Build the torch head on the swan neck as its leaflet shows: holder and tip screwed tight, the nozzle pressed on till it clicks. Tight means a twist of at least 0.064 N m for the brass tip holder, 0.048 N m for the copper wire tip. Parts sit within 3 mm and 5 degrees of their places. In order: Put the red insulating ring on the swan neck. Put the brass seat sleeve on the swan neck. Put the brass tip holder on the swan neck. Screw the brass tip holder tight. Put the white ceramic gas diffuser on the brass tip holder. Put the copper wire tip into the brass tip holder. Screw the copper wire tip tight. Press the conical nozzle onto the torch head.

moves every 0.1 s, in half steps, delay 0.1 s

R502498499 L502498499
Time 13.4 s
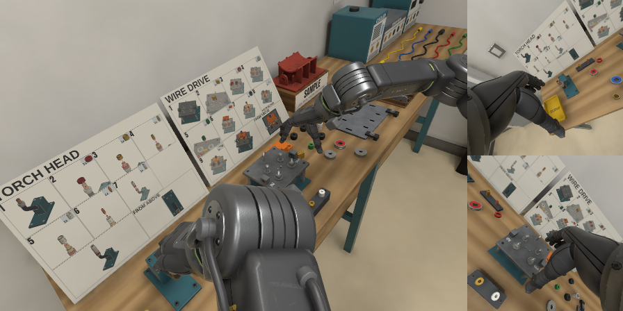C541 R530616391500600500417500556081t513490603i518589604m503590605r489590602l476588586e620587403 L481590298500600500583500444081t513510603i518411604m503410605r489410602l476412586e514569214

B501503499
B502512496
B504524493
L497502492 B507536489
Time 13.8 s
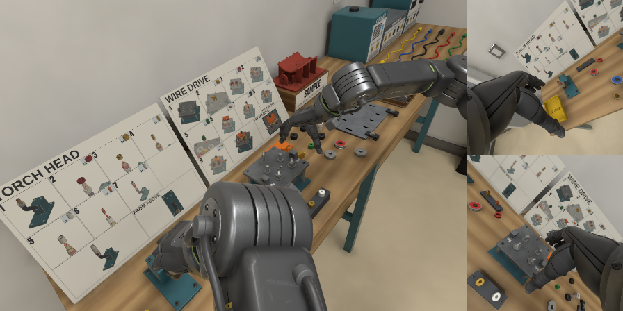C541 R529616391500600499417500556081t513490603i518589604m503590605r489590602l476588586e619587402 L479590298500600499583500444081t513510603i518411604m503410605r489410602l476412586e512569213

B510546486
B511554484
B512560482
B513564480
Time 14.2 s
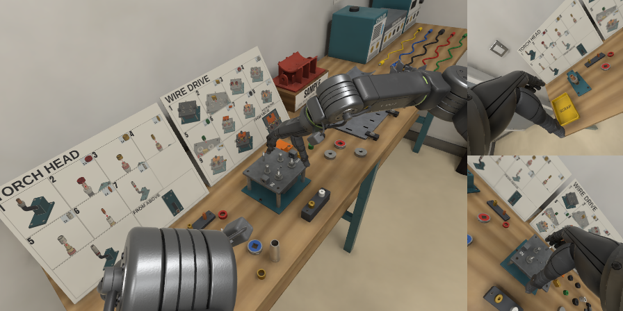C541 R518616380500600500420500560081t513490603i518589604m503590605r489590602l476588586e610587389 L465590289500600500580500440081t513510603i518411604m503410605r489410602l476412586e497569205

B514565479
B514564480
R502500499 B513561482
B511556483
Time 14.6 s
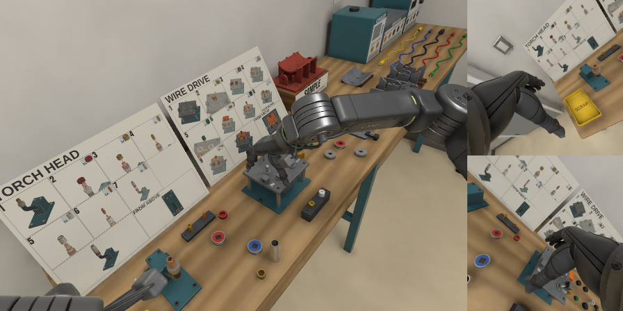C541 R505616366500600500423500564081t513490603i518589604m503590605r489590602l476588586e598587371 L446590279500600500577500436081t513510603i518411604m503410605r489410602l476412586e473569193

B510548485
B508538488
B505527492
B503515496
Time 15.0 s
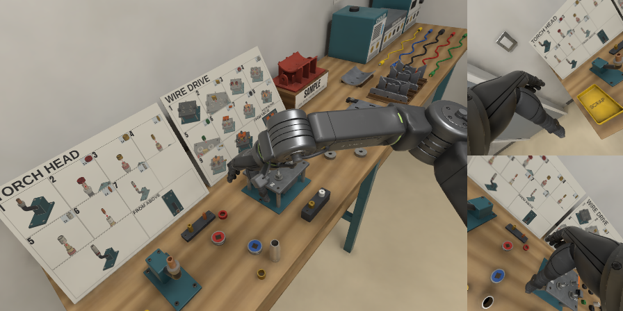C541 R495616357500600500426500567081t513490603i518589604m503590605r489590602l476588586e587587357 L432590272501600500574500433081t513510603i518411604m503410605r489410602l476412586e455569185

hold
hold
hold
hold
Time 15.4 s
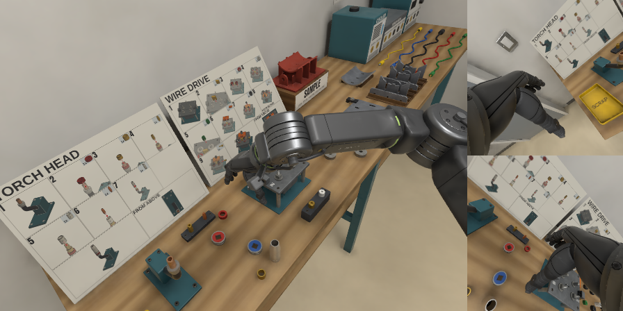C541 R494616357500600500426500568081t513490603i518589604m503590605r489590602l476588586e585588355 L432590272500600500574500432081t513510603i518411604m503410605r489410602l476412586e451569184

hold
hold
hold
hold
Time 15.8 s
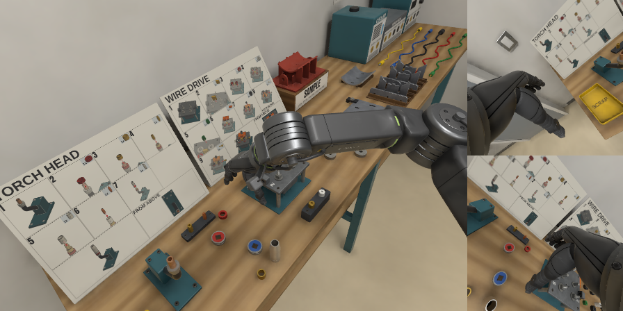C541 R494616357500600500426500567081t513490603i518589604m503590605r489590602l476588586e585587355 L431590272500600500574500433081t513510603i518411604m503410605r489410602l476412586e452569184

hold
R501488499e497490500 L501488499e500490503
R501472499e497474500 L501472499e500474503
R501452499e497458500 L501452499e500456503
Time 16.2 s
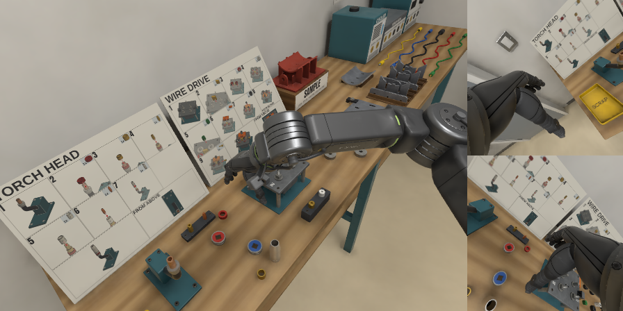C541 R494615357500600500426500568081t513490603i518589604m503590605r489590602l476588586e585587355 L431589272500600500574500433081t513510603i518411604m503410605r489410602l476412586e452569184

R503438497e497446500 L503438497e499446504
R503434497e497440500 L503434497e500440506
R501438499e497442500 L501438499e499442504
R501452499e499448501 L501452499e499446501
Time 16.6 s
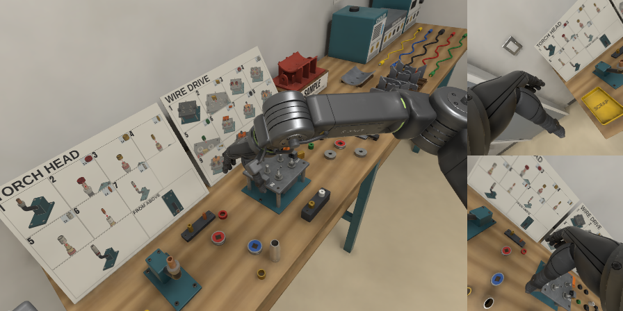C541 R494606356500600500426500568081t513490603i518589604m503590605r489590602l476588586e585579355 L431580272500600500574500432081t513510603i518411604m503410605r489410602l476412586e452561184

Re499468501
hold
hold
hold
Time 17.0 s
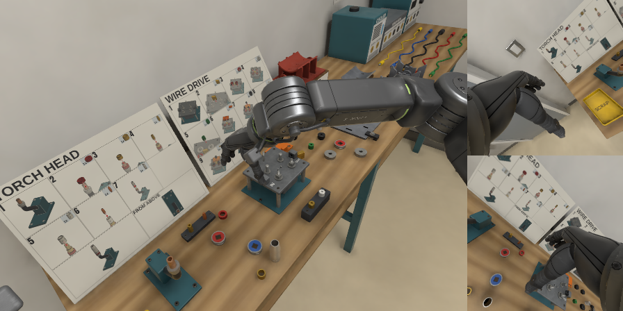C541 R494601357500600500426500568081t513490603i518589604m503590605r489590602l476588586e585573355 L431575272500600500574500432081t513510603i518411604m503410605r489410602l476412586e451554184

L503496500
Rr500499500
Ri501500500m501500500r500483501l501493503
Ri502500500r501456489l503469505
Rm502500500r502447464l506449489
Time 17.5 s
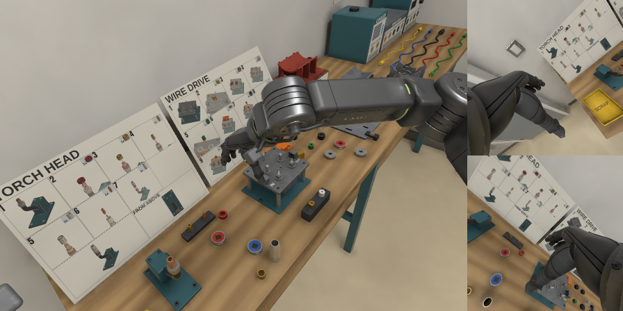C541 R494601356500600500426500568081t513490603i518589604m504590605r489580603l477584588e585573355 L431575272500600500574500433081t513510603i518411604m503410605r489410602l476412586e452554184

Rr502463455l505453465
Rr501486465l504476460
Rl501496474
Rr500500496l500500493
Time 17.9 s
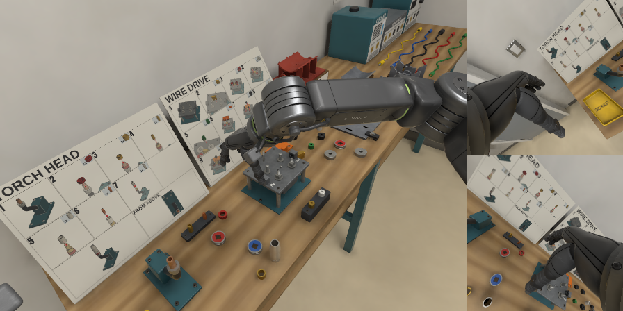C541 R494601356500600500426500568081t513490603i520589604m505590605r491534558l482532555e585573355 L431575272500600500574500432081t513510603i518411604m503410605r489410602l476412586e452554184

Rr500500498l500500498
R501500496497500500500
R500504489489504503500l500500499
R500512477477508505500l500500499e500502500
R499520462463514508500e503500500
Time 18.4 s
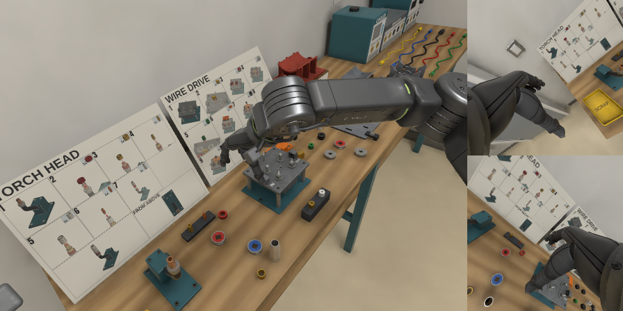C541 R494601356500600498426501568081t513489603i520589604m505590605r491533556l482532551e585573355 L431575272500600500574500432081t513510603i518411604m503410605r489410602l476412586e452554184

R499524448448520509500e506500500
R498524432431528509500e507506502
R497522419414538509500e507506502
R496516409399548505500e511512503
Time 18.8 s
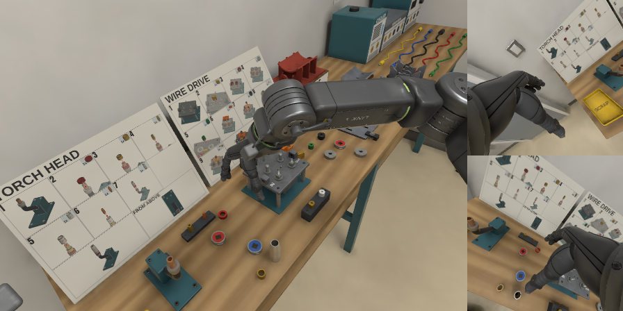C541 R493605348494596473433516573081t513489603i520589604m505590605r491533555l482532550e586573355 L431575272500600500574500432081t513510603i518411604m503410605r489410602l476412586e452554184

R494504405385558502500e513508502
R494490405371568494500e517514503
R492472411359578484500e517516503
R486456425346588471500e517516503
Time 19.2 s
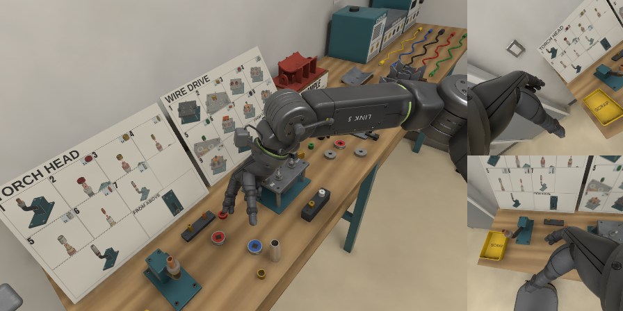C541 R491606331476564427454559567081t513489603i520589604m505590605r491533555l482532550e588574355 L431575272500600500574500432081t513510603i518411604m503410605r489410602l476412586e452554184

R481444446337594458500e518514502
R472434471327598445500e518514502
R462428504319600436500e516514502
R446428539310602428500e510510502
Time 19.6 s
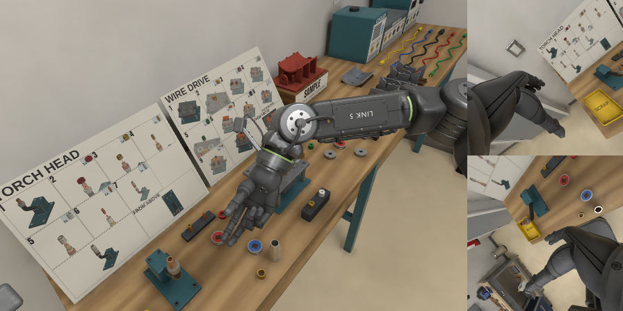C541 R487596320440499420493600505081t513489603i520589604m505590605r491533555l482532550e591576356 L431575272500600500574500433081t513510603i518411604m503410605r489410602l476412586e452554184

R428432578303604426500e497500500
R409444619299610427500e482488498
R399460654299620430500
R401482674307626436500
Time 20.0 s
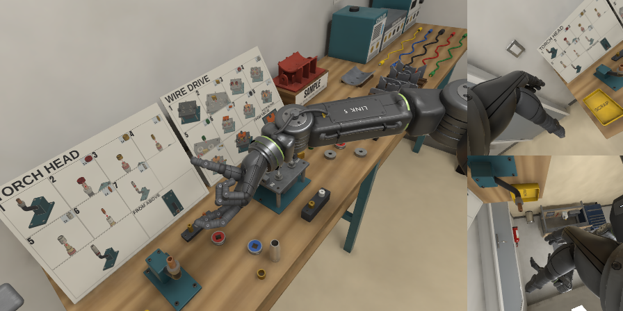C541 R474584332403479488500549413081t513489603i520589604m505590605r491533555l482532550e591576356 L431575272500600500574500433081t513510603i518411604m503410605r489410602l476412586e451554184

R421502674318628445500
R449518658335628453500
R479530634351628461500
R507536605366624465500e440452478
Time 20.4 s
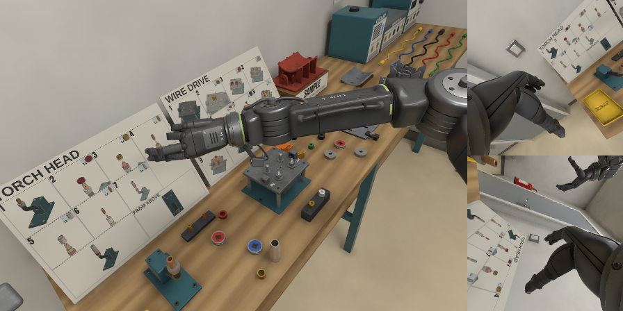C541 R460584362421537549439464429081t513489603i520589604m505590605r491533555l482532550e583569354 L431575272500600500574500433081t513510603i518411604m503410605r489410602l476412586e452554184

R528538575380620471500e444456476
R542536549394614474500e448454472
R550528526408608477500e451452470
R554520507423600480500e454456470
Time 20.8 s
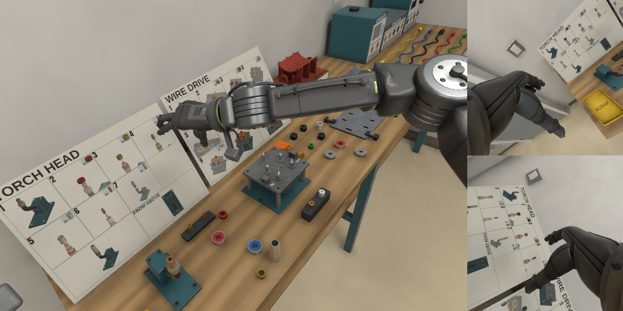C541 R463593377467584542411457515081t513489603i520589604m505590605r491533555l482532550e574562350 L431575272500600500574500433081t513510603i518411604m503410605r489410602l476412586e452554184

R554512492435590482500e461460471
R550506482447578482500e466468474
R544500479459564484500e469472477
R536500479469550485500e475480480
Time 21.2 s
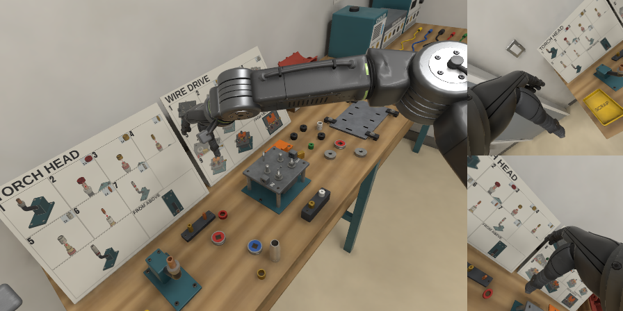C541 R472596376491599514431484571081t513489603i520589604m505590605r491533555l482532550e569555346 L431575272500600500574500432081t513510603i518411604m503410605r489410602l476412586e452554184

R529498483479534490500
R517498489487520493500
R510496493494510497500
hold
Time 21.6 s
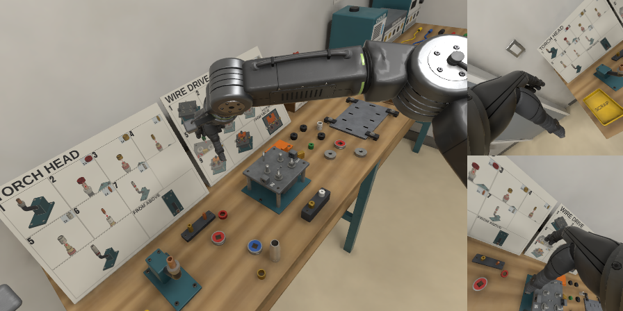C541 R477596373499600501449499586081t513489603i520589604m505590605r491533555l482532550e566552344 L431575272500600500574500433081t513510603i518411604m503410605r489410602l476412586e452554184

hold
R503498500
hold
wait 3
R504498499
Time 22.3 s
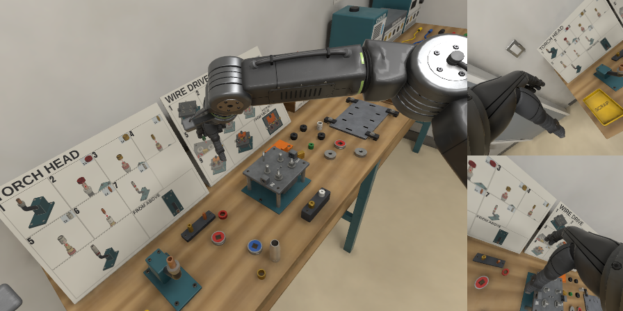C541 R478596373500600500451500587081t513489603i520589604m505590605r491533555l482532550e566552343 L431575272500600500574500432081t513510603i518411604m503410605r489410602l476412586e452554184

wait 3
R501520499t500504501i500493501m500496500
R500546500t500510501i500487501m500490500
R497580500t500511501i500486501m500488500
R497604500t500513500i500488500m500488500e487536513
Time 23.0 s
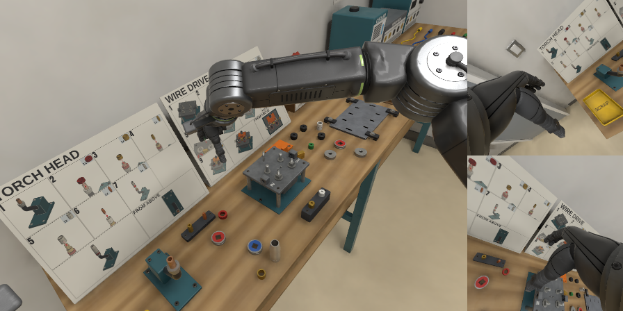C541 R478599373500600500451500587078t513493604i520582605m505586605r491533555l482532550e566553344 L431575272500600500574500432081t513510603i518411604m503410605r489410602l476412586e452554184

R497618500t500512500i500489500m500488500e483542514
R497626500t500511500i500496500m500489500e479546512
R497630500t500506500i500496500m500495500e477556514
R500628500t500501500i500499500m500499500e476560512
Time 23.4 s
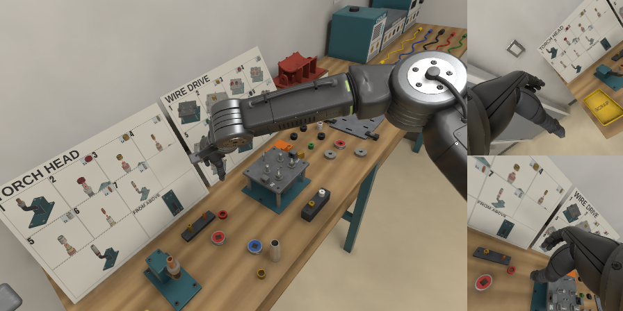C541 R477617373500600500451500587048t513508605i520568606m505570605r491533555l482532550e564559346 L431575272500600500574500432081t513510603i518411604m503410605r489410602l476412586e452554184

R500620500t500511499i500493499m500496499r500500499l501500499e480568514
R501608499t500501500i500498500m500497500r500501500l501500500e484568512
R501584499t500510499i500494499m500494499l501500499
R501560499t500497500i500502500m500500501r500500501l500500501
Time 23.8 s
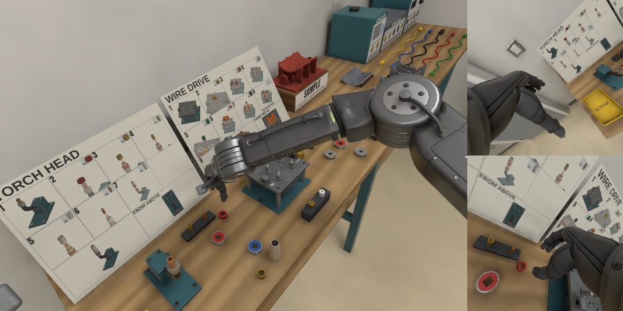C541 R476637374500600500451500587037t513516604i520564605m505566605r491534555l482532550e561569348 L431575272500600500574500433081t513510603i518411604m503410605r489410602l476412586e452554184

R501532499m500501500
hold
Rm500501500
hold
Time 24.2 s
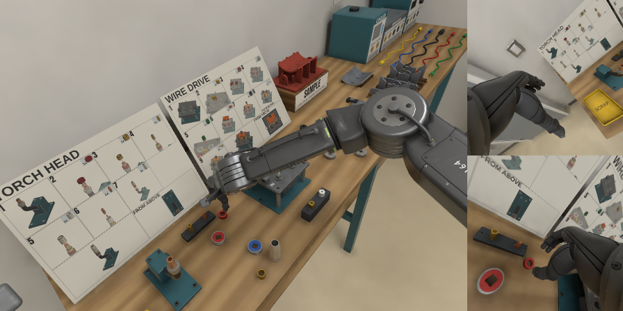C541 R476645373500600500451500587039t513514604i520565605m505566605r492534556l482532551e560574349 L431575272500600500574500432081t513510603i518411604m503410605r489410602l476412586e452554184

Rl500500499
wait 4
R503502500
R503506500
R501510499
R501512499
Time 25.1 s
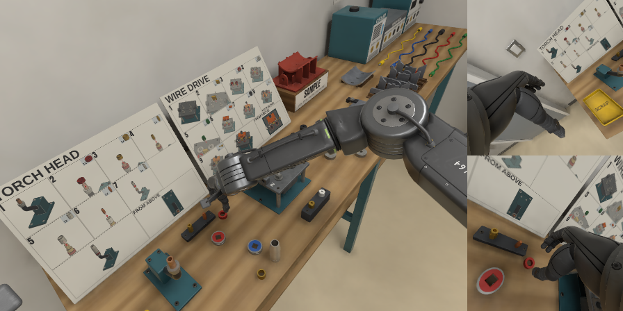C541 R476646374500600500451500587040t513513604i520566605m505566605r492534556l482532550e560574349 L431575272500600500574500432081t513510603i518411604m503410605r489410602l476412586e452554184

R501514499
R503514500
R503514500
R501514499
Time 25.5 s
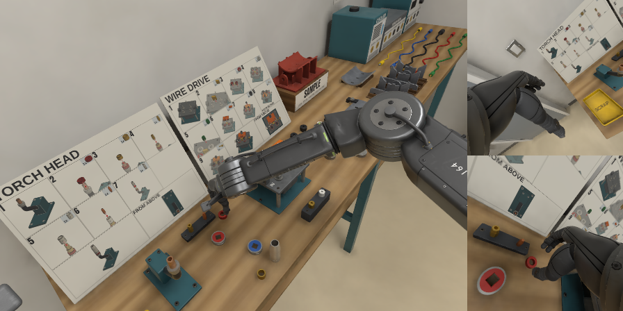C541 R476648374500600500451500587040t513513604i520566605m505566605r492534556l482532550e559576349 L431575272500600500574500432081t513510603i518411604m503410605r489410602l476412586e452554184

R501514499
R501514499
R501514499
R501514499
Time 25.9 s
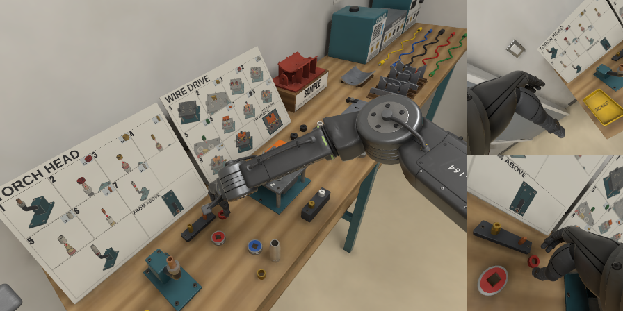C541 R476651374500600500451500587040t513513604i520566605m505566605r492534556l482532550e558577349 L431575272500600500574500432081t513510603i518411604m503410605r489410602l476412586e452554184

R503514500
R503514500
R503514500
R501514499
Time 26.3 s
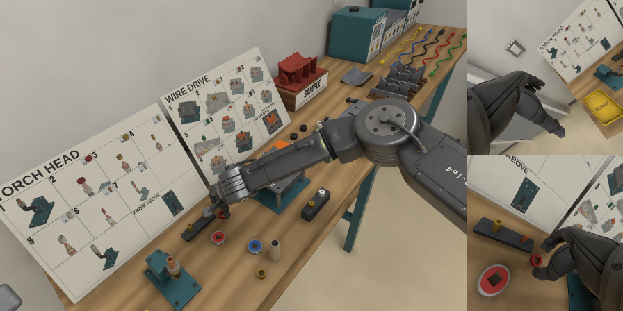C541 R476653374500600500451500587040t513513604i520566605m505566605r492534556l482532550e558579349 L431575272500600500574500432081t513510603i518411604m503410605r489410602l476412586e452554184

R501514499
R501514499
R503514500
R503514500
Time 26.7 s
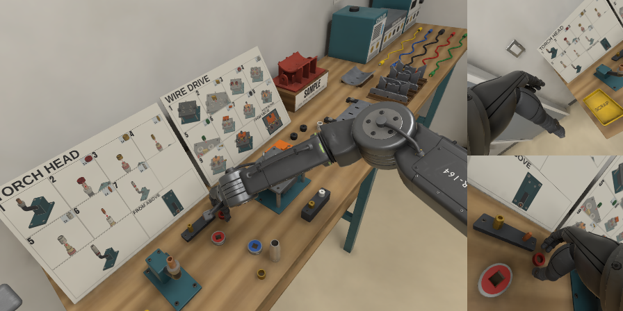C541 R476656374500600500451500587040t513513604i520566605m505566605r492534556l482532550e557580349 L431575272500600500574500432081t513510603i518411604m503410605r489410602l476412586e452554184

R503514497
R503514497
R501498499
hold
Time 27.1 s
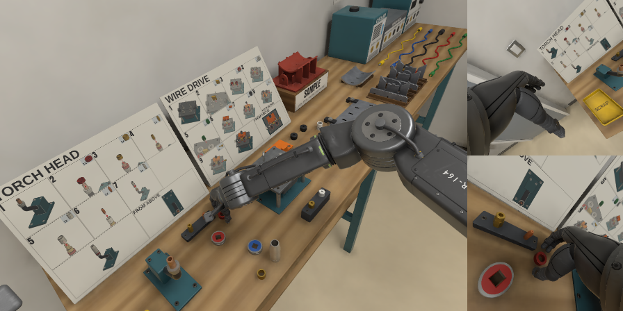C541 R476657374500600500451500587040t513514604i520566605m505567605r492534556l482532550e557581349 L432575272500600500574500432081t513510603i518411604m503410605r489410602l476412586e452554184

hold
Rt500499500
R503498497
hold
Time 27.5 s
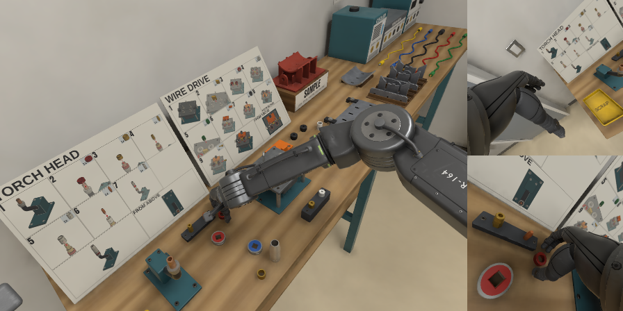C541 R476657374500600500451500587041t513513604i520566605m505566605r492534556l482532550e557582349 L431575272500600500574500432081t513510603i518411604m503410605r489410602l476412586e452554184

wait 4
Rt500504500i500496500m500496500
Rt500505500i500495500m500495500
Rm500495500
Rt500504500i500496500m500495500
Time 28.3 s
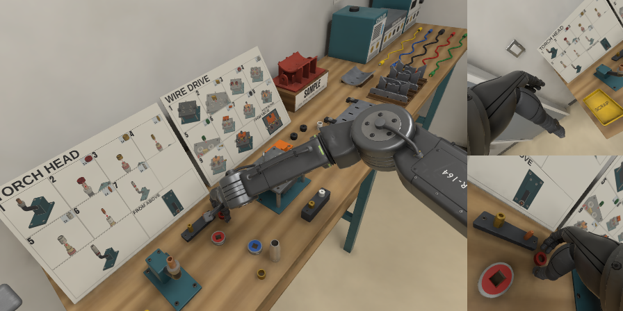C541 R476657374500600500451500587034t513516604i520562605m505562605r492534556l482532550e557581349 L431575272500600500574500432081t513510603i518411604m503410605r489410602l476412586e452554184

Rt500504500i500496500m500495500
Ri500496500m500495500
Rt500504500i500496500m500495500
Rt500504500i500496500m500495500
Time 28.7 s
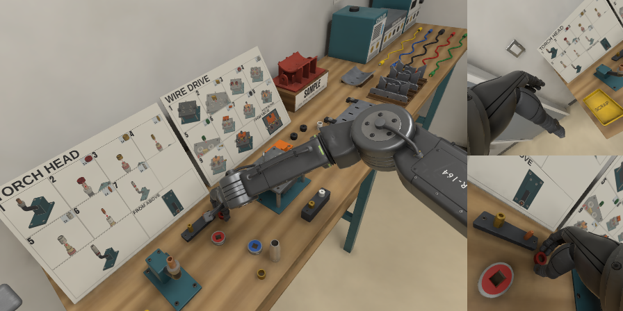C541 R476657374500600500451500587025t513520604i520558605m505557605r492534556l482532550e557581349 L431575272500600500574500432081t513510603i518411604m503410605r489410602l476412586e452554184

Ri500496500m500495500
Rt500499500i500496500m500495500
Rt500501500i500501500m500499500
R503498497t500507499i500499500m500498499r500500499
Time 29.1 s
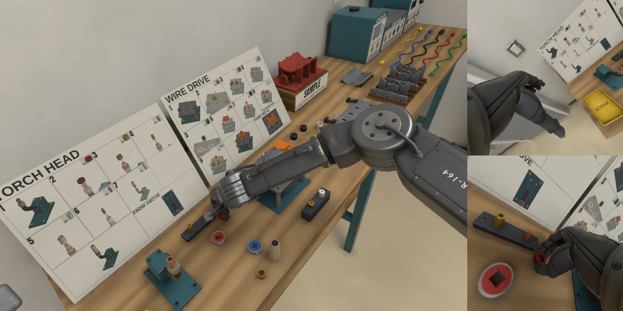C541 R476657374500600500451500587021t513520605i520554605m505553606r492534556l482532550e557581349 L431575272500600500574500432081t513510603i518411604m503410605r489410602l476412586e452554184

Rt501513497i500497499m500497498r500500497l501501498
Rm500496498
R503498500t500508498
Ri499496499r500500498l500500498
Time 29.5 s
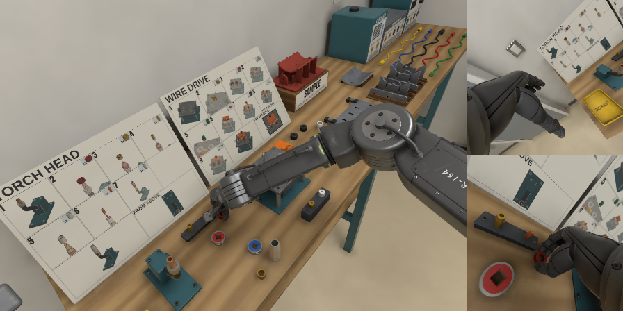C541 R476657373500600500451500587018t513523604i520555605m505554606r492534553l482533548e557581349 L431575272500600500574500432081t513510603i518411604m503410605r489410602l476412586e452554184

Rr500500498
Rr500500498l500500498
Rt501508498r500500498l501501498
Rr500500498
R501496499r500500498l500501498
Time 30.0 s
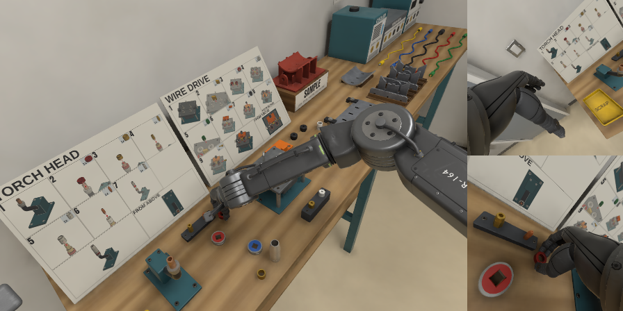C541 R476657374500600500451500587019t513523604i520555605m506554605r492534551l482534545e557581349 L431575272500600500574500432081t513510603i518411604m503410605r489410602l476412586e452554184

R501478499500498500500t501509498m499495498r500500498
R501454499500496500500i499495499r500501498l500500498
R503424500500490500500l500501499
R503402500500484500500e525452503
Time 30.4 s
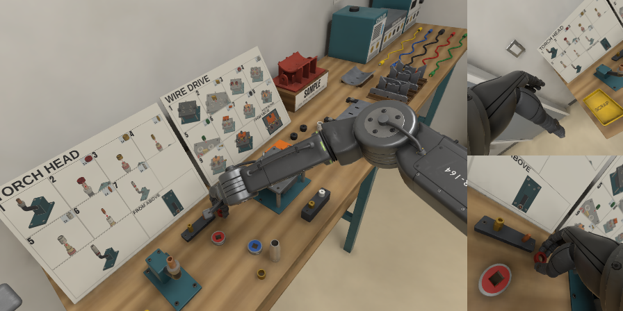C541 R476653373500600500450500586018t513523604i520554605m505553605r492534548l482534543e558580349 L431575272500600500574500432081t513510603i518411604m503410605r489410602l476412586e452554184

R503382500500478500500i499495498r500501499e530444502
R501372496500472500500t500510497m500495498e533442499
R497372483500466500500t500511497e531448498
R491380464500460500500r500501499e526454495
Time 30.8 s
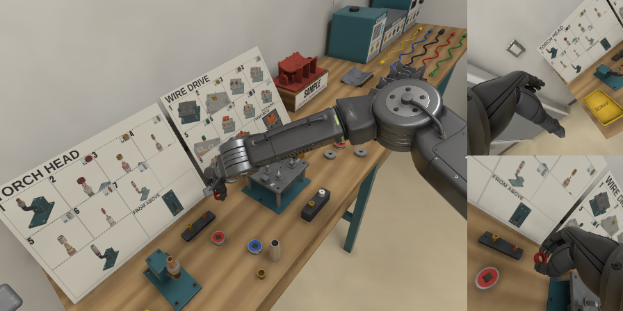C541 R476634373500600500439500579018t513523604i519554605m505553605r492535547l482535543e563571350 L431575272500600500574500433081t513510603i518411604m503410605r489410602l476412586e452554184

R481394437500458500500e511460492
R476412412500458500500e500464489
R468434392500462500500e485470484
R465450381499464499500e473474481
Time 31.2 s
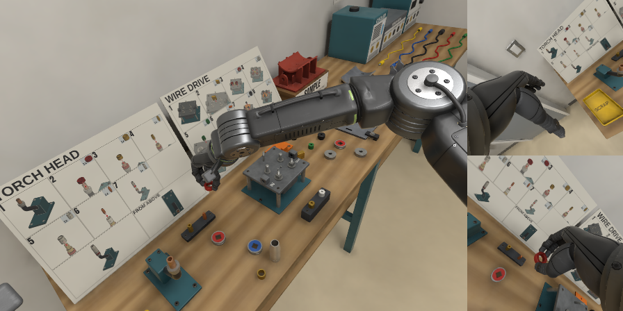C541 R472617363500600500422499563018t512523604i519554605m505553605r492536547l482535543e567564349 L431575272500600500574500432081t513510603i518411604m503410605r489410602l476412586e452554184

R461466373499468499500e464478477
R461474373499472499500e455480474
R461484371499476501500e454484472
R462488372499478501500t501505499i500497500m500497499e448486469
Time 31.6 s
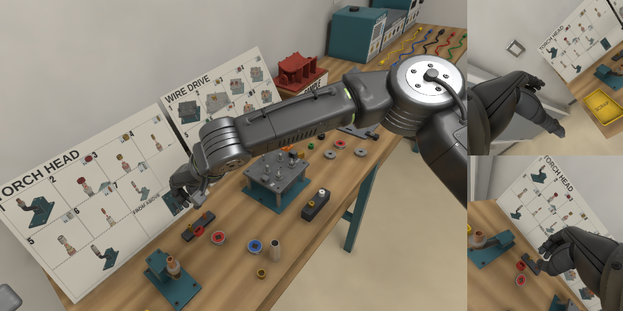C541 R466612343501600500412500548006t513531602i519550604m505549604r492536547l482535543e562559345 L431575272500600500574500433081t513510603i518411604m503410605r489410602l476412586e452554184

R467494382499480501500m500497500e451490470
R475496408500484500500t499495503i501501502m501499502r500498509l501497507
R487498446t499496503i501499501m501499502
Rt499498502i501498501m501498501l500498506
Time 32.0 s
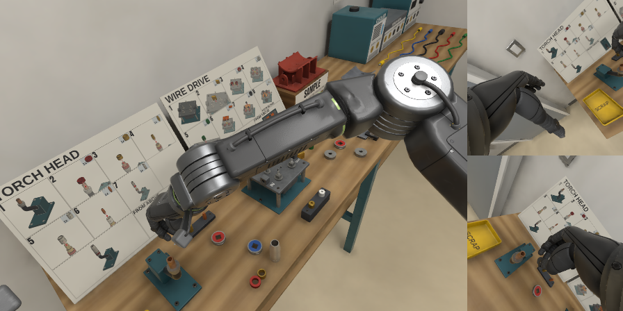C541 R460610325500600501408500539004t513531603i519550605m505547604r492534551l482533546e554557340 L431575272500600500574500433081t513510603i518411604m503410605r489410602l476412586e452554184

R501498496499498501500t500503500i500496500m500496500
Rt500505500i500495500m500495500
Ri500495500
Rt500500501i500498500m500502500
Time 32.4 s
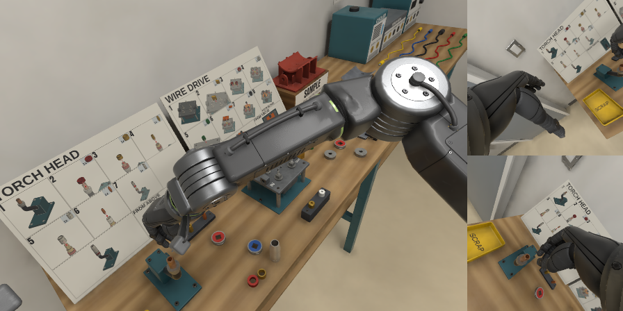C541 R460610323500600500407500537000t513533604i520545605m506543605r492534556l482533550e553557340 L431575272500600500574500432081t513510603i518411604m503410605r489410602l476412586e452554184

R517508500500502500500t500492500i500509500m500511500
R538522502500504500500t500486500i501516501m500516500
R566540505500506500500t500482500i501518500m500519500
R589558509500508500500t500485500i500515500m500515500
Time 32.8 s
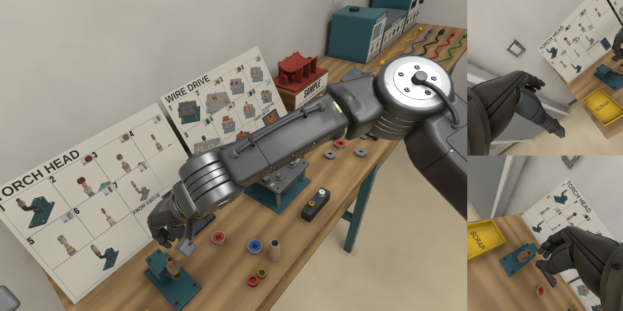C541 R463612324500600500408500539017t513525605i521554606m506554605r492534556l482533550e555557340 L431575272500600500574500432081t513510603i518411604m503410605r489410602l476412586e452554184

R603572509500510500500
R609582509500512500500e566524536
R606590509499514499500e560530534
R602596507499514499500e552540531
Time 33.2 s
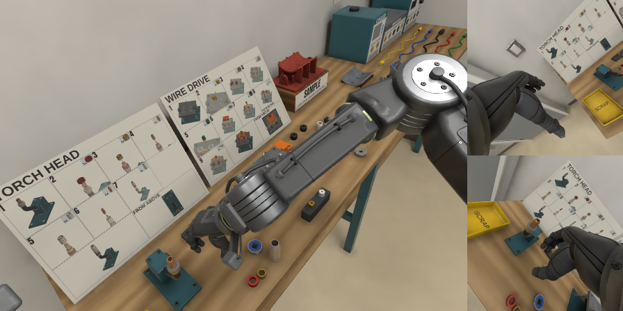C541 R479624325499600501410499544040t513513605i520566606m506566605r492534556l482533550e565560347 L431575272500600500574500432081t513510603i518411604m503410605r489410602l476412586e452554184

R588600507499512499500e541548528
R571600504499510499500
R548588504
R528572500
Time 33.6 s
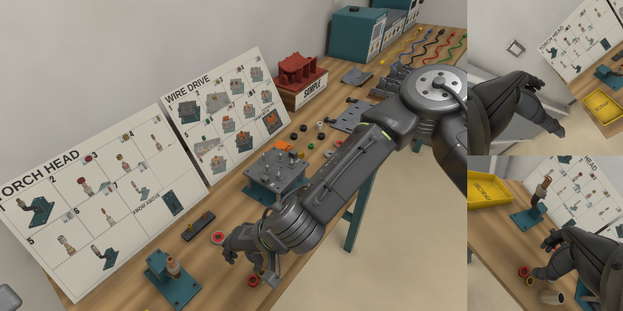C541 R492640326499600500413500550041t512513605i520566606m506566605r492534556l482533550e573567351 L431575272500600500574500432081t513510603i518411604m503410605r489410602l476412586e452554184

R513546499
hold
hold
hold
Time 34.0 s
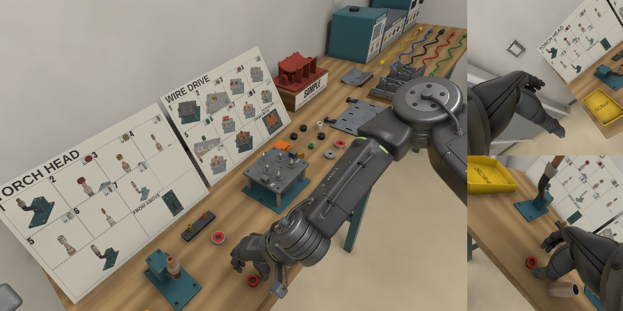C541 R494648327500600500414500550041t512513605i520566606m506566605r492534556l482533550e573573353 L431575272500600500574500432081t513510603i518411604m503410605r489410602l476412586e452554184

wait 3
R500518500
R500538500
R500548500e480528500
R503546500
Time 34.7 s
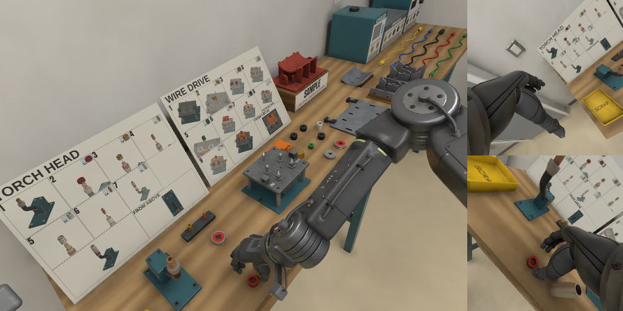C541 R494650327500600500414500550041t512513605i520566606m506566605r492534556l482533550e572574353 L431575272500600500574500433081t513510603i518411604m503410605r489410602l476412586e452554184

R503530500
hold
hold
Rt500504500i500496500m500497500
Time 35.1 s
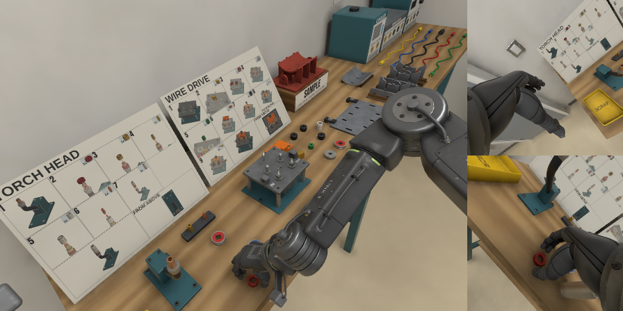C541 R494657327500600500414500550041t512513605i520566606m506566605r492534556l482533550e570578353 L431575272500600500574500432081t513510603i518411604m503410605r489410602l476412586e452554184

Rt500507500i500494500m500495500
Ri500494500
Rt500505500i500493500m500495500
Rt500505500i500493500m500495500
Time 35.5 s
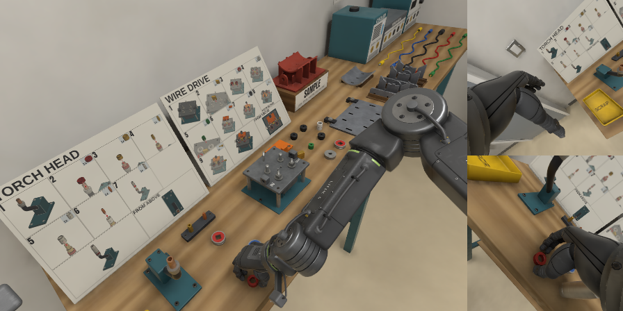C541 R494657327500600500414500550031t513518605i520561606m506562605r492534556l482533550e570578353 L431575272500600500574500433081t513510603i518411604m503410605r489410602l476412586e452554184

Rt500504500i500493500m500495500
Rt500505500i500493500m500495500
Rt500500499i499498500m500495500
Ri499499499m500495500
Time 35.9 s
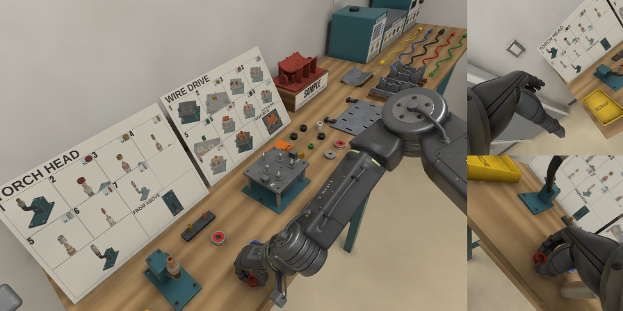C541 R494657327500600500414500550021t512522605i521554606m506557605r492534556l482533550e570578353 L431575272500600500574500432081t513510603i518411604m503410605r489410602l476412586e452554184

Rm500495500
Rt501505499i500495499m500500499
Rt501511499i500493499m500499499r500500498l500501499
Rt501512498l501500498
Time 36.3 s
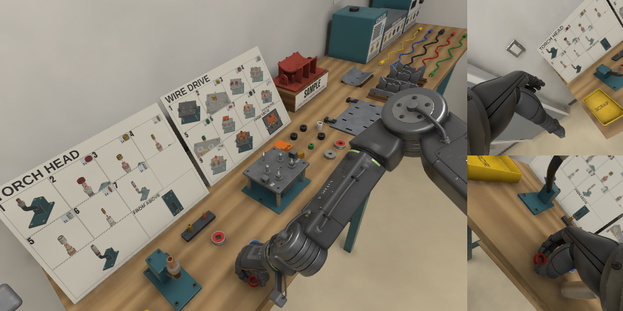C541 R494657327500600500414500550020t512520604i520553605m506553606r492534556l482533550e570578353 L431575272500600500574500432081t513510603i518411604m503410605r489410602l476412586e452554184

Ri499494498m499497499r500500497
Rt501509498i498493498l501500498
Rr500500498l501500498
Rr500500498
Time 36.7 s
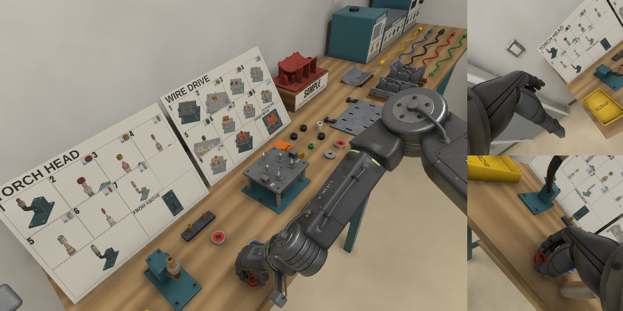C541 R494657327500600500414500550018t512522604i521552606m505554605r492534553l483533548e570578353 L431575272500600500574500432081t513510603i518411604m503410605r489410602l476412586e452554184

Rr500500498l500500498
hold
R501488499r500500498l500500498
R501466499
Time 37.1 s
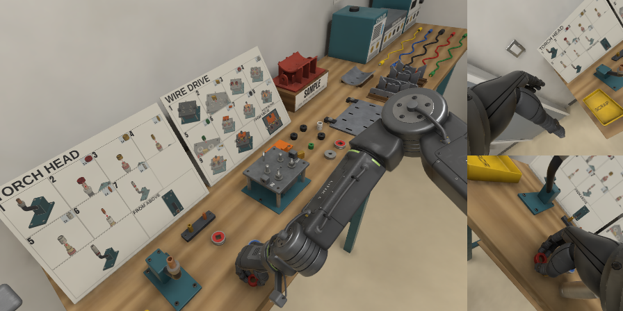C541 R494657327500600500414500550018t512522605i520553606m505554605r492534551l483533546e570578353 L431575272500600500574500432081t513510603i518411604m503410605r489410602l476412586e452554184

R501436499
R501408499501496501500r499501498l500501499e524440493
R501388499501494501500
R501372499500492500500
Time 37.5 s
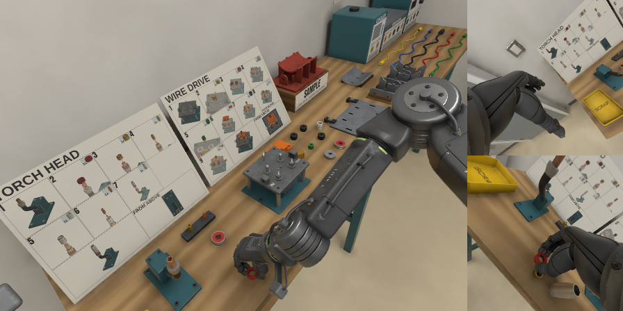C541 R494646327500600500413500550018t512522605i520553606m505554605r492534549l482533544e573573353 L431575272500600500574500432081t513510603i518411604m503410605r489410602l476412586e452554184

R493366496500490500500t501511497i499492497m500496498r500501499l500501499
R477366494500488500500t502512497i499491497e516428476
R451378489501488499500t502513497r500501499
R422396483501488499500r500501499
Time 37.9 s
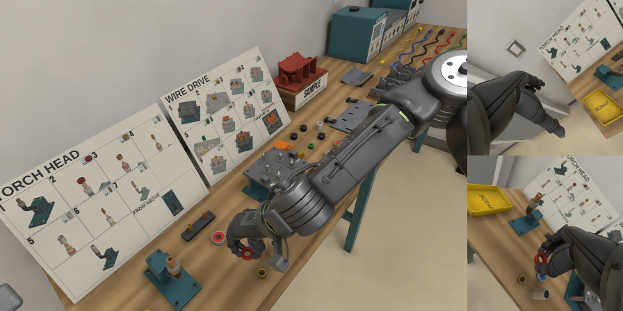C541 R492625326499600500411499545018t512522605i521552606m505553605r492535548l482535543e578561351 L431575272500600500574500433081t513510603i518411604m503410605r489410602l476412586e452554184

R397420477500488500500
R380444474500488500500
R377464474499490501500
R384480476499492501500e397504457
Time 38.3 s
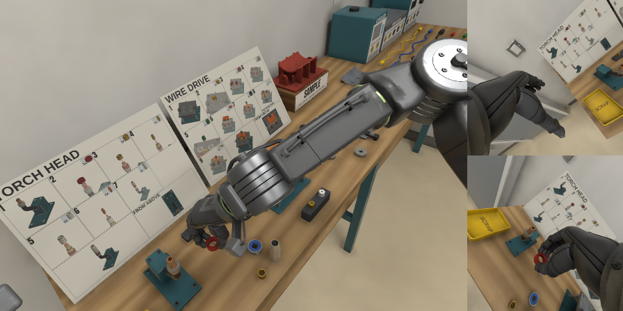C541 R475612323501600500408501539018t512522605i521552606m505553605r492536547l482535543e568554345 L431575272500600500574500433081t513510603i518411604m503410605r489410602l476412586e452554184

R404490479500494503500
R430496485
R455500491
hold
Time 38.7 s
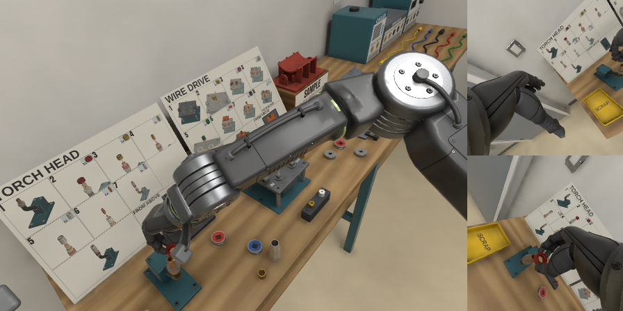C541 R459610320501600500406501535018t512522605i521552606m505553605r492536547l482535543e553555338 L431575272500600500574500433081t513510603i518411604m503410605r489410602l476412586e452554184

hold
Ri498491497
hold
R503498500
hold
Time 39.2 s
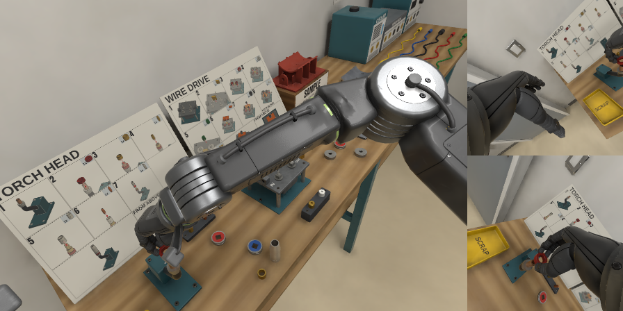C541 R457611319500600500406500535018t512522605i521552606m505553605r492536547l482535543e550556337 L431575272500600500574500432081t513510603i518411604m503410605r489410602l476412586e452554184

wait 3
R503502500
R503506500
R503512500
R503514500i498490497m501497500
R501514499500498500500
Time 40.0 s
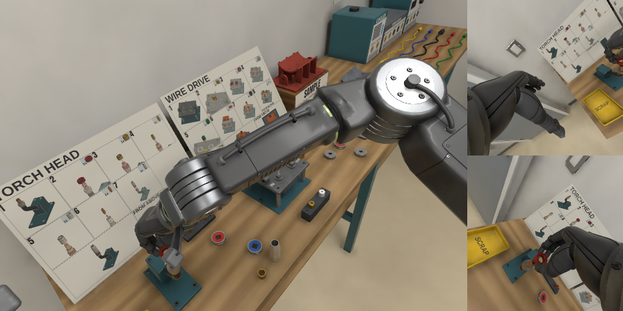C541 R457611319500600500406500535018t512522605i521552606m505553605r492536547l482535543e550556337 L431575272500600500574500432081t513510603i518411604m503410605r489410602l476412586e452554184

R501514499
R501514499t503510498i498492498m500498499
R504514499500500500500t503509498i498493498
R504512499
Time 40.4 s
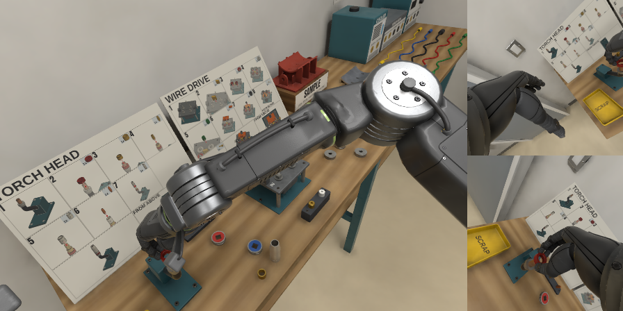C541 R457614319500600500406500535018t512522605i521552606m506554606r492536547l482535543e550557338 L431575272500600500574500432081t513510603i518411604m503410605r489410602l476412586e452554184

R503512500
R503512500
R503514500
R503516500
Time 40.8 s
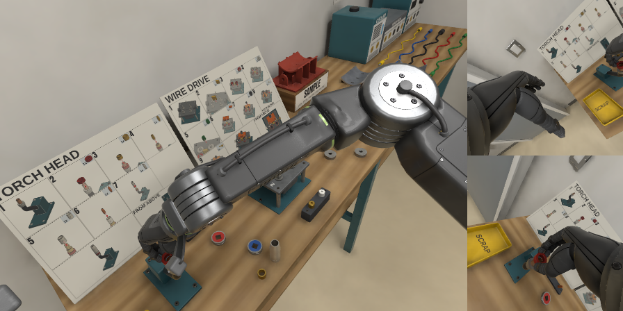C541 R457616319500600500406500535018t513522605i520552606m506553605r492536547l482535543e549558338 L431575272500600500574500432081t513510603i518411604m503410605r489410602l476412586e452554184

R503516500t501511497i499492497
R503516500
R503514500t501513497i499492497
R503514500t502511497
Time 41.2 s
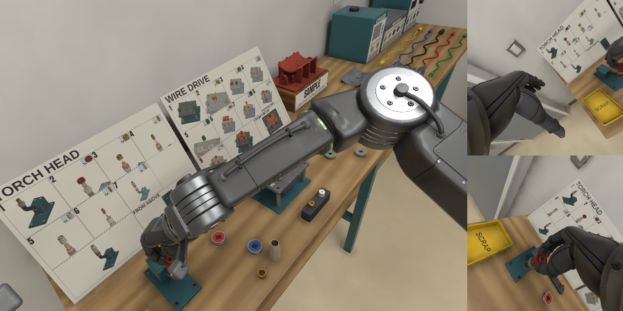C541 R457619319500600500406500535018t512522605i520552606m506553605r492536547l482535543e549559338 L431575272500600500574500432081t513510603i518411604m503410605r489410602l476412586e452554184

R503514500t502510498i498493498
R503514500
R501512499
R501510499e494502497
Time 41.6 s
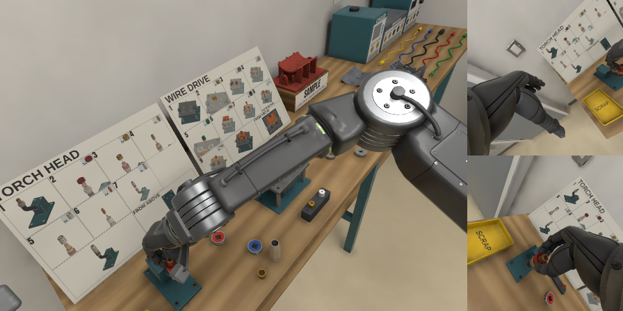C541 R457621319500600500406500535019t512522605i520552606m506553605r492536547l482535543e549561339 L431575272500600500574500432081t513510603i518411604m503410605r489410602l476412586e452554184

R503508500
R503498500t502512497
Ri499492497
hold
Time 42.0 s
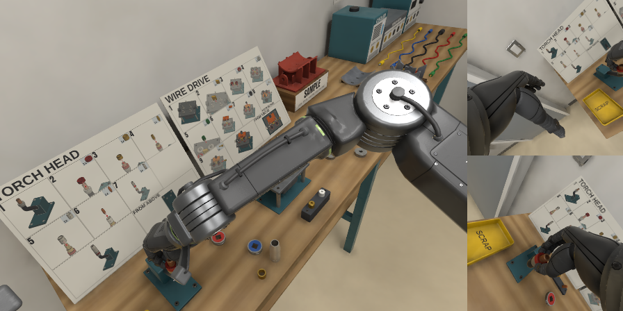C541 R457622319500600500406500535018t512522605i519552606m506554605r492536547l482535543e548560338 L431575272500600500574500433081t513510603i518411604m503410605r489410602l476412586e452554184

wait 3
Rt501506499i499496499m500499500
R503498500t500501500i500499500m500499500
Rt500499500i500501500m500501500
Rt500498500i500501500m500502500
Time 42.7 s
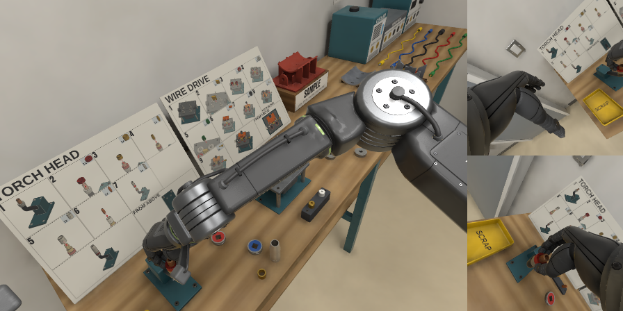C541 R457622319500600500406500535020t512521605i520552606m506554605r492536547l482535543e548560338 L431575272500600500574500432081t513510603i518411604m503410605r489410602l476412586e452554184

Rt500498500i500502500m500503500
Rt500498500i500503500m500503500
Rt500493500i500510500m500508500r500499502l500499502
Rt501495500r500498505l500499504
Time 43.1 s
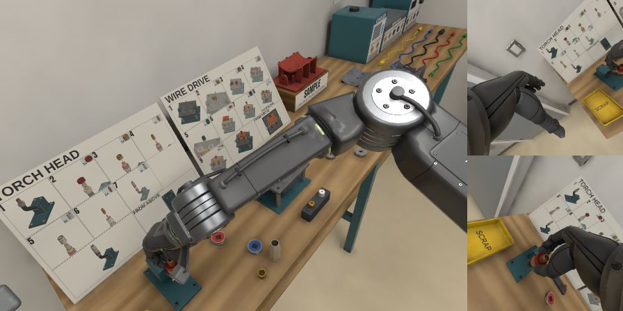C541 R457622319500600500406500535025t512518605i520555606m506557605r492536547l482535543e548560338 L431575272500600500574500432081t513510603i518411604m503410605r489410602l476412586e452554184

Rt501497500r500500504
Rr500499502
Rr500500502l500500501
Rl500500501
Rl500500501
Rr500500502l500500501
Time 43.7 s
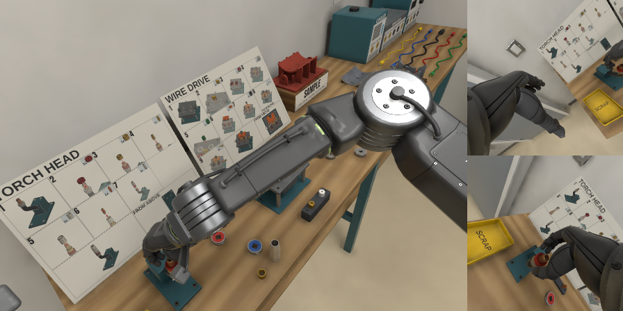C541 R457622319500600500406500535037t513514605i520563606m506564605r492534553l482534548e548560338 L431575272500600500574500432081t513510603i518411604m503410605r489410602l476412586e452554184

Rl500500501
R503498500r500500502l500500501
R503486500
R503460500r500500501l501499502
R516442502500496500500
R542438509500486500500l501500501
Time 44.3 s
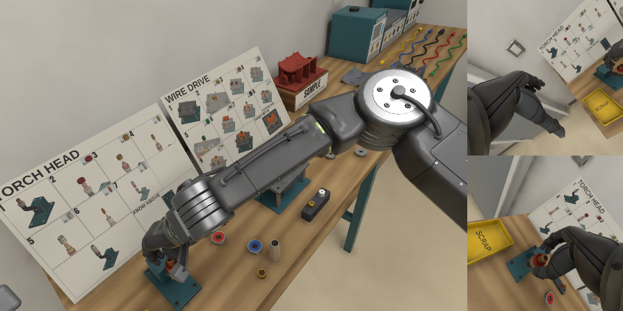C541 R457620319500600500406500535037t513514605i520563606m506564605r492534555l482533549e549560338 L431575272500600500574500432081t513510603i518411604m503410605r489410602l476412586e452554184

R576458518500476500500
R606488526500464500500
R625516532500456500500
R631536532499452499500
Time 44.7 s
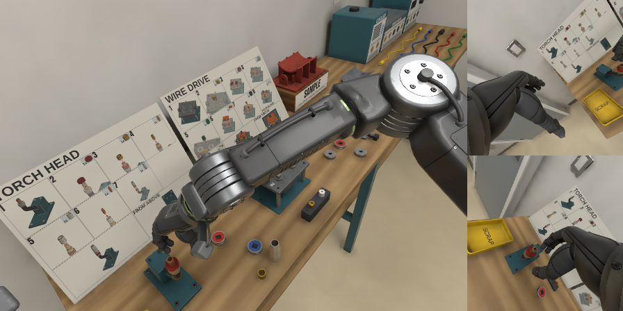C541 R466612322500600501403499524037t513514605i520564606m506564605r492534555l482533550e560557343 L431575272500600500574500432081t513510603i518411604m503410605r489410602l476412586e452554184

R627548530499450499500e625550549
R614558526499450499500
R599576521499456499500
R583598517499470499500
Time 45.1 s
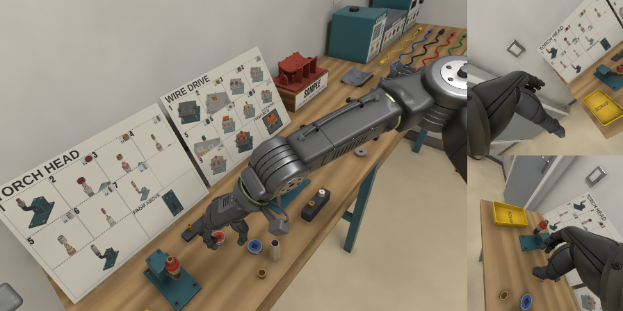C541 R487619327499600501400499497037t513514605i520564606m506564605r492534555l482533550e581565352 L431575272500600500574500432081t513510603i518411604m503410605r489410602l476412586e452554184

R566614514499484499500
R545618509e524556510
R527606505e507542507
R514584500
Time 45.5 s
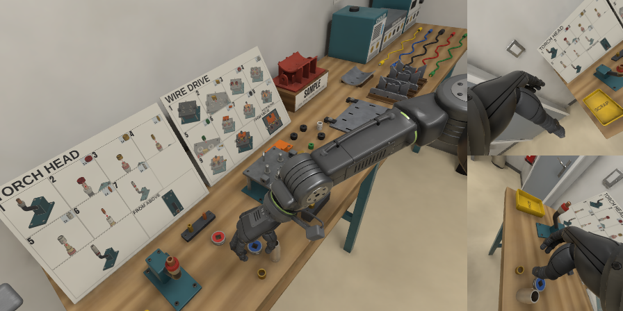C541 R498636330499600500401499484037t513514605i520564606m506564605r492534555l482533550e591575355 L431575272500600500574500432081t513510603i518411604m503410605r489410602l476412586e452554184

R507556499
hold
R503512497
R501502499
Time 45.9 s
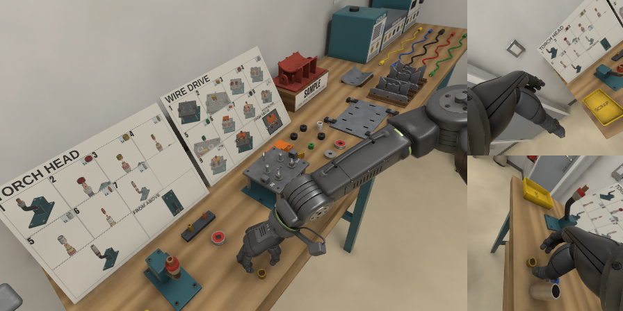C541 R500648330500600500401500484037t513514605i520564606m506564605r492534555l482533550e590580356 L431575272500600500574500432081t513510603i518411604m503410605r489410602l476412586e452554184

hold
hold
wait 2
R501518499
R499534499
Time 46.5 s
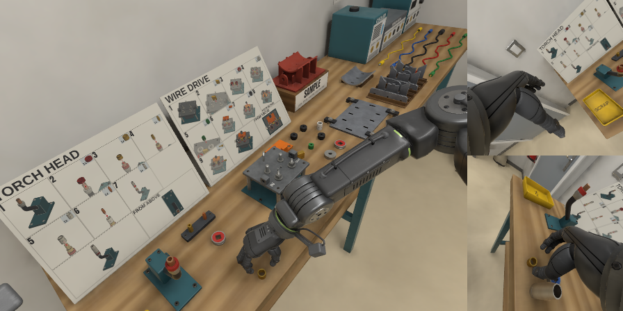C541 R500648330500600500401500484037t513514605i520564606m506564605r492534555l482533550e590580356 L431575272500600500574500432081t513510603i518411604m503410605r489410602l476412586e452554184

R499546499
R499542499
R500528500
R501514499
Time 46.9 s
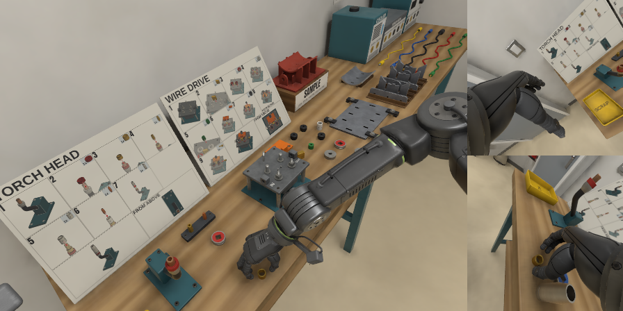C541 R499655330500600500401500484037t513514605i520564606m506564605r492534555l482533550e588583356 L431575272500600500574500433081t513510603i518411604m503410605r489410602l476412586e452554184

hold
Rt500504500i500496500m500497500
Rt500506500i500494500m500495500
Ri500493500m500495500
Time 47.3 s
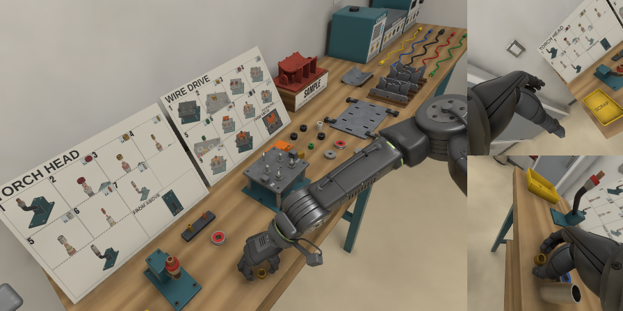C541 R499656330500600500401500484033t513516605i520562606m506562605r492534555l482533550e588584356 L431575272500600500574500432081t513510603i518411604m503410605r489410602l476412586e452554184

Rt500505500i500493500m500495500
Rt500505500i500493500m500495500
Rt500505500i500493500m500495500
Rt500505500i500493500m500495500
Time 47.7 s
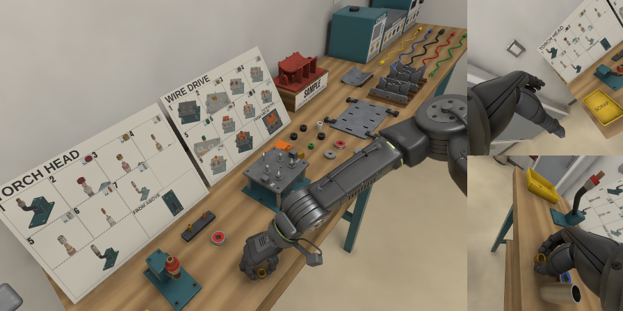C541 R499656330500600500401500484020t513522605i520553606m506556605r492534555l482533550e588584356 L431575272500600500574500432081t513510603i518411604m503410605r489410602l476412586e452554184

Rt500506500i500493500m500494500
Rt500501500i500498499m500494500
Rm500494500
Rt500507498i499494498m499499499
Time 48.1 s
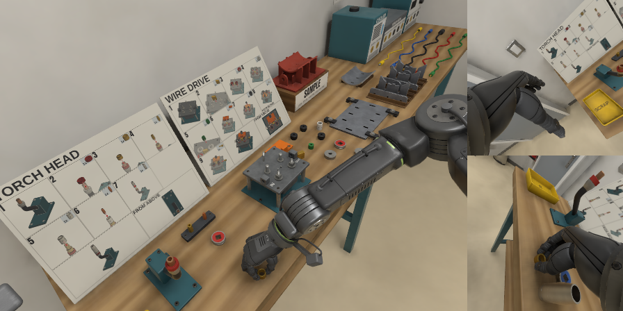C541 R499656330500600500401500484014t512523606i521550606m506550606r492534555l482533550e588584356 L431575272500600500574500432081t513510603i518411604m503410605r489410602l476412586e452554184

Rt501514496i499492498m499498498r500500499l500500499
Rt501515496r500500497l500500498
Rt502513497m500496498
Ri498492498l500500498
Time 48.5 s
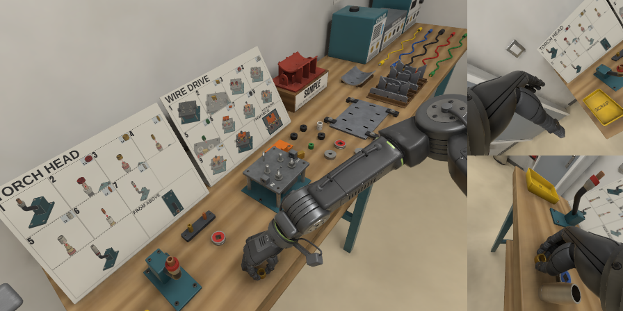C541 R499656330500600500401500484012t511525605i521549606m505551605r492534553l482533549e588584356 L431575272500600500574500432081t513510603i518411604m503410605r489410602l476412586e452554184

Rm500495498r500500498l501500498
hold
Rr500500498l500500498
Rt503513497i497491497r500500498l500500498
R501488499t503513496r500500498
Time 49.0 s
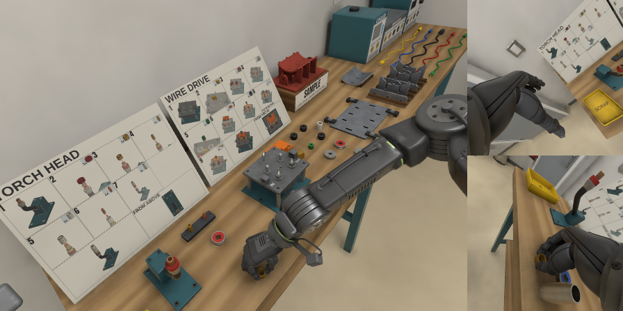C541 R499656330500600500401500484012t512525605i521548607m505550605r492534551l482533546e588584356 L431575272500600500574500432081t513510603i518411604m503410605r489410602l476412586e452554184

R501468499t503514496r500500498l500501498
R501442499500504500500r500501498
R501418499500510500500t503514496e513458496
R501398499500516500500m500495498l500501499e517450495
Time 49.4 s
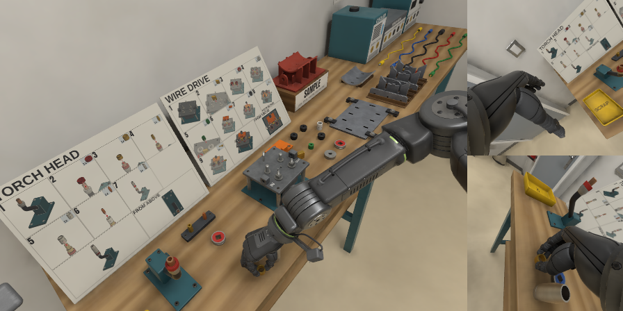C541 R499650330500600500401500485012t512525605i521549607m505550605r492534548l482534544e589582356 L431575272500600500574500432081t513510603i518411604m503410605r489410602l476412586e452554184

R501382499500520500500e517444492
R497374497500524500500t503515495i498490496m500494497r499501499e509442489
R486372494500528500500
R463380488500532500500
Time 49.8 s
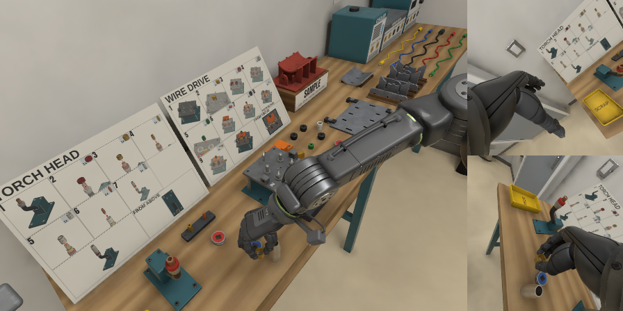C541 R499632330500600500400500497012t512525605i521549606m505550605r492535547l482535543e592574355 L431575272500600500574500432081t513510603i518411604m503410605r489410602l476412586e452554184

R438396482500534500500
R413416476500532500500
R394436471500530500500e385446467
R385454467500528500500
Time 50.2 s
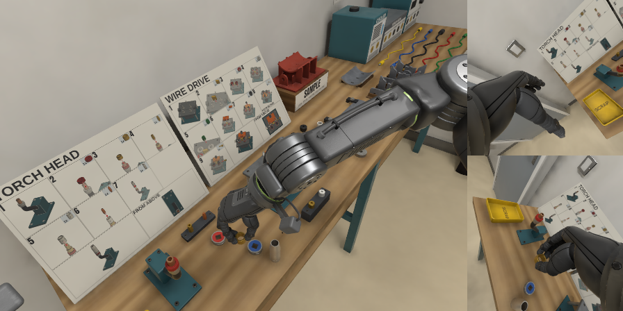C541 R488615328500600500401500515012t512525605i521548606m506550605r491536547l482535543e584564352 L431575272500600500574500433081t513510603i518411604m503410605r489410602l476412586e452554184

R380470466501526501500
R383482466501522501500
R393490470501518501500
R413496476501514501500
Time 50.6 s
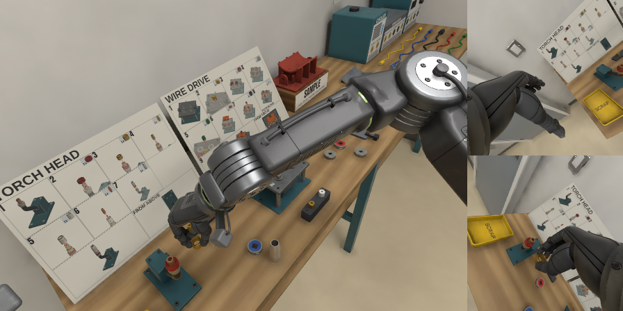C541 R469610322501600500404501529012t512525605i521548606m506550605r491536547l482535543e563558345 L431575272500600500574500433081t513510603i518411604m503410605r489410602l476412586e452554184

R438498482500510503500
R462500489
Re482498487
Rt504515496m499495498
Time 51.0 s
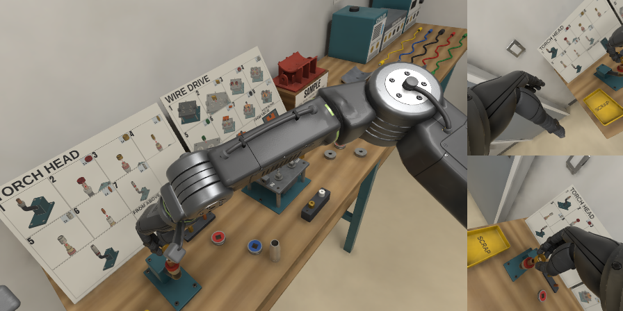C541 R458610319501600499406501534012t512525605i521548606m506550605r491536547l482535543e551558339 L431575272500600500574500433081t513510603i518411604m503410605r489410602l476412586e452554184

R501498501501500501500
hold
hold
hold
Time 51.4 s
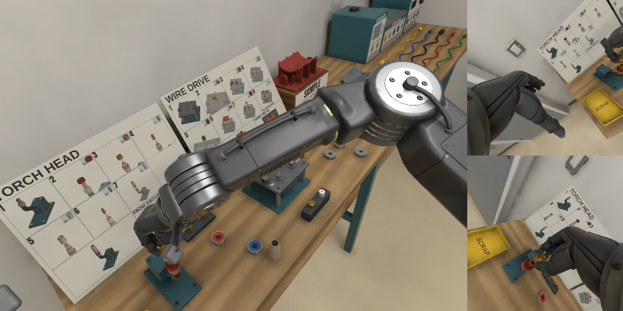C541 R457610319500600500406500535012t513525605i521549606m505550605r491536547l482535543e551558338 L431575272500600500574500432081t513510603i518411604m503410605r489410602l476412586e452554184

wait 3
R504502499
R504506499
R504510499
R503512500
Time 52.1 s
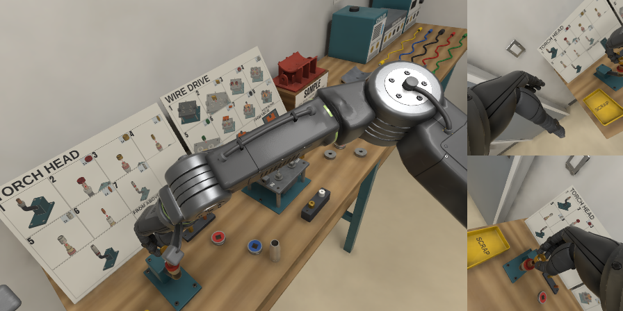C541 R457610319500600500406500535012t513525605i521549606m505550605r491536547l482535543e551558338 L431575272500600500574500432081t513510603i518411604m503410605r489410602l476412586e452554184

R503514500
R503516500
R503516500t502515495i497489496
R503514500
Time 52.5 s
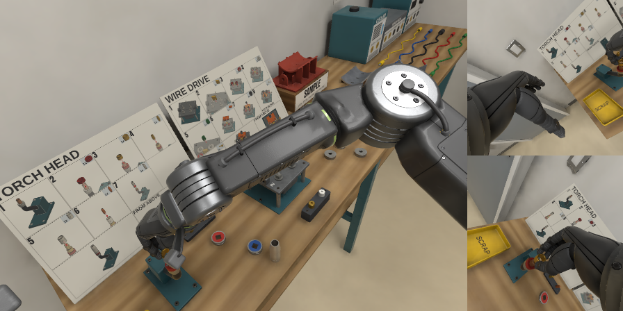C541 R457613319500600500406500535012t513525605i521549606m505550605r491536547l482535543e550559339 L431575272500600500574500432081t513510603i518411604m503410605r489410602l476412586e452554184

R503512500
R503512500
R503514500
R504514499
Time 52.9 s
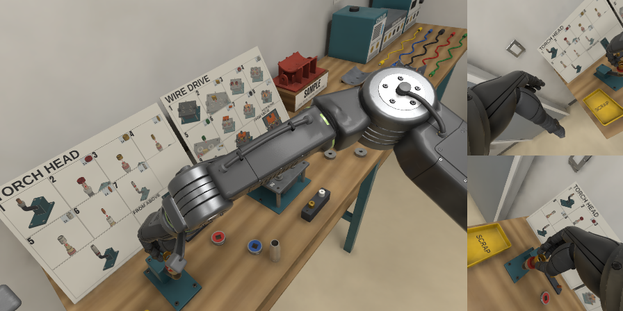C541 R457615319500600500406500534012t512525605i521549606m505550605r491536547l482535543e550560339 L431575272500600500574500432081t513510603i518411604m503410605r489410602l476412586e452554184

R504514499
R503514500
R503514500
R501512499
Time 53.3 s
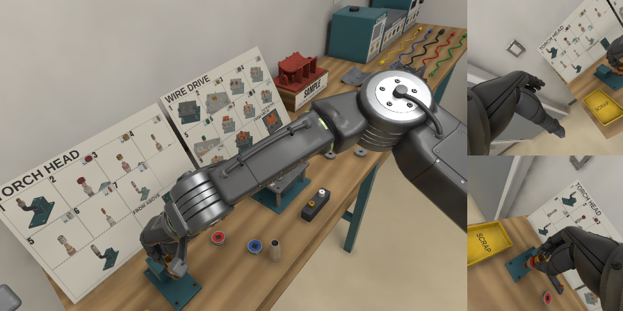C541 R457618319500600500406500535012t512525605i521548606m505550605r491536547l482535543e550561339 L431575272500600500574500432081t513510603i518411604m503410605r489410602l476412586e452554184

R501510499
hold
R503506500
R503498500
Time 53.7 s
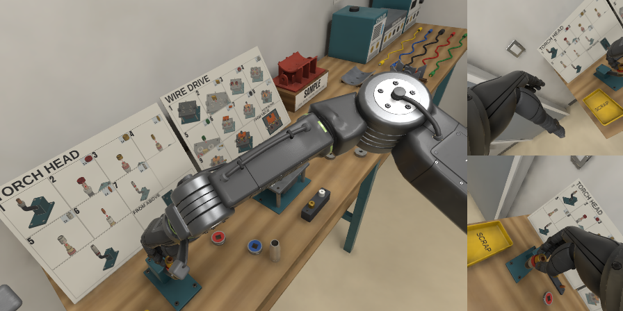C541 R457619319500600500406500535011t512525605i521548606m505550605r491536547l482535543e549562340 L431575272500600500574500432081t513510603i518411604m503410605r489410602l476412586e452554184

hold
hold
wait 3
Rt501508498i499495498m500498499
Rt500499500i500499500m500499500
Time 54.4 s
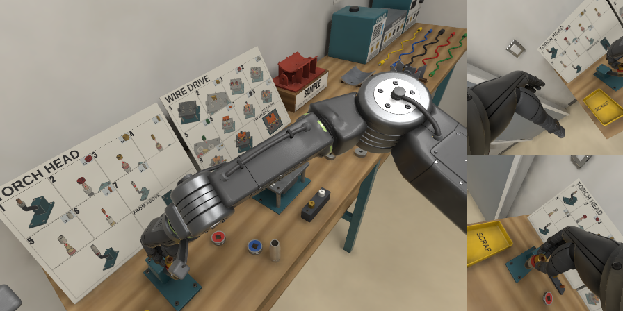C541 R457619319500600500406500535011t512525605i521548606m505550605r491536547l482535543e549562340 L431575272500600500574500432081t513510603i518411604m503410605r489410602l476412586e452554184

Ri500501500m500501500
Rt500499500i500502500m500502500
Rt500499500i499502500m500503500
Rt500498500i500503500m500503500
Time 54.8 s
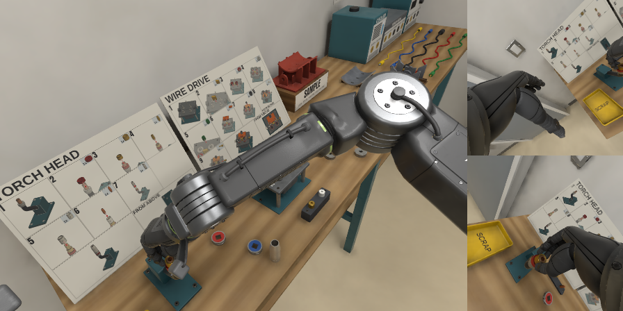C541 R457619319500600500406500535015t511523605i521550606m505551605r491536547l482535543e549562340 L431575272500600500574500432081t513510603i518411604m503410605r489410602l476412586e452554184

Rt501492500i499511499m500508500r500500502l500499502
Rt501493500i500511499m500508500r500499503l500498503
Rt501497500r500498504l501498505
Ri500503500m501503500r500500504l500500503
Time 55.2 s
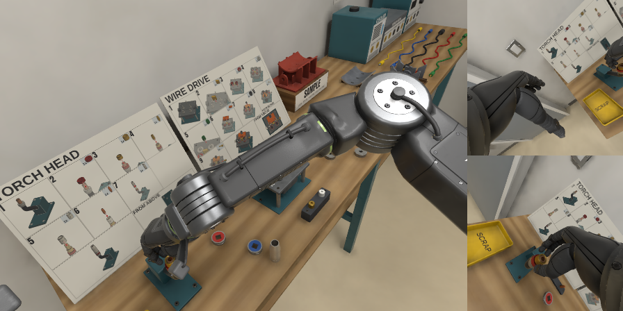C541 R457619319500600500406500535028t512517605i520558606m505558605r491535549l482534545e549562340 L431575272500600500574500433081t513510603i518411604m503410605r489410602l476412586e452554184

Rr500500503l500500503
Rr500500503
hold
Rr500500502l501500501
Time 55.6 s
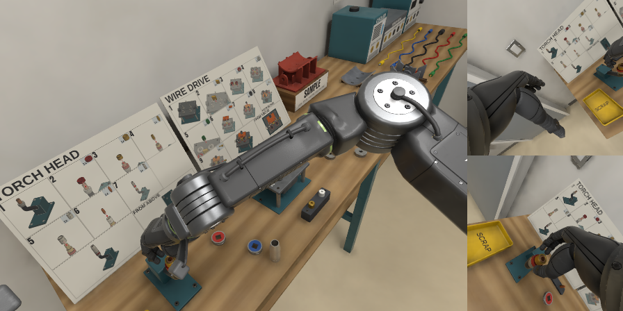C541 R457619319500600500406500535031t512517605i520561606m506561605r491534554l481533549e549562340 L431575272500600500574500432081t513510603i518411604m503410605r489410602l476412586e452554184

hold
R503498500r500500501
R503490500
R503480500
R504470499
R504464499
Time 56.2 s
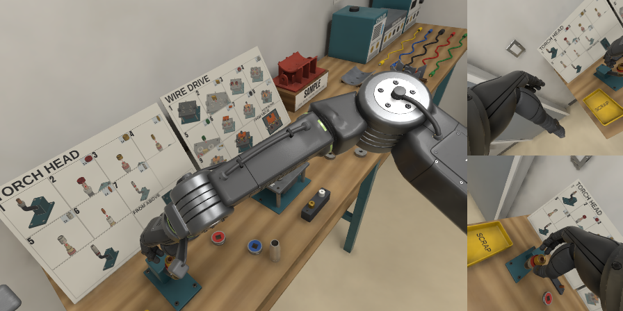C541 R457618319500600500406500535031t512517605i520561606m506561605r491534555l482533549e549562339 L431575272500600500574500432081t513510603i518411604m503410605r489410602l476412586e452554184

R503468500
hold
R503490500
hold
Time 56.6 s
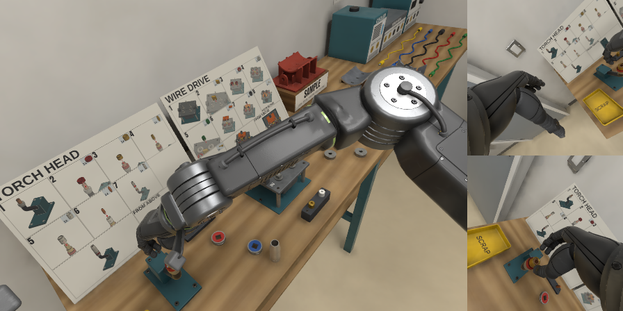C541 R457613319500600500406500535031t512517605i520561606m506561605r491534555l482533549e550560339 L431575272500600500574500432081t513510603i518411604m503410605r489410602l476412586e452554184

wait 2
Rt500499500i499501500
Rt500494501i498508501m499493497
Rt500484501i496518501m499482483
Rt500476499i494524499m499476466
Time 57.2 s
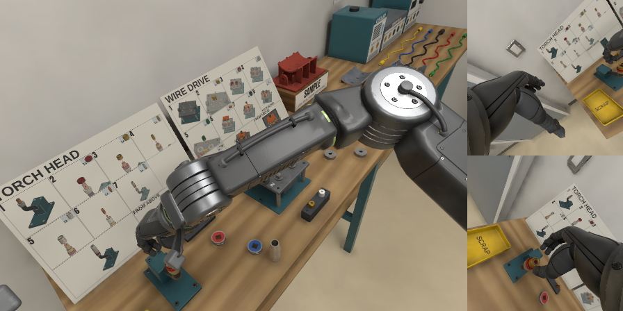C541 R457612319500600500406500535034t512514605i519566606m505557603r491534555l482533549e550560339 L431575272500600500574500432081t513510603i518411604m503410605r489410602l476412586e452554184

Rt500478497i495520497m500483465
Rt500486497i498511497m501494475
Ri498504498
Rm500500496
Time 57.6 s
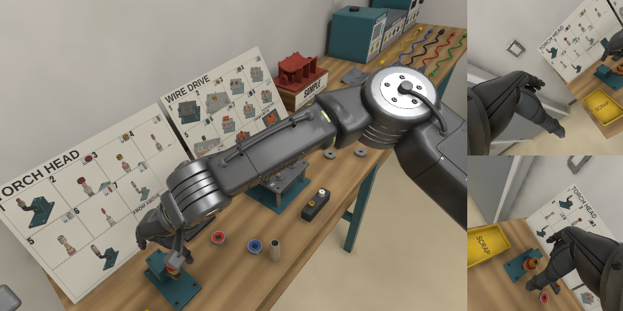C541 R457612319500600500406500535059t512491603i514588604m505537565r491534555l482533549e550560339 L431575272500600500574500432081t513510603i518411604m503410605r489410602l476412586e452554184

Rm500500498
hold
hold
R502510523t500507501i500494501
R501522550t501511498i500486495
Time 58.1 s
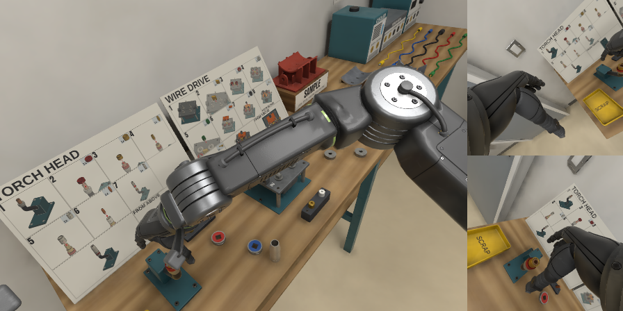C541 R457613319500600500406500534060t512490603i513589603m505537562r491534555l482533549e550560339 L431575272500600500574500432081t513510603i518411604m503410605r489410602l476412586e452554184

R499540582500502500500t500515493i500482488
R498552605t500514487i500486487e512542524
R498562619t500510489i501490492
R498568624t501511493i501490498
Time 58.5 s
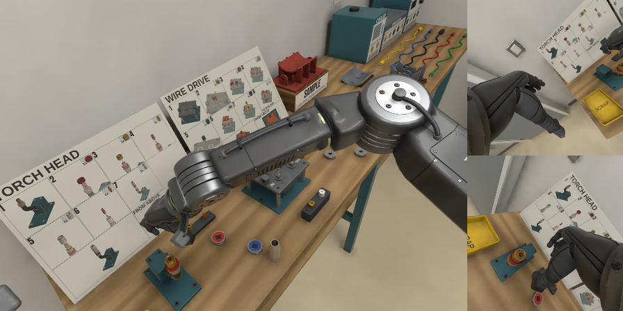C541 R457619332500600500406500535033t513507595i513569592m505537562r491534555l482533550e552564342 L431575272500600500574500432081t513510603i518411604m503410605r489410602l476412586e452554184

R499574623t501510497i501495500
R500582617t501506499i501495500
R500588603i500496500
R499590585
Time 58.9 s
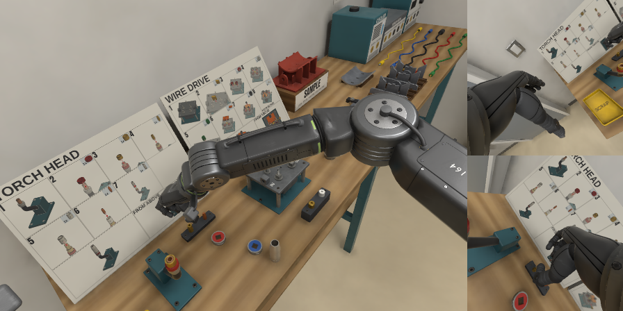C541 R456631352501600499406501535019t514517590i514561592m505537562r491534555l482533550e553574346 L431575272500600500574500433081t513510603i518411604m503410605r489410602l476412586e452554184

R501580555t500501500i500498500e483550497
R501564530t500502500e487538496
R503538511t499500500i500498500
R503518503t500503499i501496498m500500499r500500499l500500499
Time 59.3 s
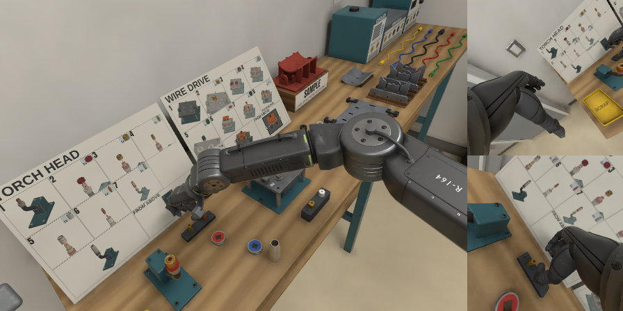C541 R455644361500600499406501535017t514518590i514558592m505537562r491534555l482533550e551583346 L431575272500600500574500432081t513510603i518411604m503410605r489410602l476412586e452554184

Rt500501500i500499500m500499500r500500501l500499501
Rt501502500i500501500m500500501
Rm500500501r500500501
hold
Ri500501500
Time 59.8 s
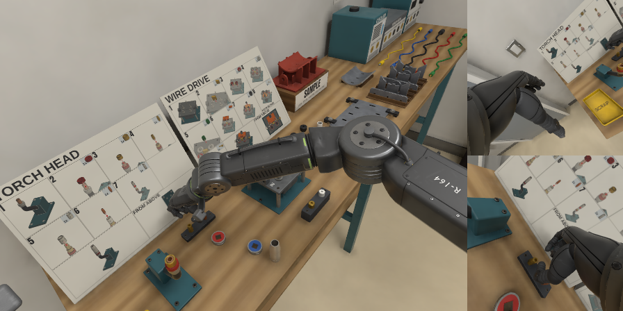C541 R455646362500600500406500535014t514521590i514558591m505536563r492534556l482532550e551585346 L431575272500600500574500432081t513510603i518411604m503410605r489410602l476412586e452554184

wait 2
R501510499
R501524499
R501536499
R503540500
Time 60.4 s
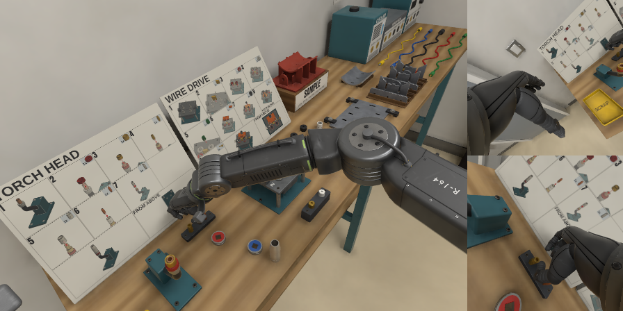C541 R455648362500600500406500535014t514521590i514558591m505536563r492534556l482532550e550585346 L431575272500600500574500432081t513510603i518411604m503410605r489410602l476412586e452554184

R503536500
R503530500
hold
R503508497
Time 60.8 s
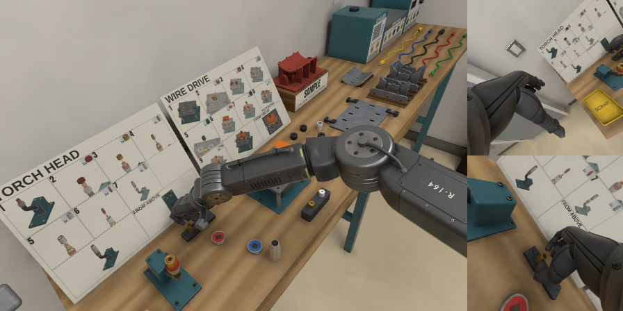C541 R455654362500600500406500535014t514521590i514558591m505536563r492534556l482532550e549589345 L431575272500600500574500432081t513510603i518411604m503410605r489410602l476412586e452554184

hold
Rt500503500i500497500
Rt500505500i500495500
R503498500
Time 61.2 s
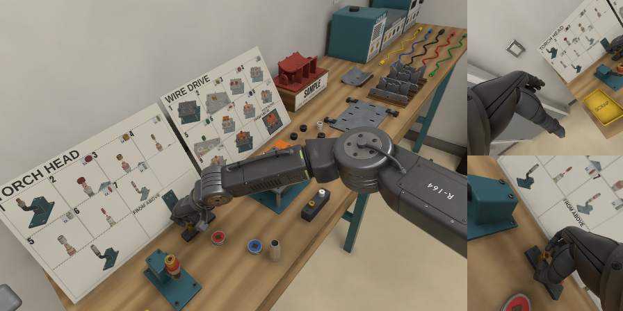C541 R455655362500600500406500535013t515522590i514557591m505536563r492534556l482532550e549590345 L431575272500600500574500432081t513510603i518411604m503410605r489410602l476412586e452554184

Ri501495500
Ri501495500
Rt500501500i501495500
Rt500502500i500495500
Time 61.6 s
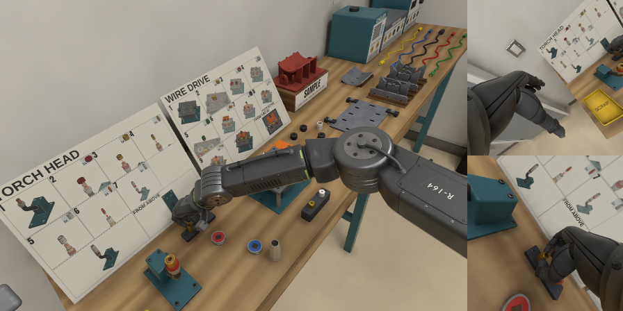C541 R455655362500600500406500535006t514526590i515551592m505536563r492534556l482532550e549590345 L431575272500600500574500432081t513510603i518411604m503410605r489410602l476412586e452554184

Rt500503500i500495500
Rt500503500i500495500
Rt500501499i500498499m500500499l500500499
Rt501505497i501494496m500500498r500500498l501500498
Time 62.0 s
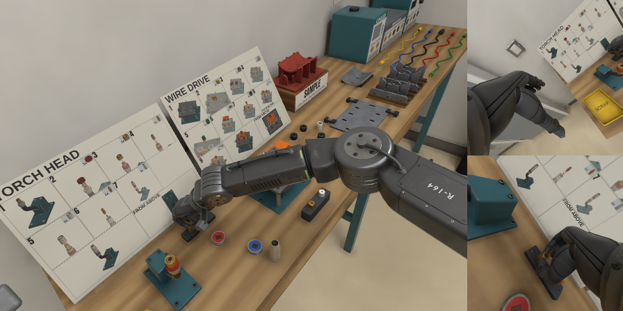C541 R455655362500600500406500535003t514527591i515548593m505536563r492534556l482532550e549590345 L431575272500600500574500432081t513510603i518411604m503410605r489410602l476412586e452554184

Rt501510494i502491493m500500497
Rr500500497l501500498
Rt501512495i502489493m500500497l501500498
Rm500500497r500500498l501500498
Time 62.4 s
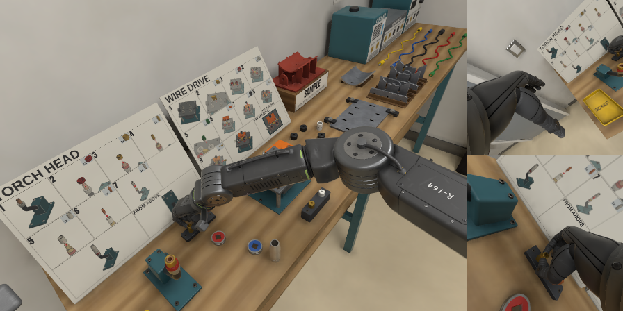C541 R455655362500600500406500535002t515527590i515548592m505536560r492534553l483532548e549590345 L431575272500600500574500432081t513510603i518411604m503410605r489410602l476412586e452554184

Rr500500498l500500498
Rm500500497r500500498l500500498
hold
Rm500500497r500500498l500501498
hold
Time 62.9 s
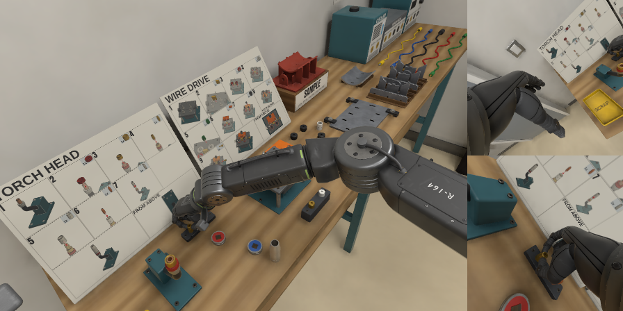C541 R455655362500600500406500535002t515528590i518547592m505537556r492534551l482532546e549590345 L431575272500600500574500432081t513510603i518411604m503410605r489410602l476412586e452554184

R501496499
R501494499t501511495m500501499r500501498l500501499
R501492499
R503490497
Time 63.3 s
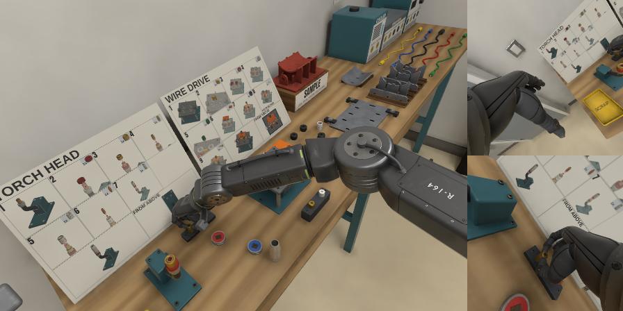C541 R455654362500600500406500535002t515528590i518547592m505537554r492534549l482534544e549590345 L431575272500600500574500432081t513510603i518411604m503410605r489410602l476412586e452554184

R504488499
R504484499
R503480500m500500499r500501499l500501499
R501468499500498500500
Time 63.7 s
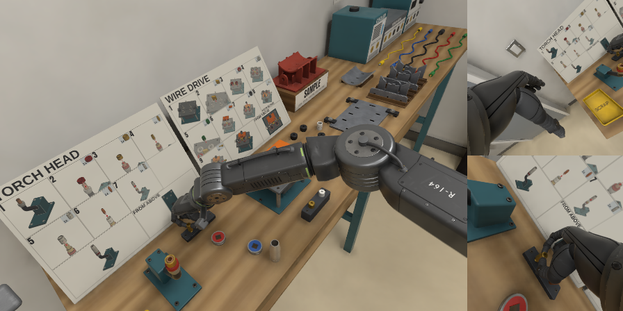C541 R455653362500600500406500535002t515528590i518547592m505538553r492535548l482534543e550589345 L431575272500600500574500432081t513510603i518411604m503410605r489410602l476412586e452554184

R503448497500494500500e503472500
R503422497500484500500
R504394499500472500500
R504378499500462500500
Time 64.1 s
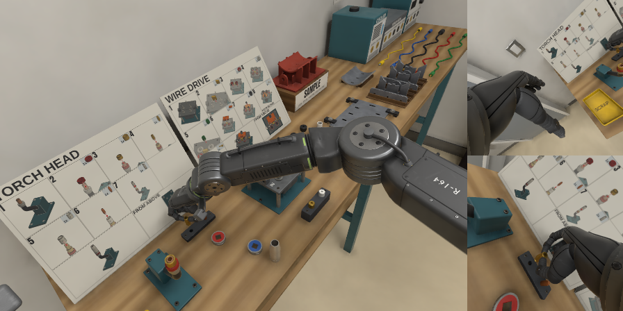C541 R455644362500600500405500531002t515528590i518547592m505537552r492536547l482535543e550585346 L431575272500600500574500433081t513510603i518411604m503410605r489410602l476412586e452555184

R503376497500454500500
R503386489500452500500
R502402479500450500500
R503416463500450500500t503511495i500488493r499501500e489476489
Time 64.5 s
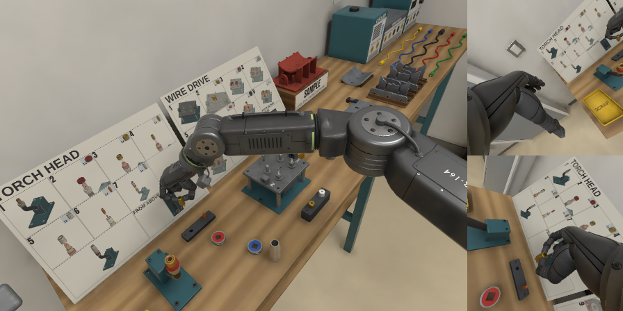C541 R455624361500600500400500506002t515528590i518547592m505537552r492536547l482535543e552580346 L431575272500600500574500432081t513510603i518411604m503410605r489410602l476412586e452555184

R504428446500450500500e489478489
R505440428500450500500
R507450410500452500500
R507460393500452500500
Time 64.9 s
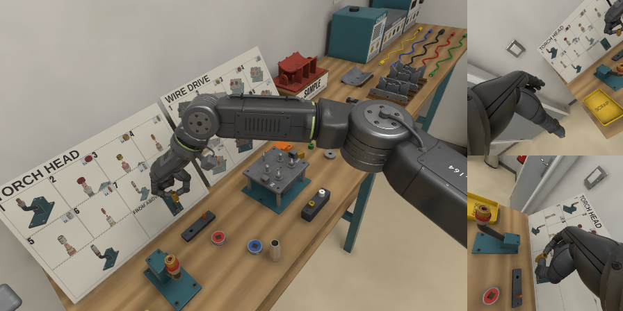C541 R455613352500600501402500478003t516527591i515547592m505537552r491536547l482535543e551576345 L431575272500600500574500432081t513510603i518411604m503410605r489410602l476412586e452554184

R508470376499452499500
R506480371499456499500
R508488376499460499500e483496488
R507494395499468499500e482492487
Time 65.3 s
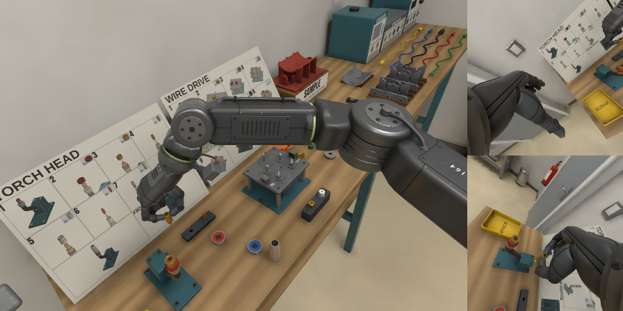C541 R456608333500600501412500453003t516527591i515547592m505537552r491536547l482535543e550575344 L431575272500600500574500432081t513510603i518411604m503410605r489410602l476412586e452554184

R507498424500476500500e485496490
R505500451499486499500
Rt501510494i502491494
Rt501507496i502494496r500500499
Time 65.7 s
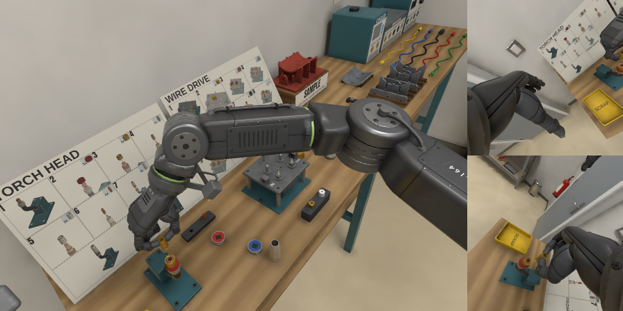C541 R457608320500600501419501442003t516527591i515547592m505537552r491536547l482535543e548574342 L431575272500600500574500432081t513510603i518411604m503410605r489410602l476412586e452554184

R503500497499498501500t501505497i501495497
hold
hold
R503498500500500500500
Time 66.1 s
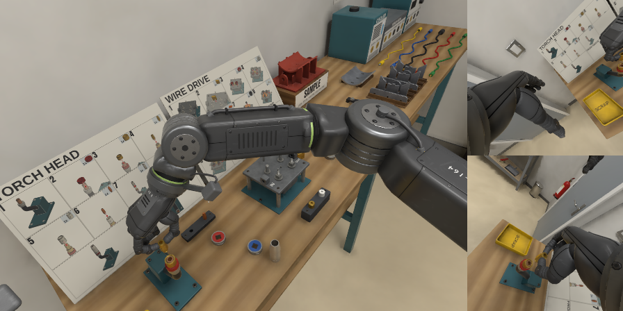C541 R457608320500600500419500441003t516527591i515547592m505537552r491536547l482535542e547574342 L431575272500600500574500432081t513510603i518411604m503410605r489410602l476412586e452554184

hold
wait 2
R504502499
R504506499
R504512499
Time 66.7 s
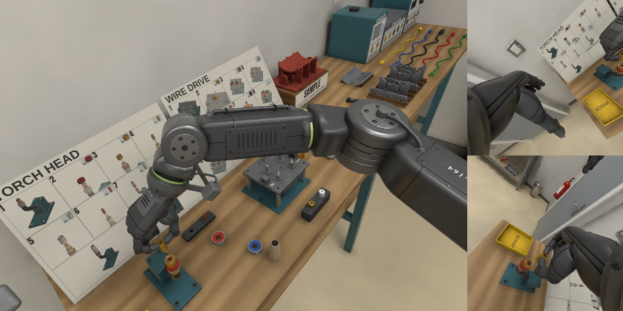C541 R456608320500600500419500441003t516527591i515547592m505537552r491536547l482535542e547574342 L431575272500600500574500432081t513510603i518411604m503410605r489410602l476412586e452554184

R503514500
R503514500t499506497
R503512500
R503512497
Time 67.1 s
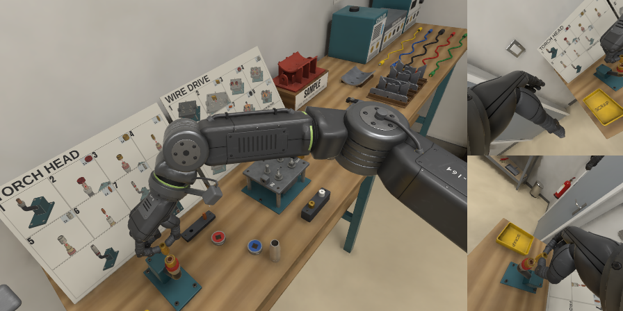C541 R457610320500600500419500441003t516527591i515547592m505537552r491536547l482535542e547575343 L431575272500600500574500432081t513510603i518411604m503410605r489410602l476412586e452554184

R503514497
R503514497
R504512499
R503510500
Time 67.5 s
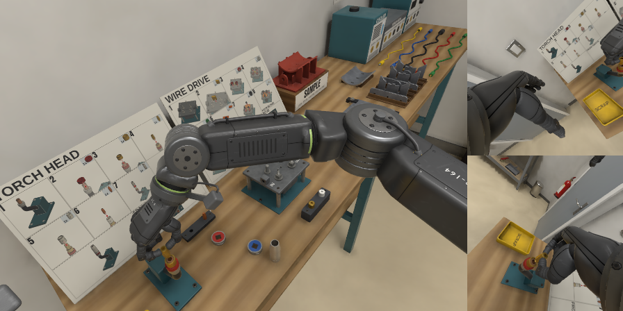C541 R456613319500600500419500441003t515527590i515547592m505537552r491536547l482535542e547577343 L431575272500600500574500432081t513510603i518411604m503410605r489410602l476412586e452554184

R503508500
R503506500
R503504500
R503504500
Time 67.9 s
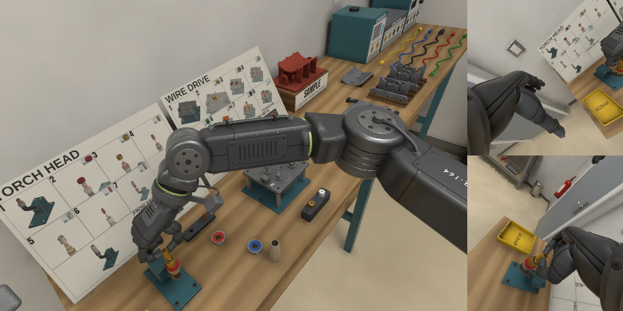C541 R456614319500600500419500441003t515527590i515547592m505537552r491536547l482535542e547578343 L431575272500600500574500432081t513510603i518411604m503410605r489410602l476412586e452554184

R503504500
R503506500
R504506499
R504506499
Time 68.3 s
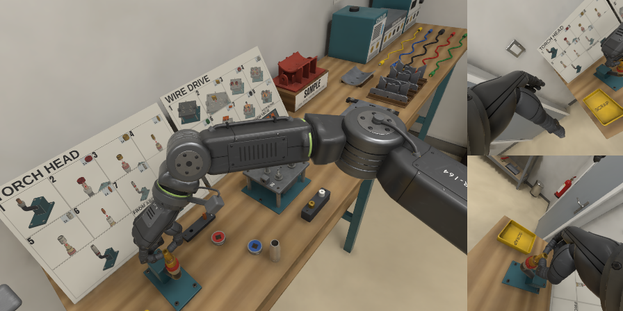C541 R456615319500600500419500441003t515527590i515547592m505537552r491536547l482535542e547578343 L431575272500600500574500432081t513510603i518411604m503410605r489410602l476412586e452554184

R501506499t501508497i501494497
R501498499t501509497
Ri501493497
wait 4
R504502499t501509496i502493496
R506506500
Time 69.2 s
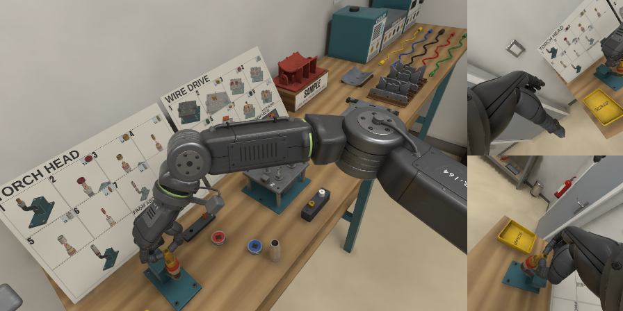C541 R457615320500600500419500441003t515526591i515546592m505537552r491536547l482535542e547578343 L431575272500600500574500432081t513510603i518411604m503410605r489410602l476412586e452554184

Ri502492495
R504506499500504500500
R504506499500516500500
R504506499500534500500t501508497i499493496
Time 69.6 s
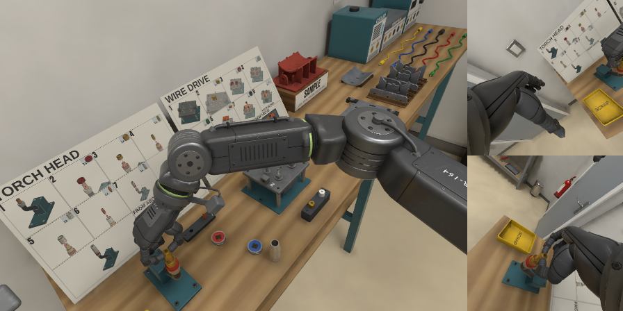C541 R457615320500600500419500442003t515527590i518546591m505537552r491536547l482535542e548578344 L431575272500600500574500433081t513510603i518411604m503410605r489410602l476412586e452554184

R506504500500554500500
R506504500500568500500
R506504500500576500500e517446497
R506504500500580500500
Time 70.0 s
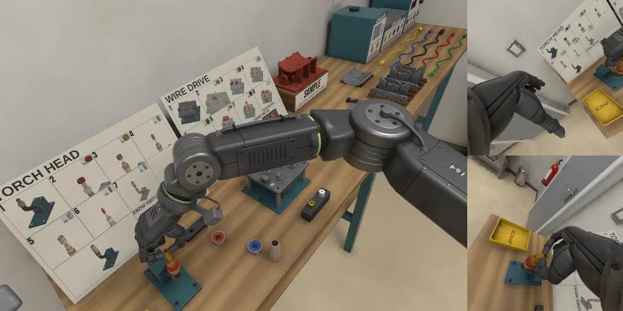C541 R457615320500600500407500463003t515527590i517547591m505537552r491536547l482535542e551575345 L431575272500600500574500433081t513510603i518411604m503410605r489410602l476412586e452554184

R506504500500582500500
R504504499500582500500i500493497
R504504499500582500500
R504504499500582500500
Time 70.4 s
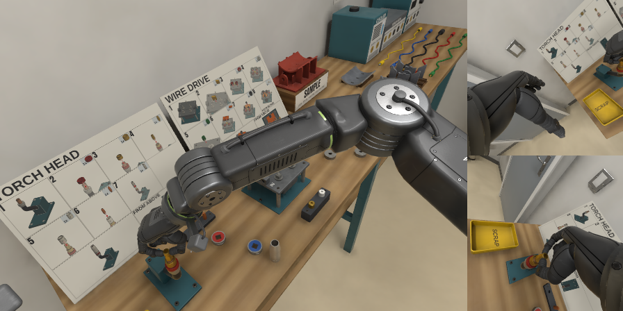C541 R457616320500600500400500508003t514527590i517547591m505537552r491536547l482535542e552566343 L431575272500600500574500432081t513510603i518411604m503410605r489410602l476412586e452554184

R504504499501582501500
R504504499501582501500e460470458
R503504497501582501500
R503504497500580500500e451470444
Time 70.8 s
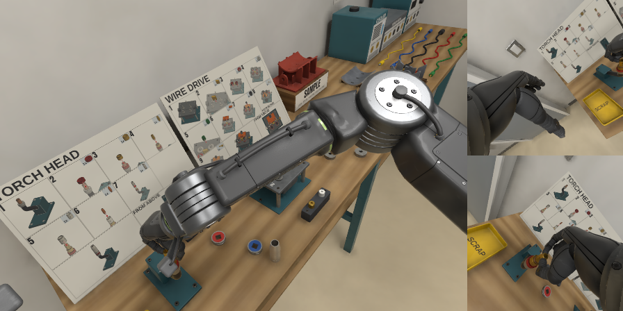C541 R458616320500600500414500551003t514527590i516547592m505537552r491536547l482535542e548560338 L431575272500600500574500432081t513510603i518411604m503410605r489410602l476412586e452554184

R503504497500572500500e454470441
R503504497501562499500t502506498i500495497e460468441
R501502496501542499500t501502499i500498499
Rt500499500i500501500
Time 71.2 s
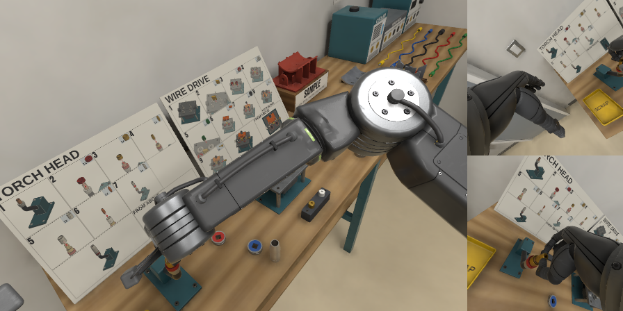C541 R458616320500600500442500582003t514527590i516547592m505537552r491536547l482535542e541555329 L431575272500600500574500432081t513510603i518411604m503410605r489410602l476412586e452554184

Rt500498500
R504500499500498500500t500497500i500502500
R504498499500474500500t500497500i500503500
R504496501500446500500t500495500i500507500m500500502r500499501l500500501e532502533
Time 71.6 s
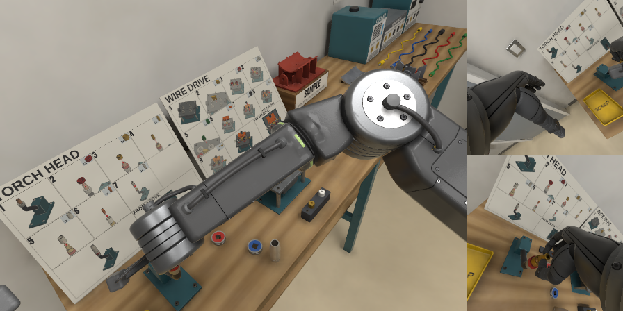C541 R458616320500600500450500587005t514525590i516548592m505537552r491536547l482535542e539553326 L431575272500600500574500433081t513510603i518411604m503410605r489410602l476412586e452554184

R504498501500414500500t500498500i499507500m500499505l501498502
R503498503500392500500t501500500m500499507r500498505l500499503
R501498501499378501500m500499506r500499504l501498505e557542567
R501498501499372501500m500500505l500499505
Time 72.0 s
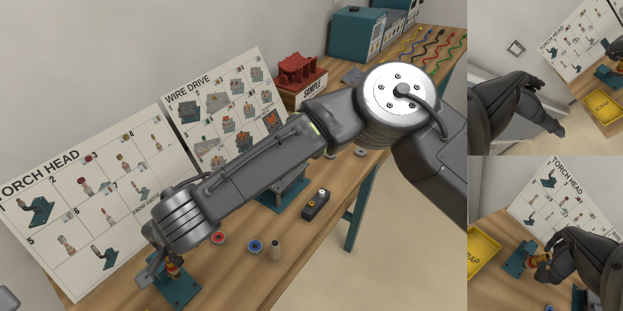C541 R458616320501600500420501561012t514522590i515556592m505536557r491535548l482534544e546555333 L431575272500600500574500432081t513510603i518411604m503410605r489410602l476412586e452554184

R500498500499370501500r501499503
R500498503500370503500
R500498503499370504500i499500500m500500501r500499503l501500502
R500498503497374503500t500502501i500497500r500500503
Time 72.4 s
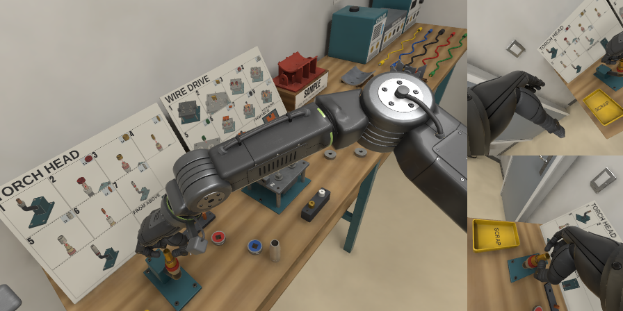C541 R457616320502600501400502493011t515523590i515556592m505536562r492533553l482533549e552565342 L431575272500600500574500432081t513510603i518411604m503410605r489410602l476412586e452554184

R500498500497384503500t500505501i500495500
R500500497496402501500r500501501e445550472
R501500496497434503500i501495500
R501500496499466501500i501495500
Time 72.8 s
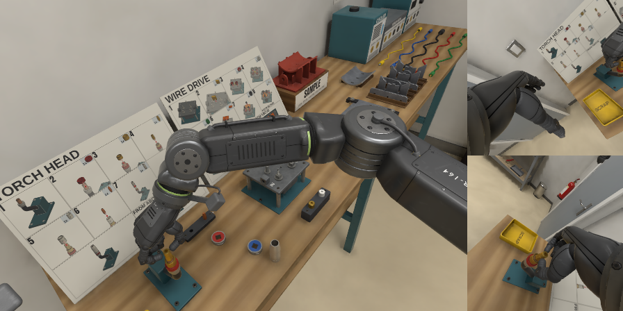C541 R457616320501600501426501433006t515526591i515552592m505536562r492533556l482533550e546578342 L431575272500600500574500433081t513510603i518411604m503410605r489410602l476412586e452554184

Rt500497499i501495500
R503500497500502500500i500495500
R503500500500526500500t500501499i500499499
R504500501500554500500t500505498i500497497m500500498r500500498l500500498
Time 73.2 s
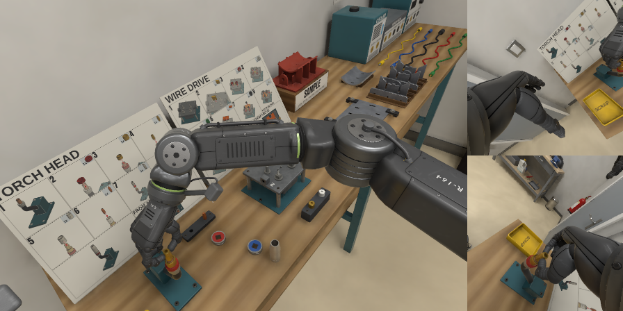C541 R457616319500600500437500423005t515525591i516548592m505536562r492534556l482533550e543579340 L431575272500600500574500432081t513510603i518411604m503410605r489410602l476412586e452554184

R506498503500586500500i501497497m500500497
R506498503500608500500t501505498i501496498r500500497e548432515
R506498500501622501500t501505498i501495498m500500497l501500498
R507498499500626503500m500500497r500500498
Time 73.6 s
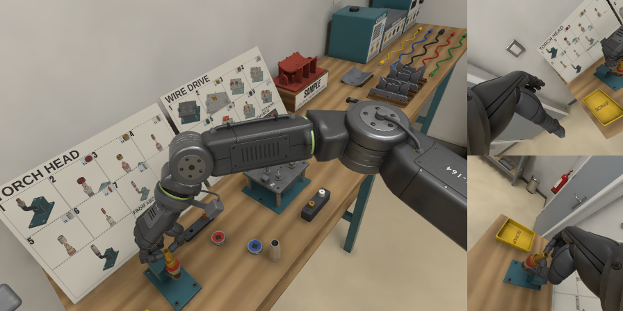C541 R457616320501600500411501454003t514526590i516547591m505536560r492534554l482533549e549574344 L431575272500600500574500432081t513510603i518411604m503410605r489410602l476412586e452554184

R506498497500628503500t502507497i501494497r500500498l501500498
R506498497500628503500m500500497r500500498l500500498e473418443
R506498497501630501500r500500498l500500498
R504498496503628503500m500500498r500500498l500500498
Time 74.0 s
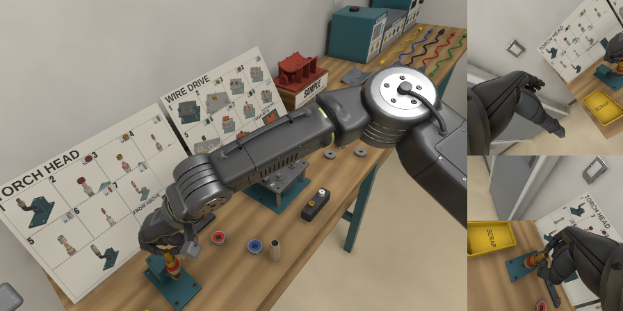C541 R457616320501600499403501523003t512527590i516547591m505536556r492534551l483533546e551559339 L431575272500600500574500432081t513510603i518411604m503410605r489410602l476412586e452554184

R503498497503616503500e436468425
R501498496503598503500t503505498i500495498m500500499r500500499
R501498496503566500500t501502499i500498499
R500498494t500499500i500501500m500500501r500500501l500500501
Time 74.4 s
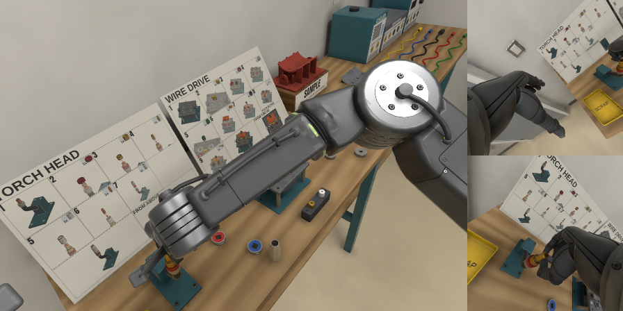C541 R458616320500600499438500578002t512527590i516547591m506536554r492534549l483533545e542552328 L432575272500600500574500432081t513510603i518411604m503410605r489410602l476412586e452554184

Rt500498500i500502500m500500501
R500498497501498499500t500497500i500502500
R503498500500474500500t500497500i500502500
R504498501500446500500t501496500i500506500m500500501r500500501l500500501
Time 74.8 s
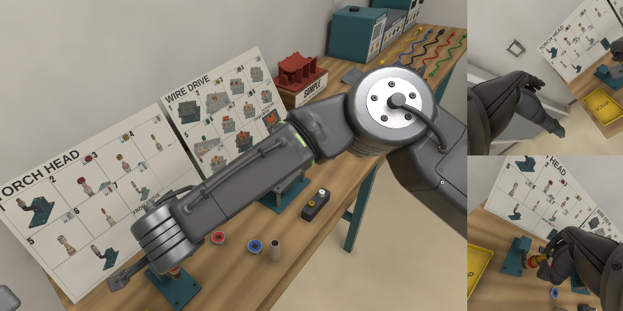C541 R458616320500600500450500587005t512525590i515549591m506536555r492533550l482533545e539552325 L431575272500600500574500433081t513510603i518411604m503410605r489410602l476412586e452554184

R504498501500414500500t501498501i499506500m500500504r500500503e549512556
R503498503500392500500t502500501i499505500m500500505l500500501
R501498501499378501500m500500505r499500503l500500501
R501498501499372501500m500500504l500500501
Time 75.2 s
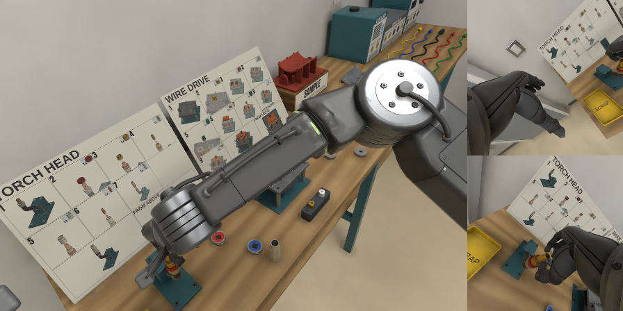C541 R458616320501600500421501561011t513522590i515555591m506536558r492533553l482533546e546553332 L431575272500600500574500432081t513510603i518411604m503410605r489410602l476412586e452554184

R501498501499370501500t501500500l500500501
R500498503500370503500r500500501l500500501
R499498501499370504500r500500501l500500501
R499498501497372503500t500503500i500497500l500500502e469590505
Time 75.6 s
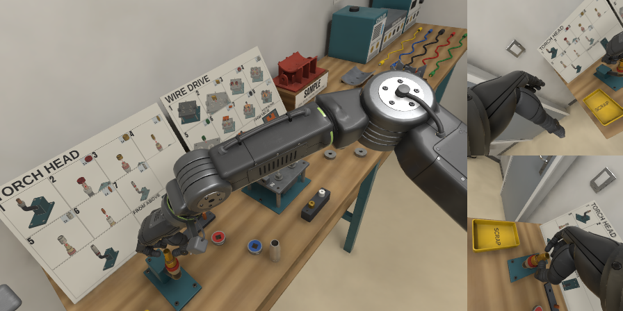C541 R457616320502600501400502493011t514523591i514556592m506536562r491533554l482533548e552565342 L431575272500600500574500432081t513510603i518411604m503410605r489410602l476412586e452554184

R500498500497384503500t500505500i500495500
R500498497497402503500
R501500496497434503500i500495500
Ri500495500
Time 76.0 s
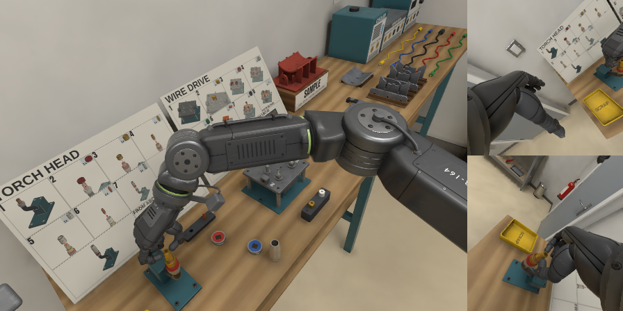C541 R457616320500600501426501433005t514526591i515552592m506536562r492533555l482533549e546577342 L431575272500600500574500433081t513510603i518411604m503410605r489410602l476412586e452554184

R503500497t500497500i501495500
Ri501495500
Rt500500499i500499499
Rt501504498i501497497m500500499r500501499l501500499
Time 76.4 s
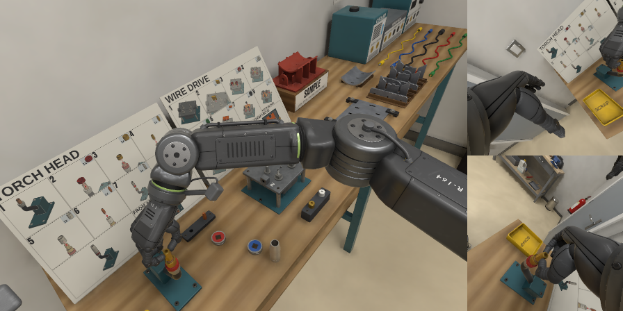C541 R457616320500600500437500422004t514525591i516548592m506536562r492533555l482533550e543579340 L431575272500600500574500432081t513510603i518411604m503410605r489410602l476412586e452554184

Rt501507497i501495496m500500497r500500497l501500498
Ri501496498
Ri501495498m500500497r500500498l501500498
Rt501506498m500500497r500500498l501500498
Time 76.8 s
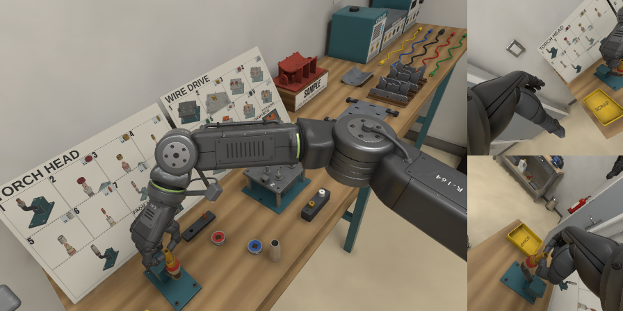C541 R457616320500600500437500422002t514527590i516547591m506536560r492534553l482533548e543579340 L431575272500600500574500433081t513510603i518411604m503410605r489410602l476412586e452554184

Ri501494497r500500498
R504500499500504500500m500500497r500500498l500500498
R506500500500526500500
R506500500501554499500t500507498i500493497m500500497r500500498l500500498e531472517
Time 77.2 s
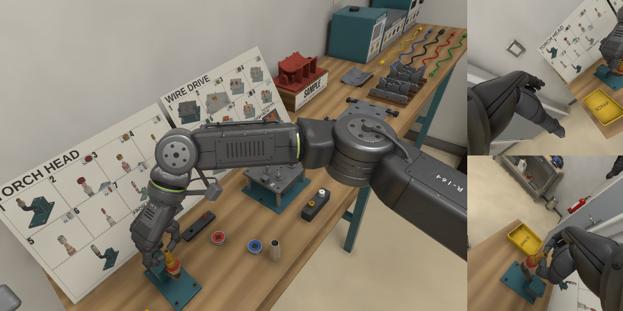C541 R457616320500600500437500423002t515527590i516547591m506536557r492533551l483533546e543579340 L431575272500600500574500432081t513510603i518411604m503410605r489410602l476412586e452554184

R506500500501586499500t501507498r500501498l500501498
R506500503500610500500m500501498
R506500503499622501500
R506502500499626504500e516402476
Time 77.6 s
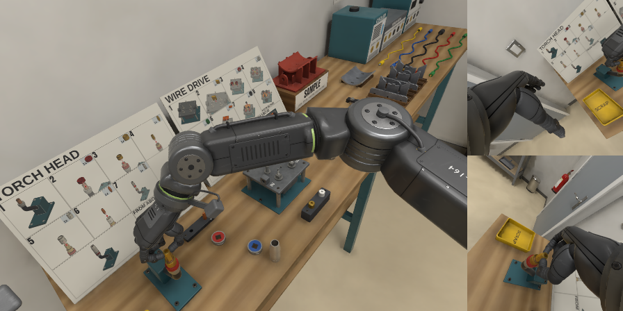C541 R457616320501600501411502454002t514527590i515547592m506537554r492534549l482534544e549573343 L431575272500600500574500432081t513510603i518411604m503410605r489410602l476412586e452554184

R506502500500628503500m500501499r500501499l500501499
R506502497500628503500
R506502497501630501500e453432429
R504500499501628501500
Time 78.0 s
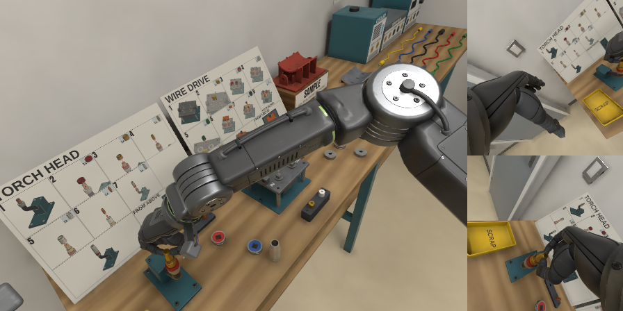C541 R457616320501600500403501523003t514527590i515547592m506538553r492535548l482535543e551557338 L431575272500600500574500432081t513510603i518411604m503410605r489410602l476412586e452554184

R503500497503616503500r499501499
R503500497503598503500t501505498i501495497r500501499
R501500496503564500500t501502499i501498499r500501500
R501500496501534499500t500499500i500501500r500499501
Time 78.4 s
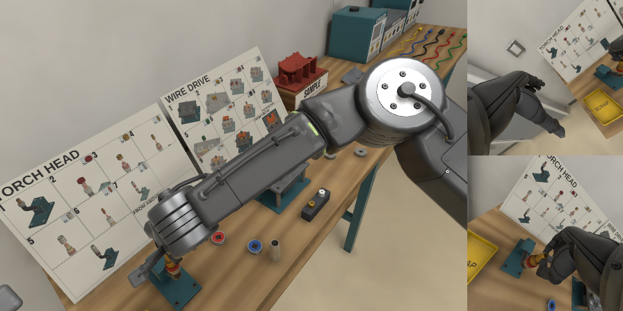C541 R458616320500600499438500578003t513527590i515547592m506538552r491536547l482535542e542551327 L431575272500600500574500432081t513510603i518411604m503410605r489410602l476412586e452554184

hold
R501500496500500500500t500498500i499502500
R504498499500476500500t500497500i499503500
R503498500500446500500t500494500i499508499m500500502r500500501l500500501
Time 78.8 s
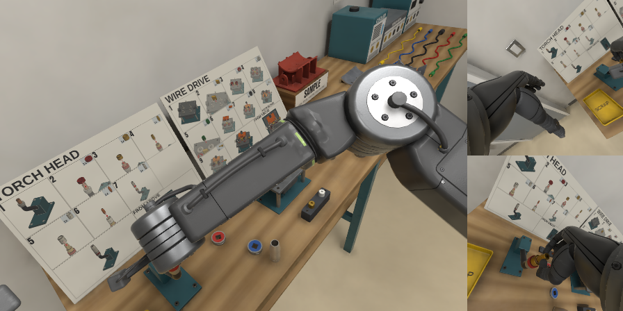C541 R458616320500600500450500587005t513526590i515548592m506538552r492535548l482535542e539551324 L431575272500600500574500433081t513510603i518411604m503410605r489410602l476412586e452554184

R503498503500414500500t501497500m500499505r500500503l500499503
R501498501500390500500t501500500r500499503l500498505e557528567
R501500501499378501500m500500505l500499503
R501498501499372501500t501501500m500500505r500499504
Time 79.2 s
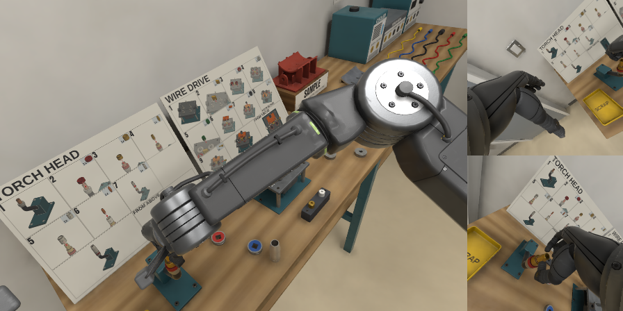C541 R458616320501600500421501561013t513521590i514556591m506537556r492534550l482534545e546553332 L431575272500600500574500432081t513510603i518411604m503410605r489410602l476412586e452554184

R501498501499372501500r500500504l500500501
R500498503500370503500m500499503
R499498501497370503500
R499498501497372503500t500503500i500498500r500500501l501500503e472594508
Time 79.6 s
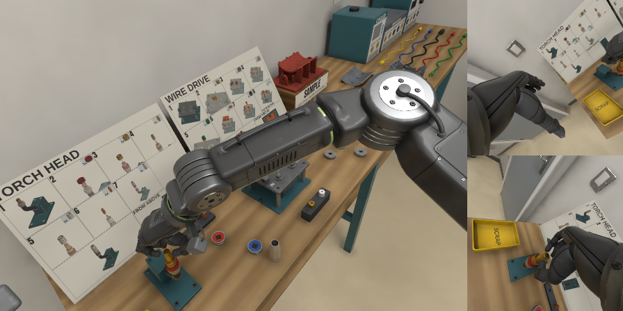C541 R457616320502600501400502493012t514522590i514556591m506537561r492534554l482533547e552564342 L431575272500600500574500433081t513510603i518411604m503410605r489410602l476412586e452554184

R500500500496384501500t500505500i500496500
R501500496497402503500i500496500
R501500496497434503500i500496500
Ri500495500
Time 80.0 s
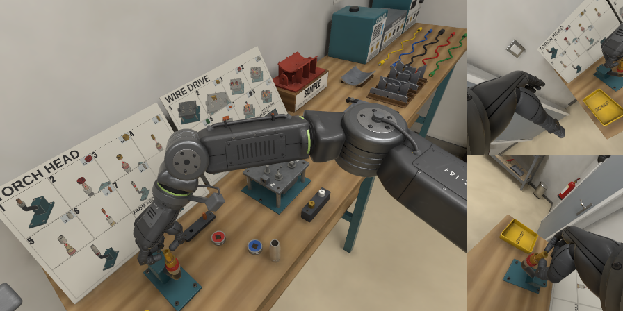C541 R457616320501600501426501433006t514526590i515553591m506536562r492534555l482533550e546577342 L431575272500600500574500433081t513510603i518411604m503410605r489410602l476412586e452554184

Rt500496500
R503500497500502500500t500496500i500495500
R503500500500526500500i500495500
R504500501500554500500t500502499i500499499e532474519
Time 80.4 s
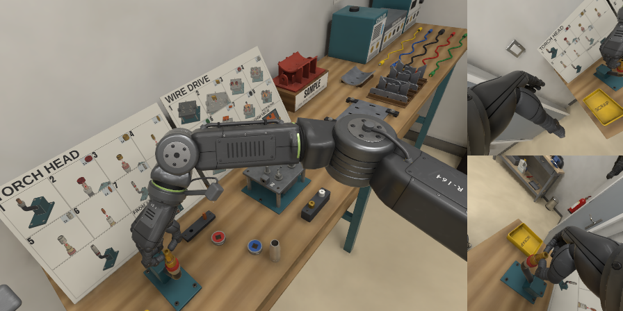C541 R457616320500600500437500423006t514524590i515549592m506536562r492534555l482533550e543579341 L431575272500600500574500432081t513510603i518411604m503410605r489410602l476412586e452554184

R506498503500586500500t501506498i501497497m500500498r500500498l500500498
R507498504500610500500t501508497i501496496m500500497
R507498502499622501500t501506498i501496498r500500497
R507498499500628503500t501506498i501495498m500500497l501500498e516396473
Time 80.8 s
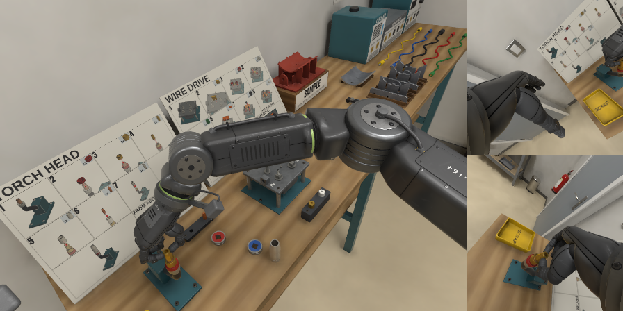C541 R457616320501600501412501453003t514526589i516547590m506536560r492534554l482533549e550573344 L431575272500600500574500432081t513510603i518411604m503410605r489410602l476412586e452554184

R506498497500628503500i501494498m500500497r500500498
R504498496500630503500r500500498l501500498
R504498496501630501500t503506498m500500497r500500498l500500498
R504498496503628503500
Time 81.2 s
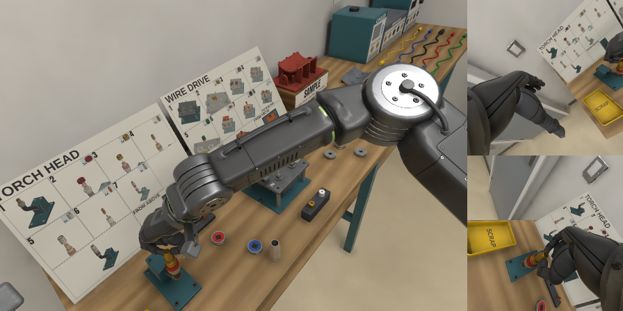C541 R458616321501600499403502523002t513527589i516547591m506536557r492534552l483533547e551557338 L431575272500600500574500432081t513510603i518411604m503410605r489410602l476412586e452554184

R501498496504616501500m500500497r500500498l500500498
R501498496504598501500t503505499i501496498m500500499
R500498494503564500500t501502499i500499499m500500501r500501500l501500500
R500498494501534501500t500499500i500501500r500500501l500500501
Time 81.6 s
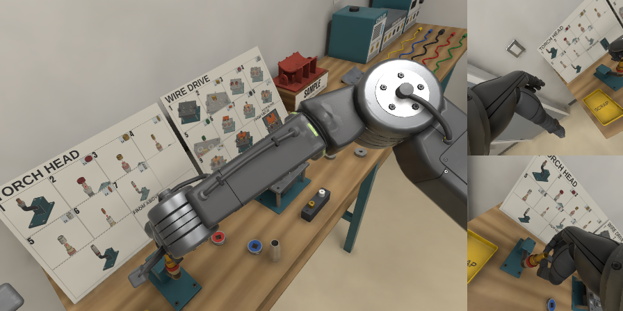C541 R458616321501600499438501579002t512527590i516547591m506536554r492533549l482533545e542552328 L432575272500600500574500432081t513510603i518411604m503410605r489410602l476412586e452554184

Ri500501500
R501500499501500501500t500497500i500502500
R503498500500474500500t500497500i500502500
R504498501500446500500t500495500i499507500m500500501r500500501l500500501e529504533
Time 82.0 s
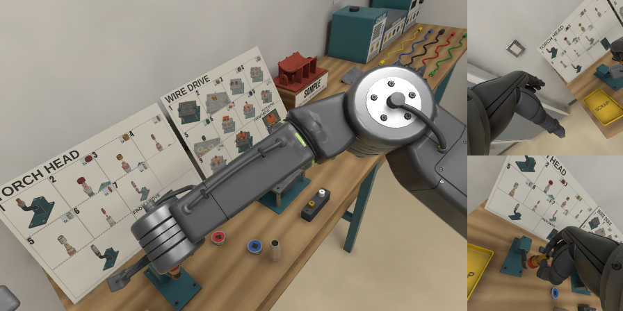C541 R458616320500600500450500587005t512525590i516549591m506536556r492533550l482533546e539552325 L431575272500600500574500433081t513510603i518411604m503410605r489410602l476412586e452554184

R504498501500414500500t501498500m500500504r500500502l500499502
R503498503500392500500m500500505l500500503
R501500501500378500500t502501501m500500505r500500502l500500503e557542570
R501498501499372501500r500500502
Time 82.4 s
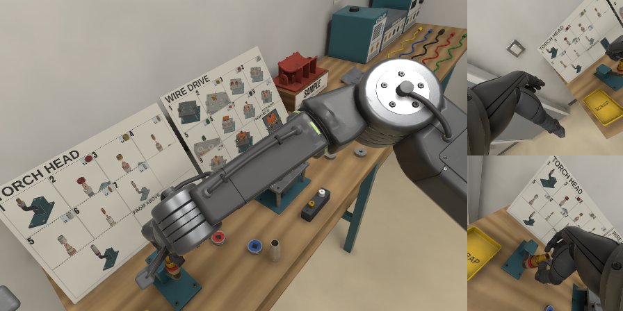C541 R458616320501600500421501561011t513522590i515555591m506536559r492533552l482533547e546553332 L431575272500600500574500432081t513510603i518411604m503410605r489410602l476412586e452554184

R501498501499370501500
R500498503500370503500r500500502
R500498503499370504500l501500501
R499498501497372503500t500503500i500497500
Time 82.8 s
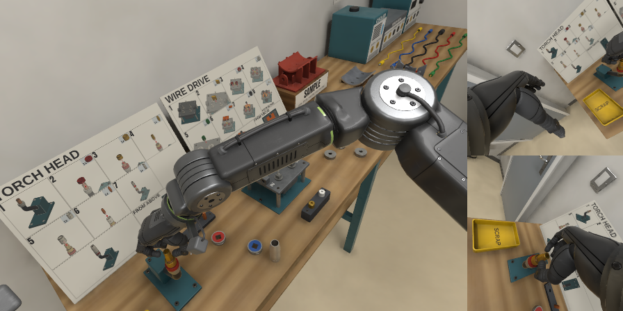C541 R457616320502600501400502493011t514522591i515556591m506536562r492533554l482533549e552564342 L431575272500600500574500433081t513510603i518411604m503410605r489410602l476412586e452554184

R500498500496384501500t500505500i500495500e451574486
R501500496496402501500
R501500496497436503500i500495500
R501500496499466501500t500502500i500495500
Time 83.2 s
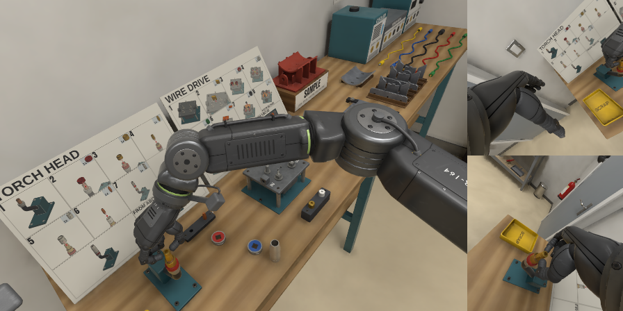C541 R457616320501600501426501433005t514526591i515552592m506536562r492533555l483533550e546577342 L431575272500600500574500433081t513510603i518411604m503410605r489410602l476412586e452554184

Rt500500499i500495500
Rt500498499i500499499
Rt501501498i501498498l500500499
Rt501505498i501496497m500500498r500500498l500500498
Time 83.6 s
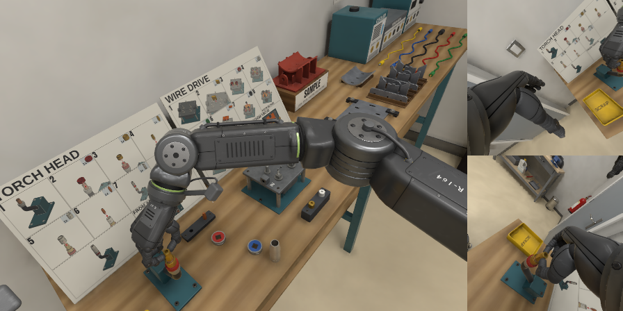C541 R457616320500600500437500422004t514526591i515548592m506536562r492533555l483533550e543579340 L431575272500600500574500432081t513510603i518411604m503410605r489410602l476412586e452554184

Rt501506498i501494497m500500497
Rr500500497l500500498
Rt500506498i501493498m500500497l500500498
Ri501493497m500500497r500500498
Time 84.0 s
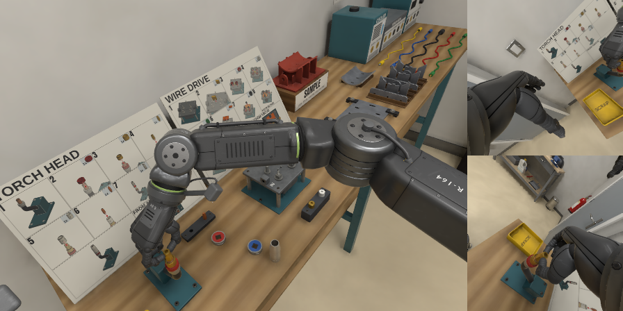C541 R457616320500600500437500422002t515527590i515548591m506536559r492533553l482533548e543579340 L431575272500600500574500433081t513510603i518411604m503410605r489410602l476412586e452554184

R506500500500514500500r500500498l500500498
R504500501500540500500m500500497r500500498
R506500503501570501500
R506500503501598501500m500500498r500500498l500501498e551442521
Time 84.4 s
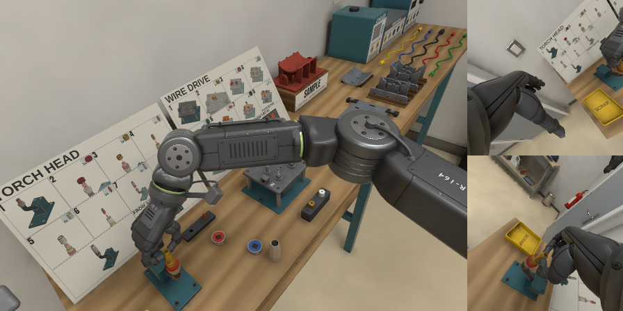C541 R457616320501600500428501431002t514527590i515547591m506536555r492533550l482533546e545578341 L431575272500600500574500432081t513510603i518411604m503410605r489410602l476412586e452554184

R507500502500616503500
R507500502499626501500t501507497m500501498r499501498
R507500499497628503500
R507500499500628503500e483404445
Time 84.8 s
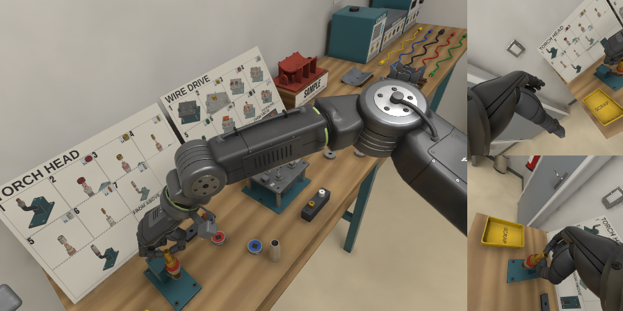C541 R457616320501600500401501487003t514527590i515547591m506537553r492534548l482534544e552567343 L431575272500600500574500433081t513510603i518411604m503410605r489410602l476412586e452554184

R506500497500628503500r500501499l500501499
R504500499501630501500e447454434
R504500499503624503500
R503500497503610503500e437484433
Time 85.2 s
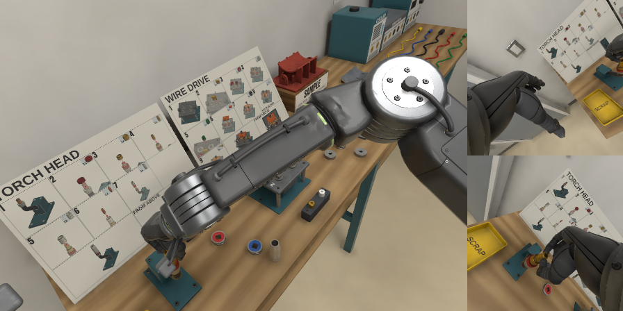C541 R458616321501600499417501556003t513527590i515548591m506537553r492535547l482535543e548554334 L431575272500600500574500432081t513510603i518411604m503410605r489410602l476412586e452554184

R503500497504582501500t501503499i500497499
R501498496503548500500t500501500i500501500
Rt501499500
Rt501498500i500502500
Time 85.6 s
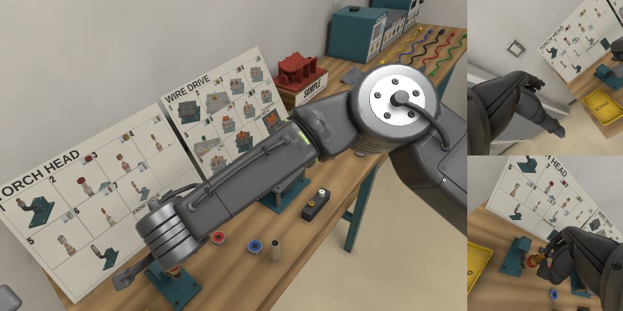C541 R458616320500600500449500586004t513527590i515548592m506537553r492535547l482535543e540551325 L431575272500600500574500432081t513510603i518411604m503410605r489410602l476412586e452554184

R503498500500488500500t501497500i500502500
R503498500500462500500t500497500i499503500
R503498500500430500500t500496500i499506500m500499504r500499502l500498502
R503498500500402500500t500499500m500499506r500499505l500499502e553520563
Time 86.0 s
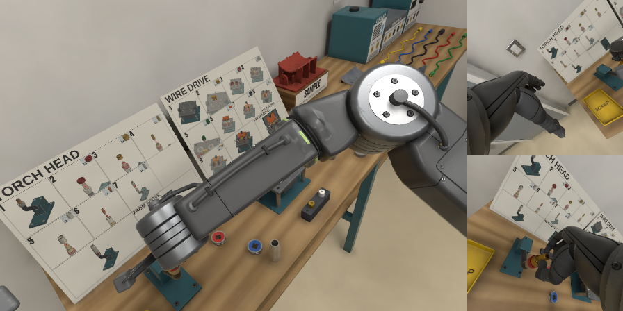C541 R458616320500600500441500580008t513523590i515551592m506537553r492535547l482535543e540551326 L431575272500600500574500433081t513510603i518411604m503410605r489410602l476412586e452554184

R504500501500384500500t501500500m500499506r500500504l500498505
R501498501499374501500i500502500m499500505r500500503l500500503
R501498501499370501500m499500504r500500502
R500498503499370501500l501500501
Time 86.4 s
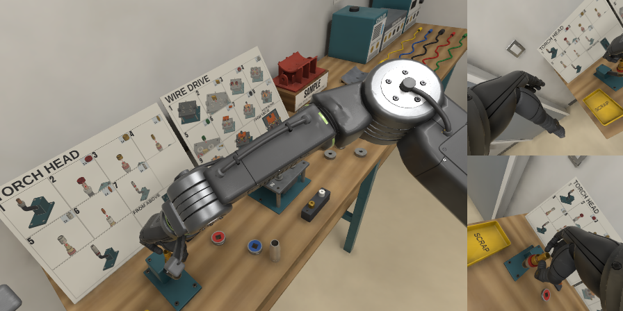C541 R458616320501600501404501529011t514523590i514556592m505536560r492534552l482533547e549556336 L431575272500600500574500432081t513510603i518411604m503410605r489410602l476412586e452554184

R500498503499370501500r500500502l500500501
R499498501497370503500l500500501e480594517
R500498500497378503500t500505500i500495500r500500502l500499502
R500500497497390503500r500500502
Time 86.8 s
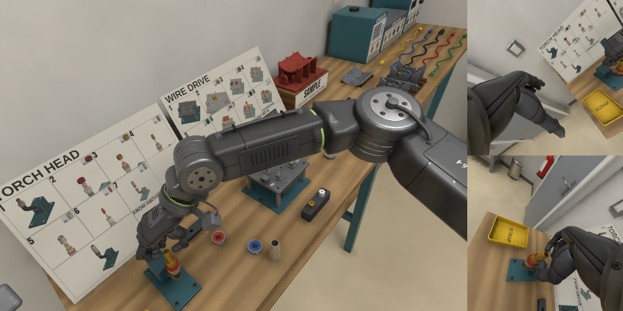C541 R457616320502600502409502458011t514523590i515556592m505536562r492534554l482533548e551570344 L431575272500600500574500433081t513510603i518411604m503410605r489410602l476412586e452554184

R501500496497418503500i500495500
R501500496499450501500i501495500
R501500496499478501500i500495500
Rt500496500i501495500
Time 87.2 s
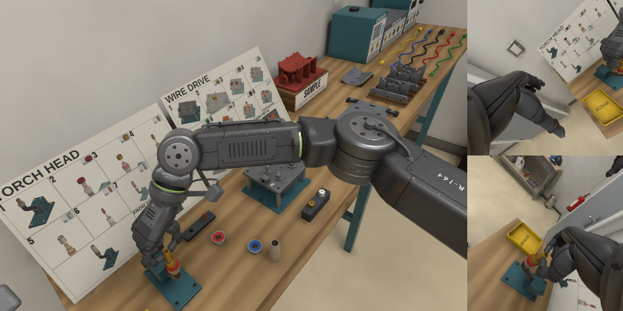C541 R457616320500600500436500423003t514527590i515550592m505536562r492534556l482532550e544579341 L431575272500600500574500432081t513510603i518411604m503410605r489410602l476412586e452554184

R503500500500514500500t500499500i500499499
R504500501500540500500t501503498i501497497m500500499r500500498l501501499
R506498503500572500500t501506498i501495497m500500497l501500498e538464522
R506498503500598500500i501495497r500500497
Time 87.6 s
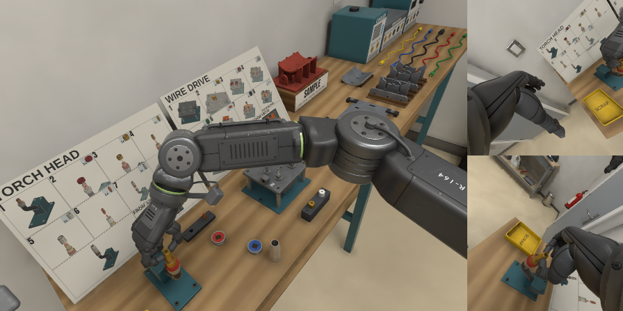C541 R457616320500600500428500430003t514526590i516548591m505536561r492534555l482533549e545579341 L431575272500600500574500432081t513510603i518411604m503410605r489410602l476412586e452554184

R506498500500616500500t501505498m500500497l501500498
R506498500500626503500t502506498i501494498m500500497r500500498l501500498e526400483
R507498499500628503500i501494498r500500498
R506498497500628503500m500500497r500500498l500500498
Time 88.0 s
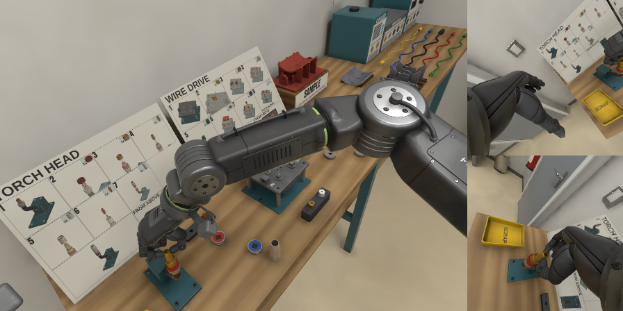C541 R457616321501600501401501488002t513527590i516547591m505536557r492534552l483533547e552567343 L431575272500600500574500432081t513510603i518411604m503410605r489410602l476412586e452554184

R506498497500628503500r500500498l500500498
R504498496503630503500e446456435
R503498497503624503500m500501498r500500498l500501498
R501498496503610503500e437482433
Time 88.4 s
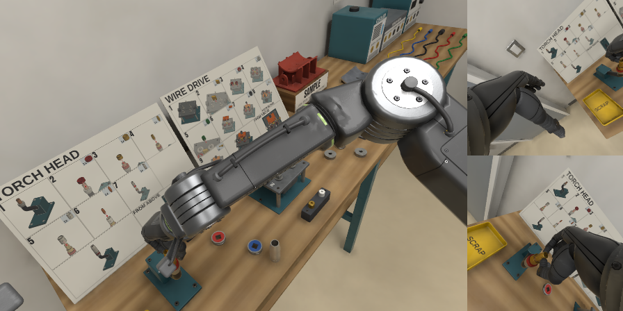C541 R458616321501600499417501556002t513527590i516547591m505536555r492533550l483533545e548554334 L431575272500600500574500432081t513510603i518411604m503410605r489410602l476412586e452554184

R501498496501582501500t501503499i500497499m500500499l500500499
R501498496503548500500t500501500i500501500m500499501r500500501l500499501
Rt500499500
Rt501498500i500502500
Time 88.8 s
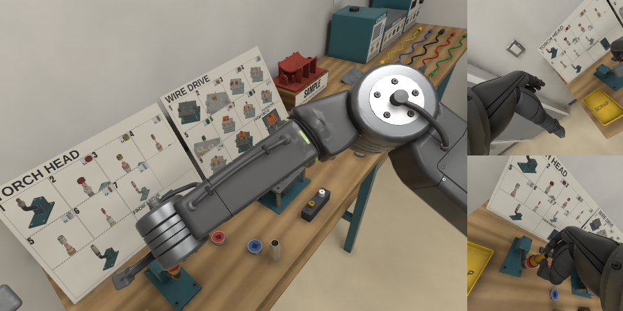C541 R458616320500600500449500586003t512527590i516548592m505536554r492533549l482533544e540552326 L431575272500600500574500433081t513510603i518411604m503410605r489410602l476412586e452554184

R503500500500488500500t501497500i500502500
R503498500500462500500t501497500i500503500
R503498500500430500500t500495500i499507499m500500503r500500502l500500501e539506543
R503498500500402500500t501498501i499506500m500500505l500500502
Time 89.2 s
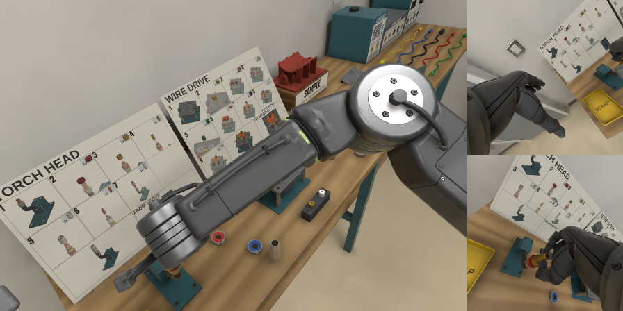C541 R458616320500600500441500580007t513524590i516551592m505536555r492533550l482532545e541552326 L431575272500600500574500433081t513510603i518411604m503410605r489410602l476412586e452554184

R501498501500384500500t501500500m500500505l500500502
R501498501499374501500m500501505r500500502e554552570
R500498503499370501500t501501500l500500501
R500498503500370503500r500500502l500500501
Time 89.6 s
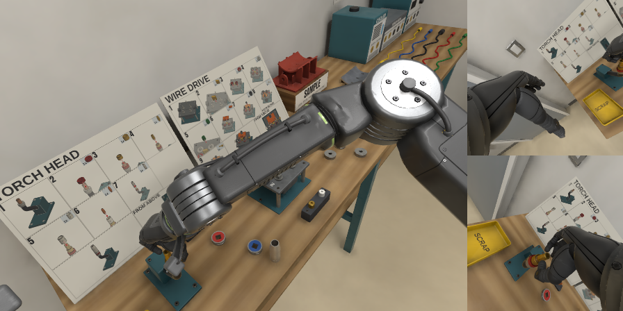C541 R458616320502600500404502529011t514523590i515556592m505536561r492533552l482532547e549556336 L431575272500600500574500432081t513510603i518411604m503410605r489410602l476412586e452554184

R500498503499370504500l500500501
R500498503497370503500r500500502l500500501
R500498500497378503500t500505500i500495500l500500502
R500498497497390503500e448568481
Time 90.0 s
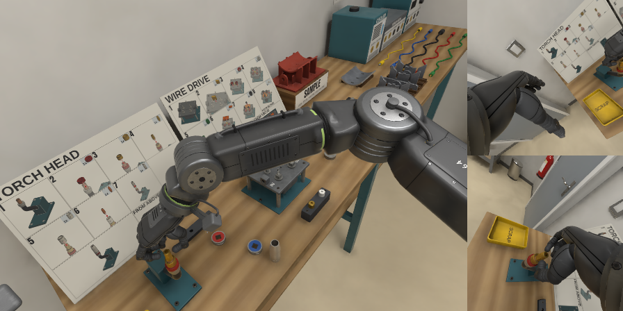C541 R457616320501600501409502458011t514523591i515556592m505537562r492533555l482532548e551570344 L431575272500600500574500433081t513510603i518411604m503410605r489410602l476412586e452554184

R501500496497418503500i500495500
R501500496499450501500i501495500
Rt500501500i501495500
Rt500496500i501495500
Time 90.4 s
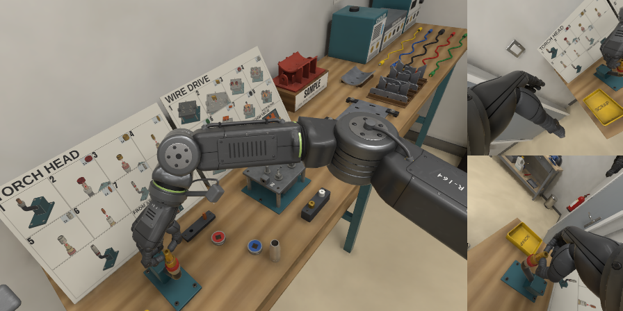C541 R457616320500600500436500423004t514527591i515550592m505537562r492533555l482532550e544579341 L431575272500600500574500432081t513510603i518411604m503410605r489410602l476412586e452554184

Rt500499499i500498499
Rt500502498i500497497m500500499r499501499l501501499
Rt501506498i501495496m500500497r500500498l501500498
Rr500500497
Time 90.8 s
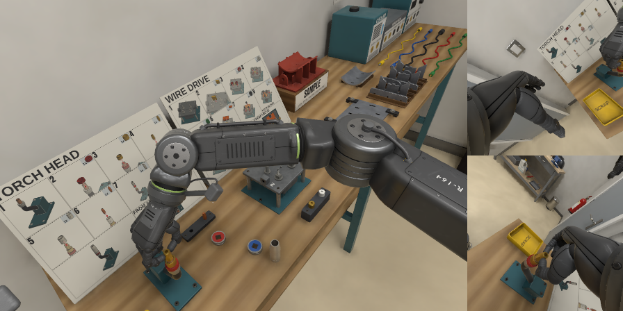C541 R457616320500600500437500422003t514527590i515548591m505537562r492534555l482533549e543579340 L431575272500600500574500433081t513510603i518411604m503410605r489410602l476412586e452554184

Rt501505499i501494498m500500497l500500498
Rm500500497r500500498l500500498
R504498499500506500500t500505498i501493497r500500498
R504500501500528500500t500506497m500500497r500500498l501501498
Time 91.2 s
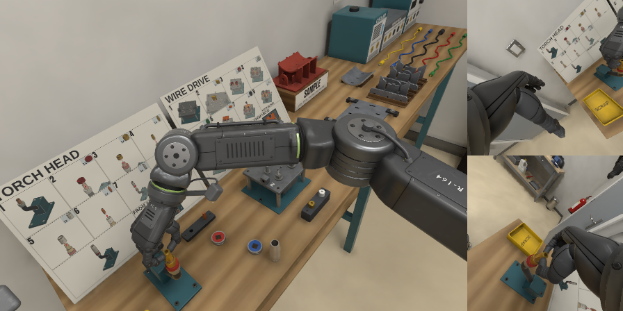C541 R457616320500600500437500422002t515527590i515548592m505537558r492533552l482533547e543579340 L431575272500600500574500433081t513510603i518411604m503410605r489410602l476412586e452554184

R504500501500554500500t501506497r500500498e535476519
R506500503500586500500m500500498r500500498l500501498
R506500503499608501500m500500498r500500498l500500498
R507500502499622501500e534408495
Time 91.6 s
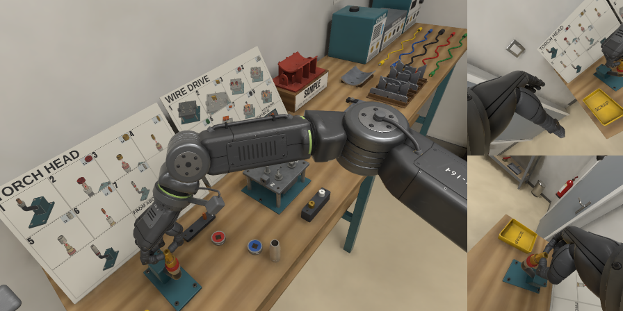C541 R457616320501600501416501446002t515527590i515548592m505537555r492533550l482534545e548576343 L431575272500600500574500432081t513510603i518411604m503410605r489410602l476412586e452554184

R506500500499626501500
R507500499500628503500m500501499r499501499l500501499
R506500497500628503500
R506500497501630501500
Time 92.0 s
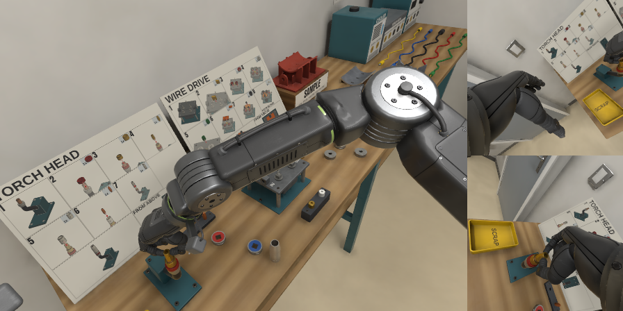C541 R457616320501600500401501514003t514527590i515548592m505537553r492534548l482534543e552561341 L431575272500600500574500432081t513510603i518411604m503410605r489410602l476412586e452554184

R504500499501628501500e440468435
R503500497501616501500r500501499l500501500
R503500497503598503500t501505498i501495497r500501500e442488437
R501500496503564500500t500502499i500498499l500499500
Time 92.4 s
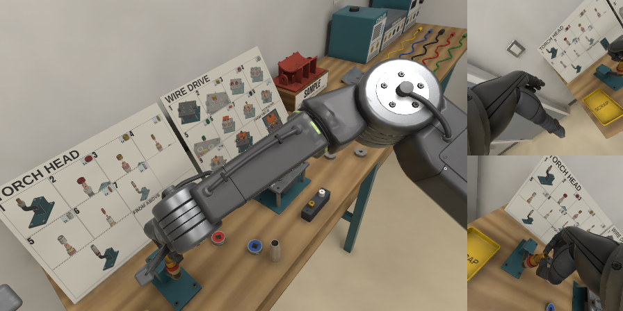C541 R458616321500600499433501574003t514527590i515547592m505538553r491535547l482535543e544553331 L431575272500600500574500432081t513510603i518411604m503410605r489410602l476412586e452554184

R501498496503534500500t501500500i500501500r500499500l500499500
Rt501499500i500502500r500499500
R501498499500500500500t501498500i500502500
R503498500500476500500t501497500i500503500
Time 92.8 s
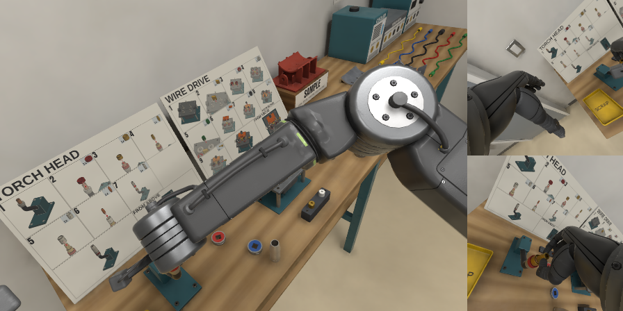C541 R458616320500600500450500587005t514526590i515549592m505538553r492534548l482534543e540551325 L431575272500600500574500433081t513510603i518411604m503410605r489410602l476412586e452554184

R503498500500446500500t500494501i499506500m500500501r500500501l501500501
R503498500500414500500t500496501i499506500m500499504r500500503l500500501e547514555
R504500501500390500500t500499501m500498506r500500506l501499504
R503500503500378500500m500499506l500499503
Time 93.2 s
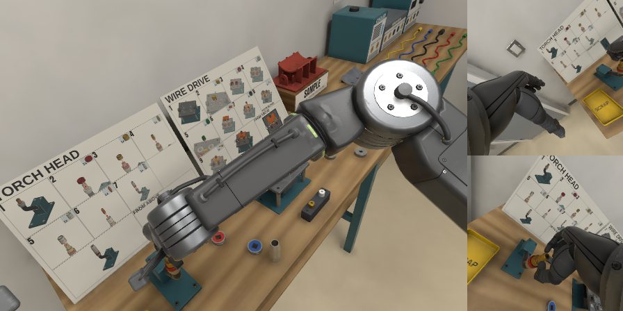C541 R458616320501600500426500567012t514521591i515555592m505537555r492534549l482534544e543552329 L431575272500600500574500432081t513510603i518411604m503410605r489410602l476412586e452554184

R501498501499372501500m500500505e547560569
R501498501499370501500r500500502l500500501
R499498501499370501500m500500502r500500502l500500501
R499498501499370504500
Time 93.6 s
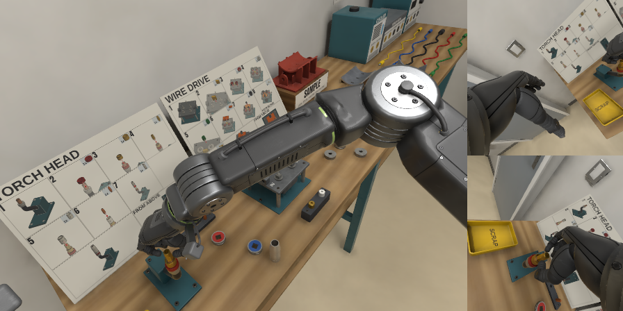C541 R458616320502600501400502502011t514522591i514556592m505537561r492534554l482533547e551560340 L431575272500600500574500432081t513510603i518411604m503410605r489410602l476412586e452554184

R499500501497374503500t501503500i501497500m500500501l500500503
R501500499497384503500t501505500i501495500
R503500497497402503500i501495500
R501500496497434503500i500495500e461530477
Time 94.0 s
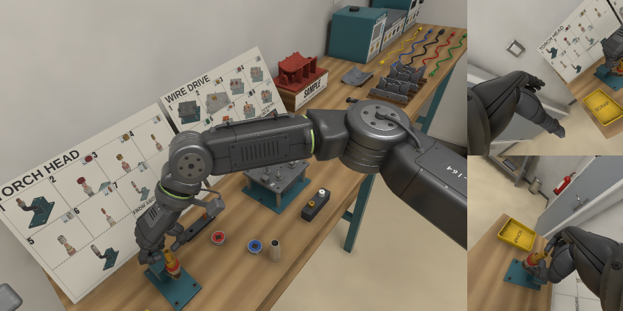C541 R457616320501600501422501438007t515525591i515553592m505536562r492534555l482533550e548575343 L431575272500600500574500433081t513510603i518411604m503410605r489410602l476412586e452554184

Ri500495500
Rt500502500i500499500
R504500499500502500500t500499499i500499499
R503500500500526500500t500502497i501496497m500500498r500500498l501500498
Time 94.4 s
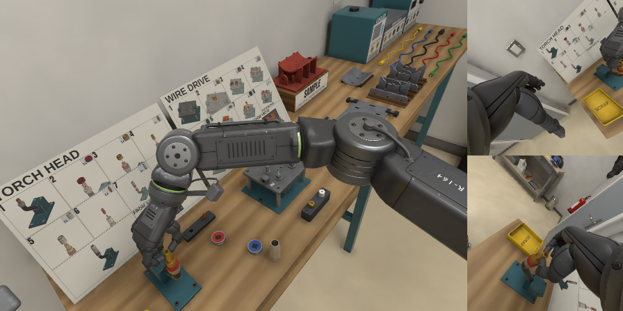C541 R457616320500600500437500423004t515527591i515550592m505536562r492534555l482533550e544579341 L431575272500600500574500432081t513510603i518411604m503410605r489410602l476412586e452554184

R503500500500554500500t500504497i501494497m500500497
R504498501500586500500r500500497
R507498502500608500500m500500497l501500498e545428512
R507498502499622501500m500500497r500500498
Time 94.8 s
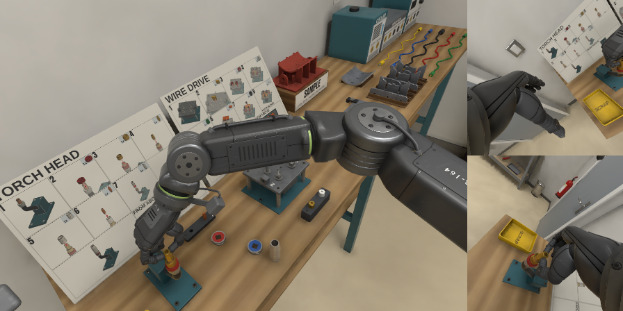C541 R457617320501600501416501447003t514527590i516548591m505537559r492534553l482533548e548576343 L431575272500600500574500432081t513510603i518411604m503410605r489410602l476412586e452554184

R506498500499626501500t502507498i501494498r500500498l500500498
R506498497500628503500m500500497r500500498l500500498
R506498497500628503500r500500498e470412437
R504498499501630501500m500500498r500500498l500500498e453440434
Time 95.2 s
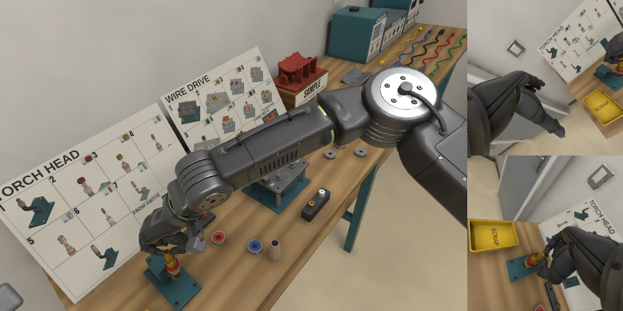C541 R458617321501600499401501514002t513527590i515547591m505537556r492533551l482533546e552561341 L431575272500600500574500432081t513510603i518411604m503410605r489410602l476412586e452554184

R504498499501628501500t504507498m500500498r500500498
R503498497504616501500
R501498496504598501500t503505499i501496498l500501499
R501498496503566500500t501502499i500499499m500500501l500501500e457494453
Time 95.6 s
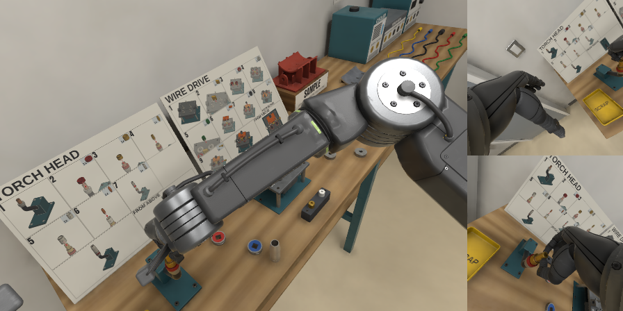C541 R458616321500600499433501574002t513527590i515547592m505537554r492533549l482533544e545552331 L431575272500600500574500432081t513510603i518411604m503410605r489410602l476412586e452554184

Rt500500499i500501500r500500501l500500501
Rt500499500i500502500
R501498499501498499500t501498500i500502500
R503498500501474499500t500497500i499502500
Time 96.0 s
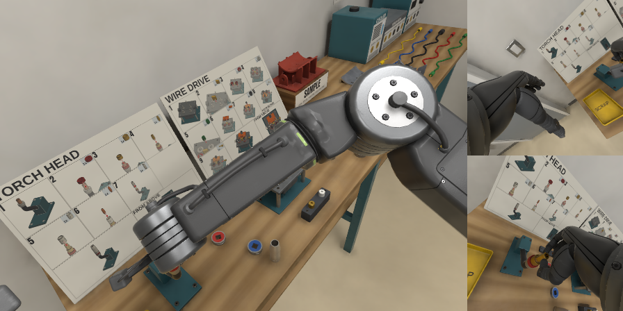C541 R458616320500600500450500587004t512526590i515549592m505537555r492533549l482534545e540551325 L431575272500600500574500433081t513510603i518411604m503410605r489410602l476412586e452554184

R503498500500446500500t500494501i499507500m500500501r500500501l500500501
R501498501500414500500t501496500m500500504r500500503l501499502e547514555
R501500501499392501500t501499500m500500505
R501500501499378501500t502501500m500500505l501499502
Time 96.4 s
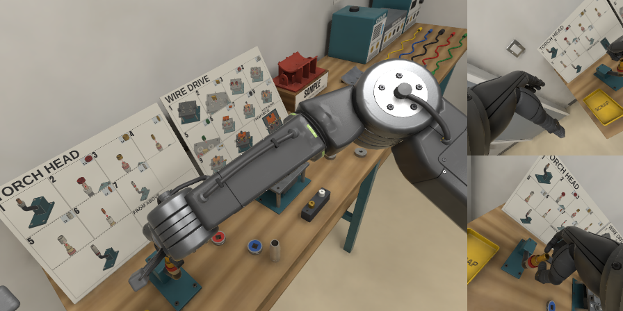C541 R458616320501600500426501567012t513521590i514555592m505536557r492533551l482533546e543552329 L431575272500600500574500433081t513510603i518411604m503410605r489410602l476412586e452554184

R501498501499372501500m500500504r500500502e550560569
R501498501499370501500l500500501
R500498503500370503500r500500502l500500501
R500498503500370503500m500500501l500500501
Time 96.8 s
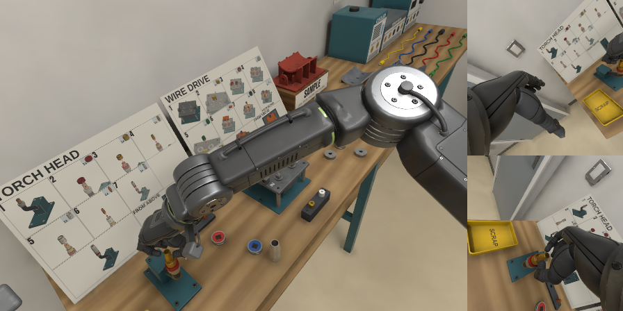C541 R458616320502600500400502502011t514522590i514556592m505536562r492533554l483532548e551560340 L431575272500600500574500432081t513510603i518411604m503410605r489410602l476412586e452554184

R500498503497372503500t500503500i500497500r500501502l500500502
R501500499497384503500t500505500i500495500
R501500496496402501500e448554475
R501500496497436503500i501495500
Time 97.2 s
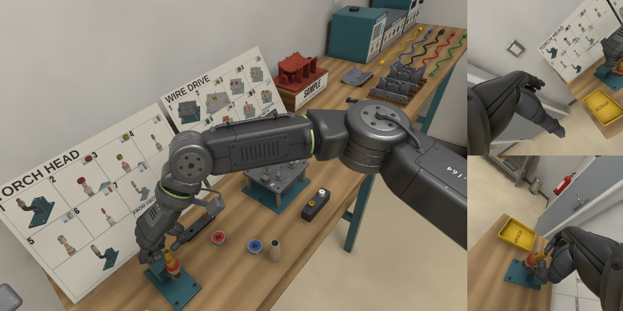C541 R457616320501600501422501438007t514525591i515553592m505536562r492534555l482532550e548575343 L431575272500600500574500433081t513510603i518411604m503410605r489410602l476412586e452554184

R501498496499466501500i501495500
Rt500501500i501495500
R504500499t500497500
Rt500500499i500498498r500500499
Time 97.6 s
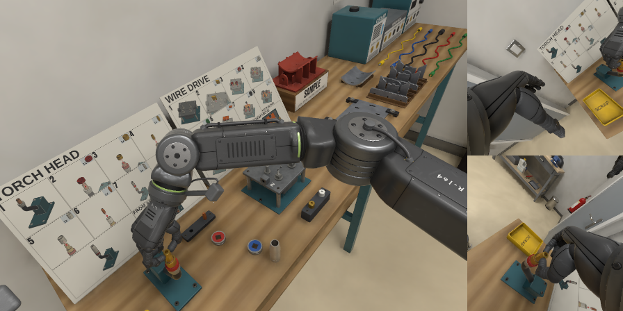C541 R457616320500600500437500422003t514527591i516549593m505536562r492534556l482532550e544579341 L431575272500600500574500432081t513510603i518411604m503410605r489410602l476412586e452554184

Rt501504498i501496497m500500498r500500498l500501498
Rt501506497i501494496m500500497l501500498
Rr500500497
Rt501506498i501493497m500500497l500500498
Rm500500497r499500498l500500498
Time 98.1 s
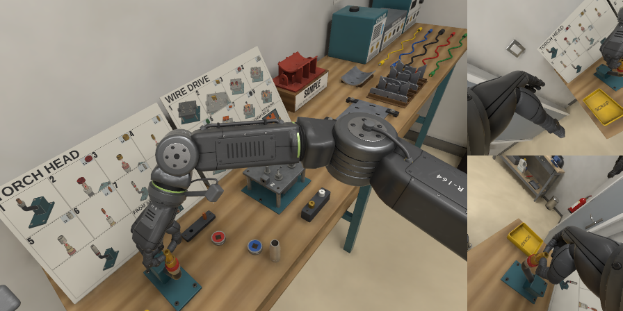C541 R457617320500600500437500423002t515527590i516548591m505536560r492534553l483533548e544579341 L431575272500600500574500433081t513510603i518411604m503410605r489410602l476412586e452554184

R503498500500514500500r499500498l500500498
R504500501500538500500m500500497r500500498l500500498
R504500501500570500500r500500498
R506500503500598500500e549442519
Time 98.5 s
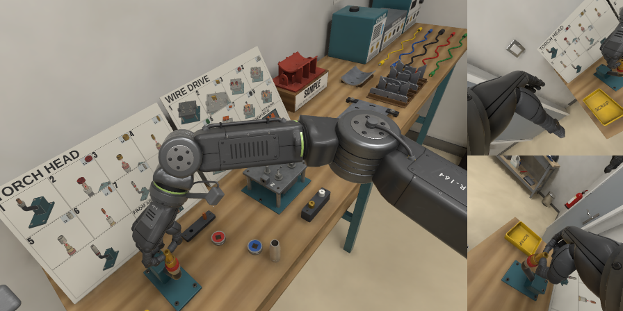C541 R457616320500600500428501430002t515528590i516548592m505537556r492534551l482533545e545578341 L431575272500600500574500432081t513510603i518411604m503410605r489410602l476412586e452554184

R506500503499616501500i501493496m500500498r500500498l500501498
R506500500500626503500
R506500500500628503500
R506500500500628503500t500506498m500501499r500501499l500501499e483404445
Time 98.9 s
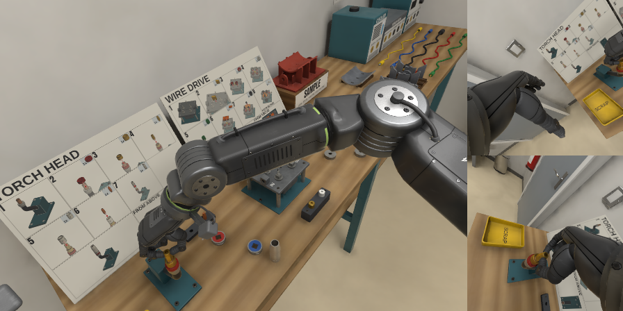C541 R457617320501600500401501488002t515527590i515548592m506537554r492534549l482534544e552567343 L431575272500600500574500433081t513510603i518411604m503410605r489410602l476412586e452554184

R506500500500628503500
R504500499501630501500e446456435
R504500499501624501500
R504500499501610501500r500501499e437486435
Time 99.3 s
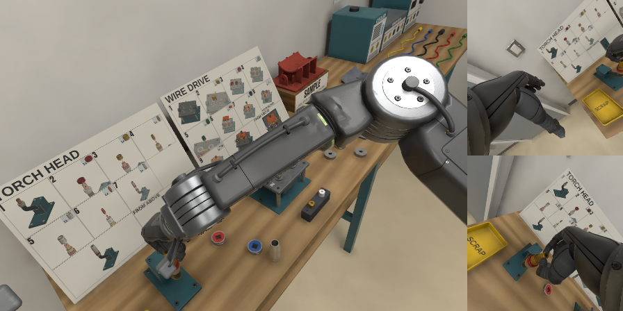C541 R458617320501600499417501556003t514527590i515548592m505537553r492535548l482535543e548553334 L431575272500600500574500432081t513510603i518411604m503410605r489410602l476412586e452554184

R503498497503582500500t501503499i501496498
R503498497503548500500t501500500i500501500r500499500
Rt501499500r500499501
Rt501498500i500502500
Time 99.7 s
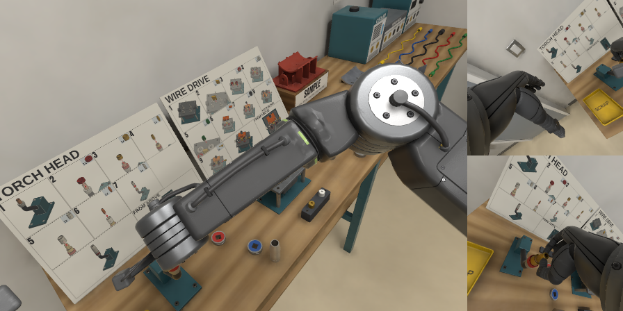C541 R458617320500600500449500586004t513527590i515548592m505537553r492535547l482535543e540551326 L431575272500600500574500432081t513510603i518411604m503410605r489410602l476412586e452554184

R503498500500488500500t500498500i499502500
R503498500500462500500t500497500i500503500
R503498500500430500500t500496500i499507500m500499503r500500502l500500502e539508543
R503498500500402500500t500498501m500500505r500499505l500499502
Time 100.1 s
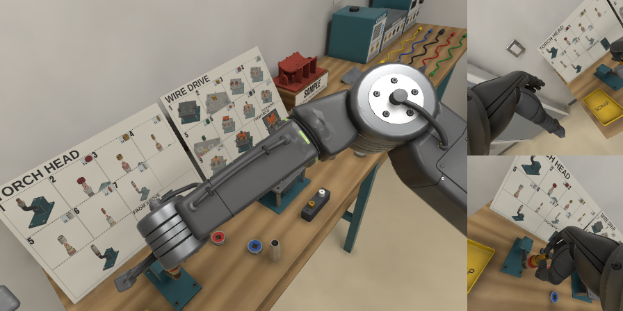C541 R458617320500600500441500581008t514524590i515551592m505537553r492534548l482535543e541551326 L431575272500600500574500433081t513510603i518411604m503410605r489410602l476412586e452554184

R501498501500382500500m500500505l500498505
R501498501499374501500m500500505l500499503e554550570
R501498501499370501500t501501500m500500504r500500502
R500498503500370503500m500500504r500500502l501500501
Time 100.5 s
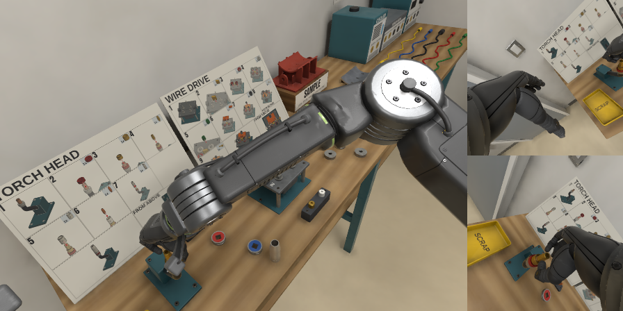C541 R458617320502600500404502529012t514522591i514556592m505537559r492533553l482533547e549556336 L431575272500600500574500432081t513510603i518411604m503410605r489410602l476412586e452554184

R500498503499370504500r500500502l501500503
R499498501497370503500
R500500500497378503500t500505500i500495500l500500502
R501500499497392503500i501495500
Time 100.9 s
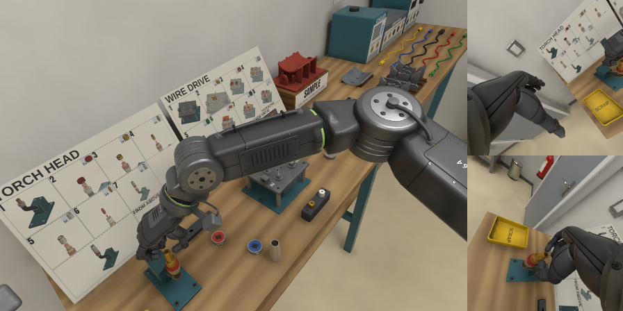C541 R457616320501600501409502458011t514523591i514556592m505537562r492533555l482533550e551570344 L431575272500600500574500433081t513510603i518411604m503410605r489410602l476412586e452554184

R503500497497418503500t500504500i501495500e452544477
R501500496499450501500i501495500
Ri500495500
Rt500499500i500499500
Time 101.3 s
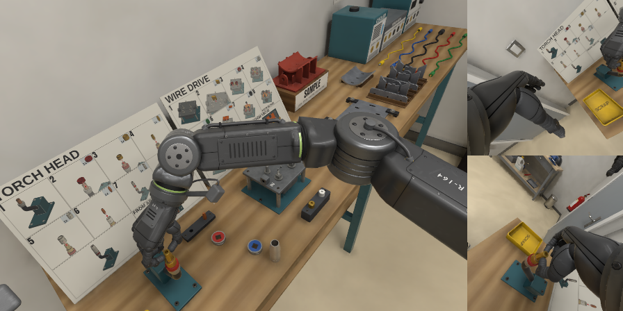C541 R457617320500600500436500423004t514527591i515550592m506537562r492533555l482533550e544579341 L431575272500600500574500432081t513510603i518411604m503410605r489410602l476412586e452554184

R503500500500514500500t500499498i500498498m500500499
R504500501500540500500t501503497i501496497m500500497r500501498l500500498
R504498501500572500500t501504497i501495497r500500497e541464522
R506498503500600500500i501495498m500500497l501500498
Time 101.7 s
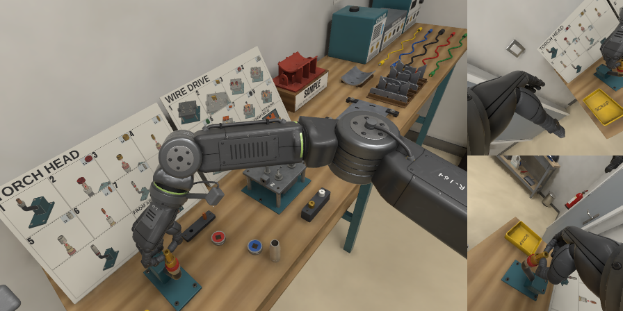C541 R457617320500600500428501430003t514527589i515548591m506537561r492534554l482533549e545579341 L431575272500600500574500432081t513510603i518411604m503410605r489410602l476412586e452554184

R507498502499616501500t501504499m500500497r500500498l501500498
R507498499500624503500t501506499i501494498r500500498e526400483
R506498497500628503500m500500497r500500498l500500498
R506498497500628503500t502506498r500500498l500500498
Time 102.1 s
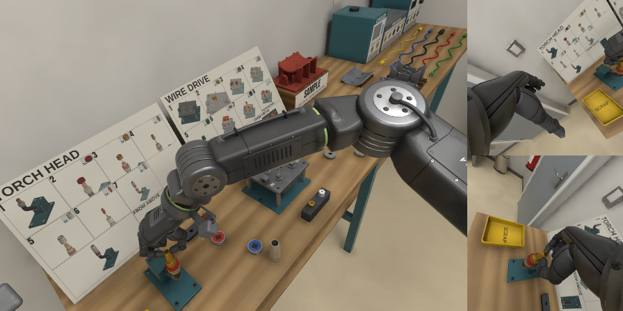C541 R457617321501600500401501487002t513527589i516547591m506537557r492534551l483533547e552567343 L431575272500600500574500432081t513510603i518411604m503410605r489410602l476412586e452554184

R506498497500630503500m500500498r500500498
R503498497501630501500t503506498i501494497m500500498r500500498l500500498e446456435
R503498497501624501500
R501498496503610503500m500500498r499501499l500501498e437482433
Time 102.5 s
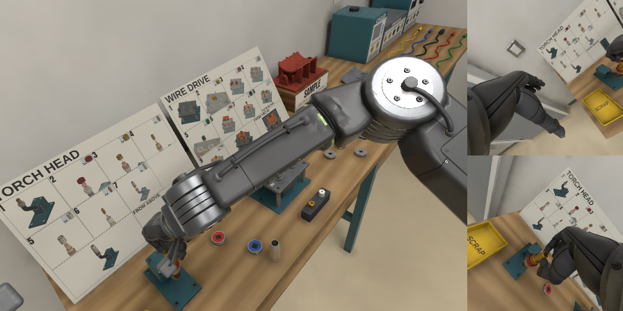C541 R458617321501600499417502556002t513527590i516547591m506537555r492533549l482533545e548554334 L432575272500600500574500432081t513510603i518411604m503410605r489410602l476412586e452554184

R501498496504582501500t502503499i501497499m500500499l500501500
R500498494503548500500t500501500i500501500m500500501r500500501l500500501
Rt501499500
Rt501498500i500502500
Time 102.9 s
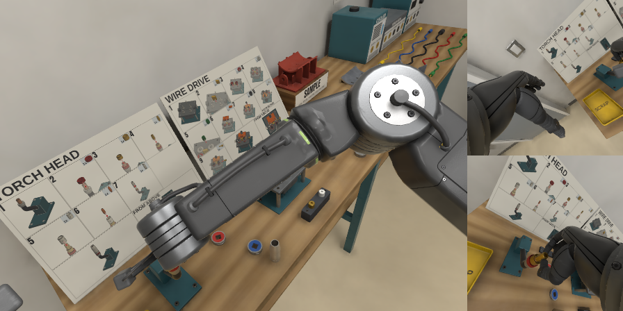C541 R458617320500600500449500586003t511527590i516548592m506537554r492534549l482534544e540551326 L431575272500600500574500432081t513510603i518411604m503410605r489410602l476412586e452554184

R501498499500488500500t501497500i499502500
R503498500500462500500t500497500i499503500e521500522
R504498501500430500500t501496500i499507500m500500503r500500502l500500501
R504498501500402500500t501498500m500500505r500500503l500500503
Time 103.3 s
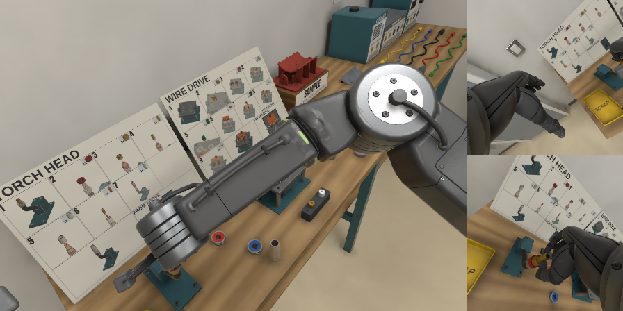C541 R458617320500600500441500580008t512523590i515551592m506537555r492533550l482533545e540551326 L431575272500600500574500433081t513510603i518411604m503410605r489410602l476412586e452554184

R503498503500384500500t502500500e560534570
R503500503499374501500m500500504l500500503
R500498503500370503500r500500502l501499502
R499498501499370504500m500500502l500500501
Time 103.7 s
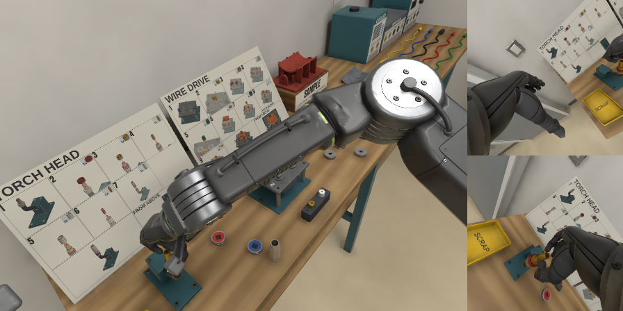C541 R458617320502600500404502529011t514523590i514556592m506537561r492533552l482533548e549555336 L431575272500600500574500432081t513510603i518411604m503410605r489410602l476412586e452554184

R499498501499370504500l500500501
R499498501497370503500r500500502l500500501
R501500501497378503500t500505500i500495500e456586498
R501500499497392503500
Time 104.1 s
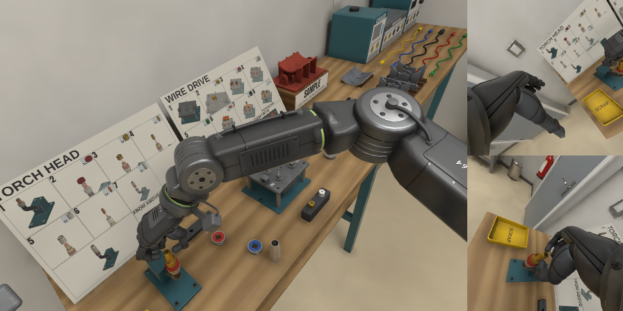C541 R457616320501600501409502458011t514523590i514556592m506537562r492533555l482533550e551570344 L431575272500600500574500433081t513510603i518411604m503410605r489410602l476412586e452554184

R501500496497418503500i501495500
R501498496499450501500i501495500
Ri501495500
R504500499t500496500i500495500
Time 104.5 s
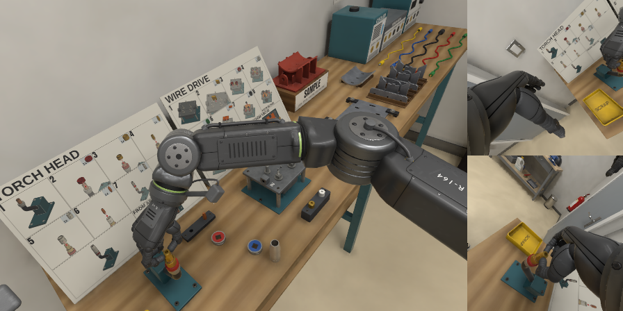C541 R457617320500600500436500423003t514527590i515550592m506537562r492533555l482533550e544579341 L431575272500600500574500432081t513510603i518411604m503410605r489410602l476412586e452554184

Rt500499500i500499499
Rt501502498i501497497m500500499r499501498l500500499
Rt501506498i501495496m500500497r500500497l501500498
hold
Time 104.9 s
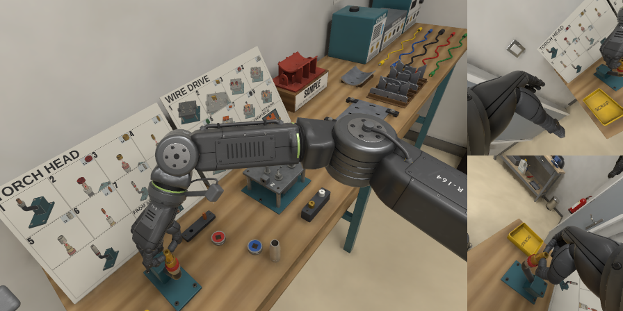C541 R457617320500600500437500422003t515527590i516548591m506537561r492534555l482533549e543579340 L431575272500600500574500433081t513510603i518411604m503410605r489410602l476412586e452554184

Rt500505498i501493497m500500497r500500498l501500498
Rt500505498m500500497r500500498l500500498
R503498500500504500500r500500498l500500498
R504498501500526500500m500500497r500500498l500500498
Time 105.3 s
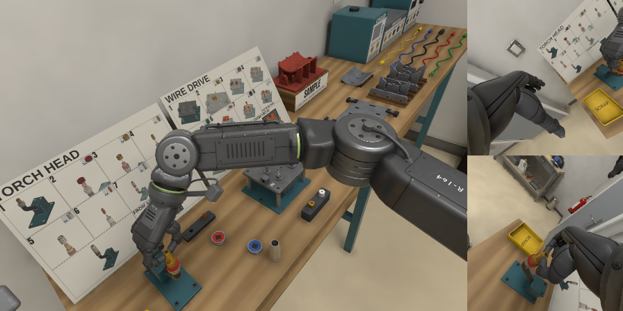C541 R457617320500600500437500422002t515528589i515548591m506537557r492534552l483533547e543579341 L431575272500600500574500433081t513510603i518411604m503410605r489410602l476412586e452554184

R504500501500554500500r500500498l500500498
R506500503500588500500e551452523
R506500503500610500500m500500498r500501498l500501498
R506500503499622501500
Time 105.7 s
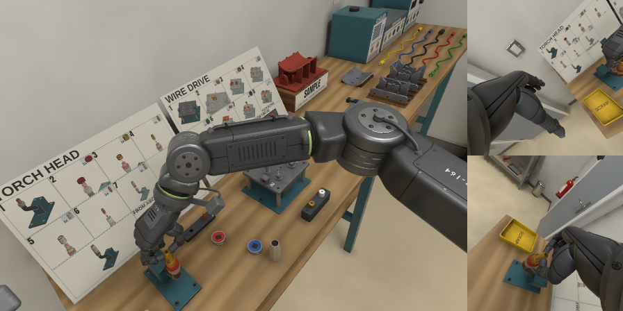C541 R457617320501600501416501446003t514527589i515548591m506537555r492533550l482533545e548576343 L431575272500600500574500432081t513510603i518411604m503410605r489410602l476412586e452554184

R506500503500626503500
R506500500500628503500e494398453
R506500500500628503500m500501499r499501499l500501499
R506500500500630503500
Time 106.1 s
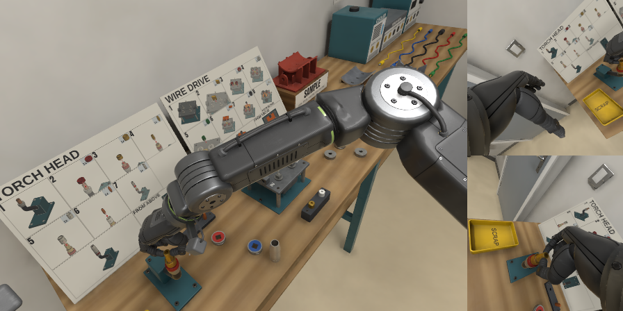C541 R457617320501600500401501515003t514527589i515548591m506537554r492534548l482534544e552561341 L431575272500600500574500433081t513510603i518411604m503410605r489410602l476412586e452554184

R506500500501628501500e443468435
R504500499503616500500
R504498499503598500500t501505499i501495498r500501499e442490437
R503498497503564500500t500502499i500498499r500501500
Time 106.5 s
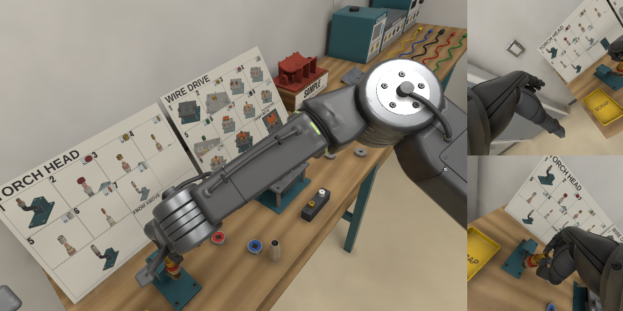C541 R458617320500600499433501574003t514527589i515547591m506538553r491535547l482535543e544553331 L431575272500600500574500432081t513510603i518411604m503410605r489410602l476412586e452554184

R503498497503534500500t500499500i500501500r500499500
Ri500502500r500499500
R501498499500500500500t501498500i500502500
R503498500500474500500t501497500i500503500
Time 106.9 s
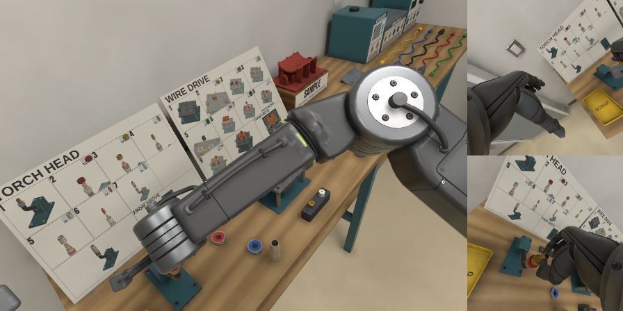C541 R458617320500600500450500587005t513526590i515549592m506538553r492535547l482535543e540551325 L431575272500600500574500433081t513510603i518411604m503410605r489410602l476412586e452554184

R503498500500446500500t500495501i499506500m500499502r500500501l500500501
R503500500500414500500i499506500m500499504r500499503l500499503e547512555
R503500503500392500500t500499501m500500505
R501500501500378500500t501501500m500500505r500499505l501499505
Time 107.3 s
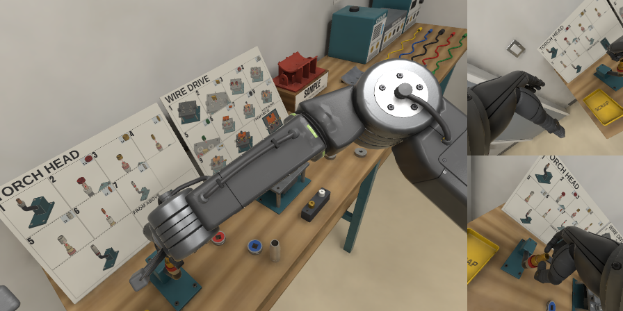C541 R458617320501600500426500567012t513521590i515555592m506537555r492534549l482534544e543552329 L431575272500600500574500432081t513510603i518411604m503410605r489410602l476412586e452554184

R501498501499372501500m499500505r500500504l500500503
R501498501499370501500l500500503
R500498503497370503500m500499503r500500503
R500498503497370503500m500500501r500500502e492598530
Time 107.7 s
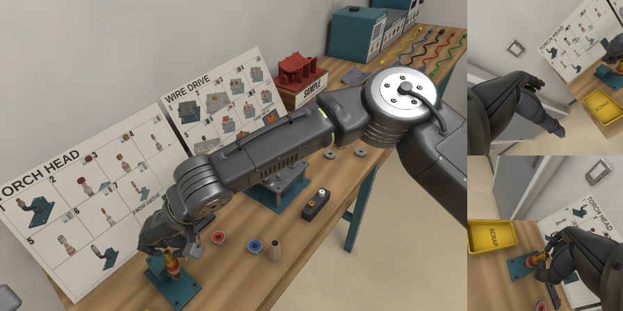C541 R458617320502600501400502502012t514522590i514556592m505537561r492534553l482534548e551560340 L431575272500600500574500433081t513510603i518411604m503410605r489410602l476412586e452554184

R499498501497372503500t500503500i500497500m500500501l501499501
R500498497497384503500t500505500i500495500
R501500496497402503500i501495500
R501500496497434503500i501495500
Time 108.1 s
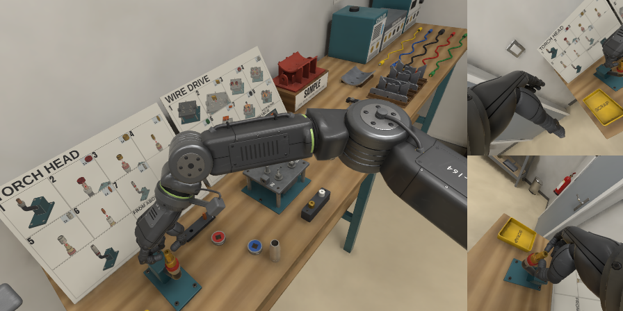C541 R457617320501600501422501438007t514525590i515553592m505537562r492534555l482533550e548575343 L431575272500600500574500433081t513510603i518411604m503410605r489410602l476412586e452554184

Ri501495500
Rt500501500i500495500
R504500499500502500500t500502500i500500499
R506500500500526500500t500500499i500498498
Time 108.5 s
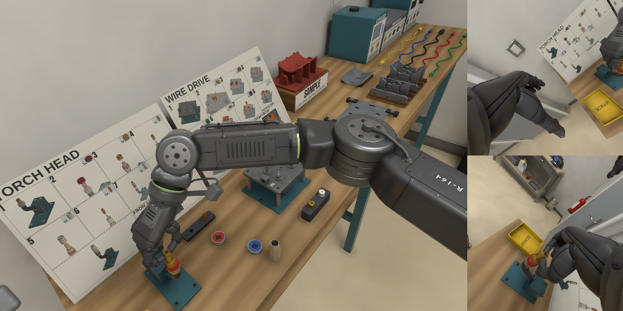C541 R457617320500600500437500422003t514527591i515549593m505537562r492534555l482533550e543580341 L431575272500600500574500432081t513510603i518411604m503410605r489410602l476412586e452554184

R504500501500554500500t501503498i501495497m500500498r500500498l500501499e531470517
R504498501500586500500t501504497i501493497m500500497l500500498
R504498501500610500500r500500497
R507498502501622501500t501505498m500500497l501500498
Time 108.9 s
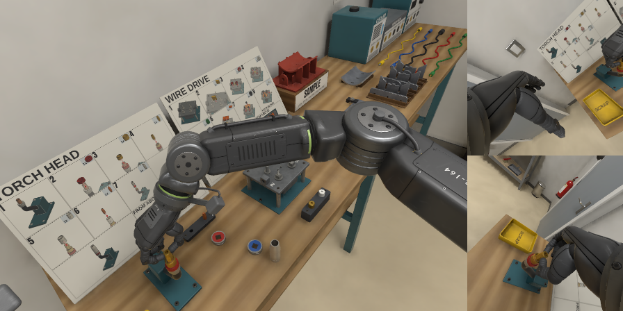C541 R457617320501600500416501446002t514527590i515548591m505537560r492534554l482533548e548576343 L431575272500600500574500432081t513510603i518411604m503410605r489410602l476412586e452554184

R507498499500628503500t501507498i501494498r500500498l501500498
R506498497500628503500t502507498m500500497r500500498
R506498497500628503500r500500498l500500498e471410436
R506498497500630503500e453440434
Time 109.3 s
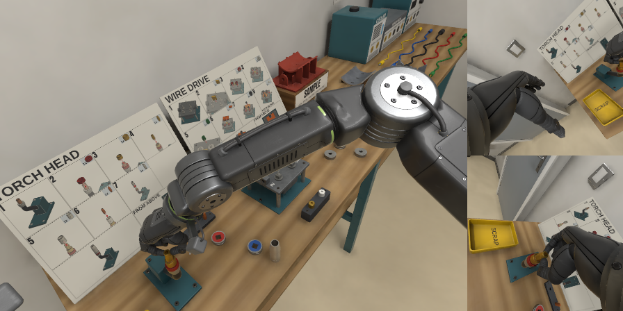C541 R458617321501600500401501515002t513528590i515547591m505537557r492533551l483533546e552561341 L431575272500600500574500432081t513510603i518411604m503410605r489410602l476412586e452554184

R503498497501628501500m500500498r500500498l500500498
R501498496503616503500
R501498496504598501500t503505498i501496498e440488435
R501498496503566500500t501502499i500499499m500500501r500500501l500500501
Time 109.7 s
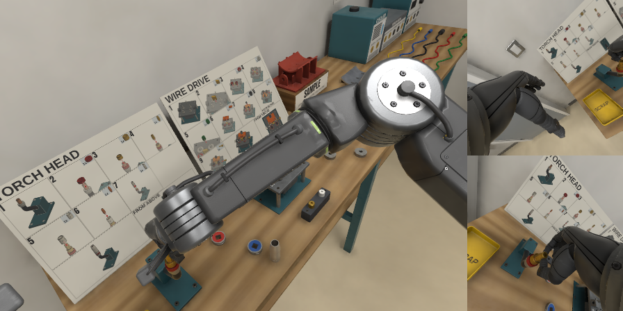C541 R458617321500600499433501574002t512527590i516547592m505537555r492533549l482533544e544552330 L432575272500600500574500432081t513510603i518411604m503410605r489410602l476412586e452554184

Rt501500500i500501500
Rt501499500i500502500
R501500499501500501500t501498500i500502500
R501500499501484501500t501497500i500503500
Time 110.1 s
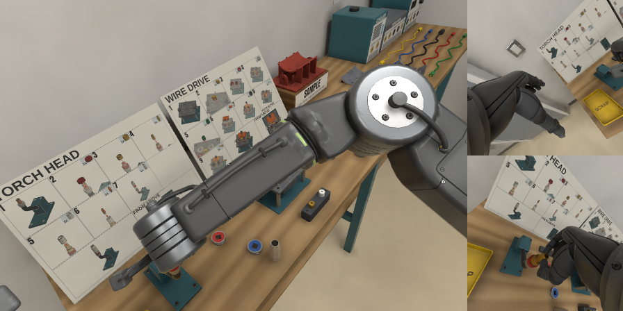C541 R458617320500600500450500587004t512526590i515549592m505537556r492533550l482533545e539551325 L431575272500600500574500433081t513510603i518411604m503410605r489410602l476412586e452554184

R503498500500464500500t501494500i499507500m500500501r500500501l500500501
R503498500500442500500m500500504r500500502e531504534
R503498500500426500500t501498501m500500505l500499502
R501498501500418500500t501501501r500500502l501499502
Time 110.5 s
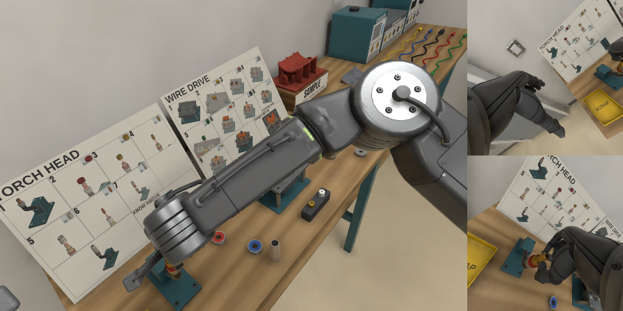C541 R458617320500600500433500574013t513521590i515555592m505537558r492533552l482533546e542551328 L431575272500600500574500433081t513510603i518411604m503410605r489410602l476412586e452554184

R501498501500416500500t501502500m500500503r500500502
R501500501499422501500l500500501
R503498500499434501500r500500502l500500501e528530537
R504500501499458501500l500500501
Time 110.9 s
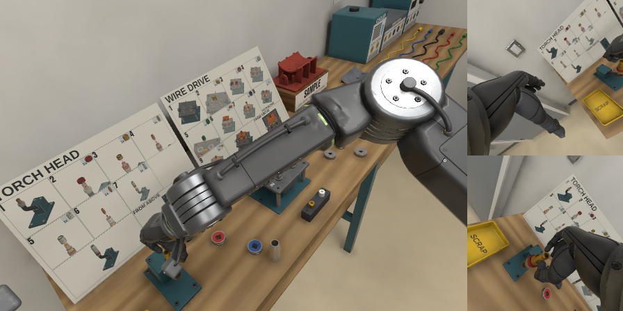C541 R458617320501600500407501537011t514522590i515556592m505537562r492533554l482532548e549555336 L431575272500600500574500432081t513510603i518411604m503410605r489410602l476412586e452554184

R503498500500478503500
Rr500501501
Rl500501501
hold
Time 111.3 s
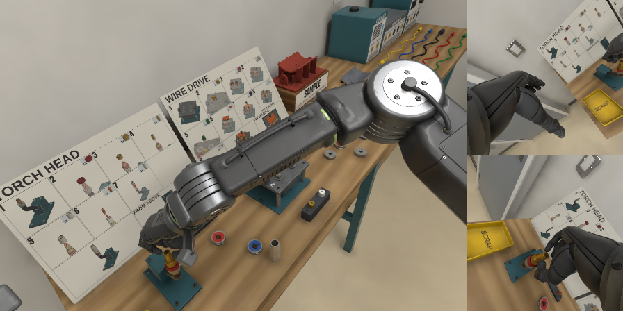C541 R458617320500600500403500524011t514523590i515556592m505537562r492534555l482532549e551557339 L431575272500600500574500432081t513510603i518411604m503410605r489410602l476412586e452554184

hold
Rt500505500i500495500
hold
Ri501495500
Ri501494500
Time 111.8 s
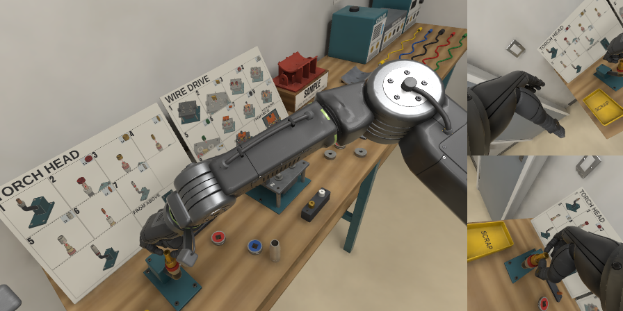C541 R458617320500600500403500524006t514526590i515552592m505537562r492534556l482533550e551557339 L431575272500600500574500432081t513510603i518411604m503410605r489410602l476412586e452554184

Rt501497500i501495500
Rt500496500i500494500
Rt501502499i501497498
Rt501509496i502492494m500500498r500500498l500500498
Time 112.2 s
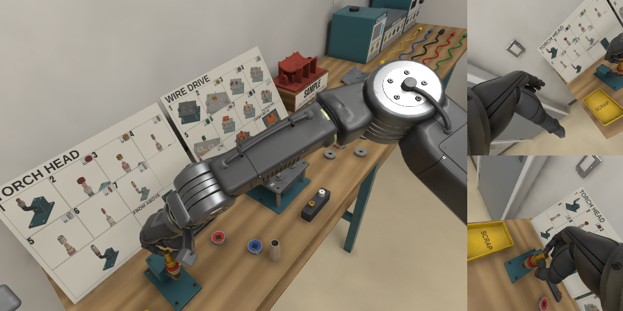C541 R457617320500600500403499524006t514524591i515548593m505537562r492534556l482533550e551557339 L431575272500600500574500433081t513510603i518411604m503410605r489410602l476412586e452554184

Rt502515493i503488490m500500497
Rt501512494i502489492r500500497l501500498
R503498500500502500500t501513494i502487492m500500497l501500498
R503498500500508500500t502514493i503486491m500500497r500500498
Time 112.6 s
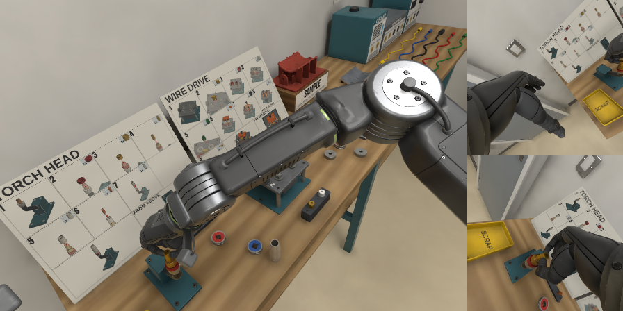C541 R457617320500600500403500524003t515527590i515548592m505537559r492534553l482533548e551557339 L431575272500600500574500432081t513510603i518411604m503410605r489410602l476412586e452554184

R503498500499516499500t501512495i502487493r499500498l500500498
R503498500500522500500t501507497i502492495m500500497r499500498l500500498
R503500500500526500500r500500498
R503500497500528500500t501509496i501490494m500500498r500500498l500500498
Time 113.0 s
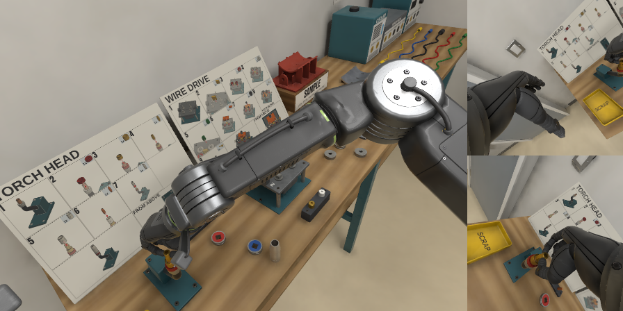C541 R458617320500600500405500532003t515527591i517547592m505537556r491534551l482533545e550556338 L431575272500600500574500432081t513510603i518411604m503410605r489410602l476412586e452554184

R503500500500528500500t501510495m500500498r500501498l500501498
R501500499500528500500t502512494i500488492m500501498r500501498e483486480
R501500499500528500500t503514493i497489492
R503500500500528500500t503515492i497487491r500501499l500501499
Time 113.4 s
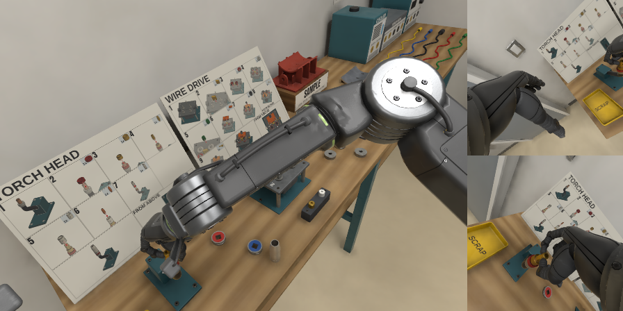C541 R458617320500600500411500547003t513527590i519546592m505537553r492535548l482534543e548555335 L431575272500600500574500433081t513510603i518411604m503410605r489410602l476412586e452554184

R506500503500528500500t505517491i501485489
R507498504500528500500
R506500503500530500500r500501499
R506500503501530499500
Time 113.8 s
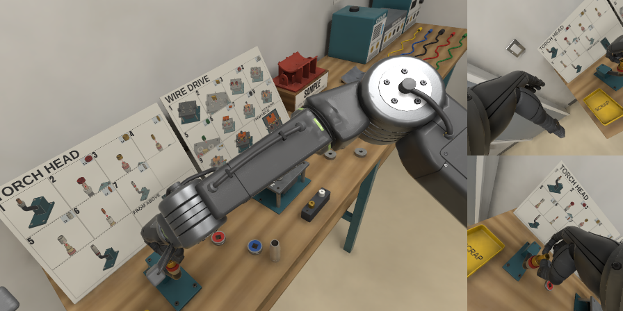C541 R457617320500600499420500560003t512527590i516547592m505538553r492535548l482535543e546553332 L431575272500600500574500433081t513510603i518411604m503410605r489410602l476412586e452554184

R506500503500530500500
R506500503500528500500
R507500504500526500500
R507500504500524500500
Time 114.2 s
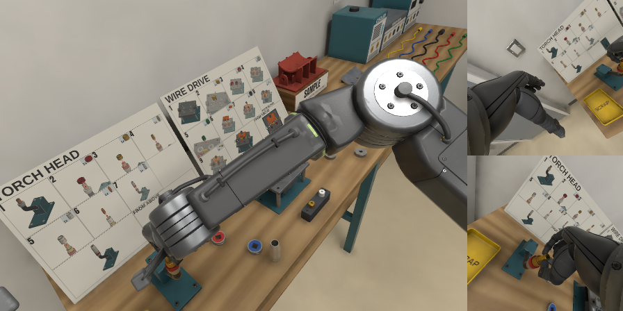C541 R457617320500600499430500572003t510527590i517547592m505538553r492536547l482535543e544552330 L431575272500600500574500433081t513510603i518411604m503410605r489410602l476412586e452554184

R507500504500520500500t509517490
hold
hold
hold
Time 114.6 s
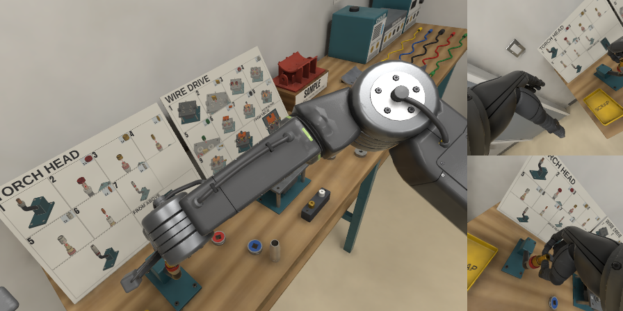C541 R457617320500600499438500578003t509527590i517547592m505538553r492536547l482535543e542552328 L431575272500600500574500433081t513510603i518411604m503410605r489410602l476412586e452554184

hold
hold
Rt511517490i502485489
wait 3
R504498501500500500500
hold
Rt512518489
hold
R504498501500500500500
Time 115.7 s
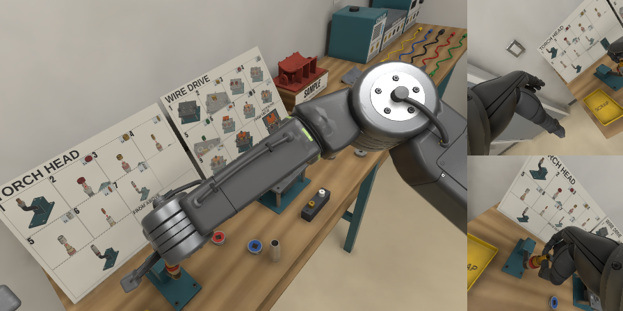C541 R457617320500600499437501578003t510527590i516547593m505538553r492536547l482535543e542552328 L431575272500600500574500432081t513510603i518411604m503410605r489410602l476412586e452554184

R504500501t509517490
hold
hold
R503498500
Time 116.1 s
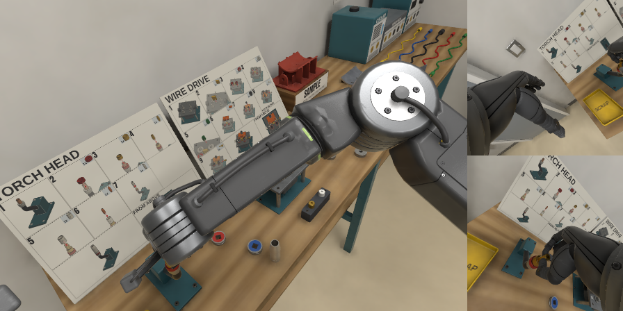C541 R457617319500600499437501578002t517528590i516547593m505538553r492536547l482535543e542552328 L431575272500600500574500432081t513510603i518411604m503410605r489410602l476412586e452554184

Rt501512495i504483489
Rt495506499i503485490
Ri503485490
Rt495505499i504484488
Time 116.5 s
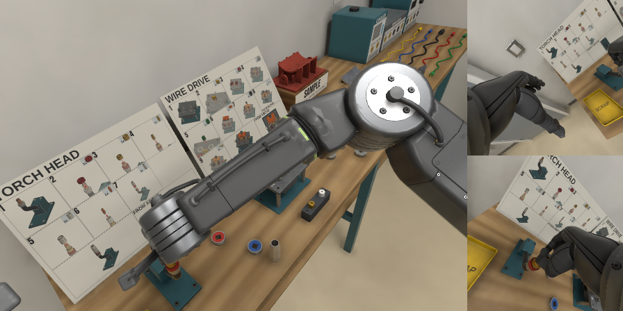C541 R456617320500600499438501578000t522541584i516544592m505538553r492536547l482535543e541552327 L431575272500600500574500432081t513510603i518411604m503410605r489410602l476412586e452554184

Rt495505498i504483487
Ri504482486
Rt497505498
R510500499t497501500i503487489m500500501r500500501l500500501
R513500502500500500500t495490505i501499495m500499504r500500503l500499503
Rt493482506i499510498m500500506r500499505l501498506
Rt493481505i498513499m500499508r500498507l500499504
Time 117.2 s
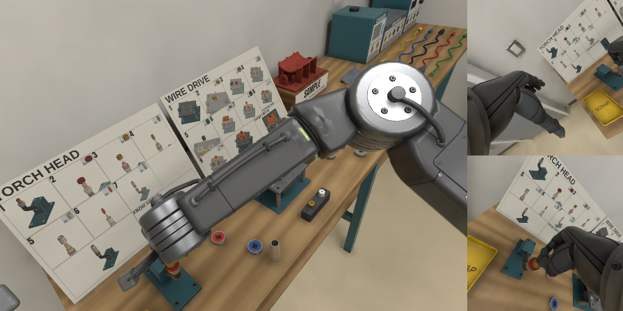C541 R457617320500600499438501578000t522542585i516544593m505537554r492536548l482535544e542552327 L431575272501600500574500433081t513510603i518411604m503410605r489410602l476412586e452554184

hold
R507500504t493489502i499505501l500500501
R504500501500500500500i500501500l500500501
Rt498498500m500500501
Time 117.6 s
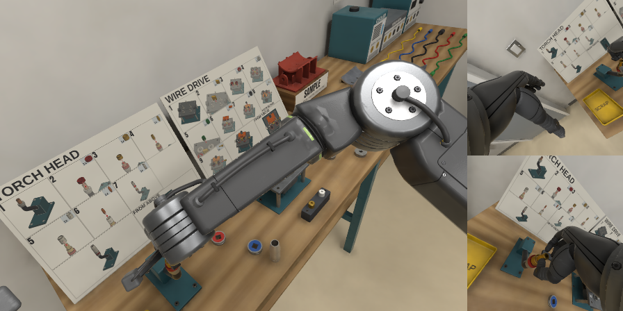C541 R458617320500600500438501578011t515523590i514557592m505536562r492534555l482533548e542552328 L432575272500600500574500432081t513510603i518411604m503410605r489410602l476412586e452554184

Rt500501500l500500501
Rl501500502
Rt501501500
R504498501
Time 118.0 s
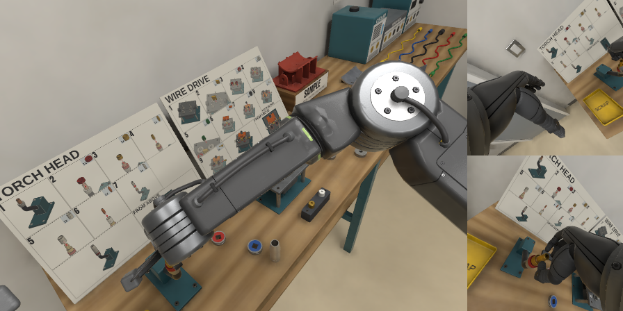C541 R458617320501600500438501579012t513522591i514557592m505536562r492534555l482533549e542552328 L431575272500600500574500432081t513510603i518411604m503410605r489410602l476412586e452554184

hold
hold
hold
hold
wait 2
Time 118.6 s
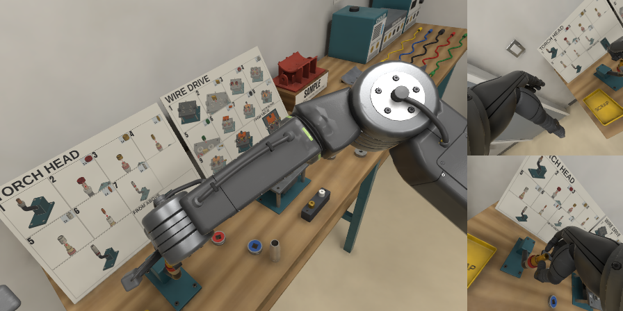C541 R458617320501600500438501579012t514522591i514557592m505536562r492534555l483533550e542552328 L431575272500600500574500433081t513510603i518411604m503410605r489410602l476412586e452554184

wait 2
R503474500t500499500i500502500
R506448503
R522428520i500501500
R543426539501502501500t500499500
R568444565e576472538
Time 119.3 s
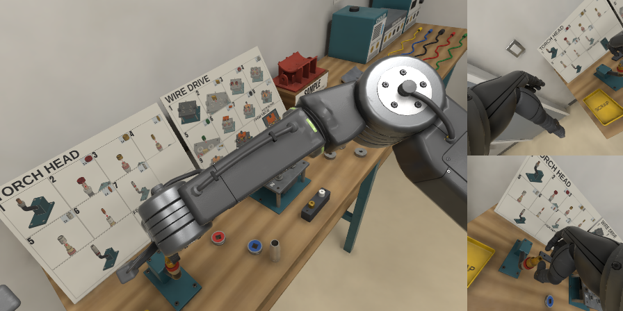C541 R458611321501600500438501578013t514521591i514558592m505536563r492534555l483533550e544550328 L431575272500600500574500432081t513510603i518411604m503410605r489410602l476412586e452554184

R586468583500504500500e590482550
R599488594e598492555
R602498596499504499500e604504555
R603500598500504500500e605510551
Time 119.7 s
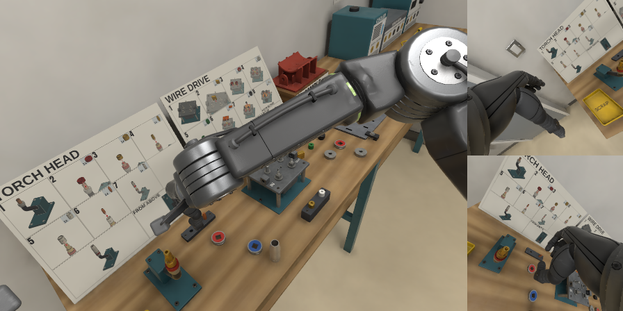C541 R470604333500600500439500579014t514521591i514558592m505536563r492534555l483533550e558546335 L431575272500600500574500432081t513510603i518411604m503410605r489410602l476412586e452554184

R602500599500504500500e607516547
R602500599e607520541
R602500599500504500500
R603500598
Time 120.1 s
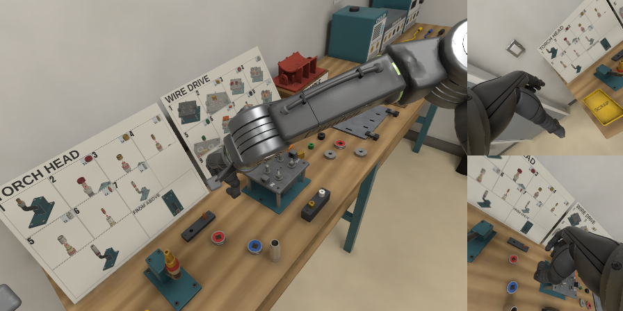C541 R487604349499600500441500581014t514521591i514558592m505536563r492534555l483533550e576548343 L431575272500600500574500432081t513510603i518411604m503410605r489410602l476412586e452554184

R602500596501504499500
R602500596500504497500e596536516
R600500598500504497500e590536510
R600498598500504500500e586538506
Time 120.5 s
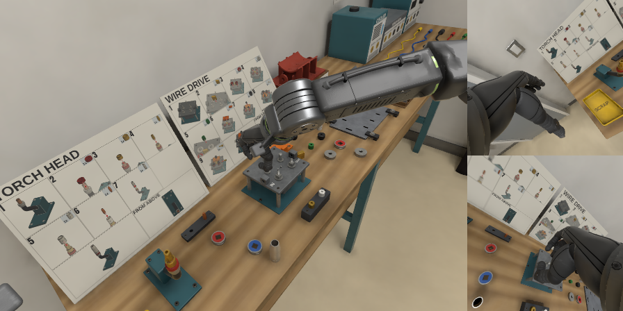C541 R503604365499600500442500582014t514521591i514558592m505536563r492534555l483533550e593553348 L431575272500600500574500432081t513510603i518411604m503410605r489410602l476412586e452554184

R599498596500504500500e582550507
R602500596501504499500e575556505
R602500596501504499500
R602500596501504499500
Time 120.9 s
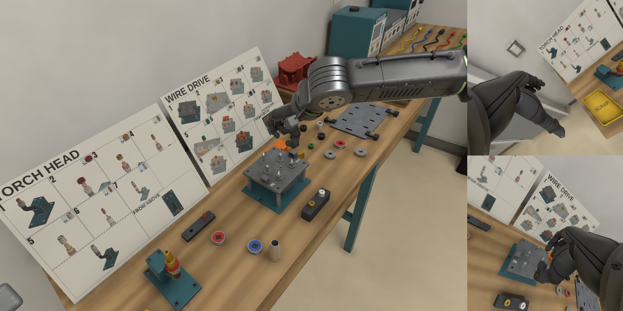C541 R519604382499600500444500583014t514521591i514558592m505536563r492534555l483533550e608561349 L431575272500600500574500432081t513510603i518411604m503410605r489410602l476412586e452554184

R600498598500504500500
R600498598500506500500
R600500598
R600500595503504500500
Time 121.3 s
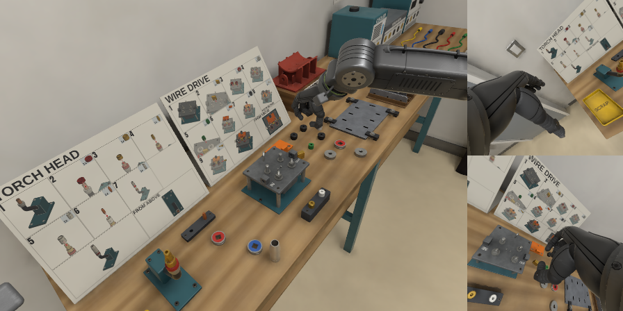C541 R536604398499600499446500584014t514521591i514558592m505536563r492534555l483533550e618569348 L431575272500600500574500432081t513510603i518411604m503410605r489410602l476412586e452554184

R600500595503504500500
R600500595
R599498596501504499500
R599498596501504499500
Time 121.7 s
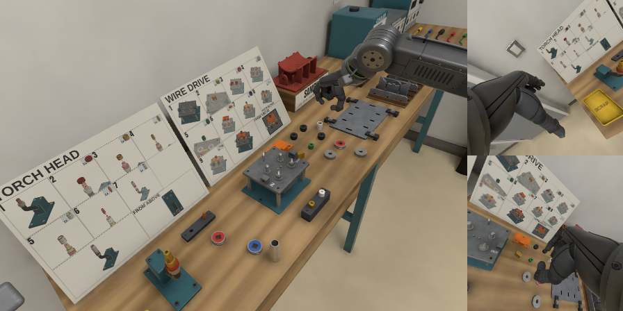C541 R552604414499600500447500585014t514521591i514558592m505536563r492534555l483533550e622574348 L432575272500600500574500432081t513510603i518411604m503410605r489410602l476412586e452554184

R599498596501506499500
R595498592
R589498586
R574496570503504500500
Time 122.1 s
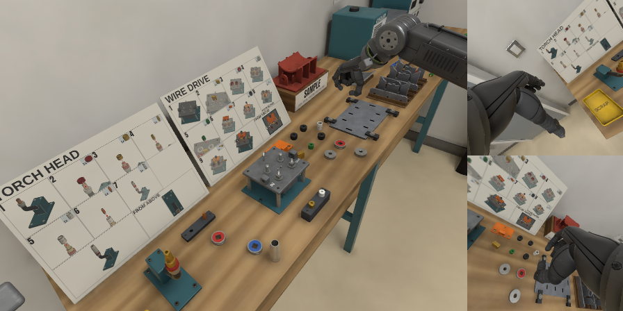C541 R568604431499600499449500586014t514521591i514558592m505536563r492534555l483533550e620574349 L432575272500600500574500432081t513510603i518411604m503410605r489410602l476412586e452554184

R556496555
R533496532
hold
hold
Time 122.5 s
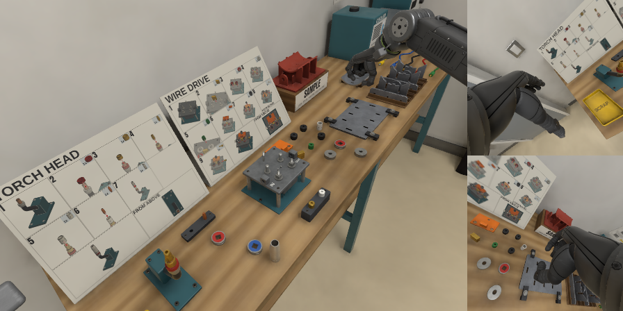C541 R579604441499600499451500587014t514521591i514558592m505536563r492534555l483533550e612574352 L432575273500600500574500433081t513510603i518411604m503410605r489410602l476412586e452554184

R500498497
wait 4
R499496496
hold
hold
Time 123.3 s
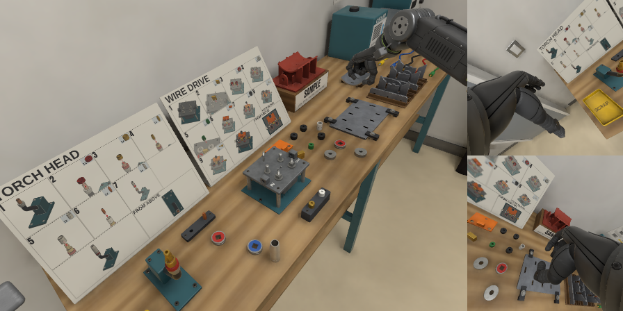C541 R579604442499600500451499587014t514521591i514558592m505536563r492534555l483533550e612574352 L432575272500600500574500432081t513510603i518411604m503410605r489410602l476412586e452554184

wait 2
Rt500498503i499503504m500500503
Rt500490511i500513512m499503519
Rt500478513i502524513m499523536
Rt500473509i505525508m500544538
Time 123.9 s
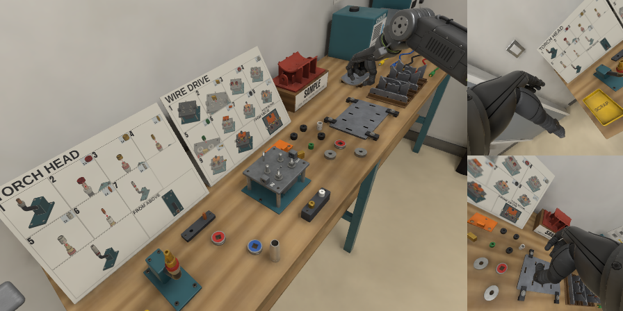C541 R579604442499600500451499587023t514515598i514566600m505536574r492534555l483533550e611573352 L432575272500600500574500432081t513510603i518411604m503410605r489410602l476412586e452554184

Rt499478503i505517502m501546524
Ri504508499m501534508
Rm501517500
Rm500507499
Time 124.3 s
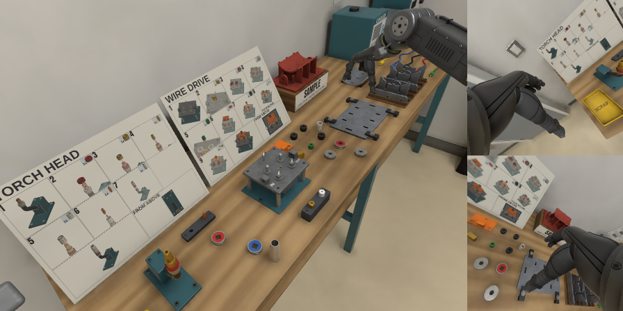C541 R579604442499600500451499587081t513490603i519588605m505585606r492534555l483533550e611573352 L432575272500600500574500432081t513510603i518411604m503410605r489410602l476412586e452554184

hold
B500499501
B499492506
B497479517
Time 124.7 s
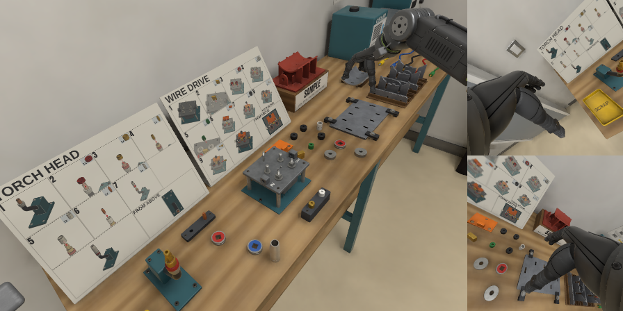C541 R579604442499600500451499587081t513490603i520589604m505590605r492534555l483533550e611573352 L432575272500600500574500433081t513510603i518411604m503410605r489410602l476412586e452554184

B496465528
B495454537
B494448542
B494447543
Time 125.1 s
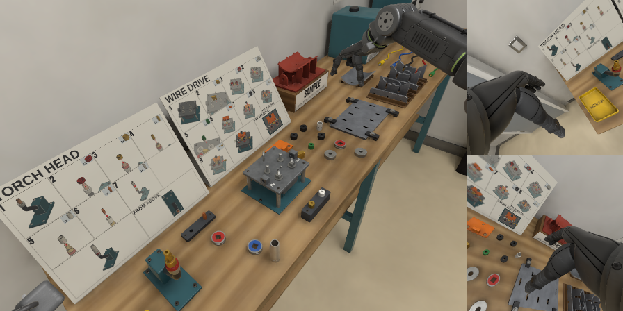C541 R572604452499600500443499582081t513490603i520589604m505590605r492534555l483533550e612574363 L440575270500600500579500439081t513510603i518411604m503410605r489410602l476412586e465554184

R499498496 B495452538
B496462530
B497476520
hold
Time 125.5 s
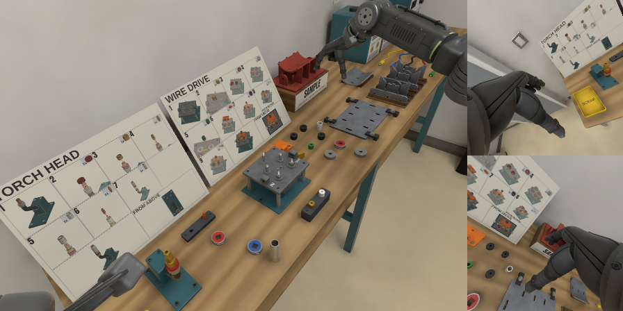C541 R563605465499600500435500576081t513490603i520589604m505590605r492534555l483533550e612573381 L450575271500600500585500448081t513510603i518411604m503410605r489410602l476412586e485554187

hold
hold
hold
R506502501500500500500
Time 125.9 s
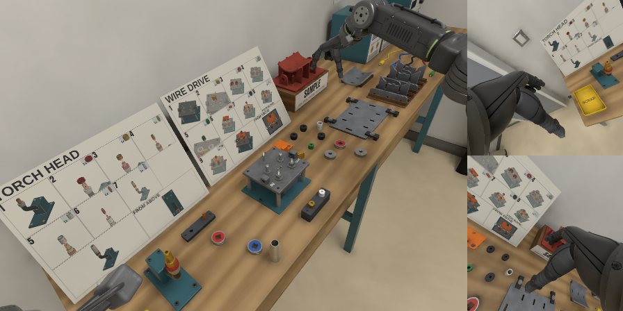C541 R561603464499600500435499576081t513490603i520589604m505590605r492534555l483533550e612573383 L450575269501600500586500448081t513510603i518411604m503410605r489410602l476412586e487554187

hold
hold
R500496496
hold
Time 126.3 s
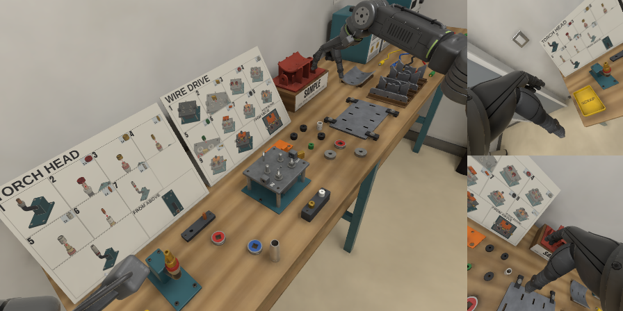C541 R562604465499600500435500576081t513490603i520589604m505590605r492534555l483533550e612574383 L451575270500600500586500448081t513510603i518411604m503410605r489410602l476412586e487554187

hold
hold
R501522497t499504501i500499500m500499500
R498550497t499511501i500494501m500493500
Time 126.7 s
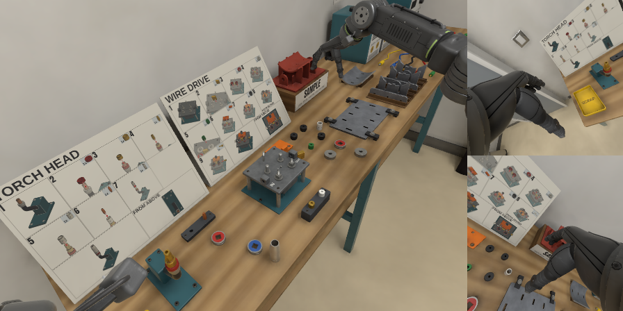C541 R562604465499600500435500576081t513490603i520589604m505590605r492534555l483533550e612573383 L450575270500600500586500448081t513510603i518411604m503410605r489410602l476412586e487554187

R496586498t500516501i500488501m500488500
R496610498t500513500i500486500m500488500
R496626498500500500500t500511500i500488500m500488500
R498632497500498500500t500507500i500489500m500488500
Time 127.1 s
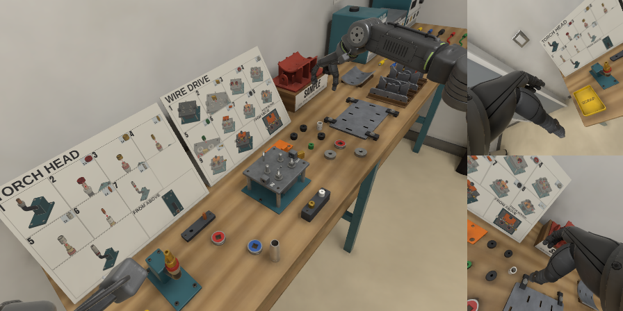C541 R561618465500600500435500576059t513505604i520575605m505578605r492534555l483533550e614578383 L450575270500600500586500448081t513510603i518411604m503410605r489410602l476412586e487554187

R498628497t500508500i500494500m500488500
R500618496t500506500i500495500m500495500
R500592496i500495500m500495500e485526503 Le499498503
R501566497t500506499m500497499l500500499
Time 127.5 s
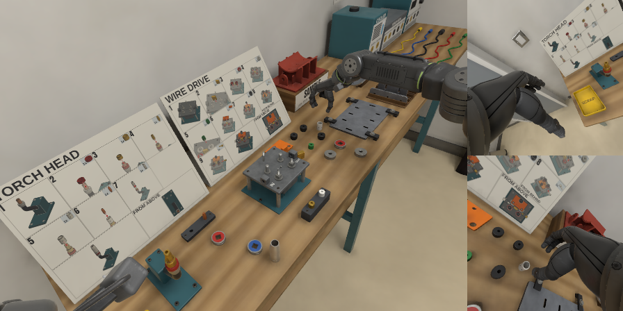C541 R561639465500600500434500575040t513514605i519567605m505566605r492534555l483533550e614586384 L450575270500600500586500448081t513510603i518411604m503410605r489410602l476412586e487554187

R501536497t500501500i500499500m500498500l500499500
Rt500506499i500497499m500497499
Rt500498500i501500500m500500501
hold
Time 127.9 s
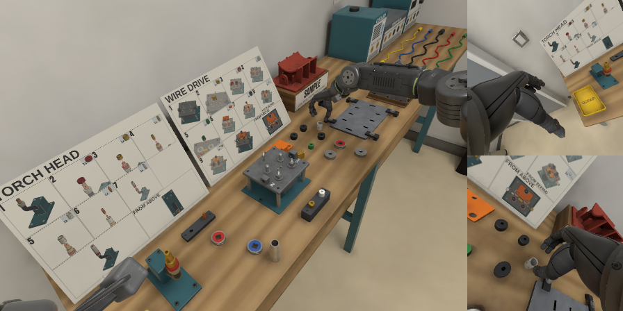C541 R561646465500600500434500575033t513518604i519563605m505563605r492534555l482532550e612588384 L450575270500600500586500448081t513510603i518411604m503410605r489410602l476412586e487554187

hold
hold
hold
R502514496
R504530495
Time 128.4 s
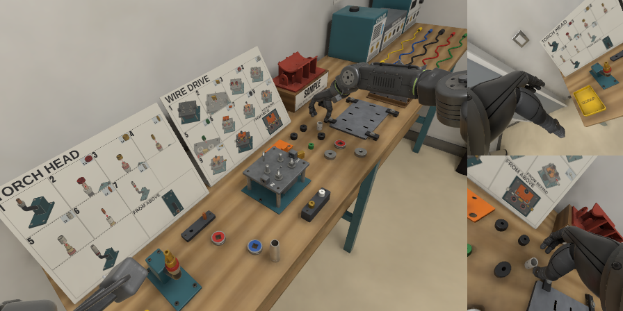C541 R560646465500600500434500575036t513515604i520564605m505564606r492534555l482532550e612588384 L450575270500600500586500448081t513510603i518411604m503410605r489410602l476412586e487554187

R504540495
R502538496
R501524497
hold
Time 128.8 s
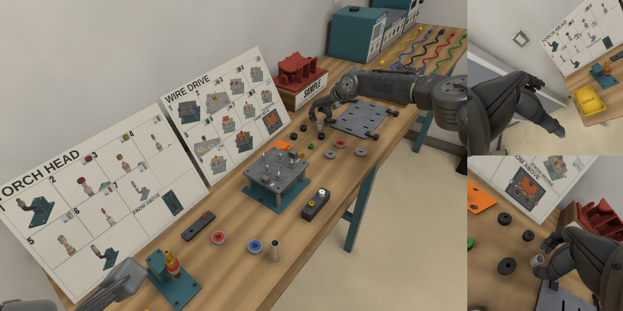C541 R561653465500600500434500575036t512515604i520564605m505564606r492534555l482532550e611590384 L450575270500600500586500448081t513510603i518411604m503410605r489410602l476412586e487554187

R501502497
Rt500502501i499497500m500496500
Rt500504501i499495500m500494500
Rt500505500i500495500
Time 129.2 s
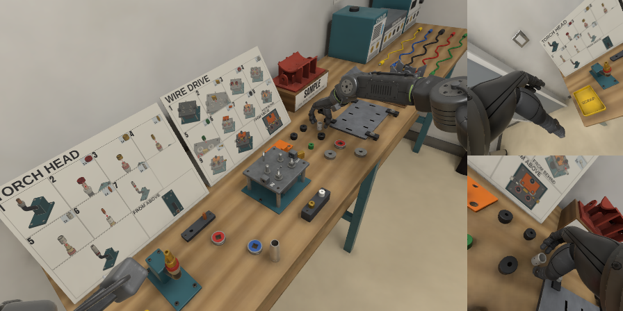C541 R561654465500600500434500575034t513516605i520563605m505562606r492534555l482532550e611591384 L450575270500600500586500448081t513510603i518411604m503410605r489410602l476412586e487554187

Rt500505500i500495500m500494500
Rt500505500i500495500m500494500
Rt500504500i500495500m500494500
Rt500505500i500495500m500494500
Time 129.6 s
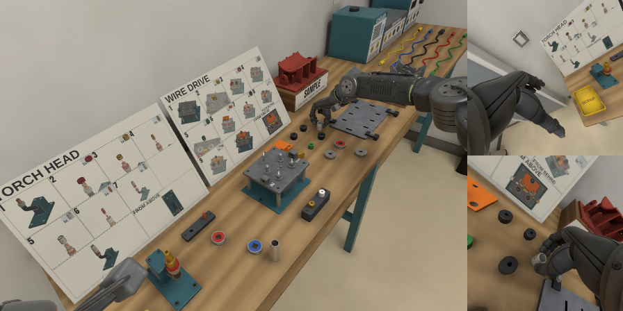C541 R561654465500600500434500575021t513521605i520556605m505554606r492534555l482532550e611591384 L450575270500600500586500448081t513510603i518411604m503410605r489410602l476412586e487554187

Rt500505500i500495500m500494500
Rt500505500i500495500m500494500
Rt500500499i500495500m500499499
Rt500506498i500498499m500497498
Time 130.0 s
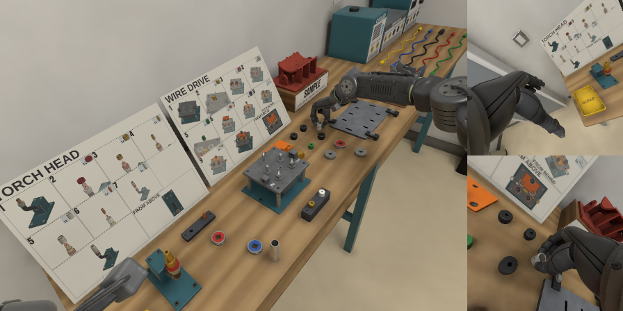C541 R561654465500600500434500575014t513524605i520552606m505550607r492534555l482532550e611591384 L450575270500600500586500448081t513510603i518411604m503410605r489410602l476412586e487554187

Rt501511497i499497498m500495497r500500499l500501499
Rt501514496i499497498r500500497l501500498
Rt501511497i499497499
Rt500509498i499496499l501500498
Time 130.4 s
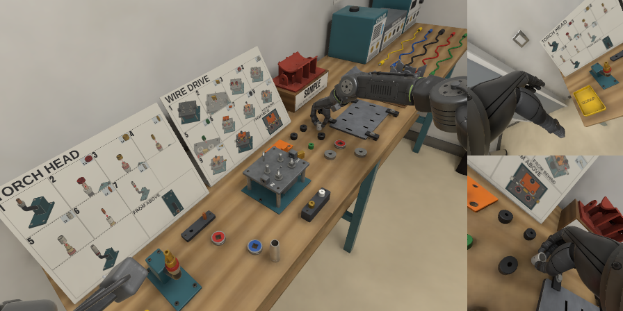C541 R561654465500600500434500575013t513526604i520552605m505550606r492534553l483533549e611591384 L450575270500600500586500448081t513510603i518411604m503410605r489410602l476412586e487554187

Rr500500498l500500498
Rr500500498l500500498
hold
Rt500510498r500500498l500500498
Rt500510497i499495499r500500498
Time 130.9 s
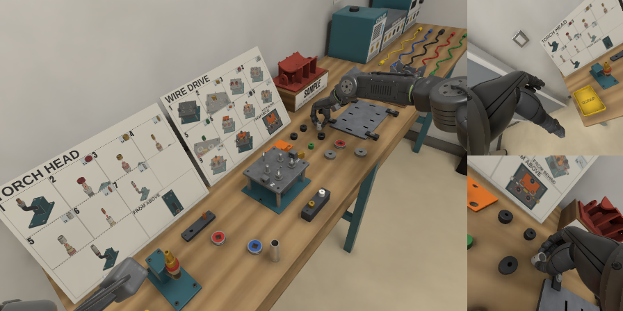C541 R561654465500600500434500575013t513525605i520552605m505550606r492534551l483533546e611591384 L450575270500600500586500448081t513510603i518411604m503410605r489410602l476412586e487554187

Rr500500498l500500498
R502484496t501511497m500494498l500501498
R502464496i499494498r499501499
R501434497500498500500
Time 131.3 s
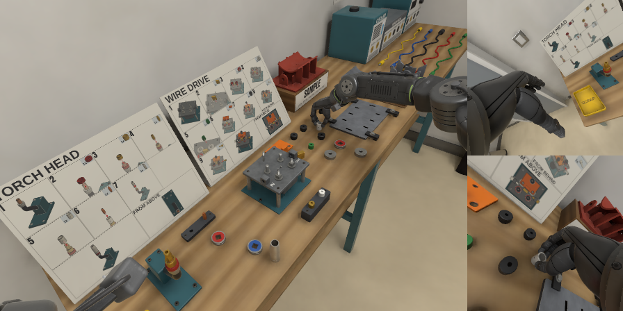C541 R561653465500600500434500575013t513526605i520552606m505550606r492534549l482533544e611591384 L450575270500600500586500448081t513510603i518411604m503410605r489410602l476412586e487554187

R501406497500494500500r500501499l500501499
R501384497500490500500r500501499
R501368497500488500500t500510497i499496498m499495497
R498362489500486500500t500511496i499495498r500501499l500501500
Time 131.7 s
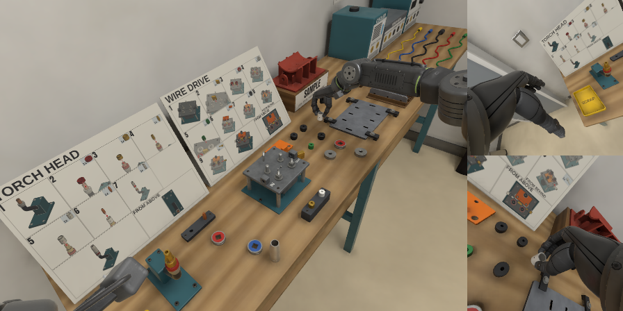C541 R561640465500600500432500573013t513525605i520551605m506549606r492535548l482534543e613587384 L450575270500600500586500448081t513510603i518411604m503410605r489410602l476412586e487554187

R489362479500484500500t500512496m500494497e498450497
R473372458500480500500t500513496i499494498r500501499
R455388434500480500500
R441410412499480498500
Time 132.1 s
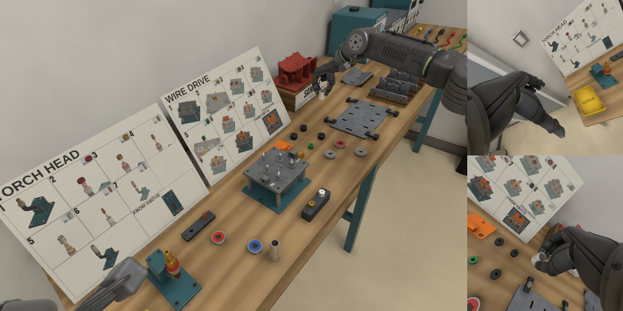C541 R559619462500600500426500567012t513526604i520552605m505549605r492536547l482535543e614579383 L450575270500600500586500448081t513510603i518411604m503410605r489410602l476412586e487554187

R431432397499482498500
R424448390500484500500
R421462385500484500500
R420472383500486500500e505488497
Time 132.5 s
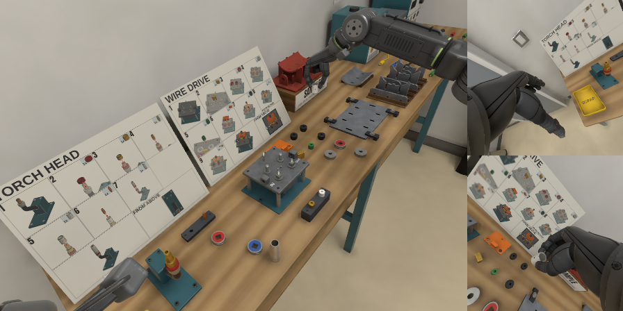C541 R549606448500600500419500559012t513526604i520552605m506549605r492536547l482535543e619576382 L450575270500600500586500448081t513510603i518411604m503410605r489410602l476412586e487554187

R418480379498486501500e494484499
R418486379498488501500e487480499
R416490378498490501500
R418494379498490501500
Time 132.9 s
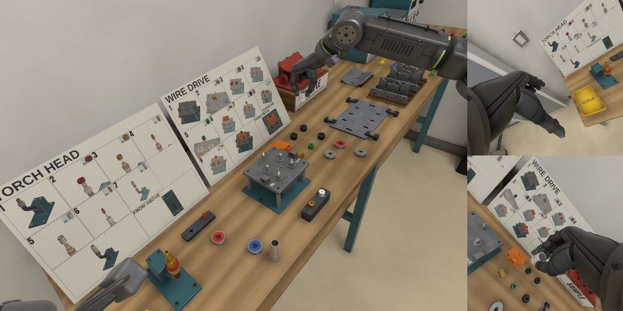C541 R535602429500600501415500553012t513526604i520552605m506549605r492536547l482535543e619574382 L450575270500600500586500448081t513510603i518411604m503410605r489410602l476412586e487554187

R418498379498488501500
R416500381497488499500
R416500381498488501500
R418500379498488501500e441468497
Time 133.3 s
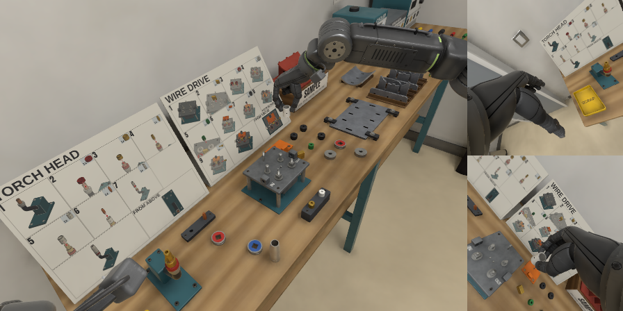C541 R522601410500600501412500548012t513526604i520552605m506549605r492536547l482535543e614571382 L450575270500600500586500448081t513510603i518411604m503410605r489410602l476412586e487554187

R418500379498486501500e435466495
R420498380498486501500t502512496e428464492
R419500381498486501500e421468489
R419500381498486501500e416470485
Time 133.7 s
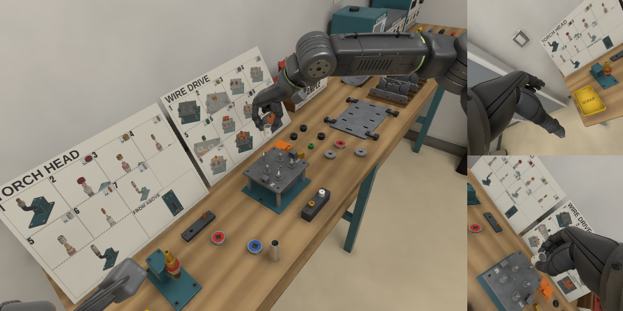C541 R508601391500600501409500542012t513526604i520552605m506549605r492536547l482535543e604566381 L450575270500600500586500448081t513510603i518411604m503410605r489410602l476412586e487554187

R420500383500486500500e412468478
R420498383500488500500
R420498383500488500500
R420498383498488501500
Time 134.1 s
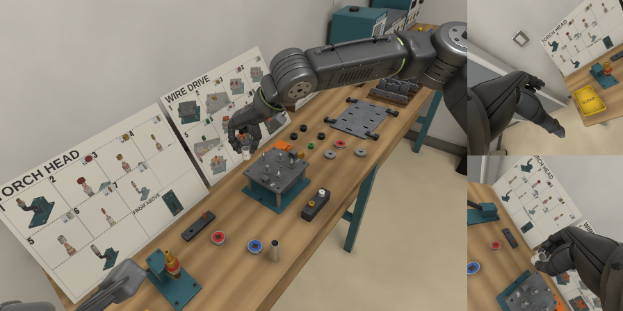C541 R494601372501600501406500535012t514526604i520552605m506549605r492536547l482535543e590560378 L450575270500600500586500448081t513510603i518411604m503410605r489410602l476412586e487554187

R420500383498486501500e404480457
R420500383499488503500
R420500383499488503500
R420498383499488503500
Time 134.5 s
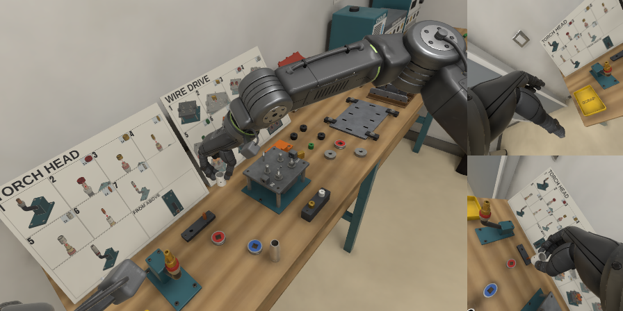C541 R480601353501600500404501528012t514526604i520552605m506549605r492536547l482535543e574557371 L450575270500600500586500448081t513510603i518411604m503410605r489410602l476412586e487554187

R420498383499486503500e403496431
R423498388500486500500e407498426
R430498395500488500500e416502425
R441498412499490503500e432506435
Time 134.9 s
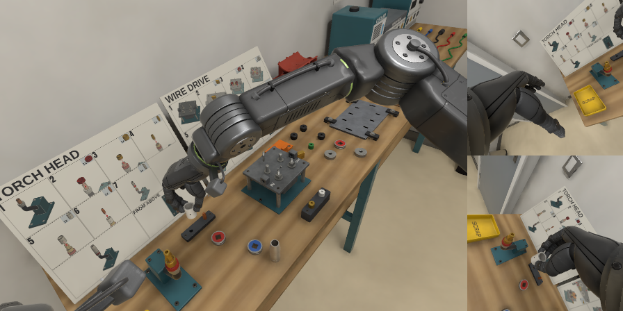C541 R467602333501600500402501521012t514526604i520552605m506549605r492536547l482535543e559555361 L450575270500600500586500448081t513510603i518411604m503410605r489410602l476412586e487554187

R456500436499494503500
R473498458499496503500
R484498475t500512497m499494498
R493498485
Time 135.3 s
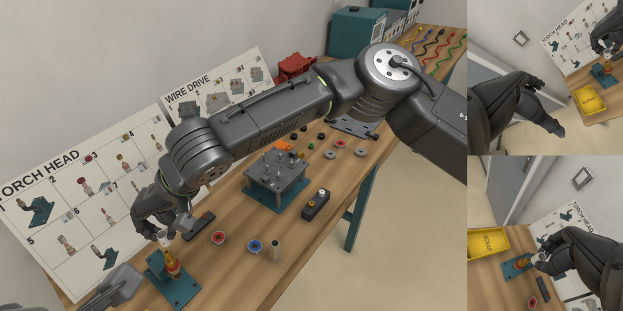C541 R458602321501600500401501516012t514526604i520552605m506549605r492536547l482535543e549556351 L450575269500600500586500448081t513510603i518411604m503410605r489410602l476412586e488554187

R497498492
R501498497
hold
hold
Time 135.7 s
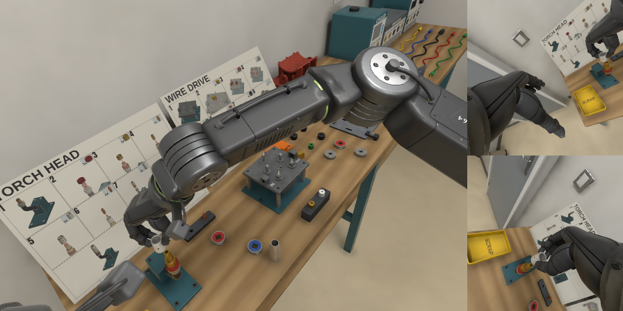C541 R457601319500600500401500516012t513526604i520552605m505549606r492536547l482535543e548556350 L450575269500600500586500448081t513510603i518411604m503410605r489410602l476412586e488554187

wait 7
R505498504
hold
hold
hold
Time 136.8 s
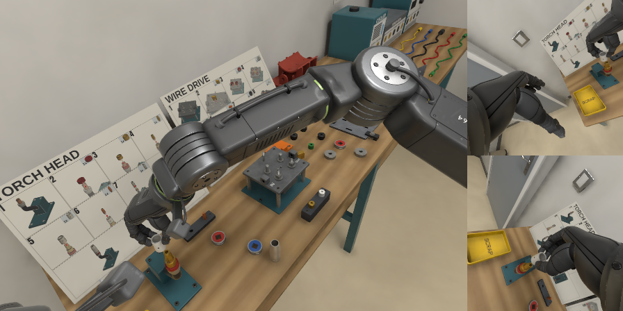C541 R457601319500600500401500516012t513526604i520552605m505549606r492536547l482535543e548556350 L450575269500600500586500448081t513510603i518411604m503410605r489410602l476412586e488554187

hold
R504502502
R507506503500498500500t499512496
R508510505
R509512506
R509512506
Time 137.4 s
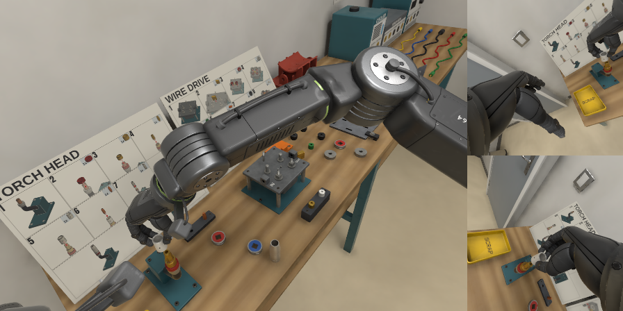C541 R457602320500600500401500515012t512526604i520552605m505549606r492536547l482535543e548557351 L450575269500600500586500448081t513510603i518411604m503410605r489410602l476412586e488554187

R509512506
R505512504
R504512502
R503514501
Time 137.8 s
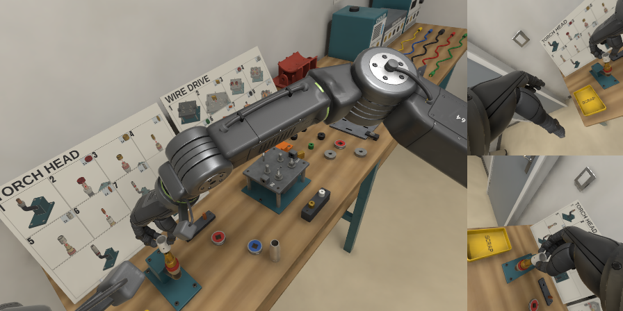C541 R458605320500600500401500515012t512526604i520552605m505549606r492536547l482535543e549558352 L450575269500600500586500448081t513510603i518411604m503410605r489410602l476412586e488554187

R503514501
R503514501
R504514500t501512497m500494497
R504514500
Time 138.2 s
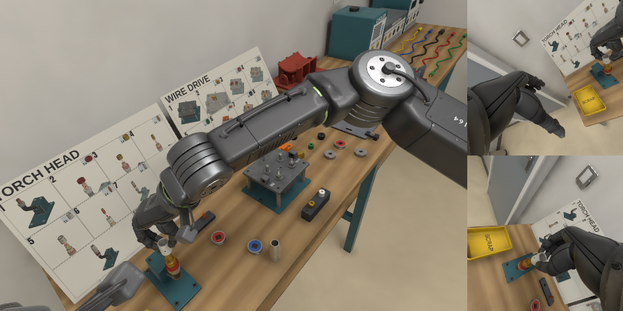C541 R458607320500600500401500515012t512526604i520552605m505549606r492536547l482535543e548559352 L450575269500600500586500448081t513510603i518411604m503410605r489410602l476412586e488554187

R504514502
R504514502
R504514502
R503514501
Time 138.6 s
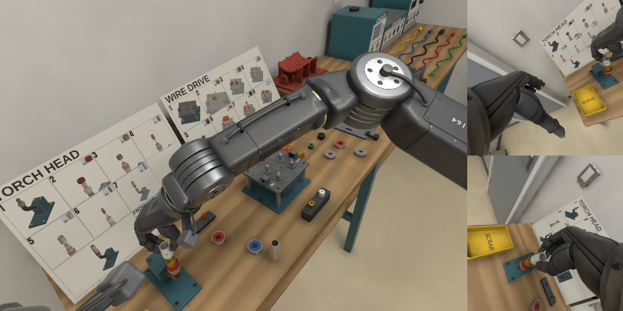C541 R458609320500600500401500515012t512526604i520552605m505549606r492536547l482535543e548560353 L450575269500600500586500448081t513510603i518411604m503410605r489410602l476412586e488554187

R503514501
R503514501
R504514502
R504512502
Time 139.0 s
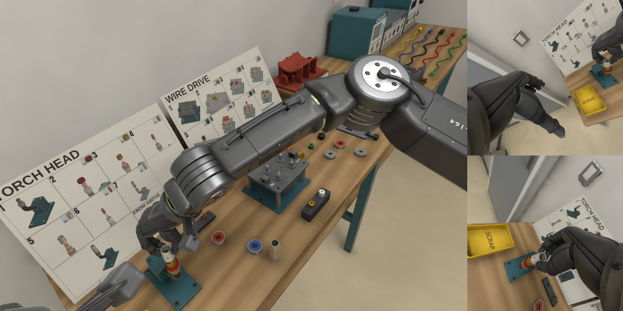C541 R458612320500600500401500515012t512526604i520552605m505549605r492536547l482535543e548561353 L450575269500600500586500448081t513510603i518411604m503410605r489410602l476412586e488554187

R504510502
Re498498497
R503498501e499502498
R503496501
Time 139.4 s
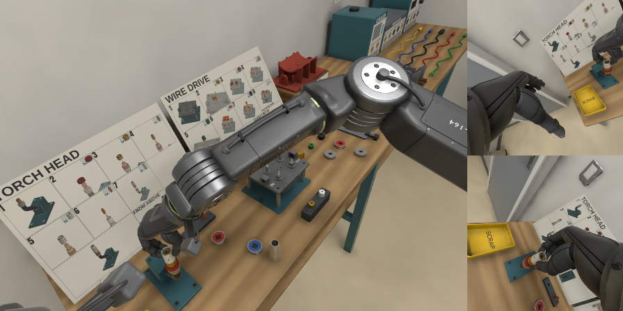C541 R458613320500600500401500515011t513526604i520552605m505548605r492536547l482535543e548561353 L450575269500600500586500448081t513510603i518411604m503410605r489410602l476412586e487554187

Rt502512497i499493498m500497499
hold
hold
hold
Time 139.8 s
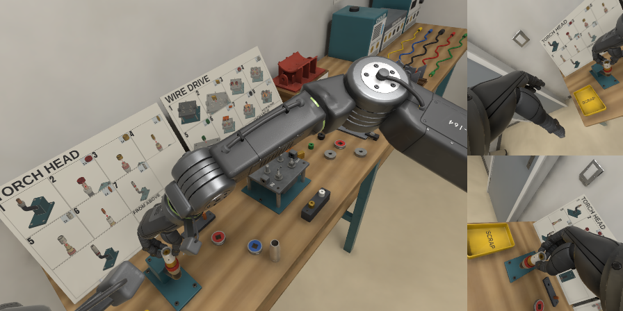C541 R458613320500600500401500515011t513526605i520552605m505548605r492536547l482535543e548562353 L450575269500600500586500448081t513510603i518411604m503410605r489410602l476412586e488554187

Rt501508498i499495499m500497499
Rt500502500i500498500m500499500
Rt500499500i500501500m500501500
Rt500499500i500501500m500501500
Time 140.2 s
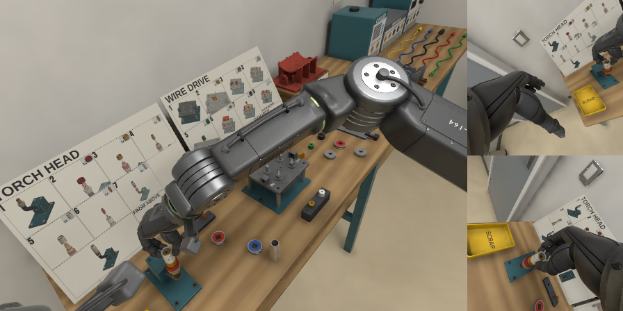C541 R458613320500600500401500515013t513525605i521553606m505548606r492536547l482535543e548561353 L450575269500600500586500448081t513510603i518411604m503410605r489410602l476412586e488554187

Rt500498500i500502500m500502500
Rt500498500i500503500m500503500
Rt500494500i500506500m500509500r500500501l500500501
Rt500494500i500507500m500511500r500499503l500498502
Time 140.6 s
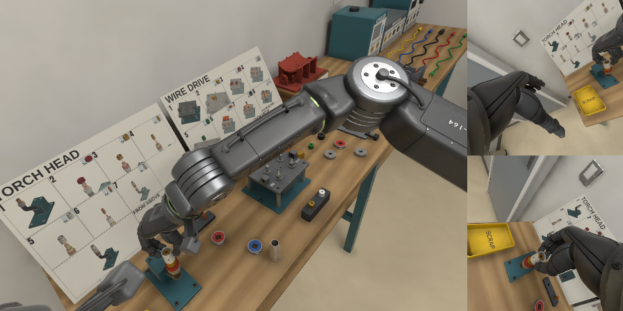C541 R458613320500600500401500515018t513523605i521555606m505551605r492536547l482535543e548561353 L450575269500600500586500448081t513510603i518411604m503410605r489410602l476412586e488554187

Ri499505500r500498506l500499502
Rr500499504l501498504
hold
Rr500500502l500500502
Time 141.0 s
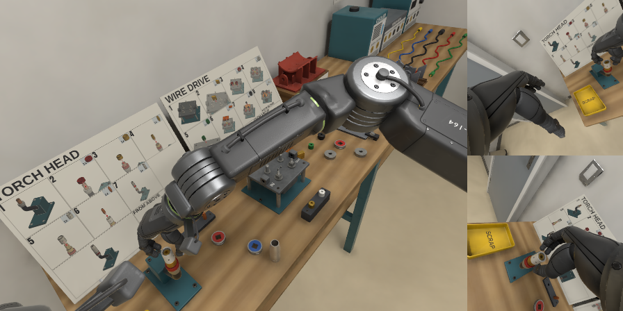C541 R458613320500600500401500515031t513518605i520561606m505561605r492534552l482533546e548561353 L450575269500600500586500448081t513510603i518411604m503410605r489410602l476412586e488554187

Rl500500501
Rl500500501
Rr500500502l501499502
Rl500500501
R504498502l500500502
hold
R503494501
R503482501
R503470501
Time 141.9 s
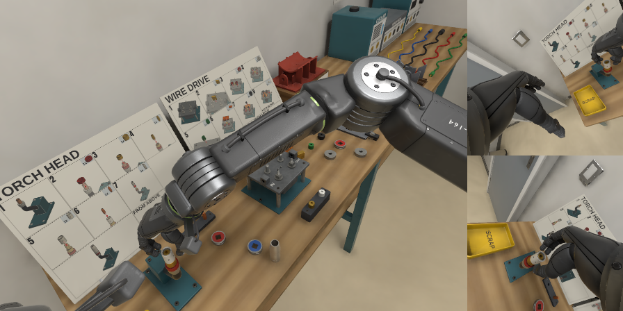C541 R458613321500600500401500515031t513517605i520561606m505561605r492534555l482533550e548561353 L450575269500600500586500448081t513510603i518411604m503410605r489410602l476412586e488554187

R503462501
R503462501
R503472501
hold
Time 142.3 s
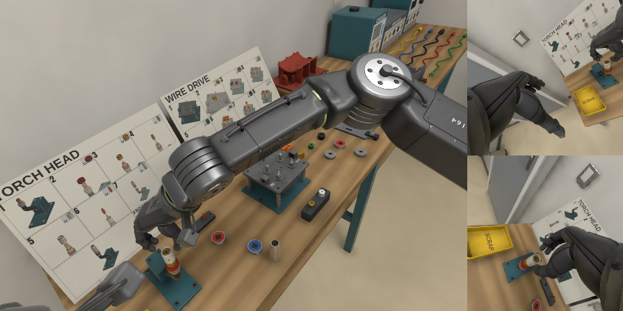C541 R458608321500600500401500515031t513517605i520561606m505561605r492534555l482533550e548560353 L450575269500600500586500448081t513510603i518411604m503410605r489410602l476412586e488554187

hold
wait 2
Rt500499500i500502500m500499499
Rt500493501i499509502m499490494
Rt500483501i496519501m499481481
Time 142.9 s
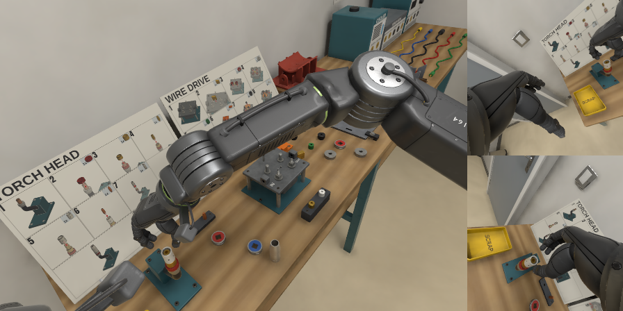C541 R458606320500600500401500515031t513517605i520561606m505561605r492534555l482533550e548559352 L450575269500600500586500448081t513510603i518411604m503410605r489410602l476412586e488554187

Rt500476499i496524499m500478466
Rt500479497i495518496m501487467
Ri496510497
Rm500498492
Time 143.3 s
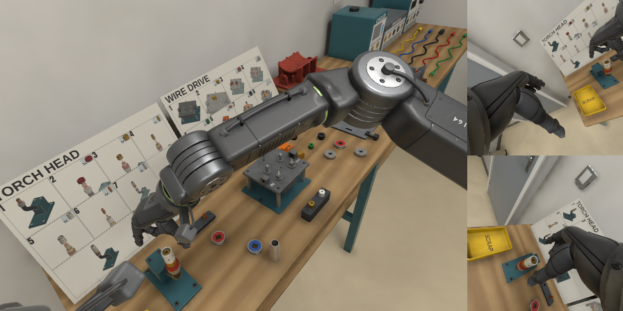C541 R458606320500600500401500515053t512495605i516585605m505538573r492534555l482533550e548559352 L450575269500600500586500448081t513510603i518411604m503410605r489410602l476412586e488554187

Rm500499495
hold
Rt500501500i500499500
R506504513t501509500i500494502
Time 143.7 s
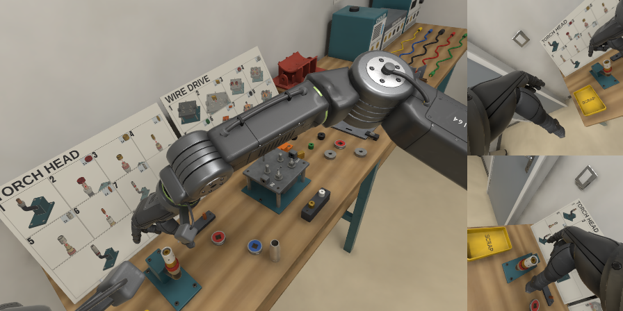C541 R458606320500600500401500515061t512490603i513589604m505537563r492534555l482533550e548559352 L450575269500600500586500448081t513510603i518411604m503410605r489410602l476412586e488554187

R508512531t501513495i500489497
R511526557t500516489i500485490
R512536581t500512488i500488488
R515546597t500511491i500491489e526530545
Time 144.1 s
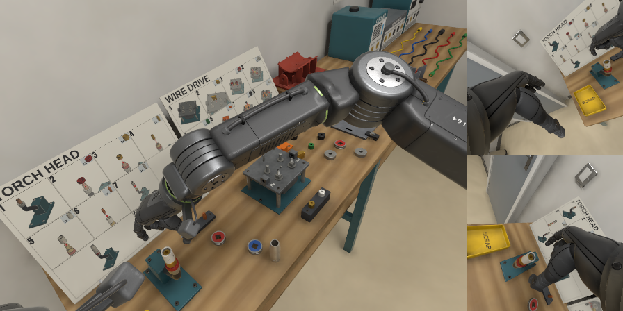C541 R458608324500600500401500515041t513503599i513576602m505537562r492534555l482533550e550561355 L450575269500600500586500448081t513510603i518411604m503410605r489410602l476412586e488554187

R516552606t501511496i501490495e530534547
R517558611t501510498i501490498e531538544
R517560611t500505499i500495499e530544543
R516564609i501495500e527548538
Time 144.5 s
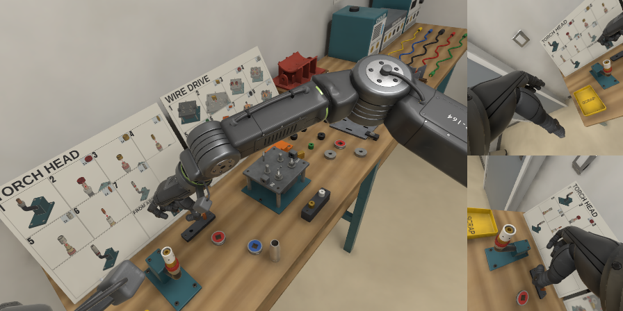C541 R460616341500600500401500515021t514516591i514563592m505537562r492534555l482533550e555566362 L450575270500600500586500448081t513510603i518411604m503410605r489410602l476412586e488554187

R514568607t500499500i501496500e523550533
R515574605t500499500e517552527
R515580597t501503500i500498500
R513584582t500501500
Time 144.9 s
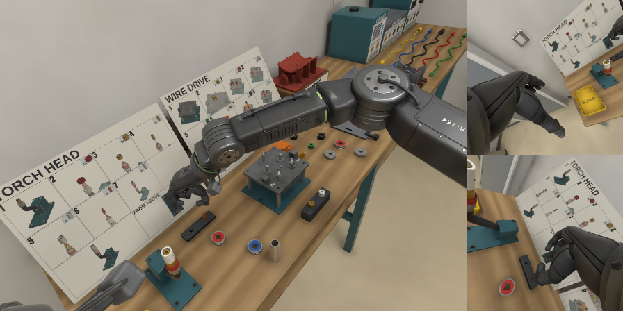C541 R462627359500600500401500515017t514518590i515558592m505537562r492534555l482533550e559574368 L450575270500600500586500448081t513510603i518411604m503410605r489410602l476412586e488554187

R511586565t500503500i500496499m500500499l500500499
R508576542i499500500m500499500l501500500
R505560523i500498500
R504538509i500502500m500500501
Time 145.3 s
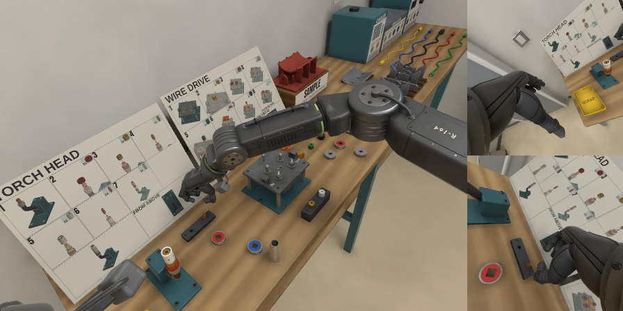C541 R463641370500600500401501515013t514520590i514556591m505537562r492534555l482533550e560583371 L450575270500600500586500448081t513510603i518411604m503410605r489410602l476412586e488554187

R503520501i500501500
hold
hold
hold
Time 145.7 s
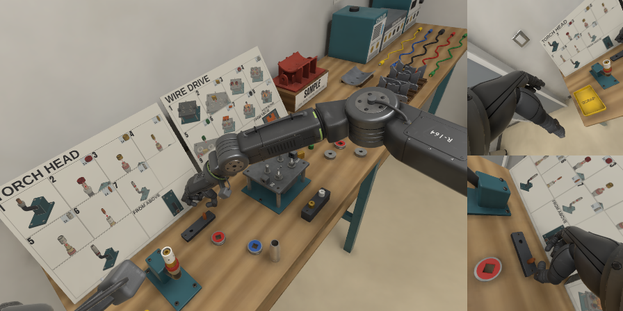C541 R464646372500600500401500515013t514521590i514557591m505537563r492534555l483533550e560585371 L450575270500600500586500448081t513510603i518411604m503410605r489410602l476412586e488554187

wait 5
R502498499
hold
hold
R501512494
R502524492
R502536492
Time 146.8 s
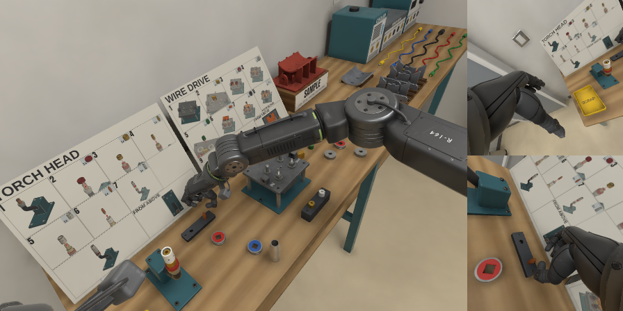C541 R463647371500600500401500515013t514521590i514557591m505537563r492534555l483533550e560586371 L450575270500600500586500448081t513510603i518411604m503410605r489410602l476412586e488554187

R502540496e491518494
R502538499e493516493
R503532501
R502522499
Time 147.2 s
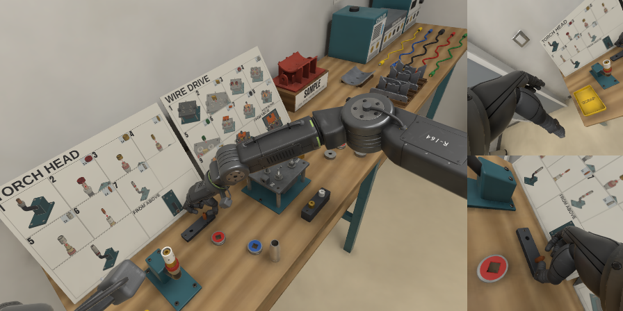C541 R463654371500600500401500515013t514521590i514557591m505537563r492534555l483533550e559588370 L450575270500600500586500448081t513510603i518411604m503410605r489410602l476412586e488554187

hold
hold
Rt500503500i500497500
R504498500t501505500i501495500
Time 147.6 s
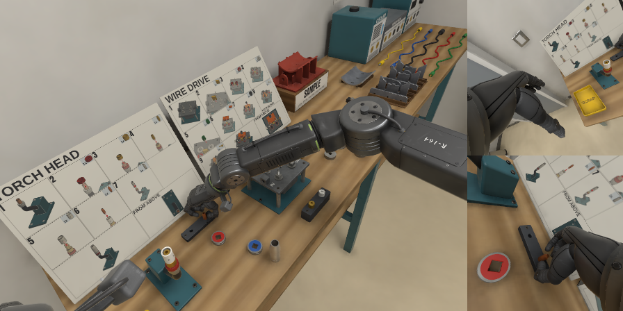C541 R463656371500600500401500515013t514521590i514557591m505537563r492534555l483533550e558590370 L450575270500600500586500448081t513510603i518411604m503410605r489410602l476412586e488554187

hold
Ri500495500
Rt500502500i500495500
Ri500495500
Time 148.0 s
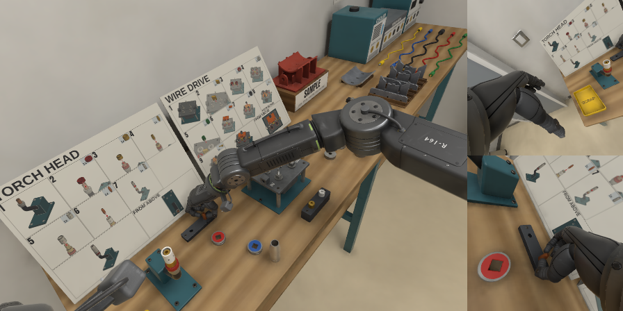C541 R463656371500600500401500515005t515526590i515552592m505537563r492534555l483533550e558589370 L450575270500600500586500448081t513510603i518411604m503410605r489410602l476412586e488554187

R502498499t500502500i501495500
Rt500503500i501495500
Rt500501500i501497500
Rt500503498i500497498m500500499l500500499
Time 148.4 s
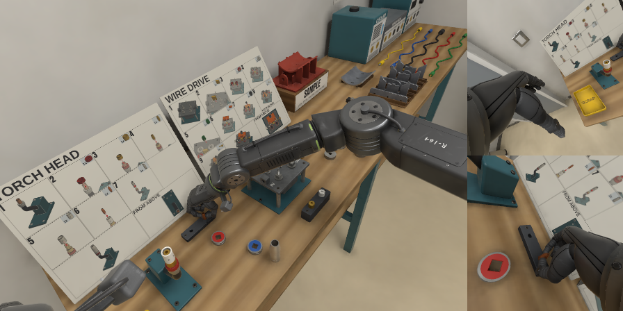C541 R463656371500600500401500515002t515527591i516547592m505537563r492534555l483533550e558589370 L450575270500600500586500448081t513510603i518411604m503410605r489410602l476412586e488554187

Rt501507496i501493495m500500497r500500498l500500498
Rt501511494i502491493
Rt501510495i502491494m500500497r500500498l500500498
Rt501511495i502490494m500500497r500500498l500500498
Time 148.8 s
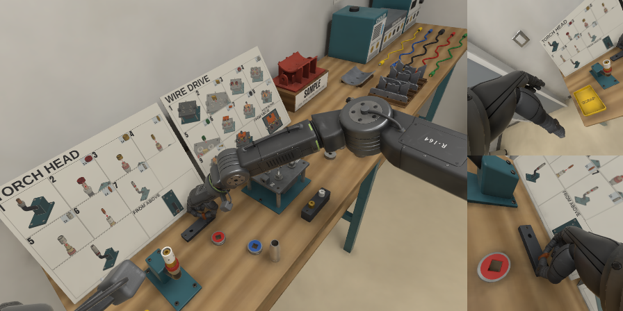C541 R463656371500600500401500515001t515528590i516546591m505537560r492534553l483533548e558590370 L450575270500600500586500448081t513510603i518411604m503410605r489410602l476412586e488554187

Rr500500498
Rm500500497r500500498l501500498
Rr500500498
hold
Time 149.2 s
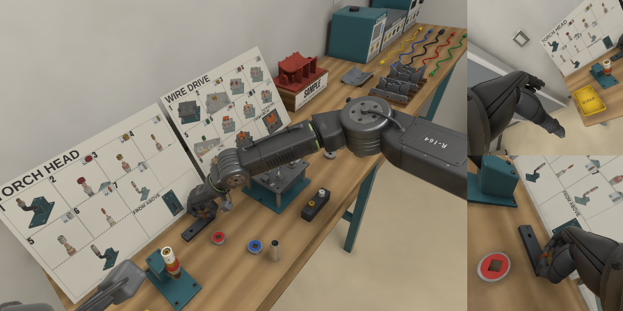C541 R463656371500600500401500515000t515529590i516546592m505537557r492534551l483533546e558590370 L450575270500600500586500448081t513510603i518411604m503410605r489410602l476412586e488554187

Rm500500498r499500498l500500498
hold
R502496499
R502494499m500501498r500501498l500501499
R502490499
R503488498
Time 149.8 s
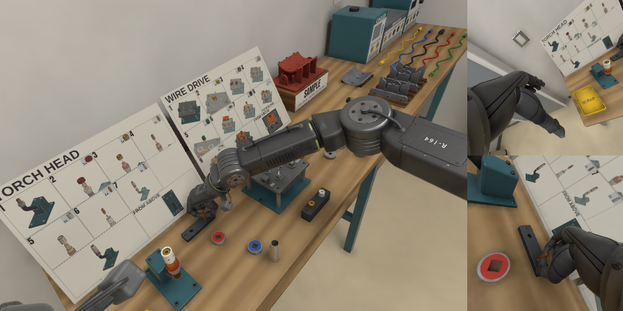C541 R463655371500600500401500515001t515529590i516546592m505537554r492534548l482533544e558589370 L450575270500600500586500448081t513510603i518411604m503410605r489410602l476412586e488554187

R503486498
R503486498
R503482501
R503470501
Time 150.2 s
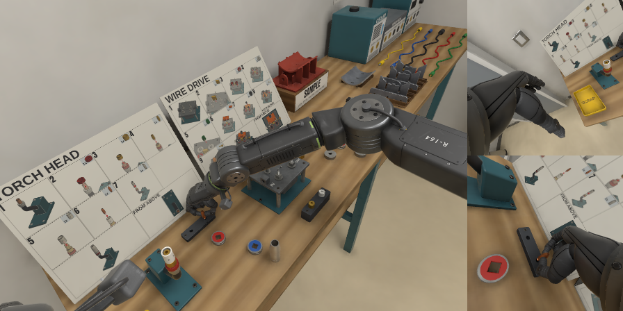C541 R463653371500600500401500515001t515529590i516546592m505538553r492535548l482534543e559588370 L450575270500600500586500448081t513510603i518411604m503410605r489410602l476412586e488554187

R503452501501498502500
R503426498501490502500
R504400500500480500500
R503382498500470500500e508460502
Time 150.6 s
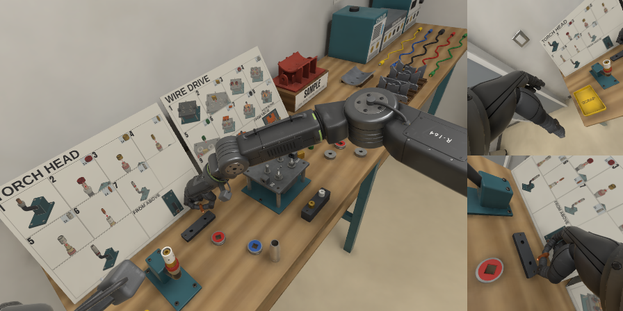C541 R463645371500600501401500512001t515529590i516546592m505538553r492535548l482534543e560586371 L450575270500600500586500448081t513510603i518411604m503410605r489410602l476412586e488554187

R504370500498466501500
R503374493498462501500
R502382484500458500500
R500396467500454500500
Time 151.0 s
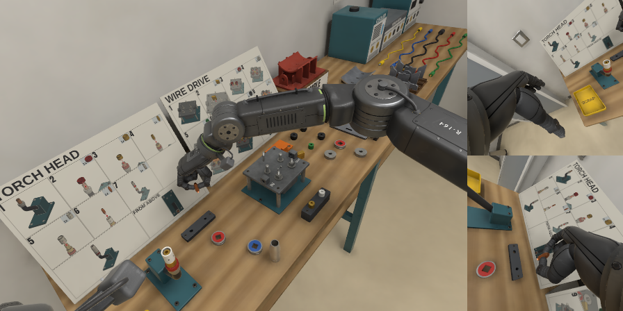C541 R463625370499600500400499493001t515529590i516546592m505538553r492535548l482534543e562579371 L450575270500600500586500448081t513510603i518411604m503410605r489410602l476412586e488554187

R496408446500454500500
R492422424500454500500
R489434402500454500500e461476466
R488448386499456498500e461478461
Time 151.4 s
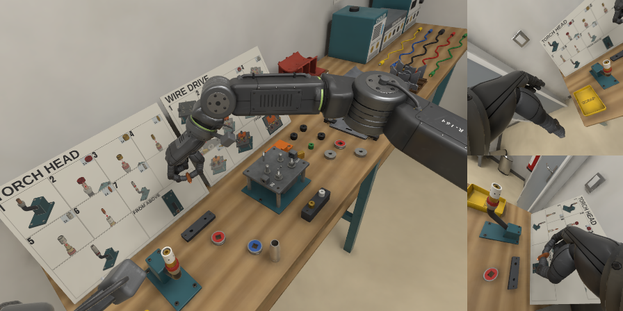C541 R462610362499600500405499468001t515529590i516546592m505538553r492535548l482534543e559575368 L450575270500600500586500448081t513510603i518411604m503410605r489410602l476412586e488554187

R488458374500460500500e458482461
R488470370500462500500t502511495r500501499l500501499e458488458
R486480368500466500500e456492454
R488488374500470500500e455494453
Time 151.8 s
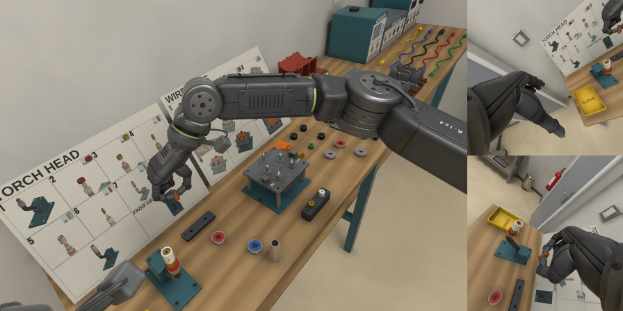C541 R460604341499600501415500447001t515529590i516546592m505538553r492535547l482534543e552572363 L450575269500600500586500448081t513510603i518411604m503410605r489410602l476412586e488554187

R488492386497474499500e458498453
R492496410498478501500
R495498434498484501500
R500500460
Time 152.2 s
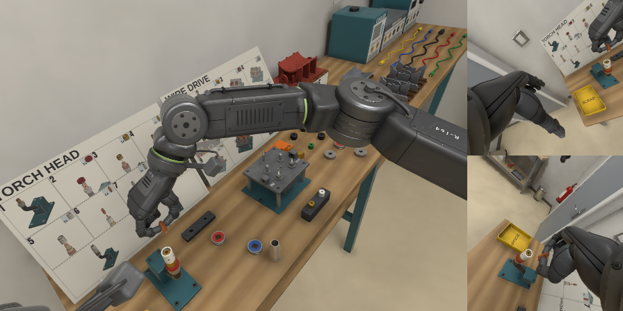C541 R457603323500600500424500435001t515529590i516546592m505538553r492536547l482535542e546571355 L450575269500600500586500448081t513510603i518411604m503410605r489410602l476412586e488554187

hold
R503498493500498500500
hold
hold
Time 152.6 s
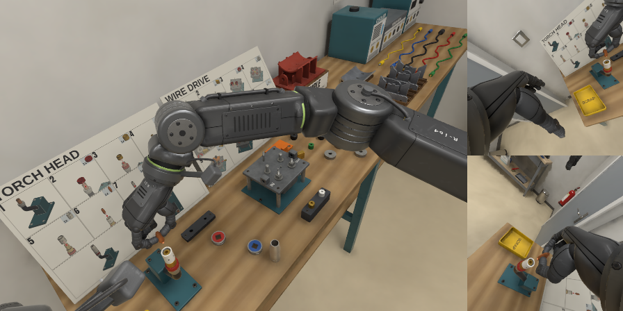C541 R457603320500600500426500433001t515529590i516546592m505538553r492536547l482535542e544571353 L450575269500600500586500448081t513510603i518411604m503410605r489410602l476412586e488554187

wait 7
R504500502
hold
hold
R506512501498500508500
R506524501498500516500
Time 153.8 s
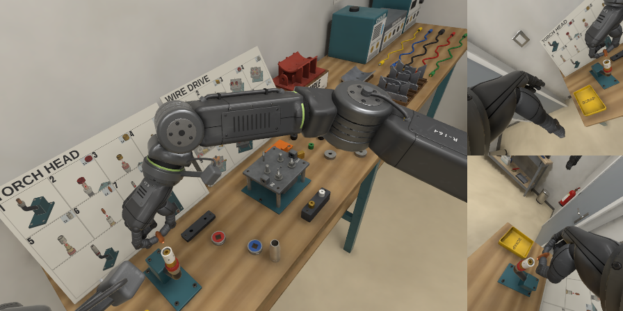C541 R457603320500600500426500432001t515529590i516546592m505538553r492536547l482535542e544571353 L450575269500600500586500448081t513510603i518411604m503410605r489410602l476412586e488554187

R506532501497500521500
R506528501498500518500
R507518500497500514500
R504508500
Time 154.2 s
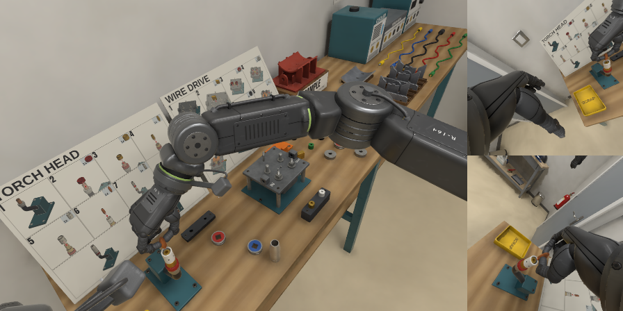C541 R457608320490599499427492433001t515529590i516546592m505538553r492536547l482535542e548574358 L450575270500600500586500448081t513510603i518411604m503410605r489410602l476412586e488554187

hold
Rt503511495
hold
hold
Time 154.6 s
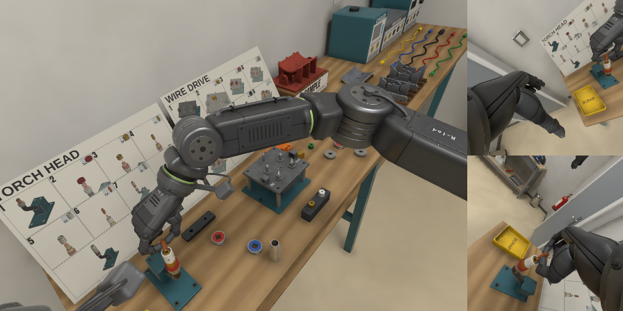C541 R457608320487599498427489433001t516529590i516546592m505538553r492536547l482535542e549576360 L450575269500600500586500448081t513510603i518411604m503410605r489410602l476412586e488554187

R504500500
hold
R504502500
R503504501
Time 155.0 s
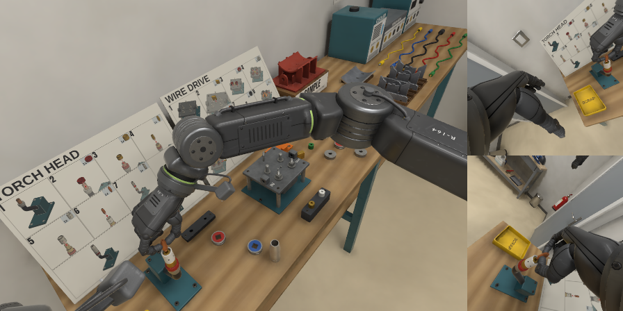C541 R457609320487599498427489433001t517529590i516546592m505538553r492536547l482535542e549576360 L450575269500600500586500448081t513510603i518411604m503410605r489410602l476412586e488554187

R503504501
R503506501
hold
R504506500
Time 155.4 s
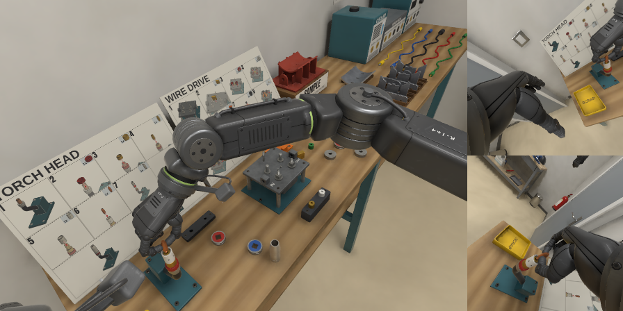C541 R457610320487599498427490433001t517529590i516546592m505538553r492536547l482535542e549576360 L450575269500600500586500448081t513510603i518411604m503410605r489410602l476412586e488554187

R504504500
R503506501
R503506501
R503498501
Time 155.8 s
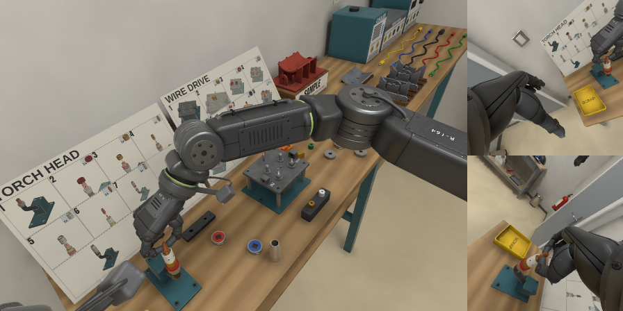C541 R457610320487599498427489433000t517529590i516547592m505538553r492536547l482535542e549577360 L450575269500600500586500448081t513510603i518411604m503410605r489410602l476412586e488554187

hold
hold
hold
hold
hold
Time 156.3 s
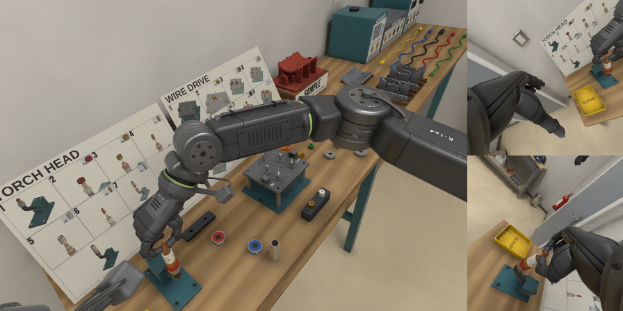C541 R457611320488599498427490433000t517529591i516547592m505538553r492536547l482535542e549577360 L450575270500600500586500448081t513510603i518411604m503410605r489410602l476412586e488554187

R504482500
R503468501t500510495i502489493
R503458501
R504460500
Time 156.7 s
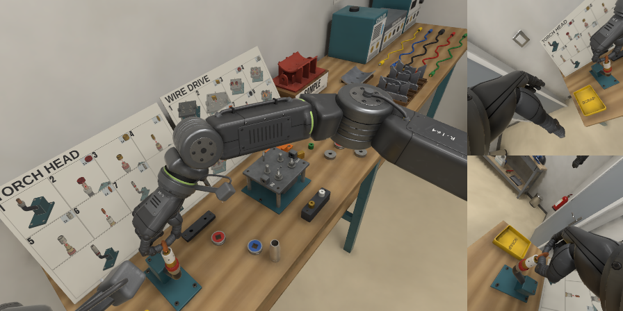C541 R457608320487599498427489433000t517529591i516547592m505538553r492536547l482535542e549576360 L450575269500600500586500448081t513510603i518411604m503410605r489410602l476412586e488554187

R504472500
R503484501
R503494501
hold
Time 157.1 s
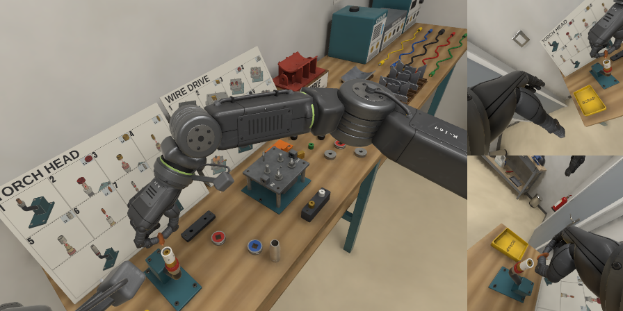C541 R457603320487599498427489433000t517529591i515546592m505538553r492536547l482535542e548574359 L450575269500600500586500448081t513510603i518411604m503410605r489410602l476412586e488554187

hold
hold
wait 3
R501512502502500492500
R500524500504498483500
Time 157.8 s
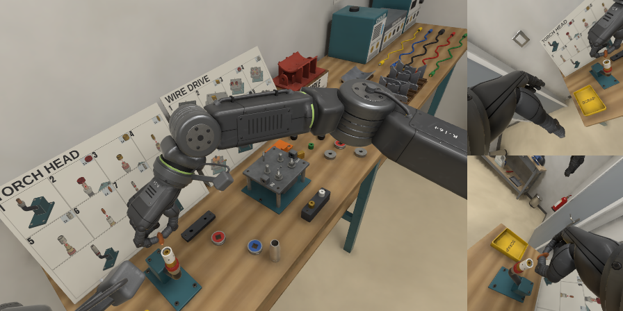C541 R457603320487599498427490433000t517529591i515546592m505538553r492536547l482535542e548574359 L450575269500600500586500448081t513510603i518411604m503410605r489410602l476412586e488554187

R497532499503498479500t499510494
R499530498503500479500
hold
R503508501
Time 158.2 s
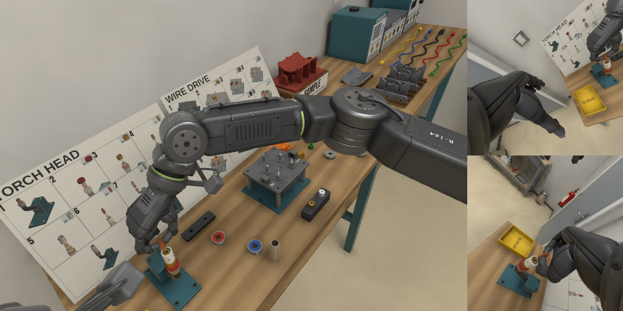C541 R457608320499600500427499432001t516529591i515546592m505538553r492536547l482535542e545575355 L450575269500600500586500448081t513510603i518411604m503410605r489410602l476412586e488554187

hold
hold
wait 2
R503500501
hold
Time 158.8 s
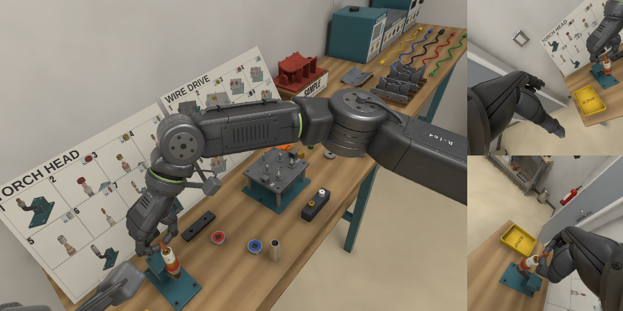C541 R456609320500600500426500432001t515529590i515546592m505538553r492536547l482535542e544575354 L450575269500600500586500448081t513510603i518411604m503410605r489410602l476412586e488554187

R504502500
R504504500
R504506500
R503506501
R503506501
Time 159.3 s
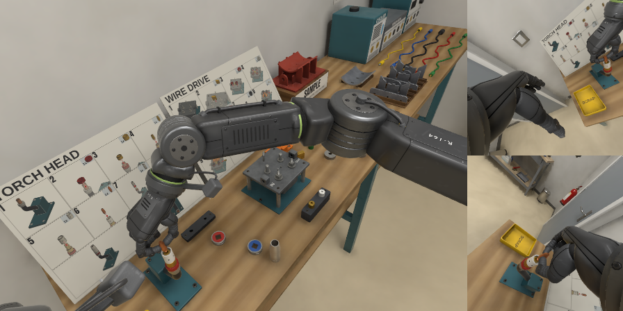C541 R457610320500600500426500432001t515529590i515546592m505538553r492536547l482535542e544575354 L450575269500600500586500448081t513510603i518411604m503410605r489410602l476412586e488554187

R503504501
R504506500
R503498501
hold
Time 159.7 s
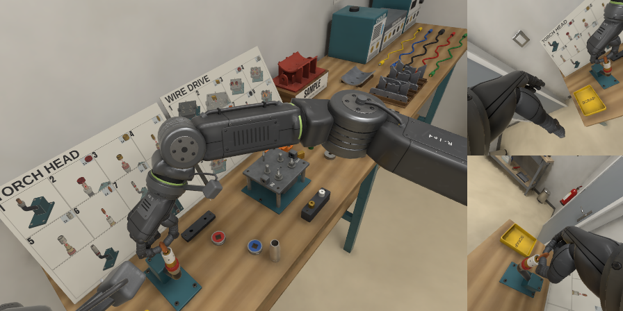C541 R457610320500600500426500432001t515529590i516546591m505538553r492536547l482535542e544576354 L450575269500600500586500448081t513510603i518411604m503410605r489410602l476412586e488554187

hold
hold
hold
hold
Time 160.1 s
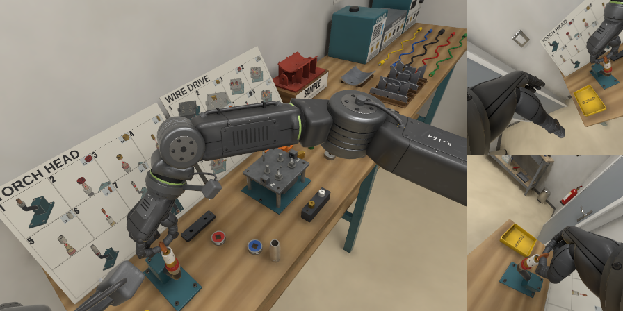C541 R456610320500600500426500432001t515529590i516546592m505538553r492536547l482535542e544576354 L450575269500600500586500448081t513510603i518411604m503410605r489410602l476412586e488554187

R504482500
R504468500
R504458500
R504458500
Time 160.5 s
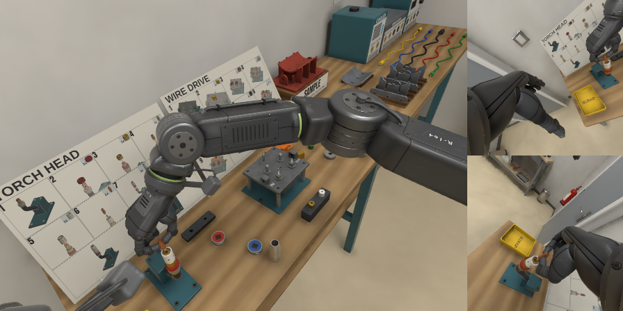C541 R456607320500600500426500432001t515529590i516546592m505538553r492536547l482535542e544575354 L450575269500600500586500448081t513510603i518411604m503410605r489410602l476412586e488554187

R504470500
hold
hold
hold
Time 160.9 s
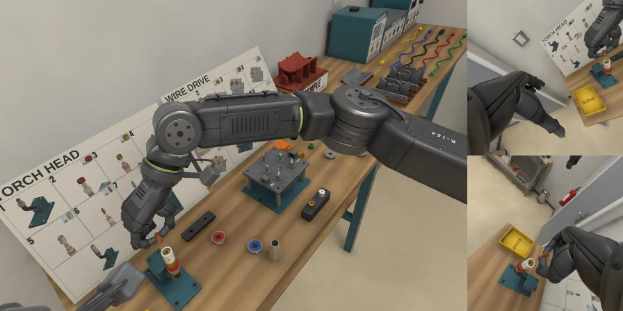C541 R457603319500600500426500432001t515529590i516546592m505538553r492536547l482535542e543573353 L450575269500600500586500448081t513510603i518411604m503410605r489410602l476412586e488554187

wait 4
R504498502
hold
hold
hold
R506512501497498507500
R507524500496498512500
R508532502494500513500
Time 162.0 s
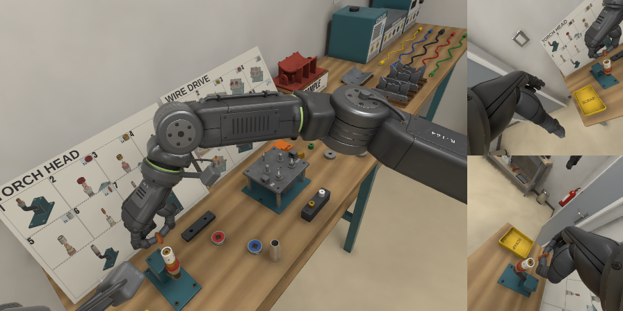C541 R457604320499600500427499432001t515529590i516546592m505538553r492536547l482535542e544573353 L450575269500600500586500448081t513510603i518411604m503410605r489410602l476412586e488554187

R508528502494500513500
R507518503
hold
R504502500
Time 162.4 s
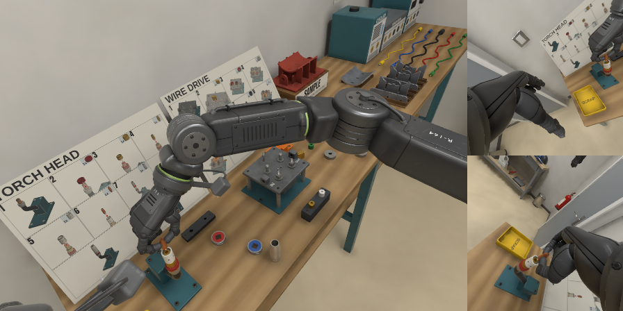C541 R457608320492600497427492432001t515529590i516546592m505538553r492536547l482535542e547577358 L450575270500600500586500448081t513510603i518411604m503410605r489410602l476412586e488554187

R503500498498500501500
hold
hold
hold
R503500501
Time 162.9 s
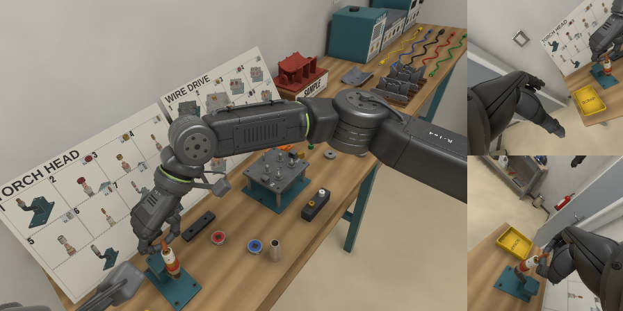C541 R457609320492600496427492432001t515529590i516546592m505538553r492536547l482535542e547578358 L450575269500600500586500448081t513510603i518411604m503410605r489410602l476412586e488554187

hold
R503502501
R503504501
R504506500
R504506500
R506506501
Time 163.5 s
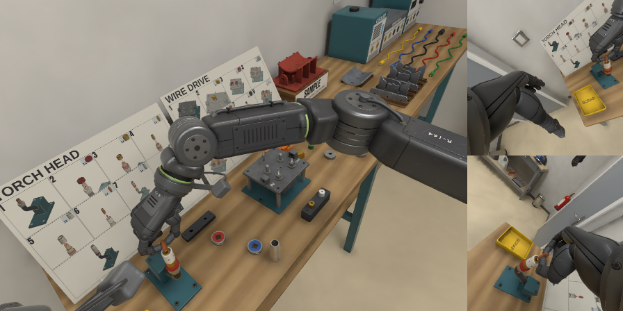C541 R457609320492600496427492432001t515529590i516546592m505538553r492536547l482535542e547578358 L450575269500600500586500448081t513510603i518411604m503410605r489410602l476412586e488554187

R504506502
hold
R503506501
R503508501
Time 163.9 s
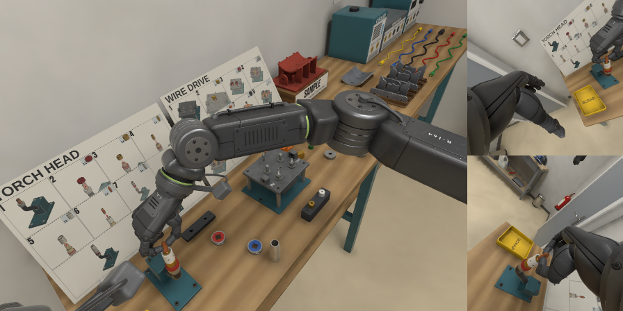C541 R457610320492600496427491432001t515529590i516546592m505538553r492536547l482535542e547579359 L450575269500600500586500448081t513510603i518411604m503410605r489410602l476412586e488554187

R503508501
R504498502
hold
hold
hold
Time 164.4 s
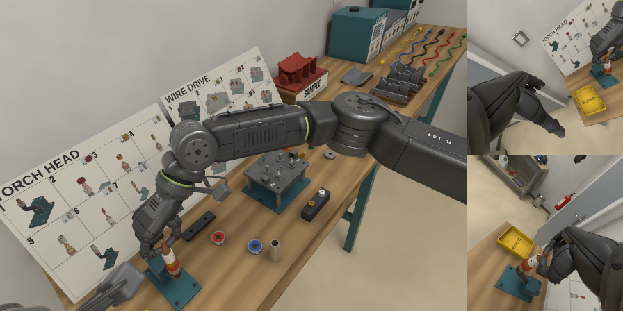C541 R457611320492600496427492432001t515529590i515547592m505538553r492536547l482535542e547579359 L450575269500600500586500448081t513510603i518411604m503410605r489410602l476412586e488554187

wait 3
R502500503t500508496
Rt500508497i502490494
R502500503500504500500t500507497i502491494
R502500503502518499500
R504500502501536497500t500506498i501491495
R504500502502556496500
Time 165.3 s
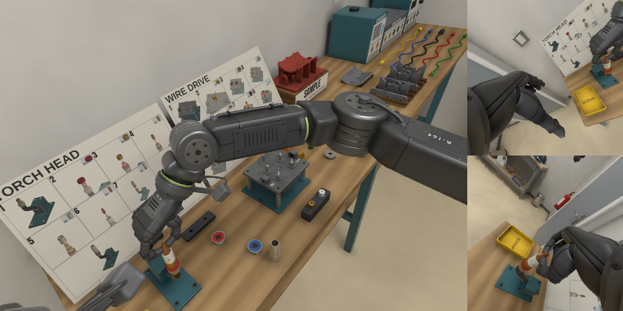C541 R457611320492600497425492434001t515529590i517546592m505538553r492536547l482535542e547579359 L450575269500600500586500448081t513510603i518411604m503410605r489410602l476412586e488554187

R504500502501572494500i500492495
R504500502500580493500e508442490
R504500502498584494500
R505500504498586494500
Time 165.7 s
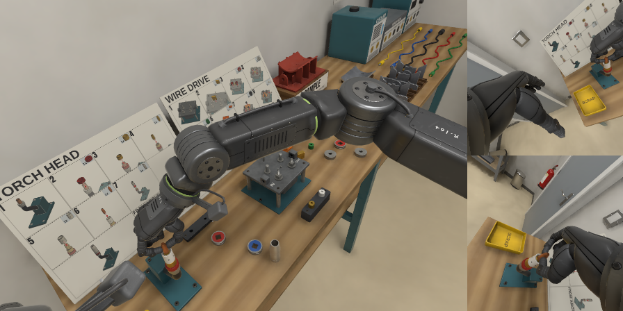C541 R457611320495600501407495464001t514529590i517546592m505538553r492536547l482535542e549572359 L450575269500600500586500448081t513510603i518411604m503410605r489410602l476412586e488554187

R505500504497586495500i501493496
R505498504498586497500
R504498502498586497500e477464450
R504500502499586498500
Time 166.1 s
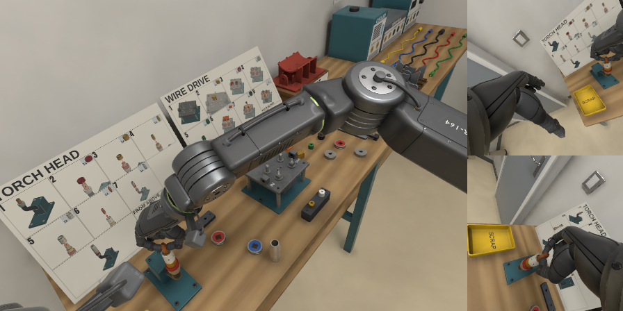C541 R457611320499600501401499512001t514528591i517546591m505538553r492536547l482535542e548564354 L450575269500600500586500448081t513510603i518411604m503410605r489410602l476412586e487554187

R506498501500584500500
R506498501500576500500e471480440
R504498500501564502500t501505498i500495497e477474439
R504498500500542500500t501502499i500498499
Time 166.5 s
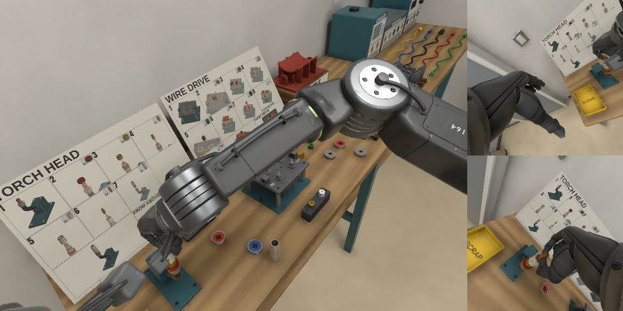C541 R458611320500600500417500556001t514528591i517546591m505538553r492536547l482535542e544559346 L450575269500600500586500448081t513510603i518411604m503410605r489410602l476412586e487554187

R504496500t500499500i500501500
R504496500500508500500t500499500i500502500
R503496501500498500500t500498500i500502500
R503498501500476500500t500498500i500502500
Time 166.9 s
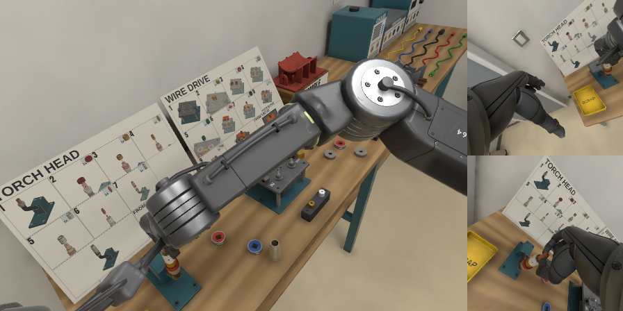C541 R458611320500600500429500570003t514527591i516547592m505538553r492536547l482535542e542556340 L450575269500600500586500448081t513510603i518411604m503410605r489410602l476412586e488554187

R503498501500450500500t500495501i500506500m500500501r500499501l500500501e518504536
R503500501500420500500t500497500i499506500m500499505r500498503l500499503
R501498502500400500500t501499500m500498506r500499505l500498505
R501498502498388501500t501502499i499502500m500499506l500499504e531540570
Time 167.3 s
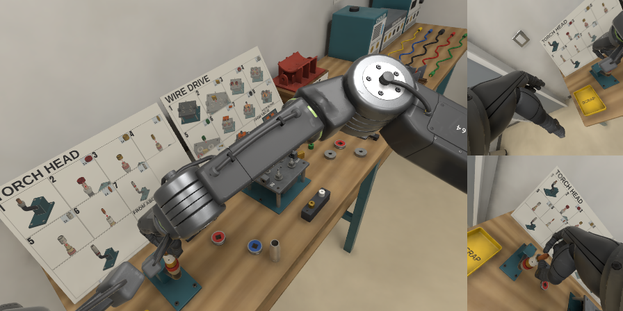C541 R458611320500600501415500553009t514523591i516552592m505537554r492535548l482535543e544557345 L450575269500600500586500448081t513510603i518411604m503410605r489410602l476412586e488554187

R501498502498382501500m500500505r500500502l500500502
R501498502498382501500i499500500r500500503l500500501
R501498502499380503500l500500501
R501498502498380501500m500500501
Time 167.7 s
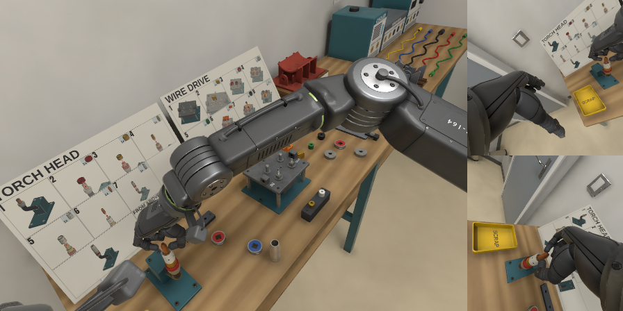C541 R458611320501600501400501492008t515525590i515554592m505536561r492534552l482533547e548564355 L450575270500600500586500448081t513510603i518411604m503410605r489410602l476412586e488554187

R501498502498382501500t500502500i500497500r500500502l501500502
R500500500498394501500t500504500i501495500
R501500497497410502500
R502500496498440501500t500503500i501495500e467518457
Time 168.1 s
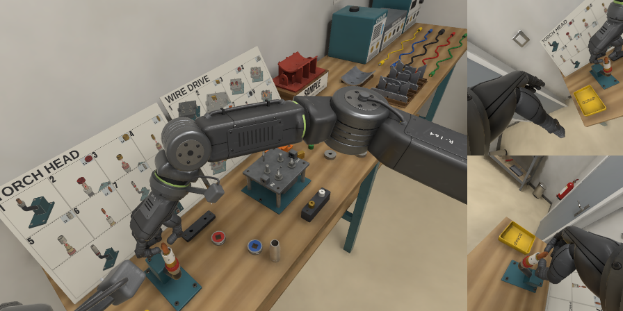C541 R457611320501600501426501433005t515526590i515552592m505536562r492534555l482533549e544576355 L450575270500600500586500448081t513510603i518411604m503410605r489410602l476412586e488554187

Ri500495500
Ri500497500
R504500500500502500500t500499499i500499499
R504500502500524500500t501502498i501497497m500500499r500500499l500500499
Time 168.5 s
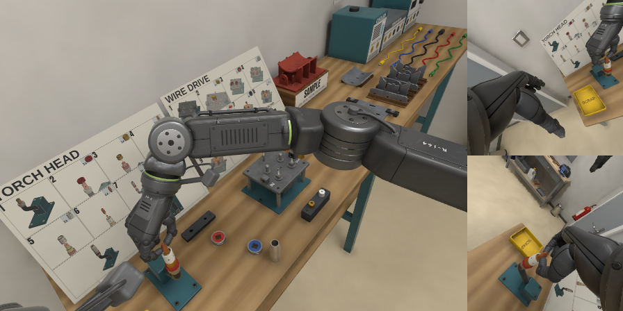C541 R457611320500600500446500416001t515528591i515548592m505536562r492534555l482533550e540578350 L450575269500600500586500448081t513510603i518411604m503410605r489410602l476412586e488554187

R504500502500550500500t500505497i501494496m500500497r500500497l500500498
R505498504501580502500t501506497e541468545
R507498503499600503500t500506498i501494498m500500497l501500498
R507498503499612503500t501506498m500500497r500500498l501500498
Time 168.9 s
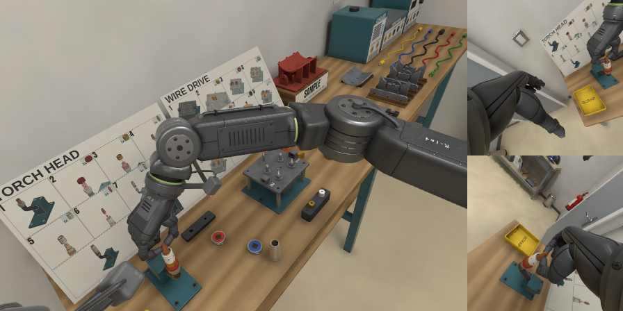C541 R457611320501600501429501430000t514529589i516547591m505536560r492534553l482533548e544577354 L450575269500600500586500448081t513510603i518411604m503410605r489410602l476412586e488554187

R506498501497616502500r500500498e524422496
R506498501497618502500i501494497m500500497r500500498l500500498
R504498500499618503500r500500498l500500498
R504498500501618502500
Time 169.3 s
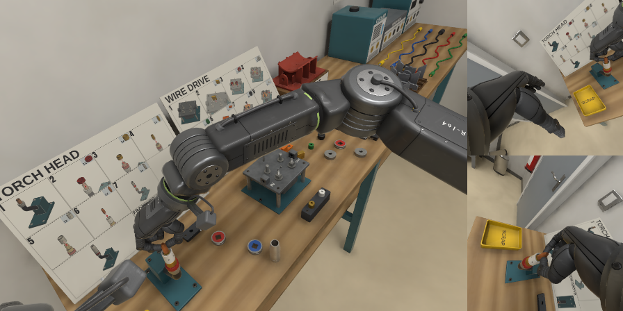C541 R457611321501600500401501487000t514529590i516547591m505536557r492534551l483533546e549565356 L450575270500600500586500448081t513510603i518411604m503410605r489410602l476412586e488554187

R504498500501618502500m500500498r500500498l500501498e469452422
R504498500501606502500
R502498499502590503500t502505498i501496498
R502498499503560501500t501502499i500499499m500500501l500499501
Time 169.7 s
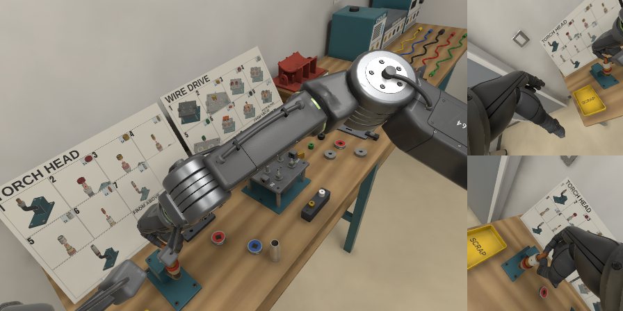C541 R458611321500600499413501550000t513529590i516546591m505536554r492534549l482534544e545556345 L450575270500600500586500448081t513510603i518411604m503410605r489410602l476412586e487554187

R502498499t501500500i500501500r500500501l500499501
R502498499t501499500i500502500
R502498499500500500500t501498500i500503500
R502498499500476500500t501498500i500503500
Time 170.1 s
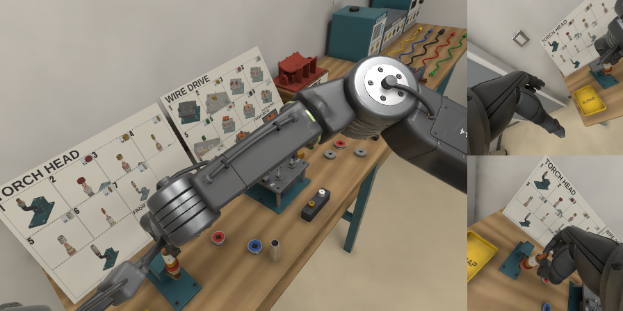C541 R458611320500600500429500570002t513527590i516547591m505536555r492534549l482533544e542555339 L450575269500600500586500448081t513510603i518411604m503410605r489410602l476412586e487554187

R503498501500450500500t500496500i499504500
R503498501500420500500t500496500e528512558
R504498502500400500500t500498500i499504500m500500502r500500501l500500501
R502498503500388500500t501501500m500500504r500500503l500500503
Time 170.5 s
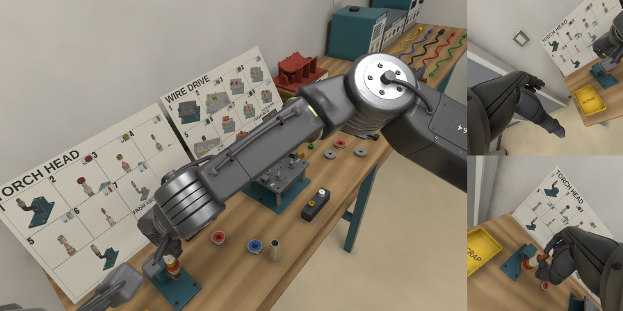C541 R458611320500600500415500553008t513523590i515551591m505536555r492534549l482533544e544556344 L450575269500600500586500448081t513510603i518411604m503410605r489410602l476412586e488554187

R501498502501384502500m500500505r500500503
R499498503499382503500m500500505r500499503l500500501
R498498501498382501500r500500502l500500501
R501498502498380501500l500500501e479578509
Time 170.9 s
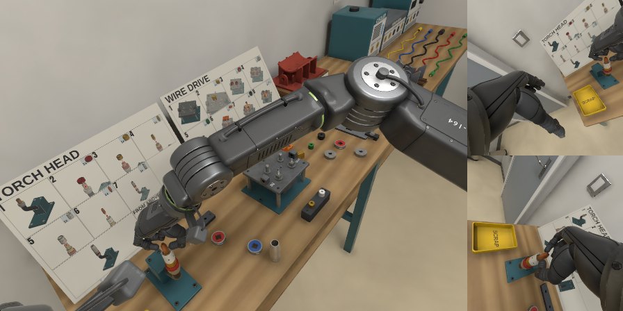C541 R458611320501600501400501492008t514524590i515554591m505536560r492533552l482533547e548564355 L450575269500600500586500448081t513510603i518411604m503410605r489410602l476412586e487554187

R501500502498382501500t500502500i500498500m500500501r499501502l500500503
R502500499498394501500t500505500i500496500
R502500496498410501500i500496500
R502500496498440501500i500495500r500500501
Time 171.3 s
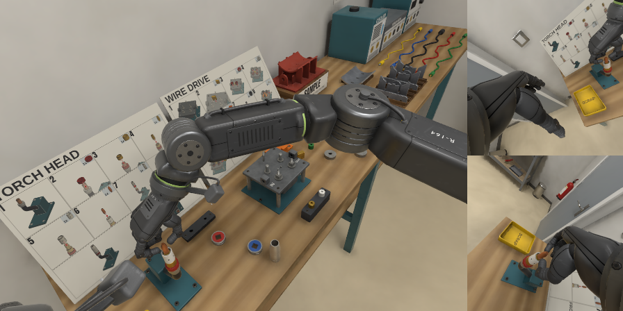C541 R457611320500600501426501433006t514526590i515553591m505536562r491534555l482533549e544575355 L450575270500600500586500448081t513510603i518411604m503410605r489410602l476412586e488554187

Ri500495500
hold
Rt500497500i500497500
Rt501500499i501498499r500500499
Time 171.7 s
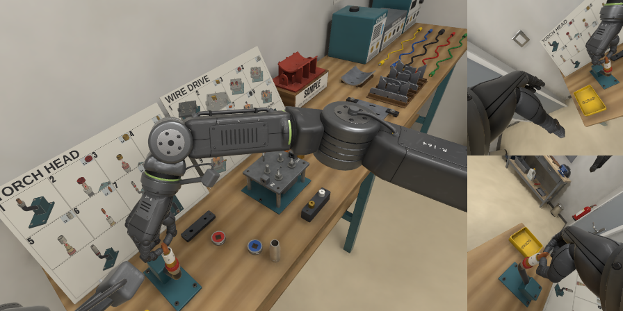C541 R457611320500600500446500416001t514529590i515548592m506536562r491534556l482533550e540578350 L450575269500600500586500448081t513510603i518411604m503410605r489410602l476412586e488554187

Rt501503498i501496497m500500498r500500498l501500498
Rt501506497i501495496m500500497r500500497
Ri501495497
Rt500506498i501494497m500500497r500500498l501500498
Rm500500497r500500498
R506498501500512500500r500500498l500500498
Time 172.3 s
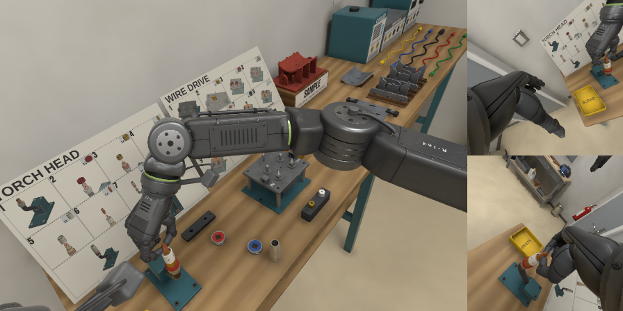C541 R457611320500600500446500416000t515529589i516547591m506536559r492534553l482533548e540578350 L450575269500600500586500448081t513510603i518411604m503410605r489410602l476412586e488554187

R506498501500536500500t501505498m500500497r500500498l500500498
R506498501500564500500r500500498e535474539
R506498501498590501500
R507498503499606503500m500501498r500501498l500501498
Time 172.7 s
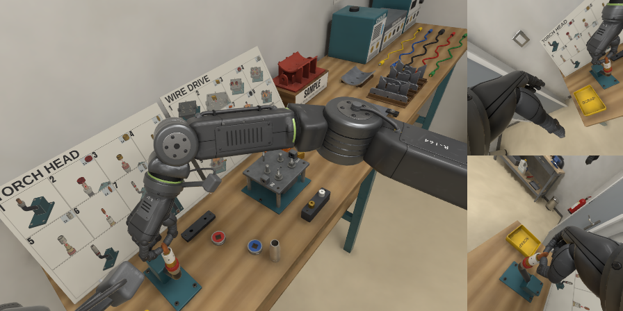C541 R457611320500600501433501426000t514529590i516547591m506536555r492534550l482533545e543577353 L450575269500600500586500448081t513510603i518411604m503410605r489410602l476412586e488554187

R506498501499614503500e531424508
R506498501499618503500
R506498501499618503500
R504498500499620503500m500501499r500501499l500501499e488430441
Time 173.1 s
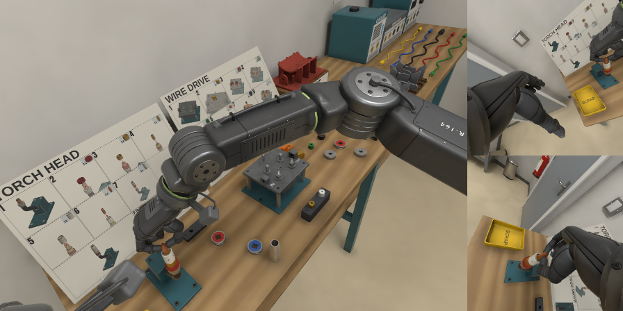C541 R457611320501600501402501478000t514529590i516547591m506537553r492534549l482534543e548566356 L450575270500600500586500448081t513510603i518411604m503410605r489410602l476412586e488554187

R504498500499620503500
R504498500499612503500
R503498501501600502500e463476421
R502498499503576501500t501503499i501497499
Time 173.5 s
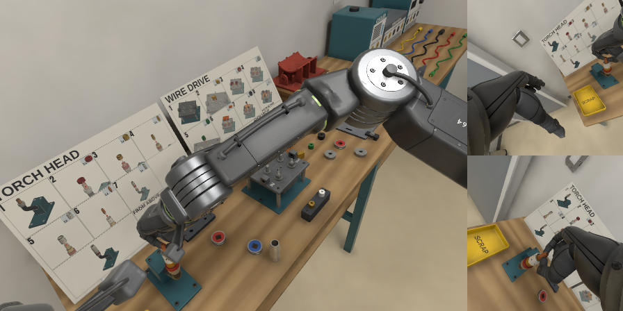C541 R458611321500600499410501543001t514529590i516547591m506538553r492535548l482535543e546556346 L450575270500600500586500448081t513510603i518411604m503410605r489410602l476412586e488554187

R502498499503546501500t500501500i500501500
Rt501500500
R502498499t501499500i500502500
R503498501500488500500t501498500i499502500
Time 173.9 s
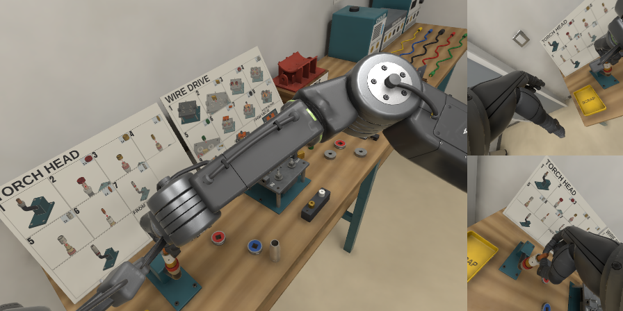C541 R458611320500600500429500570002t513528590i516547591m506538553r492535548l482535543e542554339 L450575269500600500586500448081t513510603i518411604m503410605r489410602l476412586e487554187

R503498501500464500500t501497500i500503500
R503498501500434500500t500496500i499504500
R503498501500410500500e529522567
R503498501500392500500t501500500i499503500m500499504r500499503l500498502
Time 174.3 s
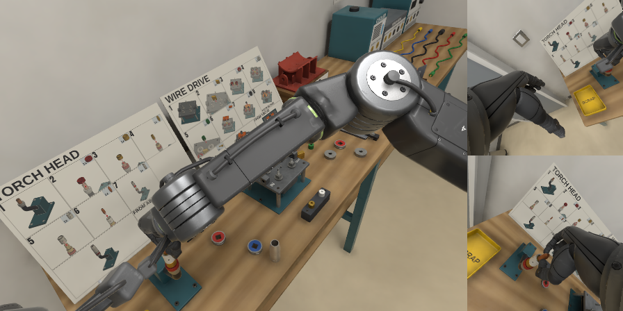C541 R458611320500600500419500558007t514525590i515550591m506538553r492535548l482535543e544554342 L450575269500600500586500448081t513510603i518411604m503410605r489410602l476412586e488554187

R501498502500384500500t501501500i500502500m500498506l500498505
R501498502498382501500i500502500m500499507l500499503e516566561
R499498503499382503500m500500505r500499505l500500502
R500498500499380503500m500500504l500500501
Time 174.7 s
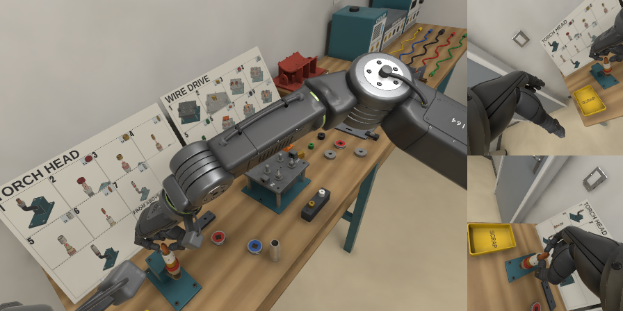C541 R458611320501600501400501500008t515524590i515553591m506536558r492534550l482533546e548561354 L450575270500600500586500448081t513510603i518411604m503410605r489410602l476412586e488554187

R500498500498380501500
R500498500498388501500t500505500i500496500r500500502l501499504
R502500499496400500500
R503500498497424502500i500495500
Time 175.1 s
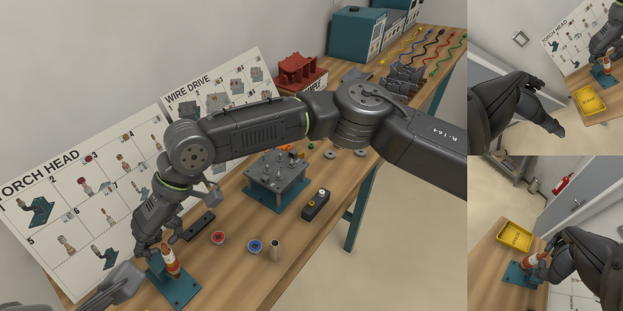C541 R457611320501600501421501438007t515525590i515554591m506536562r492533555l482533548e545574355 L450575270500600500586500448081t513510603i518411604m503410605r489410602l476412586e488554187

R503500498498454501500i501495500
R503500498i501495500
Rt500501500i500501500
R504500500500512500500t500500499i500499499l500500499e503492505
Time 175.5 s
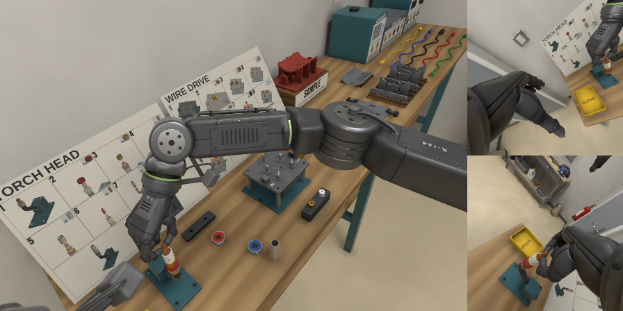C541 R457611320500600500446500416001t515529590i516548592m506536562r492533555l482532550e540579350 L450575269500600500586500448081t513510603i518411604m503410605r489410602l476412586e488554187

R504500502500536500500t500503498i500497498m500500498r500500498l500500498
R504500502500566500500t501504497i501494497m500500497
R504498502501592502500r500500497l501500498
R506498501499608503500t501504498m500500497l501500498e540434529
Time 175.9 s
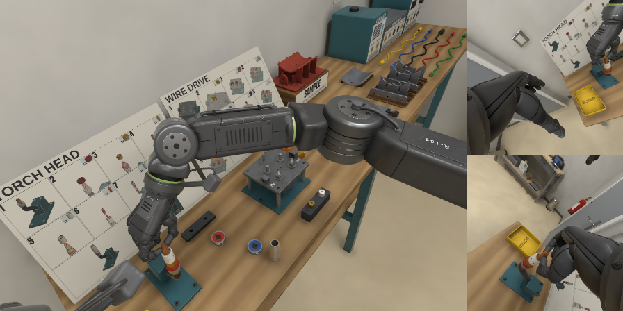C541 R457611320500600500434501425000t514529589i516547591m506536560r492533554l482533549e543576353 L450575269500600500586500448081t513510603i518411604m503410605r489410602l476412586e488554187

R506498501499614503500t501506498i501494498m500500497r500500498
R507498500497616502500i501495498r500500498l500500498
R506498501498618501500m500500497r500500498l500500498
R504498500498620501500r500500498e486430438
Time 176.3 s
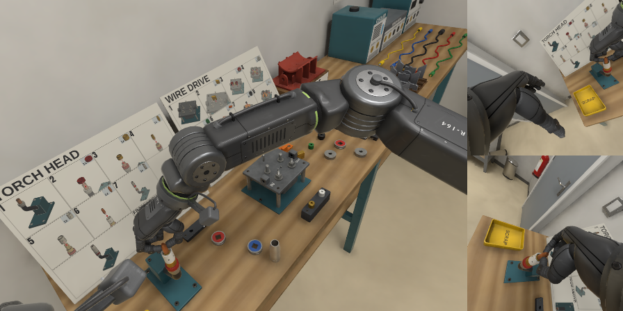C541 R457611320500600501402501478000t514529590i516547591m506536557r492533552l483533547e549565356 L450575270500600500586500448081t513510603i518411604m503410605r489410602l476412586e488554187

R504498500501620502500
R504498500501612502500m500501498r500500498l500501498
R503498501501600502500e465476420
R502498499501576502500t501503499i500497499m500500499r500500499l500500499
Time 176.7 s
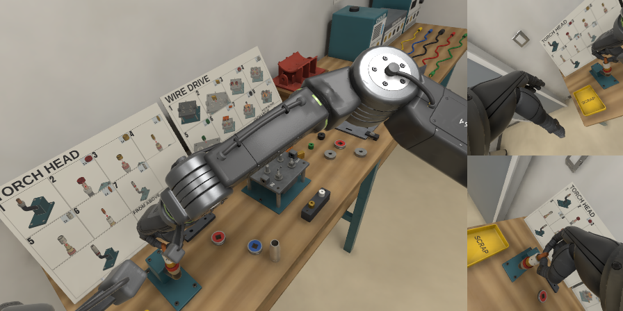C541 R458611321500600499410501543000t514529590i516547591m506537554r492533550l482533545e546555346 L450575270500600500586500448081t513510603i518411604m503410605r489410602l476412586e488554187

R502498499503546501500t500501500i500501500m500499501r500500501l500500501
Rt500499500
R502498499i500502500l500500501
R503498501500488500500t501498500i500503500
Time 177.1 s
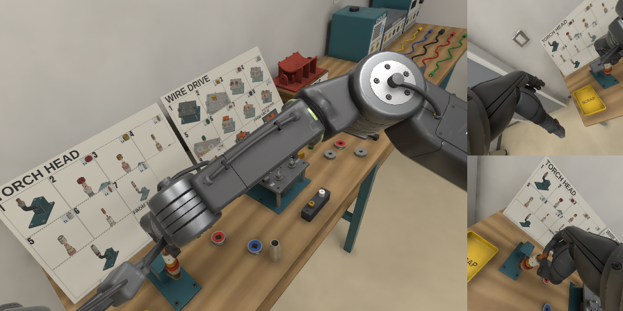C541 R458611320499600500429499570002t513528590i516547591m506536554r492533549l482533545e543553338 L450575269500600500586500448081t513510603i518411604m503410605r489410602l476412586e487554187

R503498501500464500500t501498500i500504500
R503498501499434498500t501496499i500504500
R503498501499410498500e529520567
R503498501500392500500t500499500i499503500m500500503r500500502l500500501
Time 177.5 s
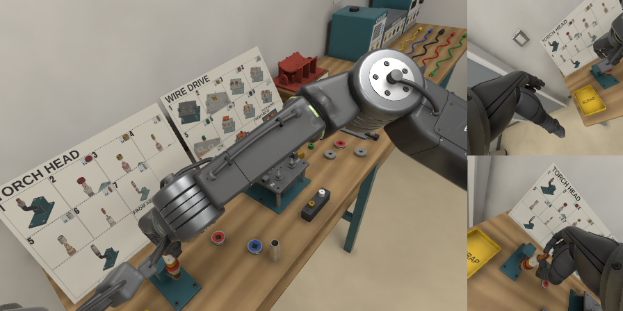C541 R458611320500600500419500558006t513525590i516551591m506536555r492533550l482533545e544553341 L450575269500600500586500448081t513510603i518411604m503410605r489410602l476412586e488554187

R503498501500384500500t501501501m500500505
R501498502499382503500m500500505r499501504l500500501
R499498503498382501500m500500505l500500501
R499498503498382501500r500501503l500500501
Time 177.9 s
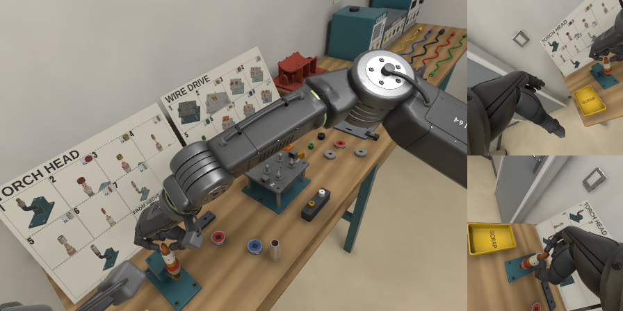C541 R458611320501600501400501500008t514524590i515554591m506536559r492533552l482533546e549560353 L450575269500600500586500448081t513510603i518411604m503410605r489410602l476412586e488554187

R501498502498380501500r500500502l500500501e472584501
R500500500498388501500t500505500i500496501l500500503
R501500497497400502500
R502500496498424501500i500495500
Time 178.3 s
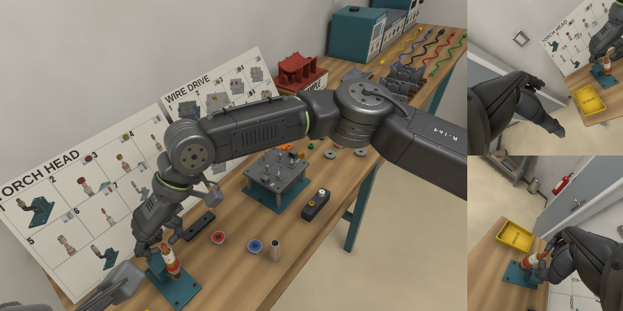C541 R457611320501600501421501438007t514525590i515553591m506536562r492534555l482533548e545573355 L450575270500600500586500448081t513510603i518411604m503410605r489410602l476412586e488554187

R502500496498454501500i501494500
Rt500501500i501495500
R504500500t500497500i500499500
Rt500501499i500498498
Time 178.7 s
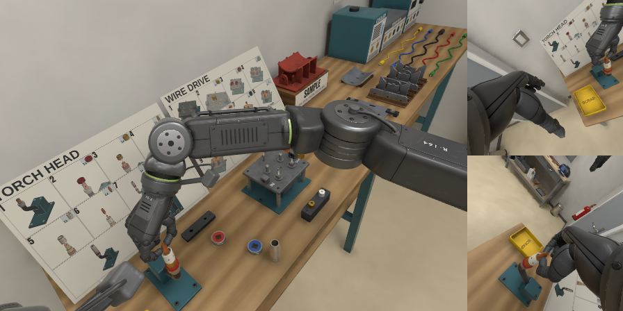C541 R457611320500600500446500416001t514528591i515548592m506536562r492534555l482533549e540578350 L450575269500600500586500448081t513510603i518411604m503410605r489410602l476412586e488554187

Rt501504497i501496496m500500498r500500498l501500498
Ri501495496m500500497
Rt501505498i501494497r500500497
Rm500500497l501500498
Ri501494498m500500497r500500498
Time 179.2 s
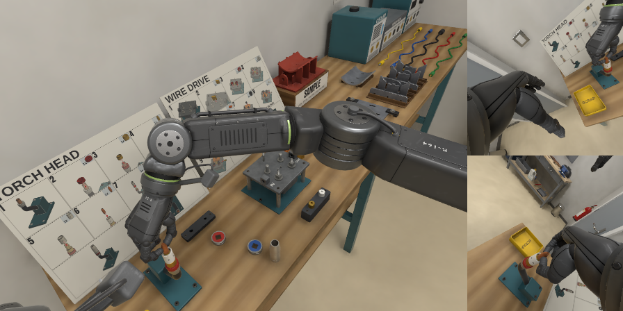C541 R457611320500600500446500416000t515529589i516547591m506536559r492534553l482533548e540578350 L450575269500600500586500448081t513510603i518411604m503410605r489410602l476412586e488554187

R506498501500504500500r500500498l500500498
R506498501500524500500t500505498i501493497m500500497r500500498l500500498
R506498501500550500500r500500498e532480534
R507498503500580500500t501506498m500500497r500500498l500500498
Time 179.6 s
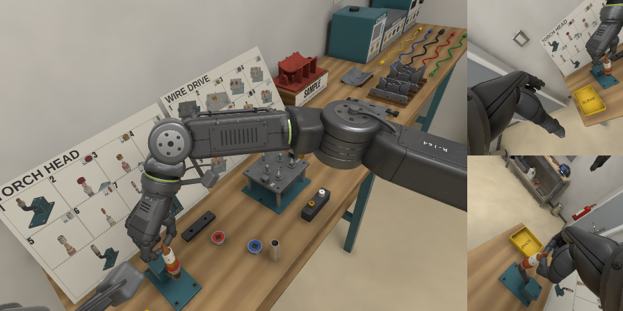C541 R457611320500600500444500417000t514529590i516546591m506536556r492533551l482533545e541578350 L450575269500600500586500448081t513510603i518411604m503410605r489410602l476412586e488554187

R507498503498600501500m500501498r500500498
R507498503499612503500e537426517
R506498501499616503500
R506498501499618503500
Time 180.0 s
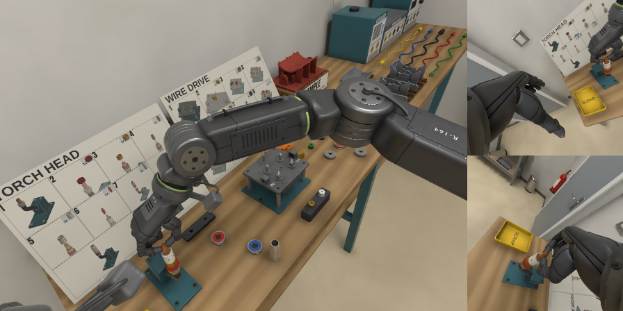C541 R457611320501600501411501455000t514529590i516546592m506537553r492533549l482533544e547570356 L450575270500600500586500448081t513510603i518411604m503410605r489410602l476412586e488554187

R506498501499620503500m500501499r500501499l500501500e495418444
R504498500499620503500
R504498500501618502500
R504498500501606502500e466468417
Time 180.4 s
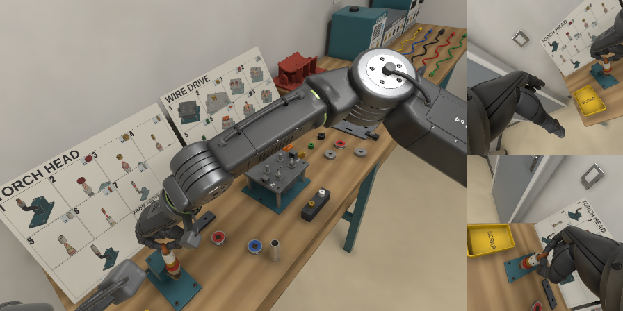C541 R458611321501600500402501520000t514529590i516546592m506538553r492534548l482534543e548556350 L450575270500600500586500448081t513510603i518411604m503410605r489410602l476412586e488554187

R504498500501590502500t502505498i501496498r500501500l500501499
R503498498501560502500t500502499i500499499l500500499
R503498498503532501500t500499500i500501500r500499500l500499500
Ri500502500r500499500l500499501
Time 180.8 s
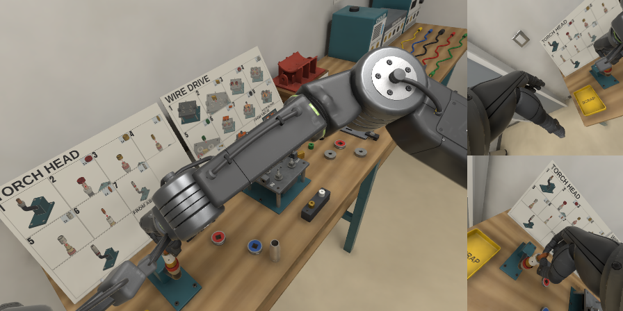C541 R458611320500600499425500567001t513529590i516546592m506538552r492535548l482535543e543552339 L450575269500600500586500448081t513510603i518411604m503410605r489410602l476412586e487554187

R503498501502500499500t501498500i500502500
R502498499500476500500t501498500i500502500
R503498501500450500500t501495501i499506500m500499502r500500501l500500501
R501498502500420500500t501496500m500499505r500499502l500500502e527512561
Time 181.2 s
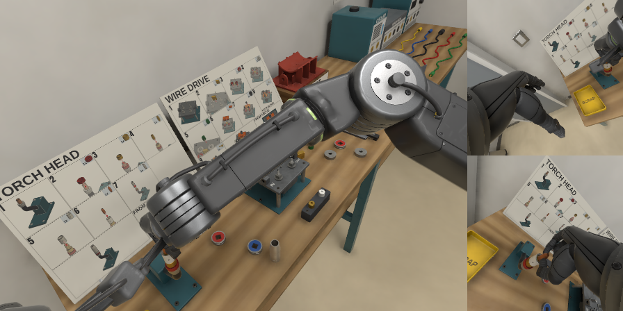C541 R458611320500600500427500568005t513526590i515549592m506538552r492534548l482534544e543552338 L450575269500600500586500448081t513510603i518411604m503410605r489410602l476412586e488554187

R502498503500400500500t501498500m500498506r500500504l501500503
R501498502498388501500t501501500m499499506
R501498502498384501500m499500505r500500502l501499504
R499498503499382503500t500501500r500500502
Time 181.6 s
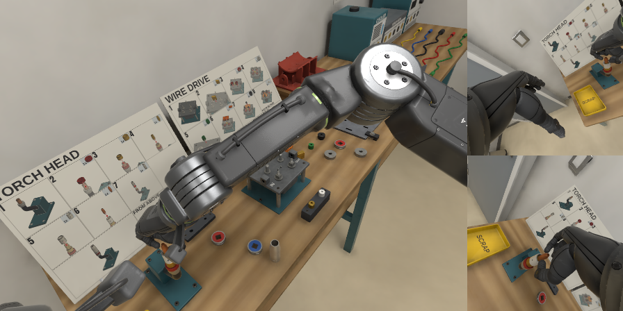C541 R458611320501600500403501524009t514523591i515554592m506536558r492534551l482534546e547555348 L450575269500600500586500448081t513510603i518411604m503410605r489410602l476412586e487554187

R499498503499382503500m500500502
R501498502499380503500r500500502e479586516
R501498502498382501500t500502500i500497500m500500501r499500503l500500501
R502498499497394502500t500505500i501495500
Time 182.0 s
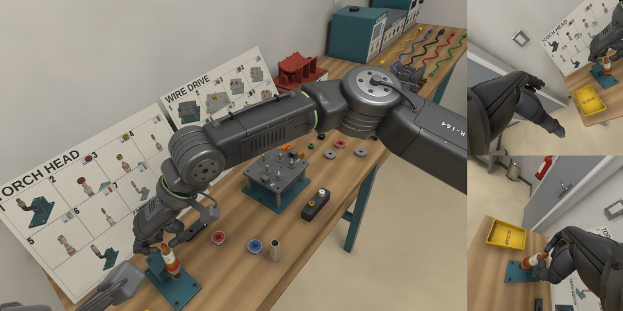C541 R457611320501600501409501459008t515524591i515554592m505536562r492533553l482533549e548568356 L450575270500600500586500448081t513510603i518411604m503410605r489410602l476412586e488554187

R503500498497410502500i501495500
R503500498498440501500i501494500
R503500498i500495500
R503500498i500499500
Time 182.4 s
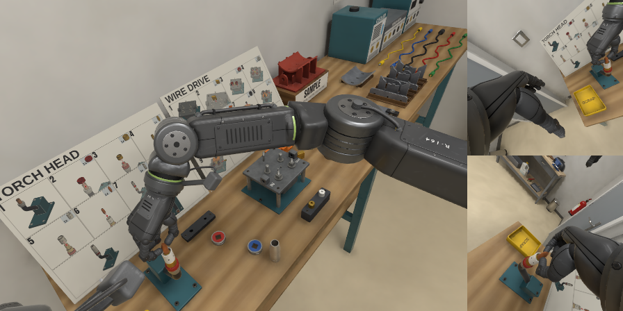C541 R457611320500600500442500418002t515529591i515549592m505536562r491533556l482533550e541577351 L450575269500600500586500448081t513510603i518411604m503410605r489410602l476412586e488554187

R504500500500502500500t500499499i500498499
R504500502500524500500t501502498i501496497m500500499r500501499l500500499
R504500502500550500500t501505497i501493496m500500497r500500497l500500498e528480532
R504500502500580500500l501500498
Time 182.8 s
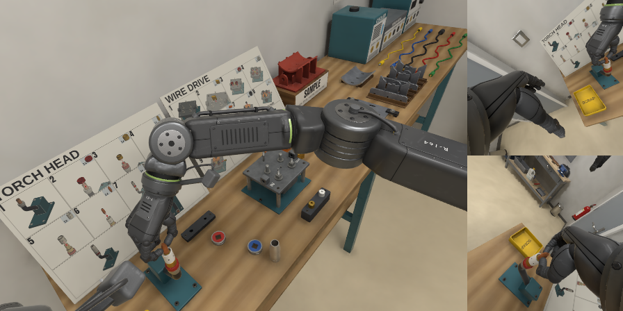C541 R457611320500600500444500417001t514528590i515548592m505536562r491533556l482533550e541577350 L450575269500600500586500448081t513510603i518411604m503410605r489410602l476412586e488554187

R507498503501600502500m500500497l501500498
R507498503499612503500t501505498m500500497r500500498l501501498e536422515
R506498501499616503500r500500498
R506498501499618503500m500500497r500500498l500500498
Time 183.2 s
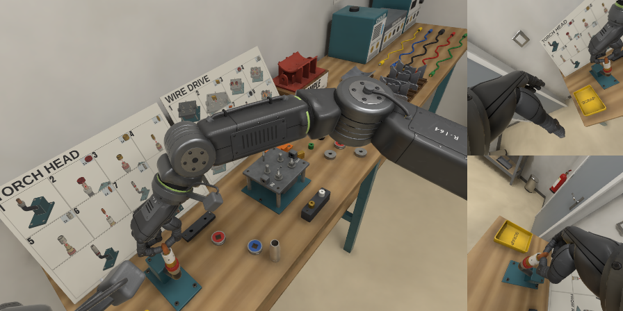C541 R457612320501600501411501455000t515529590i516546591m505536558r491533553l482533547e547569356 L450575270500600500586500448081t513510603i518411604m503410605r489410602l476412586e488554187

R506498501499618503500r500500498l500500498e495418441
R504498500499620503500
R504498500499618503500m500500498r500500498l500501498
R504498500501606502500e465468416
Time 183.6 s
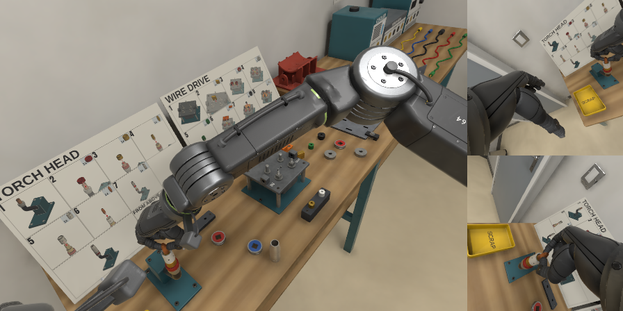C541 R458612321501600500402501520000t514529590i516546591m505536555r492533550l482533545e548555349 L450575270500600500586500448081t513510603i518411604m503410605r489410602l476412586e488554187

R504496500501590502500t501504498i501496498
R503496498503560501500t500502499i500499499m500500501l500499500
Rt501500500i500501500r500500501l500499501
Rt501499500i500502500
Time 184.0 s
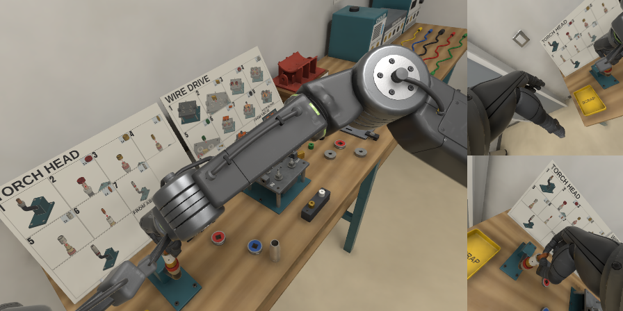C541 R458612320500600499425500567001t514528590i516546591m505536554r492533549l482534544e544551338 L450575269500600500586500448081t513510603i518411604m503410605r489410602l476412586e487554187

R502496499500500500500t501498500i500502500
R503498501500476500500t500498500i499503500
R503498501500450500500t500496500i499504500
R503498501500420500500e527514561
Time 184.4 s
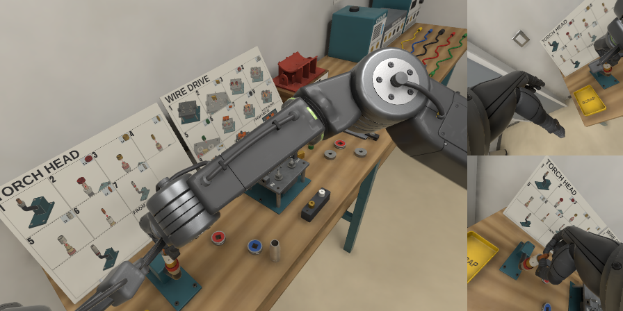C541 R458611320500600500427500568004t514526590i515549591m505536555r492533550l482533545e543551337 L450575269500600500586500448081t513510603i518411604m503410605r489410602l476412586e487554187

R502498503500400500500t500499500i499504500m500500503r500500502l501500501
R501498502500388500500t500501500m500500505r500500503l500500503
R501498502499382503500i500502500m500500505
R501498502499382503500m500500504l500500502e508578564
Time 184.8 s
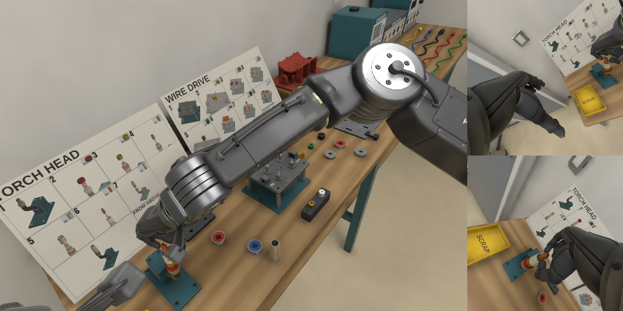C541 R458611320501600500403501525009t514524590i515553591m505536557r492533551l482533546e548555348 L450575269500600500586500448081t513510603i518411604m503410605r489410602l476412586e488554187

R499498503499382503500m500500503r500500502l500500501
R501498502498382501500l501500501
R501500502498382501500t501502500i500498500r500501502l501500502
R502500499498392501500t500505500i500495500
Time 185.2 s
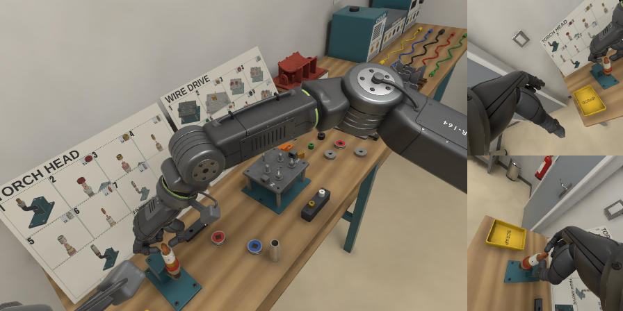C541 R457611320501600501409501459008t514524590i515554591m505536562r492533554l482533548e548567356 L450575270500600500586500448081t513510603i518411604m503410605r489410602l476412586e488554187

R502502499497408502500
R502500496498440501500t500503500i500495500
Ri500495500
R503500498t500501500
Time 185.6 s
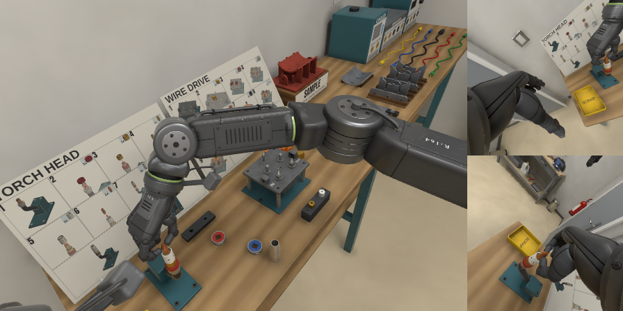C541 R457611320500600500442500418002t514529590i515550592m505536562r492534555l482533550e541577351 L450575269500600500586500448081t513510603i518411604m503410605r489410602l476412586e488554187

R504500500500498500500t501497500i501495500
Rt501500499i501498498
Rt501504498i501496497m500500498r500500498l500500498
Rt501507497i501495496m500500497
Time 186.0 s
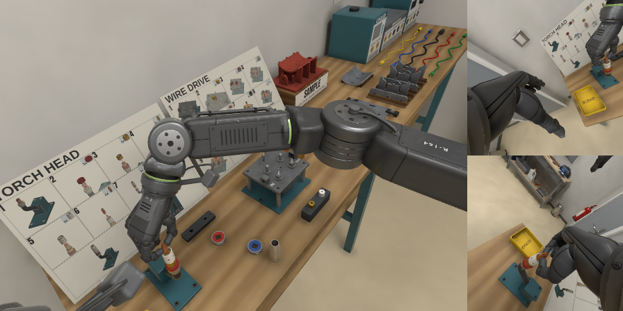C541 R457611320500600500446500416002t515527590i516547592m505536562r492534555l482533550e540578350 L450575269500600500586500448081t513510603i518411604m503410605r489410602l476412586e488554187

Rr500500497
R506498501i501494497m500500497l501500498
Rm500500497r500500498
R506498501500512500500r500500498l501500498e510490508
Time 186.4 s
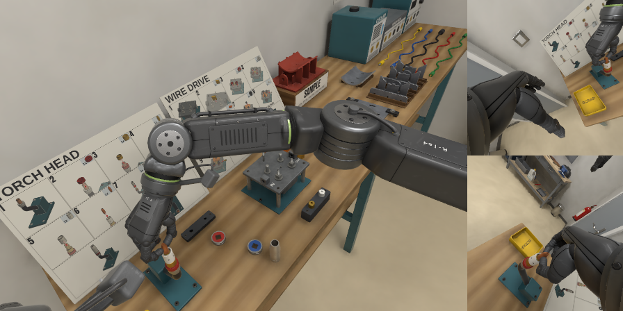C541 R457611320500600500446500416000t515529590i516547591m505536558r492534552l483533547e540578350 L450575269500600500586500448081t513510603i518411604m503410605r489410602l476412586e488554187

R506498501500536500500m500500497r500500498l500500498
R507498503500566500500
R507498503500592500500t501506498m500500497r500500498l500500498
R507498503499608503500e540432524
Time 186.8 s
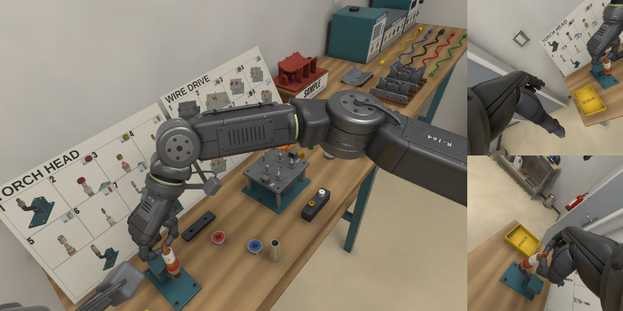C541 R457612320500600501429501430000t514529590i516547591m505536555r492534550l482533545e543575353 L450575269500600500586500448081t513510603i518411604m503410605r489410602l476412586e488554187

R506498501499614503500
R506498501499616503500m500501499r500501498l500501499
R506498501498618501500e502410448
R504498500499620503500
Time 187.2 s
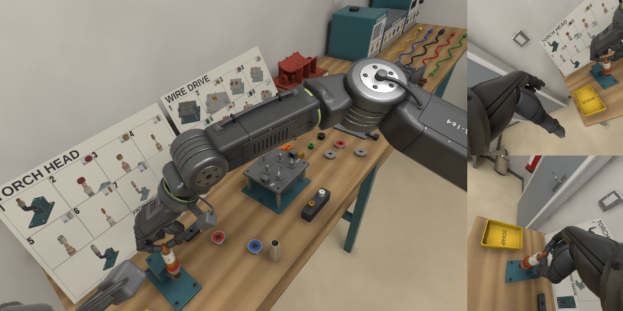C541 R457612320501600500401501486000t514529590i516547591m505537553r492534548l482534544e549563355 L450575270500600500586500448081t513510603i518411604m503410605r489410602l476412586e488554187

R504498500499620503500e474450426
R504498500502612503500
R503498501501600502500m500501500r499501499l500501499
R502498499501576502500t501503499i500497499r500501500
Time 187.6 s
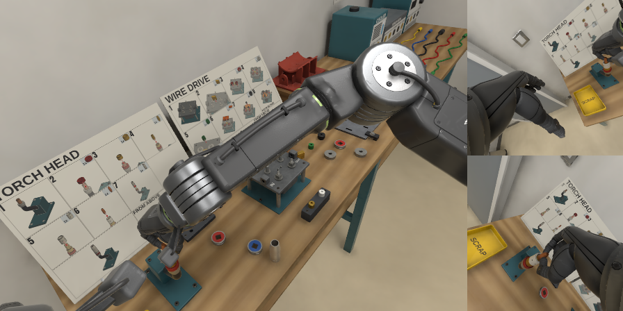C541 R458612321500600499413501549000t514529590i516546591m505537553r492535548l482534543e546553345 L450575269500600500586500448081t513510603i518411604m503410605r489410602l476412586e488554187

R502498499501546502500t500501500i500501500m500499500r500499500l500500501
Rt500499500m500499500r500499500l500499501
Rt501499500i500502500
R503498501502488499500t501498500i500502500
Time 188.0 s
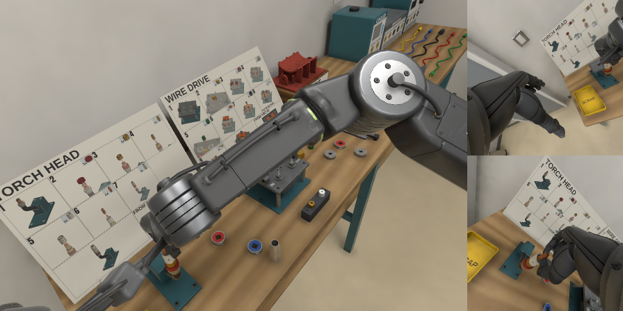C541 R458611320499600500429500570002t513527590i516547591m505537553r492534547l482534543e543552338 L450575269500600500586500448081t513510603i518411604m503410605r489410602l476412586e487554187

R503498501502464499500t501498500i500503500
R503498501500436500500t500496500i499504500
R503498501500410500500e530520569
R503498501500392500500t501500500i499504500m500500504r500500502l501499503
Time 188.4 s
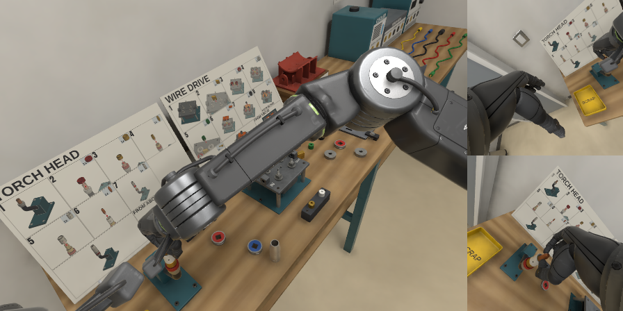C541 R458612320500600500415500553007t514524590i515551591m505537553r492534547l482534543e544553341 L450575269500600500586500448081t513510603i518411604m503410605r489410602l476412586e488554187

R501498502500384500500m500500505r500500504
R501498502498382501500m500500505
R499498503498382501500m500500505l500500504
R499498503497382502500m500500505r500501503e490586528
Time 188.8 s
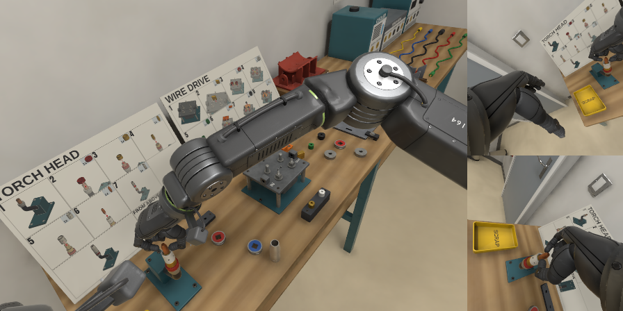C541 R458611320501600501400501491008t515524590i515554591m505537558r492534551l482533546e548560353 L450575269500600500586500448081t513510603i518411604m503410605r489410602l476412586e487554187

R501498502497380502500l500500503
R500498500497388502500t500505500i501495500r500500504
R502498499497400502500
R503500498498424501500t500504500r500499502
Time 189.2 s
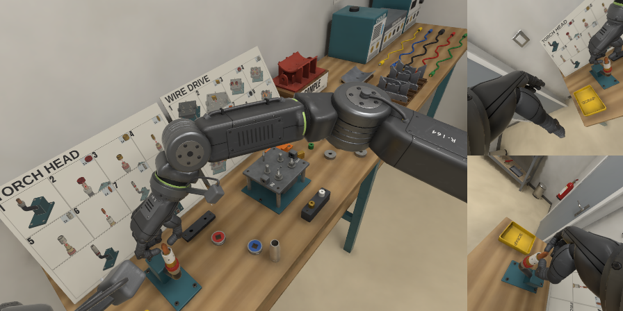C541 R457611320501600501426501433005t515527590i515552592m505537562r492534555l482533550e545573355 L450575270500600500586500448081t513510603i518411604m503410605r489410602l476412586e488554187

R502500496498454501500i500495500
Ri500495500
Rt500497500i500499500
R504500500501512502500t500501498i500499498m500500499r500500499
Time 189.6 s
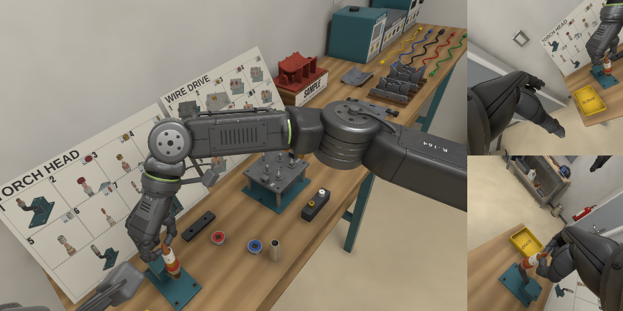C541 R457611320500600500446500416001t515528591i515548592m505537562r492534556l482533550e540578350 L450575269500600500586500448081t513510603i518411604m503410605r489410602l476412586e488554187

R504500502501536502500t501504497i501497497m500500497r500500497l500500498e523488528
R504500502501566502500i501495497l501500498
R507498503500592500500m500500497e542448539
R506498501498608501500t501504498m500500497r500500498l501501498
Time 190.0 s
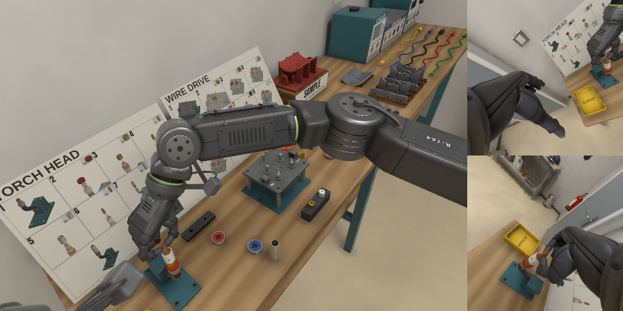C541 R457612320500600501429501430000t515529589i516547590m505537560r492534553l482533548e543576353 L450575270500600500586500448081t513510603i518411604m503410605r489410602l476412586e488554187

R507498500498614501500t501506498i501495498r500500498
R507498500498616501500m500500497r500500498l500500498
R506498498499618503500r500500498l500500498e501414454
R504498500499620503500m500500498r500500498
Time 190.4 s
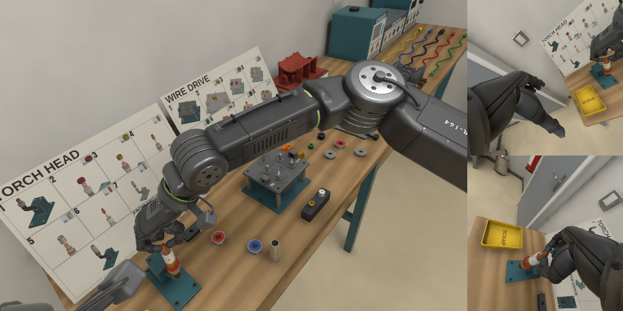C541 R457612321501600500401501486000t514529589i516547591m506537556r492534551l482533546e549564355 L450575270500600500586500448081t513510603i518411604m503410605r489410602l476412586e488554187

R504498500501620502500m500500498r500500498l500500498e476438418
R504498500501612502500
R502498499503600501500m500501498r500501498l500501498
R502498499503576501500t501503499i500497499m500500499r500500499l500501500
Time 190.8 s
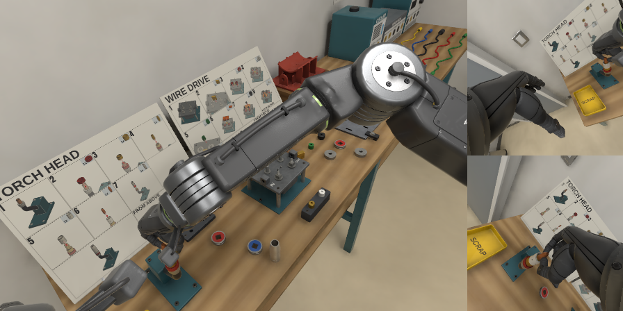C541 R458612321500600499413501549000t513529589i516546591m506537554r492534549l482533544e546553345 L450575269500600500586500448081t513510603i518411604m503410605r489410602l476412586e487554187

R501498497503546501500t500501500i500501500m500500501r500500501l500500501
Rt500499500
R502498499t501499500i500503500
R502498499500488500500t502498500i500503500
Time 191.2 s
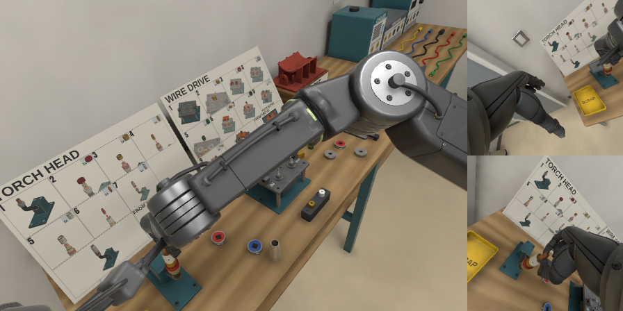C541 R458612320500600500429500570002t512527590i516547591m506537554r492534550l482534545e543552337 L450575269500600500586500448081t513510603i518411604m503410605r489410602l476412586e488554187

R503498501500464500500t501498500i499503500e513498525
R503498501500434500500t501496500i500503500
R504498502500410500500t500497499
R503498501500392500500t501499500i500503500m500499503r500500502l500500501
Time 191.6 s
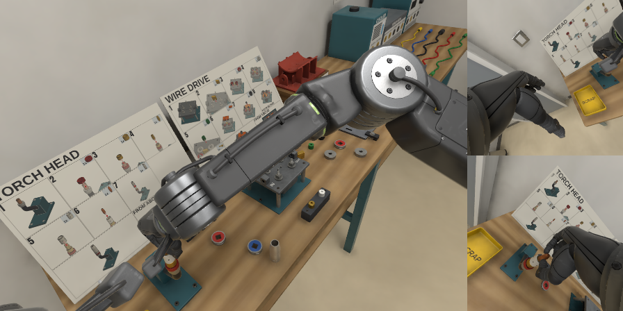C541 R458612320500600500415500553007t513524590i515551591m506537555r492534550l482534545e544552340 L450575269500600500586500448081t513510603i518411604m503410605r489410602l476412586e488554187

R502498503500384500500t501501500m500500505r500499502l500500502e524554577
R501498502498382501500i499502501m500500505r500500502l500500503
R499498503498382501500m500500504r500500502
R498498501498382501500t500500501m500500503r500500502l500500502
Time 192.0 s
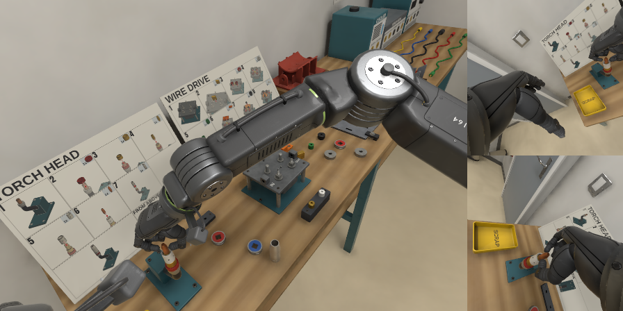C541 R458612320501600501400501492008t514524590i515554591m506537560r492533552l482534547e549559352 L450575270500600500586500448081t513510603i518411604m503410605r489410602l476412586e488554187

R499498503498380501500
R501500502497386502500t500505501i500495500r500500503l500499502
R503500498497398502500
R503500498497424502500i501495500e458532453
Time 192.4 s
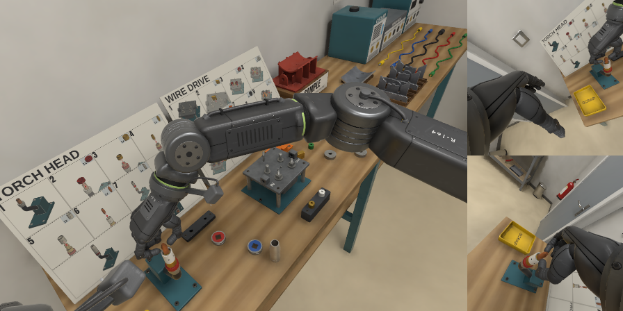C541 R457611320501600501426501433005t514526591i515552592m506537562r492533555l482533549e545573355 L450575270500600500586500448081t513510603i518411604m503410605r489410602l476412586e488554187

R504500495498456501500i501495500
Ri501495500
Rt500498499i500499499
Rt501501498i500498498r500500499
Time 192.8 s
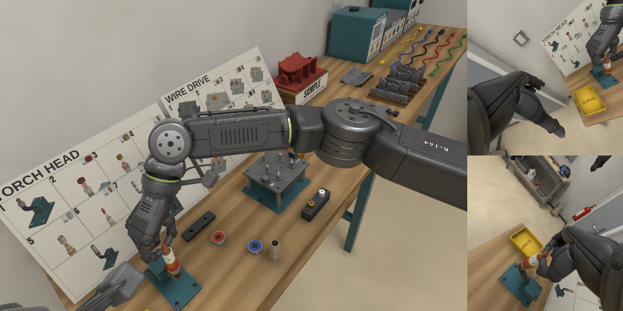C541 R457612320500600500446500416001t514528591i516547593m506537562r492533556l482533550e540577350 L450575269500600500586500448081t513510603i518411604m503410605r489410602l476412586e488554187

Rt501505497i500496497m500500497r500500497l501500498
Ri501494496
Rt501506498i501493497
Rm500500497r500500498l501500498
Rr500500498
R506498501500504500500t501506497m500500497r500500498l500500498
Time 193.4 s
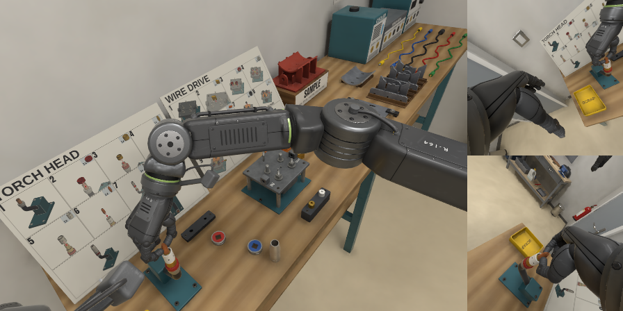C541 R457612320500600500446500416000t514529590i515547592m506537559r492533553l483533548e540577350 L450575269500600500586500448081t513510603i518411604m503410605r489410602l476412586e488554187

R504498502500524500500m500500497r499500498l500500498
R504498502500550500500r499500498
R505498504501578502500i501493496m500500498r500500498l500500498
R507498503499600503500e542442535
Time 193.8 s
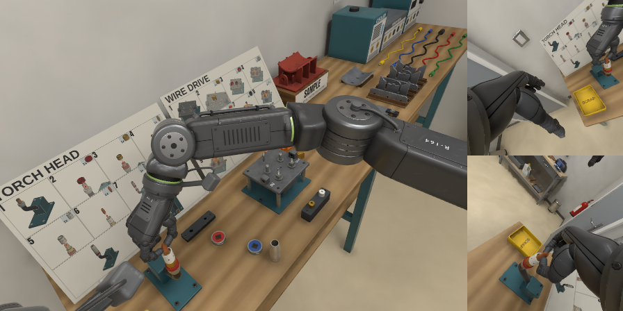C541 R457612320500600500437501422000t514529590i515546592m506537555r492533550l482533545e542576352 L450575269500600500586500448081t513510603i518411604m503410605r489410602l476412586e488554187

R507498503499612503500
R506498501498616501500m500501499r500501499l500501499
R506498501498616501500e508410461
R504498500499618503500
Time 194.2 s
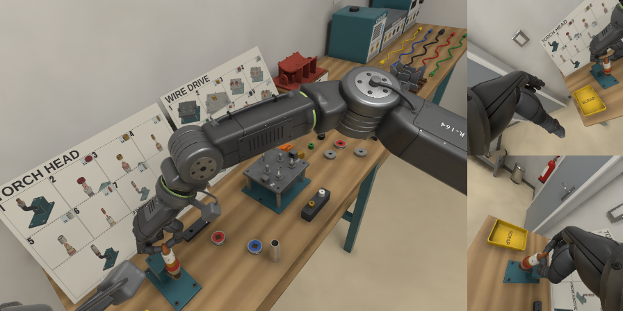C541 R457612320501600501405501470000t514529590i516546592m506537554r492533549l482533544e548565356 L450575270500600500586500448081t513510603i518411604m503410605r489410602l476412586e488554187

R504498500499620503500
R504498500501618502500r499501499l500501499e468464425
R504498500501606502500
R504496500503590501500t501505498i501496498l500501500
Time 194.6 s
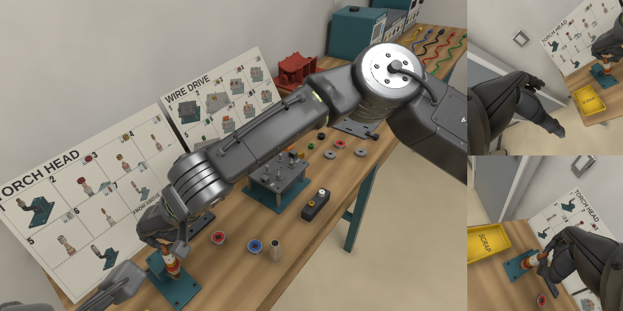C541 R458612321500600499407501536001t514529590i516546591m506538553r492534548l482534543e547554346 L450575270500600500586500448081t513510603i518411604m503410605r489410602l476412586e488554187

R503496498503560501500t500502499i500499499r501500500l500500501
Rt501500500i500501500r501499501
Rt501499500i500502500l500499500
R503498501500500500500t501498500i500502500
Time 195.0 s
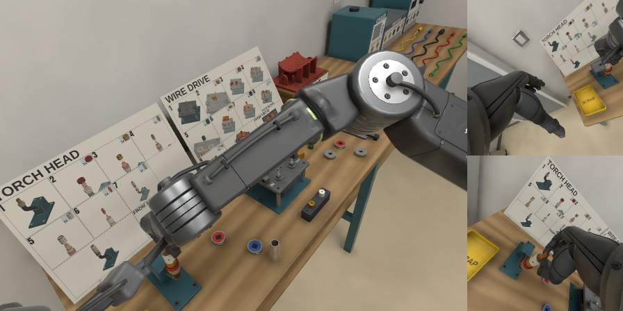C541 R458612320500600500428500569002t512528590i516546592m506538553r492534548l482535543e543553338 L450575269500600500586500448081t513510603i518411604m503410605r489410602l476412586e487554187

R503498501500476500500t501498500i500503500
R503498501500450500500t500496500i499506500m500500501r500500501l501500501
R503498501500420500500t501496500i499506500m500499505r500500502l501499502
R503498501500400500500t501498500m500500505r499501504l501499504e530528573
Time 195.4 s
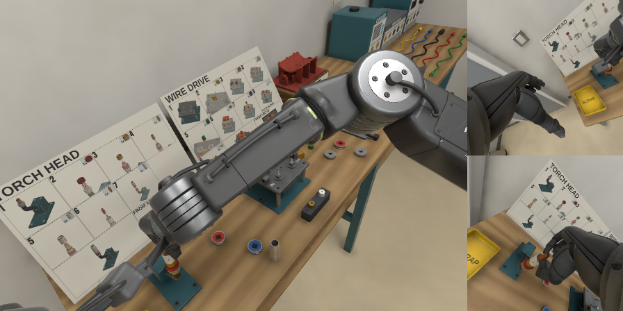C541 R458612320500600500422500562006t513525590i515550592m506538553r492534548l482534543e544553340 L450575269500600500586500448081t513510603i518411604m503410605r489410602l476412586e488554187

R501498502500388500500t501501500m500500505r499500503l500499503
R501498502498382501500m500500505r500499503
R500498500498382501500r500499503l500500501
R499498503498382501500r500500502l500500501
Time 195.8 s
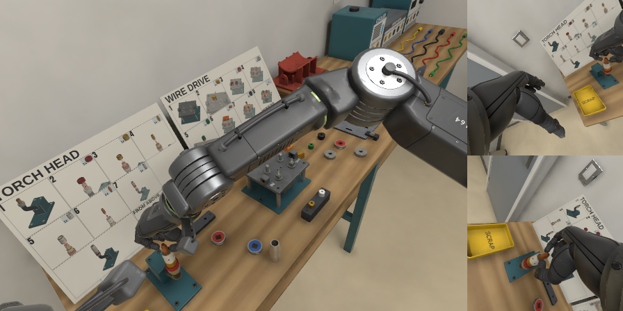C541 R458611320501600501400501508010t514524590i515554592m506537559r492534552l482533547e548559352 L450575270500600500586500448081t513510603i518411604m503410605r489410602l476412586e487554187

R499498503498382501500l500500501
R501500502498382501500t500502500i500497500r500501502l500500503e468578487
R502500499497392502500t500504500i500495500
R502500496497408502500t500504500r500500501
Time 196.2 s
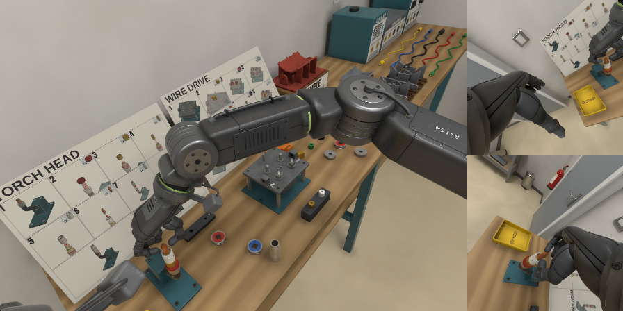C541 R457611320501600501417502445009t514524590i515554592m506537562r492534554l482533548e546572356 L450575270500600500586500448081t513510603i518411604m503410605r489410602l476412586e488554187

R502500496497440502500t500503500i501495500
Rt500502500i501495500
Ri501495500
R506500501503502501500t500498500i500499500
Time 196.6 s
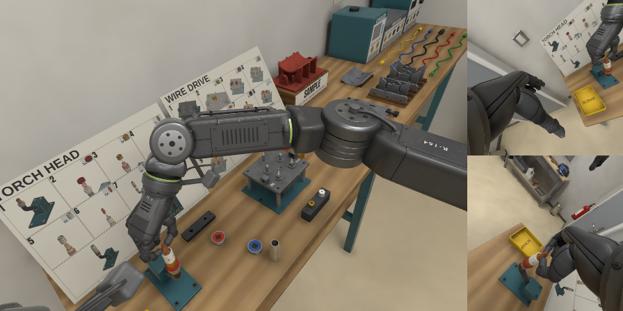C541 R457611320500600499446499416002t514528591i516548592m506537562r492534556l482533550e540578350 L450575269500600500586500448081t513510603i518411604m503410605r489410602l476412586e488554187

R504500502503524501500t500501499i500498498r500500499l500500499
R504500502500550500500t501504497i501495496m500500497r500500497l501500498
R504500502500580500500t501506497i501494496e538464540
R505498504498600501500l501500498
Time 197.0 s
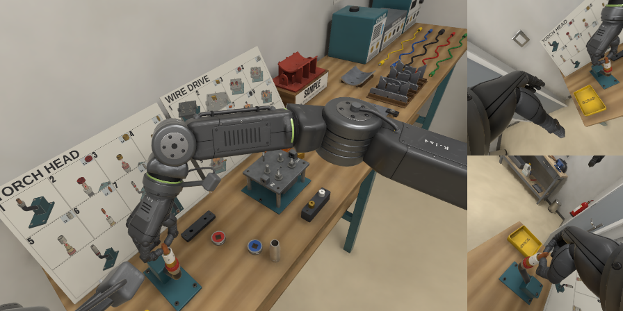C541 R457612320500600501438501422001t514528590i516547591m506537561r492534554l482533550e542577352 L450575269500600500586500448081t513510603i518411604m503410605r489410602l476412586e488554187

R507498503499612503500t501506498i501494498m500500497r500500498l501500498
R507496500499616503500r500500498e525412491
R507498500499618503500m500500497r500500498l500500498
R506498501498618501500i501494497m500500497r500500498l500500498
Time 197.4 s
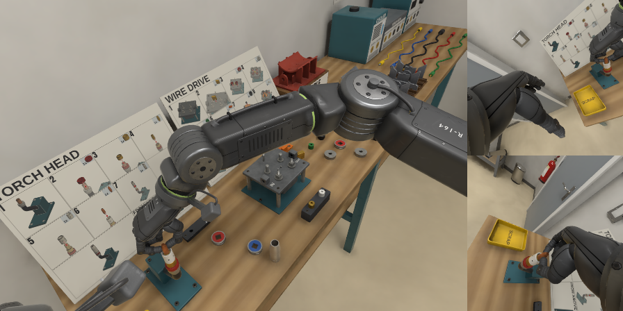C541 R457612320501600501405501470000t514529590i516546591m506537557r492534552l483533547e548566356 L450575270500600500586500448081t513510603i518411604m503410605r489410602l476412586e488554187

R504498500499618503500e481432426
R504498500501618502500m500500498r500500498l500500498
R504498500501608502500
R502498499501590502500t501504498i501496498
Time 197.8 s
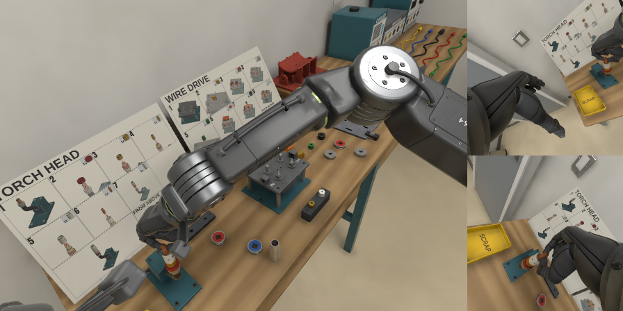C541 R458612321501600499406501535000t514529590i516546591m506537554r492533550l482533545e547554346 L450575270500600500586500448081t513510603i518411604m503410605r489410602l476412586e487554187

R503498498501560502500t500502499i500499499r500500501l500500501
Rt501500500i500501500m500500501
R503498498503512501500t501499500i500502500
R502496499502500499500t501498500i500502500
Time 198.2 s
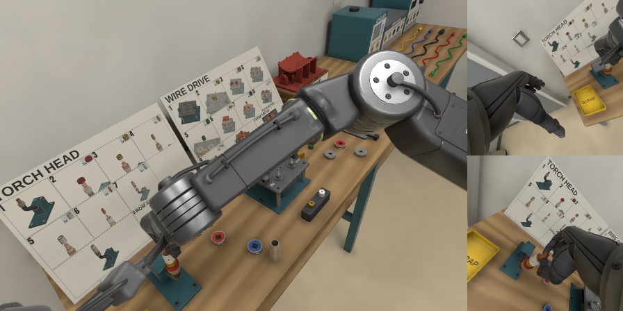C541 R458612320500600499428500569002t513528590i516546591m506537554r492533550l482533545e543553338 L450575269500600500586500448081t513510603i518411604m503410605r489410602l476412586e487554187

R502496499502476499500t501498500i500503500e508498512
R503498501500450500500t500495501i499506500m500500501r500500501l500500501
R504498502500420500500t500496500i499506500m500499504r500500502l500500502
R504498502500400500500t501499500m500500505l500500503e532526575
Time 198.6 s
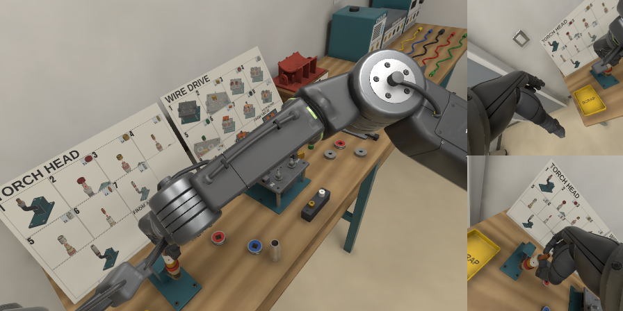C541 R458612320500600500422500562006t514525590i516550591m506537555r492533550l482533546e544552339 L450575269500600500586500448081t513510603i518411604m503410605r489410602l476412586e488554187

R502498503500388500500t501502500m499500505r500500502l500500503
R501498502498382501500m499500504r500500502
R498498501498382501500
R498498501499382503500r500500502l500500501
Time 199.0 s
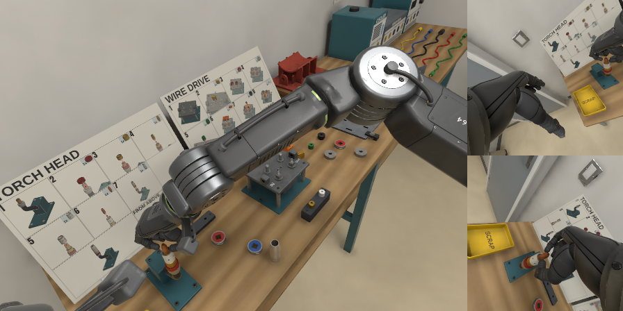C541 R458612320501600501400501508009t514524591i515554591m505537561r492533553l482533549e548558351 L450575270500600500586500448081t513510603i518411604m503410605r489410602l476412586e487554187

R499498503499380503500
R501500502498382501500t500502500i500498500r500501502e466580488
R503500501496394500500t500504500i500495500
R502500496497410502500
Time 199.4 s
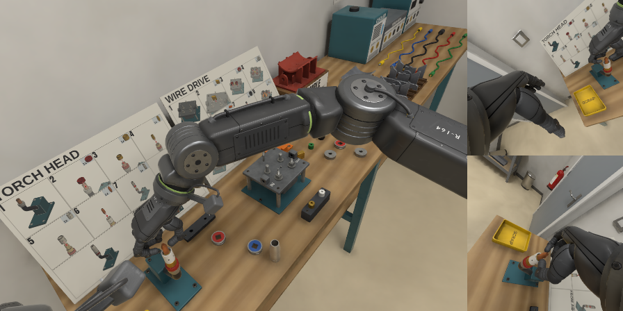C541 R457611320501600502417501445008t515525591i515554591m505536562r492533555l482533550e546572356 L450575270500600500586500448081t513510603i518411604m503410605r489410602l476412586e488554187

R502500496497440502500t500503500i501495500
Ri501495500
R504500500500488500500i501495500
Rt500498500i500495500
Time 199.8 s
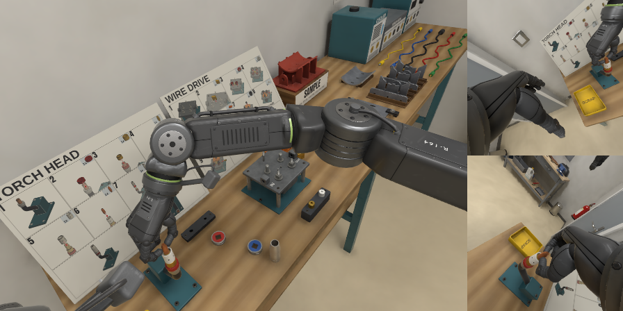C541 R457612320500600500446500416002t515528591i516549592m505536562r492534556l482533550e541578350 L450575269500600500586500448081t513510603i518411604m503410605r489410602l476412586e488554187

Rt500501499i500498499
Rt501504498i501496497m500500498r499500498l501500499
Rt501506497i501494496m500500497l501500498
Rr500500497
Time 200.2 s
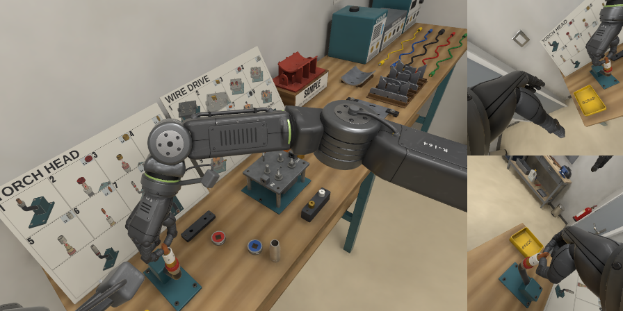C541 R457612320500600500447500415000t515529590i516547592m505536561r492534555l482533549e540578350 L450575269500600500586500448081t513510603i518411604m503410605r489410602l476412586e488554187

Rt501506497i501493496m500500497l501500498
Rr500500498l501500498
R504498500500514500500m500500497r500500498
R506498501500538500500r500500498l500500498
R504498502501566502500i501493497m500500497r500500498l500500498e535470539
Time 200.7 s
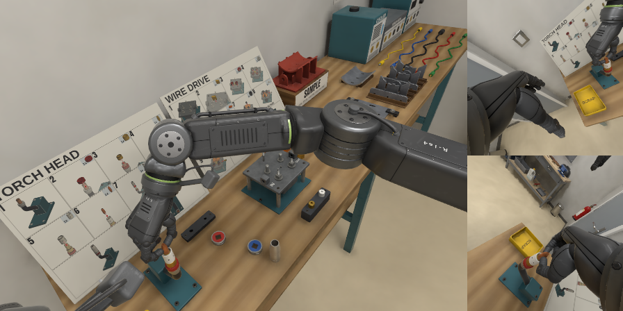C541 R457612320500600500444500417000t514529590i516547591m505536557r492534552l483533546e540578350 L450575269500600500586500448081t513510603i518411604m503410605r489410602l476412586e488554187

R505498504501590502500
R507498503499606503500m500500498r500500498l500501498
R506498501498616501500e532416501
R506498501498618501500m500501499r500501498
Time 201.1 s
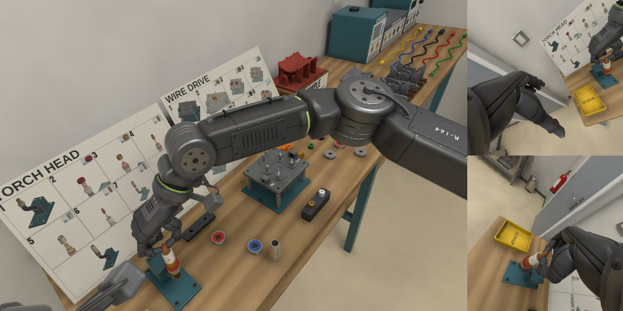C541 R457612320500600501411501454000t515529590i516546592m505536554r492534549l482533544e547571356 L450575269500600500586500448081t513510603i518411604m503410605r489410602l476412586e488554187

R506498501498618501500
R506498498499618503500e487424432
R504498500501620502500
R504498500502614503500m500501499r499501499l500501499
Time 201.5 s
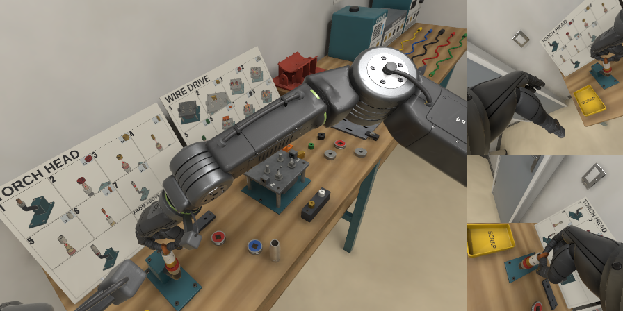C541 R458612321501600499402501519000t514529590i516546592m505537553r492535548l482534543e548557351 L450575270500600500586500448081t513510603i518411604m503410605r489410602l476412586e488554187

R504498500502602503500
R503496498502576503500t501504499i501497499e471486433
R502496499501546502500t500501500i500501500m500499501r501499501l500499501
Rt501499500l500499501
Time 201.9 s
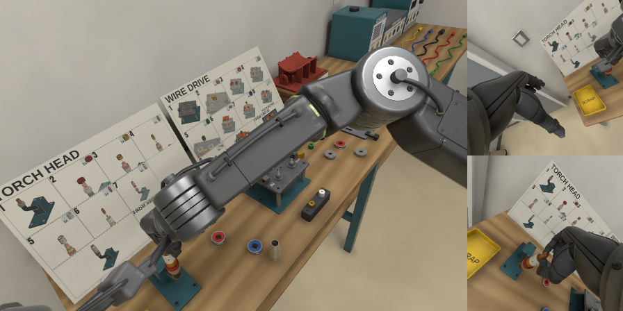C541 R458612320499600500425500567001t514528590i516546592m505538552r491536547l482535543e544552339 L450575269500600500586500448081t513510603i518411604m503410605r489410602l476412586e488554187

R502498499t501499500i500502500
R502498499502488499500t501498499i500502499
R503498501502464499500t500498500i499503500
R503498501500434500500t500495500i499506500m500500503r500500502l501499502
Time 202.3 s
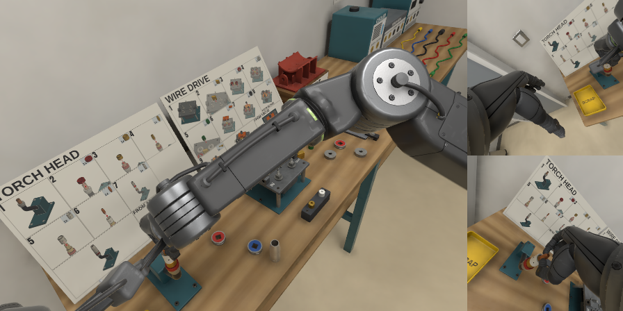C541 R458612320500600500427500568004t514526590i516548591m505537553r492534548l482534543e543551336 L450575269500600500586500448081t513510603i518411604m503410605r489410602l476412586e487554187

R503498501500408500500t500496500m500500505r499500503l501499504
R503498501500392500500t500499500m500499506e530536580
R501498502500384500500t501502500i500502500m500500505
R501498502498382501500m500500504r500500502l500500501
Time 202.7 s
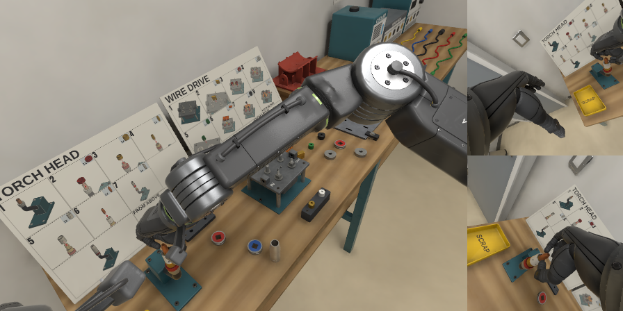C541 R458612320501600501403501524010t514523590i515554592m505536559r492534551l483533547e547554346 L450575270500600500586500448081t513510603i518411604m503410605r489410602l476412586e488554187

R499498503498382501500l500500502
R499498503498382501500m500500502
R499498503498380501500r500500502e474590505
R502500499497386502500t500504500i501495500r500499503l500500502
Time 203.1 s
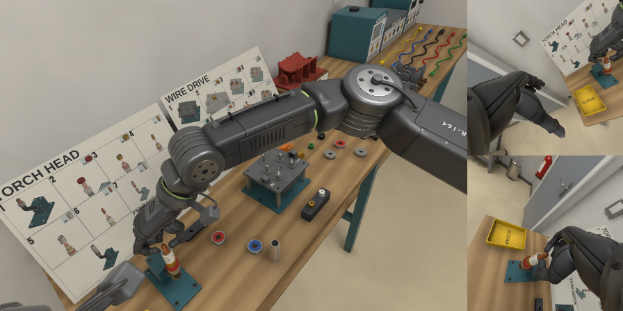C541 R457611320501600502409502459009t515524590i515555592m505536562r492534553l482533549e548566356 L450575270500600500586500448081t513510603i518411604m503410605r489410602l476412586e488554187

R503500498497400502500l500500501
R503500498497424502500i500495500r500500501
R503500498t500502500i500495500
R503500498500480500500i500495500
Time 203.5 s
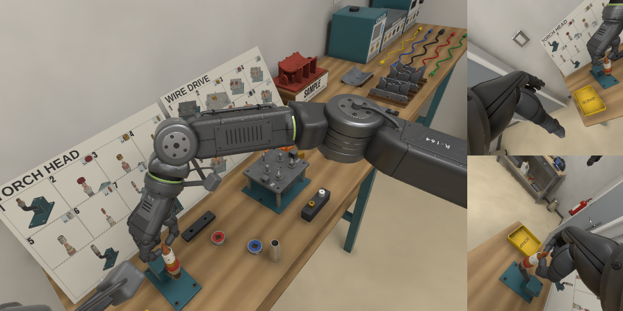C541 R457612320500600500442500418003t515528590i515550592m505536562r492534556l482533550e542576352 L450575269500600500586500448081t513510603i518411604m503410605r489410602l476412586e488554187

Rt499502500i500497500
R503500501500512500500t500500499i500499499
R504500502500536500500t500502498i501496497m500500498r500500499l500500499e520484523
R504500502500566500500t501505497i501494496m500500497r500500497l501500498
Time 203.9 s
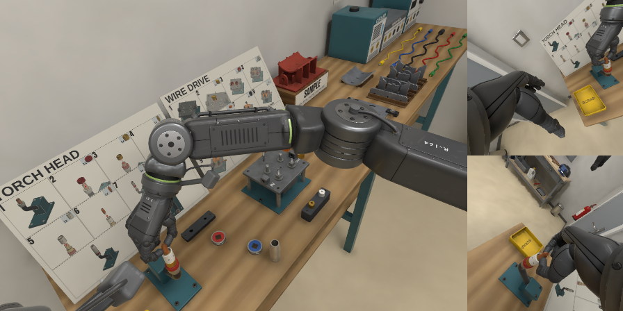C541 R457612320500600500444500417001t514528590i515548592m505536562r492534555l482533550e540577350 L450575269500600500586500448081t513510603i518411604m503410605r489410602l476412586e488554187

R505498504500592500500
R506498501499608503500t501506498i501494498m500500497l501500498
R506498501499614503500t501506498m500500497r500500498l500500498e532414501
R507498500499616503500r500500498
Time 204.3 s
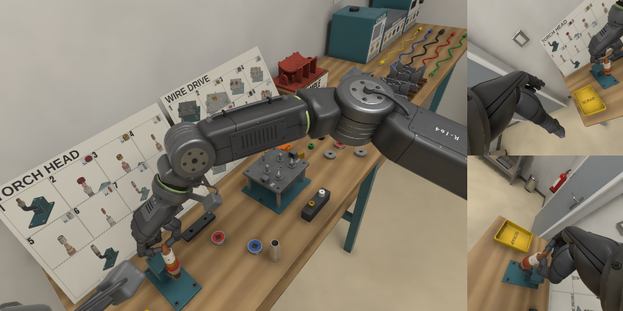C541 R457612320501600501411501455000t514529590i516546591m505537559r492534553l483533548e546570356 L450575270500600500586500448081t513510603i518411604m503410605r489410602l476412586e488554187

R507498500499618503500t502507497i501494497m500500497r500500498l500500498
R506500498499618503500r500500498
R504498500499620503500
R504498500501612502500m500500498r500500498l500501498e466476425
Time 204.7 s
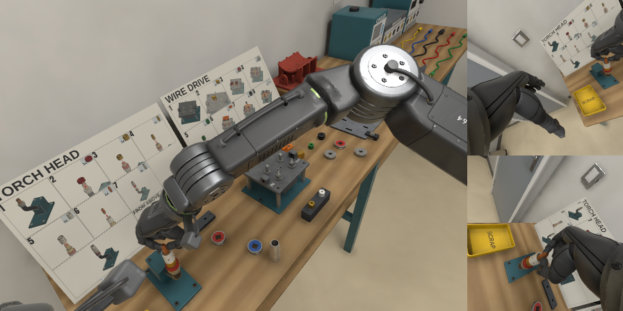C541 R458612321501600500402501519000t513529590i516546592m505537555r492534550l482533546e548556350 L450575270500600500586500448081t513510603i518411604m503410605r489410602l476412586e487554187

R503498498501600502500
R502498499503576501500t502503499i501497499m500500499l500500499
R501498497503546501500t500501500i500501500m500500501r500500501l500499501
R501498497t500499500l500500501
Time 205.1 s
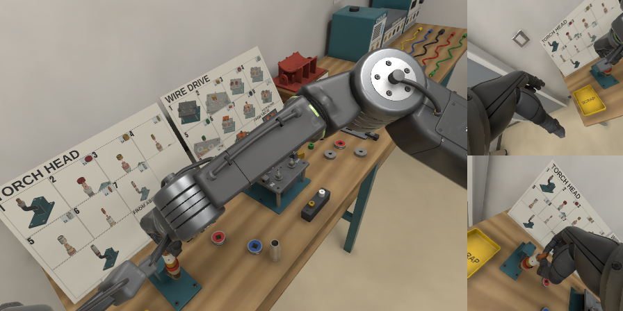C541 R458612321500600500425500567000t513528590i516546592m505537554r492534549l482533544e544553340 L450575269500600500586500448081t513510603i518411604m503410605r489410602l476412586e488554187

Rt500499500i499502500l500500501
R502498499500488500500t501498500i499502500
R503498501500464500500t501497500i499503500
R503498501500434500500t501495501i499507500m500500502r500500502l500500501
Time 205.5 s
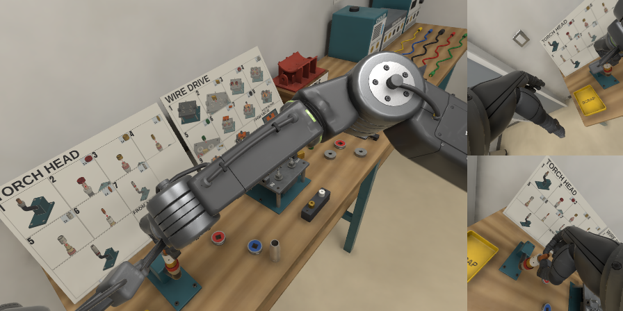C541 R458612320500600500427500568004t512526590i515548592m505537555r492534550l482533545e542553337 L450575269500600500586500448081t513510603i518411604m503410605r489410602l476412586e488554187

R504498502500410500500t501496500m500500505l500500503e530518569
R501498502500392500500t501500500m500500505
R501498502498384501500m500500505r500500502
R501498502498382501500l500500501
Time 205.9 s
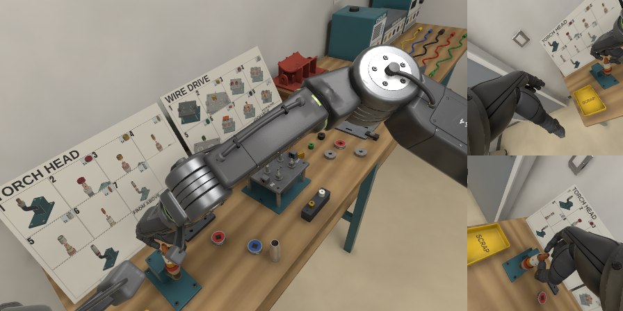C541 R458612320501600501403501524010t514523591i514554592m505536560r492534552l482533548e547555347 L450575269500600500586500448081t513510603i518411604m503410605r489410602l476412586e488554187

R499498503498382501500t501501500r500500502l500500501
R501498502499382503500l500500501e487586528
R501498502498380501500m500500501r500500502l501500502
R502500499497388502500t500504500i501495500
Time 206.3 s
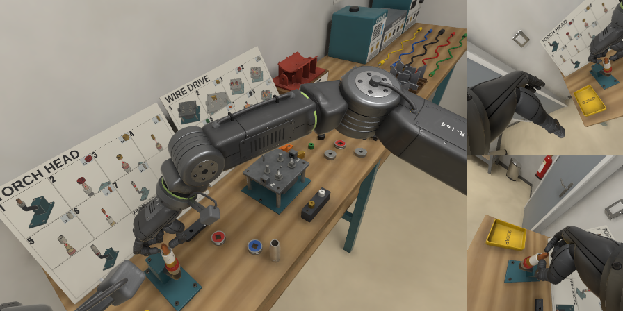C541 R457612320501600501409501459009t514524591i514555592m505536562r492533554l482533549e548567356 L450575270500600500586500448081t513510603i518411604m503410605r489410602l476412586e488554187

R502500499497400502500
R503502498498424501500t500504500i501495500
R503500498498454501500i500495500
R503500498i500495500
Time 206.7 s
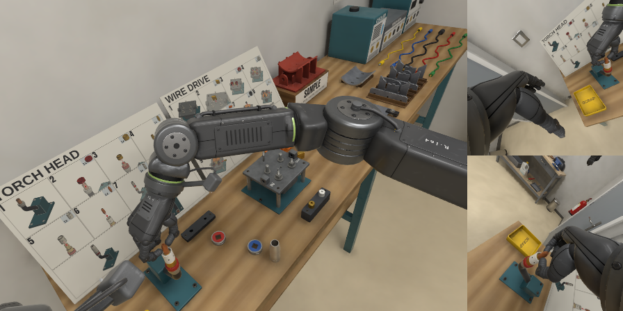C541 R457612320500600500442500418003t515528591i515550592m505536562r492533555l483533550e542577352 L450575269500600500586500448081t513510603i518411604m503410605r489410602l476412586e488554187

Rt500501500i500497500
Rt500499499i500498499
Rt501502498i501496497m500500498r500500499l500500499
Rt500505497i501494496m500500497r500500497l500500498
hold
Rt500505498i501493497m500500497l501500498
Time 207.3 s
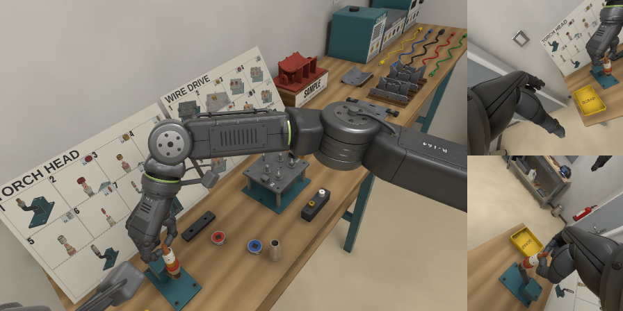C541 R457612320500600500447500416000t515529590i516547591m505536560r492533553l482533549e540578350 L450575269500600500586500448081t513510603i518411604m503410605r489410602l476412586e488554187

Rt501505498m500500497r500500498l501500498
R504498500500504500500r500500498
R506498501500524500500t501506498m500500497r500500498l500500498e516488518
R506498501501550502500r499500498l500500498
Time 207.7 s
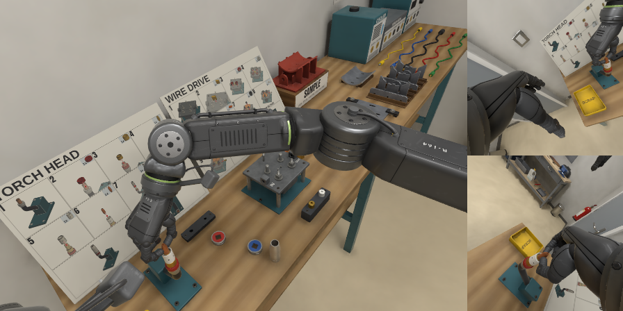C541 R457612320500600500445500416000t515529590i516546592m506536557r492533551l483533547e540578350 L450575269500600500586500448081t513510603i518411604m503410605r489410602l476412586e488554187

R507498503501580502500m500500497r499500498
R507498503500600500500
R507498503498612501500r500501498l500501498e535424513
R506498501498616501500m500501499
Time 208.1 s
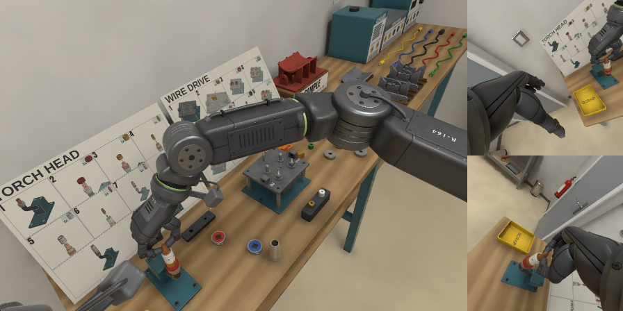C541 R457612320501600501415501448000t514529590i515546592m506536554r492533549l482533545e546573356 L450575270500600500586500448081t513510603i518411604m503410605r489410602l476412586e488554187

R506498501499618503500
R506498501499618503500
R504498500499620503500e481432426
R504498500501618502500
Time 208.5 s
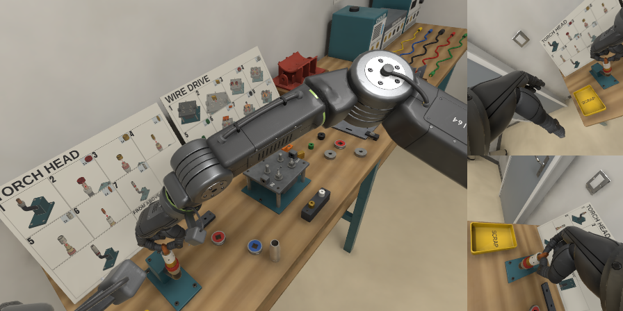C541 R457612321501600500401501511000t514529590i516546592m506537553r492534548l482534543e549559352 L450575270500600500586500448081t513510603i518411604m503410605r489410602l476412586e488554187

R504498500502608503500t502506497m500501499r500501499l500501499
R503498501504590502500t502505498i501495498r500501500
R503498498503560501500t501502499i500499499m500499500l500501500
Rt501500500i500501500m500499501r500499501l500499501e484496465
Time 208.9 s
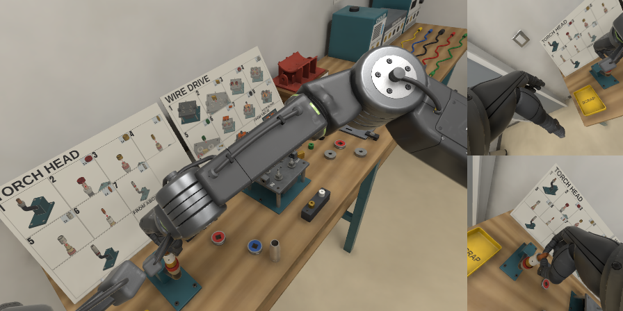C541 R458612321500600500423500564001t512528590i516545592m506538552r492535547l482535543e544552340 L450575269500600500586500448081t513510603i518411604m503410605r489410602l476412586e487554187

Rt501499500i499502500r500499500
R502496499501502502500t502498500i500503500
R502496499501484502500t501498500
R503498501501464502500t501495501i499507500m500500501r500500501l501500501
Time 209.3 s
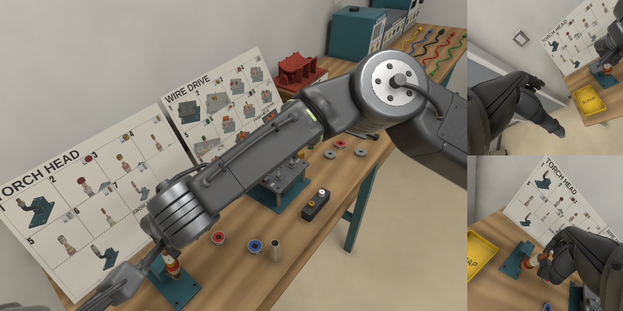C541 R458612320500600500428500570004t513527590i515548592m506537553r492534548l482534544e543551336 L450575269500600500586500448081t513510603i518411604m503410605r489410602l476412586e487554187

R503498501500442500500t501495501m500499505l501499502
R504500502500426500500t501497500m500500505r500500504l500499504
R503498501500418500500t501501499m500500505
R503498501500416500500m500500504e522532560
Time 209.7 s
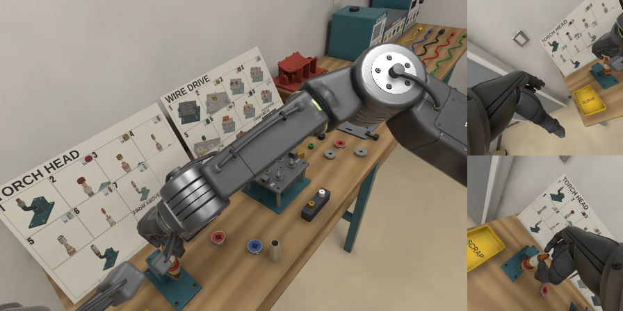C541 R458612320500600501410500543011t514522591i515554592m506537558r492534550l482533546e545552343 L450575269500600500586500448081t513510603i518411604m503410605r489410602l476412586e487554187

R501498502498424501500m500500504r500500502l500500501
R501498502498434501500l501500501
R501498502498456501500r500500502l501500501
Rl500500501
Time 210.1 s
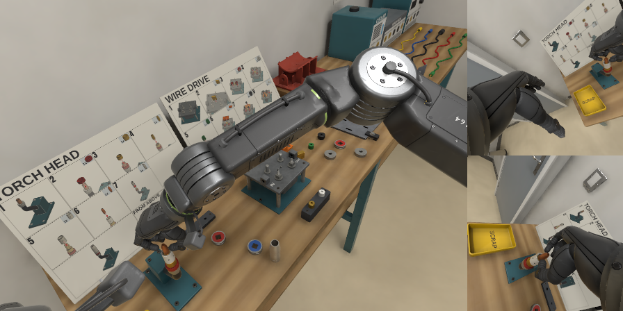C541 R457612320500600501400500503009t514524590i514555592m506537562r492534553l482533548e549557352 L450575269500600500586500448081t513510603i518411604m503410605r489410602l476412586e488554187

Rr500500502l500500501
Rl500500501
hold
Rl500500501
R504500502
R504502502
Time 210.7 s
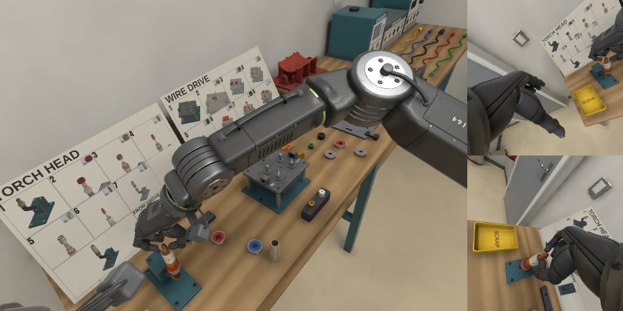C541 R457612320500600500400500497009t514524590i514555592m506537562r492534555l482533550e549559353 L450575269500600500586500448081t513510603i518411604m503410605r489410602l476412586e488554187

Rt501505501i501495500
hold
R504500500t500504500i500495500
Rt500500499i501495500
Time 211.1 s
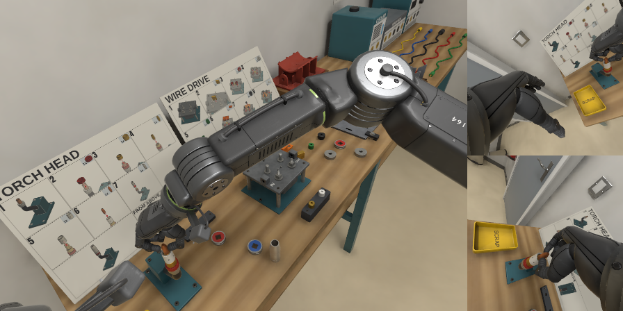C541 R457612320500600500400500497004t515528591i515551592m506537562r492534555l482533550e549560354 L450575269500600500586500448081t513510603i518411604m503410605r489410602l476412586e488554187

Rt500497500i501495500
Ri501495500
Rt500503498i500496497
Rt501513493i502489491m500500498r500500498l500500498
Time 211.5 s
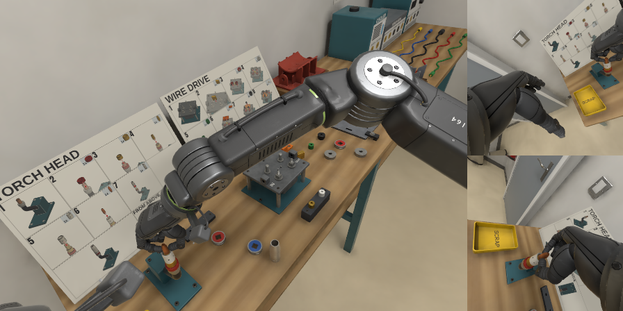C541 R457612320500600500400500497004t515526591i516547593m506537562r492534555l482533550e549560354 L450575269500600500586500448081t513510603i518411604m503410605r489410602l476412586e488554187

Rt503520488i504483485m500500497l501500498
Rt503520488i505482485r500500497
Rt503521488i505480485m500500497l501501498
R503496501m500500497r500500498
Rt503519489i505481486r500500498l500500498
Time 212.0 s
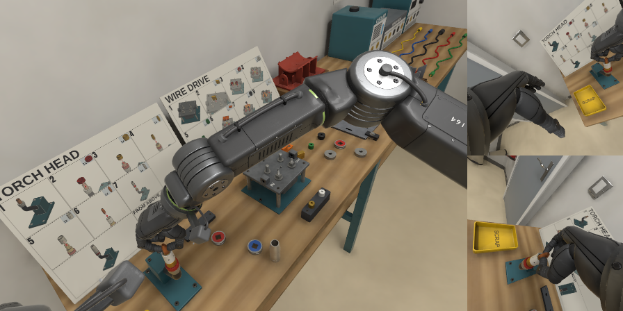C541 R457612320500600500400500497000t515529590i516546591m506537559r492534552l483533548e549560354 L450575269500600500586500448081t513510603i518411604m503410605r489410602l476412586e488554187

Rt502514492i503484489m500500497r500500498l500500498
R503500501500504500500t502510495i503489493r500500498
R503500501500508500500t501509495i502489493m500500498r500500498l500500498
R503498501500516500500m500500498r499500498
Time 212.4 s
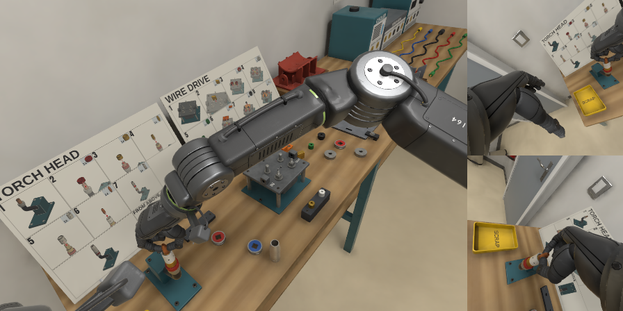C541 R457612320500600500400500498000t514529590i515546592m506537555r492534550l482533545e549560353 L450575269500600500586500448081t513510603i518411604m503410605r489410602l476412586e488554187

R503498501500522500500m500500498l500501498
R503498501500526500500e494482480
R504498500500528500500t502512494i502488492m500501499r500501499
R504498500500528500500t502514492i502486490l500501499
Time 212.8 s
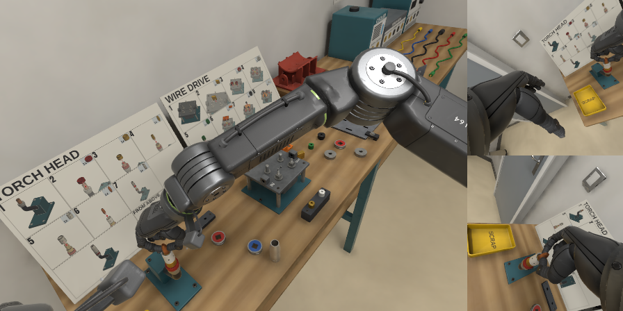C541 R457612320500600500400500510000t514528590i517546592m506537553r491534548l482534543e549558352 L450575270500600500586500448081t513510603i518411604m503410605r489410602l476412586e488554187

R503498501500528500500m500501499r500501499
R503498501500528500500t502510495i502490493r500501499
R503498501500528500500t503512494i502488492
R503498501500528500500t503510495i502490493r500501500
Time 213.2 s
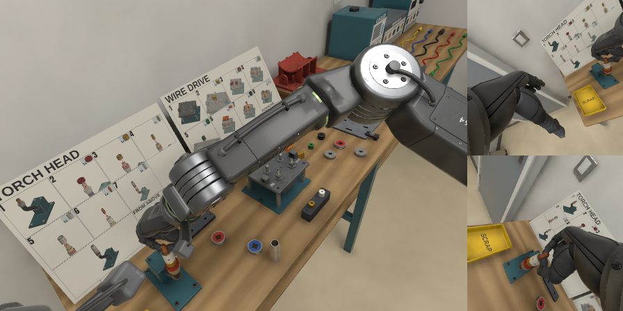C541 R457612320500600500403500526001t513528590i516546592m506538552r492535547l482535543e548555349 L450575269500600500586500448081t513510603i518411604m503410605r489410602l476412586e488554187

R503498501500528500500t504512494i502488492r500501500
R503498501500528500500t504514492i502486490
R503498501500528500500t505517490i503485488
R504498500500528500500t505515492i503487491e490490473
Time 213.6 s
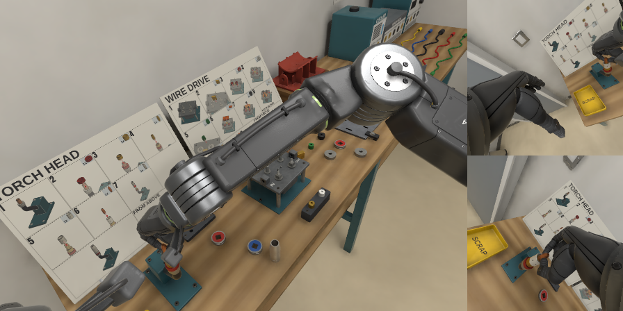C541 R458612320500600500409500540001t513528590i516545592m506538552r492536547l482535543e547554346 L450575269500600500586500448081t513510603i518411604m503410605r489410602l476412586e488554187

R504498500500528500500t505517490i503485489
R503498501502526499500t506519489i504483487
R503498501500524500500t506521487i505482485
R503498501501518502500t506522486i504481484
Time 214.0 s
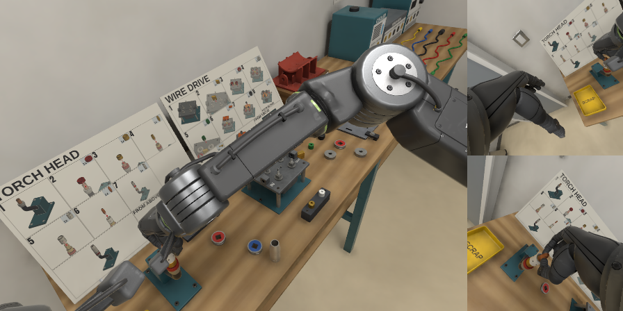C541 R458612320500600500416500554001t512528590i516545592m506538552r492536547l482535543e545552342 L450575269500600500586500448081t513510603i518411604m503410605r489410602l476412586e488554187

Ri505481484
Rt507522485
hold
hold
hold
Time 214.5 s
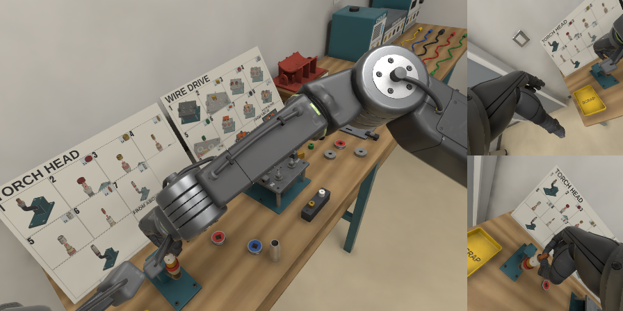C541 R458612320499600500419499559001t512528590i516545592m506538552r492536547l482535543e544552340 L450575269500600500586500448081t513510603i518411604m503410605r489410602l476412586e488554187

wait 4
Rt505513493i503488492
Rt500501499i500499499
Rt500499500i500501500
Rt500498500i500502500
Rt501498500i500503500
Rt501498500i500503500
Rt501494500i499508500m500499503r500499502l500499501
Rt502495500m500499505r500498505l500498505
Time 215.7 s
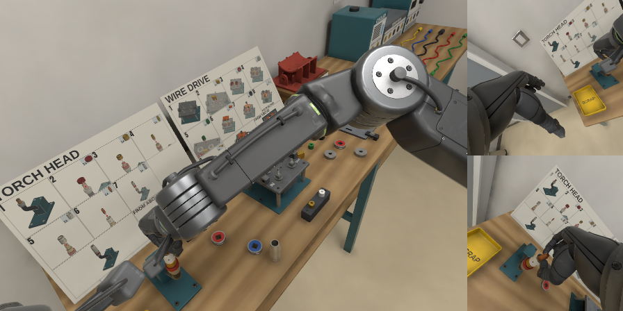C541 R458612321499600500419499559005t512526590i516548592m506538552r492536547l482535543e544552340 L450575269500600500586500448081t513510603i518411604m503410605r489410602l476412586e488554187

Rt502498500r500500504l500499504
Rt502502500m500500505r500499503
Rm499500505r500500502l501499502
Rl501499503
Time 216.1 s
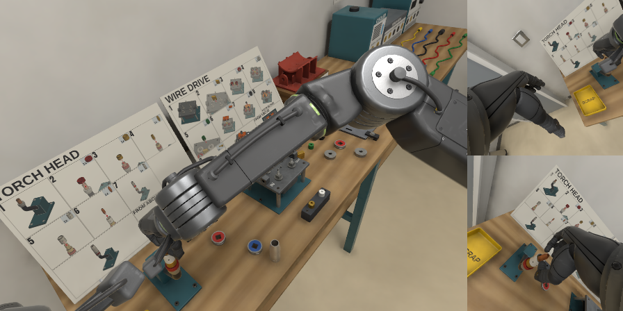C541 R458612320499600500419499559011t514522590i515555592m506537558r492535551l482534547e544552340 L450575269500600500586500448081t513510603i518411604m503410605r489410602l476412586e488554187

Rm500500503r500500502
hold
Rr500500502l500500501
hold
hold
Rr500500501
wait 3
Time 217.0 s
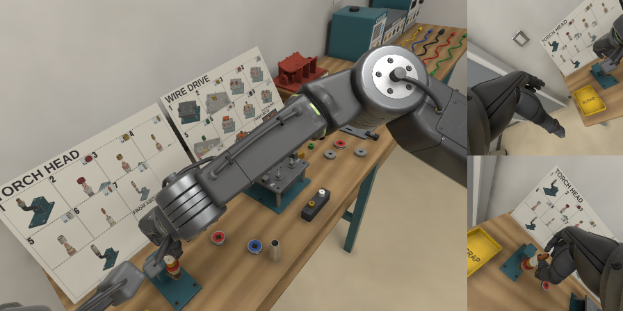C541 R458612320499600500419499559010t514524590i515555592m506537562r492534555l482533550e544552340 L450575269500600500586500448081t513510603i518411604m503410605r489410602l476412586e488554187

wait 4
R504498500499492498500
R503498498499482498500
R503498498499472498500
R503498501500464500500
R503498501500460500500
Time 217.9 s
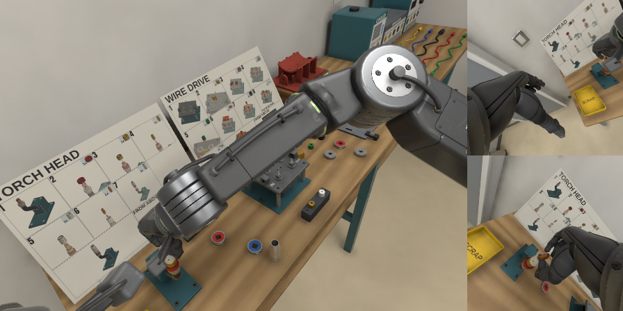C541 R458612320500600500415500553010t514524590i515555592m506537562r492534555l482533550e545552342 L450575269500600500586500448081t513510603i518411604m503410605r489410602l476412586e488554187

R504498502500460500500
R503498501500460500500e510512527
R503500501498460501500
R503500501498460501500
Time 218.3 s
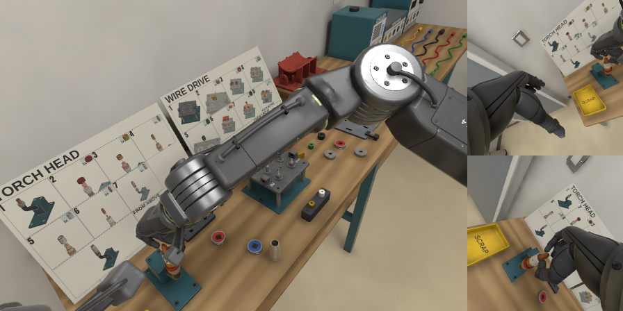C541 R458612320501600500405501532010t514524590i515555592m506537562r492534555l482533550e547554347 L450575269500600500586500448081t513510603i518411604m503410605r489410602l476412586e488554187

R503500501498460501500
R503498501500464500500
R501498502500470500500
R503498501500480500500
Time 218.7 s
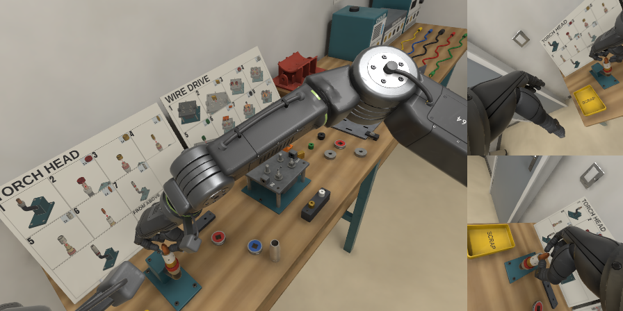C541 R458612320501600500401501510010t514524590i515555592m506537562r492534555l482533550e548557351 L450575269500600500586500448081t513510603i518411604m503410605r489410602l476412586e488554187

hold
hold
hold
hold
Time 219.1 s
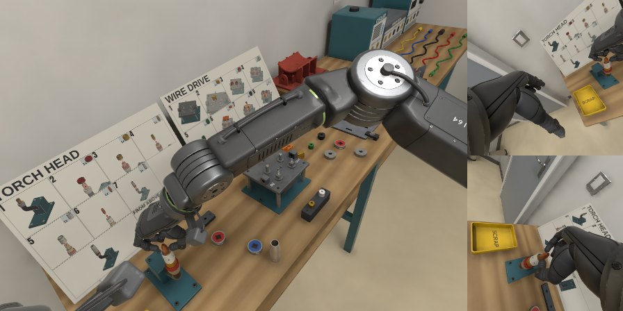C541 R457612320501600500400501501010t514524590i515555592m506537562r492534555l482533550e549559352 L450575269500600500586500448081t513510603i518411604m503410605r489410602l476412586e488554187

Rt500504500i500495500
hold
Rt500504500i500495500
R503498501i501494500
Rt501500500i501494500
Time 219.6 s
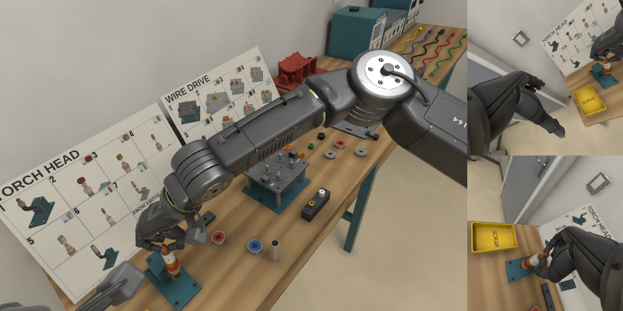C541 R457612320501600500400501502004t514527591i515550592m506537562r492534555l482533550e549559353 L450575269500600500586500448081t513510603i518411604m503410605r489410602l476412586e488554187

Rt500497500i501494500
Rt501502498i501496497
Rt501511494i502488492m500500498r500500498l500501498
Rt502520488i504483485m500500497l501500498
Rt503521487i504481484r500500497
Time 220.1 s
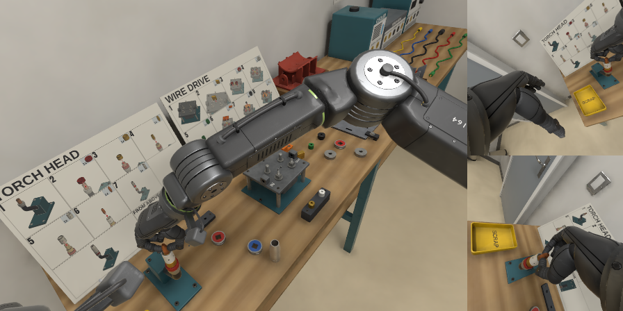C541 R457612320501600500400501502001t515527590i516546592m506537562r492534555l482533550e549559352 L450575269500600500586500448081t513510603i518411604m503410605r489410602l476412586e488554187

Rt503522487i504479483m500500497l501500498
R503498501m500500497r500500498
Rr500500498l500500498
Ri505479482m500500497r500500498l500500498
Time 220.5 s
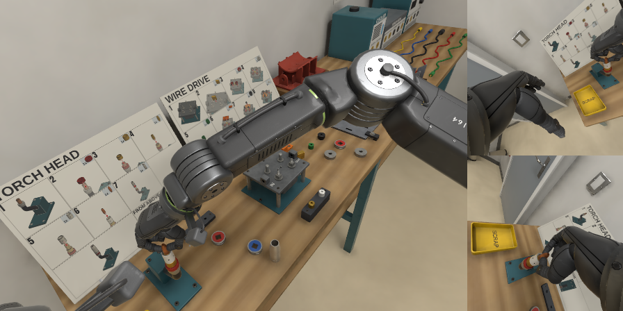C541 R457612320501600500400501502000t514529590i516546592m506537558r492534552l483533547e549559352 L450575269500600500586500448081t513510603i518411604m503410605r489410602l476412586e488554187

R503500501500502500500
R503500501500508500500m500500498r500500498l500500498
R503500501500516500500m500500498r500500498
R503500501500522500500
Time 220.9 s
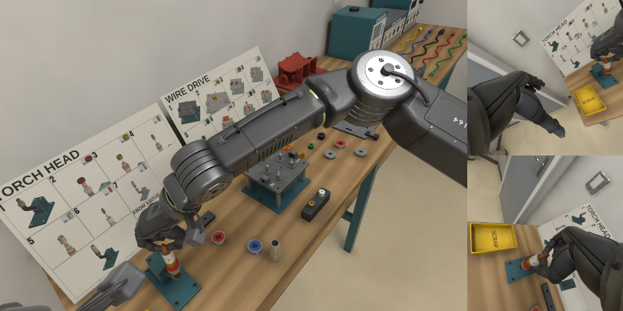C541 R457612320500600500400500504000t514529590i516546592m506537555r492534550l482533545e549559352 L450575269500600500586500448081t513510603i518411604m503410605r489410602l476412586e488554187

R503500501500526500500e495484482
R503500501500528500500t504521486m500501499r499501499l500501499
R504498502500528500500
R504498502500528500500t505520487i505480484
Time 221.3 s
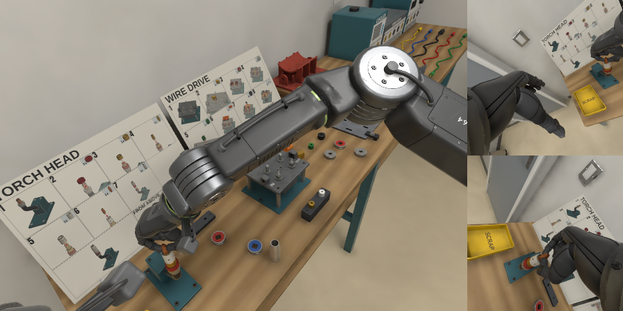C541 R457612320500600500402500518000t513529590i516546592m506538553r492534548l482533544e548556350 L450575269500600500586500448081t513510603i518411604m503410605r489410602l476412586e487554187

R504498502500528500500t505518489i504482486m500500499r500501499l500501499
R504500502501528502500t504513493i503486490
R504500502501528502500t505512493i503487491r500501499
R503500501500528500500t504510495i502489493r500501499l500501500
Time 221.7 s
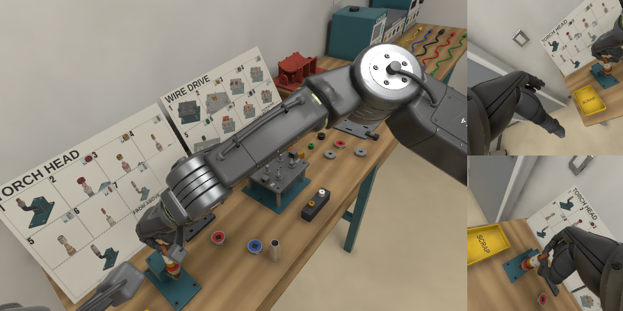C541 R457612320500600500406500533001t512528590i516545592m506538552r492535547l482535543e547554347 L450575269500600500586500448081t513510603i518411604m503410605r489410602l476412586e487554187

R503500501500528500500t504510495
R502498499500528500500t504511494e489492472
R503498498500528500500t504514493i502487491
R503498498500528500500t505516491i503485489
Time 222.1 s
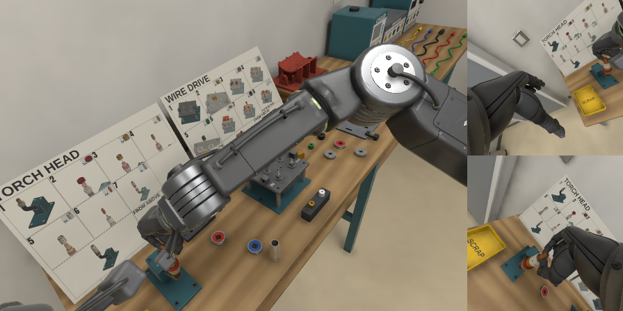C541 R458612321500600500412500548001t513528590i516545592m506538552r492536547l482535543e546553344 L450575270500600500586500448081t513510603i518411604m503410605r489410602l476412586e487554187

R503498498500526500500t505518489i503483487
R503498498500524500500t506520487i504482485
R503498498500518500500t507522485i505480483
hold
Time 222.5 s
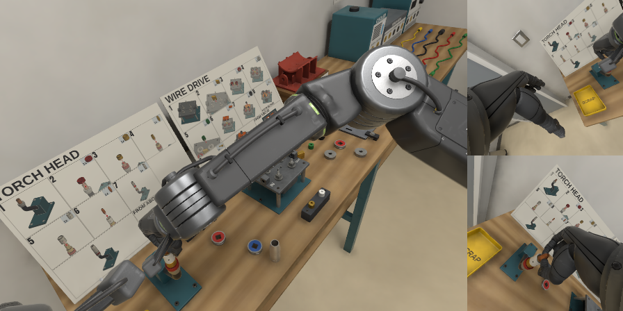C541 R458612320500600500420500560001t511528590i516545592m506538552r492536547l482535543e544552340 L450575270500600500586500448081t513510603i518411604m503410605r489410602l476412586e488554187

hold
Rt508522485
hold
R503500501
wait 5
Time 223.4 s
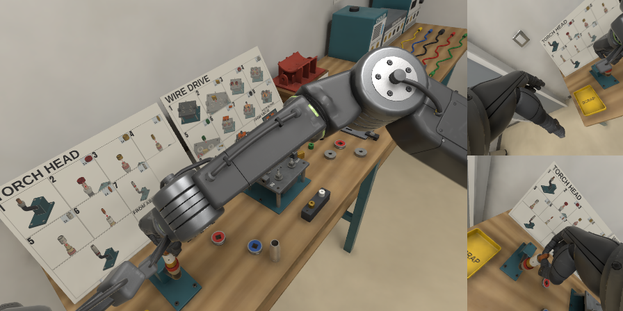C541 R458612320500600500422500562001t511528590i516545592m506538552r492536547l482535543e544552339 L450575269500600500586500448081t513510603i518411604m503410605r489410602l476412586e488554187

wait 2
Rt506513493i503488492
Rt500501499i500499499
Rt500499500i500501500
Rt500498500i500502500
Rt501498500i500503500
Rt501497500i500503500
R503498501t502493501i499508500m500499503r500500501l500499501
Rt502495500m500499505r500498505l501498503
Rt502499500i499505499m500500506r500499504l501498505
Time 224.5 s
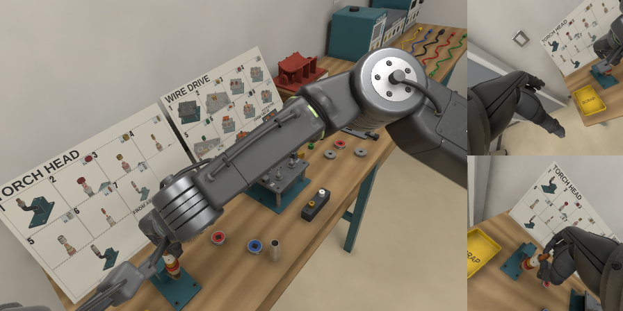C541 R458612320500600500422500563007t511524590i515550592m506538553r492536547l481535543e544552339 L450575269500600500586500448081t513510603i518411604m503410605r489410602l476412586e488554187

Rt502503500m500500505r500497504l500499503
Rm500500505r500498503
Rr500499503l500500501
Rr500500502
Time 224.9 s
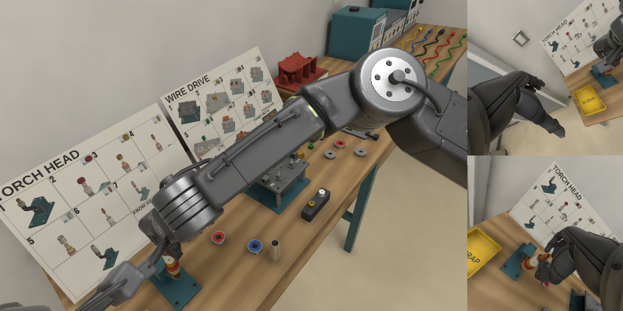C541 R458612320500600500422500563010t514523591i515555591m506537560r492533552l482533547e544552339 L450575269500600500586500448081t513510603i518411604m503410605r489410602l476412586e488554187

Rm499500501
Rr500500501l500500501
Rl500500501
Rm500500501r500501501l500500501
Rl500500501
hold
Rr500500501l501500501
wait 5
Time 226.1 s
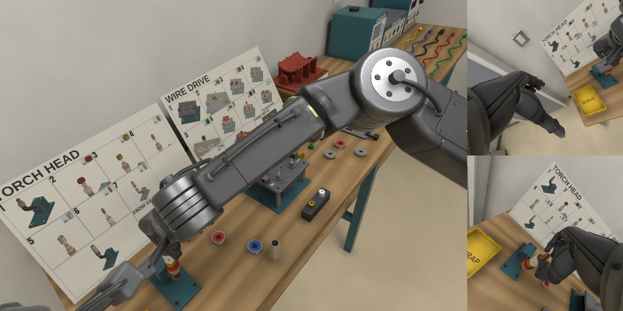C541 R458612320500600500422500563009t514524591i515555591m505537562r492534556l482533550e544552339 L450575269500600500586500448081t513510603i518411604m503410605r489410602l476412586e488554187

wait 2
R504498500500490500500
R504498500500480500500
R504498500500468500500
R503498501500458500500
R503498501500454500500e513508532
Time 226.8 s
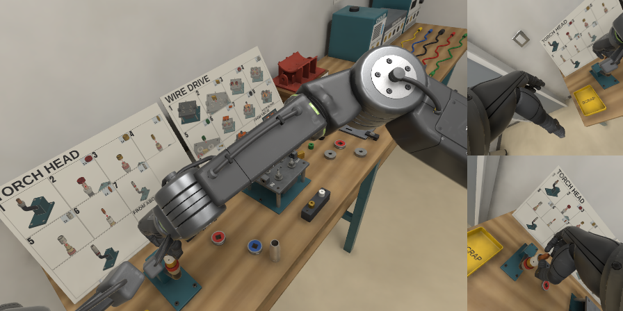C541 R458612320500600500417500555009t514524591i515555591m505537562r492534556l482533550e545552341 L450575269500600500586500448081t513510603i518411604m503410605r489410602l476412586e488554187

R503498501500452500500
R503498501501452502500
R503498501501452502500
R503498501498452501500
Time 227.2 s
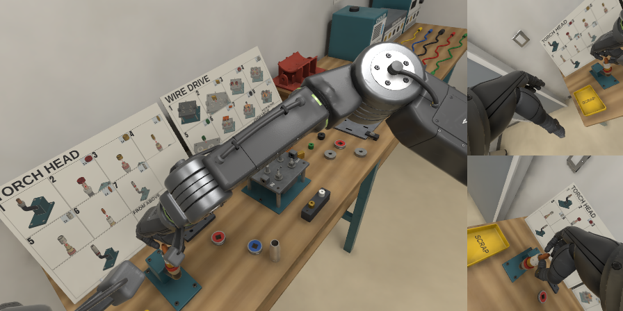C541 R458612320501600501405500532009t514524591i515555591m505537562r492534556l482533550e547553346 L450575269500600500586500448081t513510603i518411604m503410605r489410602l476412586e487554187

R502498503498452501500
R501498502498452501500
R501500502500454500500
R503500501500458500500
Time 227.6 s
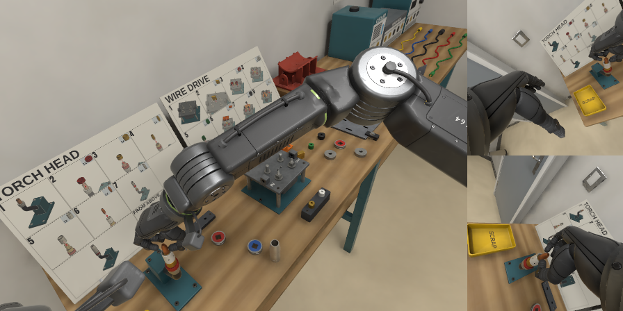C541 R457612320500600500400500504009t514524591i515555591m505537562r492534556l482533550e549558352 L450575269500600500586500448081t513510603i518411604m503410605r489410602l476412586e488554187

R503498501500464500500
R503498501
R503500501500488500500
R504500500
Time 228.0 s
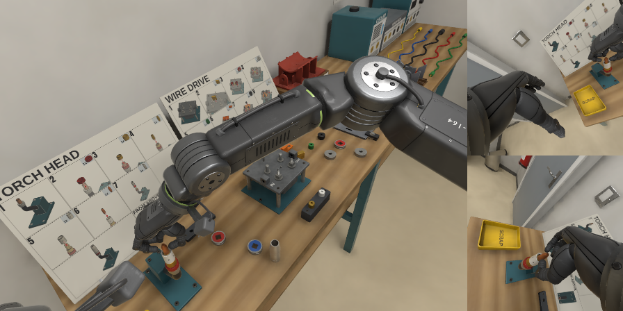C541 R457612320500600501401500483009t514524591i515555591m505537562r492534556l482533550e549563355 L450575269500600500586500448081t513510603i518411604m503410605r489410602l476412586e488554187

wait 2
Rt500502500i500498500
Rt501504500i501495500
hold
Rt500503500i500495500
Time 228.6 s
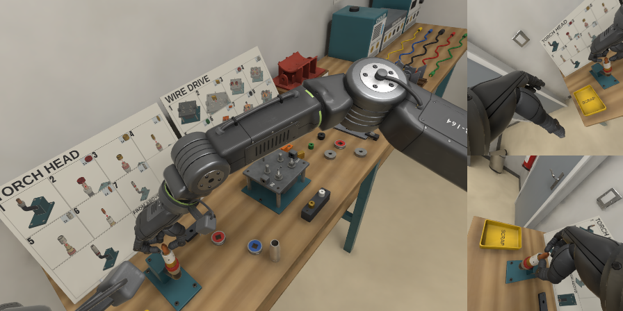C541 R457612320500600501402500481007t514526591i515553592m505537562r492534556l482533550e549563355 L450575269500600500586500448081t513510603i518411604m503410605r489410602l476412586e488554187

Rt500498500i500495500
Rt500497499i500495500
Rt500497500i501495500
Rt501504498i501497498
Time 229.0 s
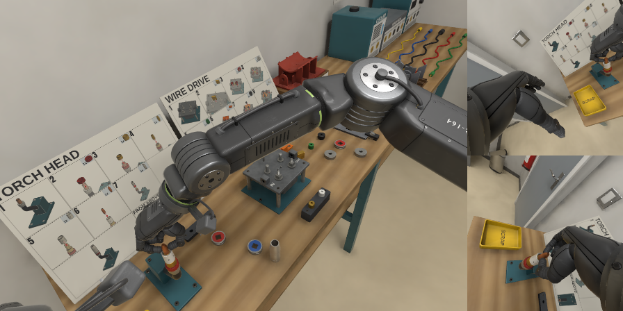C541 R457612320500600501402500481004t515526591i515548592m505537562r492534556l482533550e549563355 L450575269500600500586500448081t513510603i518411604m503410605r489410602l476412586e488554187

Rt501514494i502489492m500500498r500500498l500500499
Rt503521488i504483486m500500497l500500498
Rt503521487i504482485r500500497
Rt503521487i503480484m500500497l500500498
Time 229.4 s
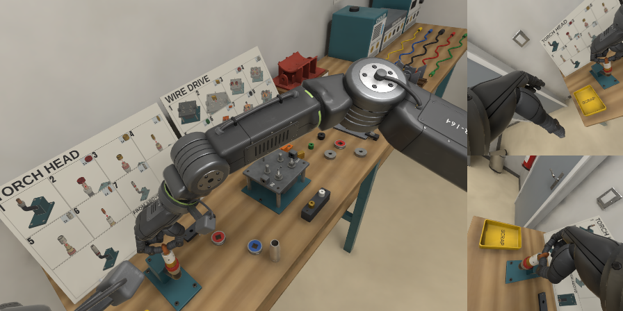C541 R457612320500600501402500482000t515528590i517546591m505537561r492534554l482533549e549563355 L450575270500600500586500448081t513510603i518411604m503410605r489410602l476412586e488554187

R503498501m500500497r500500498l500500498
Ri505480484r500500498
Rt504521486m500500497r500500498l501501498
R503498501500506500500e497492492
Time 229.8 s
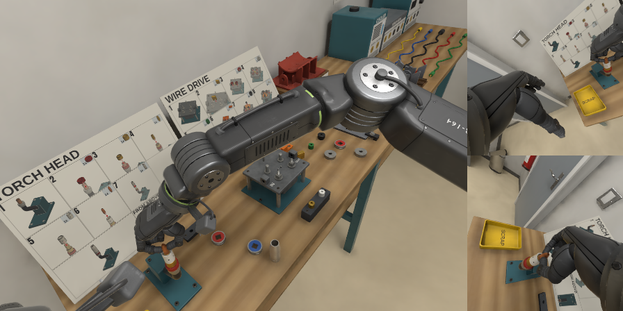C541 R457612320500600501402500481000t514529590i516546592m505537557r492534552l482533546e549563355 L450575269500600500586500448081t513510603i518411604m503410605r489410602l476412586e488554187

R501498502500514500500m500500498r500500498l500501498e498488489
R501498502500520500500m500500498r500500498
R503498501498526501500
R503500501500528500500m500501498r500501498l500501499
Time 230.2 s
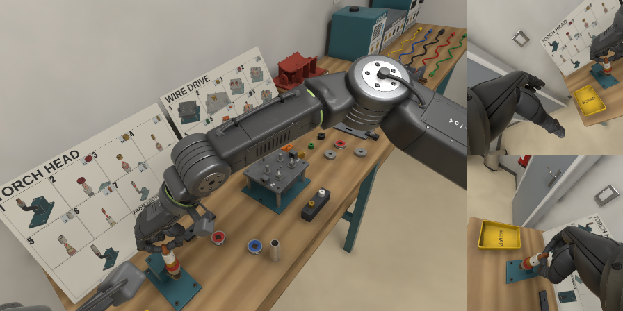C541 R457612320500600501401500487000t514529590i516546592m505537555r492534550l482534544e549561354 L450575269500600500586500448081t513510603i518411604m503410605r489410602l476412586e488554187

R503500501500530500500
R503500501500530500500
R503498501500530500500e494480480
R503500501500530500500r499501499l500500499
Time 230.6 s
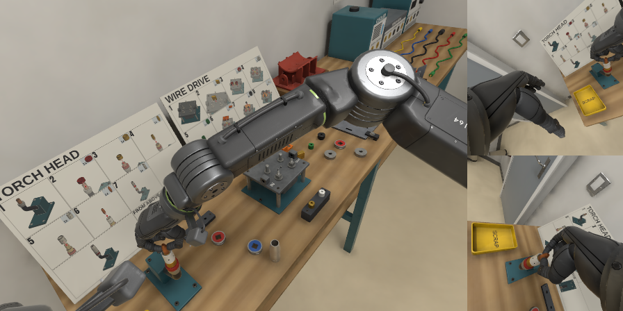C541 R457612320500600500400500503000t513529590i516546592m505538553r492534548l482535543e549558352 L450575269500600500586500448081t513510603i518411604m503410605r489410602l476412586e488554187

R503500501500530500500
R504500502500530500500
R504500502500530500500
R504498502500530500500
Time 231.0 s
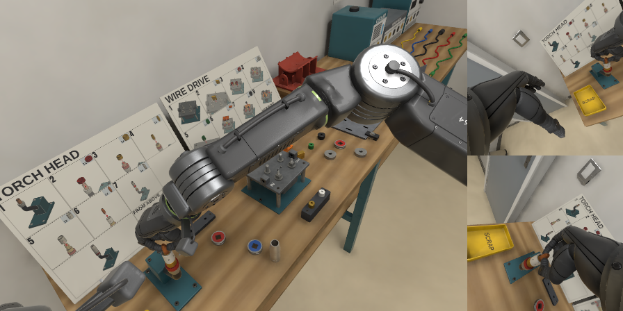C541 R457612320500600500402500520000t511529590i516546592m505538553r491535547l482535543e548555349 L450575269500600500586500448081t513510603i518411604m503410605r489410602l476412586e487554187

R504498502500528500500
R504500502500528500500e490488473
R504500502500530500500
R503500501502530499500
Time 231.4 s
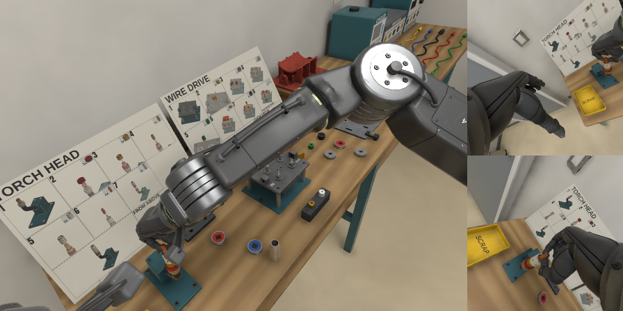C541 R457612320500600500406500535000t511529590i516546592m505538553r491535547l482535542e547553346 L450575269500600500586500448081t513510603i518411604m503410605r489410602l476412586e487554187

R503500501502530499500t509521485r500501500
R503500501500530500500e485506481
R503500501500530500500e485514488
R502500499501526502500
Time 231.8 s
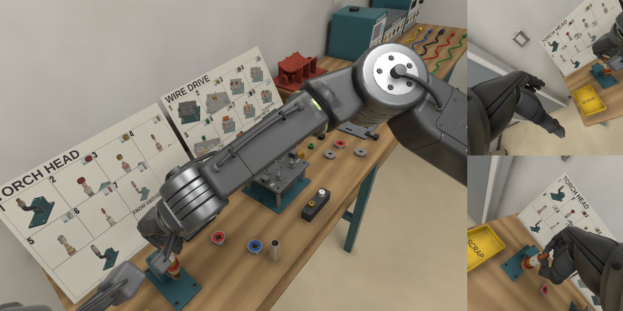C541 R458612320501600500414500551000t511529590i516546592m505538553r491536547l482535542e545552342 L450575269500600500586500448081t513510603i518411604m503410605r489410602l476412586e487554187

R502500499501522502500
hold
R502500499500508500500
hold
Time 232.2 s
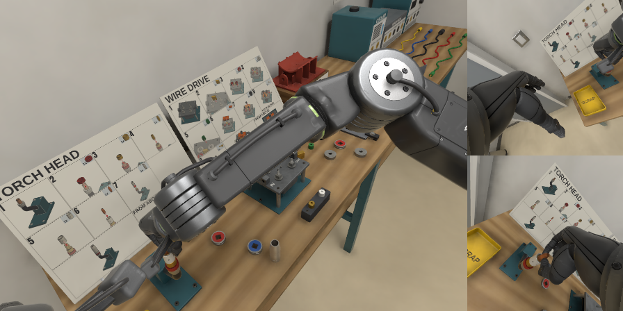C541 R458612320500600500421500562000t511529590i516545592m505538553r491536547l482535542e544553340 L450575270500600500586500448081t513510603i518411604m503410605r489410602l476412586e487554187

hold
Rt509522484i505481485
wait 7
Rt506513493i502489493
Rt500501499i500499499
Rt500499500i500501500
Rt500498500i500502500
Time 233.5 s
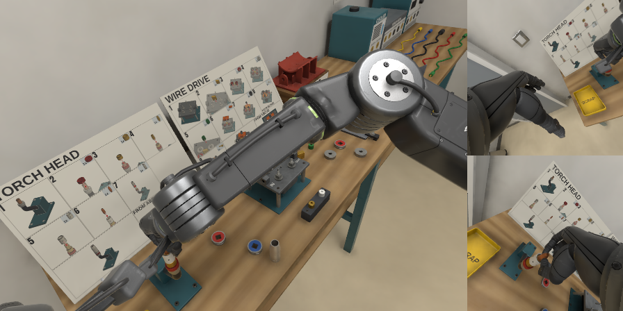C541 R458612320500600500422500563000t511529590i516546592m505538553r491536547l482535542e543553340 L450575270500600500586500448081t513510603i518411604m503410605r489410602l476412586e487554187

R502498499t500497500i499502500
Rt501497500i500503500
Rt502494501i499508500m500499503r500500501l500499501
Rt502496500i499507500m500500505r500500503l500498504
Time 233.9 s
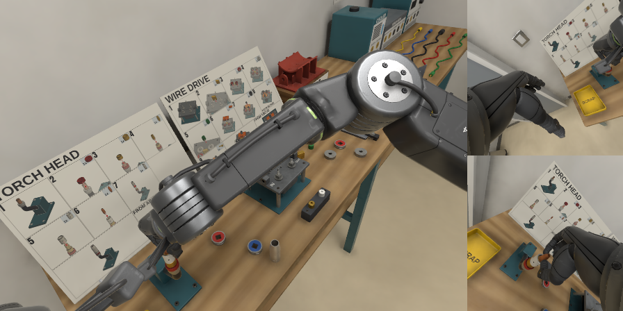C541 R458612320500600500422500563006t511525590i515549592m505538553r491536547l482535542e543553340 L450575269500600500586500448081t513510603i518411604m503410605r489410602l476412586e488554187

Rt503499500m500500505r500499503l500499503
Rt502502500m500500505r500498505l501499505
Rm500500504r500499503
Rm500499504r500500503l500500502
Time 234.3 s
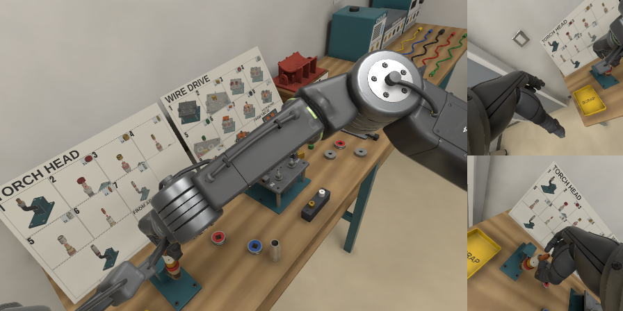C541 R458612320500600500422500563010t514523591i514555592m505537559r491534552l482534547e543553340 L450575269500600500586500448081t513510603i518411604m503410605r489410602l476412586e488554187

Rm500500502r500500502l500500501
Rl500500501
Rm500500501
Rr500500501
Rl500500501
hold
Rr500499501
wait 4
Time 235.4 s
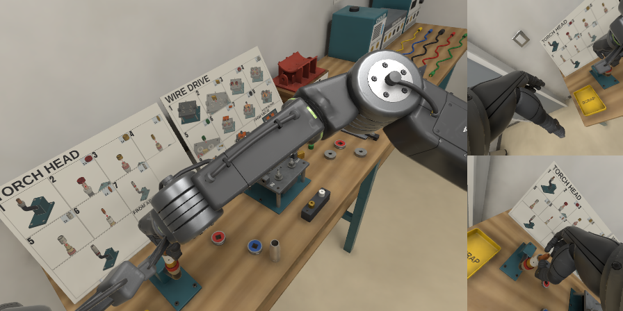C541 R458612320500600500422500563009t514524591i514555592m505536562r491533556l482533550e543553340 L450575269500600500586500448081t513510603i518411604m503410605r489410602l476412586e488554187

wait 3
R503480501t500498500i500501500
R503462501
R503448501
R504446500
R506462501
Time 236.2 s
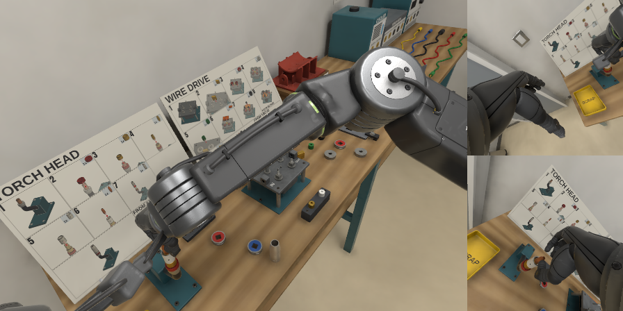C541 R457607320500600500422500563011t514522591i514556592m505536563r491533556l482533550e544552339 L450575269500600500586500448081t513510603i518411604m503410605r489410602l476412586e488554187

hold
R504492502
hold
hold
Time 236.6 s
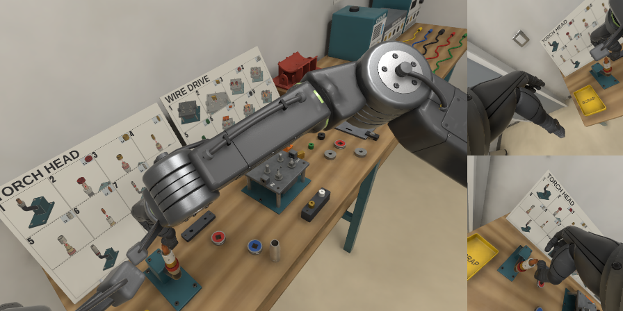C541 R458603320500600500422500563011t514522591i514556592m505536563r491533556l482533550e545550339 L450575269500600500586500448081t513510603i518411604m503410605r489410602l476412586e488554187

hold
Ri500501502
Rt501495506i500508508m499501509
Rt500483513i501520513m499511528
Rt501473512i503528510m499537540
Rt500474507i505524504m501549533
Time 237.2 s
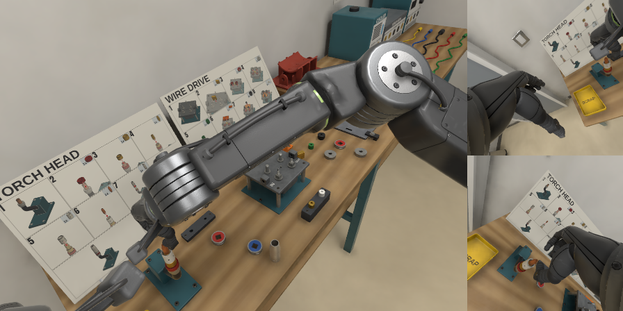C541 R458603320500600500422500563022t515517597i514565600m504537573r491533556l482533550e545550339 L450575269500600500586500448081t513510603i518411604m503410605r489410602l476412586e488554187

Rt499483501i502513500m501539515
Rt498492499i503504499m501523502
Ri502501500m500510499
hold
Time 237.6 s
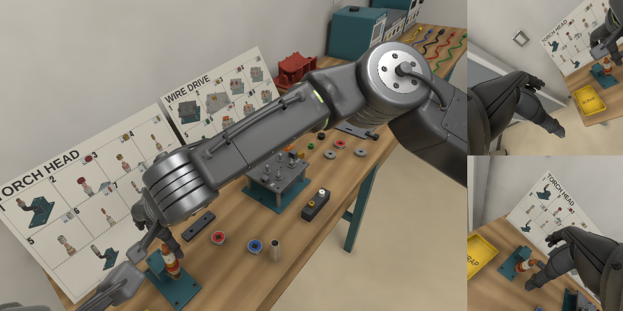C541 R458603320500600500422500563081t514491604i518588604m505584606r491533556l482533550e545550339 L450575269500600500586500448081t513510603i518411604m503410605r489410602l476412586e488554187

R515502505500496500500t499505501i501492501m500492500
R535512513500490500500t500511501i500486501m500488500
R564524525500484500500t500512501i500487501m500488500
R593536537500478500500t500512500i500489500m500488500e568486580
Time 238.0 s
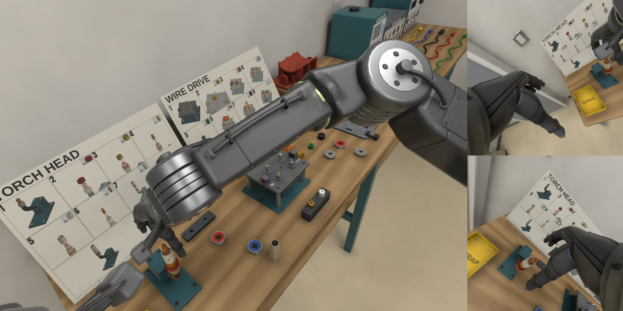C541 R459603321500600500421500561074t513495605i520581606m505582605r491533556l482533550e546550341 L450575269500600500586500448081t513510603i518411604m503410605r489410602l476412586e488554187

R612544544500476500500t500511500i500489500m500488500e585488591
R623550547499474498500t500504500i500499500m500496500e594496594
R627556549499472498500t500511499i500495499m500495499r500500499l501500499e598510594
R627562549499468498500t500501500i500498500m500498500r500501500l501499500e602522591
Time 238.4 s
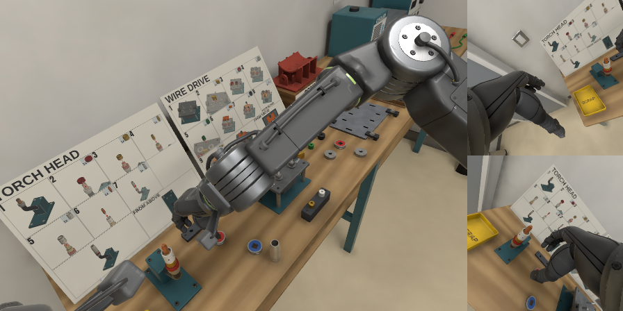C541 R475610327499600501414499551048t513508605i520569606m505569605r491533556l482533550e559548355 L450575270500600500586500448081t513510603i518411604m503410605r489410602l476412586e488554187

R624568548499464498500t500504500i500496500m500497500e606534586
R620574546499460498500t501513498i499493499m500493499r500500499e607546581
R609578539498460497500t500501500i500499500m500499500r500499500
R592580531498464497500r500499500e584572565
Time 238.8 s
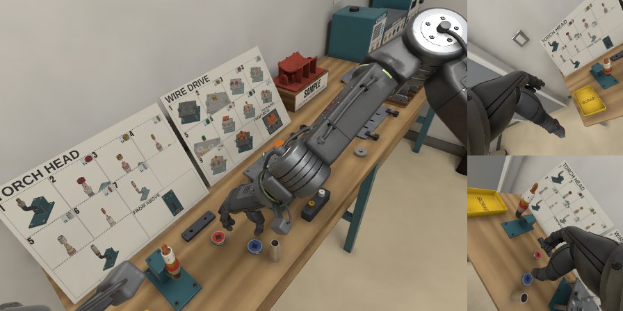C541 R495621335499600501406499533039t513514604i520565605m505566605r492534555l482532550e576552369 L450575270500600500586500448081t513510603i518411604m503410605r489410602l476412586e487554187

R566576522499472498500r500500501e561576551
R540566514
R519548507500492500500
R508528502
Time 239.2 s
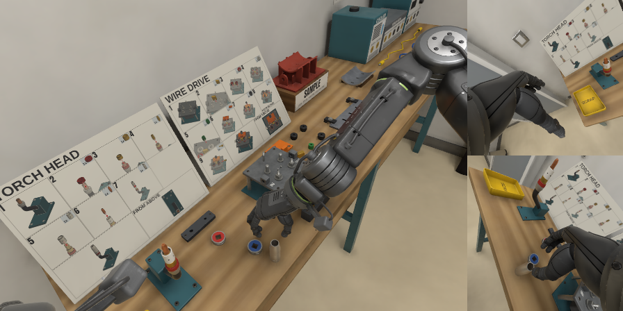C541 R507633340500600500401500516040t513513605i520566605m505566605r492533556l482532550e588563379 L450575270500600500586500448081t513510603i518411604m503410605r489410602l476412586e487554187

hold
hold
hold
hold
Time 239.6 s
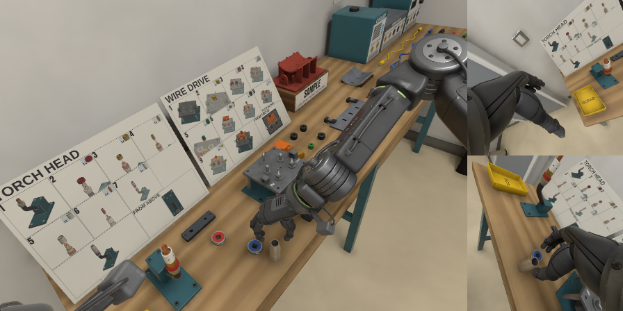C541 R508637340500600500401500515041t513512605i520566605m505566605r492534556l482532550e588566380 L450575270500600500586500448081t513510603i518411604m503410605r489410602l476412586e487554187

hold
hold
hold
hold
R501498497
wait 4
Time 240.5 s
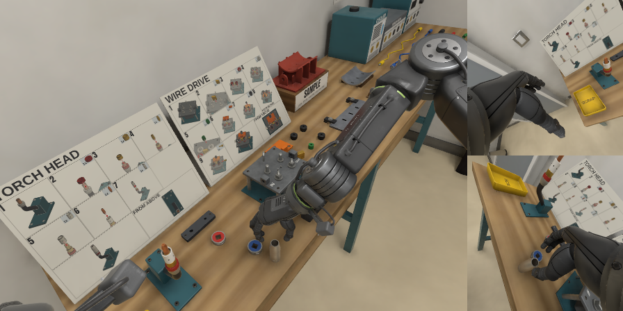C541 R507637340500600500401500515041t513512605i520566605m505566605r492534556l482532550e588566379 L450575270500600500586500448081t513510603i518411604m503410605r489410602l476412586e487554187

R503516501
R503532501
R503546501
R503548501e488546508
R503544501e490542507
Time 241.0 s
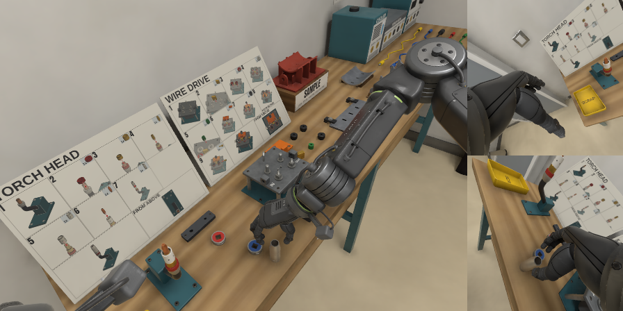C541 R507641340500600500401500515041t513512605i520566605m505566605r492534556l482532550e587568380 L450575270500600500586500448081t513510603i518411604m503410605r489410602l476412586e487554187

R503538501e492538505
R502526499e492522503
Re493512500
hold
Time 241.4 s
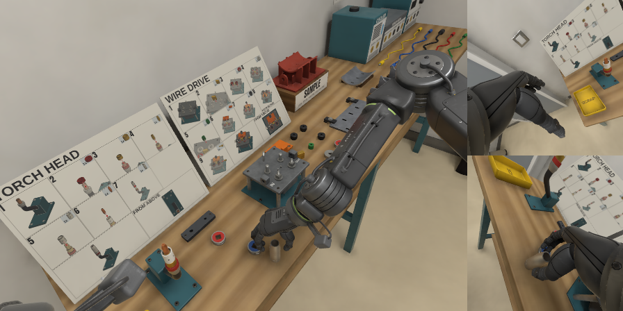C541 R508648340500600500401500515041t513512605i520566605m505566605r492534556l482532550e585574381 L450575270500600500586500448081t513510603i518411604m503410605r489410602l476412586e487554187

Rt500504500i500497500m500497500
Rt500506500i500495500m500495500
Rt500506500i500495500
Rt500505500i500495500m500495500
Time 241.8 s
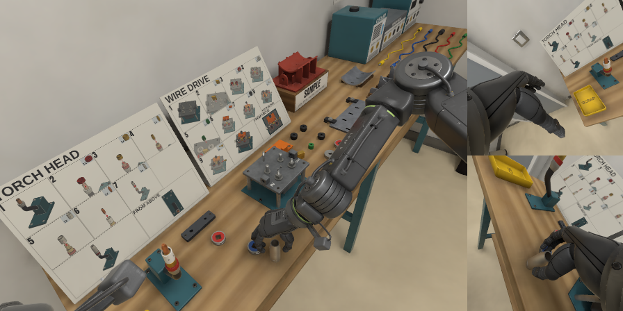C541 R507648340500600500401500515036t513515605i520563605m505564605r492534556l482532550e585575381 L450575270500600500586500448081t513510603i518411604m503410605r489410602l476412586e487554187

Rt500504500i500495500m500495500
Rt500504500i500495500m500495500
Rt500505500i500495500m500495500
Rt500505500i500495500m500495500
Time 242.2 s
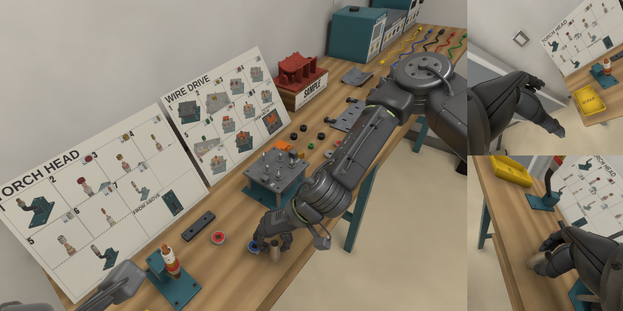C541 R507648340500600500401500515025t513520605i520557605m505558605r492534556l482532550e585575381 L450575270500600500586500448081t513510603i518411604m503410605r489410602l476412586e487554187

Rt500500499i500494500m500495500
Rt500502500i500499500m501500500
Rt501511497i499496498m500498498r500500499l500501499
Rt502520494i499494497m500495497r500500497l500500498
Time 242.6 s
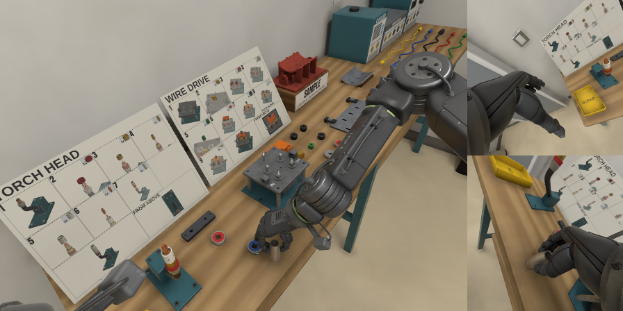C541 R507648340500600500401500515021t513520605i520553606m505554605r492534556l482532550e585575381 L450575270500600500586500448081t513510603i518411604m503410605r489410602l476412586e487554187

Rt502523492i498490496m499491496
Rl501500498
Rt501519494i498489497r500500498l501501498
Rr500500498
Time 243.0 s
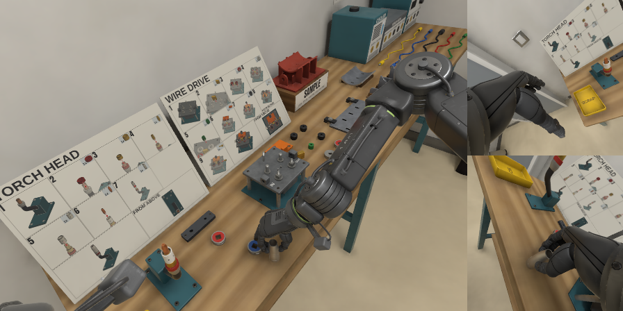C541 R507648340500600500401500515017t513524604i520554605m505554605r492533553l482533548e585575381 L450575270500600500586500448081t513510603i518411604m503410605r489410602l476412586e487554187

Rr500500498l500500498
hold
Rr500500498l500500498
R503486501
R503464501
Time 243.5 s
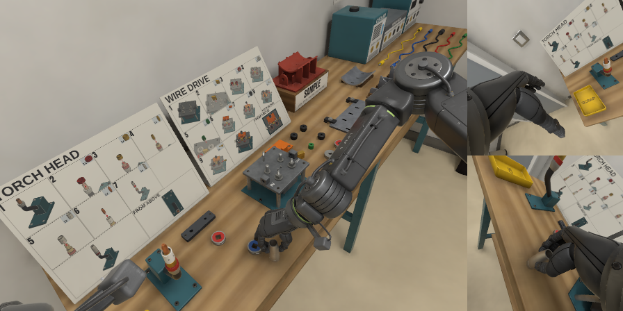C541 R507648340500600500401500515017t513524604i520554605m504554605r492533551l482533545e585575381 L450575270500600500586500448081t513510603i518411604m503410605r489410602l476412586e487554187

R502434499r500501498l500501499
R502406499
R502384499
R502368499e528434484
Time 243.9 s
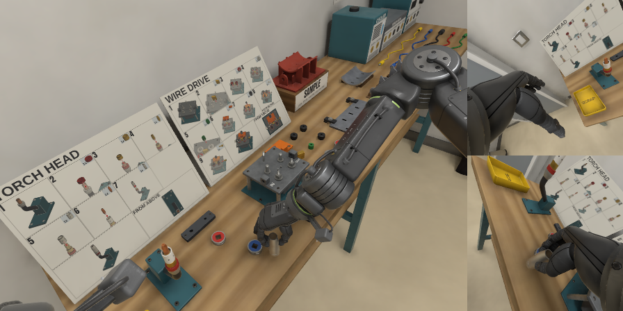C541 R507640341500600500401500515017t513524604i520554605m504554605r492534549l482534544e588571381 L450575270500600500586500448081t513510603i518411604m503410605r489410602l476412586e487554187

R498360497e526432481
R491358494r500501499l500501499e516432478
R475362487
R453372478
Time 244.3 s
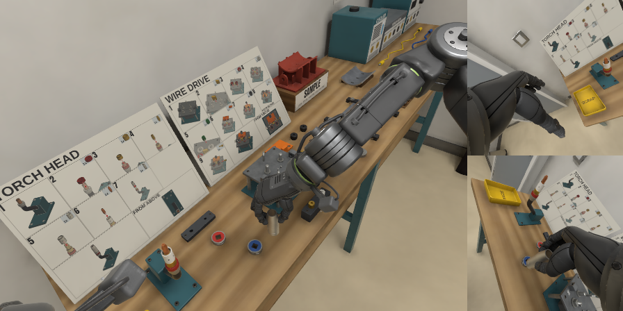C541 R507618340500600500401500515017t513524604i520554605m504554605r492534548l482534543e593560378 L450575270500600500586500448081t513510603i518411604m503410605r489410602l476412586e487554187

R426392467
R405412456i499489496r499501499
R389434450500500500500e394460440
R380450447e387470432
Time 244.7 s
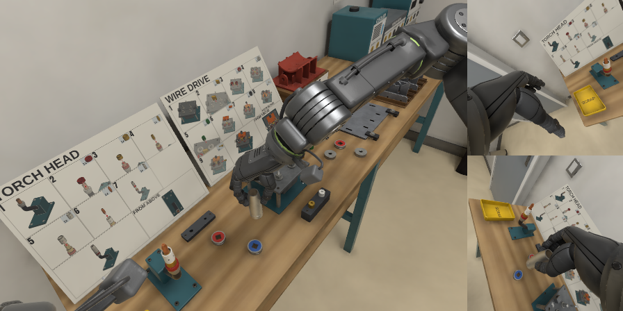C541 R497599336500600500401500515017t513524604i520554605m504554605r492535547l482535543e584551372 L450575270500600500586500448081t513510603i518411604m503410605r489410602l476412586e487554187

R375466447e383484426
R374476445e384498423
R378486448e390510421
R389494453
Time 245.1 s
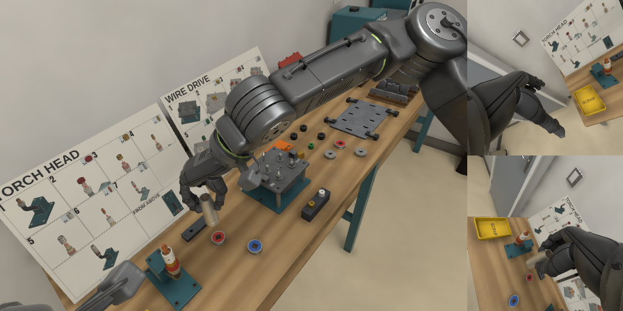C541 R476592327501600500401501515017t513524604i521553605m504554605r491536547l482535543e566547361 L450575270500600500586500448081t513510603i518411604m503410605r489410602l476412586e487554187

R410498460
R437500472
R463500483
R482500495
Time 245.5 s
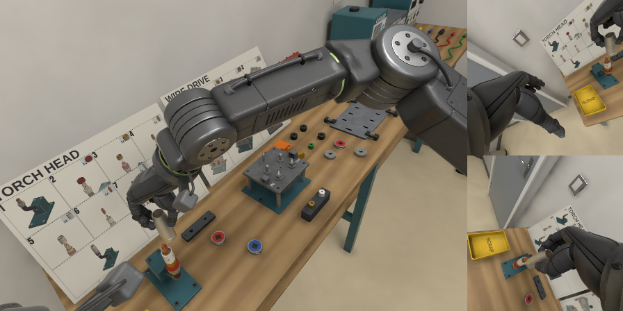C541 R460592320501600500401502515017t513524604i521553605m504554605r491536547l482535543e552550349 L450575269500600500586500448081t513510603i518411604m503410605r489410602l476412586e488554187

hold
hold
hold
hold
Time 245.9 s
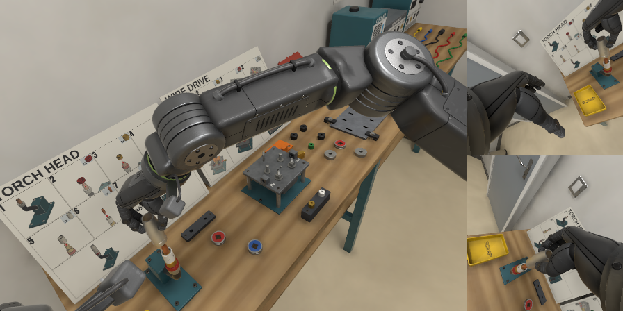C541 R457592319500600500401500515017t513524604i521553605m504554605r491536547l482535543e550551347 L450575270500600500586500448081t513510603i518411604m503410605r489410602l476412586e488554187

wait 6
R506498501
hold
hold
R504498502
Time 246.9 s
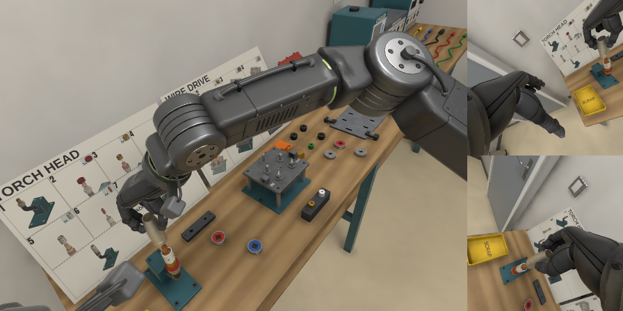C541 R457592319500600500401500515017t513524604i521553605m504554605r491536547l482535543e550551348 L450575269500600500586500448081t513510603i518411604m503410605r489410602l476412586e488554187

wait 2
R506500501
R506504501
R506508501
R506512501
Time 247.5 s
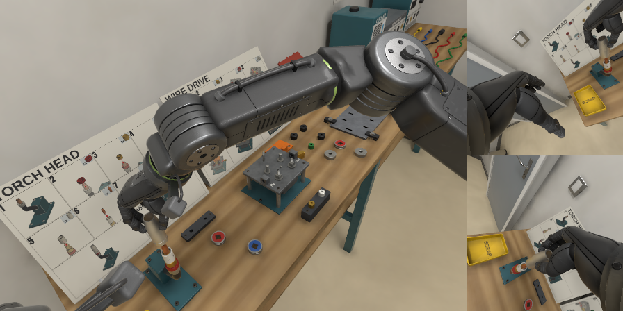C541 R457592320500600500401500515017t513524604i521553605m504554605r491536547l482535543e550551348 L450575269500600500586500448081t513510603i518411604m503410605r489410602l476412586e488554187

R504514500
R504514500
R503514501
R503512501
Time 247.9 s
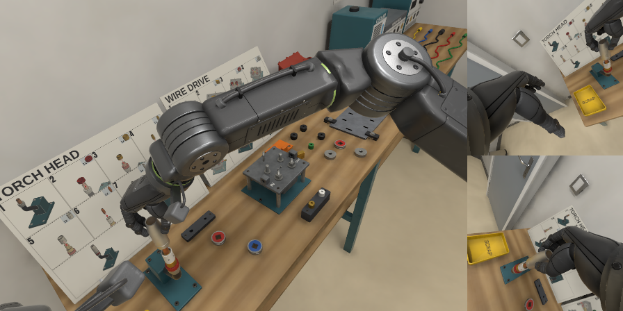C541 R458595319500600500401500515017t513524604i521553605m504554605r491536547l482535543e550552348 L450575269500600500586500448081t513510603i518411604m503410605r489410602l476412586e488554187

R503512501
R504512500
R504514500
R504514500i497489496
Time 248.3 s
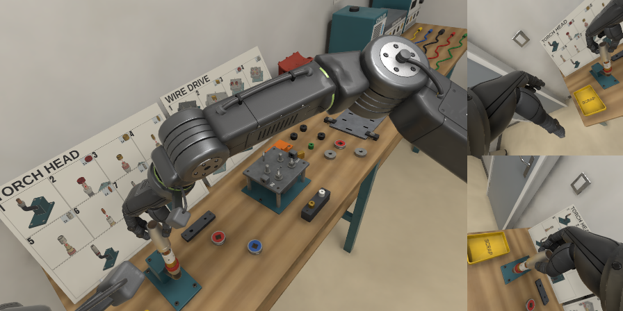C541 R458597319500600500401500515017t513524604i521553605m504554605r491536547l482535543e550553349 L450575269500600500586500448081t513510603i518411604m503410605r489410602l476412586e488554187

R503514501
R503514501
R503514501
R504512502e499502498
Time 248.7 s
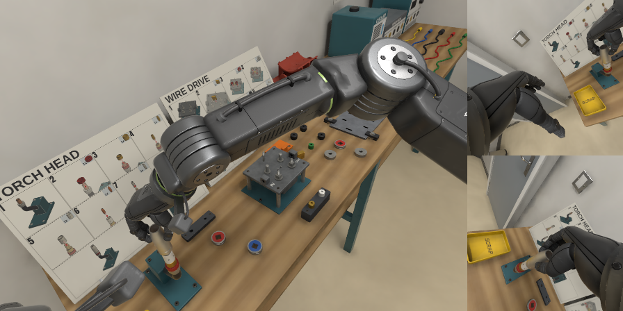C541 R458600319500600500401500515017t513524604i519554605m504554605r491536547l482535543e549554349 L450575269500600500586500448081t513510603i518411604m503410605r489410602l476412586e488554187

R506512501
R504512500
R504514500
R503514501
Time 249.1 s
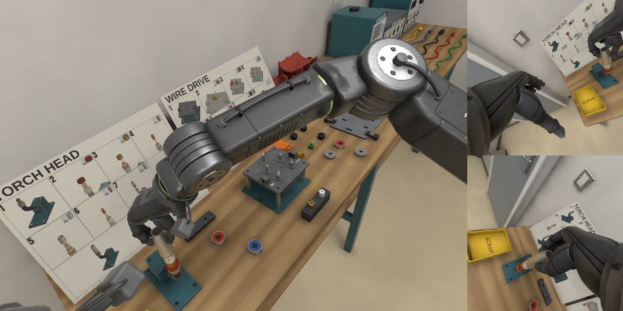C541 R458602319500600500401500515017t513524604i519553605m504554605r491536547l482535543e549554349 L450575269500600500586500448081t513510603i518411604m503410605r489410602l476412586e488554187

R503514501
R503514501
R503512501
R504512502
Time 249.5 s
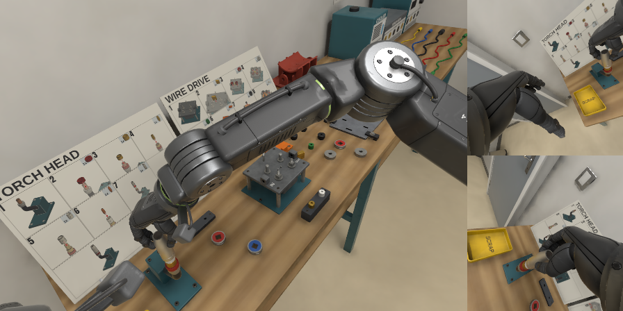C541 R458605319500600500401500515017t513524604i519553605m504554605r491536547l482535543e549555350 L450575269500600500586500448081t513510603i518411604m503410605r489410602l476412586e488554187

R504514502
R504514502
R503514501
R503514501
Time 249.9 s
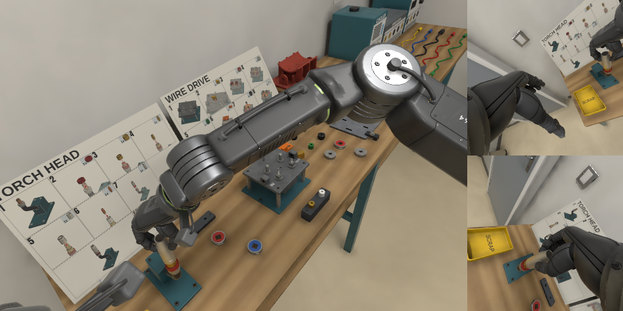C541 R458607320500600500401500515017t513524604i519553605m504554605r491536547l482535543e549556350 L450575269500600500586500448081t513510603i518411604m503410605r489410602l476412586e488554187

R504514500
R503514501
R503512501
R503512501t500520493m501492497
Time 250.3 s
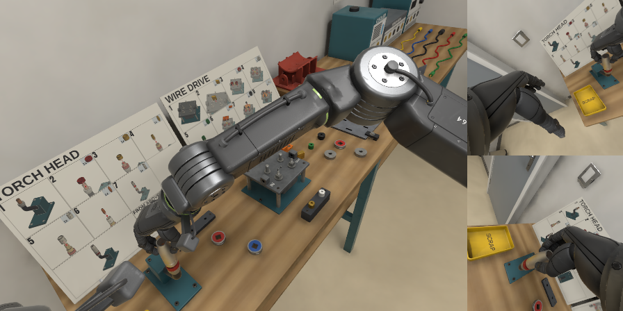C541 R458610320500600500401500515017t513524604i519553605m504554605r491536547l482535543e548557350 L450575269500600500586500448081t513510603i518411604m503410605r489410602l476412586e488554187

R503512501
R503512501
R504512502
hold
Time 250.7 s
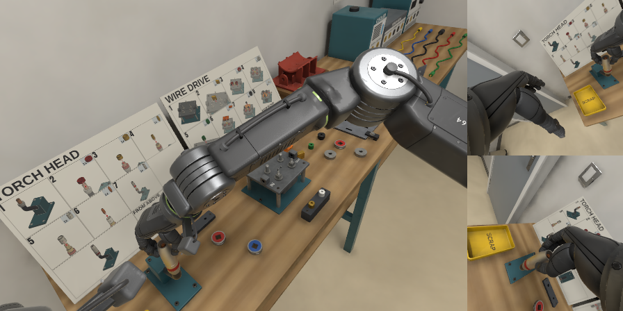C541 R458611319500600500401500515017t512524604i519553605m505554604r491536547l482535543e548557351 L450575269500600500586500448081t513510603i518411604m503410605r489410602l476412586e488554187

hold
R501500502
hold
hold
hold
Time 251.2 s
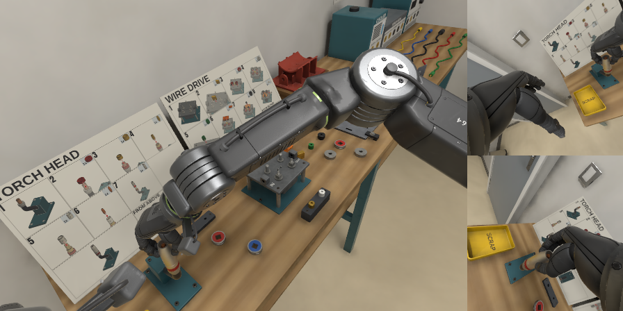C541 R458611319500600500401500515017t512523604i519553605m505553604r491536547l482535543e548558351 L450575269500600500586500448081t513510603i518411604m503410605r489410602l476412586e487554187

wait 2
R504496502
R504494502
hold
R504494502
Rt502521493i499490497
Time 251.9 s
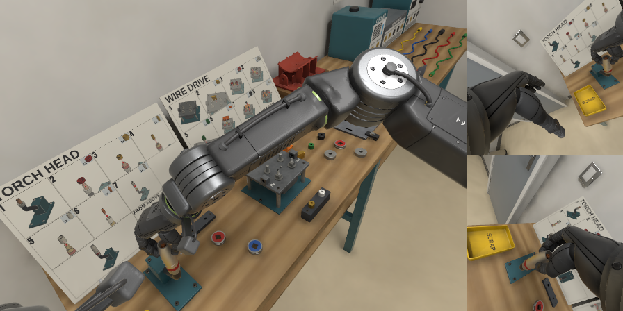C541 R458611319500600500401500515017t512523604i519553605m505553604r491536547l482535543e548557351 L450575269500600500586500448081t513510603i518411604m503410605r489410602l476412586e488554187

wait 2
Rt500511497i499495498m500496498
Rt499500500i499500500m500499500
Rt499499500i499501500m500501500
Rt500499500i500501500m500502500
Rt500499500i500502500m500503500
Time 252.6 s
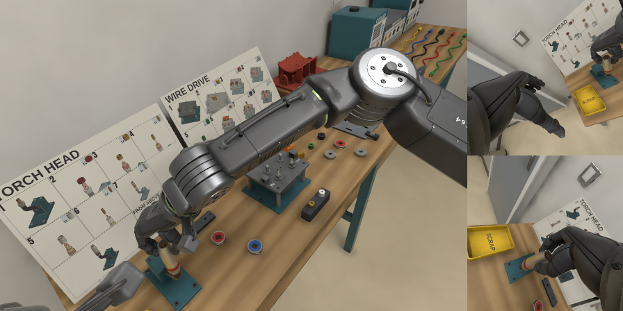C541 R458610319500600500401500515021t512521605i519555605m506555605r491536547l482535543e548557351 L450575269500600500586500448081t513510603i518411604m503410605r489410602l476412586e488554187

R503498501t500498500i500502500m500503500
Rt500492499i500509500m500508500r500499503l500499503
Rt500487500i500514500m500513500
Rt500484500i500518500m500517500r500498506l501498505
Rt500488500m500514500r500500504l500500503
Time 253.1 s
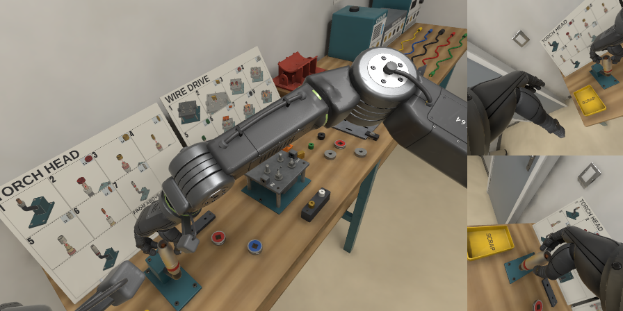C541 R458610320500600500401500515036t512514604i520563605m506563605r491535549l481534545e548557351 L450575269500600500586500448081t513510603i518411604m503410605r489410602l476412586e488554187

Rr500500502
Rr500500502l500500501
Rl500500501
hold
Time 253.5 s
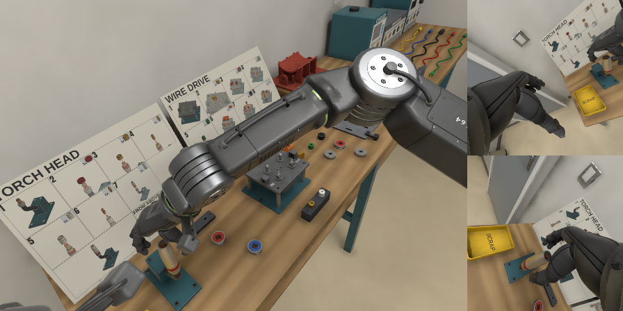C541 R458610319500600500401500515061t512503604i520576605m506577605r491534554l481534548e548557351 L450575269500600500586500448081t513510603i518411604m503410605r489410602l476412586e488554187

Rr500500502
Rl501500501
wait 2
R503486501l500499500
R503466501
R507442500l500499500
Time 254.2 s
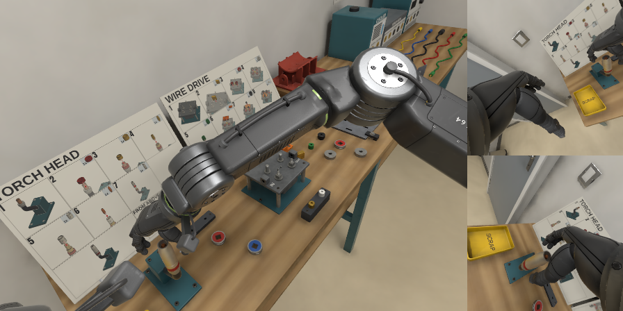C541 R458609319500600500401500515061t512502604i520576605m506577605r491534555l482533549e548557351 L450575269500600500586500448081t513510603i518411604m503410605r489410602l476412586e488554187

R516418499l501500501
R539416498
R571432499e553454523
R597458499
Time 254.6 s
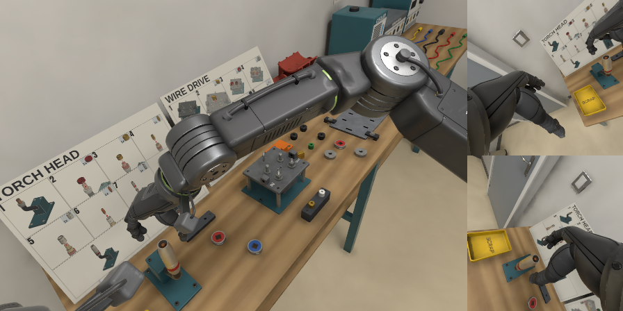C541 R461598319500600500401500515061t512502604i520576605m506577605r491534556l482533550e551553351 L450575269500600500586500448081t513510603i518411604m503410605r489410602l476412586e488554187

R612478499
R608490497
R593494497
R567496497
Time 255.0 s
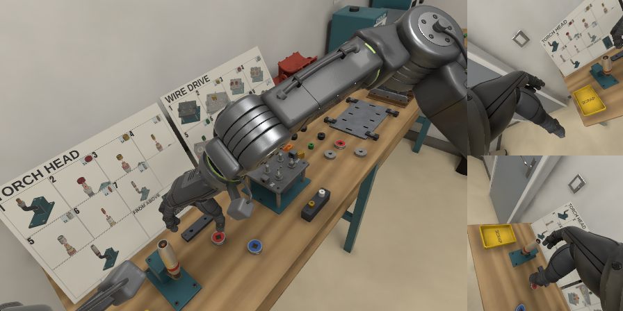C541 R477593319499600500401499515061t512502604i520576605m506577605r491534556l482533550e563547357 L450575270500600500586500448081t513510603i518411604m503410605r489410602l476412586e488554187

R539498498
hold
hold
hold
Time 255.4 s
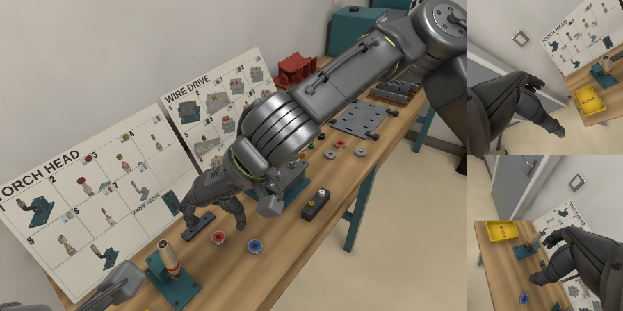C541 R483593319500600500401500515061t512502604i520576605m506577605r491534556l482533550e568545360 L450575269500600500586500448081t513510603i518411604m503410605r489410602l476412586e487554187

hold
hold
hold
hold
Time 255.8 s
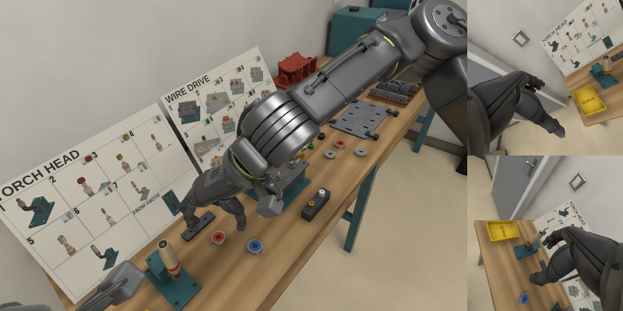C541 R483593319500600500401500515061t512502604i520576605m506577605r491534556l482533550e568545360 L450575270500600500586500448081t513510603i518411604m503410605r489410602l476412586e487554187

hold
hold
hold
hold
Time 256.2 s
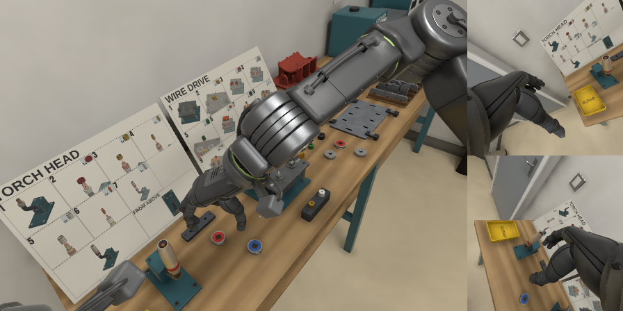C541 R483593319500600500401500515061t512502604i520576605m506577605r491534556l482533550e568545360 L450575269500600500586500448081t513510603i518411604m503410605r489410602l476412586e488554187

done
